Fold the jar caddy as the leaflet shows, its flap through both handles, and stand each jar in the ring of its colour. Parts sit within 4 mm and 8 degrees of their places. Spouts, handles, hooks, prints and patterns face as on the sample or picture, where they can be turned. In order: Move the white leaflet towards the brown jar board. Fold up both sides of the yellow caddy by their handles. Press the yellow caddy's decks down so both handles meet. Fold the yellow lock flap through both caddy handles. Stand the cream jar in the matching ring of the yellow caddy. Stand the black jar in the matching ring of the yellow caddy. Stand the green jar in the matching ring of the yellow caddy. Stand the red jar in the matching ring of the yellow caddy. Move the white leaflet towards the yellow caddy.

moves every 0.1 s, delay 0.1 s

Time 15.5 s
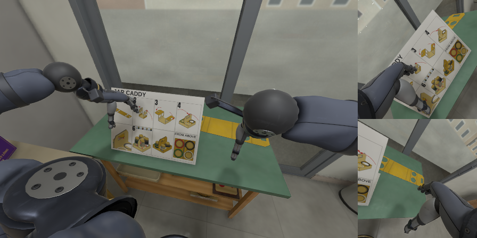C541 R549580315500600500559500581096t515488623i521606624m504606625r487607622l472604602e606529256 L447581347500600500441500419096t515512623i521394624m504394625r487393622l472396602e379534269 E536541

hold
R500497500 L500497500
R500490500e500491500 L500490500e500491500
R500482500e500482500 L500482500e500482500
R500477499e500478500 L500477499e500479500
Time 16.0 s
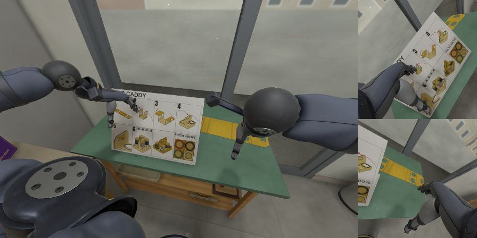C541 R549579315500600500559500581096t515488623i521606624m504606625r487607622l472604602e606528255 L447580347500600500441500419096t515512623i521394624m504394625r487393622l472396602e379534269 E536541

R500476499e500478499 L500476499e500479500
R500478500e500479499 L501478500e500480500
R500483500e500482500 L500483500e500482500
R500490500e501486501 L500490500e500483500
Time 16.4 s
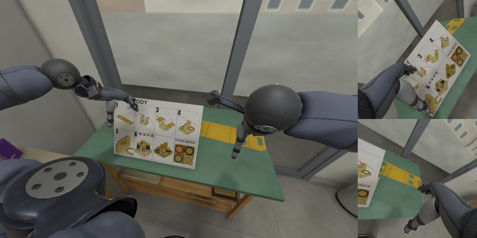C541 R549578315500600500559500581096t515488623i521606624m504606625r487607622l472604602e606528255 L447579347500600500441500419096t515512623i521394624m504394625r487393622l472396602e379534269 E536541

hold
hold
hold
hold
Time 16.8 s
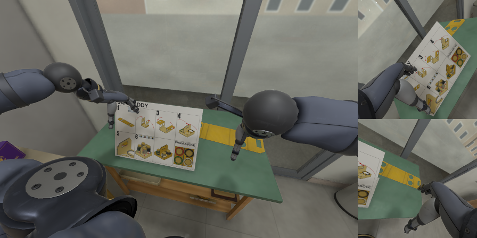C541 R549580315500600500559500581096t515488623i521606624m504606625r487607622l472604602e606529256 L447581347500600500441500419096t515512623i521394624m504394625r487393622l472396602e379534269 E536541

hold
L505497505499499501500t500492501i500508501m500508500r500508500l500506503
L511494513496497502500t500489501i500512501m500512500r500512500l500509505
L520490524493494503500t500488501i500513501m500512500r500512500
L527487533492492505500t500488500i500511500m500512500r500512500l501506503
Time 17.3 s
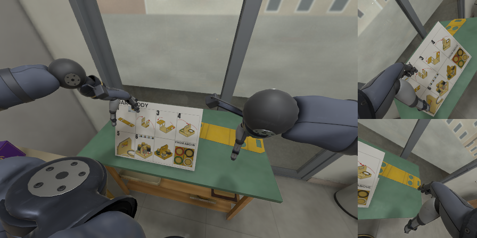C541 R549579315500600500559500581096t515488623i521606624m504606625r487607622l472604602e606529256 L450580350499600497443497418088t515505624i521403626m504401625r488401622l472401605e380533275 E536541

L528487533491493505500t500488500i500511500m500512500r500512500l501509503
L525488529492493504500t500488500i500510500m500512500r500512500l500510502
L522489527493493504500t500493500i500506500r500507500l500509501
R500499499 L519490524494494504500t500488499i500505499m500503499r500505500l499505499e542564569
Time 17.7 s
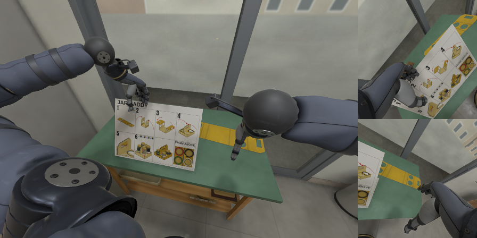C541 R549580315500600500559500581096t515488623i521606624m504606625r487607622l472604602e606529256 L462573364492598482455481413056t515489624i521418626m504418625r488418622l473416611e391546313 E536541

L519491523494494503500t500499500i500504500m500504500r500504500l500497498e549553557
L521490523494495504500t500497500i500504500m500504500r500504500l500501499e551528546
L522493523494495505500t501486498i500509499m500505500l500504500e545509535
L522497523494495504500t500501500i500501500m500501500r500501500l500502500e539498527
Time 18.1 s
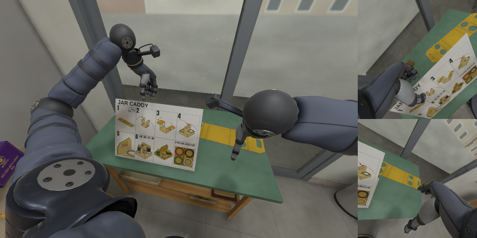C541 R549580315500600500559500581096t515488623i521606624m504606625r487607622l472604602e606529255 L469570373490596472463470412047t515484624i521423625m504422625r488422622l473416609e408561330 E536541

L515508517496496503500t500502500l500502500e518494512
L507521509498498502500e499494500
L501523503e491496495
L499517500
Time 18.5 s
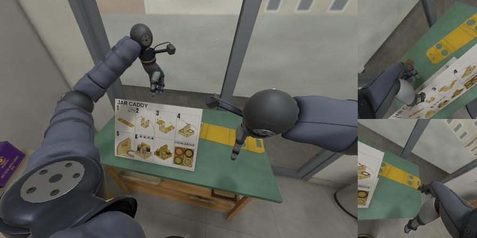C541 R549580315500600500559500581096t515488623i521606624m504606625r487607622l472604602e606529256 L476574380488593464470462412043t515482624i521424625m504423625r488423622l473420609e416559337 E536541

L500509499
hold
hold
hold
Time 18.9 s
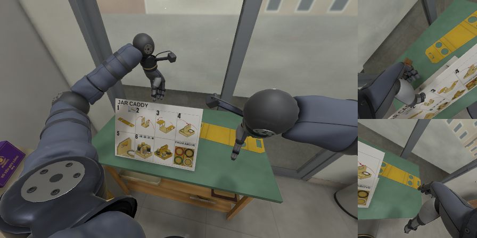C541 R549579315500600500559500581096t515488623i521606624m504606625r487607622l472604602e606529256 L476579381488593465470463412044t515482624i521424625m504423625r488423622l473421609e414559336 E536541

hold
hold
L499502498t500496500i500505500m500505500r500505500l500505500
L499504497
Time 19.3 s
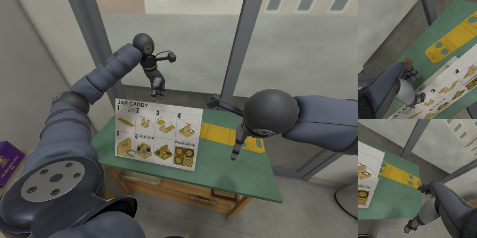C541 R549579315500600500559500581096t515488623i521606624m504606625r487607622l472604602e606529256 L476579380488593465470463412043t515482624i521424625m504424625r488423622l473421609e414559335 E536541

L499508494t500496500i500505500m500505500r500505500l500505500
L498511492t500497500i500505500m500505500r500505500l500505500
L498512492t500497500i500505500m500505500r500505500l500505500
L498512492t500497500i500505500m500505500r500505500l500505500
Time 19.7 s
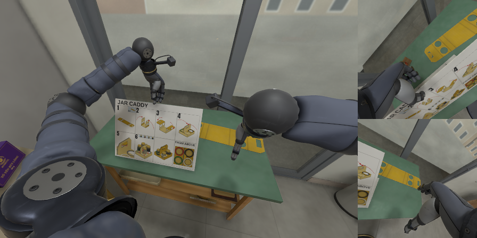C541 R549579315500600500559500581096t515488623i521606624m504606625r487607622l472604602e606529256 L475583378488593465470463412032t515477624i521431625m504431625r488430622l473428609e410560333 E536541

L499511493t500497500i500505500m500505500r500505500l500505500
L499509495t500496500i500505500m500505500r500505500l500505500
L499506497i500505500m500505500r500505500l500505500
L500503498t500496500i500505500m500505500r500505500l500505500
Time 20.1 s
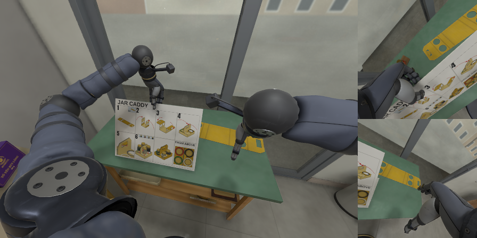C541 R549579315500600500559500581096t515488623i521606624m504606625r487607622l472604602e606529256 L475587375488593465470463412023t515474624i521437626m504436625r488436622l472434609e408560331 E536541

L500501499t500496500i500506500m500505500r500505500l500505500
Lt499496500i500506500m500505500r500505500l500505500
Lt499496500i500506500m500505500r500505500l500505500
Lt500496500i500506500m500505500r500505500l500505500
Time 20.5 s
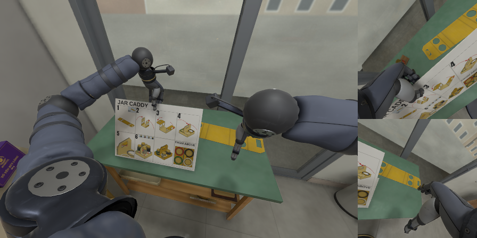C541 R549579315500600500559500581096t515488623i521606624m504606625r487607622l472604602e606529256 L474588375488593465470463412010t515469624i521444626m504443625r488443622l472441609e408560331 E536541

Lt500495500m500505500r500505500l500505500
Lt500495500m500504500
Lt500495500i500502499
Lt501493498i500507498m500502499r500504500l500504500
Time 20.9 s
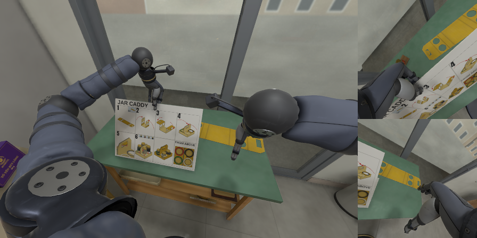C541 R549579315500600500559500581096t515488623i521606624m504606625r487607622l472604602e606529256 L474588375488593465470463412001t515464625i521448626m504449625r488448622l472446609e408560331 E536541

Lt503477490i498516493m500506496r500505500l500505500
Lt505463479i497524488m501510494
Lt506460475i499527485m501511493r501507496
Lt506460476i500527486m501512494r502508496
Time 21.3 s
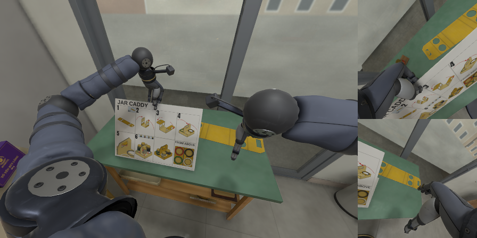C541 R549579315500600500559500581096t515488623i521606624m504606625r487607622l472604602e606529256 L474588375488593465470463412000t515461624i518449625m504450625r487451623l472451609e408560331 E536541

L500499499l501502499
L499497495502499499500
L498495490504499499500
L497491481507500498500
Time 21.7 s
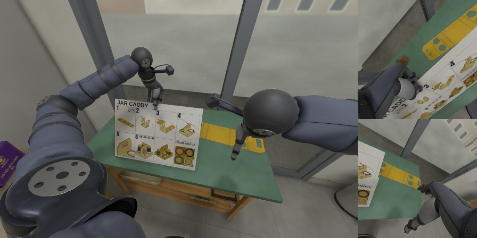C541 R549579315500600500559500581096t515488623i521606624m504606625r487607622l472604602e606529255 L474588374489593466470464412000t516461624i521450626m504451625r488452622l473452609e406559330 E536541

L495487474510500497500
L493486469511500496500
L493487468512500496500
L494487469511500496500m501510494l499500500
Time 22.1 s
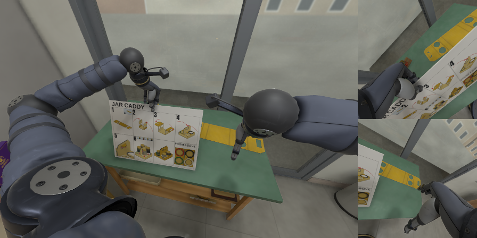C541 R549579315500600500559500581096t515488623i521606624m504606625r487607622l472604602e606529256 L472582363494598481468480407000t516461624i521449626m504451625r488453622l473452609e394551317 E536541

L494486473510500496500
L493482482507500497500l500501500
L491479490503500498500
L481482498501499499500
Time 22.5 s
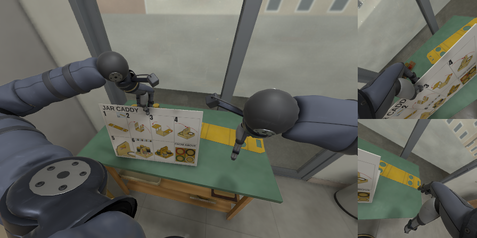C541 R549579315500600500559500581096t515488623i521606624m504606625r487607622l472604602e606529256 L470577354498600494468494406000t517461624i522449626m507451625r488454621l472453609e388546308 E536541

L469488503
L459494505500499500500
L454497505e485493455
L453498505500499500500
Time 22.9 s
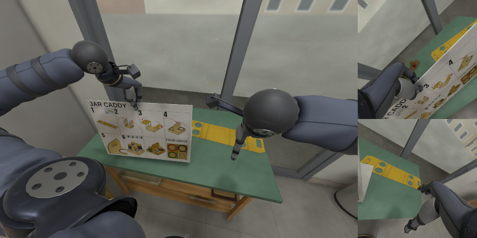C541 R549579315500600500559500581096t515488623i521606624m504606625r487607622l472604602e606529255 L457572354499600495469495405000t517461624i522449626m507451625r488454621l473453609e382541293 E536541

L453499506500498500500
L453500506
L453499506500499501500
L453498505500498501500
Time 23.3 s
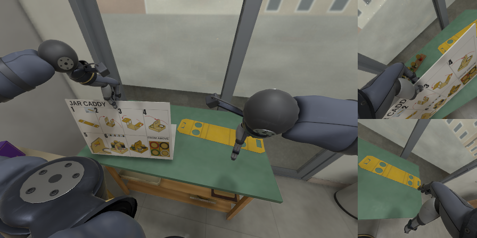C541 R549580315500600500559500581096t515488623i521606624m504606625r487607622l472604602e606529255 L433572357499600495471495404000t517462624i522449626m507451625r488454621l473453609e378540273 E536541

L453498505
L454499506500499500500e498508487
L454499506500499500500
L453499506500498500500
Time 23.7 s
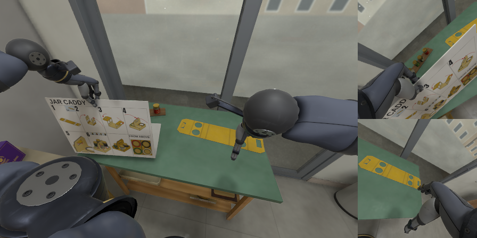C541 R549579315500600500559500581096t515488623i521606624m504606625r487607622l472604602e606529256 L415572359499600495473495404000t517462624i522449626m507451625r488454621l473453609e377542268 E536541

L453499505
L454498505500499501500
L456499505500499501500
L464503504501499500500
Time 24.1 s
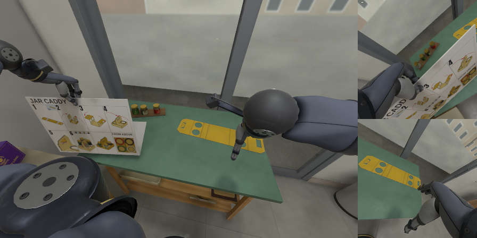C541 R549580315500600500559500581096t515488623i521606624m504606625r487607622l472604602e606529256 L391572362499600494475494403000t517462624i522449626m507451625r488454621l473453609e377544266 E536541

L474507503t502460476m498511494l500499500
L486511503500499501500
L496514504499499501500m499510494
L501515509496500501500m502507496
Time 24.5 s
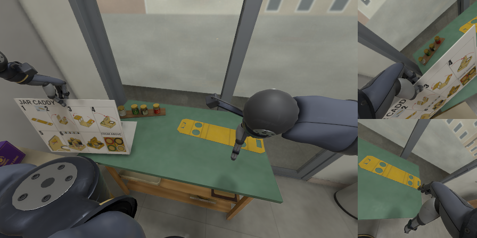C541 R549580315500600500559500581096t515488623i521606624m504606625r487607622l472604602e606529256 L381576363499600495476495403000t517462624i522449626m503452624r488454621l473453609e377546267 E536541

L503513517493500502500
L504510525491500503500
L504510529489500503500m500509495
L504512529489500503500
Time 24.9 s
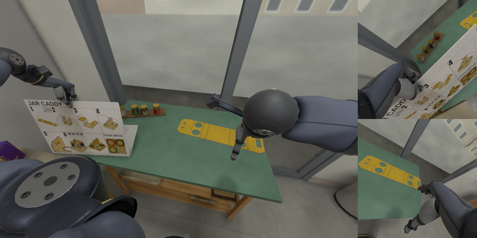C541 R549580315500600500559500581096t515488623i521606624m504606625r487607622l472604602e606529256 L381581371496599486476485404000t517461624i522449626m505451625r488454621l473452609e378544277 E536541

L504512526490500503500
L504512522490500503500
L503511519491500503500t502460476m502507495
L502508515494500502500
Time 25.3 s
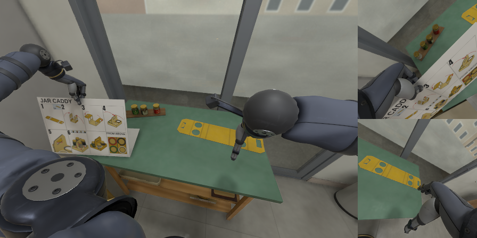C541 R549580315500600500559500581096t515488623i521606624m504606625r487607622l472604602e606529256 L383586383493594468477467408000t517461624i522449626m503451625r488454622l473452609e384546301 E536541

L502504509497500501500
L501501503499500501500
Lm501509495
hold
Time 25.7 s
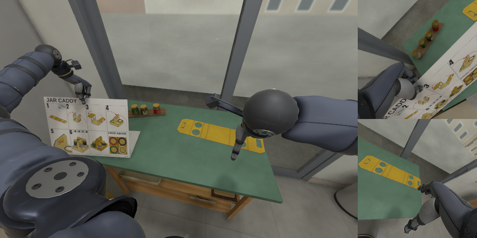C541 R549580315500600500559500581096t515488623i521606624m504606625r487607622l472604602e606529256 L384588386492593463478462410000t517461624i522449626m505451624r488453622l473452609e386547305 E536541

L500500500
L500501500t500469485i497521490m498508496r501505497
Lt499489496i499507497m498503499r500502499
Lt500501500i500499500m500499500r500499500l500499500
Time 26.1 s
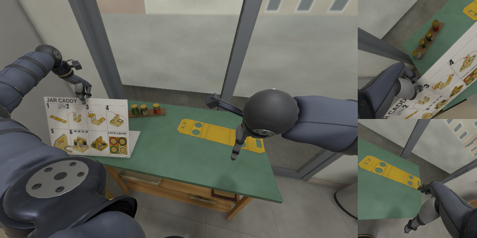C541 R549580315500600500559500581096t515488623i521606624m504606625r487607622l472604602e606529256 L383588386491593464478463410000t517462624i522449626m506451625r488453622l473452609e386547305 E536541

Lt500502500i500498500m501498500r500498500l500498500
Lt500503500i500497500m501497500r500497500l500496500
Lt500503500i500496500m501496500r500495500l499495500
Lt499511500i500484500m500487500r500484500l498483501
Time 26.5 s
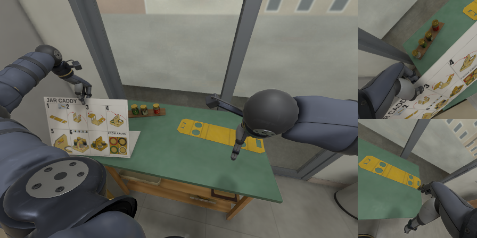C541 R549580315500600500559500581096t515488623i521606624m504606625r487607622l472604602e606529256 L383588386491593464478463410002t517465624i522447626m506449625r488451622l473450609e386547305 E536541

Lt499518500i499482500m499484500r500473501l499478501
Lt499515500i499482499m498481500r500480500l499481501
Lt499508500m498487500r500488499l500489500
Lm499492500r500496499l501493499
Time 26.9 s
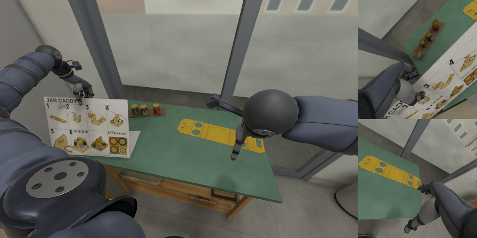C541 R549580315500600500559500581096t515488623i521606624m504606625r487607622l472604602e606529256 L383588386491593464478463410039t516481624i521427625m505429625r488426622l471427610e386547305 E536541

Ll501495499
hold
hold
hold
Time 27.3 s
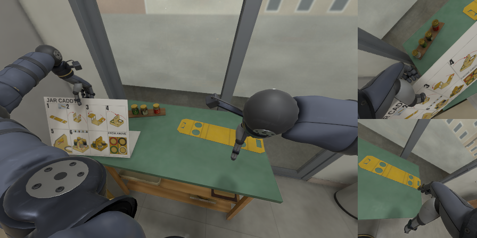C541 R549580315500600500559500581096t515488623i521606624m504606625r487607622l472604602e606529256 L383588386491593464478463410044t515483624i521424625m505424625r488423622l472421609e386547305 E536541

L501498501
L501495502
L501488506
L501481510
L502475508501500500500
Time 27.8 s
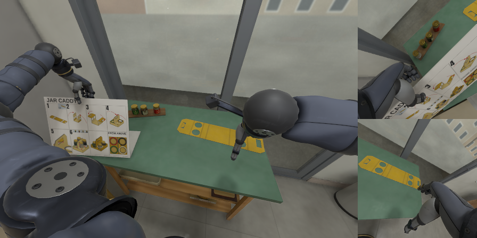C541 R549580315500600500559500581096t515488623i521606624m504606625r487607622l472604602e606529256 L384586388491593464478463410044t515483624i521424625m505424625r488423622l472421609e387547307 E536541

L501471502503500499500
L499468490506500499500
L497468480509500498500
L497475480508500498500e486495475
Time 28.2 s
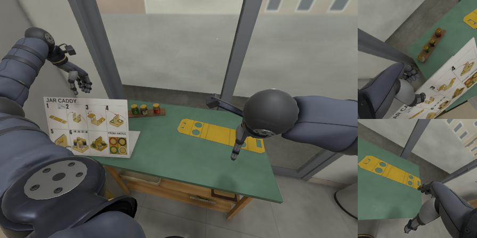C541 R549580315500600500559500581096t515488623i521606624m504606625r487607622l472604602e606529255 L384572387492595470477469408044t515483624i521424625m505424625r488423622l472421609e386546304 E536541

L498484486505500499500
L500494495502500499500
Lm499500500
L501500501
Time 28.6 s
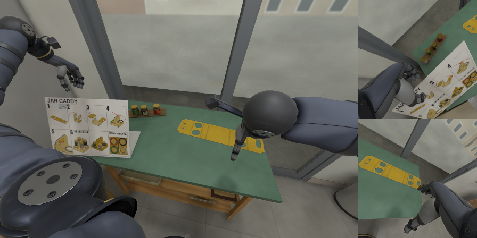C541 R549580315500600500559500581096t515488623i521606624m504606625r487607622l472604602e606529256 L383566383494597477477476406044t515483624i521424625m505424625r488423622l472421609e384547301 E536541

hold
B500500499
B501500492
B502500479
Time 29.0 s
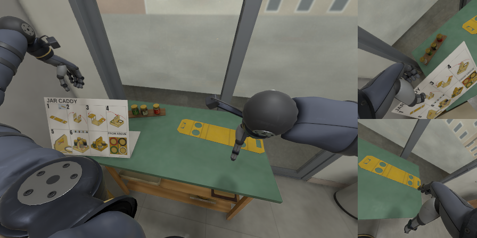C541 R549580315500600500559500581096t515488623i521606624m504606625r487607622l472604602e606529256 L383566383494597477477476406044t515483624i521424625m504424625r488423622l472421609e384547301 E536541

L502500501 B503500464
R503501500 B504500451
L504499501 B505500441
R502500499 B506500434
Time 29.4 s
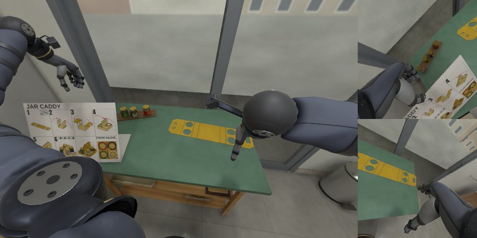C541 R550580315500600500559500581096t515488623i521606624m504606625r487607622l472604602e606529256 L383566383495597477477476406044t515483624i521424625m504424625r488423622l472421609e385547301 E536541

B507500430
B507500430
B506500432
B505500438
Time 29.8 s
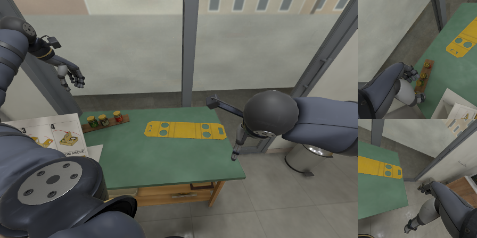C541 R550580315500600500559500581096t515488623i521606624m504606625r487607622l472604602e607529253 L384566383494597477477476406044t515483624i521424625m504424625r488423622l472421609e387547304 E536541

B505500447
B504500459
B503500472
L498500499 B501500487
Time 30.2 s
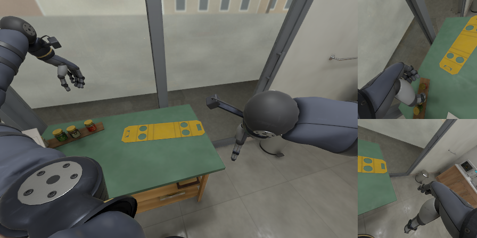C541 R549580315500600500559500581096t515488623i521606624m504606625r487607622l472604602e606529255 L383566383494597477477476406044t515483624i521424625m504424625r488423622l472421609e385547302 E536541

R498499500 L497500498 B505500499
B515500508
B529500514
B541501519
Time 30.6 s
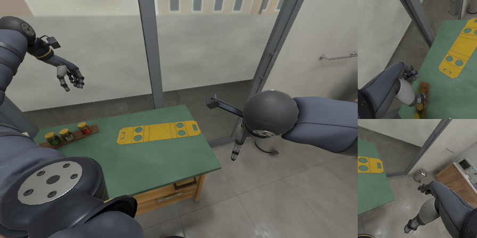C540 R550579315500600501559499581096t515488623i521606624m504606625r487607622l472604602e608529260 L383566383495597477477477406044t515483624i521424625m504424625r488423622l472421609e386547303 E536541

B550501523
R502502503 L501501503 B557501525
B560501526
B559501527
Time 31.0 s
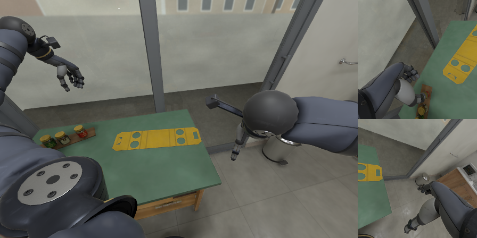C541 R549580315500600500559500581096t515488623i521606624m504606625r487607622l472604602e607529260 L383566382494597477477476406044t515483624i521424625m504424625r488423622l472421609e385547302 E536541

R499500500 B556501526
L500500499 B550501523
B540501519
L500499498 B528500513
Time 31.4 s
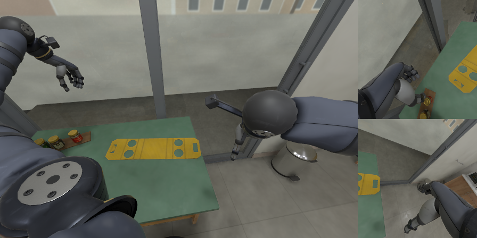C541 R549580315500600500559500581096t515488623i521606624m504606625r487607622l472604602e605529255 L383566382494597476477476406044t515483624i521424625m504424625r488423622l472421609e384547300 E536541

R498498496 B515500506
B504500505
B499500512
B499500523
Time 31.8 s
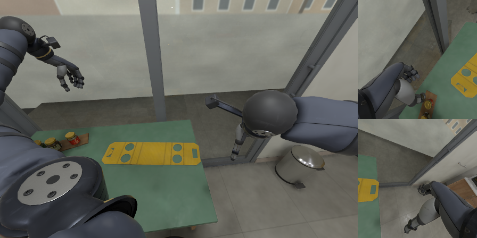C541 R549580315500600500559500581096t515488623i521606624m504606625r487607622l472604602e605529255 L383566382494597476477476406044t515483624i521424625m504424625r488423622l472421609e384547300 E536541

L498500500 B500500535
B500500545
L499501500 B500500555
L498500498 B500500562
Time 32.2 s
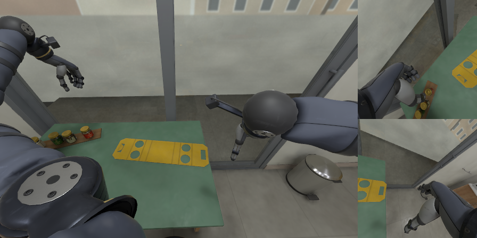C541 R549580315500600500559500581096t515488623i521606624m504606625r487607622l472604602e605529258 L383566382494597477477476406044t515483624i521424625m504424625r488423622l472421609e382547297 E536541

R498499499 B500500568
B500500572
L500500500 B500500575
B500500576
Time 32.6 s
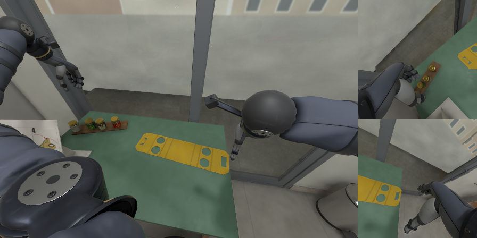C541 R549580315500600500559500581096t515488623i521606624m504606625r487607622l472604602e606529256 L383566382494597477477476406044t515483624i521424625m504424625r488423622l472421609e384547300 E536541

B500500574
B500500571
B500500565
B500500559
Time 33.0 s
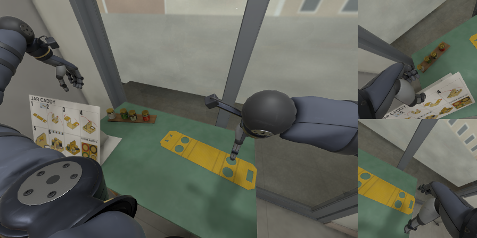C541 R549580315500600500559500581096t515488623i521606624m504606625r487607622l472604602e606529256 L383566382495597477477476406044t515483624i521424625m504424625r488423622l472421609e384547300 E536541

B500500550
R501500499 B500500540
L502499500 B500500529
R502500499 B500500518
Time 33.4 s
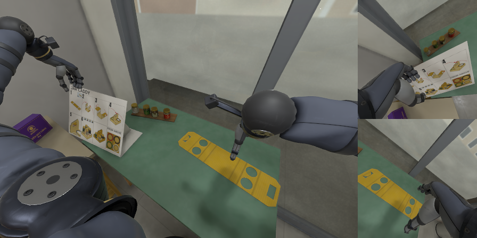C541 R549580315500600500559500581096t515488623i521606624m504606625r487607622l472604602e606529257 L383566382495597477477476406044t515483624i521424625m504424625r488423622l472421609e383547299 E536541

R503500499 L503499501
hold
hold
hold
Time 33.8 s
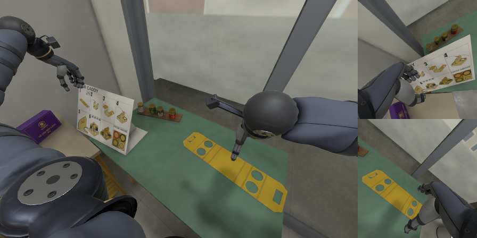C541 R549580315500600500559500581096t515488623i521606624m504606625r487607622l472604602e606529256 L383566383494597477477476406044t515483624i521424625m504424625r488423622l472421609e384547301 E536541

hold
hold
hold
R499501499499500502500
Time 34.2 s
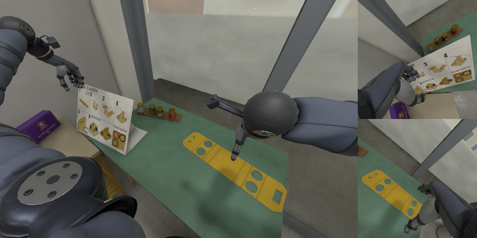C541 R549580315500600500559500581096t515488623i521606624m504606625r487607622l472604602e606529256 L383566383494597477477476406044t515483624i521424625m504424625r488423622l472421609e384547301 E536541

R496504497498499504500
R493506496497499507500
R490507495495499510500
R487508493494498513500e505510498
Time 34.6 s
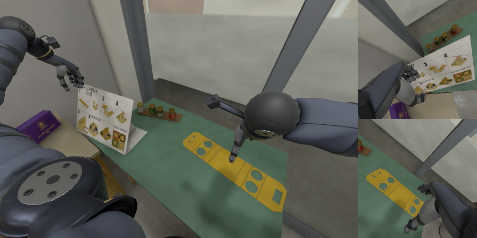C541 R547582314494600497558506581096t515488623i521606624m504606625r487607622l472604602e607531256 L383566383494597477477476406044t515483624i521424625m504424625r488423622l472421609e384547301 E536541

R484508491493498515500e507512497
R481507490492498518500e510518496
R478505489491498522500e510520495
R477503488491498525500e511522493
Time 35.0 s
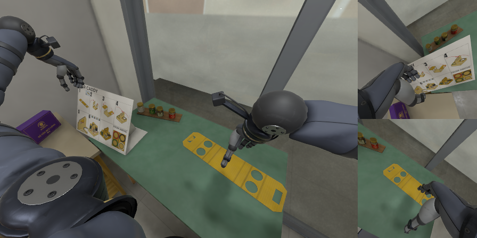C541 R539585309471595486551528581096t515488623i521606624m504606625r487607622l472604602e610537255 L383566383494597477477476406044t515483624i521424625m504424625r488423622l472421609e384547301 E536541

R475498487491499527500e511523492
R474492487490499530500e511527491
R475485489490500533500e511529489
R478478492490503535500e511531487
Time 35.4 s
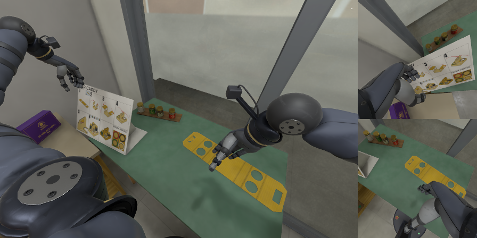C541 R525582303432567471528560575096t515488623i521606624m504606625r487607622l472604602e616551250 L383566383494597477477476406044t515483624i521424625m504424625r488423622l472421609e384547301 E536541

R483471495490505537500e510534485
R490464499490506540500e510534482
R500459505490509541500e509536479
R512455511490512542500e507537477
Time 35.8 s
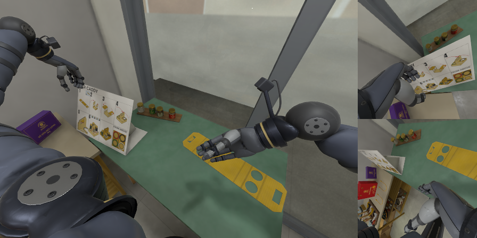C541 R517566301405514471492577563096t515488623i521606624m504606625r487607622l472604602e620565243 L383566383494597477477476406044t515483624i521424625m504424625r488423622l472421609e384547301 E536541

R526454517489514543500e506534475
R541458522488517544500e505534471
R557465527487521544500e503535468
R572475530485523543500e501534466
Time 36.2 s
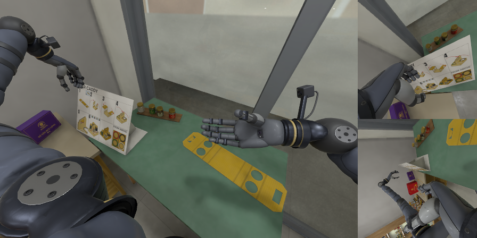C541 R528546309410456493460573556096t515488623i521606624m504606625r487607622l472604602e622577234 L383566383494597477477476406044t515483624i521424625m504424625r488423622l472421609e384547301 E536541

R586488530483525542500e499531465
R596504528481526541500e498528462
R604523523479527540500e496526461
R607541515477528538500e495523459
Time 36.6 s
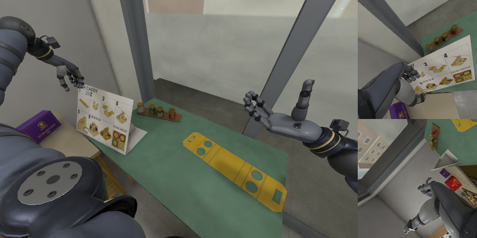C541 R573540326467415542440553560096t515488623i521606624m504606625r487607622l472604602e622592214 L383566383494597477477476406044t515483624i521424625m504424625r488423622l472421609e384547301 E536541

R606558504475528537500e494519458
R601572492473527536500
R588581481472524535500
R568580477473519535500e493508469
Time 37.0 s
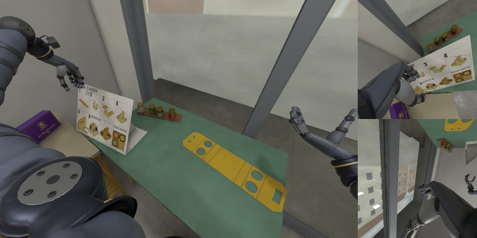C541 R621569327534440572439544566096t515488623i521606624m504606625r487607622l472604602e620598195 L383566383494597477477476406044t515483624i521424625m504424625r488423622l472421609e384547301 E536541

R545570480477514537500e493507480
R528554485483509539500e495505490
R519534490490507539500e498502496
R512519493494505538500e500500500
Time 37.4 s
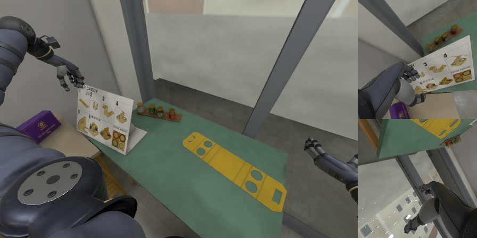C541 R641599319567494574430528566096t515488623i521606624m504606625r487607622l472604602e618600190 L383566383494597477477476406044t515483624i521424625m504424625r488423622l472421609e384547301 E536541

R507510494496503537500e501500502
R502506495497502537500e501499502
R498500496498501536500e501498503
R494495497499500534500e501498503
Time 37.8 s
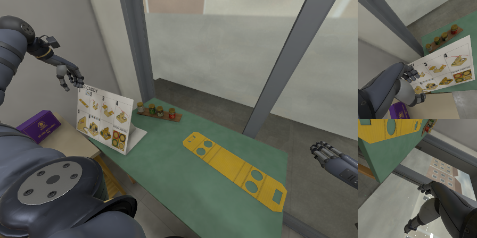C541 R643605316561537570428490569096t515488623i521606624m504606625r487607622l472604602e618599190 L383566383494597477477476406044t515483624i521424625m504424625r488423622l472421609e384547301 E536541

R491494496499498532500e501499502
R489498491497496529500
R487505485495494526500
R486508481495492523500
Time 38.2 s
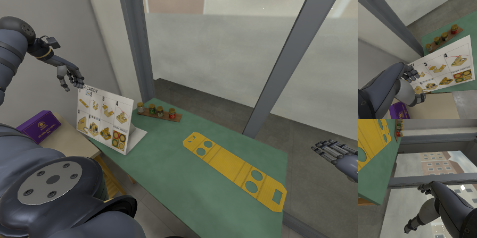C541 R638604313535563570437460567096t515488623i521606624m504606625r487607622l472604602e619599189 L383566382494597477477476406044t515483624i521424625m504424625r488423622l472421609e384547300 E536541

R484506480495490520500
R484502481496490519500
R484498481498490517500
R485495482499490516500e499500493
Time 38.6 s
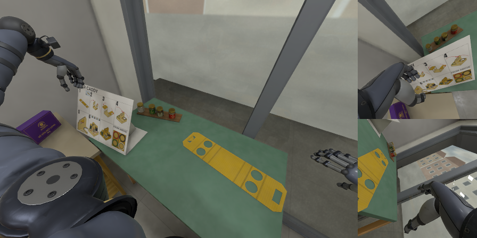C541 R631607305507573568442448562096t515488623i521606624m504606625r487607622l472604602e618599187 L383566383494597477477476406044t515483624i521424625m504424625r488423622l472421609e384547301 E536541

R487493482500491514500e500499493
R489492483501491513500e499499494
R490491485501492512500
R492490487502493510500
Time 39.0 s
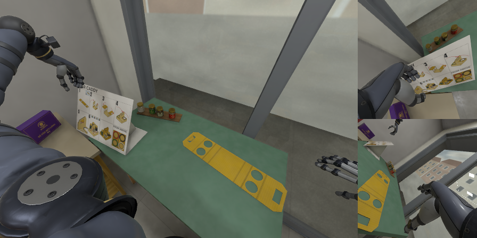C541 R624604297481572567447435554096t515488623i521606624m504606625r487607622l472604602e617599183 L383566383494597477477476406044t515483624i521424625m504424625r488423622l472421609e384547301 E536541

R494491488502494508500
R495491489502495507500e500498496
R496492491502496506500e501497496
R497494493501496504500
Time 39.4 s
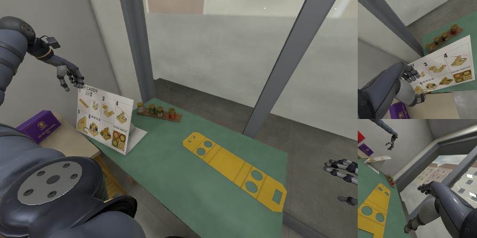C541 R620599291464565567452426546096t515488623i521606624m504606625r487607622l472604602e617599181 L383566383494597477477476406044t515483624i521424625m504424625r488423622l472421609e384547301 E536541

R498496495501497503500
hold
R500499499
hold
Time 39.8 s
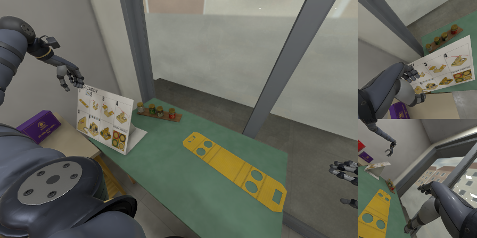C541 R619597289459563566453423544096t515488623i521606624m504606625r487607622l472604602e616599181 L383566383494597477477476406044t515483624i521424625m504424625r488423622l472421609e384547301 E536541

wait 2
Lt500501500i500499500
Lt500506501i499492502m501510496r500505499l500501500
Lt499516502i497482502m501522482r500519489l502514498
Lt500524500i496478500m502530464r502536466l506534484
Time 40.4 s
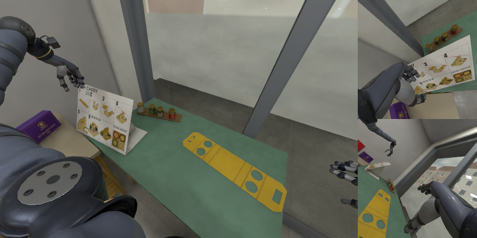C541 R619597289459563566453423544096t515488623i521606624m504606625r487607622l472604602e616599181 L383566383494597477477476406050t515490626i520414627m504436618r488431619l473425609e384547301 E536541

Lt500522497i495481496m502522460r502528455l507538462
Li497489497m501509470r502514460l504523457
Lm500502489l501506472
Lm500500495l499498490
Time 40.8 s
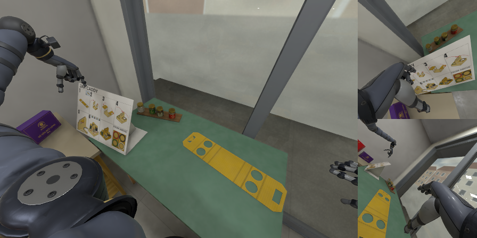C541 R619597289459563566453423544096t515488623i521606624m504606625r487607622l472604602e616599181 L383566383494597477477476406070t515511623i515395624m506457577r490460569l479462565e384547301 E536541

Lt500501500m500500497r500500498l500500498
Lr500500498l501500498
Ll501500498
hold
Ll500500498
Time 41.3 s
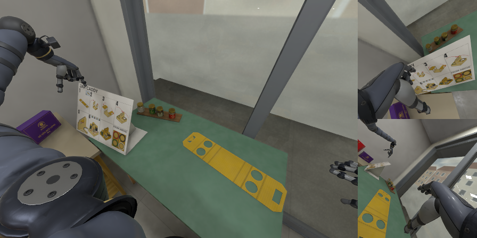C541 R619597289459563566453423544096t515488623i521606624m504606625r487607622l472604602e616599181 L383566383494597477477476406072t515512623i515395624m506457574r490460566l479461561e384547301 E536541

R500501500t500508501i500492501m500492500r500492500l500494503 L504501499t500486502i500508502
Rt500512501i500488501m500488500r500488500l500491505 L511503497500501500500t500483500i500511502l500500499
R499502501501500500500t500512501i500487501m500488500r500488500 L521507493501502500500t500485497i500512501
R499502502502500501500t500512500i500489500m500488500r500488500l501494503 L534511488502502499500t500489490i500511494
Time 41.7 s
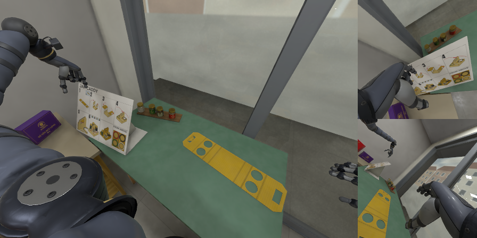C541 R619598289459563567453423543080t515499624i521594626m504595625r488595622l472597606e616600181 L388568381494597477475477406050t515496623i515406626m506457574r490460566l479461560e383547298 E536541

R500502502502500501500t500512500i500489500m500488500r500488500l501491503 L543514485502503499500t501489484i500510490
R500503502502500500500t500512500i500490500m500488500r500488500l501490502 L547516484501503499500t501490487i501512483
R500504502502501500500t500512500i500489500m500488500r500488500l500488501 L549517484501503498500t501489491i501511487
R499504503503501500500t500506500i500494500m500493500r500493500 L548517485502504498500t500496497i501510493
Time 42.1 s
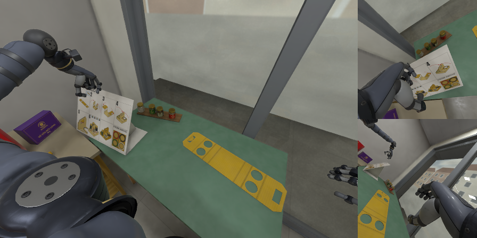C541 R619599291459560569454421541051t515514625i521580626m504580625r488580622l473583611e615602182 L409575375494598480471479407028t516482607i516423609m506457574r490460566l479461560e380546290 E536541

R499503503503500500500t500510499i500495499m500497499r500495500l499494498 L547516484502504498500t500495499i500503498
R499503502502500501500t499500500i500496500m500497500r500497500l499503499 L548516484501503499500t500501500e500504501
R499503502502500500500t500503500m500496500r500497500l500497500 L548516485501503499500t501496499i501504498m500500499r500499499l500499499
R500503503502500500500t501514498i500492499m500495500 L548516485502503498500t500499500i500502500m501500500r500499500l500499500
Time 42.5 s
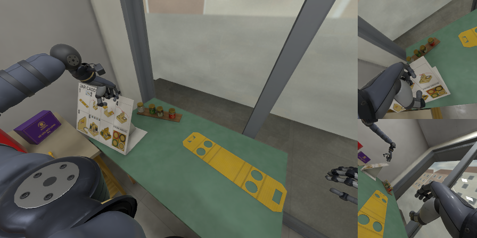C541 R618600292459557571454420538041t515519624i521574626m504575625r488575622l472580609e614604183 L430582368494598483466482408022t517479606i517427607m506457574r490460566l479461560e380547289 E536541

R500503503502500501500t500502500i500499500m500499500l500497500 L548516484502503498500t500497499i501505499m500500499l500500499
R499503502503501501500l500499500 L548516484501504499500t501490497i502510497m500500497r500500497l500500498
R499503502m500501500 L548516485501504499500t500500501i500499501m500500501r500501501l500501500
R499503502502500500500 L548516485502503499500t500503501
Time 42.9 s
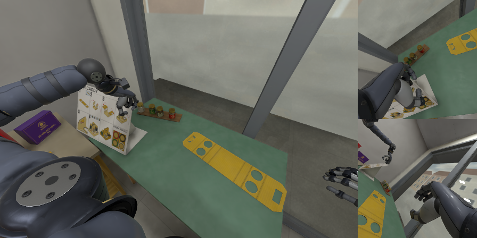C541 R618601293459554573455418536036t515522624i521573625m504573625r488574622l472576609e612606185 L452589361495599486460485409012t517472605i518435605m506457572r490460564l478461558e382547295 E536541

R499503503502500500500 L548516484502503499500m500500502r500500502
R499503503502500500500 L548516484501504498500
R500503502503500500500 L548516485501504498500
R500503502 L548517485502503499500
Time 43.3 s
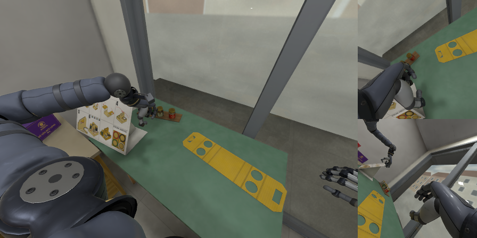C541 R617602294459552575455417533037t515521624i521573626m504573625r488574622l472576609e611607186 L471596355496599488456488411020t517478606i517429608m506457574r490460566l478462559e386549305 E536541

R499503503502500501500 L548516484502503499500
R499503503502500501500 L548516484502503499500
R499503502502500500500 L548516485502503499500
R499503501503501500500 L548516485501504499500e542517537
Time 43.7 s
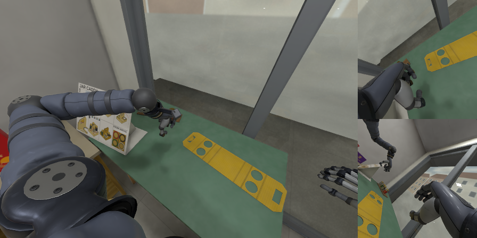C541 R617604295459549577456416530037t515521624i521573626m504573625r488574622l472576609e610610187 L495604347497600491451491413020t517478606i517429608m506457574r490460566l478462559e403558327 E536541

R499503501 L548516484501504499500
R499503501502500501500 L548516484502503499500
R499503502503500500500 L547517484502503499500
R499503502503500500500 L547516484502504499500
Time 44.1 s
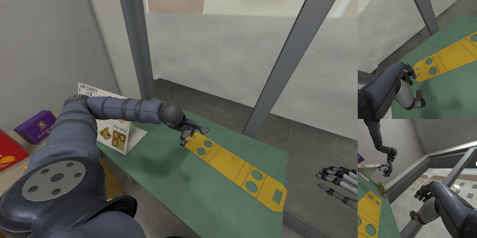C541 R617605296459546579457414527037t515521624i521573626m504573625r488574622l472576609e608611188 L514610341498600493447493416020t517478606i517429608m506457574r490460566l478462559e419564338 E536541

R498502501 L548516484502504499500
R498502501502500501500 L548516484502503499500e553517511
R499503501503501501500 L548516484502503498500e552515506
R499503501 L548516485502504498500e550515502
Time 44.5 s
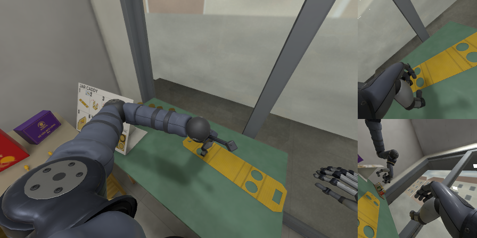C541 R616606297459543581457413524037t515521624i521573626m504573625r488574622l472576609e607613189 L535618334499600496442496418020t517478606i517429608m506457574r490460566l478462559e443573345 E536541

R498503502502500500500 L547517484502504499500e550515498
R498502502503500500500 L547516484502503499500e549513495
R499502501 L548516484502503498500e547512492
R499503501502500500500 L548516484502503498500
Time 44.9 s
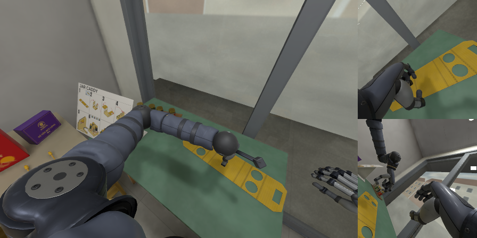C541 R615607298459540582458412521037t515521624i521573626m504573625r488574622l472576609e605615190 L557625328500600499438499422020t517478606i517429608m506457574r490460566l478462559e465579345 E536541

R498503501503500500500 L547516484502504499500
R498503502 L547516485501504499500
R499502502502500501500e499500501 L543517486501503498500e538507482
R499502501503500501500 L537520488502503498500
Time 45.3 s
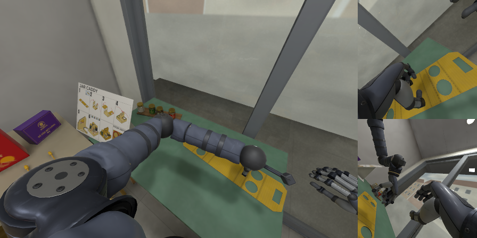C541 R615608298459537584458411519037t515521624i521573626m504573625r488574622l472576609e604616191 L578633321501600501434502425020t517478606i517429608m506457574r490460566l478462559e486584339 E536541

R499503501 L526523492
R498503502502500500500 L513527496
R498501502502500500500 L503525499
R498501501 L499517501
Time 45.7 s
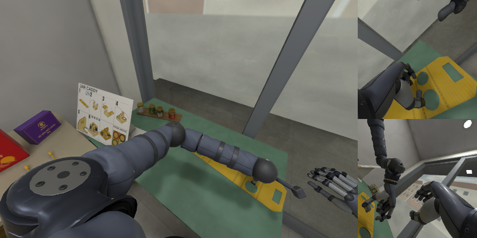C541 R614609299459533585459410515037t515521624i521573626m504573625r488574622l472576609e602617193 L588645318502600503432503426020t517478606i517429608m506457574r490460566l478462559e495590331 E536541

L500509501
hold
hold
hold
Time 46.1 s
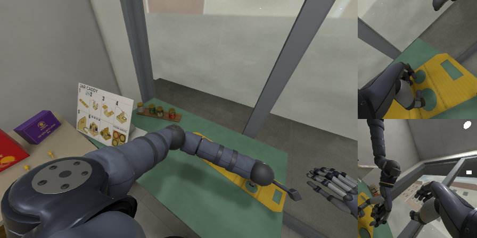C541 R614610299459533585459410515037t515521624i521573626m504573625r488574622l472576609e602617193 L588647318503600503432504426020t517478606i517429608m506457574r490460566l478462559e495591330 E536541

L499500500
hold
hold
L500502500
L500505500
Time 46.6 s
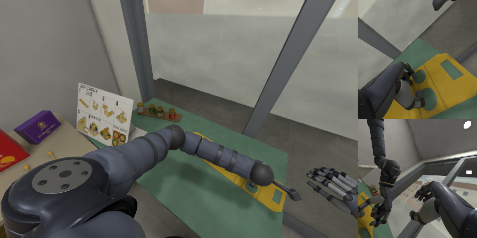C541 R614610299459533585459410515037t515521624i521573626m504573625r488574622l472576609e602617193 L588647318503600503432504426020t517478606i517429608m506457574r490460566l478462559e495591330 E536541

L500508500
L500510500e501501499
L500511500
L500509500
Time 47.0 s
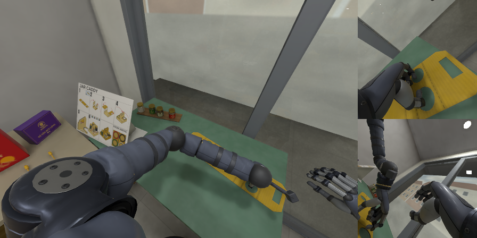C541 R614610299459533585459410515037t515521624i521573626m504573625r488574622l472576609e602617193 L588652318503600503432504426020t517478606i517429608m506457574r490460566l478462559e495592330 E536541

L500507500
L500504500
L499502500
hold
hold
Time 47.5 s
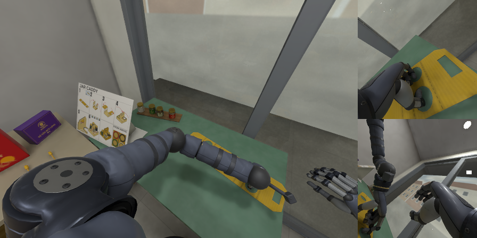C541 R614610299459533585459410515037t515521624i521573626m504573625r488574622l472576609e602617193 L588654318503600502432504427020t517477606i517429608m506457574r490460566l478462559e496593329 E536541

Lt501496501i501505500
hold
Li500505500
Lt500497500i500505500
Li500505500
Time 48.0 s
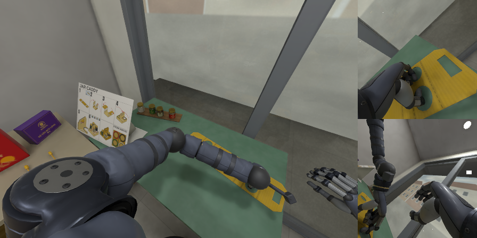C541 R614610299459533585459410515037t515521624i521573626m504573625r488574622l472576609e602617193 L588653318503600502432504427013t517474606i517435608m506457574r490460566l478462559e496593329 E536541

Lt500497500i500505500
Lt501497500i501505500
Lt501496500i501505500
Lt500499500i500503500
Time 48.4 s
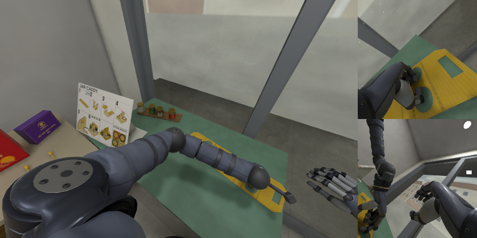C541 R614610299459533585459410515037t515521624i521573626m504573625r488574622l472576609e602617193 L588653318503600503432504426008t517471606i518439608m506457574r490460566l478462559e496593329 E536541

Lt501492497i502508496m500500499r500500499l501499499
Lt502483491i503516489m500500497r500500497l501499498
Lt503476486i505523483l501499497
Lm500500497r500500497
Lt502475485i504525482m500500497r500500497l500500498
Lm500500497r500500497l500500498
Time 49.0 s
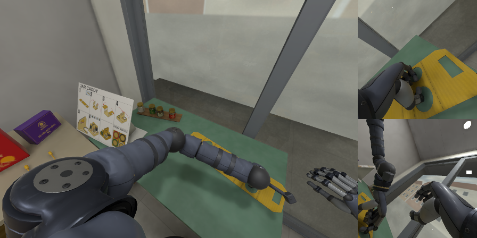C541 R614609299459533585459410515037t515521624i521573626m504573625r488574622l472576609e602617193 L588653318503600503432504427007t518470607i518439609m506457570r490460563l479460556e496593329 E536541

Lm500500497r500500497l500500498
R501500501501500500500
Lm500500497r500499497l500499498
L500502501
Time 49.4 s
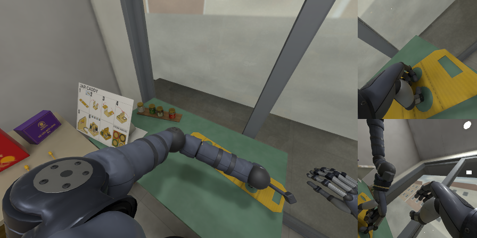C541 R614609299459532585459410514037t515521624i521573626m504573625r488574622l472576609e602618193 L588653318503600502432504427007t517470607i518439609m506457567r490460560l479460554e496593329 E536541

L500500501m500500497l500499498
L499495502499500499500m500499498r499499498
L499487502497500497500t503477485i505524482m500499498l500499498
L497479502496500495500t502481488i504520486m500499498
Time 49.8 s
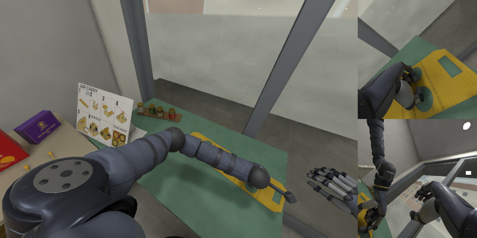C541 R614610299459532585459410514037t515521624i521573626m504573625r488574622l472576609e602618193 L588652318504600501432503426007t518470608i518439609m506456564r490459557l478459552e494592330 E536541

L495471503495500494500t501485491i503516490m500499498r500499498l500499498
L495466504493500493500t501488493i503514492l500499499e483488514
L495464504492500492500i503514492r500498499e482487514
R500500500 L494465504493500492500r500499500l500500501e483490512
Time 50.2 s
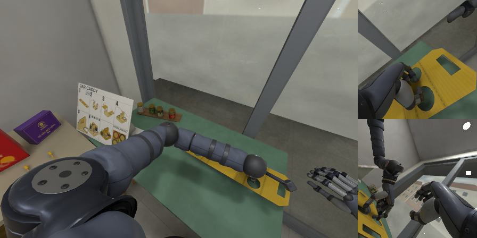C541 R614609299459532585459410514037t515521624i521573626m504573625r488574622l472576609e602618193 L587641319512599494433504426008t519470608i518439609m506455562r490458555l478458550e489590335 E536541

L494466504493500493500e483491511
L495472504494500494500
L497481502496500496500
L498490501498500498500
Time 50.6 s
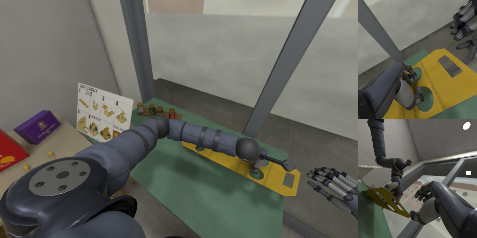C541 R614609299459532585459410514037t515521624i521573626m504573625r488574622l472576609e602617193 L584625320524596483433504426008t518470608i519439609m506455562r490457555l477458551e480585340 E536541

L500496500499500499500
L500499500
hold
hold
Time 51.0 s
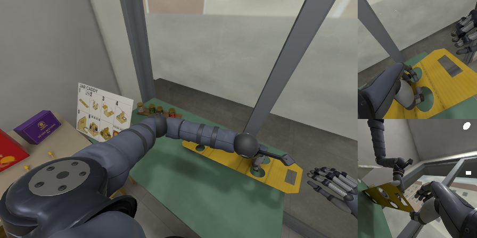C541 R614609299459532585459410514037t515521624i521573626m504573625r488574622l472576609e602617193 L584623320525595482433503426008t518470608i519439609m506455562r490457555l477458551e479585340 E536541

R498501503t500505500i500495500m500495500r500495500l500495500
R495503507501499499500
R492505512t500505500i500494500m500495500r500495500l500495500
R489507516500499499500t500504500i500494500m500495500r500495500l500495500
R487507519t500504500i500494500m500495500r500495500l500495500 L500500500
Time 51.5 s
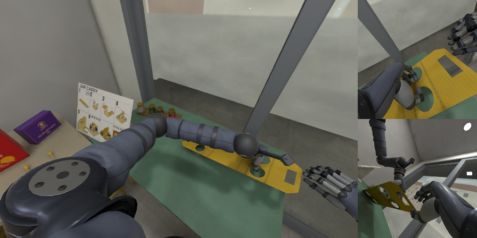C541 R612611302459532585458410513027t515526624i521568626m504569625r488569622l472571609e601618196 L584623320525595482433503426008t518470608i519439609m506455562r490457555l477458551e479585340 E536541

R487507519t500504500i500494500m500495500r500495500l500495500
R489506517t500504500i500494500m500495500r500495500l500495500
R491505514t500504500i500494500m500495500r500495500l500494500
R494503508t500504500i500494500m500495500r500495500l500494500
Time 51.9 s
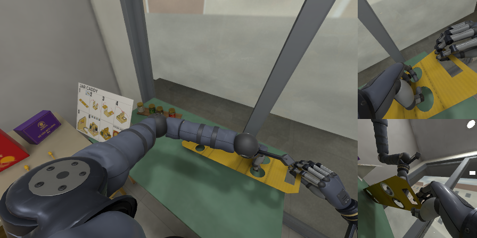C541 R606614311458532585457411513014t515531624i521559626m504562625r488562622l472564609e599621203 L584623320525595482433503426008t518470608i519439609m506455562r490457555l477458551e480585340 E536541

R497501503t500504500i500494500m500495500r500495500l500494500
Rt500504500i500494500m500495500r500494500l500494500
R500500500t500505500m500495500r500494500l501494500
Rt500505500i500497499m500495500r500495500
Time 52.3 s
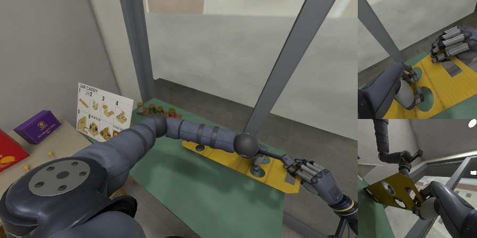C541 R605615313458532585457411513003t515535624i521553626m504555625r488555622l472556609e598621204 L584623320525595482433503426008t518470608i519439609m506455562r490457555l477458551e480585340 E536541

Rt501507498i500493498m500499499r500494500l500494500
R500500500t503523490i498484493m500496497r500495500
Rt505537479i497476488m501492495
Rt506539476i499472485m501491495
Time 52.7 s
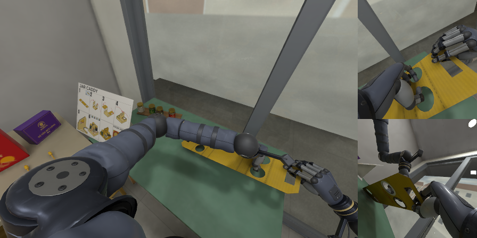C541 R605615313458532585457411513000t515540624i517552626m504551624r487548622l472550610e598621204 L584623320525595482433503426008t519470608i519439609m506455562r490457555l477458551e480585340 E536541

Ri500470484m500491495r501493496
Rt505537477
Rm500491495
Rm502492496 Lt500492496i501509495m500500501
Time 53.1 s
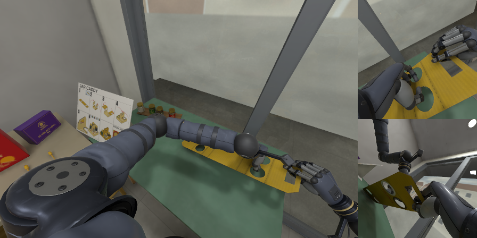C541 R605615313458532585457411513000t516541623i521552626m503550623r487547621l472549610e598621204 L584623320525595482433503426008t518470608i519439610m506455562r490457555l477458551e480585340 E536541

Lt500499499i500502499m500500501
Lt500501500i500499500m500500499
Lt500503500i500497499m500500499
Lt500505500i500496499
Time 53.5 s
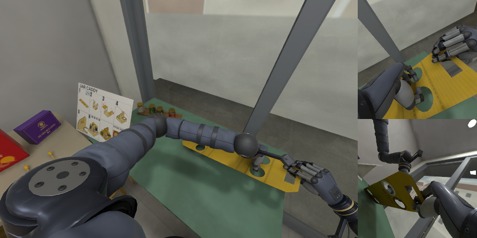C541 R605615313458532585457411513000t517541623i521552626m505550623r487546621l472549610e598621204 L584623320525595482433503426009t518470607i519439609m506455562r490457555l477458551e480585340 E536541

Lt499509500i499489499m500501505r500502503l500500502
Lt499509500i498488499m500500507r500502506l501502505
Lt499506499i498492499m500499507r500501504l501503506
Rt502538477r502495498 Lt499502499m500500506r500501507l501501503
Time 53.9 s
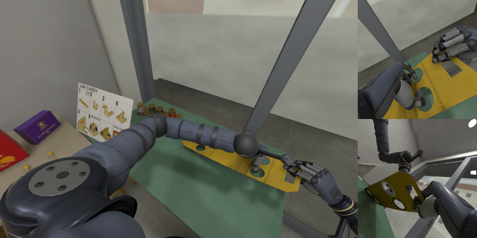C541 R605615313458532585457411513000t517541623i522552626m505550623r487546621l472549610e598621204 L584623320525595482433503426022t517479608i518429608m506456566r490459558l478458553e480585340 E536541

Lm500501505l500500502
L500499500m500501504l500500502
L499496501m500501503r500500502
L497489502
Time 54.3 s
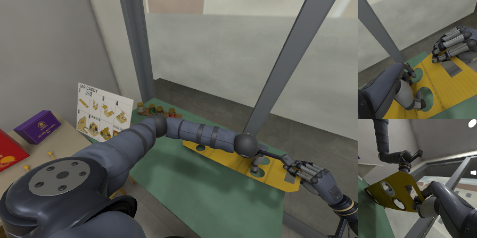C541 R605615313458532585457411513000t517541623i522552626m505550623r488546622l472549610e598621204 L584623320525595482433503426025t516481607i517426608m506456573r490460565l478460557e480585340 E536541

L493477505l501500501
L489467508501502501500
L485464511504506502500e488475511
L483464514506509502500l500501501e484471512
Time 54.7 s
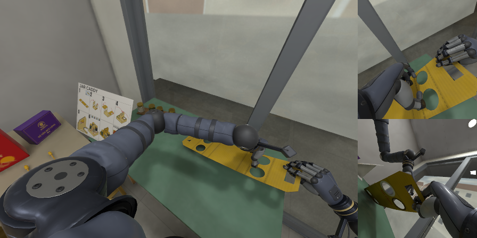C541 R605615313458532585457411513000t517541623i522552626m505550623r488546622l472549610e598621204 L581614323524595482432504427025t516481607i517426608m506457574r490460566l479460559e477580342 E536541

L480467516508511503500
L479470517509513504500
L479470517510514505500
Rt501537477 L479470516510514504500
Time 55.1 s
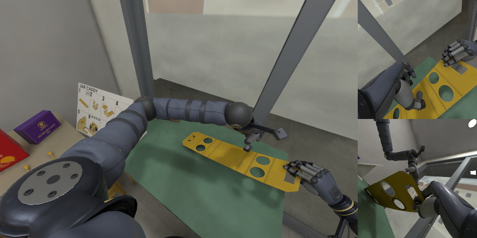C541 R605615313458532585457411513000t517541623i522552626m505550623r488546622l472549610e598621204 L573599330518598490421508439025t516481607i517426608m506457574r490460566l478461559e469569347 E536541

L480472516509513504500
L482476514508512504500
L488483510505509502500
L493490506503505501500
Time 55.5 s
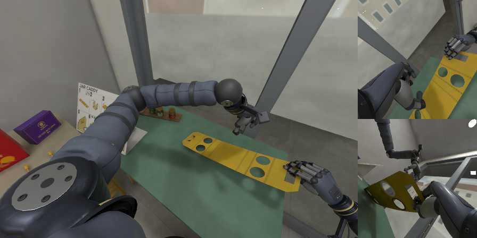C541 R605615313458532585457411513000t517541623i522552626m505550623r488547622l472549610e598621204 L563586338511599502409511460025t516481607i517426608m506457574r490460566l478461560e459559349 E536541

L497496503
hold
hold
Li500499501
Lt501503506i499494508m500500508r500501503
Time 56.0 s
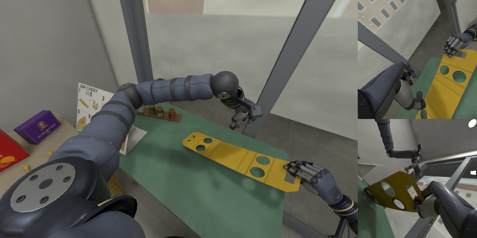C541 R605615313458532585457411513000t517541623i522552626m505550623r488547622l472549610e598621204 L562584339510599504408511462025t516481607i517425608m506457574r490460566l478461560e458559349 E536541

Lt502512515i500483516m499492528r500502518l502503509
Lt502523516i502475514m498465545r497481546l500494534
Lt499525510i504480508m498443540r496443551l496465547
Rt500537478r501494497 Lt499519502i504488501m499447521r497439534l490437532
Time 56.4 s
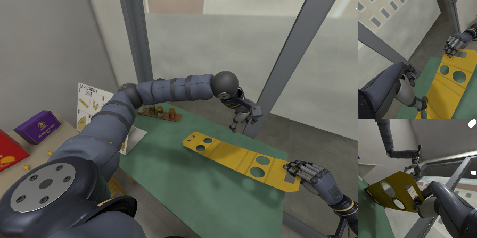C541 R605615313458532585457411513000t517541623i522552626m505550623r488547622l472549610e598621204 L562584339510599504408511462076t518503624i518399625m505425621r487441614l478455596e459559349 E536541

Lt497509499m499472503r500454508l493446509
Lm500489499r501481498l498472495
Lr501492498l501490496
R500499500 L499499500500501500500t499494501i501510501m500507500r500506499l501517504
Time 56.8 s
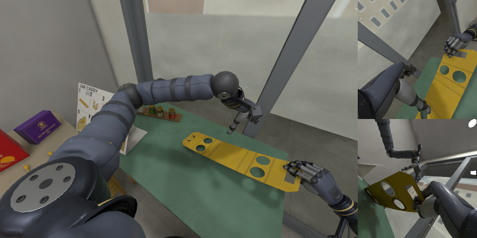C541 R605615313458532585457411513000t516541623i521552626m505550623r487546622l472549610e598621204 L562584339510599504408511462096t515512623i520394624m504396625r487396622l472401605e459559349 E536541

R501497499501500501500 L495498502501502498500t500489501i501515501m500512500r500512500l500521505
R501493499503500502500e502499499 L490498506501505495500t500486501i500513500m500512500r500512500l500504502
R501488499504500503500e501499500 L483497510500509492500t500488500i500511500m500512500r500512500l500501500
R502484498505500504500 L478495513500512489500t500488500i500512500m500512500r500512500l501504500
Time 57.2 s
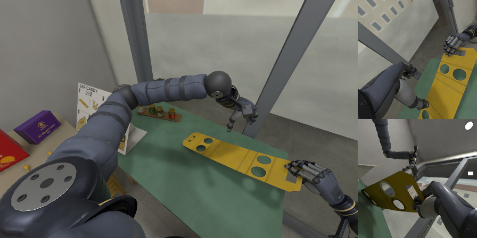C541 R606612312458529586459409511000t516541623i521552626m505550623r487546622l472549610e598621204 L559583340515599504407516468075t515499625i521410625m504407625r487407622l472412609e454560349 E536541

R502482498506500505500 L476495514501513488500t500488500i500512500m500512500r500512500l501511500
R503482498506500505500 L476495514501514488500t500488500i500510500m500512500r500512500l500504500
R504482498506500505500 L476495514501514488500t500491500i500505500m500505500r500505500l500503500
R504482497506499505500e493504508 L476495514501513488500t500497500i500503500m500505500r500504500
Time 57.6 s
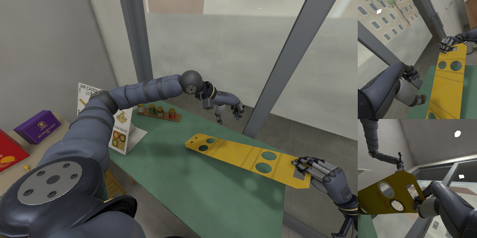C541 R607603312456517588467406502000t516541623i521552626m505550624r487547622l472549610e597622206 L548581347536593500407535490044t515483625i521425625m504423625r487423622l473421609e431564343 E536541

R503482498506499505500t500536479i496470483m500491495r502493496e491505510 L476495515500513488500t500497500m500502500
R502483499506500505500e491505509 L476495515500514487500t500496500i500504500m500502500
R503483498506500505500e490505510 L477496515501514487500t500499500i500501500
R503483498506500505500e489505511 L477496515501514488500i500499500
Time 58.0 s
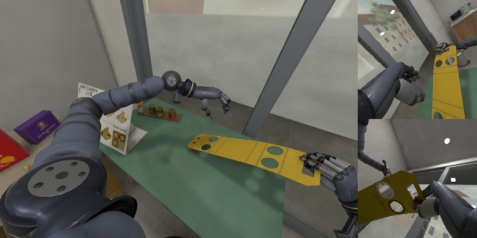C541 R609595311454506589474404493000t516541623i521552626m506550624r487546622l472549610e593624210 L538578354552585492416553509039t515480625i521428625m504426625r487425622l473423609e420568338 E536541

R503482498506500506500e492503510 L477495515501514488500t500501500i500498500
R504482498506500506500e494502509 L478495515501514488500
R504482497505500505500e493502511 L478495514501514488500
R504482496504499503500e493502511 L478496514501514487500
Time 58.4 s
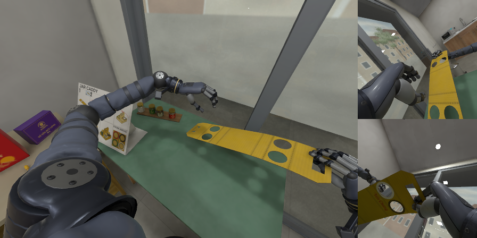C541 R610587310454494589482403485000t516541623i521552626m506550624r487546622l472549610e590625214 L528576360564574481430567526040t515481625i521426625m504426625r487425622l473423609e418574335 E536541

R506482494503498502500 L479497514501513487500
R508482493 L483500512500511487500e514522500
R510481492500498501500 L489506509499506486500e513529496
R510481491500498501500 L494514506497502485500e511533491
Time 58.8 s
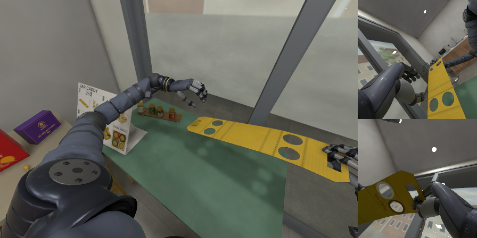C541 R613578307452491587484403482000t516541623i521552626m506550624r487546622l472549610e592624216 L520575365575559471451580535040t515481625i521426625m504426625r487425622l473423609e422583334 E536541

R509482491500498500500 L498518504496499484500e512538487
R509482491500498500500e506495505 L501521502495497483500e516543483
R509482491500498500500e504495509 L502521502494496483500e521544480
R509482492501498500500 L502521503495496484500e526542479
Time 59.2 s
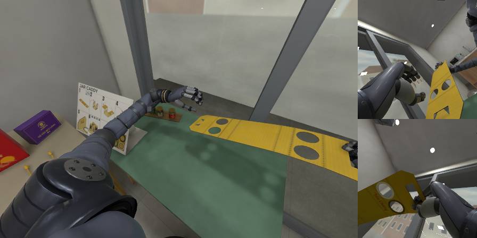C541 R617571303450492586485403482000t516541623i521552626m506550624r487546622l472549610e595622216 L520582367587538470470591529040t515481625i521426625m504426625r487425622l473423609e427596330 E536541

R509481492501497500500 L502521502495497484500e530539479
R509482491 L502520502495497483500e533534479
R509483491500498500500 L502520502495497484500e533527481
R508485493500498500500 L502517502495497486500e529520484
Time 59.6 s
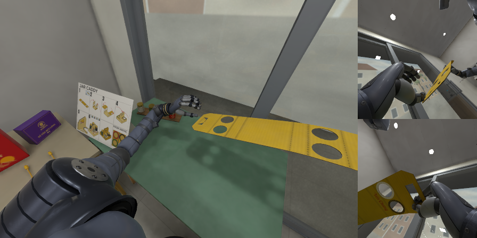C541 R621562299446491584485403480000t516541623i521552626m506550624r487546622l472549610e599618217 L521591368596509474496598519040t515481625i521426625m504426625r487425622l473423609e443616318 E536541

R505489495t499536479m499490494 L501512501497498490500e522513489
R503494497500499501500 L501507500499499494500e514507494
R501497499
Rm497489494r502493496 L500500500
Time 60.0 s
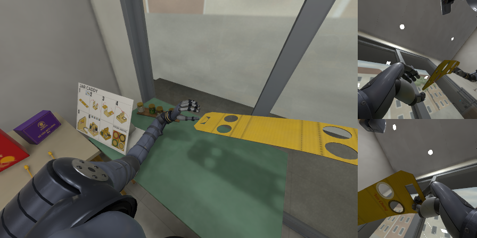C541 R623559297445491583486403480000t516540623i521551626m508550623r488546621l472549610e601616217 L521594368597498476506598516040t515481625i521426625m504426625r487425622l473423609e450620315 E536541

hold
L500500500
Rm501493496 L500499499t500494500i500505500m500505500r500505500l500504500
L501498495500499500500
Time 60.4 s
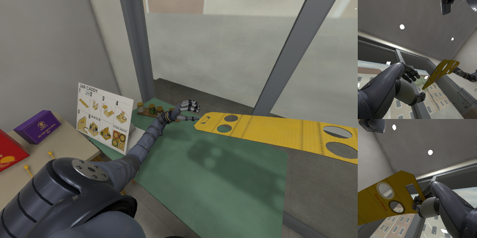C541 R623559297445491583486403480000t516540623i521551626m503549623r488546621l472549610e602616217 L522594368597498476506598516038t515480625i521427625m504427625r487426622l473424609e450620315 E536541

L503497491500499501500i500505500m500505500r500505500l500504500e503507489
L508494488500499501500t500495500i500505500m500505500r500505500l500504500e507509487
L514492488500498501500t500496500i500505500m500505500r500505500l500504500e507508490
L519492491t500495500i500505500m500505500r500505500l500505500e508505495
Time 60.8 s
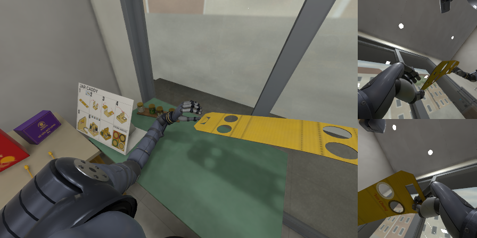C541 R623559297445491583486403480000t516540623i521551626m504550624r488546621l472549610e601616218 L525592364598500478504599516024t515473625i521434625m504434625r488433622l473429609e452624310 E536541

R500501500 L522492494t500495500i500505500m500505500r500505500l500505500
R500506499499500499500 L521493495501501501500t500495500i500505500m500505500r500505500l500505500
R501515499497500497500 L516495496502501502500t500495500i500505500m500505500r500505500l500505500
R502526498495500496500t499536479i496470483m500492495 L510497497503501503500t499495500i500506500m500505500r500505500l500505500
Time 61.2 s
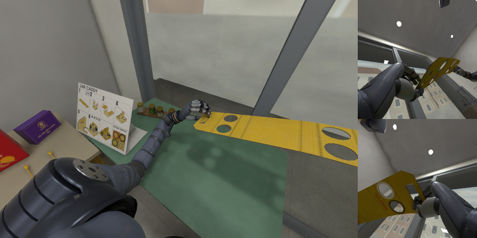C541 R623561297445493583485403482000t516540623i521551626m504550624r488546621l472549610e601616217 L533589362597501477503598517014t516468625i521439626m504439625r487439622l472435609e455624310 E536541

R503533497493500495500 L505499498504502504500t499495500i500506500m500505500r500505500l500506500
R503537497493500495500 L503500498504503505500t500495500i500506500m500505500r500505500l500506500
R503537497493501495500m502494496r501494496 L503501498504503505500t500495500i500506500m500505500r500505500l500506500
R502537497493501495500e502500487 L502501499504502505500t500498500i500502500m500503500r500506500l500506500
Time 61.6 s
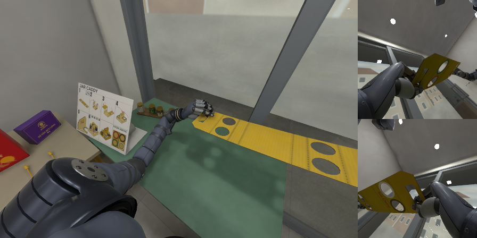C541 R624576296445505583478403491000t516540623i521551626m503549623r488546621l472549610e602617213 L536589361596509474497597523002t515463625i521446626m504445625r487445622l472442609e456622313 E536541

R502532498494500495500 L502500498503502505500t502485494i499508496m500502498r500506500l500506500
R502523498495500496500t498536479m501492495r502493496 L502499498502501503500t504469485i498516492m500506496
R501513499 L501500500502501502500t506458473i498524486m501509494
R500505500499500499500 Lt506462475i500526486m501510494r501506497
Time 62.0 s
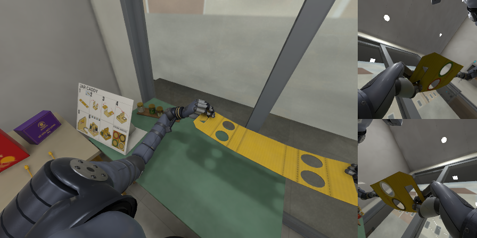C541 R625589295446515583472404499000t516540623i521551626m505550623r488547621l472549610e602617209 L537590360595516473492596527000t515458623i518446626m504448624r487450622l472449610e455620316 E536541

Rm500491495r501495497 L499500500500500500500t506462476i501527486m501511494r502508496l500501500
Lt505463477
Lr501506497
hold
hold
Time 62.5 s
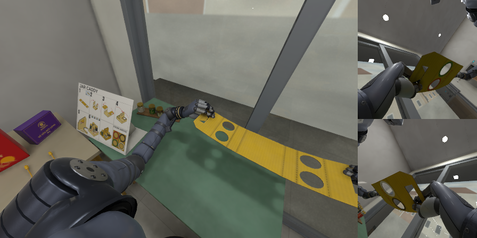C541 R625590295446516583471404499000t516540623i521551626m505550623r489547621l472549610e602617209 L537590360595516472492596528000t516457623i520446626m505448624r487452622l472450610e455620316 E536541

R500504500499500499500 L500504501500500501500
R499509501499500498500 L500509500501500502500
R498519502498500497500 L499518500503500503500
R496528503497500495500 L499528501504500504500
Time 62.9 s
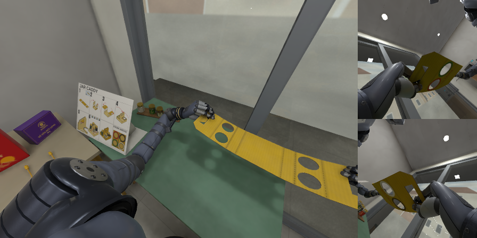C541 R625593296446518583470405500000t516540623i521551626m505550623r489547621l472549610e602617209 L537593360594518472490595529000t516457623i520446626m505448624r487452622l472450610e455620316 E536541

R495533503497501494500 L500534501504500505500e495500500
R495534504496500494500 L500535500504500506500
R495535504496500494500 L500535500504500506500
R495535504496500494500 L500535500505500506500t504463477m500510495r502507497
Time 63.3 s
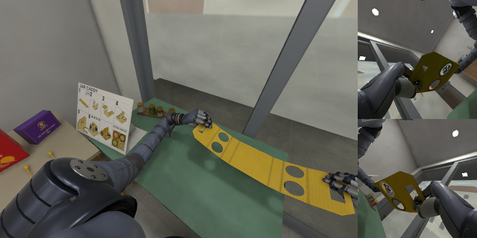C541 R623610297449528581461408506000t516540623i521551626m505550623r489547621l472549610e601619209 L536610361592528474482592535000t516457623i520446626m505448624r487452622l472450610e454620316 E536541

R494535504496500494500e499500500 L500535500505500505500
R494534504497501493500 L500535500505500505500
R494532505495501492500t499535480r500495497 L502532499505500507500
R493528506494500492500 L504527498506500509500
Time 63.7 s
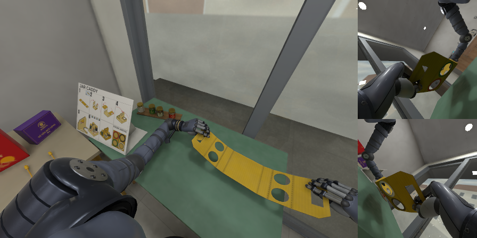C541 R621624299452536580453412511000t516540623i521551626m505550623r489548621l472549610e600619210 L536624361590536476476588542000t516458623i520446626m504449624r488452622l472450610e454619317 E536541

R491516507493500489500 L507516495508500511500
R489502508491500487500 L510502492510499513500
R486490509489500486500 L512490490511499514500e484496503
R485483510489500485500 L513483489510500515500
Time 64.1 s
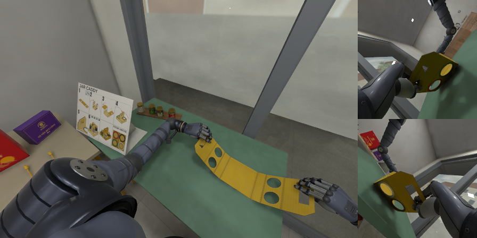C541 R617630302460553574439424521000t516540623i521551626m505550623r488548621l472549610e600619208 L540630358582554483461576553000t516458623i520447626m503449624r488452622l472450610e452619317 E536541

R484481511490500485500e511492490 L515481489510500515500
R484482512490500486500 L516483488510500514500
R484484512489500486500 L517484488510500514500t503463478r501507496
R484486512489501486500 L517487488510500514500
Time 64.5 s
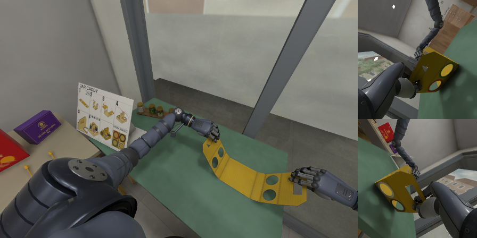C541 R610622307476575562422448534000t515540623i521551626m505550623r488548621l472549610e606614205 L547622353565576494445552565000t516458623i520447625m503449624r488452622l472450610e448613323 E536541

R483488512490501486500 L517489488511499514500
R483490513490500486500 L517492488511499514500
R483492513490500486500 L517493487510500514500
R483493513490500486500 L518494487510500515500
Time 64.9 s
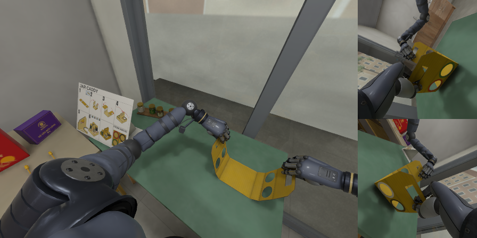C541 R604618312493586550414469540000t515540623i521551626m505550623r488548621l472549610e610610209 L553618349549587507436531571000t515458623i520447625m503449624r487452622l472450610e451609328 E536541

R483494513489500486500 L518495487510500515500
R483495513489500486500 L517496487510500514500
R482497513490499486500 L517497487510500513500
R483499513491499488500 L517499488509500512500
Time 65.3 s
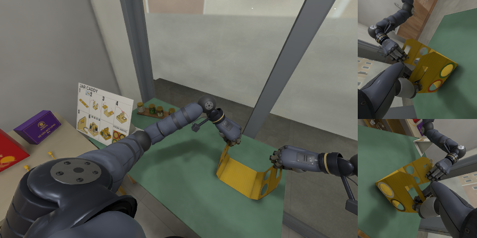C541 R596616317515593533410500543000t515540623i521551626m505550623r488548621l472549610e613602223 L560616343526594523432501574000t515458623i520447625m503449624r487452622l472450610e464601334 E536541

R487501510 L514500490
R491501507501500501500 L509501494499499499500
R495502503505500508500 L505502497494499493500
R498502502509500513500 L502503499490500488500
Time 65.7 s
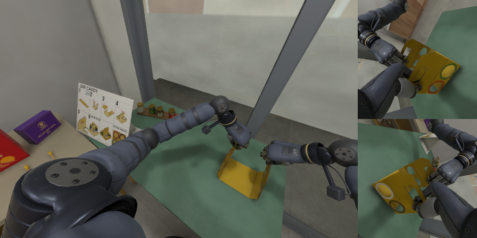C541 R592616321518593531409503542000t515540623i521551626m505550624r488548621l472549610e612601228 L564616340523594525432497573000t515458623i520447625m503449624r487451622l472450610e469599335 E536541

R500503501510500515500 L501503500488500486500t502463478i498526486r502509495
R500503500510500516500 L501503500488500485500
R500504501511500516500 L501505500488500485500
R500506501511500516500 L501506500488500485500
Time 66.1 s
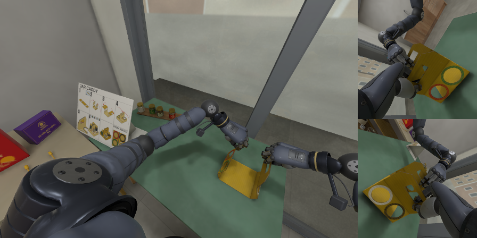C541 R590617321495588546412473540000t515540623i521551626m505550624r488549621l472549610e608609220 L566617339544589507435526572000t515458623i521447626m503448624r486450622l472450610e463608329 E536541

R500508501511500516500m500490493r501493496 L501508500488499485500
R499510501511500515500 L501510500488499485500
R498512502510500513500 L502512499489500486500
R496513503508500511500m498488493r502492496 L504513498491500489500
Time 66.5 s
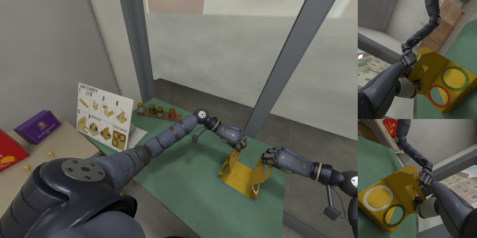C541 R589620322476577559421449534000t515540623i521551626m507550623r487548621l472549610e602616216 L567620338562578493444551565000t515458623i521447626m503448624r486451622l472450610e461615322 E536541

R493516506504500507500 L507516495495499494500
R490519508501500502500 L510519493499499499500
R492520506498500497500 L508520494502500503500
R496519503496500495500 L504520497504500505500
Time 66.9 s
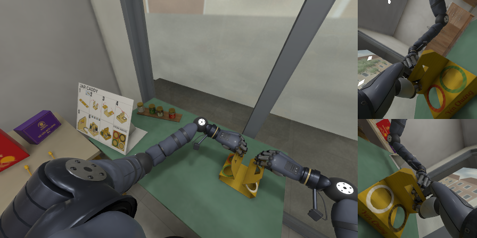C541 R586626325472574562424444532000t515540623i521551626m506550623r487548621l472549610e598619217 L571626336566575491446555563000t515458623i521447626m503448624r486451622l472450610e463618318 E536541

R500514500496501495500 L500514500503500505500t502464479r503510495
R503508498497501496500 L496508502503500504500
R503504498498500497500 L496504503
hold
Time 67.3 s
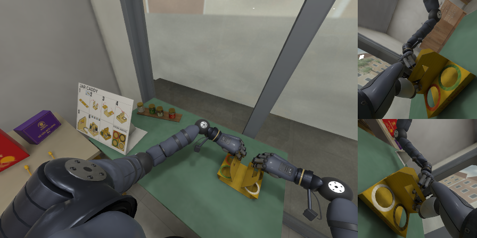C541 R586632325478579558420452536000t515540623i521551626m506550623r487548621l472549610e598619217 L570632336561579495443548566000t515458623i521447626m503449624r487451622l472450610e463618318 E536541

hold
L500500500
Rt500530485i496474487m499489494r502493497 Lt501469483i498523488m501508495r502508496
R502499499501500501500t499513495i499489496m499496498r501497499 L499499501499499500500t500486494i499510496m501504498r501503498
R503497498501500502500t500499500i500501500m501500500r500501500 L498497502499499499500t500501500i500499500m500499500r500499500
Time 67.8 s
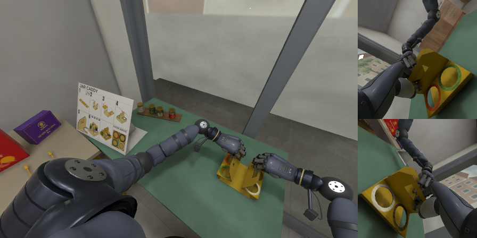C541 R586632324479579558420452535000t515539624i522550626m504549623r488548621l472549610e598619217 L570632336560579495442548566000t515458623i521447626m503448624r488451622l472450610e463618318 E536541

R505494497502500503500t500499499i500503500m503503500r499503500l500502500 L495493503498500498500t500502500i501498500m500498500r500498500l500498500
R507490495503500503500t500499499i500504500m501504500r499504500l500504500 L493490505497500496500t500502500i500497500m500497500r500497500l500496500
R508488493504500504500t499498499i500508501m501505500r500505500l500505500 L492488506497500495500t500503500i500496500m500496500r500496500l500495500
R509488493504500504500t499491500i500512498m500512501r500514501l500516500 L491487507497500495500t500511500i500489499m500489500r499487500l500483500
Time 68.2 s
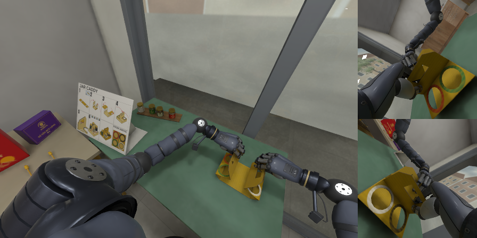C541 R589628323475576561422448534001t516536623i521551626m506553623r487551621l472552609e599619215 L568628338564576493444553564002t515461624i521444626m504445624r488448622l472447610e461618318 E536541

R510489493504500505500t499480501i500525498m500519502r499523501l500523500 L490488507497500495500t500520501i500481500m500485501r500477500l501482500
R511491492504500506500t500476501i500527498m499521502r500525500l500523500 L489491508497499495500t500519501i500483500m500484501r500483500l500483500
R513494490505500506500t500475501i500528500m498522502r501524500l500526498 L487494510497499495500m500488500r501489499l501489500
R514496489505500507500t500476500i500523500m498523501r501525499l500521497 L486496510497500495500t500504500i500497500m500493500r500495499l500492499
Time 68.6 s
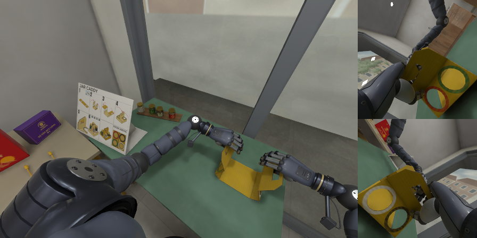C541 R593624320470570565426440531039t515519624i521574625m506571625r486573622l472574610e599619213 L564624341569572490448559562035t515478625i521427626m504431625r487428622l472429610e458619318 E536541

R515497489505500508500t500485500m499519499l501514497 L486497510497500495500r500497500
R515498489505500508500 L486497511496500495500
R514499489504500509500m500505499r500503500l501503499 L485497511496500495500
R513499489502500510500l500503499 L485497511497500495500
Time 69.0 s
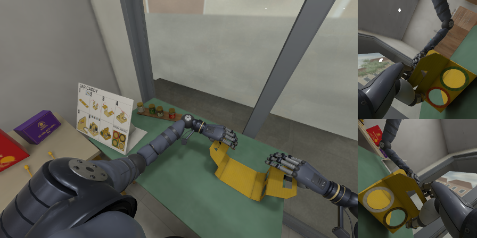C541 R600622314462560570435428525085t515496625i522597625m504596625r487597621l472596607e597621210 L557622346575564486453567558044t515482625i521424626m503424625r488423622l472421609e455619317 E536541

R511499489499499513500 L485497511497499495500
R511500489497498515500 L485496511496499495500
R510500490497496516500 L483494511496501497500
R509500491498495515500 L480491511497503500500
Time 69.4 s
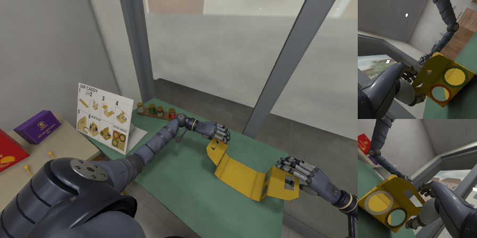C541 R604621310451553569448418525086t515496625i522597625m504597625r487598622l472598606e598621210 L551620350580558484458573554044t515482625i521424626m503424625r488423622l472421609e453620316 E536541

R507499494499494513500 L477486511497506503500
R505499497501493512500 L474482511496508506500
R504499499501494509500 L479484509497507507500
R502500500501496505500 L486489506498505505500
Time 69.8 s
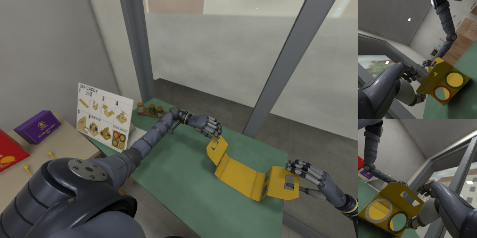C541 R607620307433540563466408521086t515496625i521597625m504597625r487598622l472598606e599618217 L539613355575561474459574554044t515482625i521424626m503424625r488423622l472421609e450613323 E536541

R501500500500498502500 L493495502
R500500500500499501500
L500499499
hold
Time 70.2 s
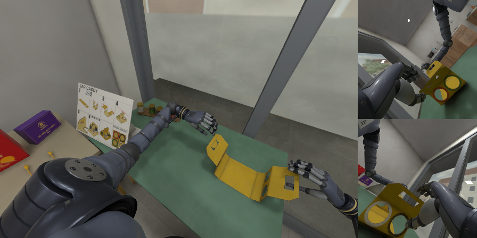C541 R607620307430537561469407520086t515496625i521597625m504597625r487598622l472598606e599618219 L537611356572563470458573554044t515482625i521424626m503424625r488423622l472421609e449612324 E536541

hold
Lt509495501i500492500m500497501
L500500500t537477495i501473497m500480503r499491501l500498500
Lt552455480i503454488m500455498r498470499l496488498
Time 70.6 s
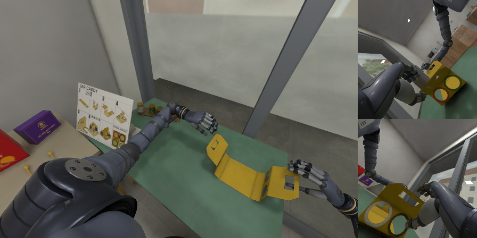C541 R607620307430537561469407520086t515496625i521597625m504597625r487598622l472598606e599618219 L537611356572563470458573554046t529476625i522413626m503417627r487421622l472420609e449612324 E536541

Lt541439463i504450478m501439484r497451490l491471489
Lt506436455i504466480m501452480r496450480l490468484
Li502483487m501474484r498469483l493472481
Lt490481486i501492493m500489491l498490493
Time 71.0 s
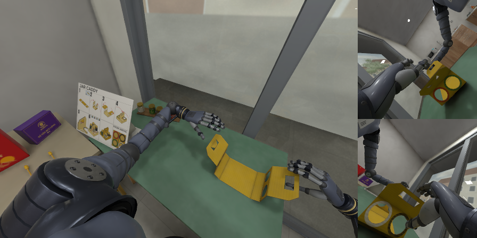C541 R607620307430537561469407520086t515496625i521597625m504597625r487598622l472598606e599618218 L537611356572563470458573554030t565403579i526363603m504355610r483365606l462386593e449612324 E536541

Lt493496499i501498498m500498498r499493494l499496496
Lt494504507i502509508m500538518r500514509l500505504
Lt490512514i503516514m501591506r504568515l503532514
Lt482518515i502521515m501601461r507599482l513571500
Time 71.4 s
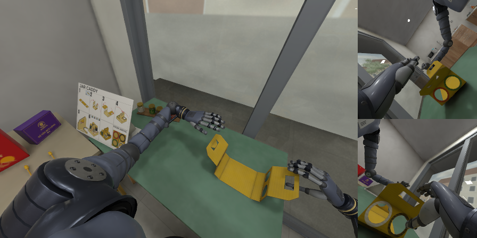C541 R607620307430537561469407520086t515496625i521597625m504597625r487598622l472598606e599618218 L537611356572563470458573554006t554404584i528368609m505397626r484386617l462392597e449612324 E536541

Lt479515510i502514509m501564442r506579448l515573466
Lt484509504i500512506m500518458r503532443l506545453
Lt492502498i499509504l505509467
Lt498503501i499507503m500500494l504499490
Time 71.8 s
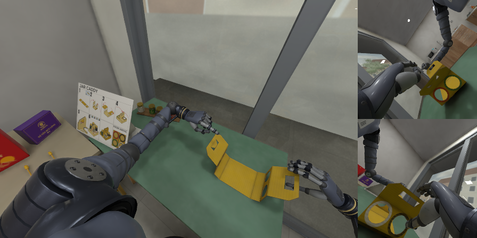C541 R607620307430537561469407520086t515496625i521597625m504597625r487598622l472598606e599618218 L537611356572563470458573554000t533418593i529386620m505461569r490463561l477464560e449612324 E536541

L500500500500500501500t500504502m500499495l502499495
R500499500 L498502500499499502500t501504502r500500499l501499496
R500498500500499500500 L495504501498497502500l500499498
R499495501500497501500 L489509502496493505500t499501500l500500499e481502494
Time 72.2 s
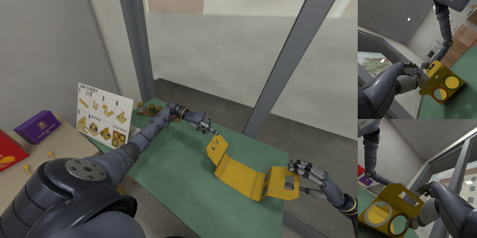C541 R607620307430537561469407520086t515496625i521597625m504597625r487598622l472598606e599618218 L536612356571564471456573553000t533422595i529390621m505460564r490463559l478463555e449612324 E536541

R499494502499495502500 L484513503495490508500t499500500
R498493503499494503500 L481515504494488509500
R499492503499495503500 L481516504493487509500
R499493504500495503500 L484518502493488508500
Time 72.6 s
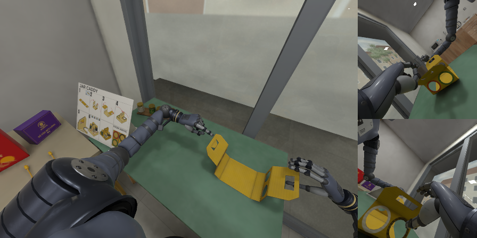C541 R606617308424535555471406519086t515496625i521597625m504597625r487598622l472598606e601616222 L529618358567570476440570538000t533422594i529390621m505460564r490463559l478463554e439613321 E536541

R497495504500495503500 L488519499494489508500
R493499506501497503500 L501524493496493506500
R489504508502498503500 L514529487498496503500
R488506510501499503500 L525530481
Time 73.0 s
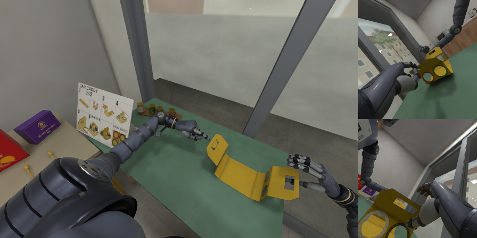C541 R603616310419530550474405515086t515496625i521597625m504597625r487598622l472598606e600614228 L528630355563575479429566523000t533422594i529390621m505460564r490463559l478463554e433616313 E536541

R487507511501500502500 L531528478
R485505510500500500500 L530522478
R484502511498500497500 L525514480e511507493
R484499511497500495500 L520506485500500499500
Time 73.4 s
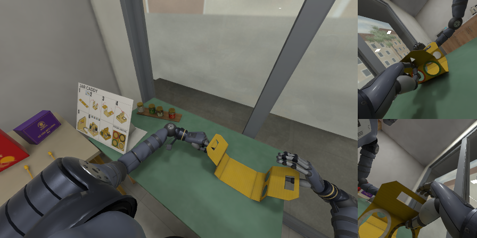C541 R597618315419530550474405516086t515496625i521597625m504597625r487598622l472598606e596615230 L540640346563575480429566523000t533422594i529390621m505460564r490463559l478463554e439622309 E536541

R483498511496500493500e499503496 L516502488
R484499511496500493500e500503496 L514500490
R485500511496500494500e499501498 L513499490500500501500
R485501511497501495500 L513499490501500503500
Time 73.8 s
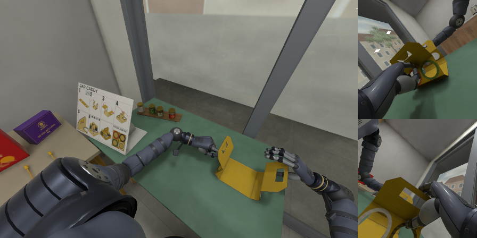C541 R590618320422541548465409522086t515496625i521597625m504597625r487598622l472598606e596616230 L547640341563575479429566523000t533422594i529390621m505460564r490463559l478463554e442623308 E536541

R486502510497501496500 L513501490502500504500
R487503508498500497500 L512502490502500506500
R489503507499500497500 L512502491502500507500
R492503506499500497500 L510503492502500506500
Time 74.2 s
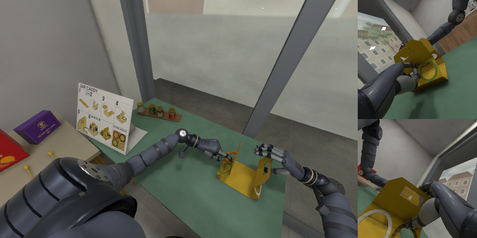C541 R584620324425547547460412525086t515496625i521597625m504597625r487598622l472598606e594617231 L553641337556581481423559525000t533422594i529390621m505460564r490463559l478463554e444623310 E536541

R494503505499500498500 L508503493502499506500
R495502504499500499500t500501500 L506503495502499505500
R497502502499500499500 L504503497501500503500
hold
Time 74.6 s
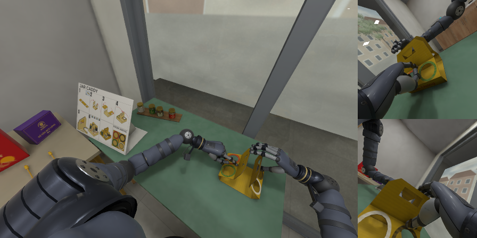C541 R582621326426550546458413526086t515496624i521597625m504597625r487598622l472598606e594617231 L555643335551585484419553525000t533422594i529390621m505460564r490463559l478463554e445622311 E536541

R500500500
hold
hold
R500502500499499499500t500505500i500493501m500495500r500495500l500496502 L500500499500499500500
R499504501499498497500 L500500497500498500500
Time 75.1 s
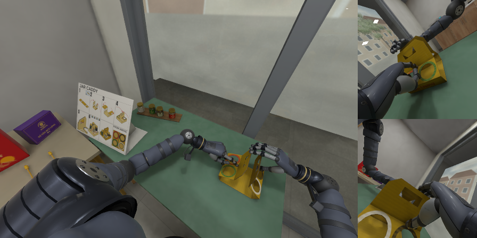C541 R582622326427551545457414527083t515498625i521595625m504596625r487597622l472597606e594616232 L555643335550585484419553525000t533422594i529390622m505460564r490463559l478463554e445622311 E536541

R497506502497497494500t500504500m500495500r500495500l500496502 L500500497501497501500
R495508504494497491500t500504500i500496500m500495500r500495500l500496502 L500500497501498502500
R494508505493499488500t500504500m500495500r500495500l500496501 L500500498500499502500
R493507505493500487500t500504500i500497500m500495500r500495500l500495501 L500500499500500502500i501499499
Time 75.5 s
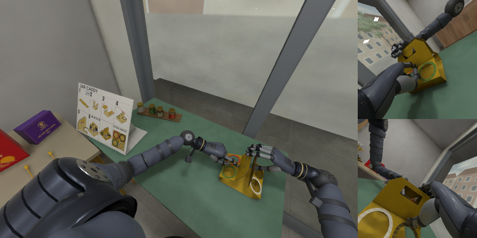C541 R580625327433563538445423531070t515503625i521588626m504589625r487590622l473590609e596614233 L555643333549586486417551523000t533422594i529390621m505460564r490463559l478463554e444622310 E536541

R493507504492500487500t500504500i500496500m500495500r500495500l500496500 L501500500
R493507504492500487500t500504500m500495500r500495500l500499499 L501500499
R494507504493500487500t500504500i500496500m500495500r500495500l499502499 L501501499
R495507503494500488500t500499500i500496500m500495500r500495500l499503498 L501502499i500500501
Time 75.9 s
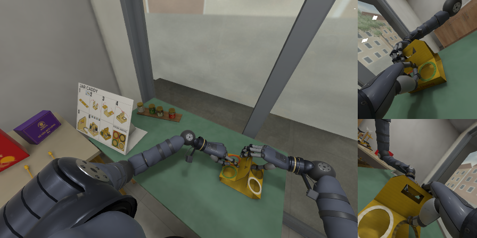C541 R578629329447580530431440539060t516508624i521584626m504583625r487583622l474582611e598612234 L556643333548587486417550523000t533422594i529390621m505460564r490463559l478463554e445622311 E536541

R496506502494500490500i500496500m500495500r500495500l499503498 L502503498
R496506502495500491500i500496500m500495500r500495500l499503498 L503503498
R497507502495500491500i500495500m499495500r500495500l499508498 L503503498i500499499
R497507502495500491500i500495500m499495500r500495500 L502503499i500498499
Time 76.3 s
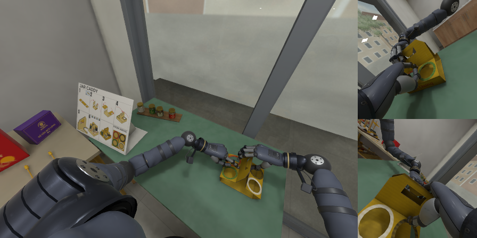C541 R577633329460589522422455544056t515506625i521579626m504576625r487577622l473584611e600610235 L557644333548586486417550523000t533422594i529391622m505460564r490463559l478463554e445623310 E536541

R497506502495501492500i500494500m500495500r500495500 L502503499i500498499
R497506501496501493500i500494500m500495500r500495500 L502503498
R498506501496501493500i500494500m500495500r500495500 L503503498
R499505501496501493500i500494500m500495500r500495500 L503504498
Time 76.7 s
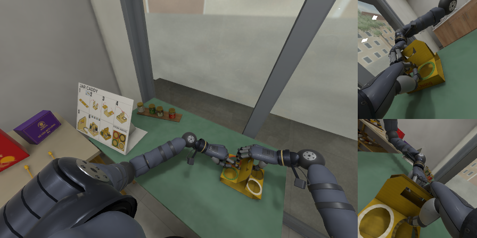C541 R576635330470594517419466547050t515506624i521572626m504571625r487572622l472590609e601608236 L557646332548587486417550523000t533422594i529390621m505460564r490463559l478463554e446623310 E536541

R499505502496501493500i500493500m500495500r500495500 L502503498
R499505502496501493500i500493500m500495500r500495500 L502503498
R499504501496502494500i500493500m500495500r500495500 L502503499i501500500
R499503500497504495500i500493500m500495500r500495500e504496499 L502502499
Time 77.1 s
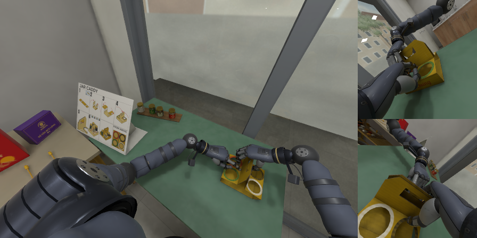C541 R576638330482598510417480551042t515506624i521563626m504564625r487565622l472590609e601606238 L558647331548586486417550523000t533422594i529389621m505460564r490463559l478463554e447623309 E536541

R500503500497504495500i500493500m500495500r500495500 L502502499
R500503500497503495500i500493499m500495500r500495500
R499502501497502495500i500493499m500495500r500495500 L501502499
R499502501497501495500i500494500m500495500r500495500 Li500501500
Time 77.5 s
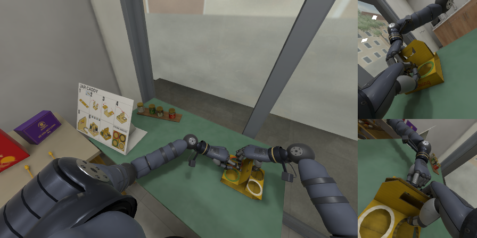C541 R576639330491599506418489556035t515506624i521554625m504557625r488558622l472590609e602605239 L559648331548586486417550523000t533421593i529389621m505460564r490463559l478463554e447624309 E536541

R499501501497500496500m500495500r500495500
R499501501497500496500m500495500r500494500 L501501500t500502502
R499502500497500496500t500512500i499494498m500498499r500492500
R500501500498500497500t502531496i498486493m501495496l500499500
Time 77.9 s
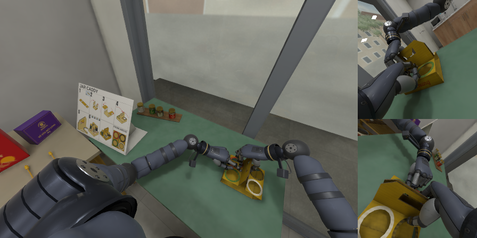C541 R576640330497600502418497556029t515507625i521550626m504552625r487551622l472590609e602603241 L559648331548586486417550523000t533421593i529390621m505460564r490463559l478463554e448624309 E536541

R500501500499500498500t502526497i499489495m501497497 L500501500t500503503
R500501501499500499500t501519497i500491496
Rt501517496i500490496m500493500l500498500 L500500500t500500501
Rt500517495i498490495m500492499r500499500 Lt500499500
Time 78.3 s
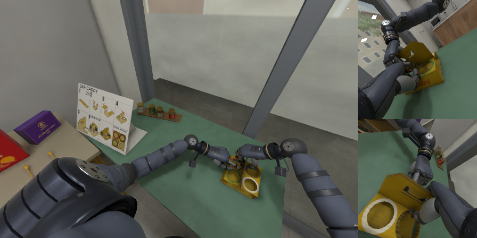C541 R576640331499600500418499557006t517525623i521544623m505549622r488548622l472589609e602603242 L559648331548587486417550523000t533423595i529390621m505460564r490463559l478463554e448624309 E536541

Rt500520494i498490495m500491498l500498501
Rt501522493i499490494l500498500 Lt500500499
Rt502524492i498491495m501491496l501499500 Lt500500499
R500500500t503526491
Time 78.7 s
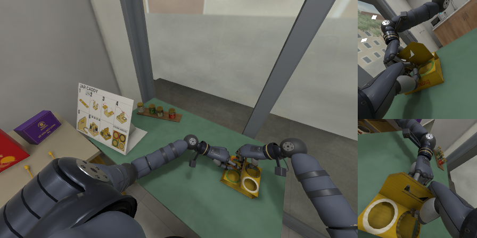C541 R576640331499600500417499556002t516527623i521541622m505547625r488547622l472585610e602603242 L559648331548587486417550523000t533422594i529390621m505460564r490463559l478463554e448624309 E536541

Ri498490495m500491495l500499500 L499499500500499499500
Rt502527490i498489494l500499500 L497498500500498498500
Rt502527490 L495495499499497496500
Rt502529489i498488493m498492495l500499500 L494493500499496495500
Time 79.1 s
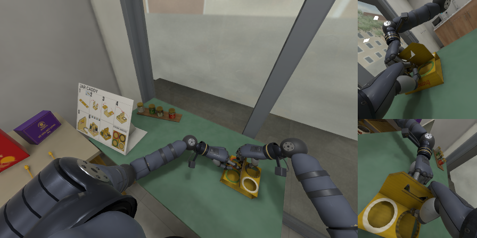C541 R576639330499600501417499556001t516528623i520541622m507545624r488547622l473585609e602603242 L558647331550585487417552521000t533422594i529390621m505460564r490463559l478463554e446624308 E536541

R499501500499499499500 L496493500499497494500
R499500501498499498500t503530488i498486492m499491495 L499493499498498493500
R499499503497499497500t505531487l500499500 L503495498498499494500
R499498503497498497500t505533486i498485491m502490494 L505497498499500496500
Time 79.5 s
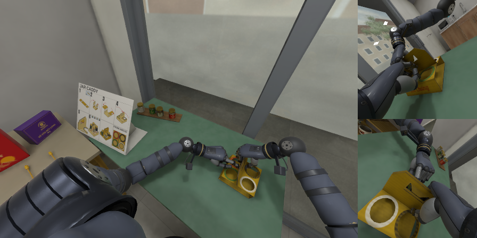C541 R576639331502600498417503555001t516528623i520542623m504546625r488547622l473583610e602602244 L558644330559579487422561516000t533422594i529390621m505460564r490463559l478463554e444626304 E536541

R498498502497498497500 L503498498499500496500
R498499502498499498500t503534485i498484491m501489494l500499500 L501497499499500496500i500499500
R498500501499500499500t503536484 L499493501499500496500
Rt503537483i498484490l500499500 L497490502500500497500
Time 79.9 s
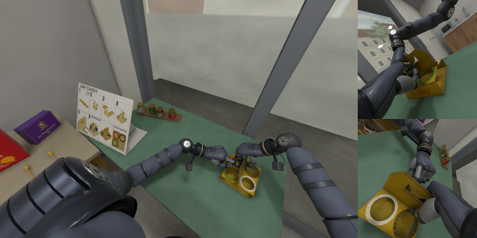C541 R575639331505600495416507553001t517528623i520541622m504546625r488547622l473582610e601600246 L558642330564576486426565516000t533422594i528393622m505460564r490463559l478463554e444627302 E536541

L497491502i501496499
Rt504538482i498483490m502488493l500499500 L499494501i501496499
Rt504539481i498482489
L500499500i501496498
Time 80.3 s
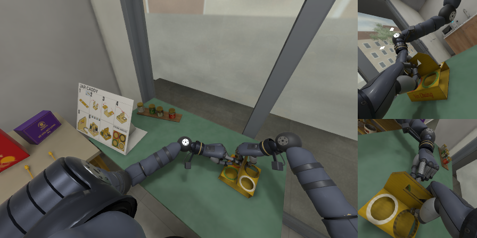C541 R575639331505600495416507553001t517528623i520541622m504546625r488547622l473581610e601600246 L558639331565575486427567516000t533422594i528392622m505460564r490463559l478463554e443627302 E536541

hold
Li501496498
L500500500500501500500
L499500503500502502500
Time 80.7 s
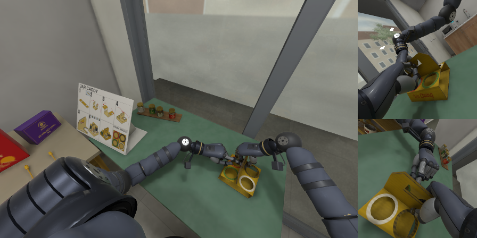C541 R575639331505600495416507553000t517528623i520542622m504546625r488547622l472581610e601600246 L557639331565575486427567516000t533422594i529389621m505460564r490463559l478463554e443627303 E536541

L496500508501503504500
R500502501 L492500514503506508500
L488502519503508512500i500501500
R501503500501500501500 L484506525504507514500i500502501
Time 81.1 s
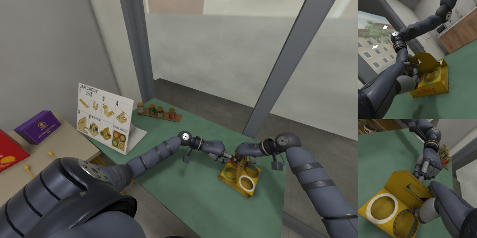C541 R575639331505600495416507553000t517529623i520542623m504546625r488547622l472581610e601600246 L554639336554582483422557524000t533422594i529388620m505460564r490463559l478463554e444622311 E536541

R501503500 L482512528505505515500
L485521526504503514500
R500502500500501501500t503538482i497481488l500499500 L490528522504501512500
L497527513503500508500
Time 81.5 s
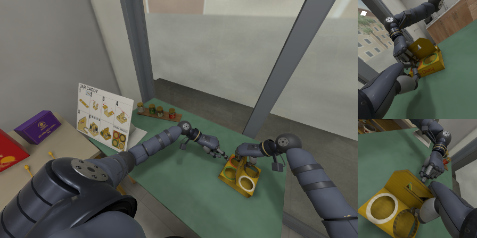C541 R575639331504600496415505553000t517529623i520542623m504546625r488547622l472581610e601600246 L547647346537592486414540531000t533422594i529389621m505460564r490463559l478463554e445617318 E536541

R501502500 L504522504502500504500
R501502500500500500500 L507512498
L507504496
L505501496
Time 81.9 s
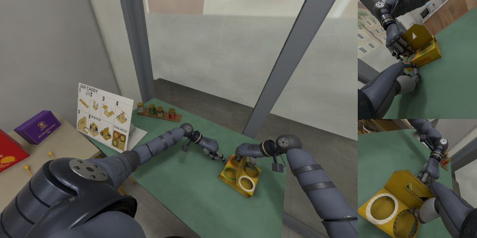C541 R575640331503600497415505553000t517529623i521542623m504546625r488547622l472580610e601601246 L548654348532594488412534532000t533422594i529392622m505460564r490463559l478463554e449617319 E536541

L504501496i500497499
L504502496500500501500
L503502497i500495498
Li501494498
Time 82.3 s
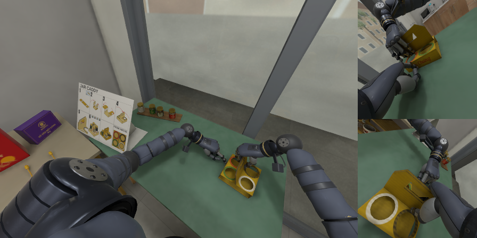C541 R575640331503600497415505553000t517529623i521542623m504546625r488547622l472580610e601601245 L549654348533594488412535532000t533422594i528394623m505460564r490463559l478463554e449617319 E536541

hold
Li501493497
L502500498
Rt502538482l500499500 L502499498i502493497
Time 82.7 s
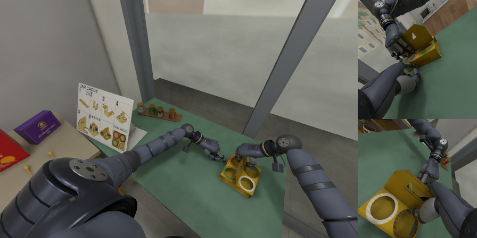C541 R575640331503600497415505553000t517529623i521542623m504546625r488547622l472580610e601601245 L549655348532594488412534532000t533422594i528392622m505460564r490463559l478463554e449617319 E536541

L502498498
L501496499
Li502494498
hold
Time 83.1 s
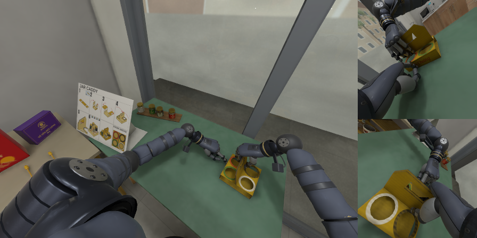C541 R575640331503600497415505553000t517529623i521542623m504546625r488547622l472579610e601601245 L549654347532594488412534532000t533422594i529390621m505460564r490463559l478463554e449617319 E536541

L501498499
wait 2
Li501494497
hold
R499501499500500501500 L499497501i501495497
R500501499501500502500 L496493502500500499500
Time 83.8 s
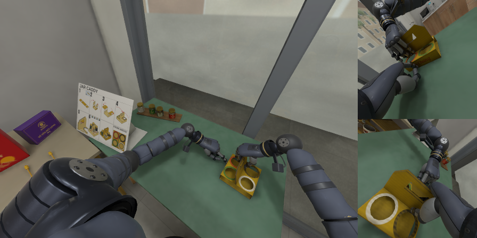C541 R575640331503600497415504553000t517529623i521542623m504546625r488547622l472579610e601601245 L549654347531594488411534532000t533422594i529389621m505460564r490463559l478463554e449617319 E536541

R501500499502500503500 L494485501499500496500
R501500499503501504500 L494478497497500494500i500500501
R501500499504501505500 L501476490496499490500i499504502
R502500499504500505500 L508479483495499486500i499505502e493508489
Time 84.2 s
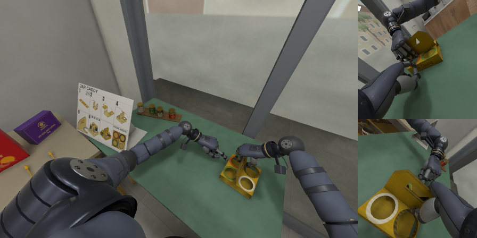C541 R575640331499600500416499554000t517529623i521543623m504546625r488547622l472579610e601602244 L547648347536592487413539532000t533422594i530385619m505460564r490463559l478463554e446616319 E536541

R502500499504500505500 L514485479494499485500
R502500499504500505500t501537482i497480488m502487492l500499500 L517490478494499485500
R501500499503500504500 L518494479496499487500
R501500499502500503500 L516497482497500491500
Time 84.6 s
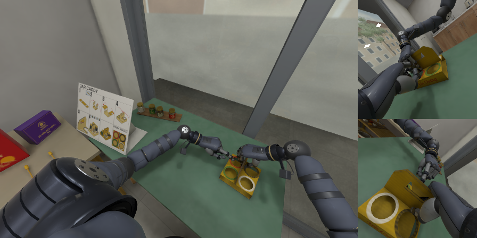C541 R576639331490599506416488553000t516530623i521543623m504546626r488547622l472579609e602605240 L554639337558579480425561526000t533422594i529390621m505460564r490463559l478463554e446623310 E536541

R500500500 L512499488498500495500
L508500493499500498500
L504500497
hold
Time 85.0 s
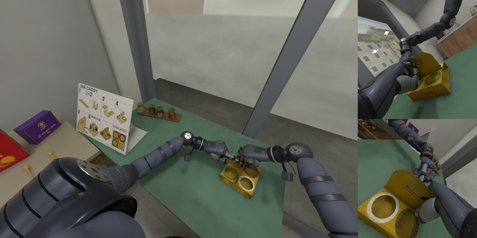C541 R576639331488599508416486553000t516530623i520543623m504546626r488547622l472578609e602605240 L559639333563575478429567524000t533422594i529390621m505460564r490463559l478463554e448625308 E536541

hold
hold
R500501500 L501500500
L502499499
R501501499t501536483i497479487m502486491l500499500 L503499497
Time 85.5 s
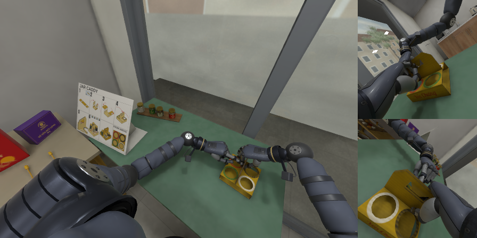C541 R576639331488599508416486553000t516530623i520543623m504546626r488547622l472578609e602605240 L560639332563575478429567524000t533422594i529390621m505460564r490463559l478463554e449625308 E536541

R502500498 L504499497
L503500497
Rl500498500 L502500498i500500501
hold
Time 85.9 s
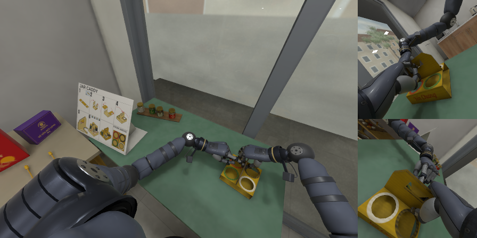C541 R576639330488599508416486553000t516530623i520543623m504546626r488547622l472578609e602605239 L561638331563575478429567524000t533422594i529390621m505460564r490463559l478463554e449625307 E536541

hold
Li500499499
Rt500536483m502486490l500498500
hold
hold
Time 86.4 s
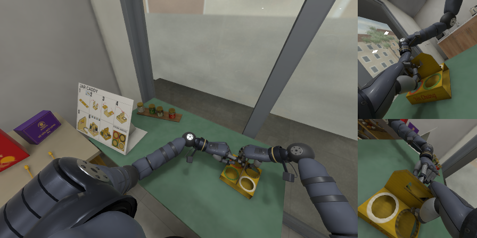C541 R576639330488599508416486553000t516530623i520543623m504546625r488547622l472575609e602605239 L561638331563575478429567524000t533422594i529390621m505460564r490463559l478463554e450625307 E536541

R500501500l501498500 L501500499
R500501500499500499500 L502500498
R499501501497500496500 L504500497
R498501501495500494500l500498500 L505500496
R498501501494500493500 L505500496i500499500
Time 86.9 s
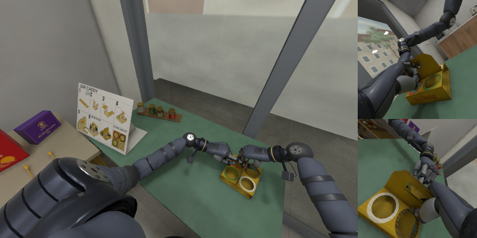C541 R576639330492600505416491553000t516529623i520542623m504546625r488547622l473573609e602604241 L562638331563575478429567524000t533422594i529391621m505460564r490463559l478463554e450625307 E536541

R498502502493500492500 L504500496
R499501501495501493500i497481489l500498500
R499501501497501496500 L502501499i501496499
R500501501498500498500 L497501503
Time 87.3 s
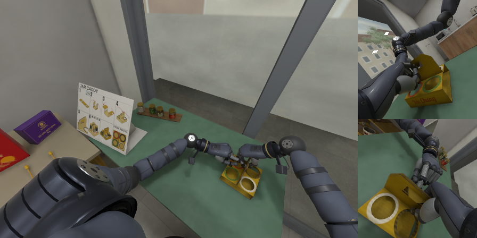C541 R576640330502600497415503553001t516528624i520541622m504546625r488547622l473571610e602601244 L563638330563574478430567524000t533422594i527393622m505460564r490463559l478463554e451625307 E536541

Rt501539481i498484490l500497499 L491500508i502495498
L482497515
L477493519i500501500
Rl500498500 L480492517
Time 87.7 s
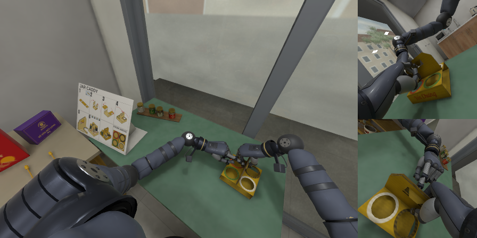C541 R576640331503600496415505553001t516528624i520541622m504546625r488547622l473567609e601601245 L559638333563574478429567524000t533422594i529388621m505460564r490463559l478463554e448625308 E536541

L487494512
L494497506
hold
hold
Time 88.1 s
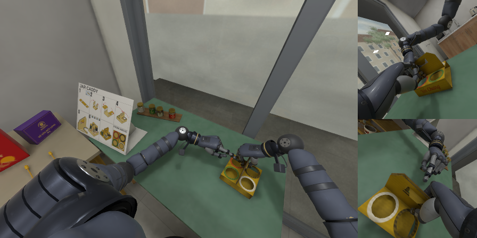C541 R576639331503600496415505553001t516528623i520541622m504546625r488546622l472566609e602601245 L552635338563575478429567524000t533422594i529390621m505460564r490463559l478463554e445623310 E536541

hold
Rt499521493i499491495m501493496l500499500 L500499500498500501500
Rt499500500i500499500m500499500l500501500 L501498500495499502500
R501502500t500499500i500501501m500502500r500502500l500502500 L501497500491498505500
Rt500498500i500502501m500503500r500503500l500504500 L500496500487497507500
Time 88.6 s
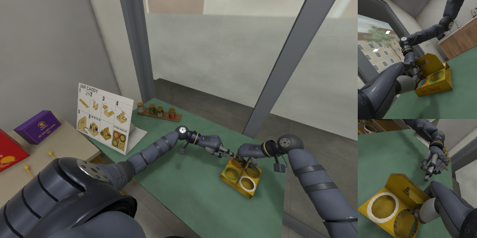C541 R576640331503600496415505553002t516527624i520541622m503546625r488546622l472565609e602601245 L552634338562575476428566521000t533422594i529390621m505460564r490463559l478463554e445622310 E536541

R501499500t500498499i500504501m500505500r500505500l500504500 L500495499485497508500
R500493500t499495499i501513501m500512500r500511500l500508500 L500494498485497509500
R500481500t499488500i501530501m500521501r500520500l501512500 L500494499485496509500
R500469500t499483501i500531502m500527501r500522500l500521500 L500495499484496509500
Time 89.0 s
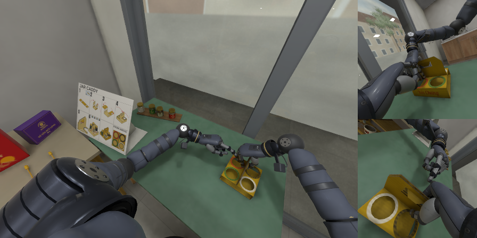C541 R576639330503600495416505553011t516523623i520546624m504552624r488552622l472571609e602600245 L552632337554575462420560504000t533422594i529390621m505460564r490463559l478463554e444620313 E536541

R500461500t499478501i501534501m500527501r500530500l500523496 L500495498484497509500
R497458500500501501500t500478500i500538498m500526500r500524501l500520493 L501496497485497509500e499493509
R497462499501504502500t500482499i500544494m500526500r500528500l501510495 L502497496485497510500i500497499
R500472495501507503500t500489498i500538491m501520499l500507497 L502495497484497510500
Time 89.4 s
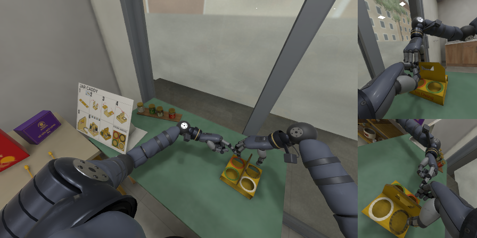C541 R577623330503600496416505554070t515499624i520582626m503586626r487586622l473596607e605595247 L551630336547571447413548486000t533422594i528395623m505460564r490463559l478463554e444618316 E536541

R502482492501510506500t500495499i502530490r500512499l499506497 L502495498484496509500
R503490489501513508500i503519490r500506499 L502496498485496509500
R503494488502515508500i504511494m500501500 L502496498485497510500i499492497
R506495489502517508500i502493504 L500495499484497510500i500497499
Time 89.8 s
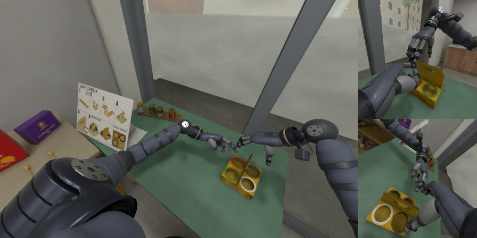C541 R578615327495600497426498567096t515488623i520620617m504606625r487605622l472604602e608596242 L552627335541562433409530472000t533422594i529391622m505460564r490463559l478463554e444616319 E536541

R507496489502517508500i501487506 L499496498484496509500i499500500
R507496489502516507500i501487506 L499496498485496509500i500502501
R506497490501516507500 L500495498485497509500
R505499491500516508500 L500495498484497509500
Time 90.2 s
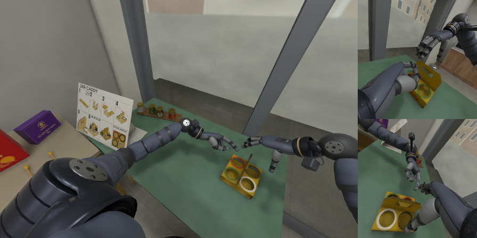C541 R580613322484599504446488583096t515488623i521609623m504606625r487607622l472605602e610601231 L551625334537550422408509462000t533422594i528389621m505460564r490463559l478463554e444614321 E536541

R505502493499516508500e502507481 L499496498484496509500
R505502493498517507500 L499496499485496509500
R504503493498517507500 L499496498485497509500
R504503493499517507500 L499496497484497509500
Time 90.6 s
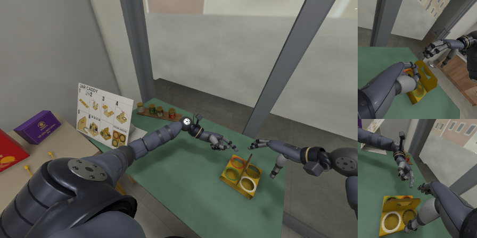C541 R583613319473596508474484595096t515488623i521606624m504606625r487607622l472605602e611606220 L551622332536533413411484457000t533422594i529390622m505460564r490463559l478463554e444612323 E536541

R504502494499516507500 L499496497484496509500
R504502494499516507500 L499497498485496508500
R504503493499517507500 L499496498485497508500
R503505494499517507500 L499496497484497509500
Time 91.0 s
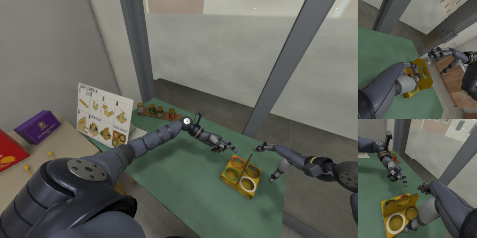C541 R584614317466593514498484599096t515488623i521606624m504606625r487607622l472605602e610609215 L551620331537518409416465459000t533422594i529390622m505460564r490463559l478463554e444612323 E536541

R501507496499516507500 L499496497484496509500
R498509498500516506500 L499496497485496509500
R494512501501517506500 L498497497485497509500e496496503
R493514503501517506500 L498496497484497508500
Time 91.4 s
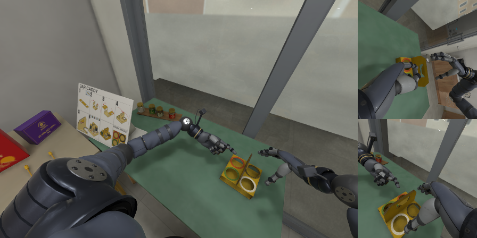C541 R584617315461589523525486596096t515488623i521606624m504606625r487607622l472605602e606614210 L550618330541501409425444465000t533422594i529390622m505460564r490463559l478463554e443611324 E536541

R493514503501517506500 L499496497485497508500
R493514503501517506500 L501497495486497508500
R493514502501516506500 L507501490488497507500
R493513502501515506500 L513506486492498505500
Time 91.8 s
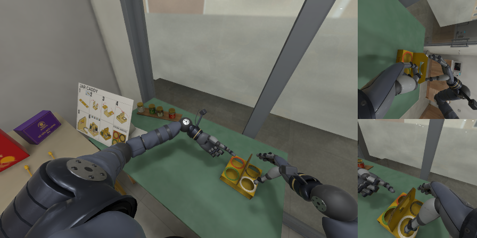C541 R581623317460584536553489584096t515488623i521606624m504606625r487607622l472605602e594624207 L551616328547484413435427478000t533422594i529390622m505460564r490463559l478463554e442611324 E536541

R495510502501512504500 L514507487496499502500
R497507501500507502500 L512506490
R498503500500503501500 L507504494
hold
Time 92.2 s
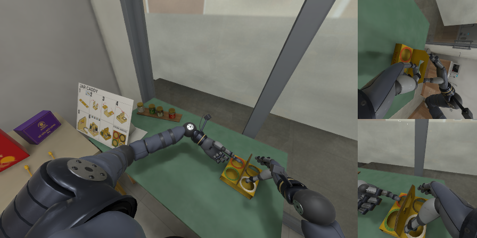C541 R579627318462582543566492575096t515488623i521606624m504606625r487607622l472605602e587627207 L556618323549480415438424482000t533422594i529390622m505460564r490463559l478463554e445613323 E536541

hold
R500500500 L500500500
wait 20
R499501501 L501500499
R497502503500499500500 L503500497
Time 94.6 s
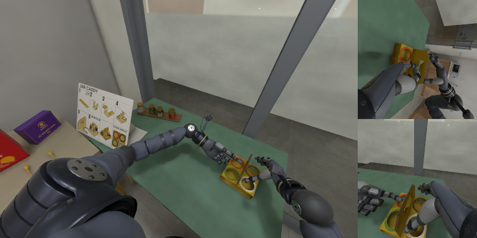C541 R579627318462582543566491574096t515488623i521606624m504606625r487607622l472605602e587627207 L557618323549480415438424482000t533422594i529390622m505460564r490463559l478463554e445613323 E536541

R496503505 L506500494500499501500
R496503505500499500500 L508500493
R496502504500499500500 L509500493500499500500
L509499493
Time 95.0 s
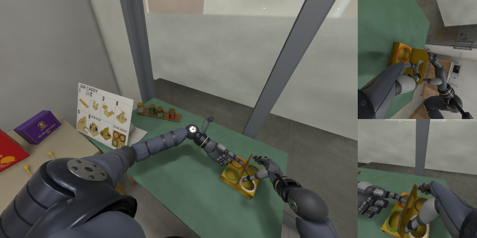C541 R577628320461582543565491576096t515488623i521606624m504606625r487607622l472605602e586628208 L560619320550481415439423481000t533422594i529390622m505460564r490463559l478463554e447614322 E536541

R499500501 L508499493
L508500493
L508500492
Rt503500500 L509499491
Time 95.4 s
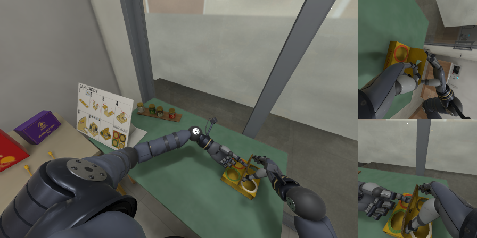C541 R577628320462582543565491575096t512488623i519607624m504606625r487607622l472605602e586628208 L563619318551481416439423480000t533422594i528390622m505460564r490463559l478463554e448614322 E536541

L509499490
Rt506500501i503498501 L510498489i501499499
Rt508500501i504498501 L510497489
Rt510500501 L508497490
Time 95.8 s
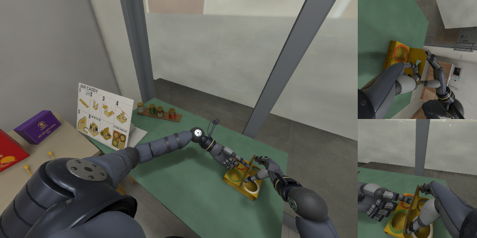C541 R578628320462582543566491575096t509488622i517607623m504606625r487607622l472605602e587628208 L565618317553482417440423479000t533422594i528391622m505460564r490463559l478463554e450614322 E536541

Rt510500500i505497501 L507496491
Rt511500500i506497501 L507495491i502502501
Rt512500500 L507496491i503502501
Rt512501501i506496502 L506496491
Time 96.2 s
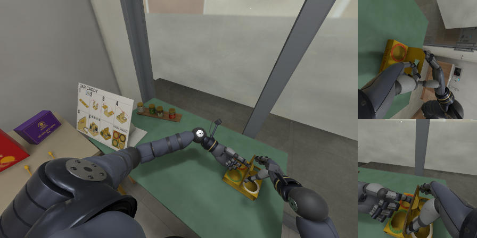C541 R578628320462582543565491575096t511487622i517607623m504606625r487607622l472605602e587627208 L567618316553483417441422478000t533422594i527388620m505460564r490463559l478463554e451614322 E536541

Rt513501501i507495502 Li504503501
Rt513501501i507493502
Rt513501501i507491503 Li504503502
Ri507490503 Li504503502
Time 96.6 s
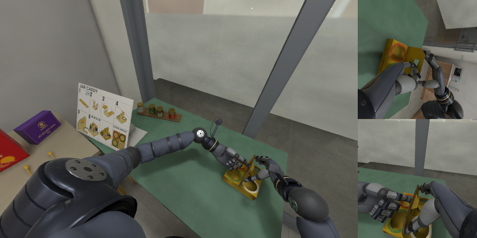C541 R579628320462582543565491575096t513487622i519607623m504606625r487607622l472605602e587627208 L567618315553483417441422478000t533422594i527389620m505460564r490463559l478463554e451614322 E536541

Rt513503501i507489504 L504497493498503497500i505504502
Rt513504501i506488503 Li505503501
Rt513505501i505487503
Ri502491502 Li503502501
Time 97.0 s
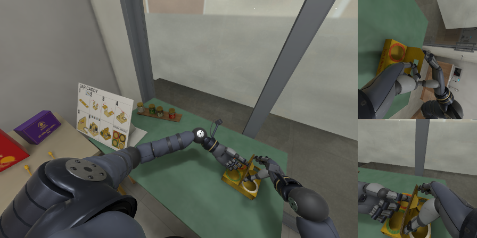C541 R578628320462582543565491575096t521487623i524598626m504606625r487607622l472605602e586628208 L568617314553482417440423479000t533422593i530390621m505460564r490463559l478463554e451614322 E536541

Rt504504501i502493502 L503499496t500501502
Rt502503501 L503498495i501504502
Rt501503500i501498500 L503498494t500501503
Rt501503500i501500499 L504498494i500504501
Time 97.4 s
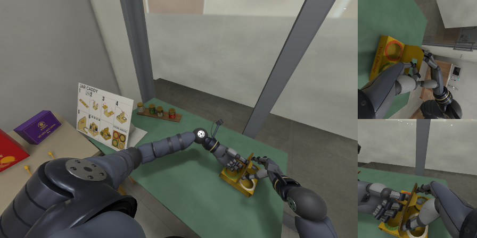C541 R578628320462582543565491575096t522489623i523593628m504606625r487607622l472605602e586628208 L568617314552482417440423479000t532421593i532389621m505460564r490463559l478463554e451615322 E536541

Ri501502499 L504498494t500502503i499504501
Rt503502500i501502500 L504498494
Ri501499501 Lt501502504
Ri501500500 Lt501503505i499504501
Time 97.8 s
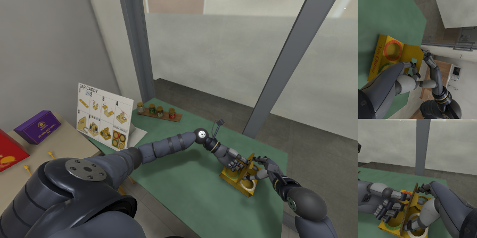C541 R578629320462582543565491575094t518491623i521595627m504606625r487607622l472605602e586628208 L569617314552482417440423479000t532421592i530389621m505460564r490463559l478463554e452615322 E536541

Rt503500500i502502499
Rt502501500i502503499 Li498505502
Ri502502500 Lt501504506
Ri502500501
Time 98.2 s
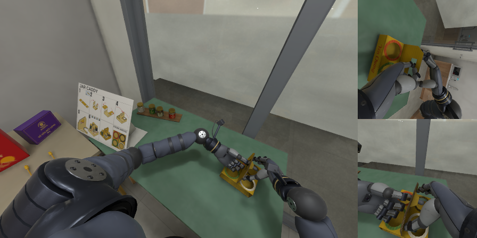C541 R577629320461582542565492575095t517491623i520595626m504606625r487607622l472605602e586628208 L569617314552482417440423479000t532420592i530389621m505460564r490463559l478463554e452615322 E536541

Rt504501500i502501500 Lt501505507i498506502
Rt503501500i503503499
Ri503504499 Li498506502
Ri503504499 Lt502505507i498506502
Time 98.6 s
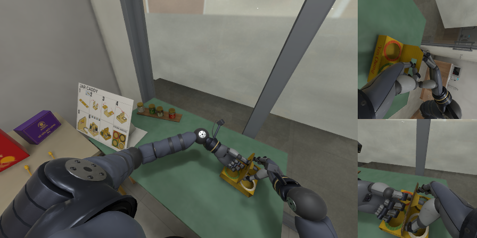C541 R577629320461582542565492575095t516492623i520597626m504606625r487607622l472605602e586628208 L569617314552482417440423479000t532421593i529389621m505460564r490463559l478463554e452615322 E536541

Lt502506508
hold
Li498507502
Ri503502500
Ri503501500 Lt502506508
hold
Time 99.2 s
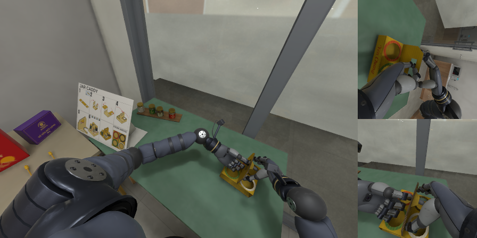C541 R577629320461582542565492575095t515492622i520597626m504606625r487607622l472605602e586628208 L569616314552482417439423479000t532421593i529390621m505460564r490463559l478463554e452615322 E536541

Ri503502499 Lt502507509
Ri503502500
Ri503501500
Ri503500500
Ri503501500 Lt502508510
hold
Ri503500500
Ri504501500 Li498507502
Lt502509510
Lt502509511
hold
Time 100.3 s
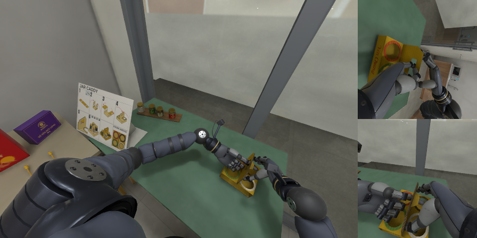C541 R577629320461582542565492575095t515491622i521597626m504606625r487607622l472605602e586628208 L569616314552482417440423479000t533422594i529390621m505460564r490463559l478463554e452615322 E536541

Li498506502
Ri503502499
hold
Ri502502500
Ri502499501
hold
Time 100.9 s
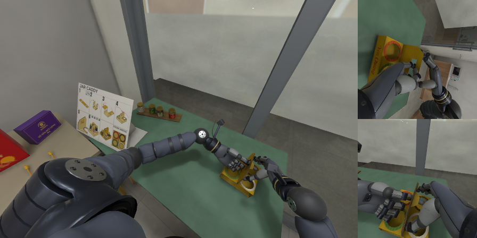C541 R577629320461582542565492575095t515491622i521597626m504606625r487607622l472605602e586628208 L569616314552482417439423479000t533422594i529390621m505460564r490463559l478463554e452615322 E536541

Ri502501500
Rt504501501i502502499
hold
Ri502503499 Li498505502
hold
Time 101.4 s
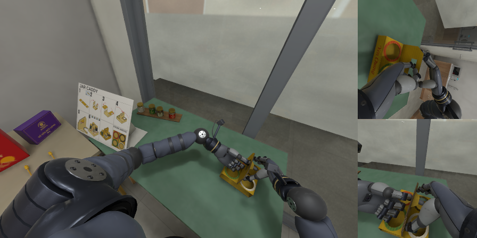C541 R577628320461582542565492575095t515491623i521597626m504606625r487607622l472605602e586628208 L569616314552482417439423479000t533422594i529390621m505460564r490463559l478463554e452615322 E536541

hold
Rt504501500i502502500
Ri502501500
Ri502500500
hold
Li498505501
Lt502507509
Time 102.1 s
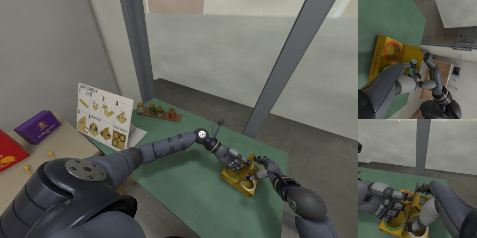C541 R577628320461582542565492576096t514491623i521597626m504606625r487607622l472605602e587628208 L569616314552482417439423479000t533422594i529390622m505460564r490463559l478463554e452615322 E536541

Rt504501500
hold
Ri502499500
hold
Ri501498501
Li498504501
Ri502497501
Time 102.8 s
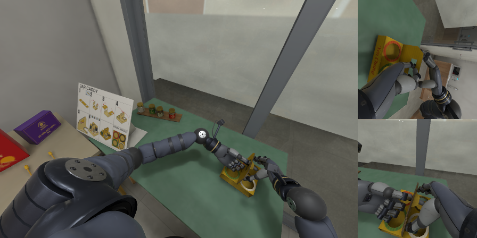C541 R577629320461582542565491575095t514491622i520597626m504606625r487607622l472605602e586628208 L569616313552482417439423479000t533422594i529390621m505460564r490463559l478463554e452615322 E536541

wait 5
Lt502508509i499505502
hold
Ri503499500
hold
Ri502498500 Lt502507508
Ri502497501 Lt502506508i499504501
Ri502496501
hold
Ri502498501 Lt502505507
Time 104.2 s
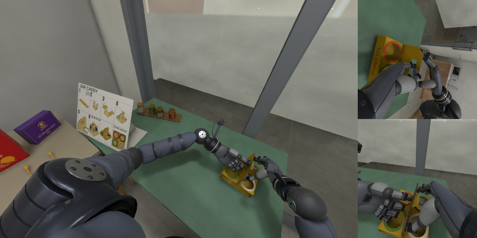C541 R578629320462582543565491575095t514491622i521596626m504606625r487607622l472605602e586628208 L569616313552482417439423479000t533423595i529390621m505460564r490463559l478463554e452615322 E536541

hold
Ri502499500 Lt501505507
Ri502500500
hold
Ri502501500
Li500505501
Lt501505506
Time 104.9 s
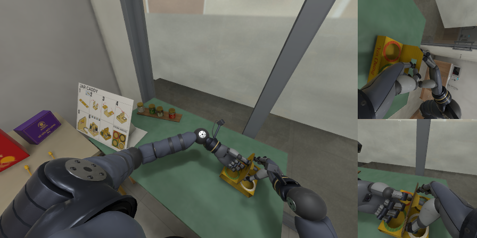C541 R577629320462582542565491575095t514491622i521596627m504606625r487607622l472605602e586628208 L569616313552482417439423479000t533423594i528390621m505460564r490463559l478463554e452615322 E536541

Ri503502499 L500500497t501504506
L499500499
L496498501
Ri502499501 L495496502
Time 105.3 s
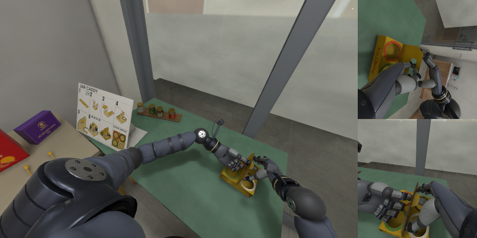C541 R577629320461582543565491576095t515492622i522597626m504606625r487607622l472605602e586628208 L568616314552481416439423480000t533422594i529390621m505460564r490463559l478463554e452615322 E536541

Rt503500500i501498501 L496491501
Ri500498501 L500487499
Rt500499501i499500500 L504488497
Rt498498500i499505498 L506492494
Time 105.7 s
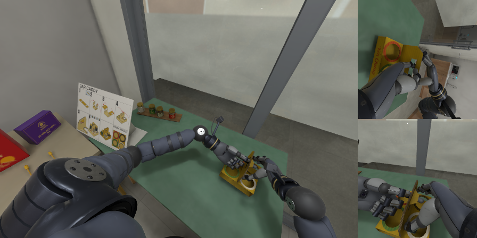C541 R577628320461582543565491576094t518492622i523596627m504606625r487607622l472605602e586628209 L568612314551481416439423481000t533422594i528390621m505460564r490463559l478463554e451614323 E536541

Ri499507498 L508495493e505498503
Rt499500500 L508497493
Rt502501500 L506498494
Rt503502501i501501500 L505498494t500503504i501507503
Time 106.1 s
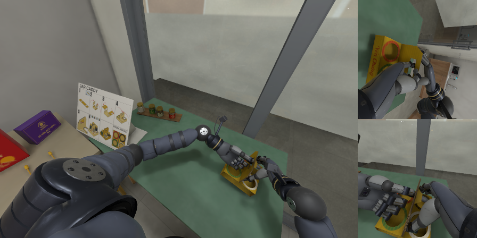C541 R577628320461582543565491576096t513491623i520602625m504606625r487607622l472605602e586628208 L570611312551481416439423480000t533423596i528388620m505460564r490463559l478463554e453612324 E536541

Rt504502501i501500500 Lt500502504
Ri502499500 Lt500501503i502509503
Rt505500500i502499500 Lt500500502i502510504
Rt506501500i502498500 Lt500500501i502511504
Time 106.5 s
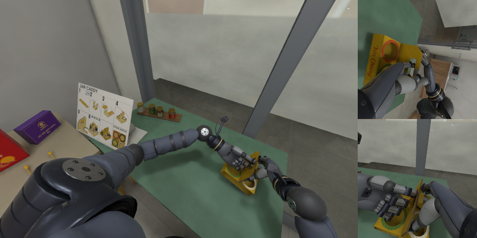C541 R577628320461582543565491576096t513491623i520601625m504606625r487607622l472605602e586628208 L571610312552482416440423480000t533424597i528387620m505460564r490463559l478463554e454612324 E536541

Ri502496501 Li502512504
Rt506502501i502495502 Lt500499500i502511504
Ri501493502 Lt500499499i502512504
Ri501494502 Lt500498498
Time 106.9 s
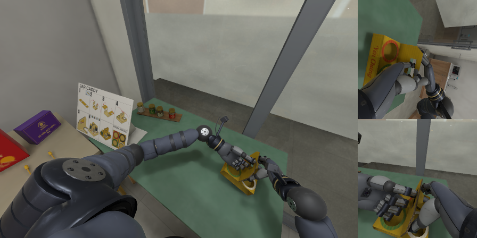C541 R577628320461582543565491576096t515490623i521600626m504606625r487607622l472605602e586628208 L571611312552482416440423480000t533424598i528387620m505460564r490463559l478463554e454612324 E536541

Rt505502501
Lt500497497i503513504
Li503512503
Rt504502500i502498500 Li503512503
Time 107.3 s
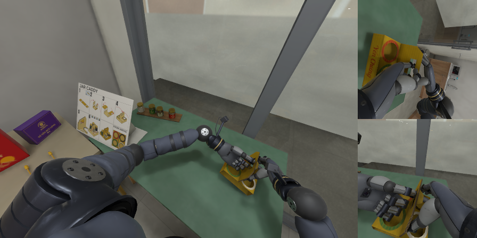C541 R577628320461582543565491576096t516490623i520597627m504606625r487607622l472605602e586628208 L571611312552482416440423480000t533422594i528390621m505460564r490463559l478463554e454612324 E536541

hold
Ri502499500
hold
Rt503501500i502498501 Lt500501503i501508502
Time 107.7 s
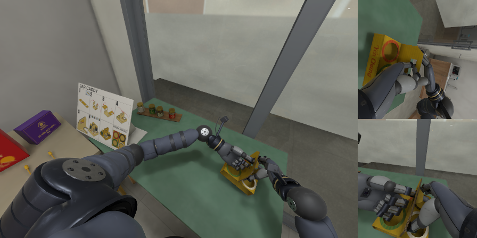C541 R577628320461582543565491575096t517491623i521598626m504606625r487607622l472605602e586628208 L571610312552482416440423480000t533420592i530393622m505460564r490463559l478463554e453612324 E536541

Rt502501500 Lt499502504i501507502
hold
Lt499503505i500506502
Ri502499500 Li500505502
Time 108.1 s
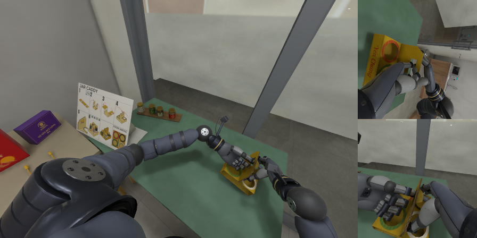C541 R577628320461582543565491575096t516491622i521597626m504606625r487607622l472605602e586628208 L571610312552482416440423480000t532420592i530393622m505460564r490463559l478463554e453612324 E536541

Lt500504506
Rt502501500i501500500 Li501505501
Li501505501
Lt500504506i501504501
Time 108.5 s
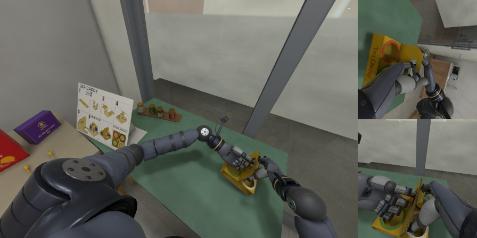C541 R577628320461582543565491575096t516491622i521598626m504606625r487607622l472605602e586628208 L571610312552482416440423480000t532420592i529392622m505460564r490463559l478463554e454612324 E536541

L500499498t501505506
L498499500t501505507
L494501503
Ri501500500 L491503506t501505507i500504501
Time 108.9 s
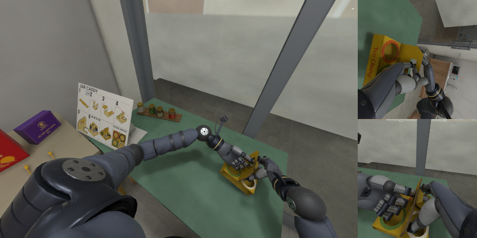C541 R577628320461582543565491576096t516491622i521598626m504606625r487607622l472605602e586628208 L570610312551481416439423480000t532421594i530392622m505460564r490463559l478463554e453612324 E536541

Ri500501499 L492508506i500503501
R500500500i499505498 L494512505t501503503i499501500
Ri499507498 L496513503
Rt499498501i499506499 L498512501t500501501i499499499
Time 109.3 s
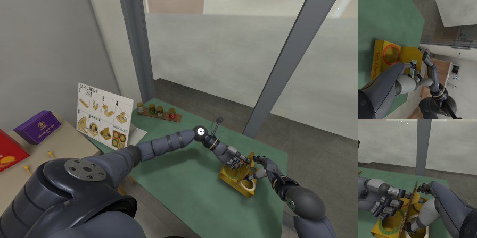C541 R577628320461582543565491576096t518492622i521602625m504606625r487607622l472605602e586628209 L567615315550480416439423481000t533425598i529395623m505460564r490463559l478463554e451614323 E536541

Rt498496501i500504500 L499510500t500499499
L500509500i499496499
Lt500498498i499495499
Rt499500500 Lt500497497i499495498
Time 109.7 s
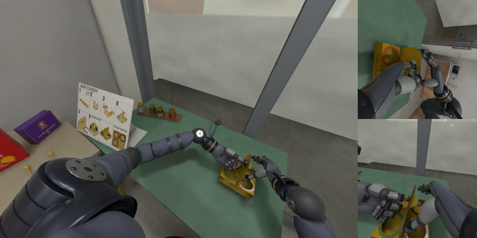C541 R577629320461582543565491576096t516488623i521604625m504606625r487607622l472605602e586628209 L566618315551480416438424481000t533425598i529394623m505460564r490463559l478463554e451615322 E536541

Lt500497497i500495498
Li500498499
L500499500i501500500
hold
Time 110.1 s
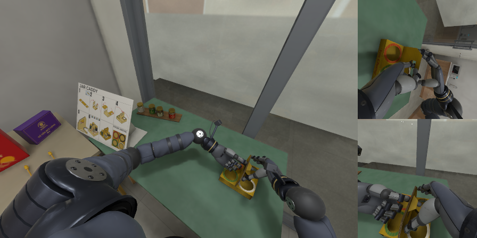C541 R577629320461582543565491576096t515488623i521604625m504606625r487607622l472605602e586628209 L566618315551480416439423481000t533422595i528389621m505460564r490463559l478463554e451615322 E536541

hold
hold
L500500500
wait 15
R501500498500499500500 L499501501500499500500
R503500496 L497502502
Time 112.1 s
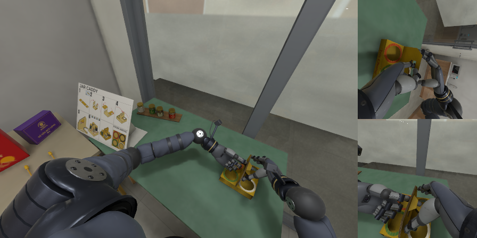C541 R577629320461582542564491576096t515488623i521604625m504606625r487607622l472605602e586628208 L566618315551480416439423481000t533422595i529390621m505460564r490463559l478463554e450615322 E536541

R505498493500499500500 L494502504500499500500
R507496490 L489501508500498500500
R513490487500499500500 L483499513
R517483485 L478498517
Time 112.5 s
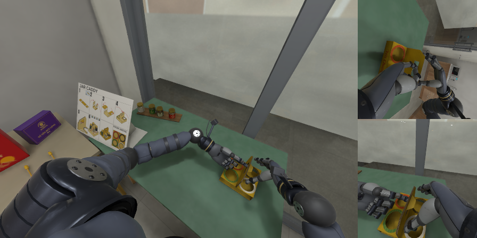C541 R581626316460582542563491577096t515488623i521604625m504606625r487607622l472605602e590626204 L562619319553480417439423479000t533422595i529390621m505460564r490463559l478463554e446614322 E536541

R519477484500499500500 L474496520
R519476484 L472495522
R515481488 L477496517
R509488493 L485497511
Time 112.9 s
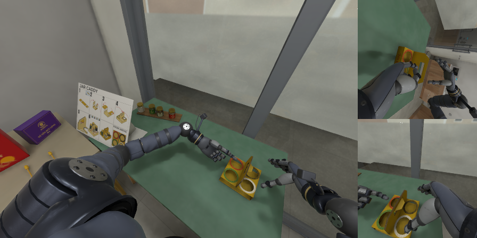C541 R588618310460582542563491577096t515488623i521604625m504606625r487607622l472605602e596623201 L551617327553481417439423479000t533422595i529390621m505460564r490463559l478463554e440612322 E536541

R504495497 L493498506
R501499499
hold
R500500500
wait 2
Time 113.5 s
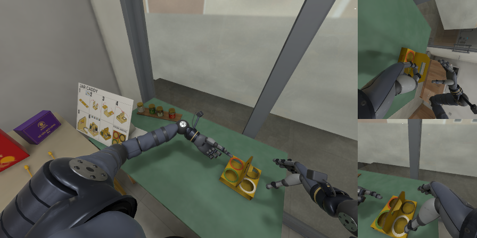C541 R590616308460582542563491577096t515488623i521604625m504606625r487607622l472605602e598621200 L549616329553480417439423479000t533422595i529390621m505460564r490463559l478463554e437610323 E536541

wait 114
Rr500498500
Ri501502499m501500500r500475500l501490505
Ri502502499m502500500r501445484l504460505
Ri502502499r502441458l507438484
Ri502503499r502463448l505449458
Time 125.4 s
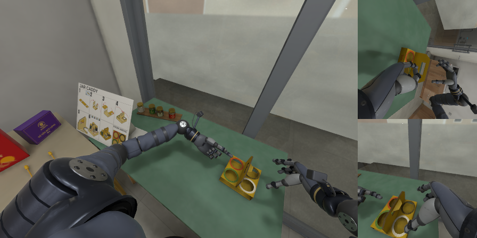C541 R590616308460582541563491577096t515488623i522602625m505606625r488551604l476562606e598621200 L549616329553480417439423479000t533422595i529390621m505460564r490463559l478463554e437610323 E536541

Rm501500500r501488463l503477458
Rl501497476
Rr501500495l500501490
Rt500504501i500496500m500494500l500501495
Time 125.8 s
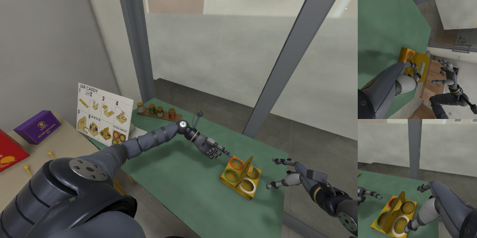C541 R590616308460582542563491577096t515488623i524603625m506606625r490540567l479538564e598621200 L549616329553480417439423479000t533422595i529390621m505460564r490463559l478463554e437610323 E536541

R500500501500498499500t500511501i500489500m500487500 L500500499502501501500
R500500503500494498500t500512501m500487500 L500501499505503501500
R499500506501490496500t500513500i500494498m500488500 L500502498508504502500
R498500508501487494500t500512500i500492499m500488500 L501503496511505503500
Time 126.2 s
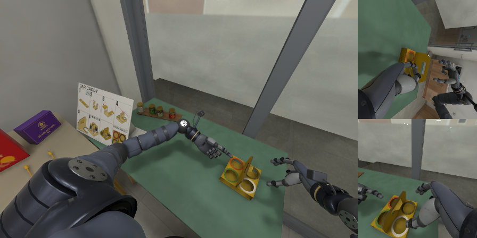C541 R589616309459583539557490581078t515499624i523592626m506593625r490540566l478539560e599620201 L549617328551485415439424477000t533422595i529390621m505460564r490463559l478463554e438610324 E536541

R498499509501485493500t500513500i500488500m500488500 L500503496513506504500
R497499509500484492500t500506500i500496500m500498500 L500504495513506504500
R498499509500484492500t501521498i500490500m500492499r500501498l501500498 L500503496513506503500
R498500509501484493500t500503500i500496500m500496500r499500500l501500500 L500503495514506504500
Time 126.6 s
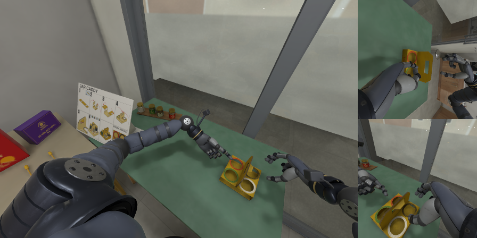C541 R588616314461587529532483593052t515515624i523582625m506582625r490540565l479539560e605615205 L548620326542507410441426467000t533422595i529390621m505460564r490463559l478463554e440606328 E536541

R497500509501484493500t500506500i500495500m500495500l500500499 L500504495514506504500
R497499509501485493500t500494501i501500500m500500501r500500501l500500501 L501504495513506504500
R497499509501485493500t500496500 L501503495513506504500
R497500509501484493500 L501503495513506503500
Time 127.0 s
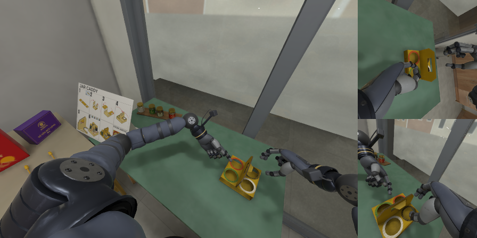C541 R587616317464591522510480597045t515518625i524578625m506578625r490540566l479539560e608612210 L548622324534526410442430458000t533422595i529390621m505460564r490463559l478463554e441603330 E536541

R497500509500484493500 L500503494514507503500
R497499509500484492500i499500500 L500504494514507504500
R497499509501484492500 L501504494513506504500
R497500509501484493500 L501503494513506504500
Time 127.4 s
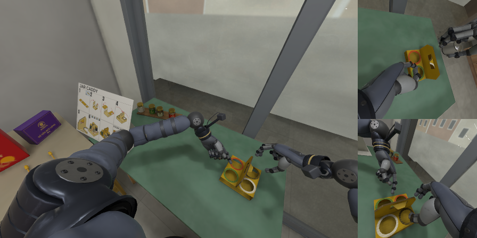C541 R586616321471595515483480597048t515515624i524578625m506578626r490540566l479539560e611607217 L548624322523547414441436450000t533422595i529390621m505460564r490463559l478463554e444600333 E536541

R497500509501485493500 L500503494513506504500
R497500509501485493500 L501503494513506503500
R496500509500484493500 L501504493514506503500
R496500509500484492500 L501504493514506504500
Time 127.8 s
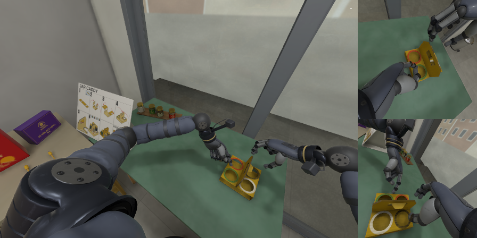C541 R585616325479597508455483588048t515515624i523578625m506578626r490540566l479539560e611602228 L548627319511566426439445442000t533422595i529390621m505460564r490463559l478463554e448598336 E536541

R497499509501484492500 L500504493513506504500
R497499508501484493500 L500504494513506503500
R497499508500485493500 L500504494513506504500e510494505
R497500508500487493500 L501503494512506503500
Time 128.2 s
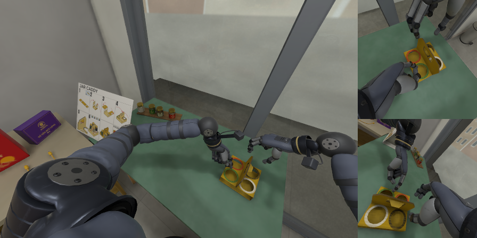C541 R584616328488599506436488576048t515515624i523578625m506578626r490540566l479539560e611599234 L548629317502579438437453438000t533422595i529390621m505460564r490463559l478463554e451597337 E536541

R498500506501490495500 L501503495508504502500
R498500503501494497500 L500502497505502502500
R500500501500497499500
R500500500 L500500499
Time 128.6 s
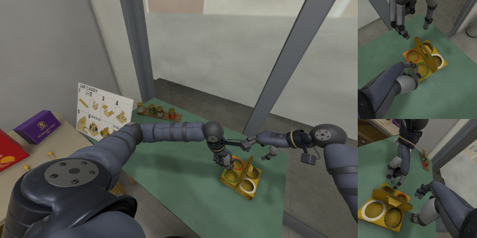C541 R583616331494600505425492566048t515515624i523578625m506578626r490540566l479539560e610595240 L548630316495585448436458436000t533422595i529390621m505460564r490463559l478463554e455595338 E536541

hold
hold
R499504500t500505500i500495500m500494500 L501502499
R499510500 L501505498
R499519500t500505500i500495500m500494500 L502509497
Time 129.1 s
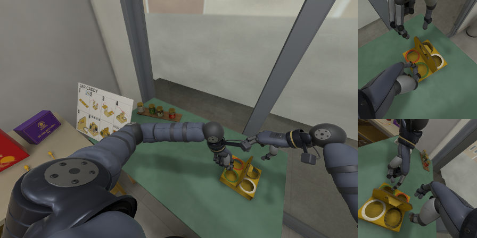C541 R583617331493600505425492566043t515517624i523576625m506575626r490540566l479539560e609596240 L548631315496585448436458436000t533422595i529390621m505460564r490463559l478463554e455596338 E536541

R498526501t500504500i500495500m500494500 L502511496
R498529502501500500500t500504500i500495500m500494500 L501512496500501500500
R498530502t500504500i500495500m500494500 L501512497
R498527501t500504500i500495500m500494500 L501511497
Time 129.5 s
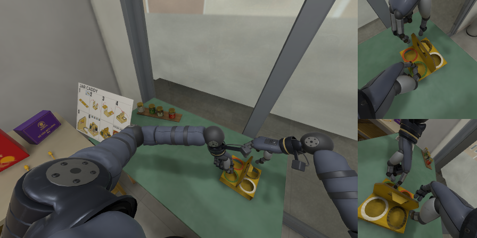C541 R582627331493600505425491566032t515522624i523570625m506569626r490540566l479539560e607600239 L548635314495585448435458437000t533422595i529390621m505460564r490463559l478463554e455597337 E536541

R499521501t500504500i500495500m500494500 L501510497
R500512500t500504500i500495500m500494500 L501510497
R499505500t500504500i500495500m500494500 L502511497
Rt500504500i500495500m500494500 L502511497
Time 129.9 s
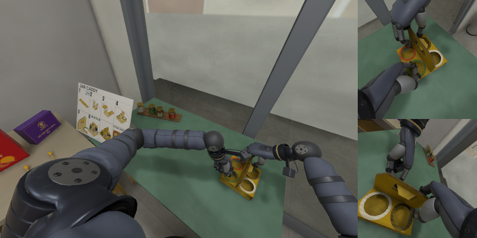C541 R582636332493600505425491566021t515527624i523564625m506561626r490540566l479539560e605603238 L549640313495585448435458437000t533422595i529390621m505460564r490463559l478463554e455599335 E536541

Rt500505500i500495500m500494499 L501510497
Rt500505500i500495500m500494499 L501508497
Rt499505500i500495500m500495500 L500507498
Rt499505500i500495500m500500499 L500507498i500500501
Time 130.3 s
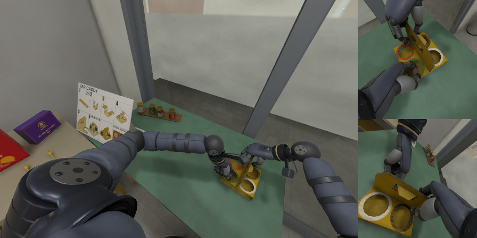C541 R582637332493600506425491566009t516532624i523558626m506554626r490540566l479539560e605603238 L550644312496585448435458437000t533422595i529390621m505460563r490463559l478463554e456601334 E536541

Rt500505500i500494500m500501499
Rt500505500
Rt501508497i499496498m500496498l500500499 Li500498499
Rt503524489i497489494m499488494r500500498l500500498
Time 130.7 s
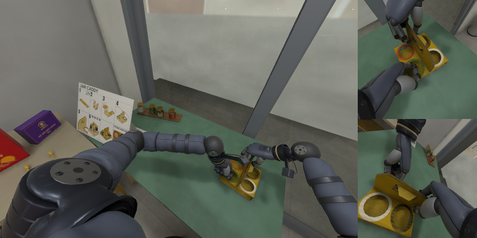C541 R582637332493600506425491566002t515537625i524552626m506555625r490540566l479539560e605603238 L551644312497586449435460436000t533422595i529392622m505460563r490463559l478463554e456602334 E536541

Rt506537478i495481489m498481489r500500497l500500497
Rt506540475i495479488m498480488r500500497l501500497 Li500497499m501499502
Rr500500497
R502499501t507539476m498480488r500500497l501501498 Lm500498502
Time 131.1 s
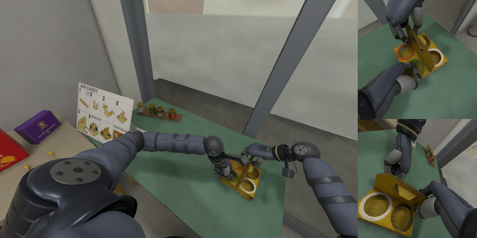C541 R582637332493600506425491566000t514540623i523551625m506553624r490540563l479539557e605603238 L551644312497586450435460436000t533422595i529391622m506460563r490463559l478463554e456602334 E536541

R502499502i495479489r500500497l500500498 L499507498i500497499
Rr500500497l500500498
Li499497498m500499503
Rr500501497l500501498
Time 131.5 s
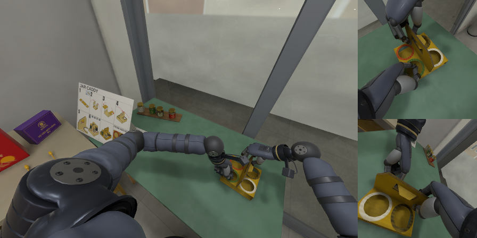C541 R582637332493600506425491566000t515540623i524551625m506553624r491540559l479540554e605603238 L551644312497586450435460436000t533422595i529390622m506460563r490463559l478463554e456601334 E536541

hold
hold
R501499501499500499500t506539477r499501499l500501498
R501498501 Lm500498503
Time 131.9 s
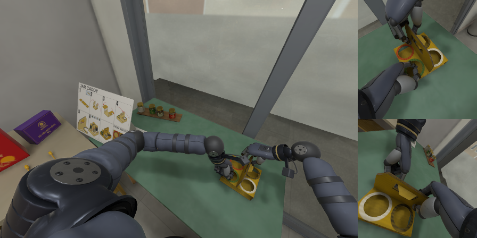C541 R582637332493600506425491566000t515540623i524551625m506553624r491541557l479541552e605603238 L551644312497586450435460436000t533422595i528388620m506460563r490463559l478463554e456601334 E536541

R501497502498501498500
R500497502498501497500r500502499 Li500500501
R500496502498500497500 Lm499498504
R501497502498500497500 Li501501501
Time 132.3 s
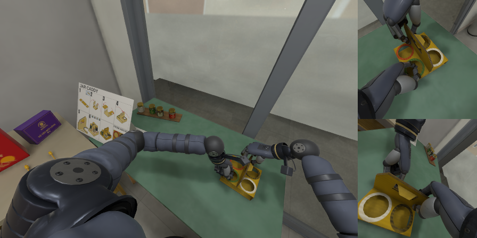C541 R582636332497600503426496567000t515540623i524551625m506553625r490543556l478542551e605602240 L551644312497586450435460436000t533422595i528388621m506460563r490463559l478463554e456601334 E536541

R501498502498500498500
hold
hold
Li500501500
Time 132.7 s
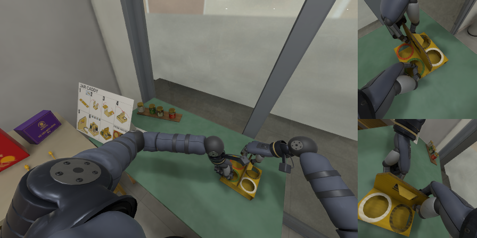C541 R582635332499600501425499566000t515540623i524551625m506553625r490543556l478542551e605601241 L551644312497586450435460436000t533422595i529389621m505460564r490463559l478463554e456601334 E536541

Li500501500m501497504
hold
Rt503521491i497489495m499489494
Rt501500500i500501500m500499500
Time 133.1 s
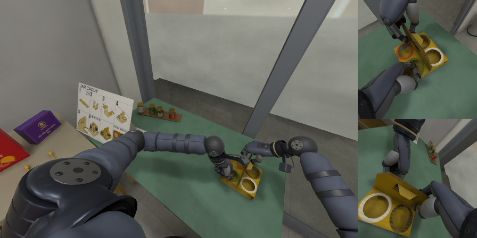C541 R582635332499600501425499566000t515539623i524551625m506553625r490543556l478542551e605601241 L551644312497586450435460436000t533422595i529390621m505459564r490463559l478463554e456601334 E536541

Rt500499500i500502500m500501500 Lm500498503
Rt500498500i500503500m500503500
Rt500498499i500504500m500504499 L498508499
Rt500493500i500509500m500508500r500499502l500499501
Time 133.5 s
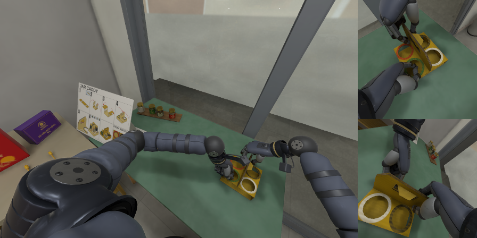C541 R582635332499600501425499567003t515536624i524554625m507555625r490543556l478542551e605601241 L551644312497586450434460436000t533422595i529390621m505459564r490463559l478463554e456601334 E536541

Rt500492500i500509500m500508500r500496504l501498505
Rt500495501m500506501r500499505l500499504
Rr500499503l500499503 Lm500499503
Rr500501504l500499504
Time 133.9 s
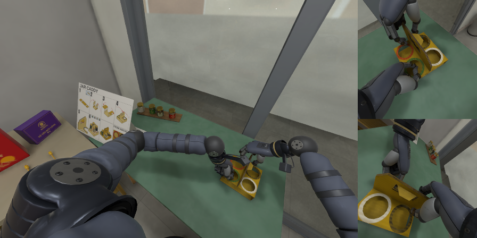C541 R582635332499600501425499567020t515529624i524563625m507564625r490541561l478540555e605601241 L551644312497586450434460436000t533422595i529390621m505459564r490463559l478463554e456601334 E536541

Ri500501500l501499504 L498506499
Rr500501503 L498504499m501498502
Rr500500502 L498499501
Rl500500501 L497492503
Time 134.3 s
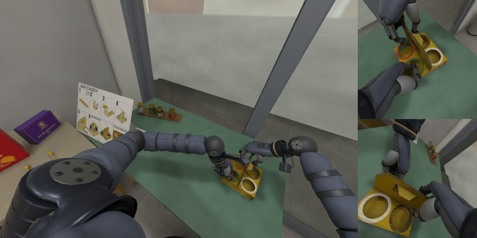C541 R582635332499600501425499567020t515529624i524564625m507564625r490542564l479539559e605601241 L550643312496586449435459436000t533422595i529390621m506459565r490463559l478463554e456601334 E536541

Rr500499501 L497484505
Rr500499501 L497480505m499501498
L497480505m499502498
L498481505
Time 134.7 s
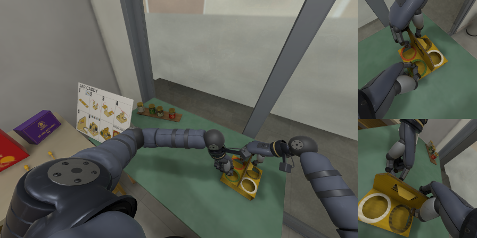C541 R582635332499600501425499567020t515529624i524564625m507564625r490541565l478539559e605601241 L549637313495585448435458437000t533422595i529390621m506459565r490463559l478463554e456599336 E536541

L498484505m500501499
L498489504
L499494502
hold
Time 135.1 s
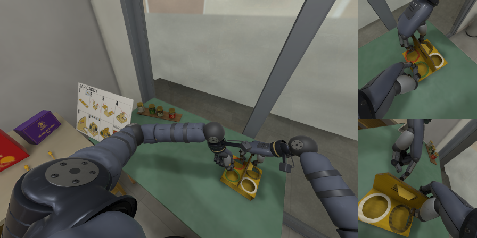C541 R582635332499600501425499567020t515529624i524564625m507564625r490540566l478539559e605601241 L548631315495585448435458437000t533422595i529390621m505460564r490463559l478463554e455596337 E536541

hold
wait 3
R499500499
hold
hold
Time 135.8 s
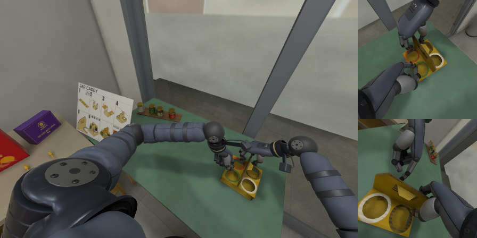C541 R581635332499600501425499567020t515529624i524564625m507564625r490540566l478539559e605601241 L548630315495585448435458437000t533422595i529390621m505460564r490463559l478463554e455596337 E536541

hold
R500496500t500492500i500508500m500509500
R500490500t500488500i500512500m500512500
R500481500
R500474499m500505500
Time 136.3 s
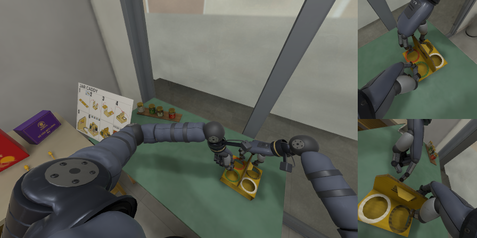C541 R581632332499600501425499567038t515520625i524573625m507573625r490540566l478539560e606599241 L548630315495585448435458437000t533422595i529390621m505460564r490463559l478463554e455596337 E536541

R500469499
R499468500
R499469500
R500472500
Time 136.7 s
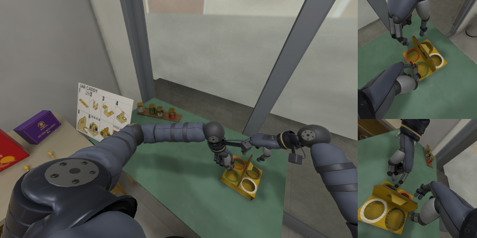C541 R581620332499600501425499567044t515517624i524576625m507576625r490540566l478539560e608595243 L548630315495585448435458437000t533422595i529390621m505460564r490463559l478463554e455596338 E536541

R500479500
R500487500
R500493500
hold
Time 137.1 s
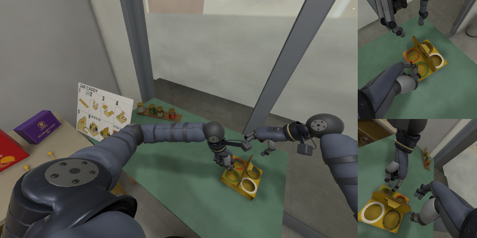C541 R581610332499600501425499567044t515517624i524576625m507576625r490540566l478539559e609591245 L548630315495585448435458437000t533422595i529390621m505460564r490463559l478463554e456596337 E536541

hold
hold
R500495499t500493500i500507500m500508500 L500494500e500495503
R501489498500502500500t500486500i500514500m500514500 L499486500e500491505
R502481494500506501500 L493476503501500500500
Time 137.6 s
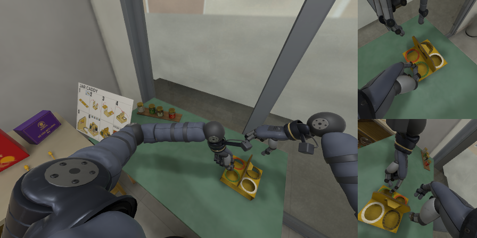C541 R581609332499600501426499567052t515514625i524580625m507581626r490540566l478539560e609590245 L548629315495585448435458437000t533422595i529390621m505460564r490463559l478463554e456594339 E536541

R503477488500510503500 L486468506502500500500
R505476483500514504500 L478465511504501500500
R506478480499516504500 L472464514505501501500
R505478480499517504500 L469464515505501501500
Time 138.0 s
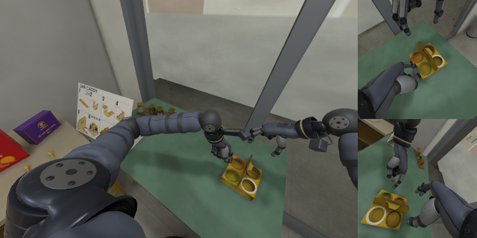C541 R583600327496600501436496577071t515504625i524590625m507590625r490540566l478539560e612590241 L542617318495587451435460436000t533422595i529390621m505460564r490463559l478463554e451588341 E536541

R505479480499517504500e513496481 L468465516504501501500
R506479480499517504500 L468465516504501501500
R506478479499517505500 L468465516505501501500
R506478479499518505500 L468465516505501501500
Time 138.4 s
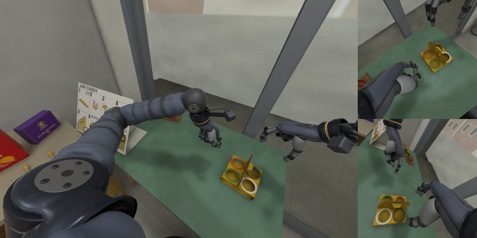C541 R585590318490599502459494591072t515503624i524590625m507590625r490540566l478539560e618588233 L528601326494590458435464433000t533422595i529390621m505460564r490463559l478463554e440578343 E536541

R505479480499518504500 L468465516505502501500
R505479480499517504500 L468465515505502501500
R506479480499517504500 L468465515505501501500
R506478480499517504500 L469465516505501501500
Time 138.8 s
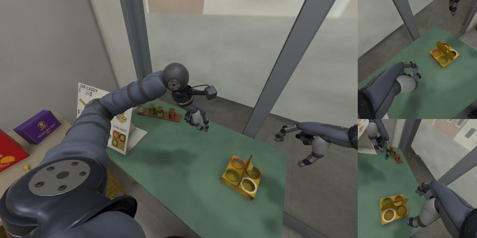C541 R588579308484598505489493599072t515503624i524590625m507590625r490540566l478539560e623585224 L512583334492594466433470432000t533422595i529390621m505460564r490463559l478463554e426567341 E536541

R506478479499517504500 L469465516505501501500
R506480480499517504500 L469466516505501501500
R505481482499515504500 L471469514504501501500e480481491
R503486487499511503500 L479477510503501501500e483482492
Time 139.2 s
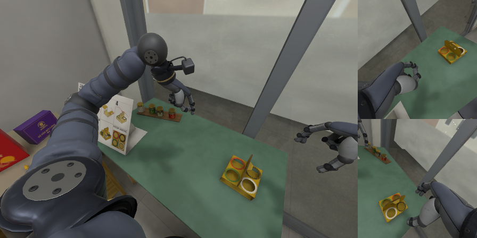C541 R590570299479597509516494599072t515503624i524590625m507590625r490540566l478539560e626580220 L498568341491596474433475430000t533422595i529390621m505460564r490463559l478463554e417559337 E536541

R502491492500507502500 L487486507502500501500e490489495
R501496496500503501500 L494494504
hold
L501500500
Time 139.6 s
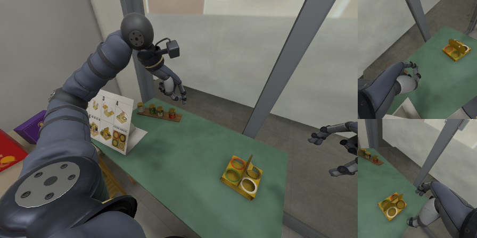C541 R591567296478597511525494597072t515503624i524590625m507590625r490540566l478539560e626579220 L493563344490597476433476430000t533422595i529390621m505460564r490463559l478463554e414556336 E536541

hold
R500500500
B498500505
L500500500 B495500512
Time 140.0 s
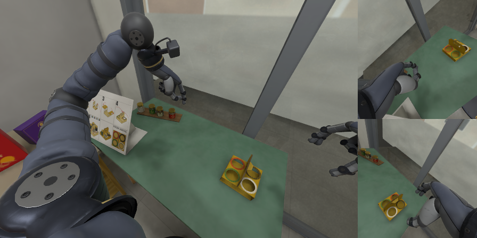C541 R591567296478597511525495597072t515503624i524590625m507590625r490540566l478539560e626579220 L493563344490597476433476430000t533422595i529390621m505460564r490463559l478463554e415556336 E536541

B491500522
B487500530
L497499499 B483499538
R498499500 B480499546
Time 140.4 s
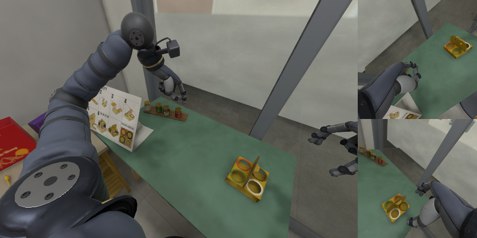C541 R591567296478597511524495597072t515503624i524590625m507590625r490540566l478539560e625579221 L492563344490597476433475430000t533422595i529390621m505460564r490463559l478463554e412556333 E536541

B477499552
L499500499 B474499558
B472498564
B470498569
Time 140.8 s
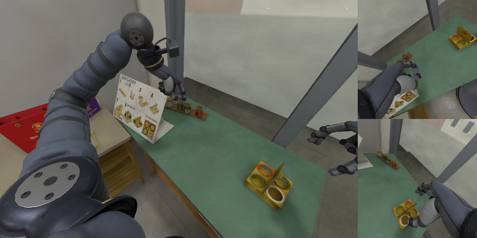C541 R591567296478597511524495597072t515503624i524590625m507590625r490540566l478539560e625579222 L492563344490597476433476430000t533422595i529390621m505460564r490463559l478463554e410556332 E536541

B468498572
R499500499 B467498575
B466497578
B465497579
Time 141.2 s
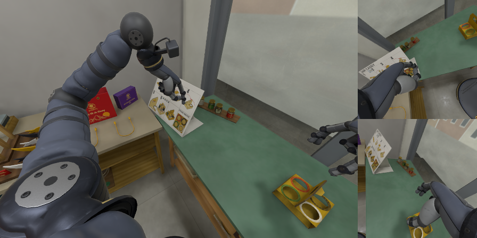C541 R591567296478597511524495597072t515503624i524590625m507590625r490540566l478539560e625579223 L492563344490597476433476430000t533422595i529390621m505460564r490463559l478463554e409556331 E536541

L499500499 B465497578
B465497577
B466497577
L501499499 B467497574
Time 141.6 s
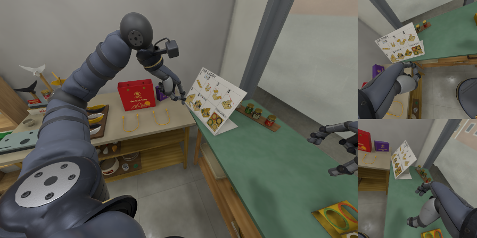C541 R591567296478597511524495597072t515503624i524590625m507590625r490540566l478539560e626579220 L492563344490597476433476430000t533422595i529390621m505460564r490463559l478463554e414556335 E536541

B469498570
B471498565
B473498561
B475498556
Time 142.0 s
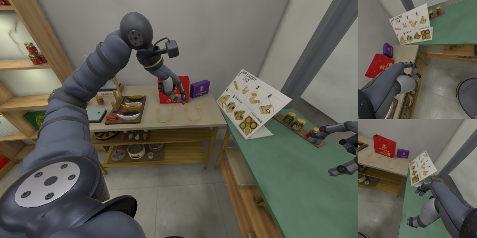C541 R591567296478597511524495597072t515503624i524590625m507590625r490540566l478539560e625579222 L492563344490597476433476430000t533422595i529390621m505460564r490463559l478463554e411556333 E536541

L501500500 B478499548
B482499541
B485499534
R503501500 B488499527
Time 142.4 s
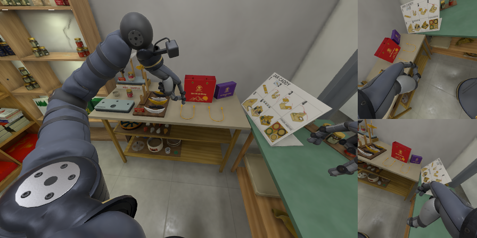C541 R591567296478597511524494597072t515503624i524590625m507590625r490540566l478539560e627579220 L492563344490597476433476430000t533422595i529390621m505460564r490463559l478463554e415556336 E536541

L502500500 B492499518
B496499510
R502500500 L502500501 B502499506
B511499511
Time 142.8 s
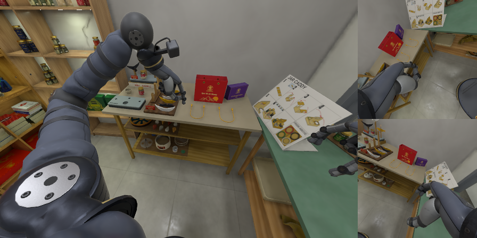C541 R591567296478597511524494597072t515503624i524590625m507590625r490540566l478539560e627579220 L493563344490597476433476430000t533422595i529390621m505460564r490463559l478463554e415556336 E536541

B521500521
B531500533
R499501504 B541501542
R499501504 L499502503 B550502550
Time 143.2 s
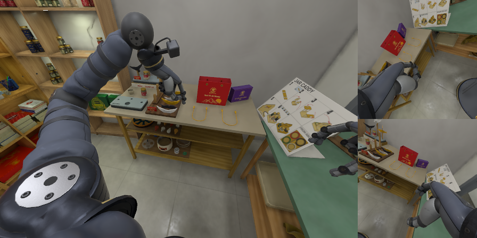C541 R591567296478597512525494597072t515503624i524590625m507590625r490540566l478539560e626579221 L493563344490597477433476430000t533422595i529390621m505460564r490463559l478463554e415556337 E536541

B556503556
B560504558
B564504560
B565504560
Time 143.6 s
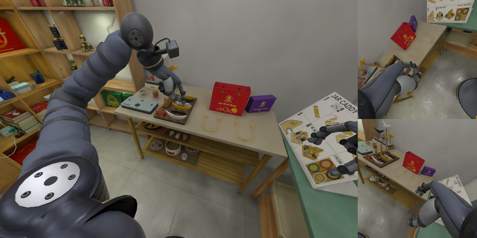C541 R591567296478597511524494597072t515503624i524590625m507590625r490540566l478539560e626579220 L492563344490597476433476430000t533422595i529390621m505460564r490463559l478463554e414556336 E536541

B565504559
B562504557
B558504552
B551503546
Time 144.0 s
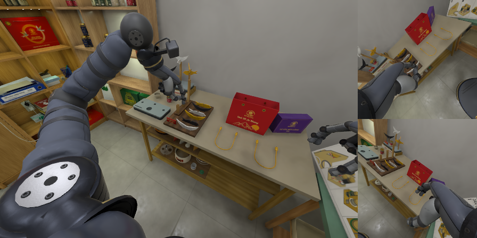C541 R591567296478597511524495597072t515503624i524590625m507590625r490540566l478539560e626579220 L492563344490597476433476430000t533422595i529390621m505460564r490463559l478463554e414556336 E536541

B544503537
B535502530
B525502520
L500498497 B514502510
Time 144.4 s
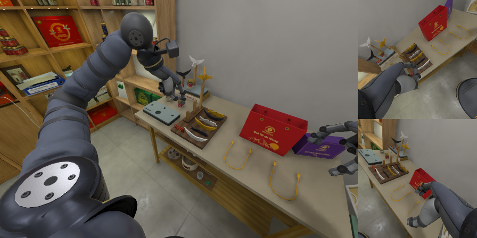C541 R591567296478597511524495597072t515503624i524590625m507590625r490540566l478539560e626579221 L492563344490597476433475430000t533422595i529390621m505460564r490463559l478463554e414556335 E536541

R499498496 B505501501
B502501493
B504501487
B508501480
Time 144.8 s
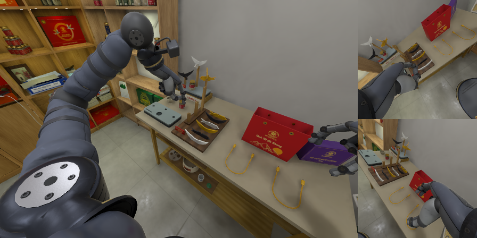C541 R591566296478597511524494597072t515503624i524590625m507590625r490540566l478539560e627579220 L493563344490597476433476430000t533422595i529390621m505460564r490463559l478463554e416556337 E536541

R502502502 L503502503 B511501471
B514501463
R502500499 B516501456
R501500498500501500500 B518500449
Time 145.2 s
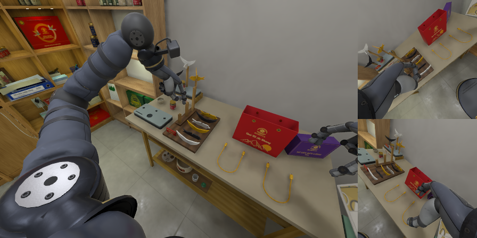C541 R591567296478597511524495597072t515503624i524590625m507590625r490540566l478539560e627579218 L493563344490597476433476430000t533422595i529390621m505460564r490463559l478463554e417556338 E536541

R501500499 L501499499 B521500441
R501500500 B523500435
B525499429
B527499422
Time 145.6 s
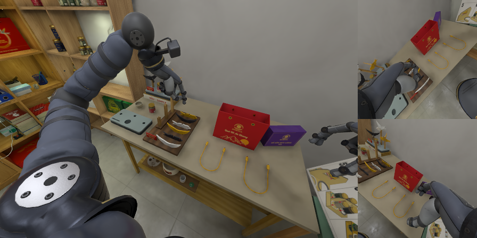C541 R591567296478597511525495597072t515503624i524590625m507590625r490540566l478539560e627579220 L493563344490597476433476430000t533422595i529390621m505460564r490463559l478463554e415556336 E536541

B528498419
B529498415
R501500499 B531498413
R501500499 L501500499 B532497412
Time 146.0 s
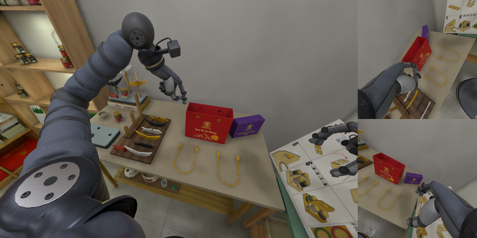C541 R591567296478597511525495597072t515503624i524590625m507590625r490540566l478539560e626579219 L493563344490597476433476430000t533422595i529390621m505460564r490463559l478463554e415556336 E536541

B532497411
B532497412
B532497413
L500499499 B531497414
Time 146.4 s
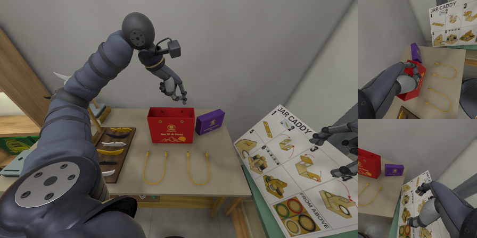C541 R591567296478597511525495597072t515503624i524590625m507590625r490540566l478539560e626579219 L493563344490597476433476430000t533422595i529390621m505460564r490463559l478463554e415556336 E536541

B530497417
B530497421
B529497424
B527497429
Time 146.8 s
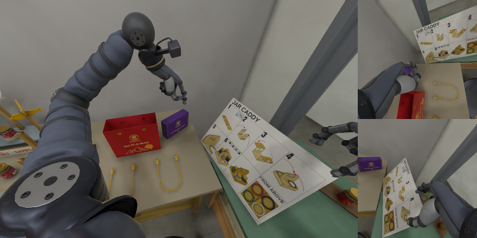C541 R591567296478597511525495597072t515503624i524590625m507590625r490540566l478539560e626579219 L493563344490597476433476430000t533422595i529390621m505460564r490463559l478463554e415556336 E536541

B525497434
B523497441
B521498448
L498500499 B519498454
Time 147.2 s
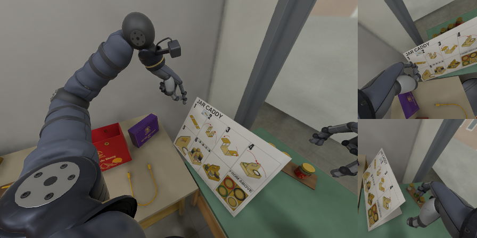C541 R591567296478597511525495597072t515503624i524590625m507590625r490540566l478539560e627579218 L493563344490597476433475430000t533422595i529390621m505460564r490463559l478463554e418556339 E536541

R498500500 B517498459
B514498466
R499499500 B511498474
R499499500 B508498480
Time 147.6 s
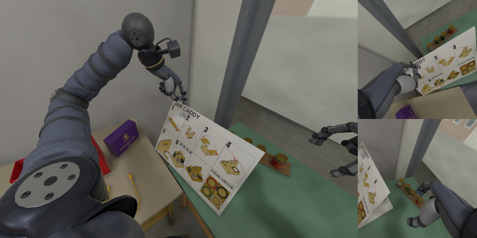C541 R591567296478597511525495597072t515503624i524590625m507590625r490540566l478539560e626579219 L493563344490597476433476430000t533422595i529390621m505460564r490463559l478463554e415556336 E536541

L498499499 B505498487
R498500500500499500500
L498499500
hold
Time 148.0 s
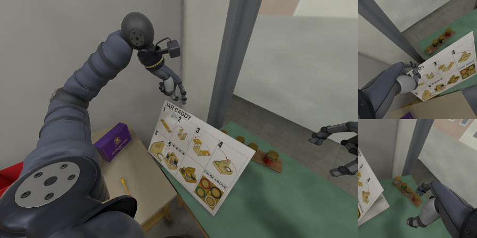C541 R591567296478597511525495597072t515503624i524590625m507590625r490540566l478539560e626579220 L493563344490597476433476430000t533422595i529390621m505460564r490463559l478463554e414556336 E536541

hold
hold
B500500500
E487500
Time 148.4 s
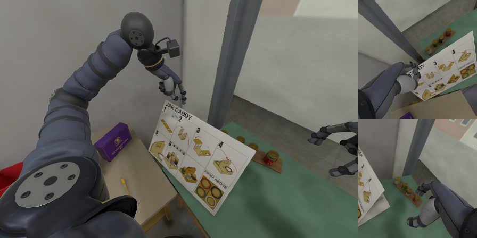C541 R591567296478597511524495597072t515503624i524590625m507590625r490540566l478539560e626579220 L493563344490597476433476430000t533422595i529390621m505460564r490463559l478463554e415556336 E536541

E461500
E428500
E396500
E374500
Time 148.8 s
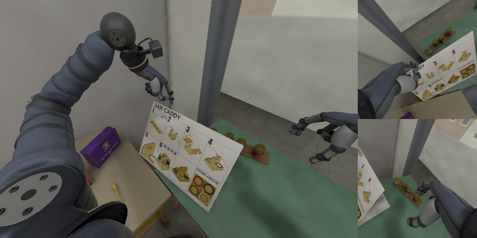C541 R576567312476597506505495600072t515503624i524590625m507590625r490540566l478539560e626579244 L471563340495597475448476418000t533422595i529390621m505460564r490463559l478463554e396556317 E525541

E365500
E370500
E390500
E421500
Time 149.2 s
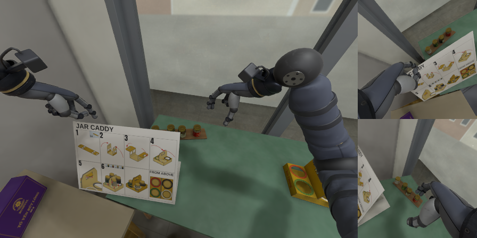C541 R527567338476597494456495590072t515503624i524590625m507590625r490540566l478539560e603579303 L421563311508597475494476403000t533422595i529390621m505460564r490463559l478463554e366556255 E496541

hold
hold
hold
hold
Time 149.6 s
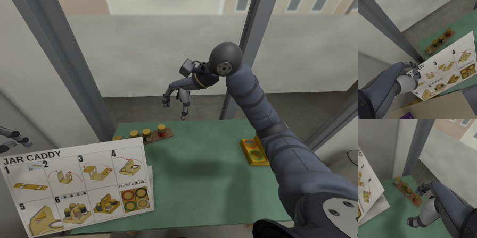C541 R496567341478597488434495575072t515503624i524590625m507590625r490540566l478539560e579579327 L402563286514597478520476405000t533422595i529390621m505460564r490463559l478463554e364556217 E480541

hold
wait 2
R494504502
R486510504499501501500
R475518507499502501500
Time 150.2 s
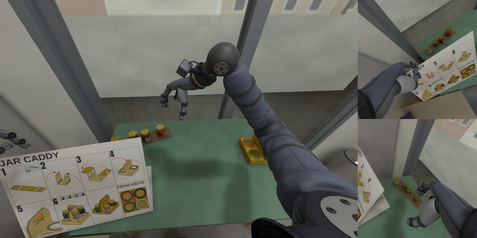C541 R494568342478597487433495574072t515503624i524590625m507590625r490540566l478539560e577580328 L401563286514597478521476405000t533422595i529390621m505460564r490463559l478463554e364556217 E480541

R465525510499503502500
R460529512499503502500
R459530513499503502500
R458530513499503503500
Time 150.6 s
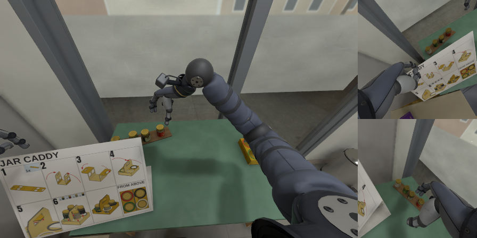C541 R481578345476596486436495577072t515503624i524590625m507590625r490540566l478539560e570585328 L402563286514597478521476405000t533422595i529390621m505460564r490463559l478463554e364556217 E480541

R458530513499503503500
R458530513499504503500
R458530513499504503500
R458531513499503502500
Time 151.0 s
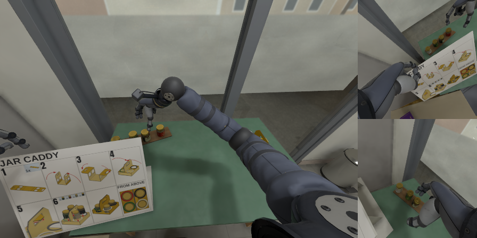C541 R460593352471595485441495580072t515503624i524590625m507590625r490540566l478539560e554593326 L402563286514597478521476405000t533422595i529390621m505460564r490463559l478463554e364556217 E480541

R458531512499503502500
R458530512499504503500
R458530513499504503500
R458530514499503503500
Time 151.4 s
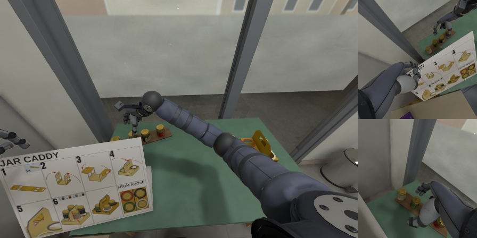C541 R443605356468594484444495583072t515503624i524590625m507590625r490540566l478539560e543596324 L402563286514597478521476405000t533422595i529390621m505460564r490463559l478463554e364556217 E480541

R458530513499503503500
R459528513499504503500
R462526511499504502500e467490494
R472520508e478486499
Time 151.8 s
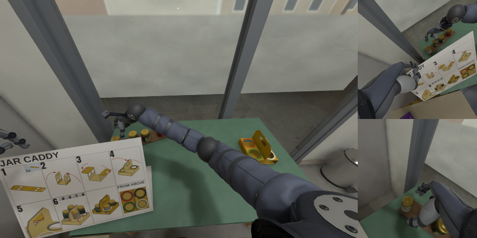C541 R422620362464592483448496586072t515503624i524590625m507590625r490540566l478539560e523594319 L402563286514597478521476405000t533422595i529390621m505460564r490463559l478463554e364556217 E480541

R483512507500502502500e487488501
R493505504e495493501
hold
hold
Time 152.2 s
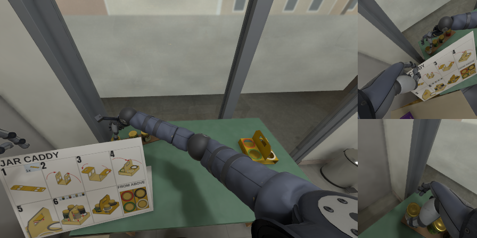C541 R415625364462591483450495587072t515503624i524590625m507590625r490540566l478539560e520591319 L402563286514597478521476405000t533422595i529390621m505460564r490463559l478463554e365556217 E480541

hold
R500504500t500504500i500494500m500496500
R500509500t500505500m500495500e501499502
R500516499i500494500m500495500e502498503
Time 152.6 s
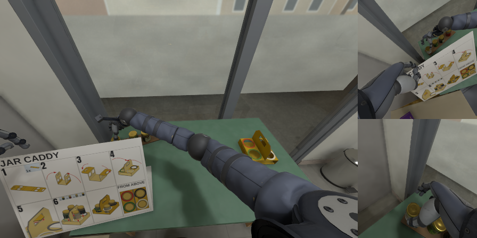C541 R415626364462591484450495587067t515505624i524587625m507588625r490540566l478539560e520591320 L402563286514597478521476405000t533422595i529390621m505460564r490463559l478463554e365556217 E480541

R501519500t500504500i500494500m500495500e502499502
R501517499t500504500i500494500m500495500e501500501
R500512500t500504500i500495500m500495500e500500500
R500507500t500504500i500495500m500495500e499500500
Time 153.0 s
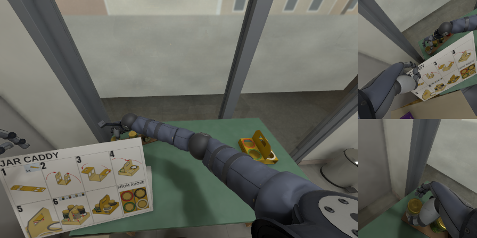C541 R415633364462591484450495587057t515510624i524580625m507582625r490540566l478539560e521591320 L402563286514597478521476405000t533422595i529390621m505460564r490463559l478463554e364556217 E480541

Rt500504500i500495500m500495500
Rt500504500i500495500m500495500
Rt500504500i500496500m500495500
Rt500504500i500496500m500495500
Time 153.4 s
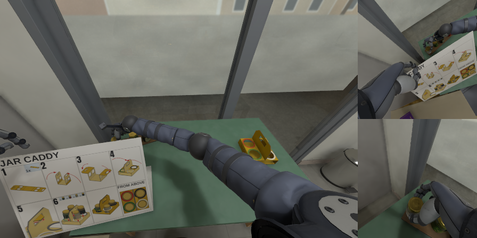C541 R415634364462591484450495587045t515515624i524574625m507575625r490540566l478539560e521591320 L402563286514597478521476405000t533422595i529390621m505460564r490463559l478463554e364556217 E480541

Rt500505500i500496500m500495500
Rt501500500i500501500m500494500
Rt501517497i499493498m499493497r500500499l500500499
R500499500t503534490i498484496m499486494r500500497l501500497
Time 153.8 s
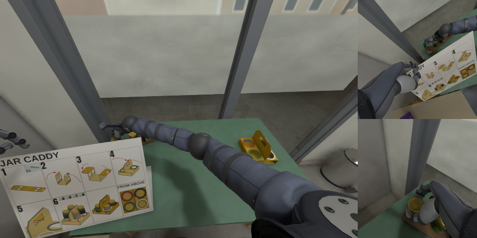C541 R415634364462591484450495587040t515516625i524571625m506571626r490540565l478539559e521591320 L402563286514597478521476405000t533422595i529390621m505460564r490463559l478463554e364556217 E480541

R500494500t503538488i498483496m499484493
R500485500t503532490i498485496m500486494r500500497l501501497
R500472500501501500500t504537488i497481495m500481493r500500497l501501497
R502463500501502500500t504541485i497478494m500479492
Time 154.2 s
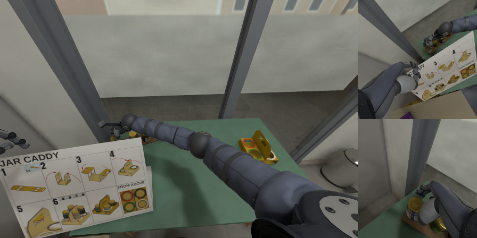C541 R415628364462591484451495587037t515519624i524571625m506571625r490540561l479540555e522589321 L402563286514597478521476405000t533422595i529390621m505460564r490463559l478463554e365556217 E480541

R509463499500502500500t505545482i497476493m499477491r500500497l500500498
R518468498500502500500l500500498
R532479497500502500500r500501497l500500498e532499512
R543487497500502500500i497477492l500501498e543504511
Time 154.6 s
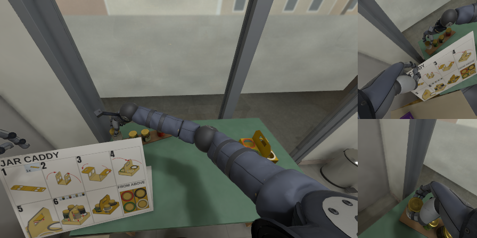C541 R423615364462591486454494589036t514519624i524570625m505570625r491541558l479540553e531586326 L402563286514597478521476405000t533422595i529390621m505460564r490463559l478463554e365556217 E480541

R550492496499502500500e548506508
R552493495499502500500t505545481r499501499
R552494495
R551495495500501500500r499501499l500501499
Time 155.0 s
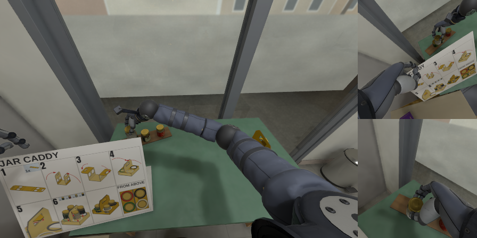C541 R446612362461591487457494590036t514519624i524570625m504570625r490542557l479541552e552589328 L401563286514597478521476405000t533422595i529390621m505460564r490463559l478463554e364556217 E480541

R551494495499502500500
R551494495499502500500e549497494
R552494496500502500500e549493492
R552494495500502499500
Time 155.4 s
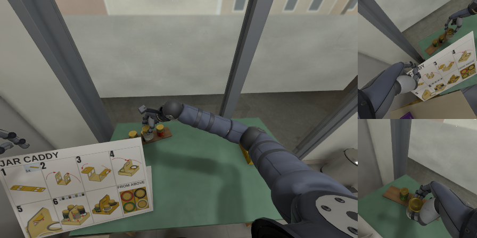C541 R468609360460591489460494592036t514519624i524570625m504571625r490542556l478542551e574588325 L401563286514597478521476405000t533422595i529390621m505460564r490463559l478463554e364556217 E480541

R552494495499502499500
R551494495499501500500
R551494496500501500500
R552494496500502500500
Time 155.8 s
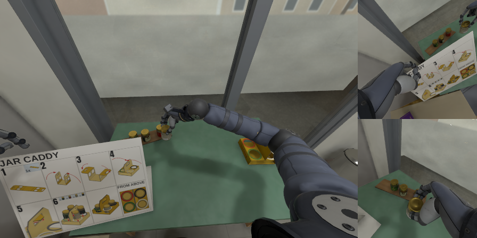C541 R491607358460591490463494593036t514519624i524570625m504571625r490542556l478542551e595584317 L401563286514597478521476405000t533422595i529390621m505460564r490463559l478463554e364556217 E480541

R552494495499502500500
R551493495499502500500
R551493496500502500500
R551494496500502500500
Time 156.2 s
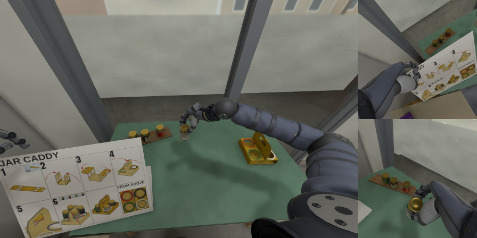C541 R511604357460591491466494594036t514519624i524570625m505571625r490542556l478542551e610577308 L401563286514597478521476405000t533422595i529390621m505460564r490463559l478463554e364556217 E480541

R550494495500502500500
R550493495500502500500
R551493495500502500500
R551493496499502500500
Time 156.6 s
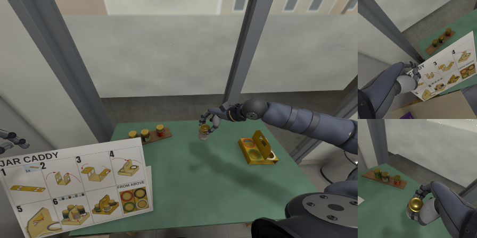C541 R536602354459591492469494595036t514519624i524570625m504571625r490542556l478542551e628554286 L401563286514597478521476405000t533422595i529390621m505460564r490463559l478463554e364556217 E480541

R551493496499502499500e512458461
R551493496500502499500e507464463
R551494496500502500500t504545482i497476492m501478490r500501500e504471465
R551494495500502500500e503480466
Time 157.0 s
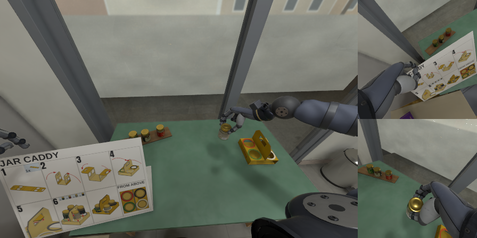C541 R557599353460591493472494596036t514519624i524570625m505571625r490542556l478542551e632541274 L402563286514597478521476405000t533422595i529390621m505460564r490463559l478463554e364556217 E480541

R551493495500502500500
R551493495500502500500
R551494495
R550494495499501500500
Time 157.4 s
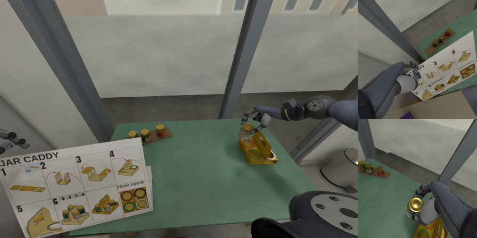C541 R580597351459591495475494597036t512519624i525570625m506571626r490543556l478542551e633535260 L401563286514597478521476405000t533422595i529390621m505460564r490463559l478463554e364556217 E480541

R550494496499502500500
R550493496500502499500t508545482
R550493495500502499500
R549495495500502500500
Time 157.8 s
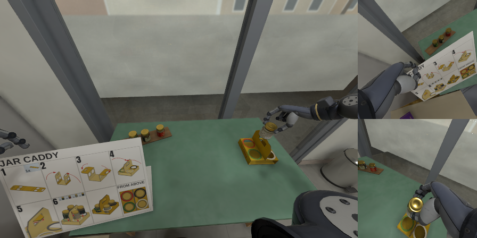C541 R605594349459591496478495597036t512519624i525570625m507571626r490543556l478542551e634538250 L401563286514597478521476405000t533422595i529390621m505460564r490463559l478463554e364556217 E480541

R542501496500502500500
R532509497t509545482m499477490
R517521499
R506530500
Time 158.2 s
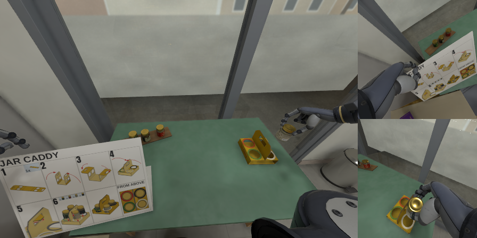C541 R619599348459591497480494598036t514519624i525570625m507571625r490543556l478542551e634542250 L401563286514597478521476405000t533422595i529390621m505460564r490463559l478463554e364556217 E480541

R501534500
R500535500
R500534500
R500531499
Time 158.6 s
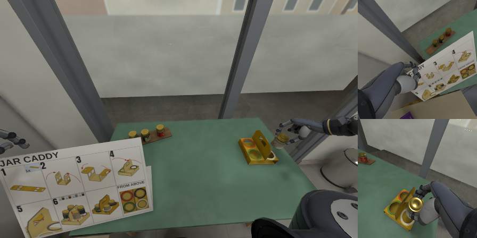C541 R620614348459591497480495598036t514519624i525570625m507571625r490543556l478542551e635546253 L401563286514597478521476405000t533422595i529390621m505460564r490463559l478463554e364556217 E480541

R500523499
R499514500
R499506500
hold
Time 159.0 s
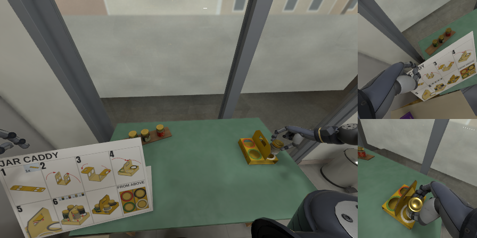C541 R619622348459591497480495598036t514519624i525570625m507571625r490543556l478542551e635548255 L401563286514597478521476405000t533422595i529390621m505460564r490463559l478463554e364556217 E480541

hold
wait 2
R500499499500500501500e500504497
R500501499500500503500t508545481i495476491e501509499
R501504500499500505500e501512503
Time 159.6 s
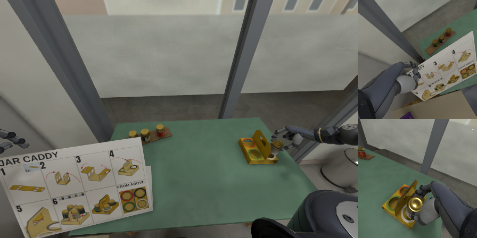C541 R620622348458591497480494598036t514519624i525570625m507571625r490543556l478542551e635549255 L401562286514597478521476405000t533422595i529390621m505460564r490463559l478463554e364556217 E480541

R501506500499500507500e501512505
R501507500499500506500e501510504
R500506500499500504500e500508504 Le501501502
R499507500t502546481m500480492e500508504
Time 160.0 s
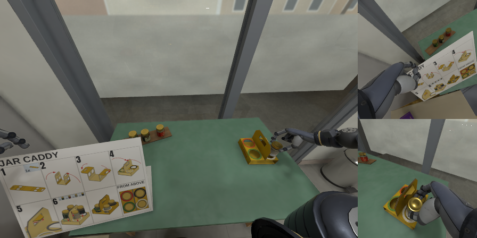C541 R619625348449586495481494598036t518519625i522571625m506569625r490543556l478542551e635555256 L401563286514597478521476405000t533422595i529390621m505460564r490463559l478463554e364556217 E480541

R499508500500500501500e500507503
R499506499e500507500 Le500499497
R499503499e500505499
hold
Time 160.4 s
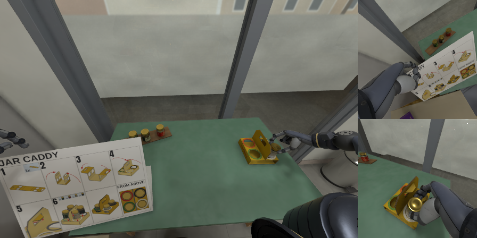C541 R619628348449586495481494598036t517519624i522571625m506570625r490543556l478542551e635558257 L401563286514597478521476405000t533422595i529390621m505460564r490463559l478463554e364556217 E480541

hold
hold
R500499500t502546481m499479491
R500500500
R499502500500500498500
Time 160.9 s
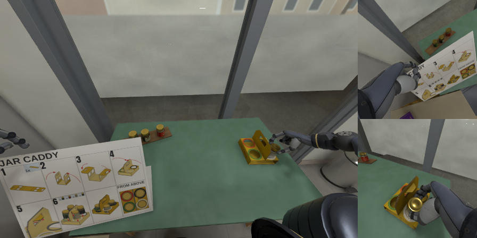C541 R619628348449586495481494598036t515519624i522570625m506570625r490543556l478542551e635558257 L401563286514597478521476405000t533422595i529390621m505460564r490463559l478463554e364556217 E480541

R497504500500500496500
R495508500500500494500
R494512499500500492500
R495512499500500493500
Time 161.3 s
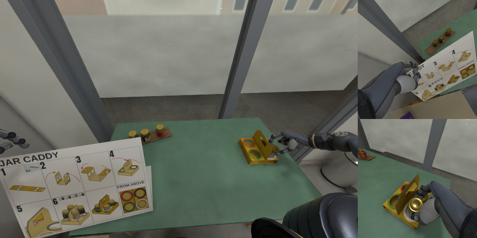C541 R618632348455589495480496598036t514519624i522570625m506570625r490543556l478542551e635556257 L401563286514597478521476405000t533422595i529390621m505460564r490463559l478463554e364556217 E480541

R497509500500500496500
R499506500500500498500
hold
hold
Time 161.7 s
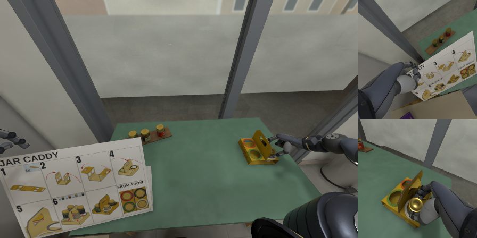C541 R617635348460592495480497598036t514519624i522570625m506570625r490543556l478542551e635556258 L401563286514597478521476405000t533422595i529390621m505460564r490463559l478463554e364556217 E480541

R500501500t502535489i499482495m500483494
Rt500513498i500494499m500494498
Rt500499500i500501500m500501500
Rt500498500i499502500m500502500
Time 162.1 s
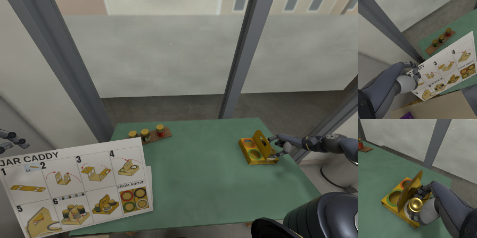C541 R617636348460592495480497598039t514517625i523571625m505571626r490543556l478542551e635556258 L402563286514597478521476405000t533422595i529390621m505460564r490463559l478463554e364556217 E480541

Rt500498500i499503500m500503500
Rt500497500i499504500m500504500
Rt501490499i500512500m500511500r500498503l500499504
Rt501486499i501518500m501517500r500497504l500499503
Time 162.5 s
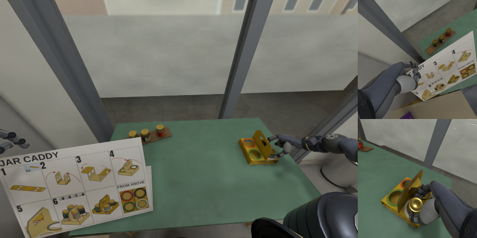C541 R617636348460592495480497598046t514514625i522575625m505575626r490543556l478542551e635556258 L401563286514597478521476405000t533422595i529390621m505460564r490463559l478463554e364556217 E480541

Rt501490500i502512500m501513500r500498506l501498505
Rl500500503
Ri501501500l500500503
Rt500501500r500500502l500500502
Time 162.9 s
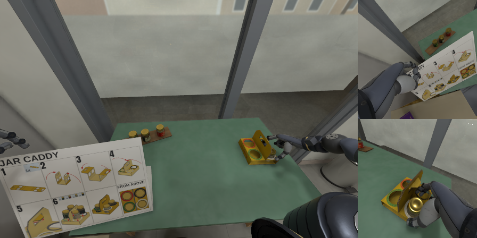C541 R617636348460592495480497598073t515502624i524590626m506590626r490540563l478540557e635556258 L401563286514597478521476405000t533422595i529390621m505460564r490463559l478463554e364556217 E480541

Rr500500502
R502496500r500500502l501500501
R505491500r500500502l501500501
R509482501
R511474501l500499501
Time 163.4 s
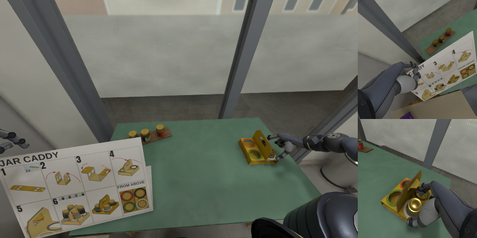C541 R618633348460592495480497598072t515503624i524590626m506590626r490540565l479540558e635555257 L401563286514597478521476405000t533422595i529390621m505460564r490463559l478463554e364556217 E480541

R508468501501500499500
R501464502501499499500
R494461502500498499500
R487462503500498498500
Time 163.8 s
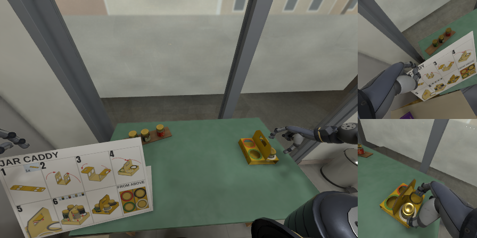C541 R621620349461592496480496598072t515503624i524590626m506590626r490540566l478539559e635553254 L401563286514597478521476405000t533422595i529390621m505460564r490463559l478463554e364556217 E480541

R478470504501498498500
R470480505501498498500
R461492507501498498500
R453501509501498498500
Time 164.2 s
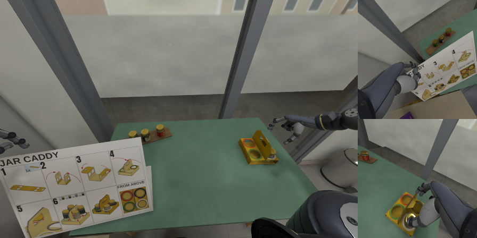C541 R612607350464593495476496597072t515503624i524590626m506590626r490540566l478539559e635548252 L402563286514597478521476405000t533422595i529390621m505460564r490463559l478463554e364556217 E480541

R450505509501497498500
R450505509501497498500
R450505509501498498500
R449506508501498498500
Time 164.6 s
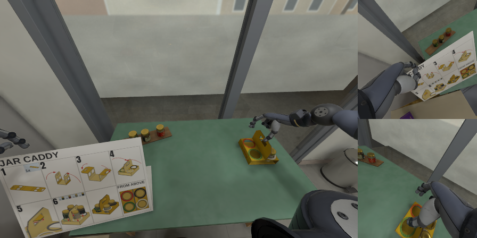C541 R588609355468595495472496596072t515503624i524590626m506590626r490540566l478539559e634546262 L402563286514597478521476405000t533422595i529390621m505460564r490463559l478463554e364556217 E480541

R449506508502498498500
R450505509502498498500
R450505509501498498500
R450505509501498498500
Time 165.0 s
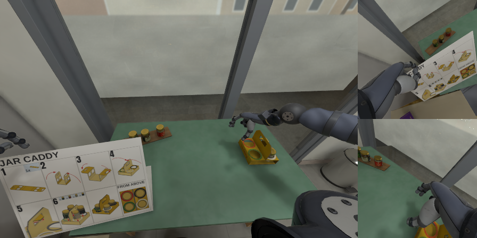C541 R568611358472596496469495595072t515503624i524590626m506590626r490540566l478539559e633548272 L402563286514597478521476405000t533422595i529390621m505460564r490463559l478463554e364556217 E480541

R450505509501498497500
R450506509501498497500
R450505509502498498500
R450505509501497498500e477517540
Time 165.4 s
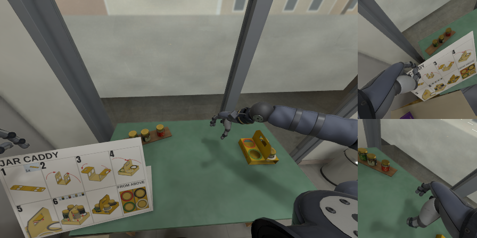C541 R543614362476597497465495594072t515503624i524590626m506590626r490540566l478539559e625559293 L401563286514597478521476405000t533422595i529390621m505460564r490463559l478463554e364556217 E480541

R450505509501497497500e472515541
R450505509502498497500e469515539
R450506508502498498500
R450506509501498498500
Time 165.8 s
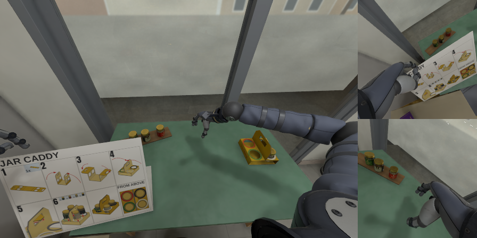C541 R523616366479598497462494592072t515503624i524590626m506590626r490540566l478539559e615564307 L402563286514597478521476405000t533422595i529390621m505460564r490463559l478463554e364556217 E480541

R450506509501498497500
R450505508501498497500
R450505508501498498500e457508526
R450505509502497498500e455506523
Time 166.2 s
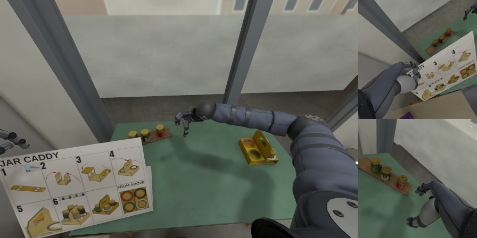C541 R498619370484599498458495591072t515503624i524590626m506590626r490540566l478539559e591571324 L401563286514597478521476405000t533422595i529390621m505460564r490463559l478463554e364556217 E480541

R450505509502497498500e453506520
R450505508502498498500
R450505508502498498500
R451506508501498497500
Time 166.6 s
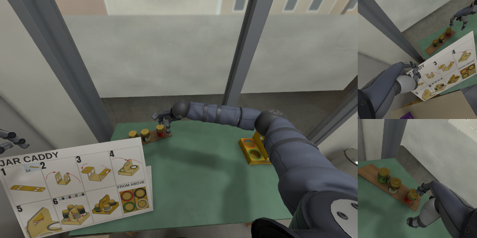C541 R476621374487599500454494589072t515503624i524590626m506590626r490540566l478539559e569574332 L401563286514597478521476405000t533422595i529390621m505460564r490463559l478463554e364556217 E480541

R452505508501498497500
R455504508502498498500
R467504506e465497501
R480502504501499500500e479497500
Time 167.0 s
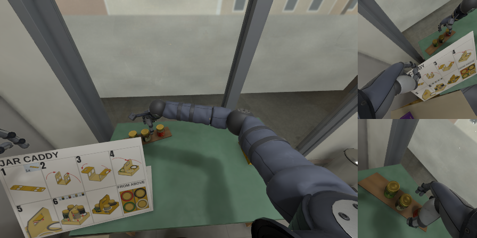C541 R456624377491600501451495587072t515503624i524590626m506590626r490540566l478539559e549574333 L402563286514597478521476405000t533422595i529390621m505460564r490463559l478463554e365556217 E480541

R492500502
hold
hold
hold
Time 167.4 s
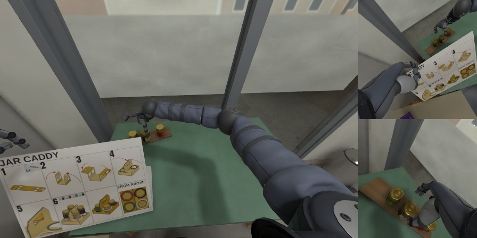C541 R452624378491600501451495587072t515503624i524590626m506590626r490540566l478539559e546574333 L401563286514597478521476405000t533422595i529390621m505460564r490463559l478463554e364556217 E480541

R501504500t500505500i500497500m500496500
R501509500t500506500i500496500m500495500
R502516499i500496500m500495500
R502521499t500505500i500496500m500495500
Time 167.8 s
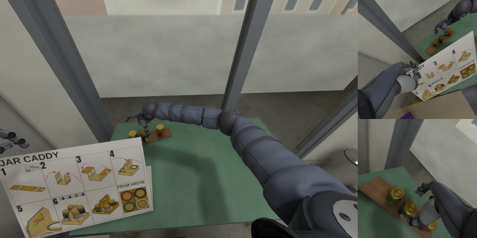C541 R452627378491600501451495587064t515508624i524587626m506586626r490540566l478539559e547576333 L402563286514597478521476405000t533422595i529390621m505460564r490463559l478463554e364556217 E480541

R501519499t500505500i500496500m500495500
R500512500t500505500i500495500m500495500
R500506500t500504500i500495500m500494500
R500502500t500504500i500495500m500494500
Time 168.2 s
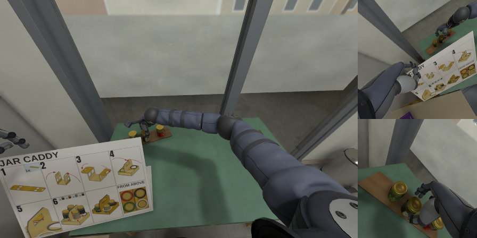C541 R453634378491600501451495587053t515513624i524582626m506580626r490540566l478539559e546579332 L402563286514597478521476405000t533422595i529390621m505460564r490463559l478463554e364556217 E480541

Rt500504500i500495500m500494500
Rt500504500i500495500m500494500
Rt500504500i500495500m500494500
Rt500499500i500494500m500499499
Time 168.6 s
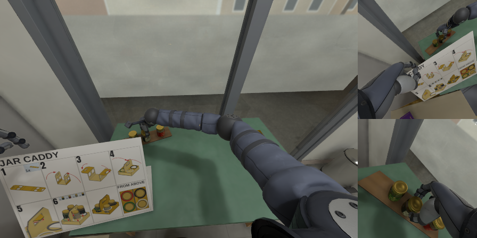C541 R453634378491600501451495587043t515517624i524576626m506574626r490540566l478539559e546579332 L402563286514597478521476405000t533422595i529390621m505460564r490463559l478463554e364556217 E480541

Ri500494500
Rt500508499i500496499m500495498
R500499500t502528494i499490497m500486496r500500498l501500498
R501493499t504543486i498482495m499480493r500500497
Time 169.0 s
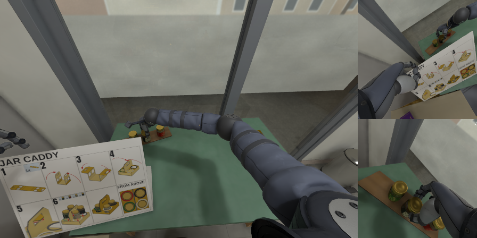C541 R453634378491600501451495587040t515517624i524572625m506571625r490540566l478539559e546579332 L402563286514597478521476405000t533422595i529390621m505460564r490463559l478463554e364556217 E480541

R503485499t503537488i498483496m499483494r500500497l501501497
R505473500500501500500t503536487i497482495m499482493r500500497
R509464499t503536488m500481493r500500497l501501498e510480506
R515463498500501500500t504540485i497479494m500479492r500500497l500500498
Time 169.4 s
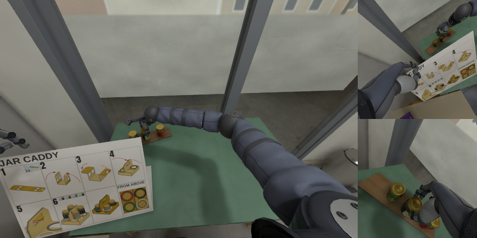C541 R454628378491600501451495587036t516520624i524572625m505571625r490540562l479540556e548577333 L402563286514597478521476405000t533422595i529390621m505460564r490463559l478463554e365556217 E480541

R523469498500502500500t504543483i497477493m500477491r500500497l500500498
R535478497500502500500t504543482l500500498
R545486497500502500500r500501497l500501498
R550491496
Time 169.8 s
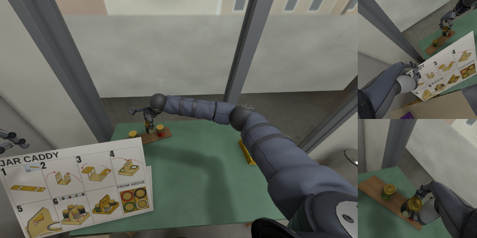C541 R464615377491600502453494588036t516520624i523572625m505570625r490540559l479540554e559570334 L402563286514597478521476405000t533422595i529390621m505460564r490463559l478463554e365556217 E480541

R552492496499502500500e547492491
R552492496t503542483m500477490r500501499l500501499
R551492495500502499500
R551493495500502499500
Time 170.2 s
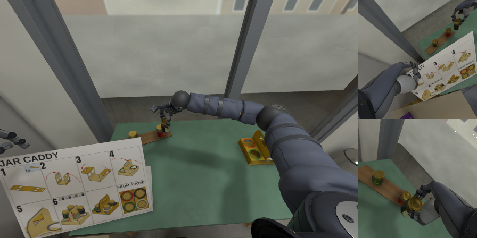C541 R490611375491600502456494590036t516521624i523573625m505571625r490541557l478541552e585567328 L401563286514597478521476405000t533422595i529390621m505460564r490463559l478463554e364556217 E480541

R552492496499502500500r499501499l500500499
R552492496499502500500
R551493496500502500500e540488473
R551492496500502500500
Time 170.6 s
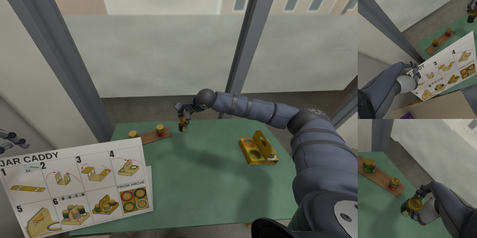C541 R513608373492600502459495591036t516521624i523573625m505571625r490542556l478542551e604564317 L401563286514597478521476405000t533422595i529390621m505460564r490463559l478463554e364556217 E480541

R551491496
R552492495500502500500
R552493496
R551493496499502500500
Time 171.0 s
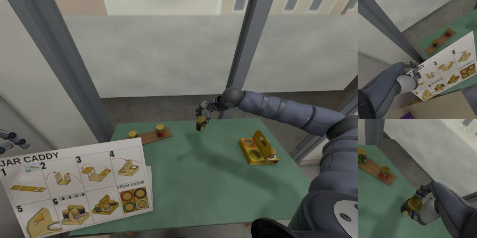C541 R536605371491600503462494592036t516521624i523573625m505571625r489542556l478542551e619559302 L401563286514597478521476405000t533422595i529390621m505460564r490463559l478463554e364556217 E480541

R551492496499502500500
R551492496500502499500
R551492496500502499500
R552492496500502500500
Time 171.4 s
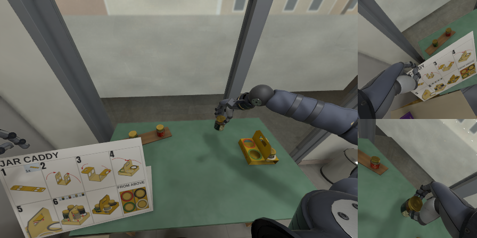C541 R559602370492600503464495593036t516521624i523573625m505571625r489542556l478542551e628554286 L401563286514597478521476405000t533422595i529390621m505460564r490463559l478463554e364556217 E480541

R552492496500502500500
R551492495500502500500t502542483r500501500
R551492495500502500500e507496474
R551492496500502500500
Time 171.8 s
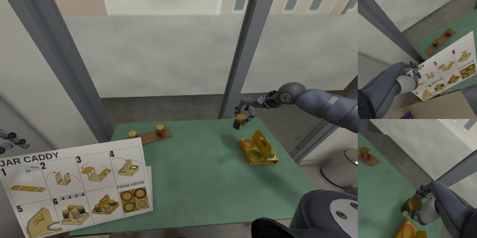C541 R582598368492600503467494594036t515521624i523573625m505571625r490543556l478542551e633550272 L401563286514597478521476405000t533422595i529390621m505460564r490463559l478463554e364556217 E480541

R551492496500502500500
R552493496499502499500
R550493496499502499500
R543499496500502500500
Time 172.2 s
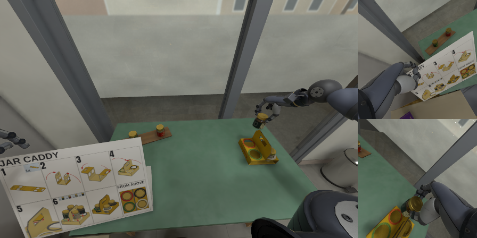C541 R605595367492600503470495595036t514521624i523572625m505571625r490543556l478542551e634548264 L401563286514597478521476405000t533422595i529390621m505460564r490463559l478463554e364556217 E480541

R533508497
R520519498
R508529499
R501535500
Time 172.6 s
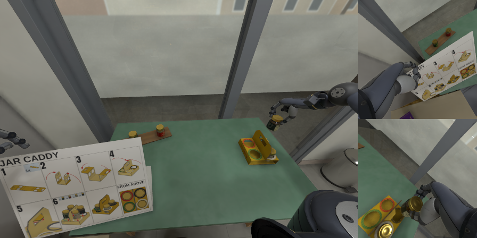C541 R617599365492600503472495596036t514521624i523572625m505571625r490543556l478542551e634548263 L401563286514597478521476405000t533422595i529390621m505460564r490463559l478463554e364556217 E480541

R499536500
R500535500
R500531500
R499523500
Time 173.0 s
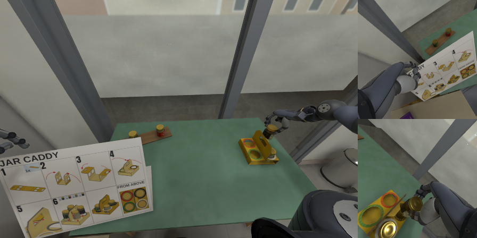C541 R618617366492600503472495596036t514521624i523572625m505571625r490543556l478542551e634549266 L401563286514597478521476405000t533422595i529390621m505460564r490463559l478463554e364556217 E480541

R500514499
R500506499
hold
hold
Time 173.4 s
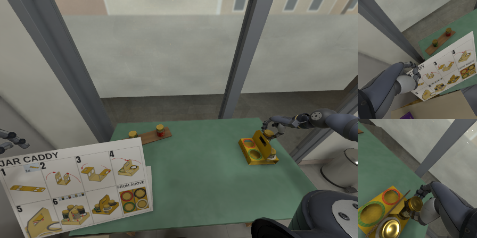C541 R618623365492600503472495596036t514521624i523572625m505571625r490543556l478542551e634550267 L401563286514597478521476405000t533422595i529390621m505460564r490463559l478463554e364556217 E480541

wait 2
R499500499501500500500
R499502499
R499504499502500501500
R499506499502500502500
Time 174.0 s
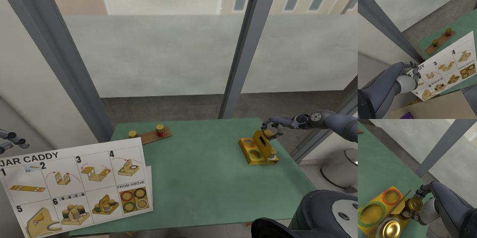C541 R617624365492600504472494596036t514521624i523572625m505571625r490543556l478542551e634550267 L401563286514597478521476405000t533422595i529390621m505460564r490463559l478463554e364556217 E480541

R500507499m500476489
R500507499501500500500
R499506500501500500500
R499503500
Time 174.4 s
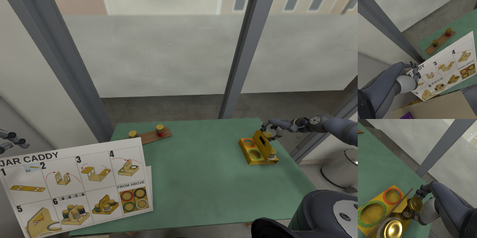C541 R617627365490599506472491596036t514521624i523572625m504571625r490543556l478542551e634551267 L401563286514597478521476405000t533422595i529390621m505460564r490463559l478463554e364556217 E480541

hold
hold
R499502499
R499506499
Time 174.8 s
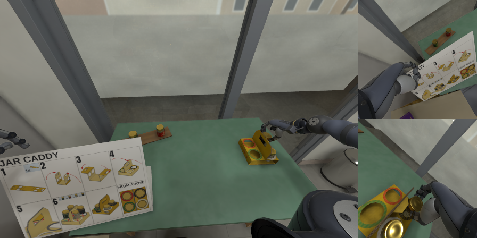C541 R617628365490599506472491596035t514521624i523572625m504571625r490543556l478542551e634551267 L401563286514597478521476405000t533422595i529390621m505460564r490463559l478463554e364556217 E480541

R499511500
R500514500
R500514500
R500511500
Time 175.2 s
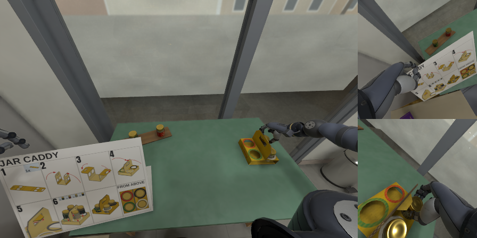C541 R617633365490599506472491596035t514521624i523572625m504571625r490543556l478542551e634551269 L401563286514597478521476405000t533422595i529390621m505460564r490463559l478463554e364556217 E480541

R500506500
R500503499
hold
hold
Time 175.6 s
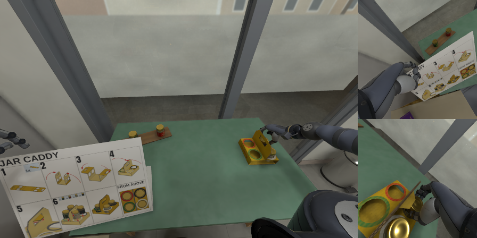C541 R617636365490599506472491595035t514521624i523572625m504570625r490543556l478542551e633552271 L401563286514597478521476405000t533422595i529390621m505460564r490463559l478463554e364556217 E480541

hold
R500501500t501522494i499488497m501487495
Rt499500500i500499500m500499500
Rt500499500i500502500m500501500
Rt500499500i500503500m500503500
Rt500498500i500504500m500504500
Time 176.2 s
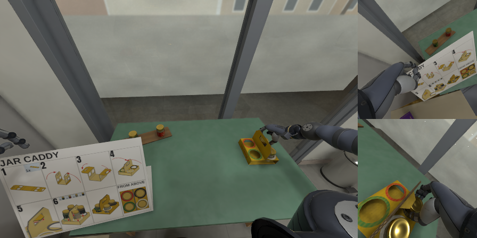C541 R617636365490599507472491596040t514518624i523574626m504572625r490543556l478542551e633552271 L402563286514597478521476405000t533422595i529390621m505460564r490463559l478463554e365556217 E480541

Rt500493500i500507500m500508500r500499502l500499501
Rt501494500m501506500r500500504l501497503
Rt501497500i500502500m502504500r500499504l501498505
Rt501501500m502501500r500498506
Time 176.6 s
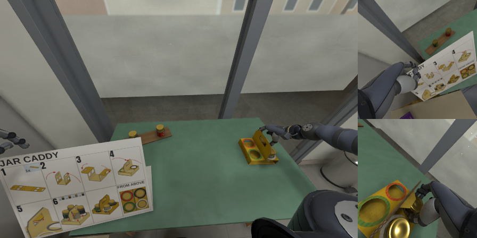C541 R617636365490599506472491596053t514512624i523581625m504579625r490542559l478539553e633552271 L401563286514597478521476405000t533422595i529390621m505460564r490463559l478463554e364556217 E480541

Rr500498505
R501497500r500499504l500501503
R504493500i501500500
R508487501r500500502l500500502
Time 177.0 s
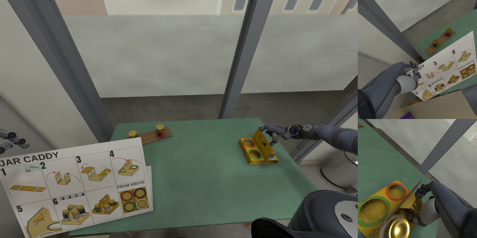C541 R617635365490599506472491596051t515513624i523580626m506580625r490540565l478540557e633552270 L401563286514597478521476405000t533422595i529390621m505460564r490463559l478463554e364556217 E480541

R512479502e502500491
R512478501l501500501e502502491
R509484501l501500501
R505491501
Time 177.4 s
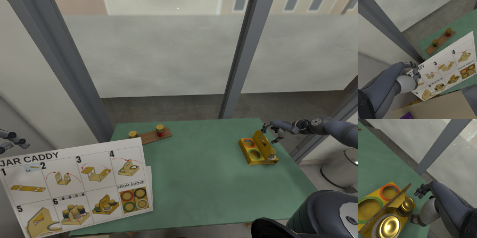C541 R621628366490599506472491596051t515513624i524580626m506580625r490540566l478540558e634553267 L402563286514597478521476405000t533422595i529390621m505460564r490463559l478463554e364556217 E480541

Rl500499501
R500499500
hold
hold
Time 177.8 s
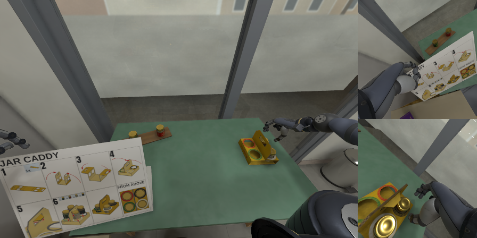C541 R623626366490599506472491596051t515513624i524580626m506580625r490540566l478539560e634552267 L402563286514597478521476405000t533422595i529390621m505460564r490463559l478463554e364556217 E480541

R498494500t500492500i500508500m500509500
R496486500501498499500t500490500i500510500m500511500
R492475500502496498500
R488466500502496498500
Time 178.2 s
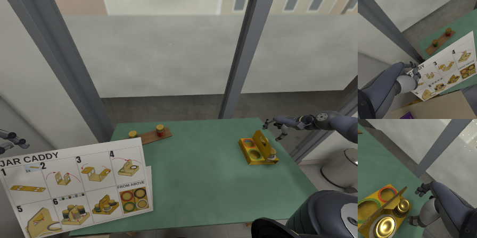C541 R621620366492599508469490594069t515505624i524589626m506590625r490540566l478539560e634551265 L401563286514597478521476405000t533422595i529390621m505460564r490463559l478463554e364556217 E480541

R483465501502495498500
R476470503502494497500
R466483505502494497500
R456495507502494497500
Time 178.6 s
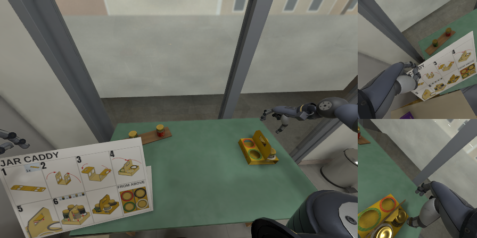C541 R612608367495599510462489592072t515504624i524590626m506591625r490540566l478539560e635550263 L401563286514597478521476405000t533422595i529390621m505460564r490463559l478463554e364556217 E480541

R449501509502494498500
R447504509502494498500
R447505509502494497500
R447505509503494497500
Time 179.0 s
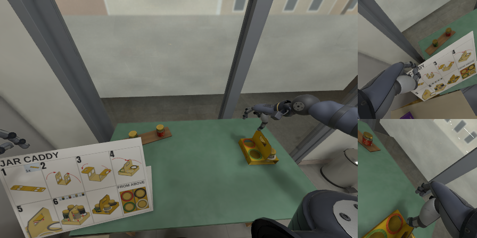C541 R587609371498599513452488587072t515504624i524590626m506591625r490540566l478539560e633551273 L402563286514597478521476405000t533422595i529390621m505460564r490463559l478463554e364556217 E480541

R447505509503494497500
R447505509503494497500
R447505508502494498500
R448505508502494498500
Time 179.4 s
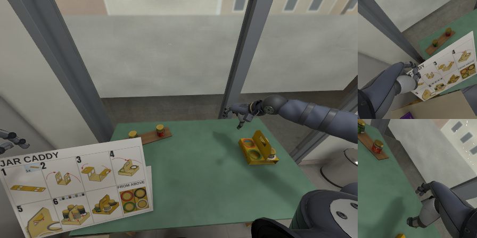C541 R564611375501599517443487581072t515504624i524590626m506591625r490540566l478539560e628555287 L402563286514597478521476405000t533422595i529390621m505460564r490463559l478463554e364556217 E480541

R448505509503494497500
R447505509503494497500e478510537
R447505508503493497500e474509537
R448504509503493497500e471510536
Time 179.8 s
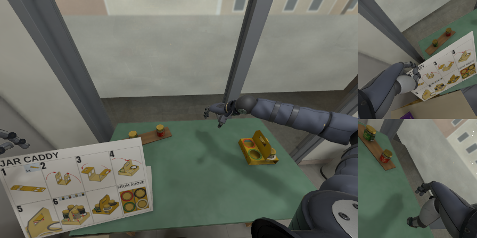C541 R543613379504598521436486576072t515504624i524590626m506591625r490540566l478539560e621559299 L401563286514597478521476405000t533422595i529390621m505460564r490463559l478463554e364556217 E480541

R448505507502494497500e468510535
R448505506503494497500e467509532
R447505503503494497500
R447505498503493497500
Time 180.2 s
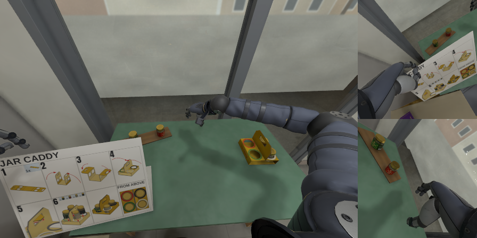C541 R520615382506597525428487569072t515504624i524590626m506591625r490540566l478539560e607563315 L402563286514597478521476405000t533422595i529390621m505460564r490463559l478463554e364556217 E480541

R447506495503493497500
R448506494503493497500
R447505494503493497500e460505520
R447505494503493497500e458504518
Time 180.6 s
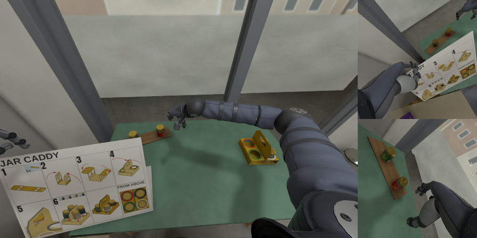C541 R496618380508595529421488560072t515504624i524590626m506591625r490540566l478539560e590568326 L401563286514597478521476405000t533422595i529390621m505460564r490463559l478463554e364556217 E480541

R448506494503493496500e456506515
R448506494503493497500e455505512
R447505494503493497500e452502510
R447505493503493497500
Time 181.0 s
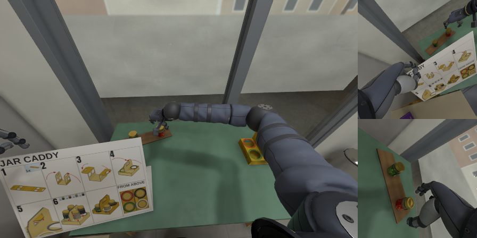C541 R469621377510593535414491549072t515504624i524590626m506591625r490540566l478539560e564570334 L402563286514597478521476405000t533422595i529390621m505460564r490463559l478463554e364556217 E480541

R447506493503493497500
R448507494503493497500
R450506494503493497500
R454505494503494497500e454499494
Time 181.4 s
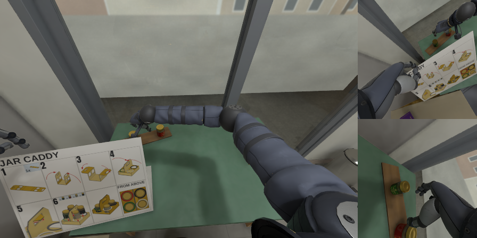C541 R449623375511591539409493541072t515504624i524590626m506591625r490540566l478539560e548571334 L402563286514597478521476405000t533422595i529390621m505460564r490463559l478463554e365556217 E480541

R465503496503495498500e465498494
R478501498e479500495
R491501499501498500500e491500498
hold
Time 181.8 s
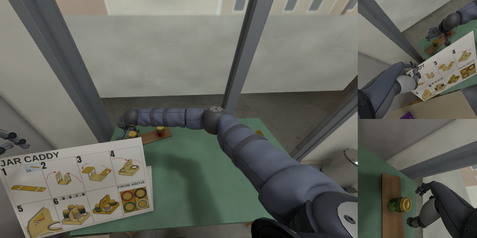C541 R435624374511590543406495535072t515504624i524590626m506591625r490540566l478539560e532571332 L402563286514597478521476405000t533422595i529390621m505460564r490463559l478463554e365556217 E480541

hold
hold
R500504500t500505500i500497500m500496500
R501509500t500506500i500496500m500495500
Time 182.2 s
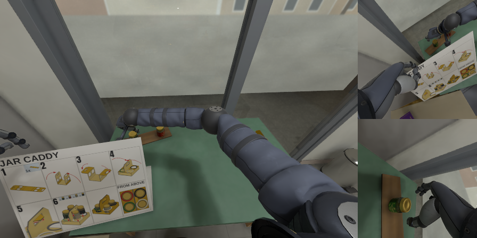C541 R435625374511589543406495534070t515504624i524589626m506590625r490540566l478539560e531571331 L401563286514597478521476405000t533422595i529390621m505460564r490463559l478463554e364556217 E480541

R501516500t500506500i500496500m500495500
R501520500499501501500t500505500i500496500m500495500
R501517500t500505500i500496500m500495500
R501512500500500500500t500504500i500495500m500495500
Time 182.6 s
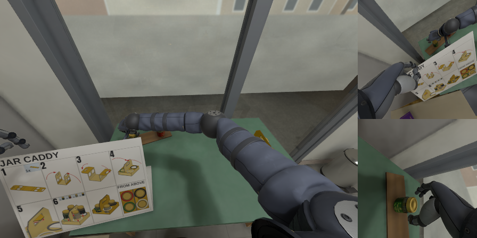C541 R436632374510590542406494535058t515511624i524584626m506584625r490540566l478539560e531574330 L402563286514597478521476405000t533422595i529390621m505460564r490463559l478463554e364556217 E480541

R500506500t500504500i500495500m500495500
Rt500504500i500495500m500495500
R500501499t500504500i500495500m500495500
Rt500504500i500495500m501495500
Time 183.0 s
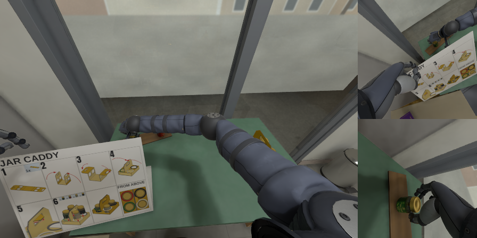C541 R436634374510590543406494535046t515516624i524578626m506577625r490540566l478539560e531576330 L402563286514597478521476405000t533422595i529390621m505460564r490463559l478463554e364556217 E480541

R500500500t500504500i500495500m501495500
Rt500504500i500494500m500495500
Rt500499500i500499500m500499500
Rt501517497i499492499m499493498r500500498l501500499
R500499500t503534490i498484496m499485495r500500497l501500497
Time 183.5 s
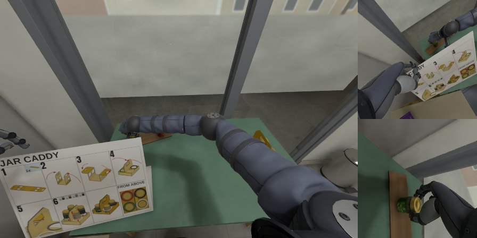C541 R436634374510590543406494535041t515517624i524573626m506573626r490540566l478539560e531576330 L402563286514597478521476405000t533422595i529390621m505460564r490463559l478463554e364556217 E480541

R500493500t505546482i497478493m499479491
R500485500500501500500t505543482i497478493m500479491r500500497l501500497
R500473500500502500500t504545481i497476492m500476490r500500497l501501497
R500463499500503500500m500477491e501480505
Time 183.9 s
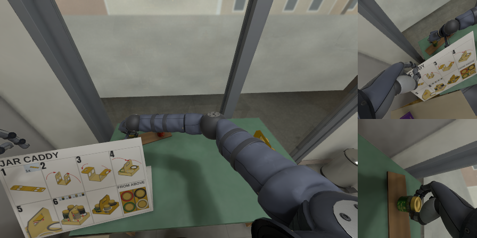C541 R436630374511590542407495536036t516521624i524572625m506572625r490540563l479539556e531574330 L402563286514597478521476405000t533422595i529390621m505460564r490463559l478463554e365556217 E480541

R501458499500504500500r500500497l500500498e502477505
R503458500500504500500i497477493l500500498e502477505
R512465502500504500500r500501497l500500498
R523474503500504500500
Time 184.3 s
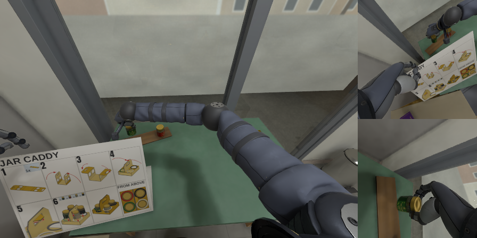C541 R437612374513590542409494541036t515520624i524571625m507572625r490540559l479540553e533564333 L402563286514597478521476405000t533422595i529390621m505460564r490463559l478463554e365556217 E480541

R537484505500505500500r500501498l500501499
R547491506500505500500
R551494507500505500500e544495504
R551496506500506500500r500501499l500501499e545495501
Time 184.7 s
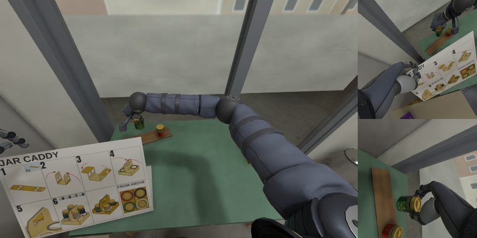C541 R451606376516590541412494547036t515520624i525571625m507572625r490541557l478540552e545562335 L402562286514597478521476405000t533422595i529390621m505460564r490463559l478463554e365556217 E480541

R550495506500506500500e544498498
R550495506499505499500e542496496
R551495506499505499500r499501499
R551496506500505500500
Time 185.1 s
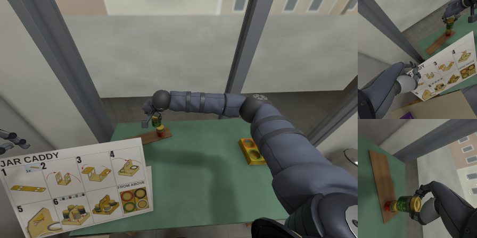C541 R474605379519590540416494554036t515520624i525571625m507572625r490542556l478541551e565561335 L402563286514597478521476405000t533422595i529390621m505460564r490463559l478463554e365556217 E480541

R551495506500506500500
R550495506500506499500
R550495506500505499500e539495484
R550495507500505500500e538493482
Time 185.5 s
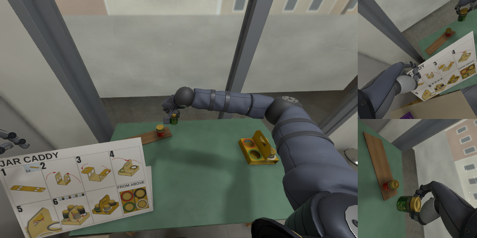C541 R500603382523590538421494561036t515520624i525571625m507572625r490542556l478541551e588560328 L401563286514597478521476405000t533422595i529390621m505460564r490463559l478463554e364556217 E480541

R551494507500506500500e536495480
R551495505499506500500e533496479
R549496501499505500500e534495476
R548495496500505500500
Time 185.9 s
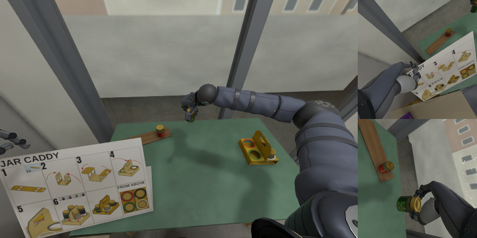C541 R522601384526590535427494568036t515520624i525571625m507572625r490542556l478541551e604558318 L401563286514597478521476405000t533422595i529390621m505460564r490463559l478463554e364556217 E480541

R546494488500506500500
R545495480500507499500
R544494476500507499500
R544495474500506500500
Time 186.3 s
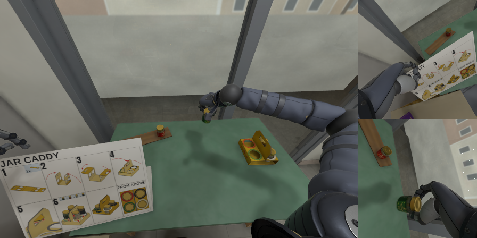C541 R541599379529590533432494573036t515520624i525571625m507572625r490542556l478541551e615557308 L402563286514597478521476405000t533422595i529390621m505460564r490463559l478463554e364556216 E480541

R544495474500506500500
R544495474500507500500
R544495475499507500500t506546480m499478492r500501500
R544495475499506500500e519496453
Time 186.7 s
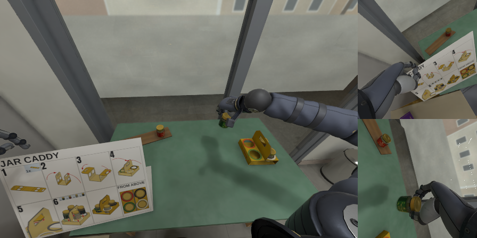C541 R563597367532590530441494581036t515520624i525571625m507572625r490542556l478541551e629553284 L401563286514597478521476405000t533422595i529390621m505460564r490463559l478463554e364556217 E480541

R544495475500506500500e515498450
R544495474500507499500e512498449
R543495474499507499500e508496450
R542496475499506500500e504498451
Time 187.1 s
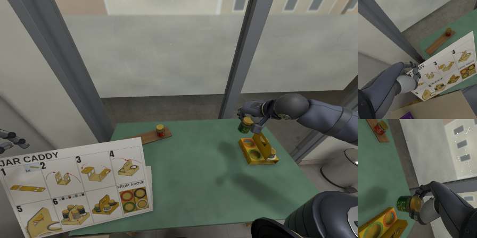C541 R583595355535590527449494586036t516520624i525571625m507572625r490543556l478541551e635552261 L401563286514597478521476405000t533422595i529390621m505460564r490463559l478463554e364556217 E480541

R536502479500505500500
R528510485500504500500
R516521491
R506530497
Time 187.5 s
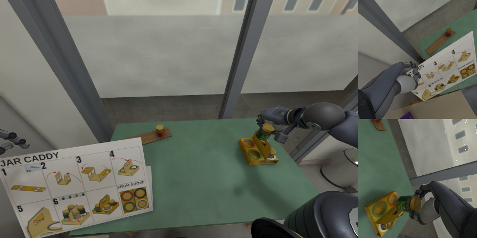C541 R598598347537590524456494589036t516520624i525571625m507572625r490543556l478541551e635551247 L401563286514597478521476405000t533422595i529390621m505460564r490463559l478463554e364556217 E480541

R501535500
R499536500
R499534500500501500500e502507507
R500531500
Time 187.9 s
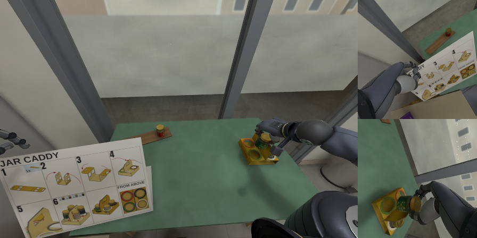C541 R599613346537590524456495590036t516520624i525571625m507572625r490543556l478541551e635552249 L401563286514597478521476405000t533422595i529390621m505460564r490463559l478463554e364556217 E480541

R500523500
R499514499
R499506499
hold
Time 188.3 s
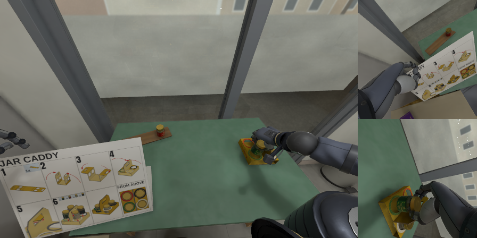C541 R599622346537590523456495590036t516520624i525571625m507572625r490543556l478541551e635553251 L401563286514597478521476405000t533422595i529390621m505460564r490463559l478463554e364556217 E480541

hold
hold
hold
R500501500
R500502500500500499500
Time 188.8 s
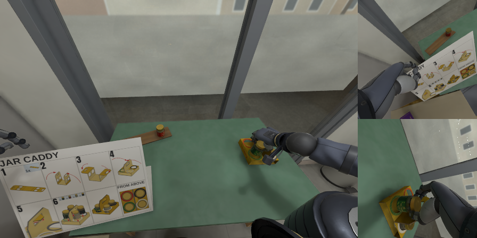C541 R599623346537590523456495590036t516520624i525571625m507572625r490543556l478541551e635553251 L401563286514597478521476405000t533422595i529390621m505460564r490463559l478463554e364556217 E480541

R500504500499500499500
R501506500499500499500
R501507500499500499500
R500507500
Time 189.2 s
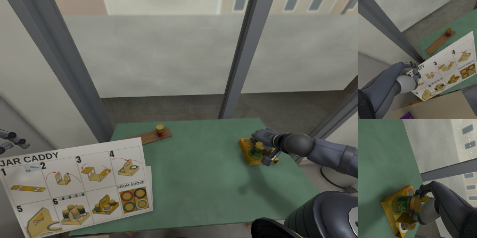C541 R599626346538590522456497590036t516520624i525571625m507572625r490543556l478541551e635554253 L401563286514597478521476405000t533422595i529390621m505460564r490463559l478463554e364556217 E480541

R500506500
R500503500t504546480
hold
hold
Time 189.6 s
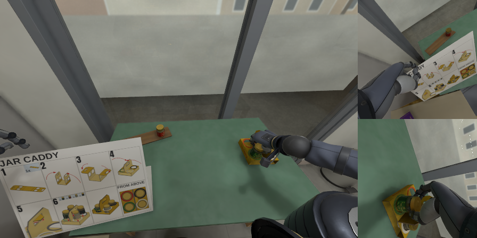C541 R599628347538590522456497590036t516520624i525571625m507572625r490543556l478541551e635554254 L401563286514597478521476405000t533422595i529390621m505460564r490463559l478463554e364556217 E480541

hold
R500503500
R500507499
R499511500
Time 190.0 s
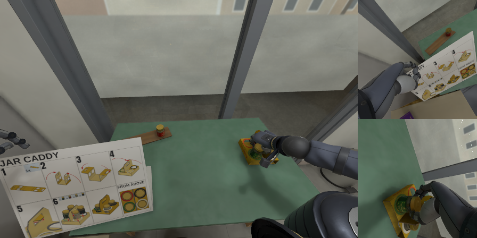C541 R599629346538590522456497590036t515520624i525571625m507572625r490543556l478541551e635554255 L401563286514597478521476405000t533422595i529390621m505460564r490463559l478463554e364556217 E480541

R499514500
R499514500
R499511499
R499507499
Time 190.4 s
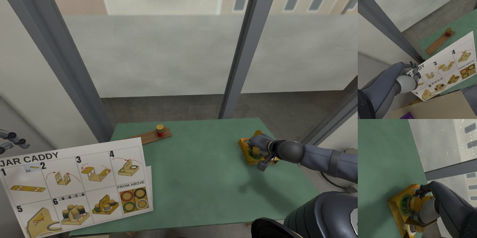C541 R599635346539590522456497590036t515520624i525571625m507572625r490543556l478541551e635555258 L401563286514597478521476405000t533422595i529390621m505460564r490463559l478463554e364556217 E480541

R500503500
R500501500
hold
hold
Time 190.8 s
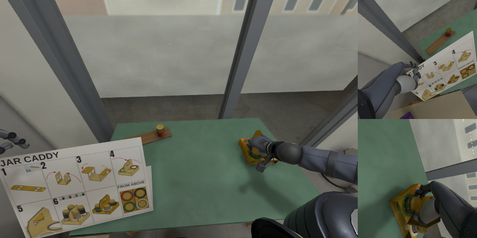C541 R599636347539590522456497590036t514521624i525571625m506572625r490543556l478541551e635555258 L402563286514597478521476405000t533422595i529390621m505460564r490463559l478463554e364556217 E480541

Rt502525493i498488497m500488496
Rt501500500i500499500m500499500
Rt500499500i500501500m500501500
Rt500498500i500503500m500503500
R501501500t500498500i500504500m500504500
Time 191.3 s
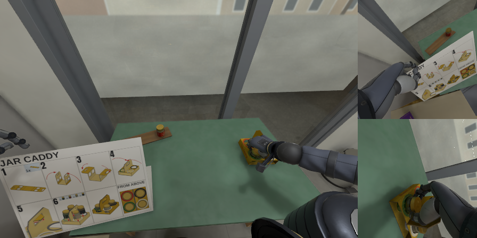C541 R599636347539590522456497590040t514518624i525572625m506574625r490543556l478541551e635555258 L402563286514597478521476405000t533422595i529390621m505460564r490463559l478463554e364556217 E480541

Rt501493500i500508500m500507500r500499502l500499501
Rt501487500i499516500m500515500r500500504l501497503
Rt501487500i499515500m500514500r500499504l501498505
Ri499508500m500508500
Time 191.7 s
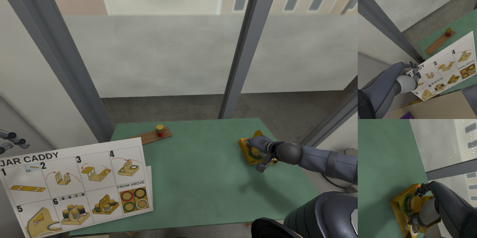C541 R599636347538590522456497590062t515508625i524586626m507586625r490543559l478539553e635555258 L401563286514597478521476405000t533422595i529390621m505460564r490463559l478463554e364556217 E480541

Rt500497500r500497504l500500502
Rr500498504l500500502
hold
R499497500r500500502l501500502
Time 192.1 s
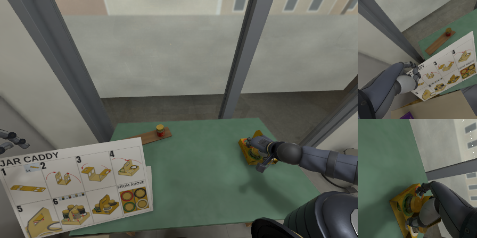C541 R599636347538590522456497590072t515503625i524590625m507590625r490540564l478539557e635555258 L401563286514597478521476405000t533422595i529390621m505460564r490463559l478463554e364556217 E480541

R497493499r500500502l501500502e500502496
R494486499
R489478499l500500501
R480478502500499500500
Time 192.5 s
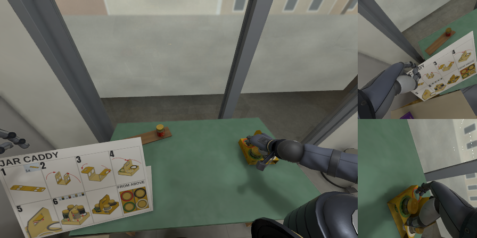C541 R596630346538590522456497590072t515503625i524590625m507590625r490540566l479539559e635555257 L401563286514597478521476405000t533422595i529390621m505460564r490463559l478463554e364556217 E480541

R468484508
R459492513500498500500
R454497516500497500500
R451499517500497500500
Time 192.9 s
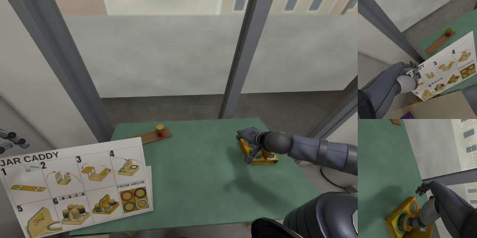C541 R582625350538590523454496589072t515503625i524590625m507590625r490540566l478539559e634555266 L402563286514597478521476405000t533422595i529390621m505460564r490463559l478463554e364556217 E480541

R451499517500497500500
R451499516500497500500
R450499516500497501500
R451499517500497501500e469497551
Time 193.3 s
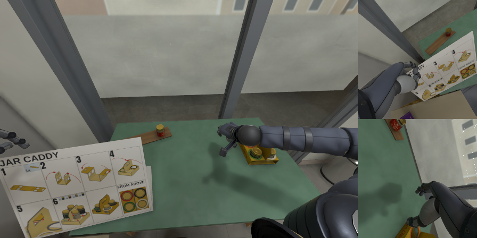C541 R560625358537590525450496586072t515503625i524590625m507590625r490540566l478539559e626556291 L402563286514597478521476405000t533422595i529390621m505460564r490463559l478463554e364556217 E480541

R451500517501497500500e464495549
R451499517501498500500
R451499516500498500500
R451499516500497500500
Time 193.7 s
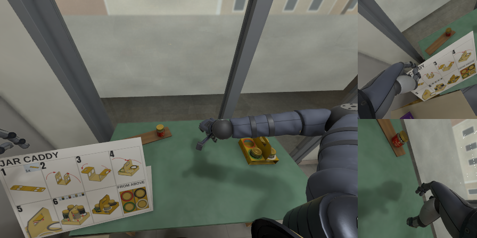C541 R535625366535590527446496584072t515503625i524590625m507590625r490540566l478539559e606555316 L402563286514597478521476405000t533422595i529390621m505460564r490463559l478463554e364556217 E480541

R451499516501496501500
R451499516501497501500e457499527
R451499516500497500500
R451498517500497500500
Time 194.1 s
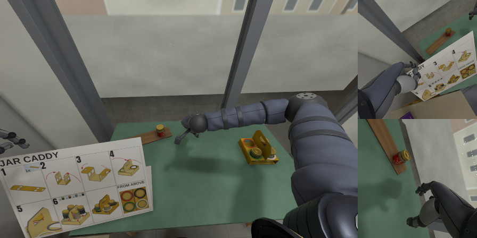C541 R515625373534590529443496582072t515503625i524590625m507590625r490540566l478539559e591555326 L401563286514597478521476405000t533422595i529390621m505460564r490463559l478463554e364556217 E480541

R451499517501497501500
R451499516501497501500
R451499516500497500500e454500511
R452499516500497501500e455500508 Le501499500
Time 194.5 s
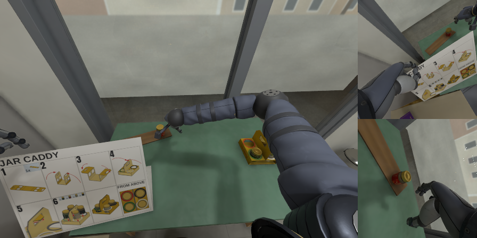C541 R490624381532590530439496579072t515503625i524590625m507590625r490540566l478539559e566556335 L401562286514597478521476405000t533422595i529390621m505460564r490463559l478463554e364556217 E480541

R454498516501497501500e459503504
R462499513e463504502
R474500508501498500500
R487500505
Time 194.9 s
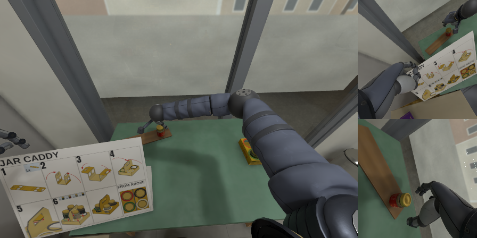C541 R475624386531590531437495577072t515503625i524590625m507590625r490540566l478539559e552557336 L402562286514597478521476405000t533422595i529390621m505460564r490463559l478463554e365555217 E480541

R496500502
R500500500
hold
hold
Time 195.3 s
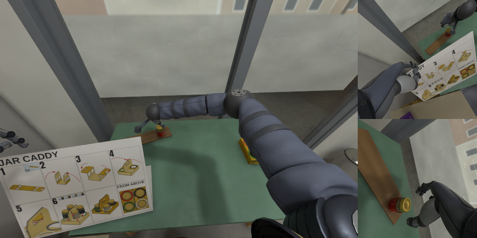C541 R472623387531590532436495577072t515503625i524590625m507590625r490540566l478539559e549557336 L401562286514597478521476405000t533422595i529390621m505460564r490463559l478463554e364556218 E480541

R500504500t500504500i500496500m500495500
R500510500
R501516499t500504500i500496500m500495500
R501520500t500504500i500495500m500495500
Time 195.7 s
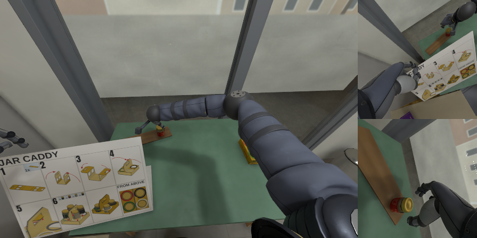C541 R472626387531590532436495577065t515506625i524587625m507586625r490540566l478539559e549559336 L402562286514597478521476405000t533422595i529390621m505460564r490463559l478463554e364556218 E480541

R500518500t500504500m500495500
R500513500t500504500i500495500m500495500
R500507500500500501500t500504500i500495500m500495500
Rt500504500i500495500m500495500
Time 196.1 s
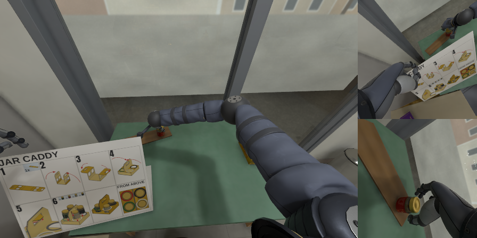C541 R472633387531590532436495577055t515511625i524581626m507580625r490540566l478539559e548563335 L402562286514597478521476405000t533422595i529390621m505460564r490463559l478463554e365556217 E480541

Rt500504500i500495500m500495500
Rt500504500i500495500m500495500
Rt500504500i500495500m500495500
Rt500504500i500495500m500495500
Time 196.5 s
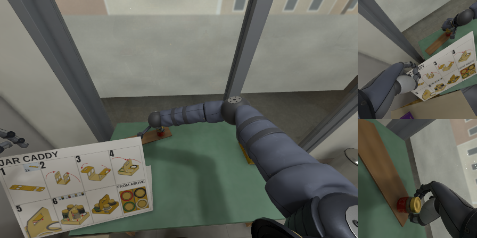C541 R472633387530590532436494577043t515516625i524574626m506573626r490540566l478539559e548564335 L402562286514597478521476405000t533422595i529390621m505460564r490463559l478463554e364556217 E480541

Rt499500500i500495500m500499500
Rt500502500i500499500m500499500
R501499500t501519496i499492498m499491497r500500499l501501499
R501494500t503537489i498484495m499483493r500500497l501501498
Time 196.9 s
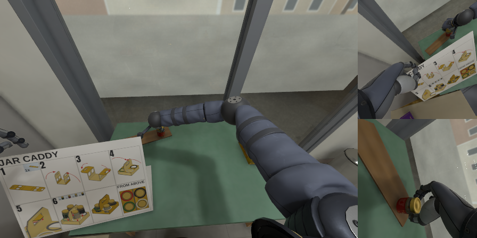C541 R472633387530590532436494577040t515517625i524571626m506572626r490540566l479539559e548563335 L402562286514597478521476405000t533422595i529390621m505460564r490463559l478463554e364556217 E480541

R503489499t505547482i497478493m499478491l501500497e503490501
R512485497500501500500t504544483i497478493r500500497l500500497
R524484495500502500500t504545482i497476493m500477491r500500497
R536487494500504500500r500500497l500501498
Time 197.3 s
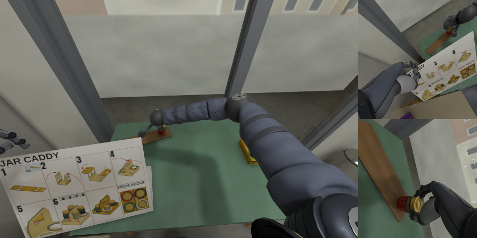C541 R478629386531590532437494578036t516519624i523570625m506570625r490540562l479540556e554560336 L402563286514597478521476405000t533422595i529390621m505460564r490463559l478463554e365556217 E480541

R545493492500504500500r500500497l501501498
R549497491499504500500e541492495
R549496491499505500500t504546481i497478492r500501497l500501498
R548495491500505500500
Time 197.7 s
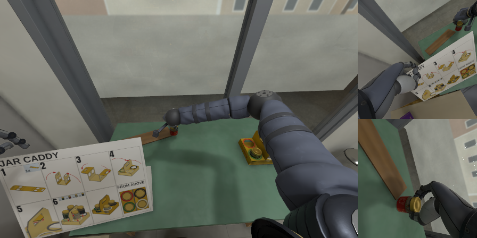C541 R496627383532590529442494581036t516519624i524570625m507570625r490540559l479541553e568558334 L401563286514597478521476405000t533422595i529390621m505460564r490463559l478463554e364556217 E480541

R548497491500505499500
R548497492500505499500r500501498l500501498
R548497491500505500500e539496482
R548496491500504500500e539495479
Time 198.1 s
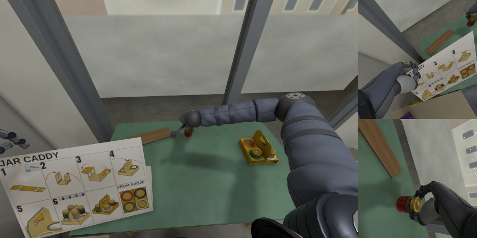C541 R518625379535590527448494585036t516519624i523570625m507570625r490541557l478542551e587556329 L401563286514597478521476405000t533422595i529390621m505460564r490463559l478463554e364556217 E480541

R548496491499504500500r499502499e537495477
R548497491499505499500
R548496491500505499500
R548496491500505500500
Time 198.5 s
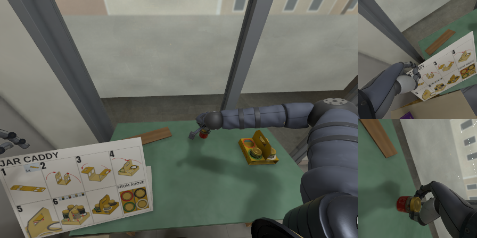C541 R539624375537590524454495589036t516519624i523570625m507570625r490543556l478542551e604555318 L401563286514597478521476405000t533422595i529390621m505460564r490463559l478463554e364556217 E480541

R548497492500505500500
R549497492500504500500
R548496491500504500500
R548496491500505499500
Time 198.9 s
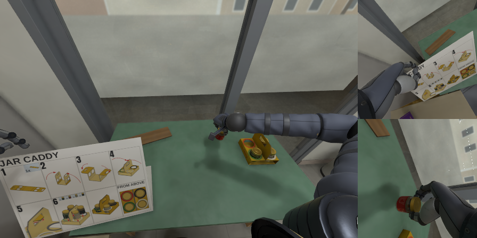C541 R561623371538590522460494592036t516519624i523570625m507570625r490543556l478542550e619555303 L401563286514597478521476405000t533422595i529390621m505460564r490463559l478463554e364556217 E480541

R548497491500505499500
R548497491500505500500
R547497491500505500500
R544498492500504500500
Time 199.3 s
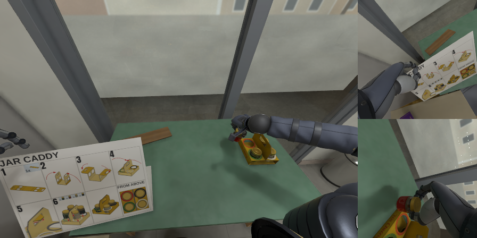C541 R583621367540590519467494594036t516519624i523570625m507570625r490543556l478542550e629555285 L401563286514597478521476405000t533422595i529390621m505460564r490463559l478463554e364556217 E480541

R539500493500504500500e508504469
R526502495
R513503498
R505502499
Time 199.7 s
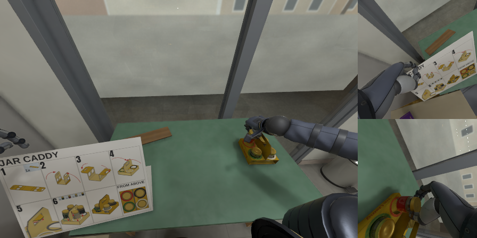C541 R597622365540590518472494596036t516519624i523569625m507570625r490543556l478542550e633556273 L401562286514597478521476405000t533422595i529390621m505460564r490463559l478463554e364556217 E480541

hold
hold
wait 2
R499501500
R500502500499500499500
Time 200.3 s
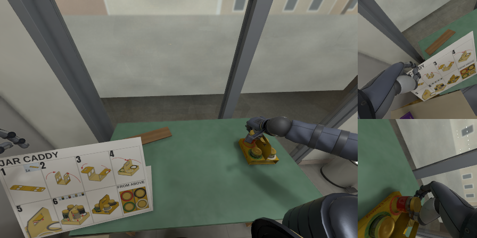C541 R598622365540590517472494596036t516519624i523570625m507570625r490543556l478542550e633556272 L401562286514597478521476405000t533422595i529390621m505460564r490463559l478463554e364556217 E480541

R500504501498500498500
R500506501498500498500
R500508500
R500508500500500499500
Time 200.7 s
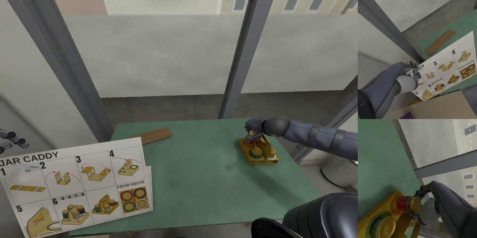C541 R598625365543589515471497596036t516519624i523570625m507570625r490543556l478542550e632556274 L402562286514597478521476405000t533422595i529390621m505460564r490463559l478463554e364556217 E480541

R500506500
R500503500t503546481i498478493m499478491
hold
hold
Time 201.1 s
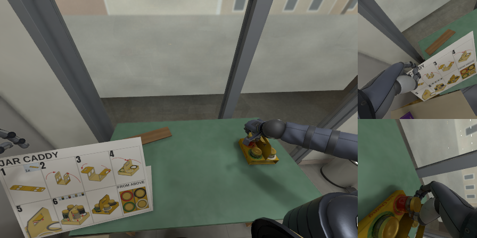C541 R598627365543589515471497596036t515519624i524569625m507570625r490543556l478542550e632556275 L401562286514597478521476405000t533422595i529390621m505460564r490463559l478463554e364556217 E480541

hold
R500502499
R500506499
R499511500
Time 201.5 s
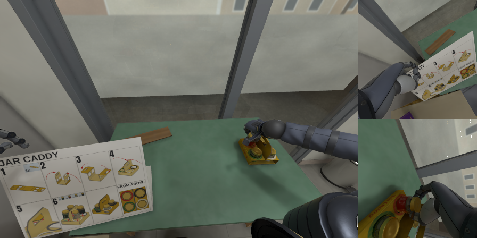C541 R598628365543589515471497596036t514519624i525569625m507570625r490543556l478542550e632556276 L401562286514597478521476405000t533422595i529390621m505460564r490463559l478463554e364556217 E480541

R499515500
R499515500
R499512499
R499506500
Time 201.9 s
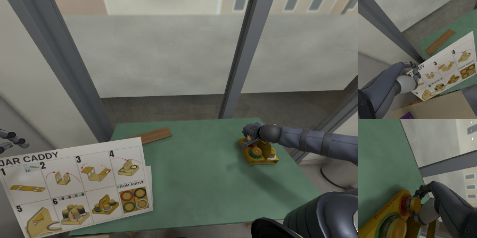C541 R598634365543589515471497596036t514519624i525569625m507570625r490543556l478542550e631556279 L401562286514597478521476405000t533422595i529390621m505460564r490463559l478463554e364556217 E480541

R500503500
hold
Rt506546481
hold
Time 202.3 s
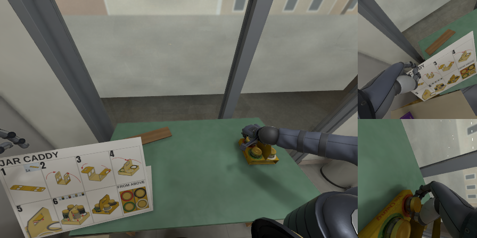C541 R598636365543589516471497596036t514519624i525569625m507570625r490543556l478542550e631556280 L402562286514597478521476405000t533422595i529390621m505460564r490463559l478463554e364556217 E480541

hold
Rt503525494i498489497m499488496
Rt499500500i500499500m500499500
Rt500499500i500501500m500501500
Rt500498500i500503500m500502500
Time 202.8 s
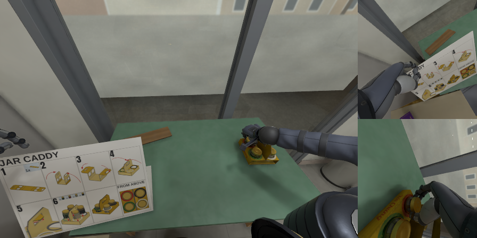C541 R598636365543589516471497596039t513516625i525570625m507571625r490543556l478542550e631556279 L402562286514597478521476405000t533422595i529390621m505460564r490463559l478463554e364556217 E480541

Rt500498500i500504500m500504500
Rt501494499i500508500m500508500r500499502l500499501
Rt501495500i499508500m500508500r501496503l501497503
Rt501499500i499505500m500504500r500499505l500498504
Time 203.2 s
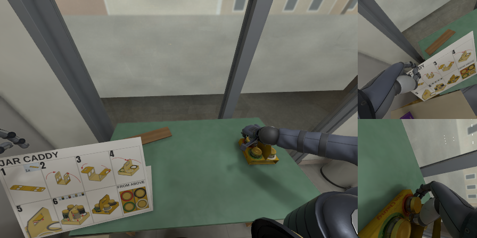C541 R598636365543589515471497596052t514511624i525578625m507579625r490541557l478541552e631556279 L401562286514597478521476405000t533422595i529390621m505460564r490463559l478463554e364556217 E480541

Rr500499504l501499506
Rt501502500r500502505l501499505
R499498500r500499505
R498494500t500501500l500500502
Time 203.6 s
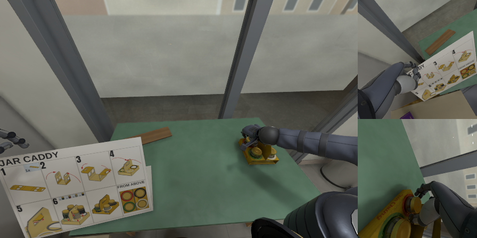C541 R598636365543589515471497596052t515513624i524580625m507580625r490541563l479539558e631556279 L401562286514597478521476405000t533422595i529390621m505460564r490463559l478463554e364556217 E480541

R495486499t500501500r500500502
R492476498499500501500r500500501l500500501
R489469494498498504500
R488466490498496507500
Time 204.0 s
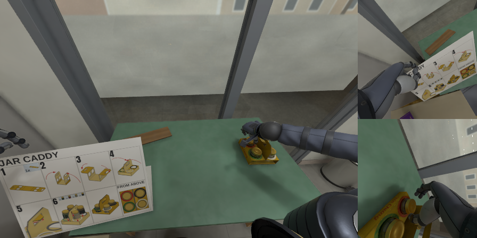C541 R595626363541590515470498595051t515513624i524580625m507580625r490540566l478539559e632556275 L402562286514597478521476405000t533422595i529390621m505460564r490463559l478463554e364556217 E480541

R487465487497495510500e506503474
R487465484495494514500e505504474
R486465483495493515500e504504475
R486465483495492515500e503504478
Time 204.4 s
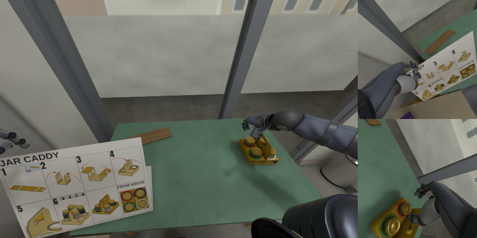C541 R589613358524596512463497593051t515513624i524580625m507580625r490540566l479539559e634557267 L402563286514597478521476405000t533422595i529390621m505460564r490463559l478463554e364556217 E480541

R486465483495492515500e501506483
R486465484494493516500
R487466484494493516500
R488468484495493515500
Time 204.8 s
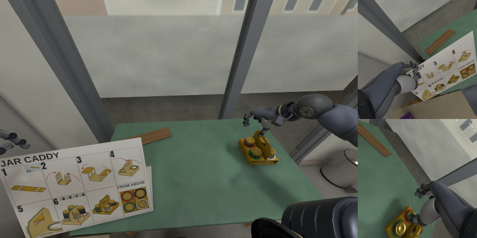C541 R581596349497600505452494588051t515513624i524580625m507580625r490540566l479539559e635560258 L402563286514597478521476405000t533422595i529390621m505460564r490463559l478463554e364556217 E480541

R489473487496494512500
R492481491497496508500
R496490495497498505500
hold
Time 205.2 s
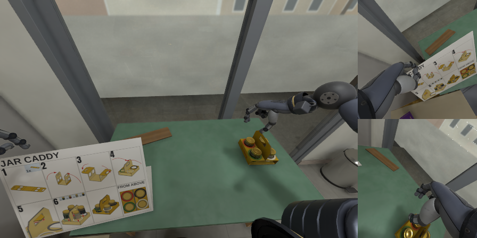C541 R577587345485599501448491585051t515513624i524580625m507580625r490540566l479539559e635561257 L401563286514597478521476405000t533422595i529390621m505460564r490463559l478463554e364556217 E480541

hold
hold
B496500498
B485500492
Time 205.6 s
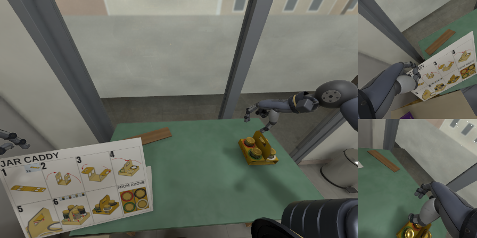C541 R577587344484599499448492585051t515513624i524580625m507580625r490540566l479539559e635561256 L402563286514597478521476405000t533422595i529390621m505460564r490463559l478463554e365556216 E480541

B470500484
R502498495501500500500 B457501476
B448501471
B446502471
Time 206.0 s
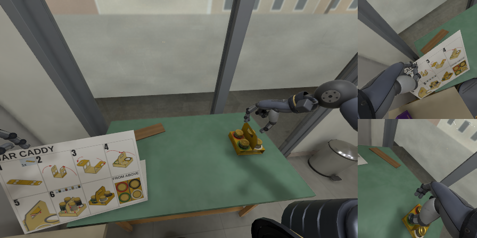C541 R577587344484599500448492585051t515513624i524580625m507580625r490540566l479539559e635561257 L401563286514597478521476405000t533422595i529390621m505460564r490463559l478463554e364556217 E480541

L500500500 B450501473
B458501479
B471501486
L498501502 B487500493
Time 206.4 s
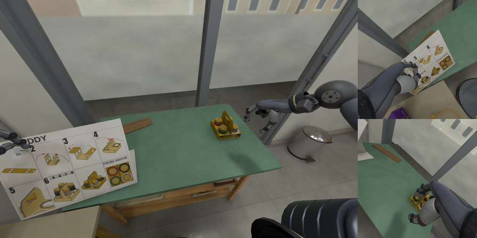C541 R577587345484599500448491585051t515513624i524580625m507580625r490540566l479539559e634561258 L402563286514597479521476405000t533422595i529390621m505460564r490463559l478463554e364556218 E480541

L498501503
hold
hold
hold
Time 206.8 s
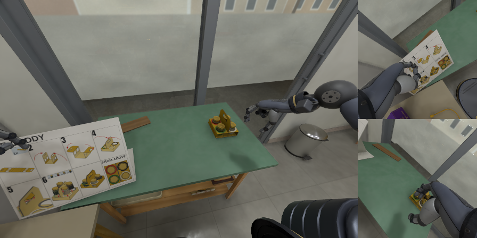C541 R577587344484599500447492585051t515513624i524580625m507580625r490540566l479539559e635561256 L402563286514597478521475405000t533422595i529390621m505460564r490463559l478463554e365556216 E480541

hold
hold
hold
hold
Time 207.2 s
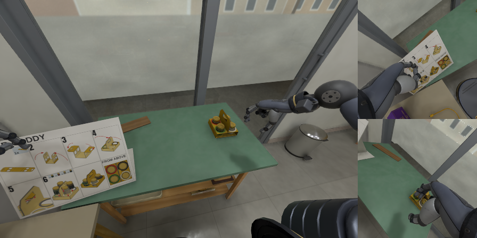C541 R577587344484599500448491585051t515513624i524580625m507580625r490540566l479539559e635561257 L401563286514597478521476405000t533422595i529390621m505460564r490463559l478463554e364556217 E480541

hold
hold
Lt500504505i499501501m500500502
Lt498523521i497502502m500502517r500503509l501501503
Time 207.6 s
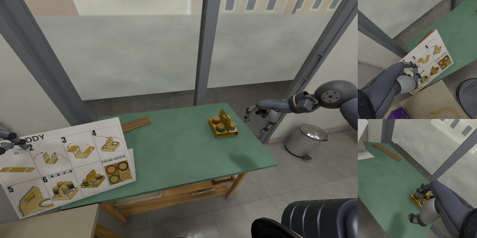C541 R577587344484599500448491585051t515513624i524580625m507580625r490540566l479539559e635561257 L401563286514597478521476405000t533423596i529390621m505460564r490463559l478463554e364556217 E480541

Lt492551530i494503502m499481548r499496539l501504521
Lt487574523i493504502m499451556r497464560l499486547
Lt486563509m499440540r498430549l493447548
Lt489542498m499457513r498436522l494434526
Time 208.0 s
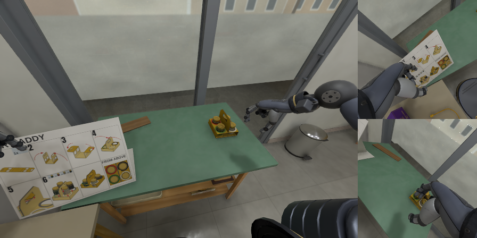C541 R577587344484599500448491585051t515513624i524580625m507580625r490540566l479539559e635561257 L401563286514597478521476405071t521492627i522394624m504419625r488430620l476448603e364556217 E480541

Lt494520496m500476500l496449500
Lm500488499r500488498l500482495
Ll500492496
hold
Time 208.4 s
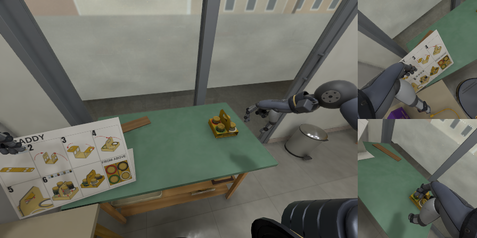C541 R577587344484599500448491585051t515513624i524580625m507580625r490540566l479539559e635561257 L401563286514597478521476405096t515512623i521394624m504395625r487394622l473400605e364556217 E480541

Ll499496498
hold
L499501503t500487501i500512501m500508500r500508500l500506503
L497502510499500500500t500483501i500516501m500512500r500512500l500509505
L495504521498500501500t500485501i500514501m500512500r500512500
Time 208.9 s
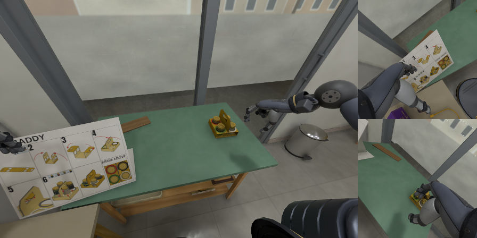C541 R577587344484599500448491585051t515513624i524580625m507580625r490540566l479539559e635561257 L401563287514597478521476405090t515505624i521402625m504398625r487398622l472399604e364556219 E480541

L491507535497500501500t500487500i500512500m500512500r500512500l500507503e502498527
L488509545496501501500t499486500i500512500m500512500r500512500l501509503e505495535
L487510549497501502500i500511500m500512500r500512500l501509502
L487511550497500502500t500496500i500505500m500511500r500511500l500513501
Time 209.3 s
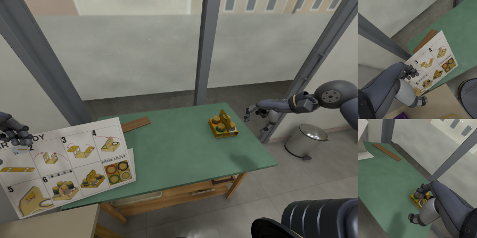C541 R577587344484599500448491585051t515513624i524580625m507580625r490540566l479539559e635561257 L397566300513596473520471406060t515489624i521417625m504412625r488412622l472409608e366556229 E480541

L486511550496500502500t500498500i500503500m500505500r500505500l500505500
L486510550496501502500t500502500i500501500m500499500r500504500l500505500
L487510549497501502500t501493499i500505499m500501499
L488513544497500502500t500499500i500501500m500503500l500502500
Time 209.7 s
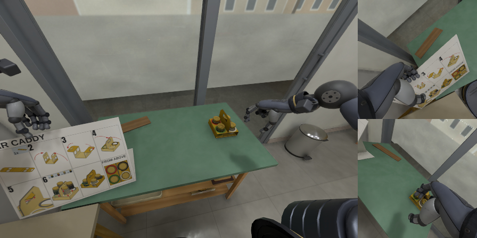C541 R577587344484599500448491585051t515513624i524580625m507580625r490540566l479539559e635561257 L391570322511594467520466408047t515484624i521423625m504421625r488422622l473419609e372556248 E480541

L490517534498500502500t500494500i500503500m500503500
L494518522t500502500i500498500
L497516510500500501500
L498510502i500498500
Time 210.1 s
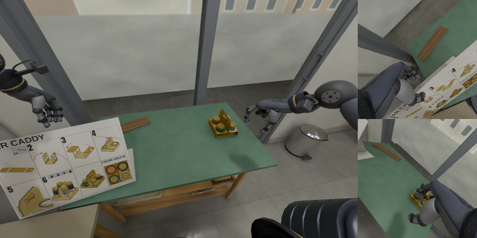C541 R577587344484599500448491585051t515513624i524580625m507580625r490540566l479539559e635561257 L387578338508593463520462410042t515481624i521425625m504423625r488423622l472421609e379556261 E480541

L499504500
L500501500
hold
hold
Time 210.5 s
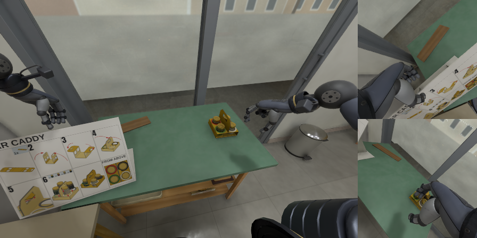C541 R577587344484599500448491585051t515513624i524580625m507580625r490540566l479539559e635561257 L387580338508593463521462410045t515483624i521424625m504423625r488423622l472421609e379557261 E480541

L501502498t500495500i500505500m500505500r500505500l500504500
L502505497
L503508495m500505500r500505500l500504500
L504511494t500497500i500504500m500505500r500505500l500504500
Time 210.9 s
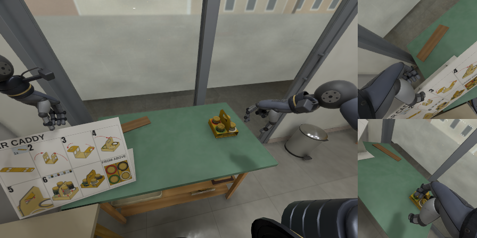C541 R577587344484599500448491585051t515513624i524580625m507580625r490540566l479539559e635561257 L387582337508593463521463410036t515479624i521428625m504428625r488428622l472424609e378558260 E480541

L505513493t500497500i500504500m500505500r500505500l500504500e495505492
L504513493500500499500i500504500m500505500r500505500l500505500
L502511493t500497500i500504500m500505500r500505500l500505500
L502509494t500497500i500504500m500505500r500505500l500505500
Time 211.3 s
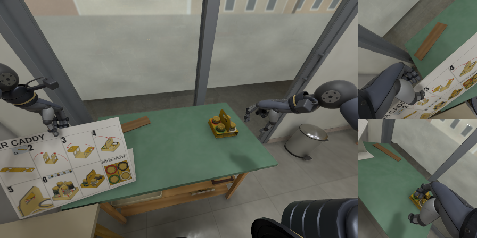C541 R577587344484599500448491585051t515513624i524580625m507580625r490540566l479539559e635561257 L389587334508593464520463410028t515476624i521433625m504434625r488434622l472430609e376560256 E480541

L501507496t500497500i500504500m500505500r500505500l500506500
L501504498t500497500i500504500m500505500r500505500l500506500
Lt499496500i500504500m500505500r500505500l500506500
Li500505500m500505500r500505500l500506500
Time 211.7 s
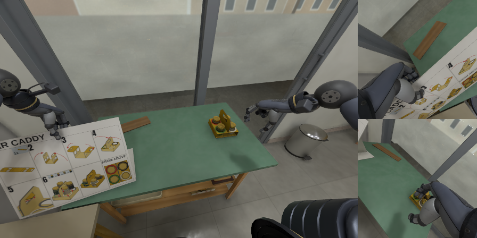C541 R577587344484599500448491585051t515513624i524580625m507580625r490540566l479539559e635561257 L390590333509593464520463410018t515472624i521438625m504441625r488441622l472438609e375562254 E480541

Lt500496500i500505500m500505500r500505500l500506500
Lt500496500i500505500m500505500r500505500l501506500
Lt500496500i500505500m500505500r500505500l501505500
Lt500496500i500505500m500504500
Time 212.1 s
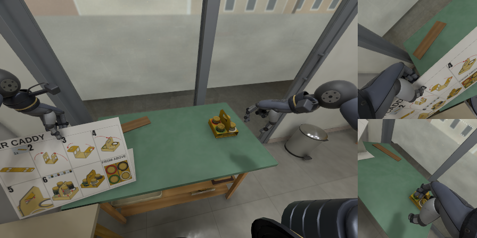C541 R577587344484599500448491585051t515513624i524580625m507580625r490540566l479539559e635561257 L390590333509593464520463410007t515467624i521444625m504447625r488447622l473445610e375562254 E480541

Lt500496500i500505500
Lt500496500i500504500
Lt500495501
Lt501492498i500506498m500503499r500504500l500504500
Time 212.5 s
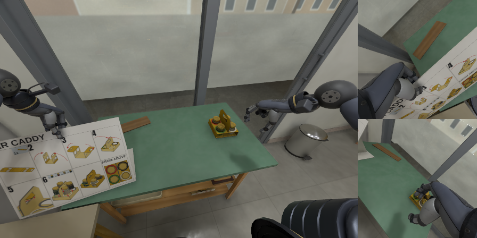C541 R577587344484599500448491585051t515513624i524580625m507580625r490540566l479539559e635561257 L390590333509593464520463410001t515464624i521448626m504449626r488449622l473447610e375562254 E480541

Lt503475489i499514493m500507496
Lt505462477i498522488m501512493
L500500499t506459475i497524487m501512493r501507496
L502498496502500501500i497526486m501513493r502508496
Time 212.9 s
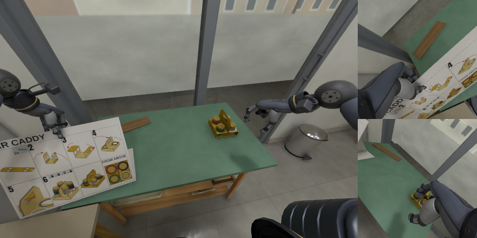C541 R577587344484599500448491585051t515513624i524580625m507580625r490540566l479539559e635561257 L390590333509593463520462410000t516461624i521449625m505450625r487451623l472450610e375562254 E480541

L504495491504500501500l501503499
L506491482507500501500
L508488475510500502500l501502499
L509487471512500503500
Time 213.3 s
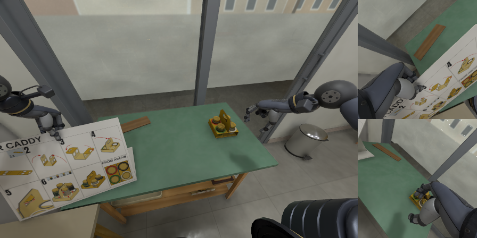C541 R577587344484599500448492585051t515513624i524580625m507580625r490540566l479539559e635561257 L392587326506596474520473406000t516461624i521449626m504451625r488452622l473452609e371563245 E480541

L510487470512499503500
L510487472511499502500
L509486475510500502500
L509482483507500502500
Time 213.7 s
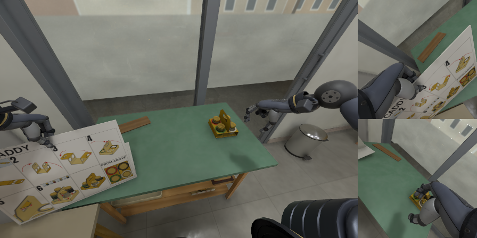C541 R577587344484599500448492585051t515513624i524580625m507580625r490540566l479539559e635561257 L396581314502600491522491403000t516460623i521448626m504451625r488454621l473453609e366563229 E480541

L510479491504500501500t504461476i498528485r500503498
L519481501502501500500e501492511
L530488508500502500500
L538494512499502500500
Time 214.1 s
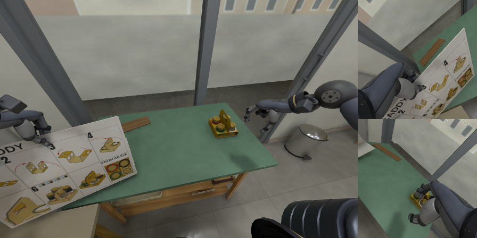C541 R577587344484599500448491585051t515513624i524580625m507580625r490540566l479539559e635561257 L405574314501600495521495402000t516460623i521448626m504451625r488455621l473453609e367560233 E480541

L543498513499502500500
L545499512500502500500
L545499512500502500500
L545499512500502500500
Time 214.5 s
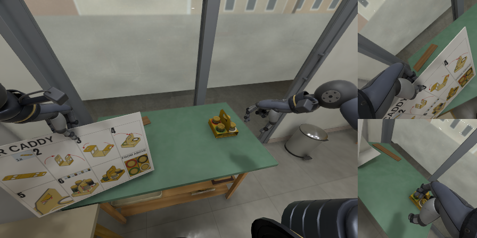C541 R577587344484599500448492585051t515513624i524580625m507580625r490540566l479539559e635561257 L422574319501600495518495402000t516460623i521448626m504451625r488454621l473453609e371560246 E480541

L545499513500502500500
L545499513500503500500
L545498512e525491534
L545499512501502500500t503461476r501502499e523482529
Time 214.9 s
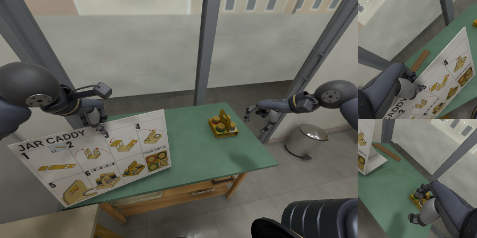C541 R577587344484599500448492585051t515513624i524580625m507580625r490540566l479539559e635561257 L442574324501600494514494401000t516460623i521448626m504451625r488454621l473453609e381559263 E480541

L545499512501503500500e525483528
L544499512e529489528
L544498513500502499500
L544499512500502499500
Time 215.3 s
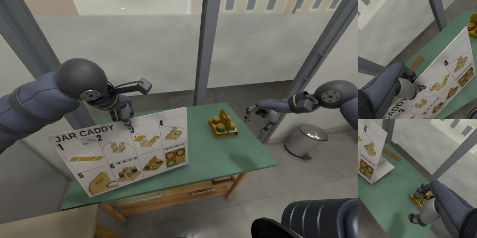C541 R577587344484599500448491585051t515513624i524580625m507580625r490540566l479539559e635561257 L462574330501600495511495401000t516460623i521448626m504451625r488454621l473453609e393553277 E480541

L543500511500502500500
L535503509501502500500e525490515
L524507506e516486508
L511512504500501500500t502461477i498529484e506495503
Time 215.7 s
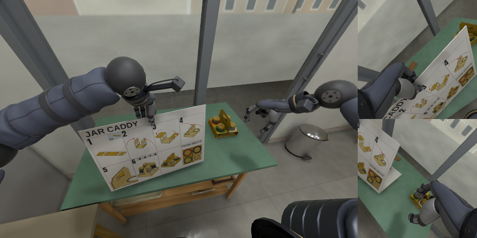C541 R577587344484599500448492585051t515513624i524580625m507580625r490540566l479539559e634561257 L479575335500600495508495400000t516460623i521448626m504451625r488454621l473453609e406550286 E480541

L502515504499501500500
L497515509496500499500
L496513517493500499500
L496510524491500499500
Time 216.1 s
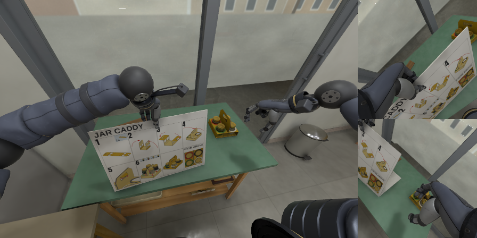C541 R577587344484599500448491585051t515513624i524580625m507580625r490540566l479539559e635561257 L480583340501599489507489401000t516461623i521448626m504451625r488454621l473453609e410551288 E480541

L495509528489500499500
L495509527489500499500
L495509525490500500500
L495509522491500500500
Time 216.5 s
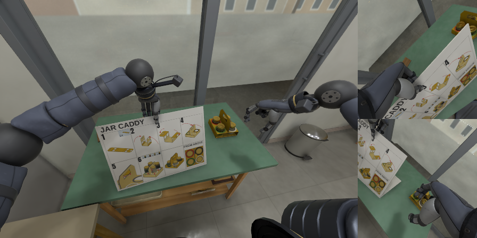C541 R577587344484599500448491585051t515513624i524580625m507580625r490540566l479539559e635561257 L478586350503597474507474404000t516461623i521448626m504451625r488453621l473453609e414553290 E480541

L496509519492500500500
L497506514495500500500
L498504508497500500500
L498501503
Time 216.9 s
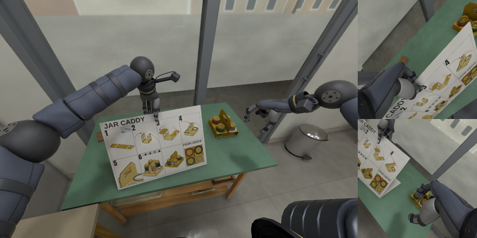C541 R577587344484599500448491585051t515513624i524580625m507580625r490540566l479539559e635561257 L476590357503593463507463407000t516461624i521449626m504451625r488453622l473453609e423553294 E480541

L499501501
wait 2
Lt500469485i498521489m501509495r500502499
Lt500489496i500508497m501503498r500501500
Lt500501500i500499500m500499500r500499500l500499500
Lt500501500i500498500m500498500r500498500l500498500
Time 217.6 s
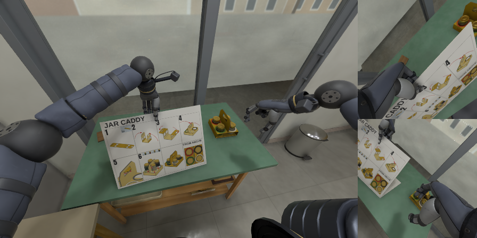C541 R577587344484599500448491585051t515513624i524580625m507580625r490540566l479539559e635561257 L476590358503593463507463407000t516462624i521448626m504451625r487453622l473453609e423553294 E480541

Lt500502500i499497500m500496500r500496500l500496500
Lt500503499i500496500m500496500r500495500l499495500
Lt499511500i499486500m500486500r500485500l499485501
Lt499520500i500482500m500481500r500475501l499476501
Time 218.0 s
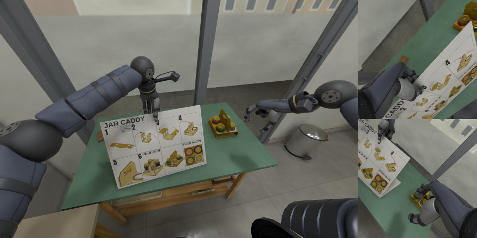C541 R577587344484599500448491585051t515513624i524580625m507580625r490540566l479539559e635561257 L476590358503593463507463407010t515468624i521442626m503444625r487445622l472445609e424553294 E480541

Lt500516501i500482500m501485500r500481500l500478501
Lt500508500m501487500r500489500
Lr500495499l500493499
hold
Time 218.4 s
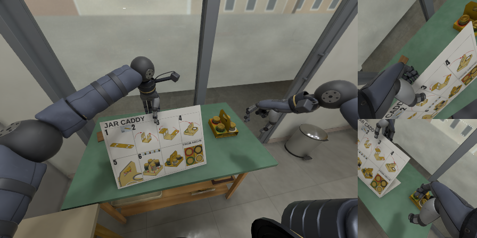C541 R577587344484599500448491585051t515513624i524580625m507580625r490540566l479539559e635561257 L476590358503593463507463407042t515483624i521424626m504426625r487426622l472424610e423553294 E480541

hold
hold
hold
L500498501
L499496502
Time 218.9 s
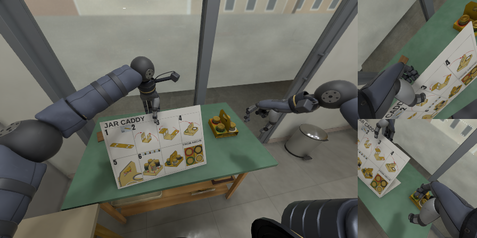C541 R577587344484599500448491585051t515513624i524580625m507580625r490540566l479539559e635561257 L476590358503593463507463407044t515483624i521424626m504423625r487423621l472421609e423553294 E480541

L499489506
L498481509e508481501
L499474507501500500500e505470499
L499469503503500500500e500468496
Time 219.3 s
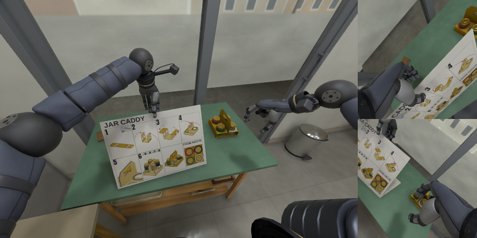C541 R577587344484599500448492585051t515513624i524580625m507580625r490540566l479539559e635561257 L476584361503593463507463407044t515483624i521424626m504423625r487423621l472421609e426548294 E480541

L501468491507500501500e489473493
L503469481509500501500
L503476482507500500500
L501485487505500500500
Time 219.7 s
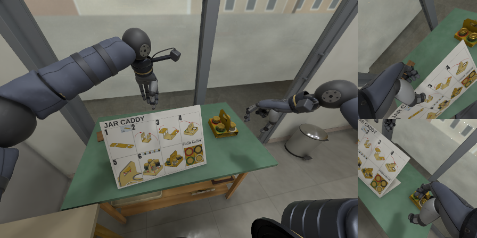C541 R577587344484599500448491585051t515513624i524580625m507580625r490540566l479539559e635561257 L477570357502596473507473404044t515483624i521424626m504423625r487423621l472421609e422537291 E480541

L501493494
hold
hold
hold
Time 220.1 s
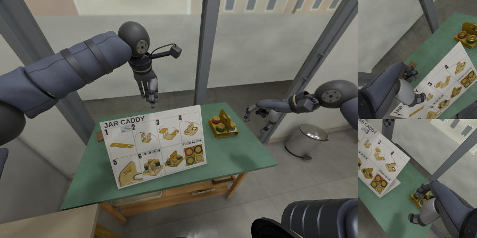C541 R577587344484599500448491585051t515513624i524580625m507580625r490540566l479539559e635561257 L477567354502597476507476403044t515483624i521424626m504423625r487423621l472421609e419535290 E480541

hold
hold
hold
hold
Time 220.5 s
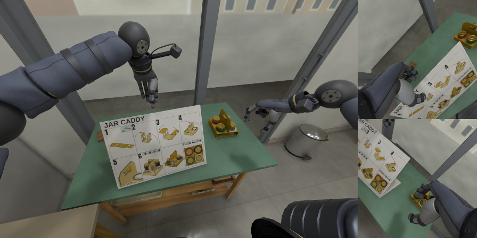C541 R577587344484599500448491585051t515513624i524580625m507580625r490540566l479539559e635561257 L477567354502597476507476403044t515483624i521424626m504423625r487423621l472421609e419535290 E480541

hold
hold
hold
hold
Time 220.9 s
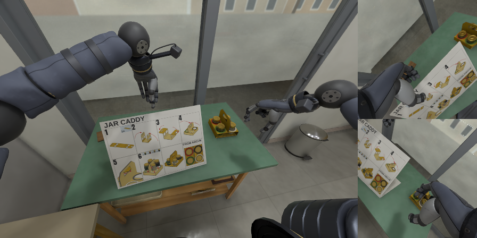C541 R577587344484599500448491585051t515513624i524580625m507580625r490540566l479539559e635561257 L477567354502597476507476403044t515483624i521424626m504423625r487423621l472421609e419535290 E480541

done
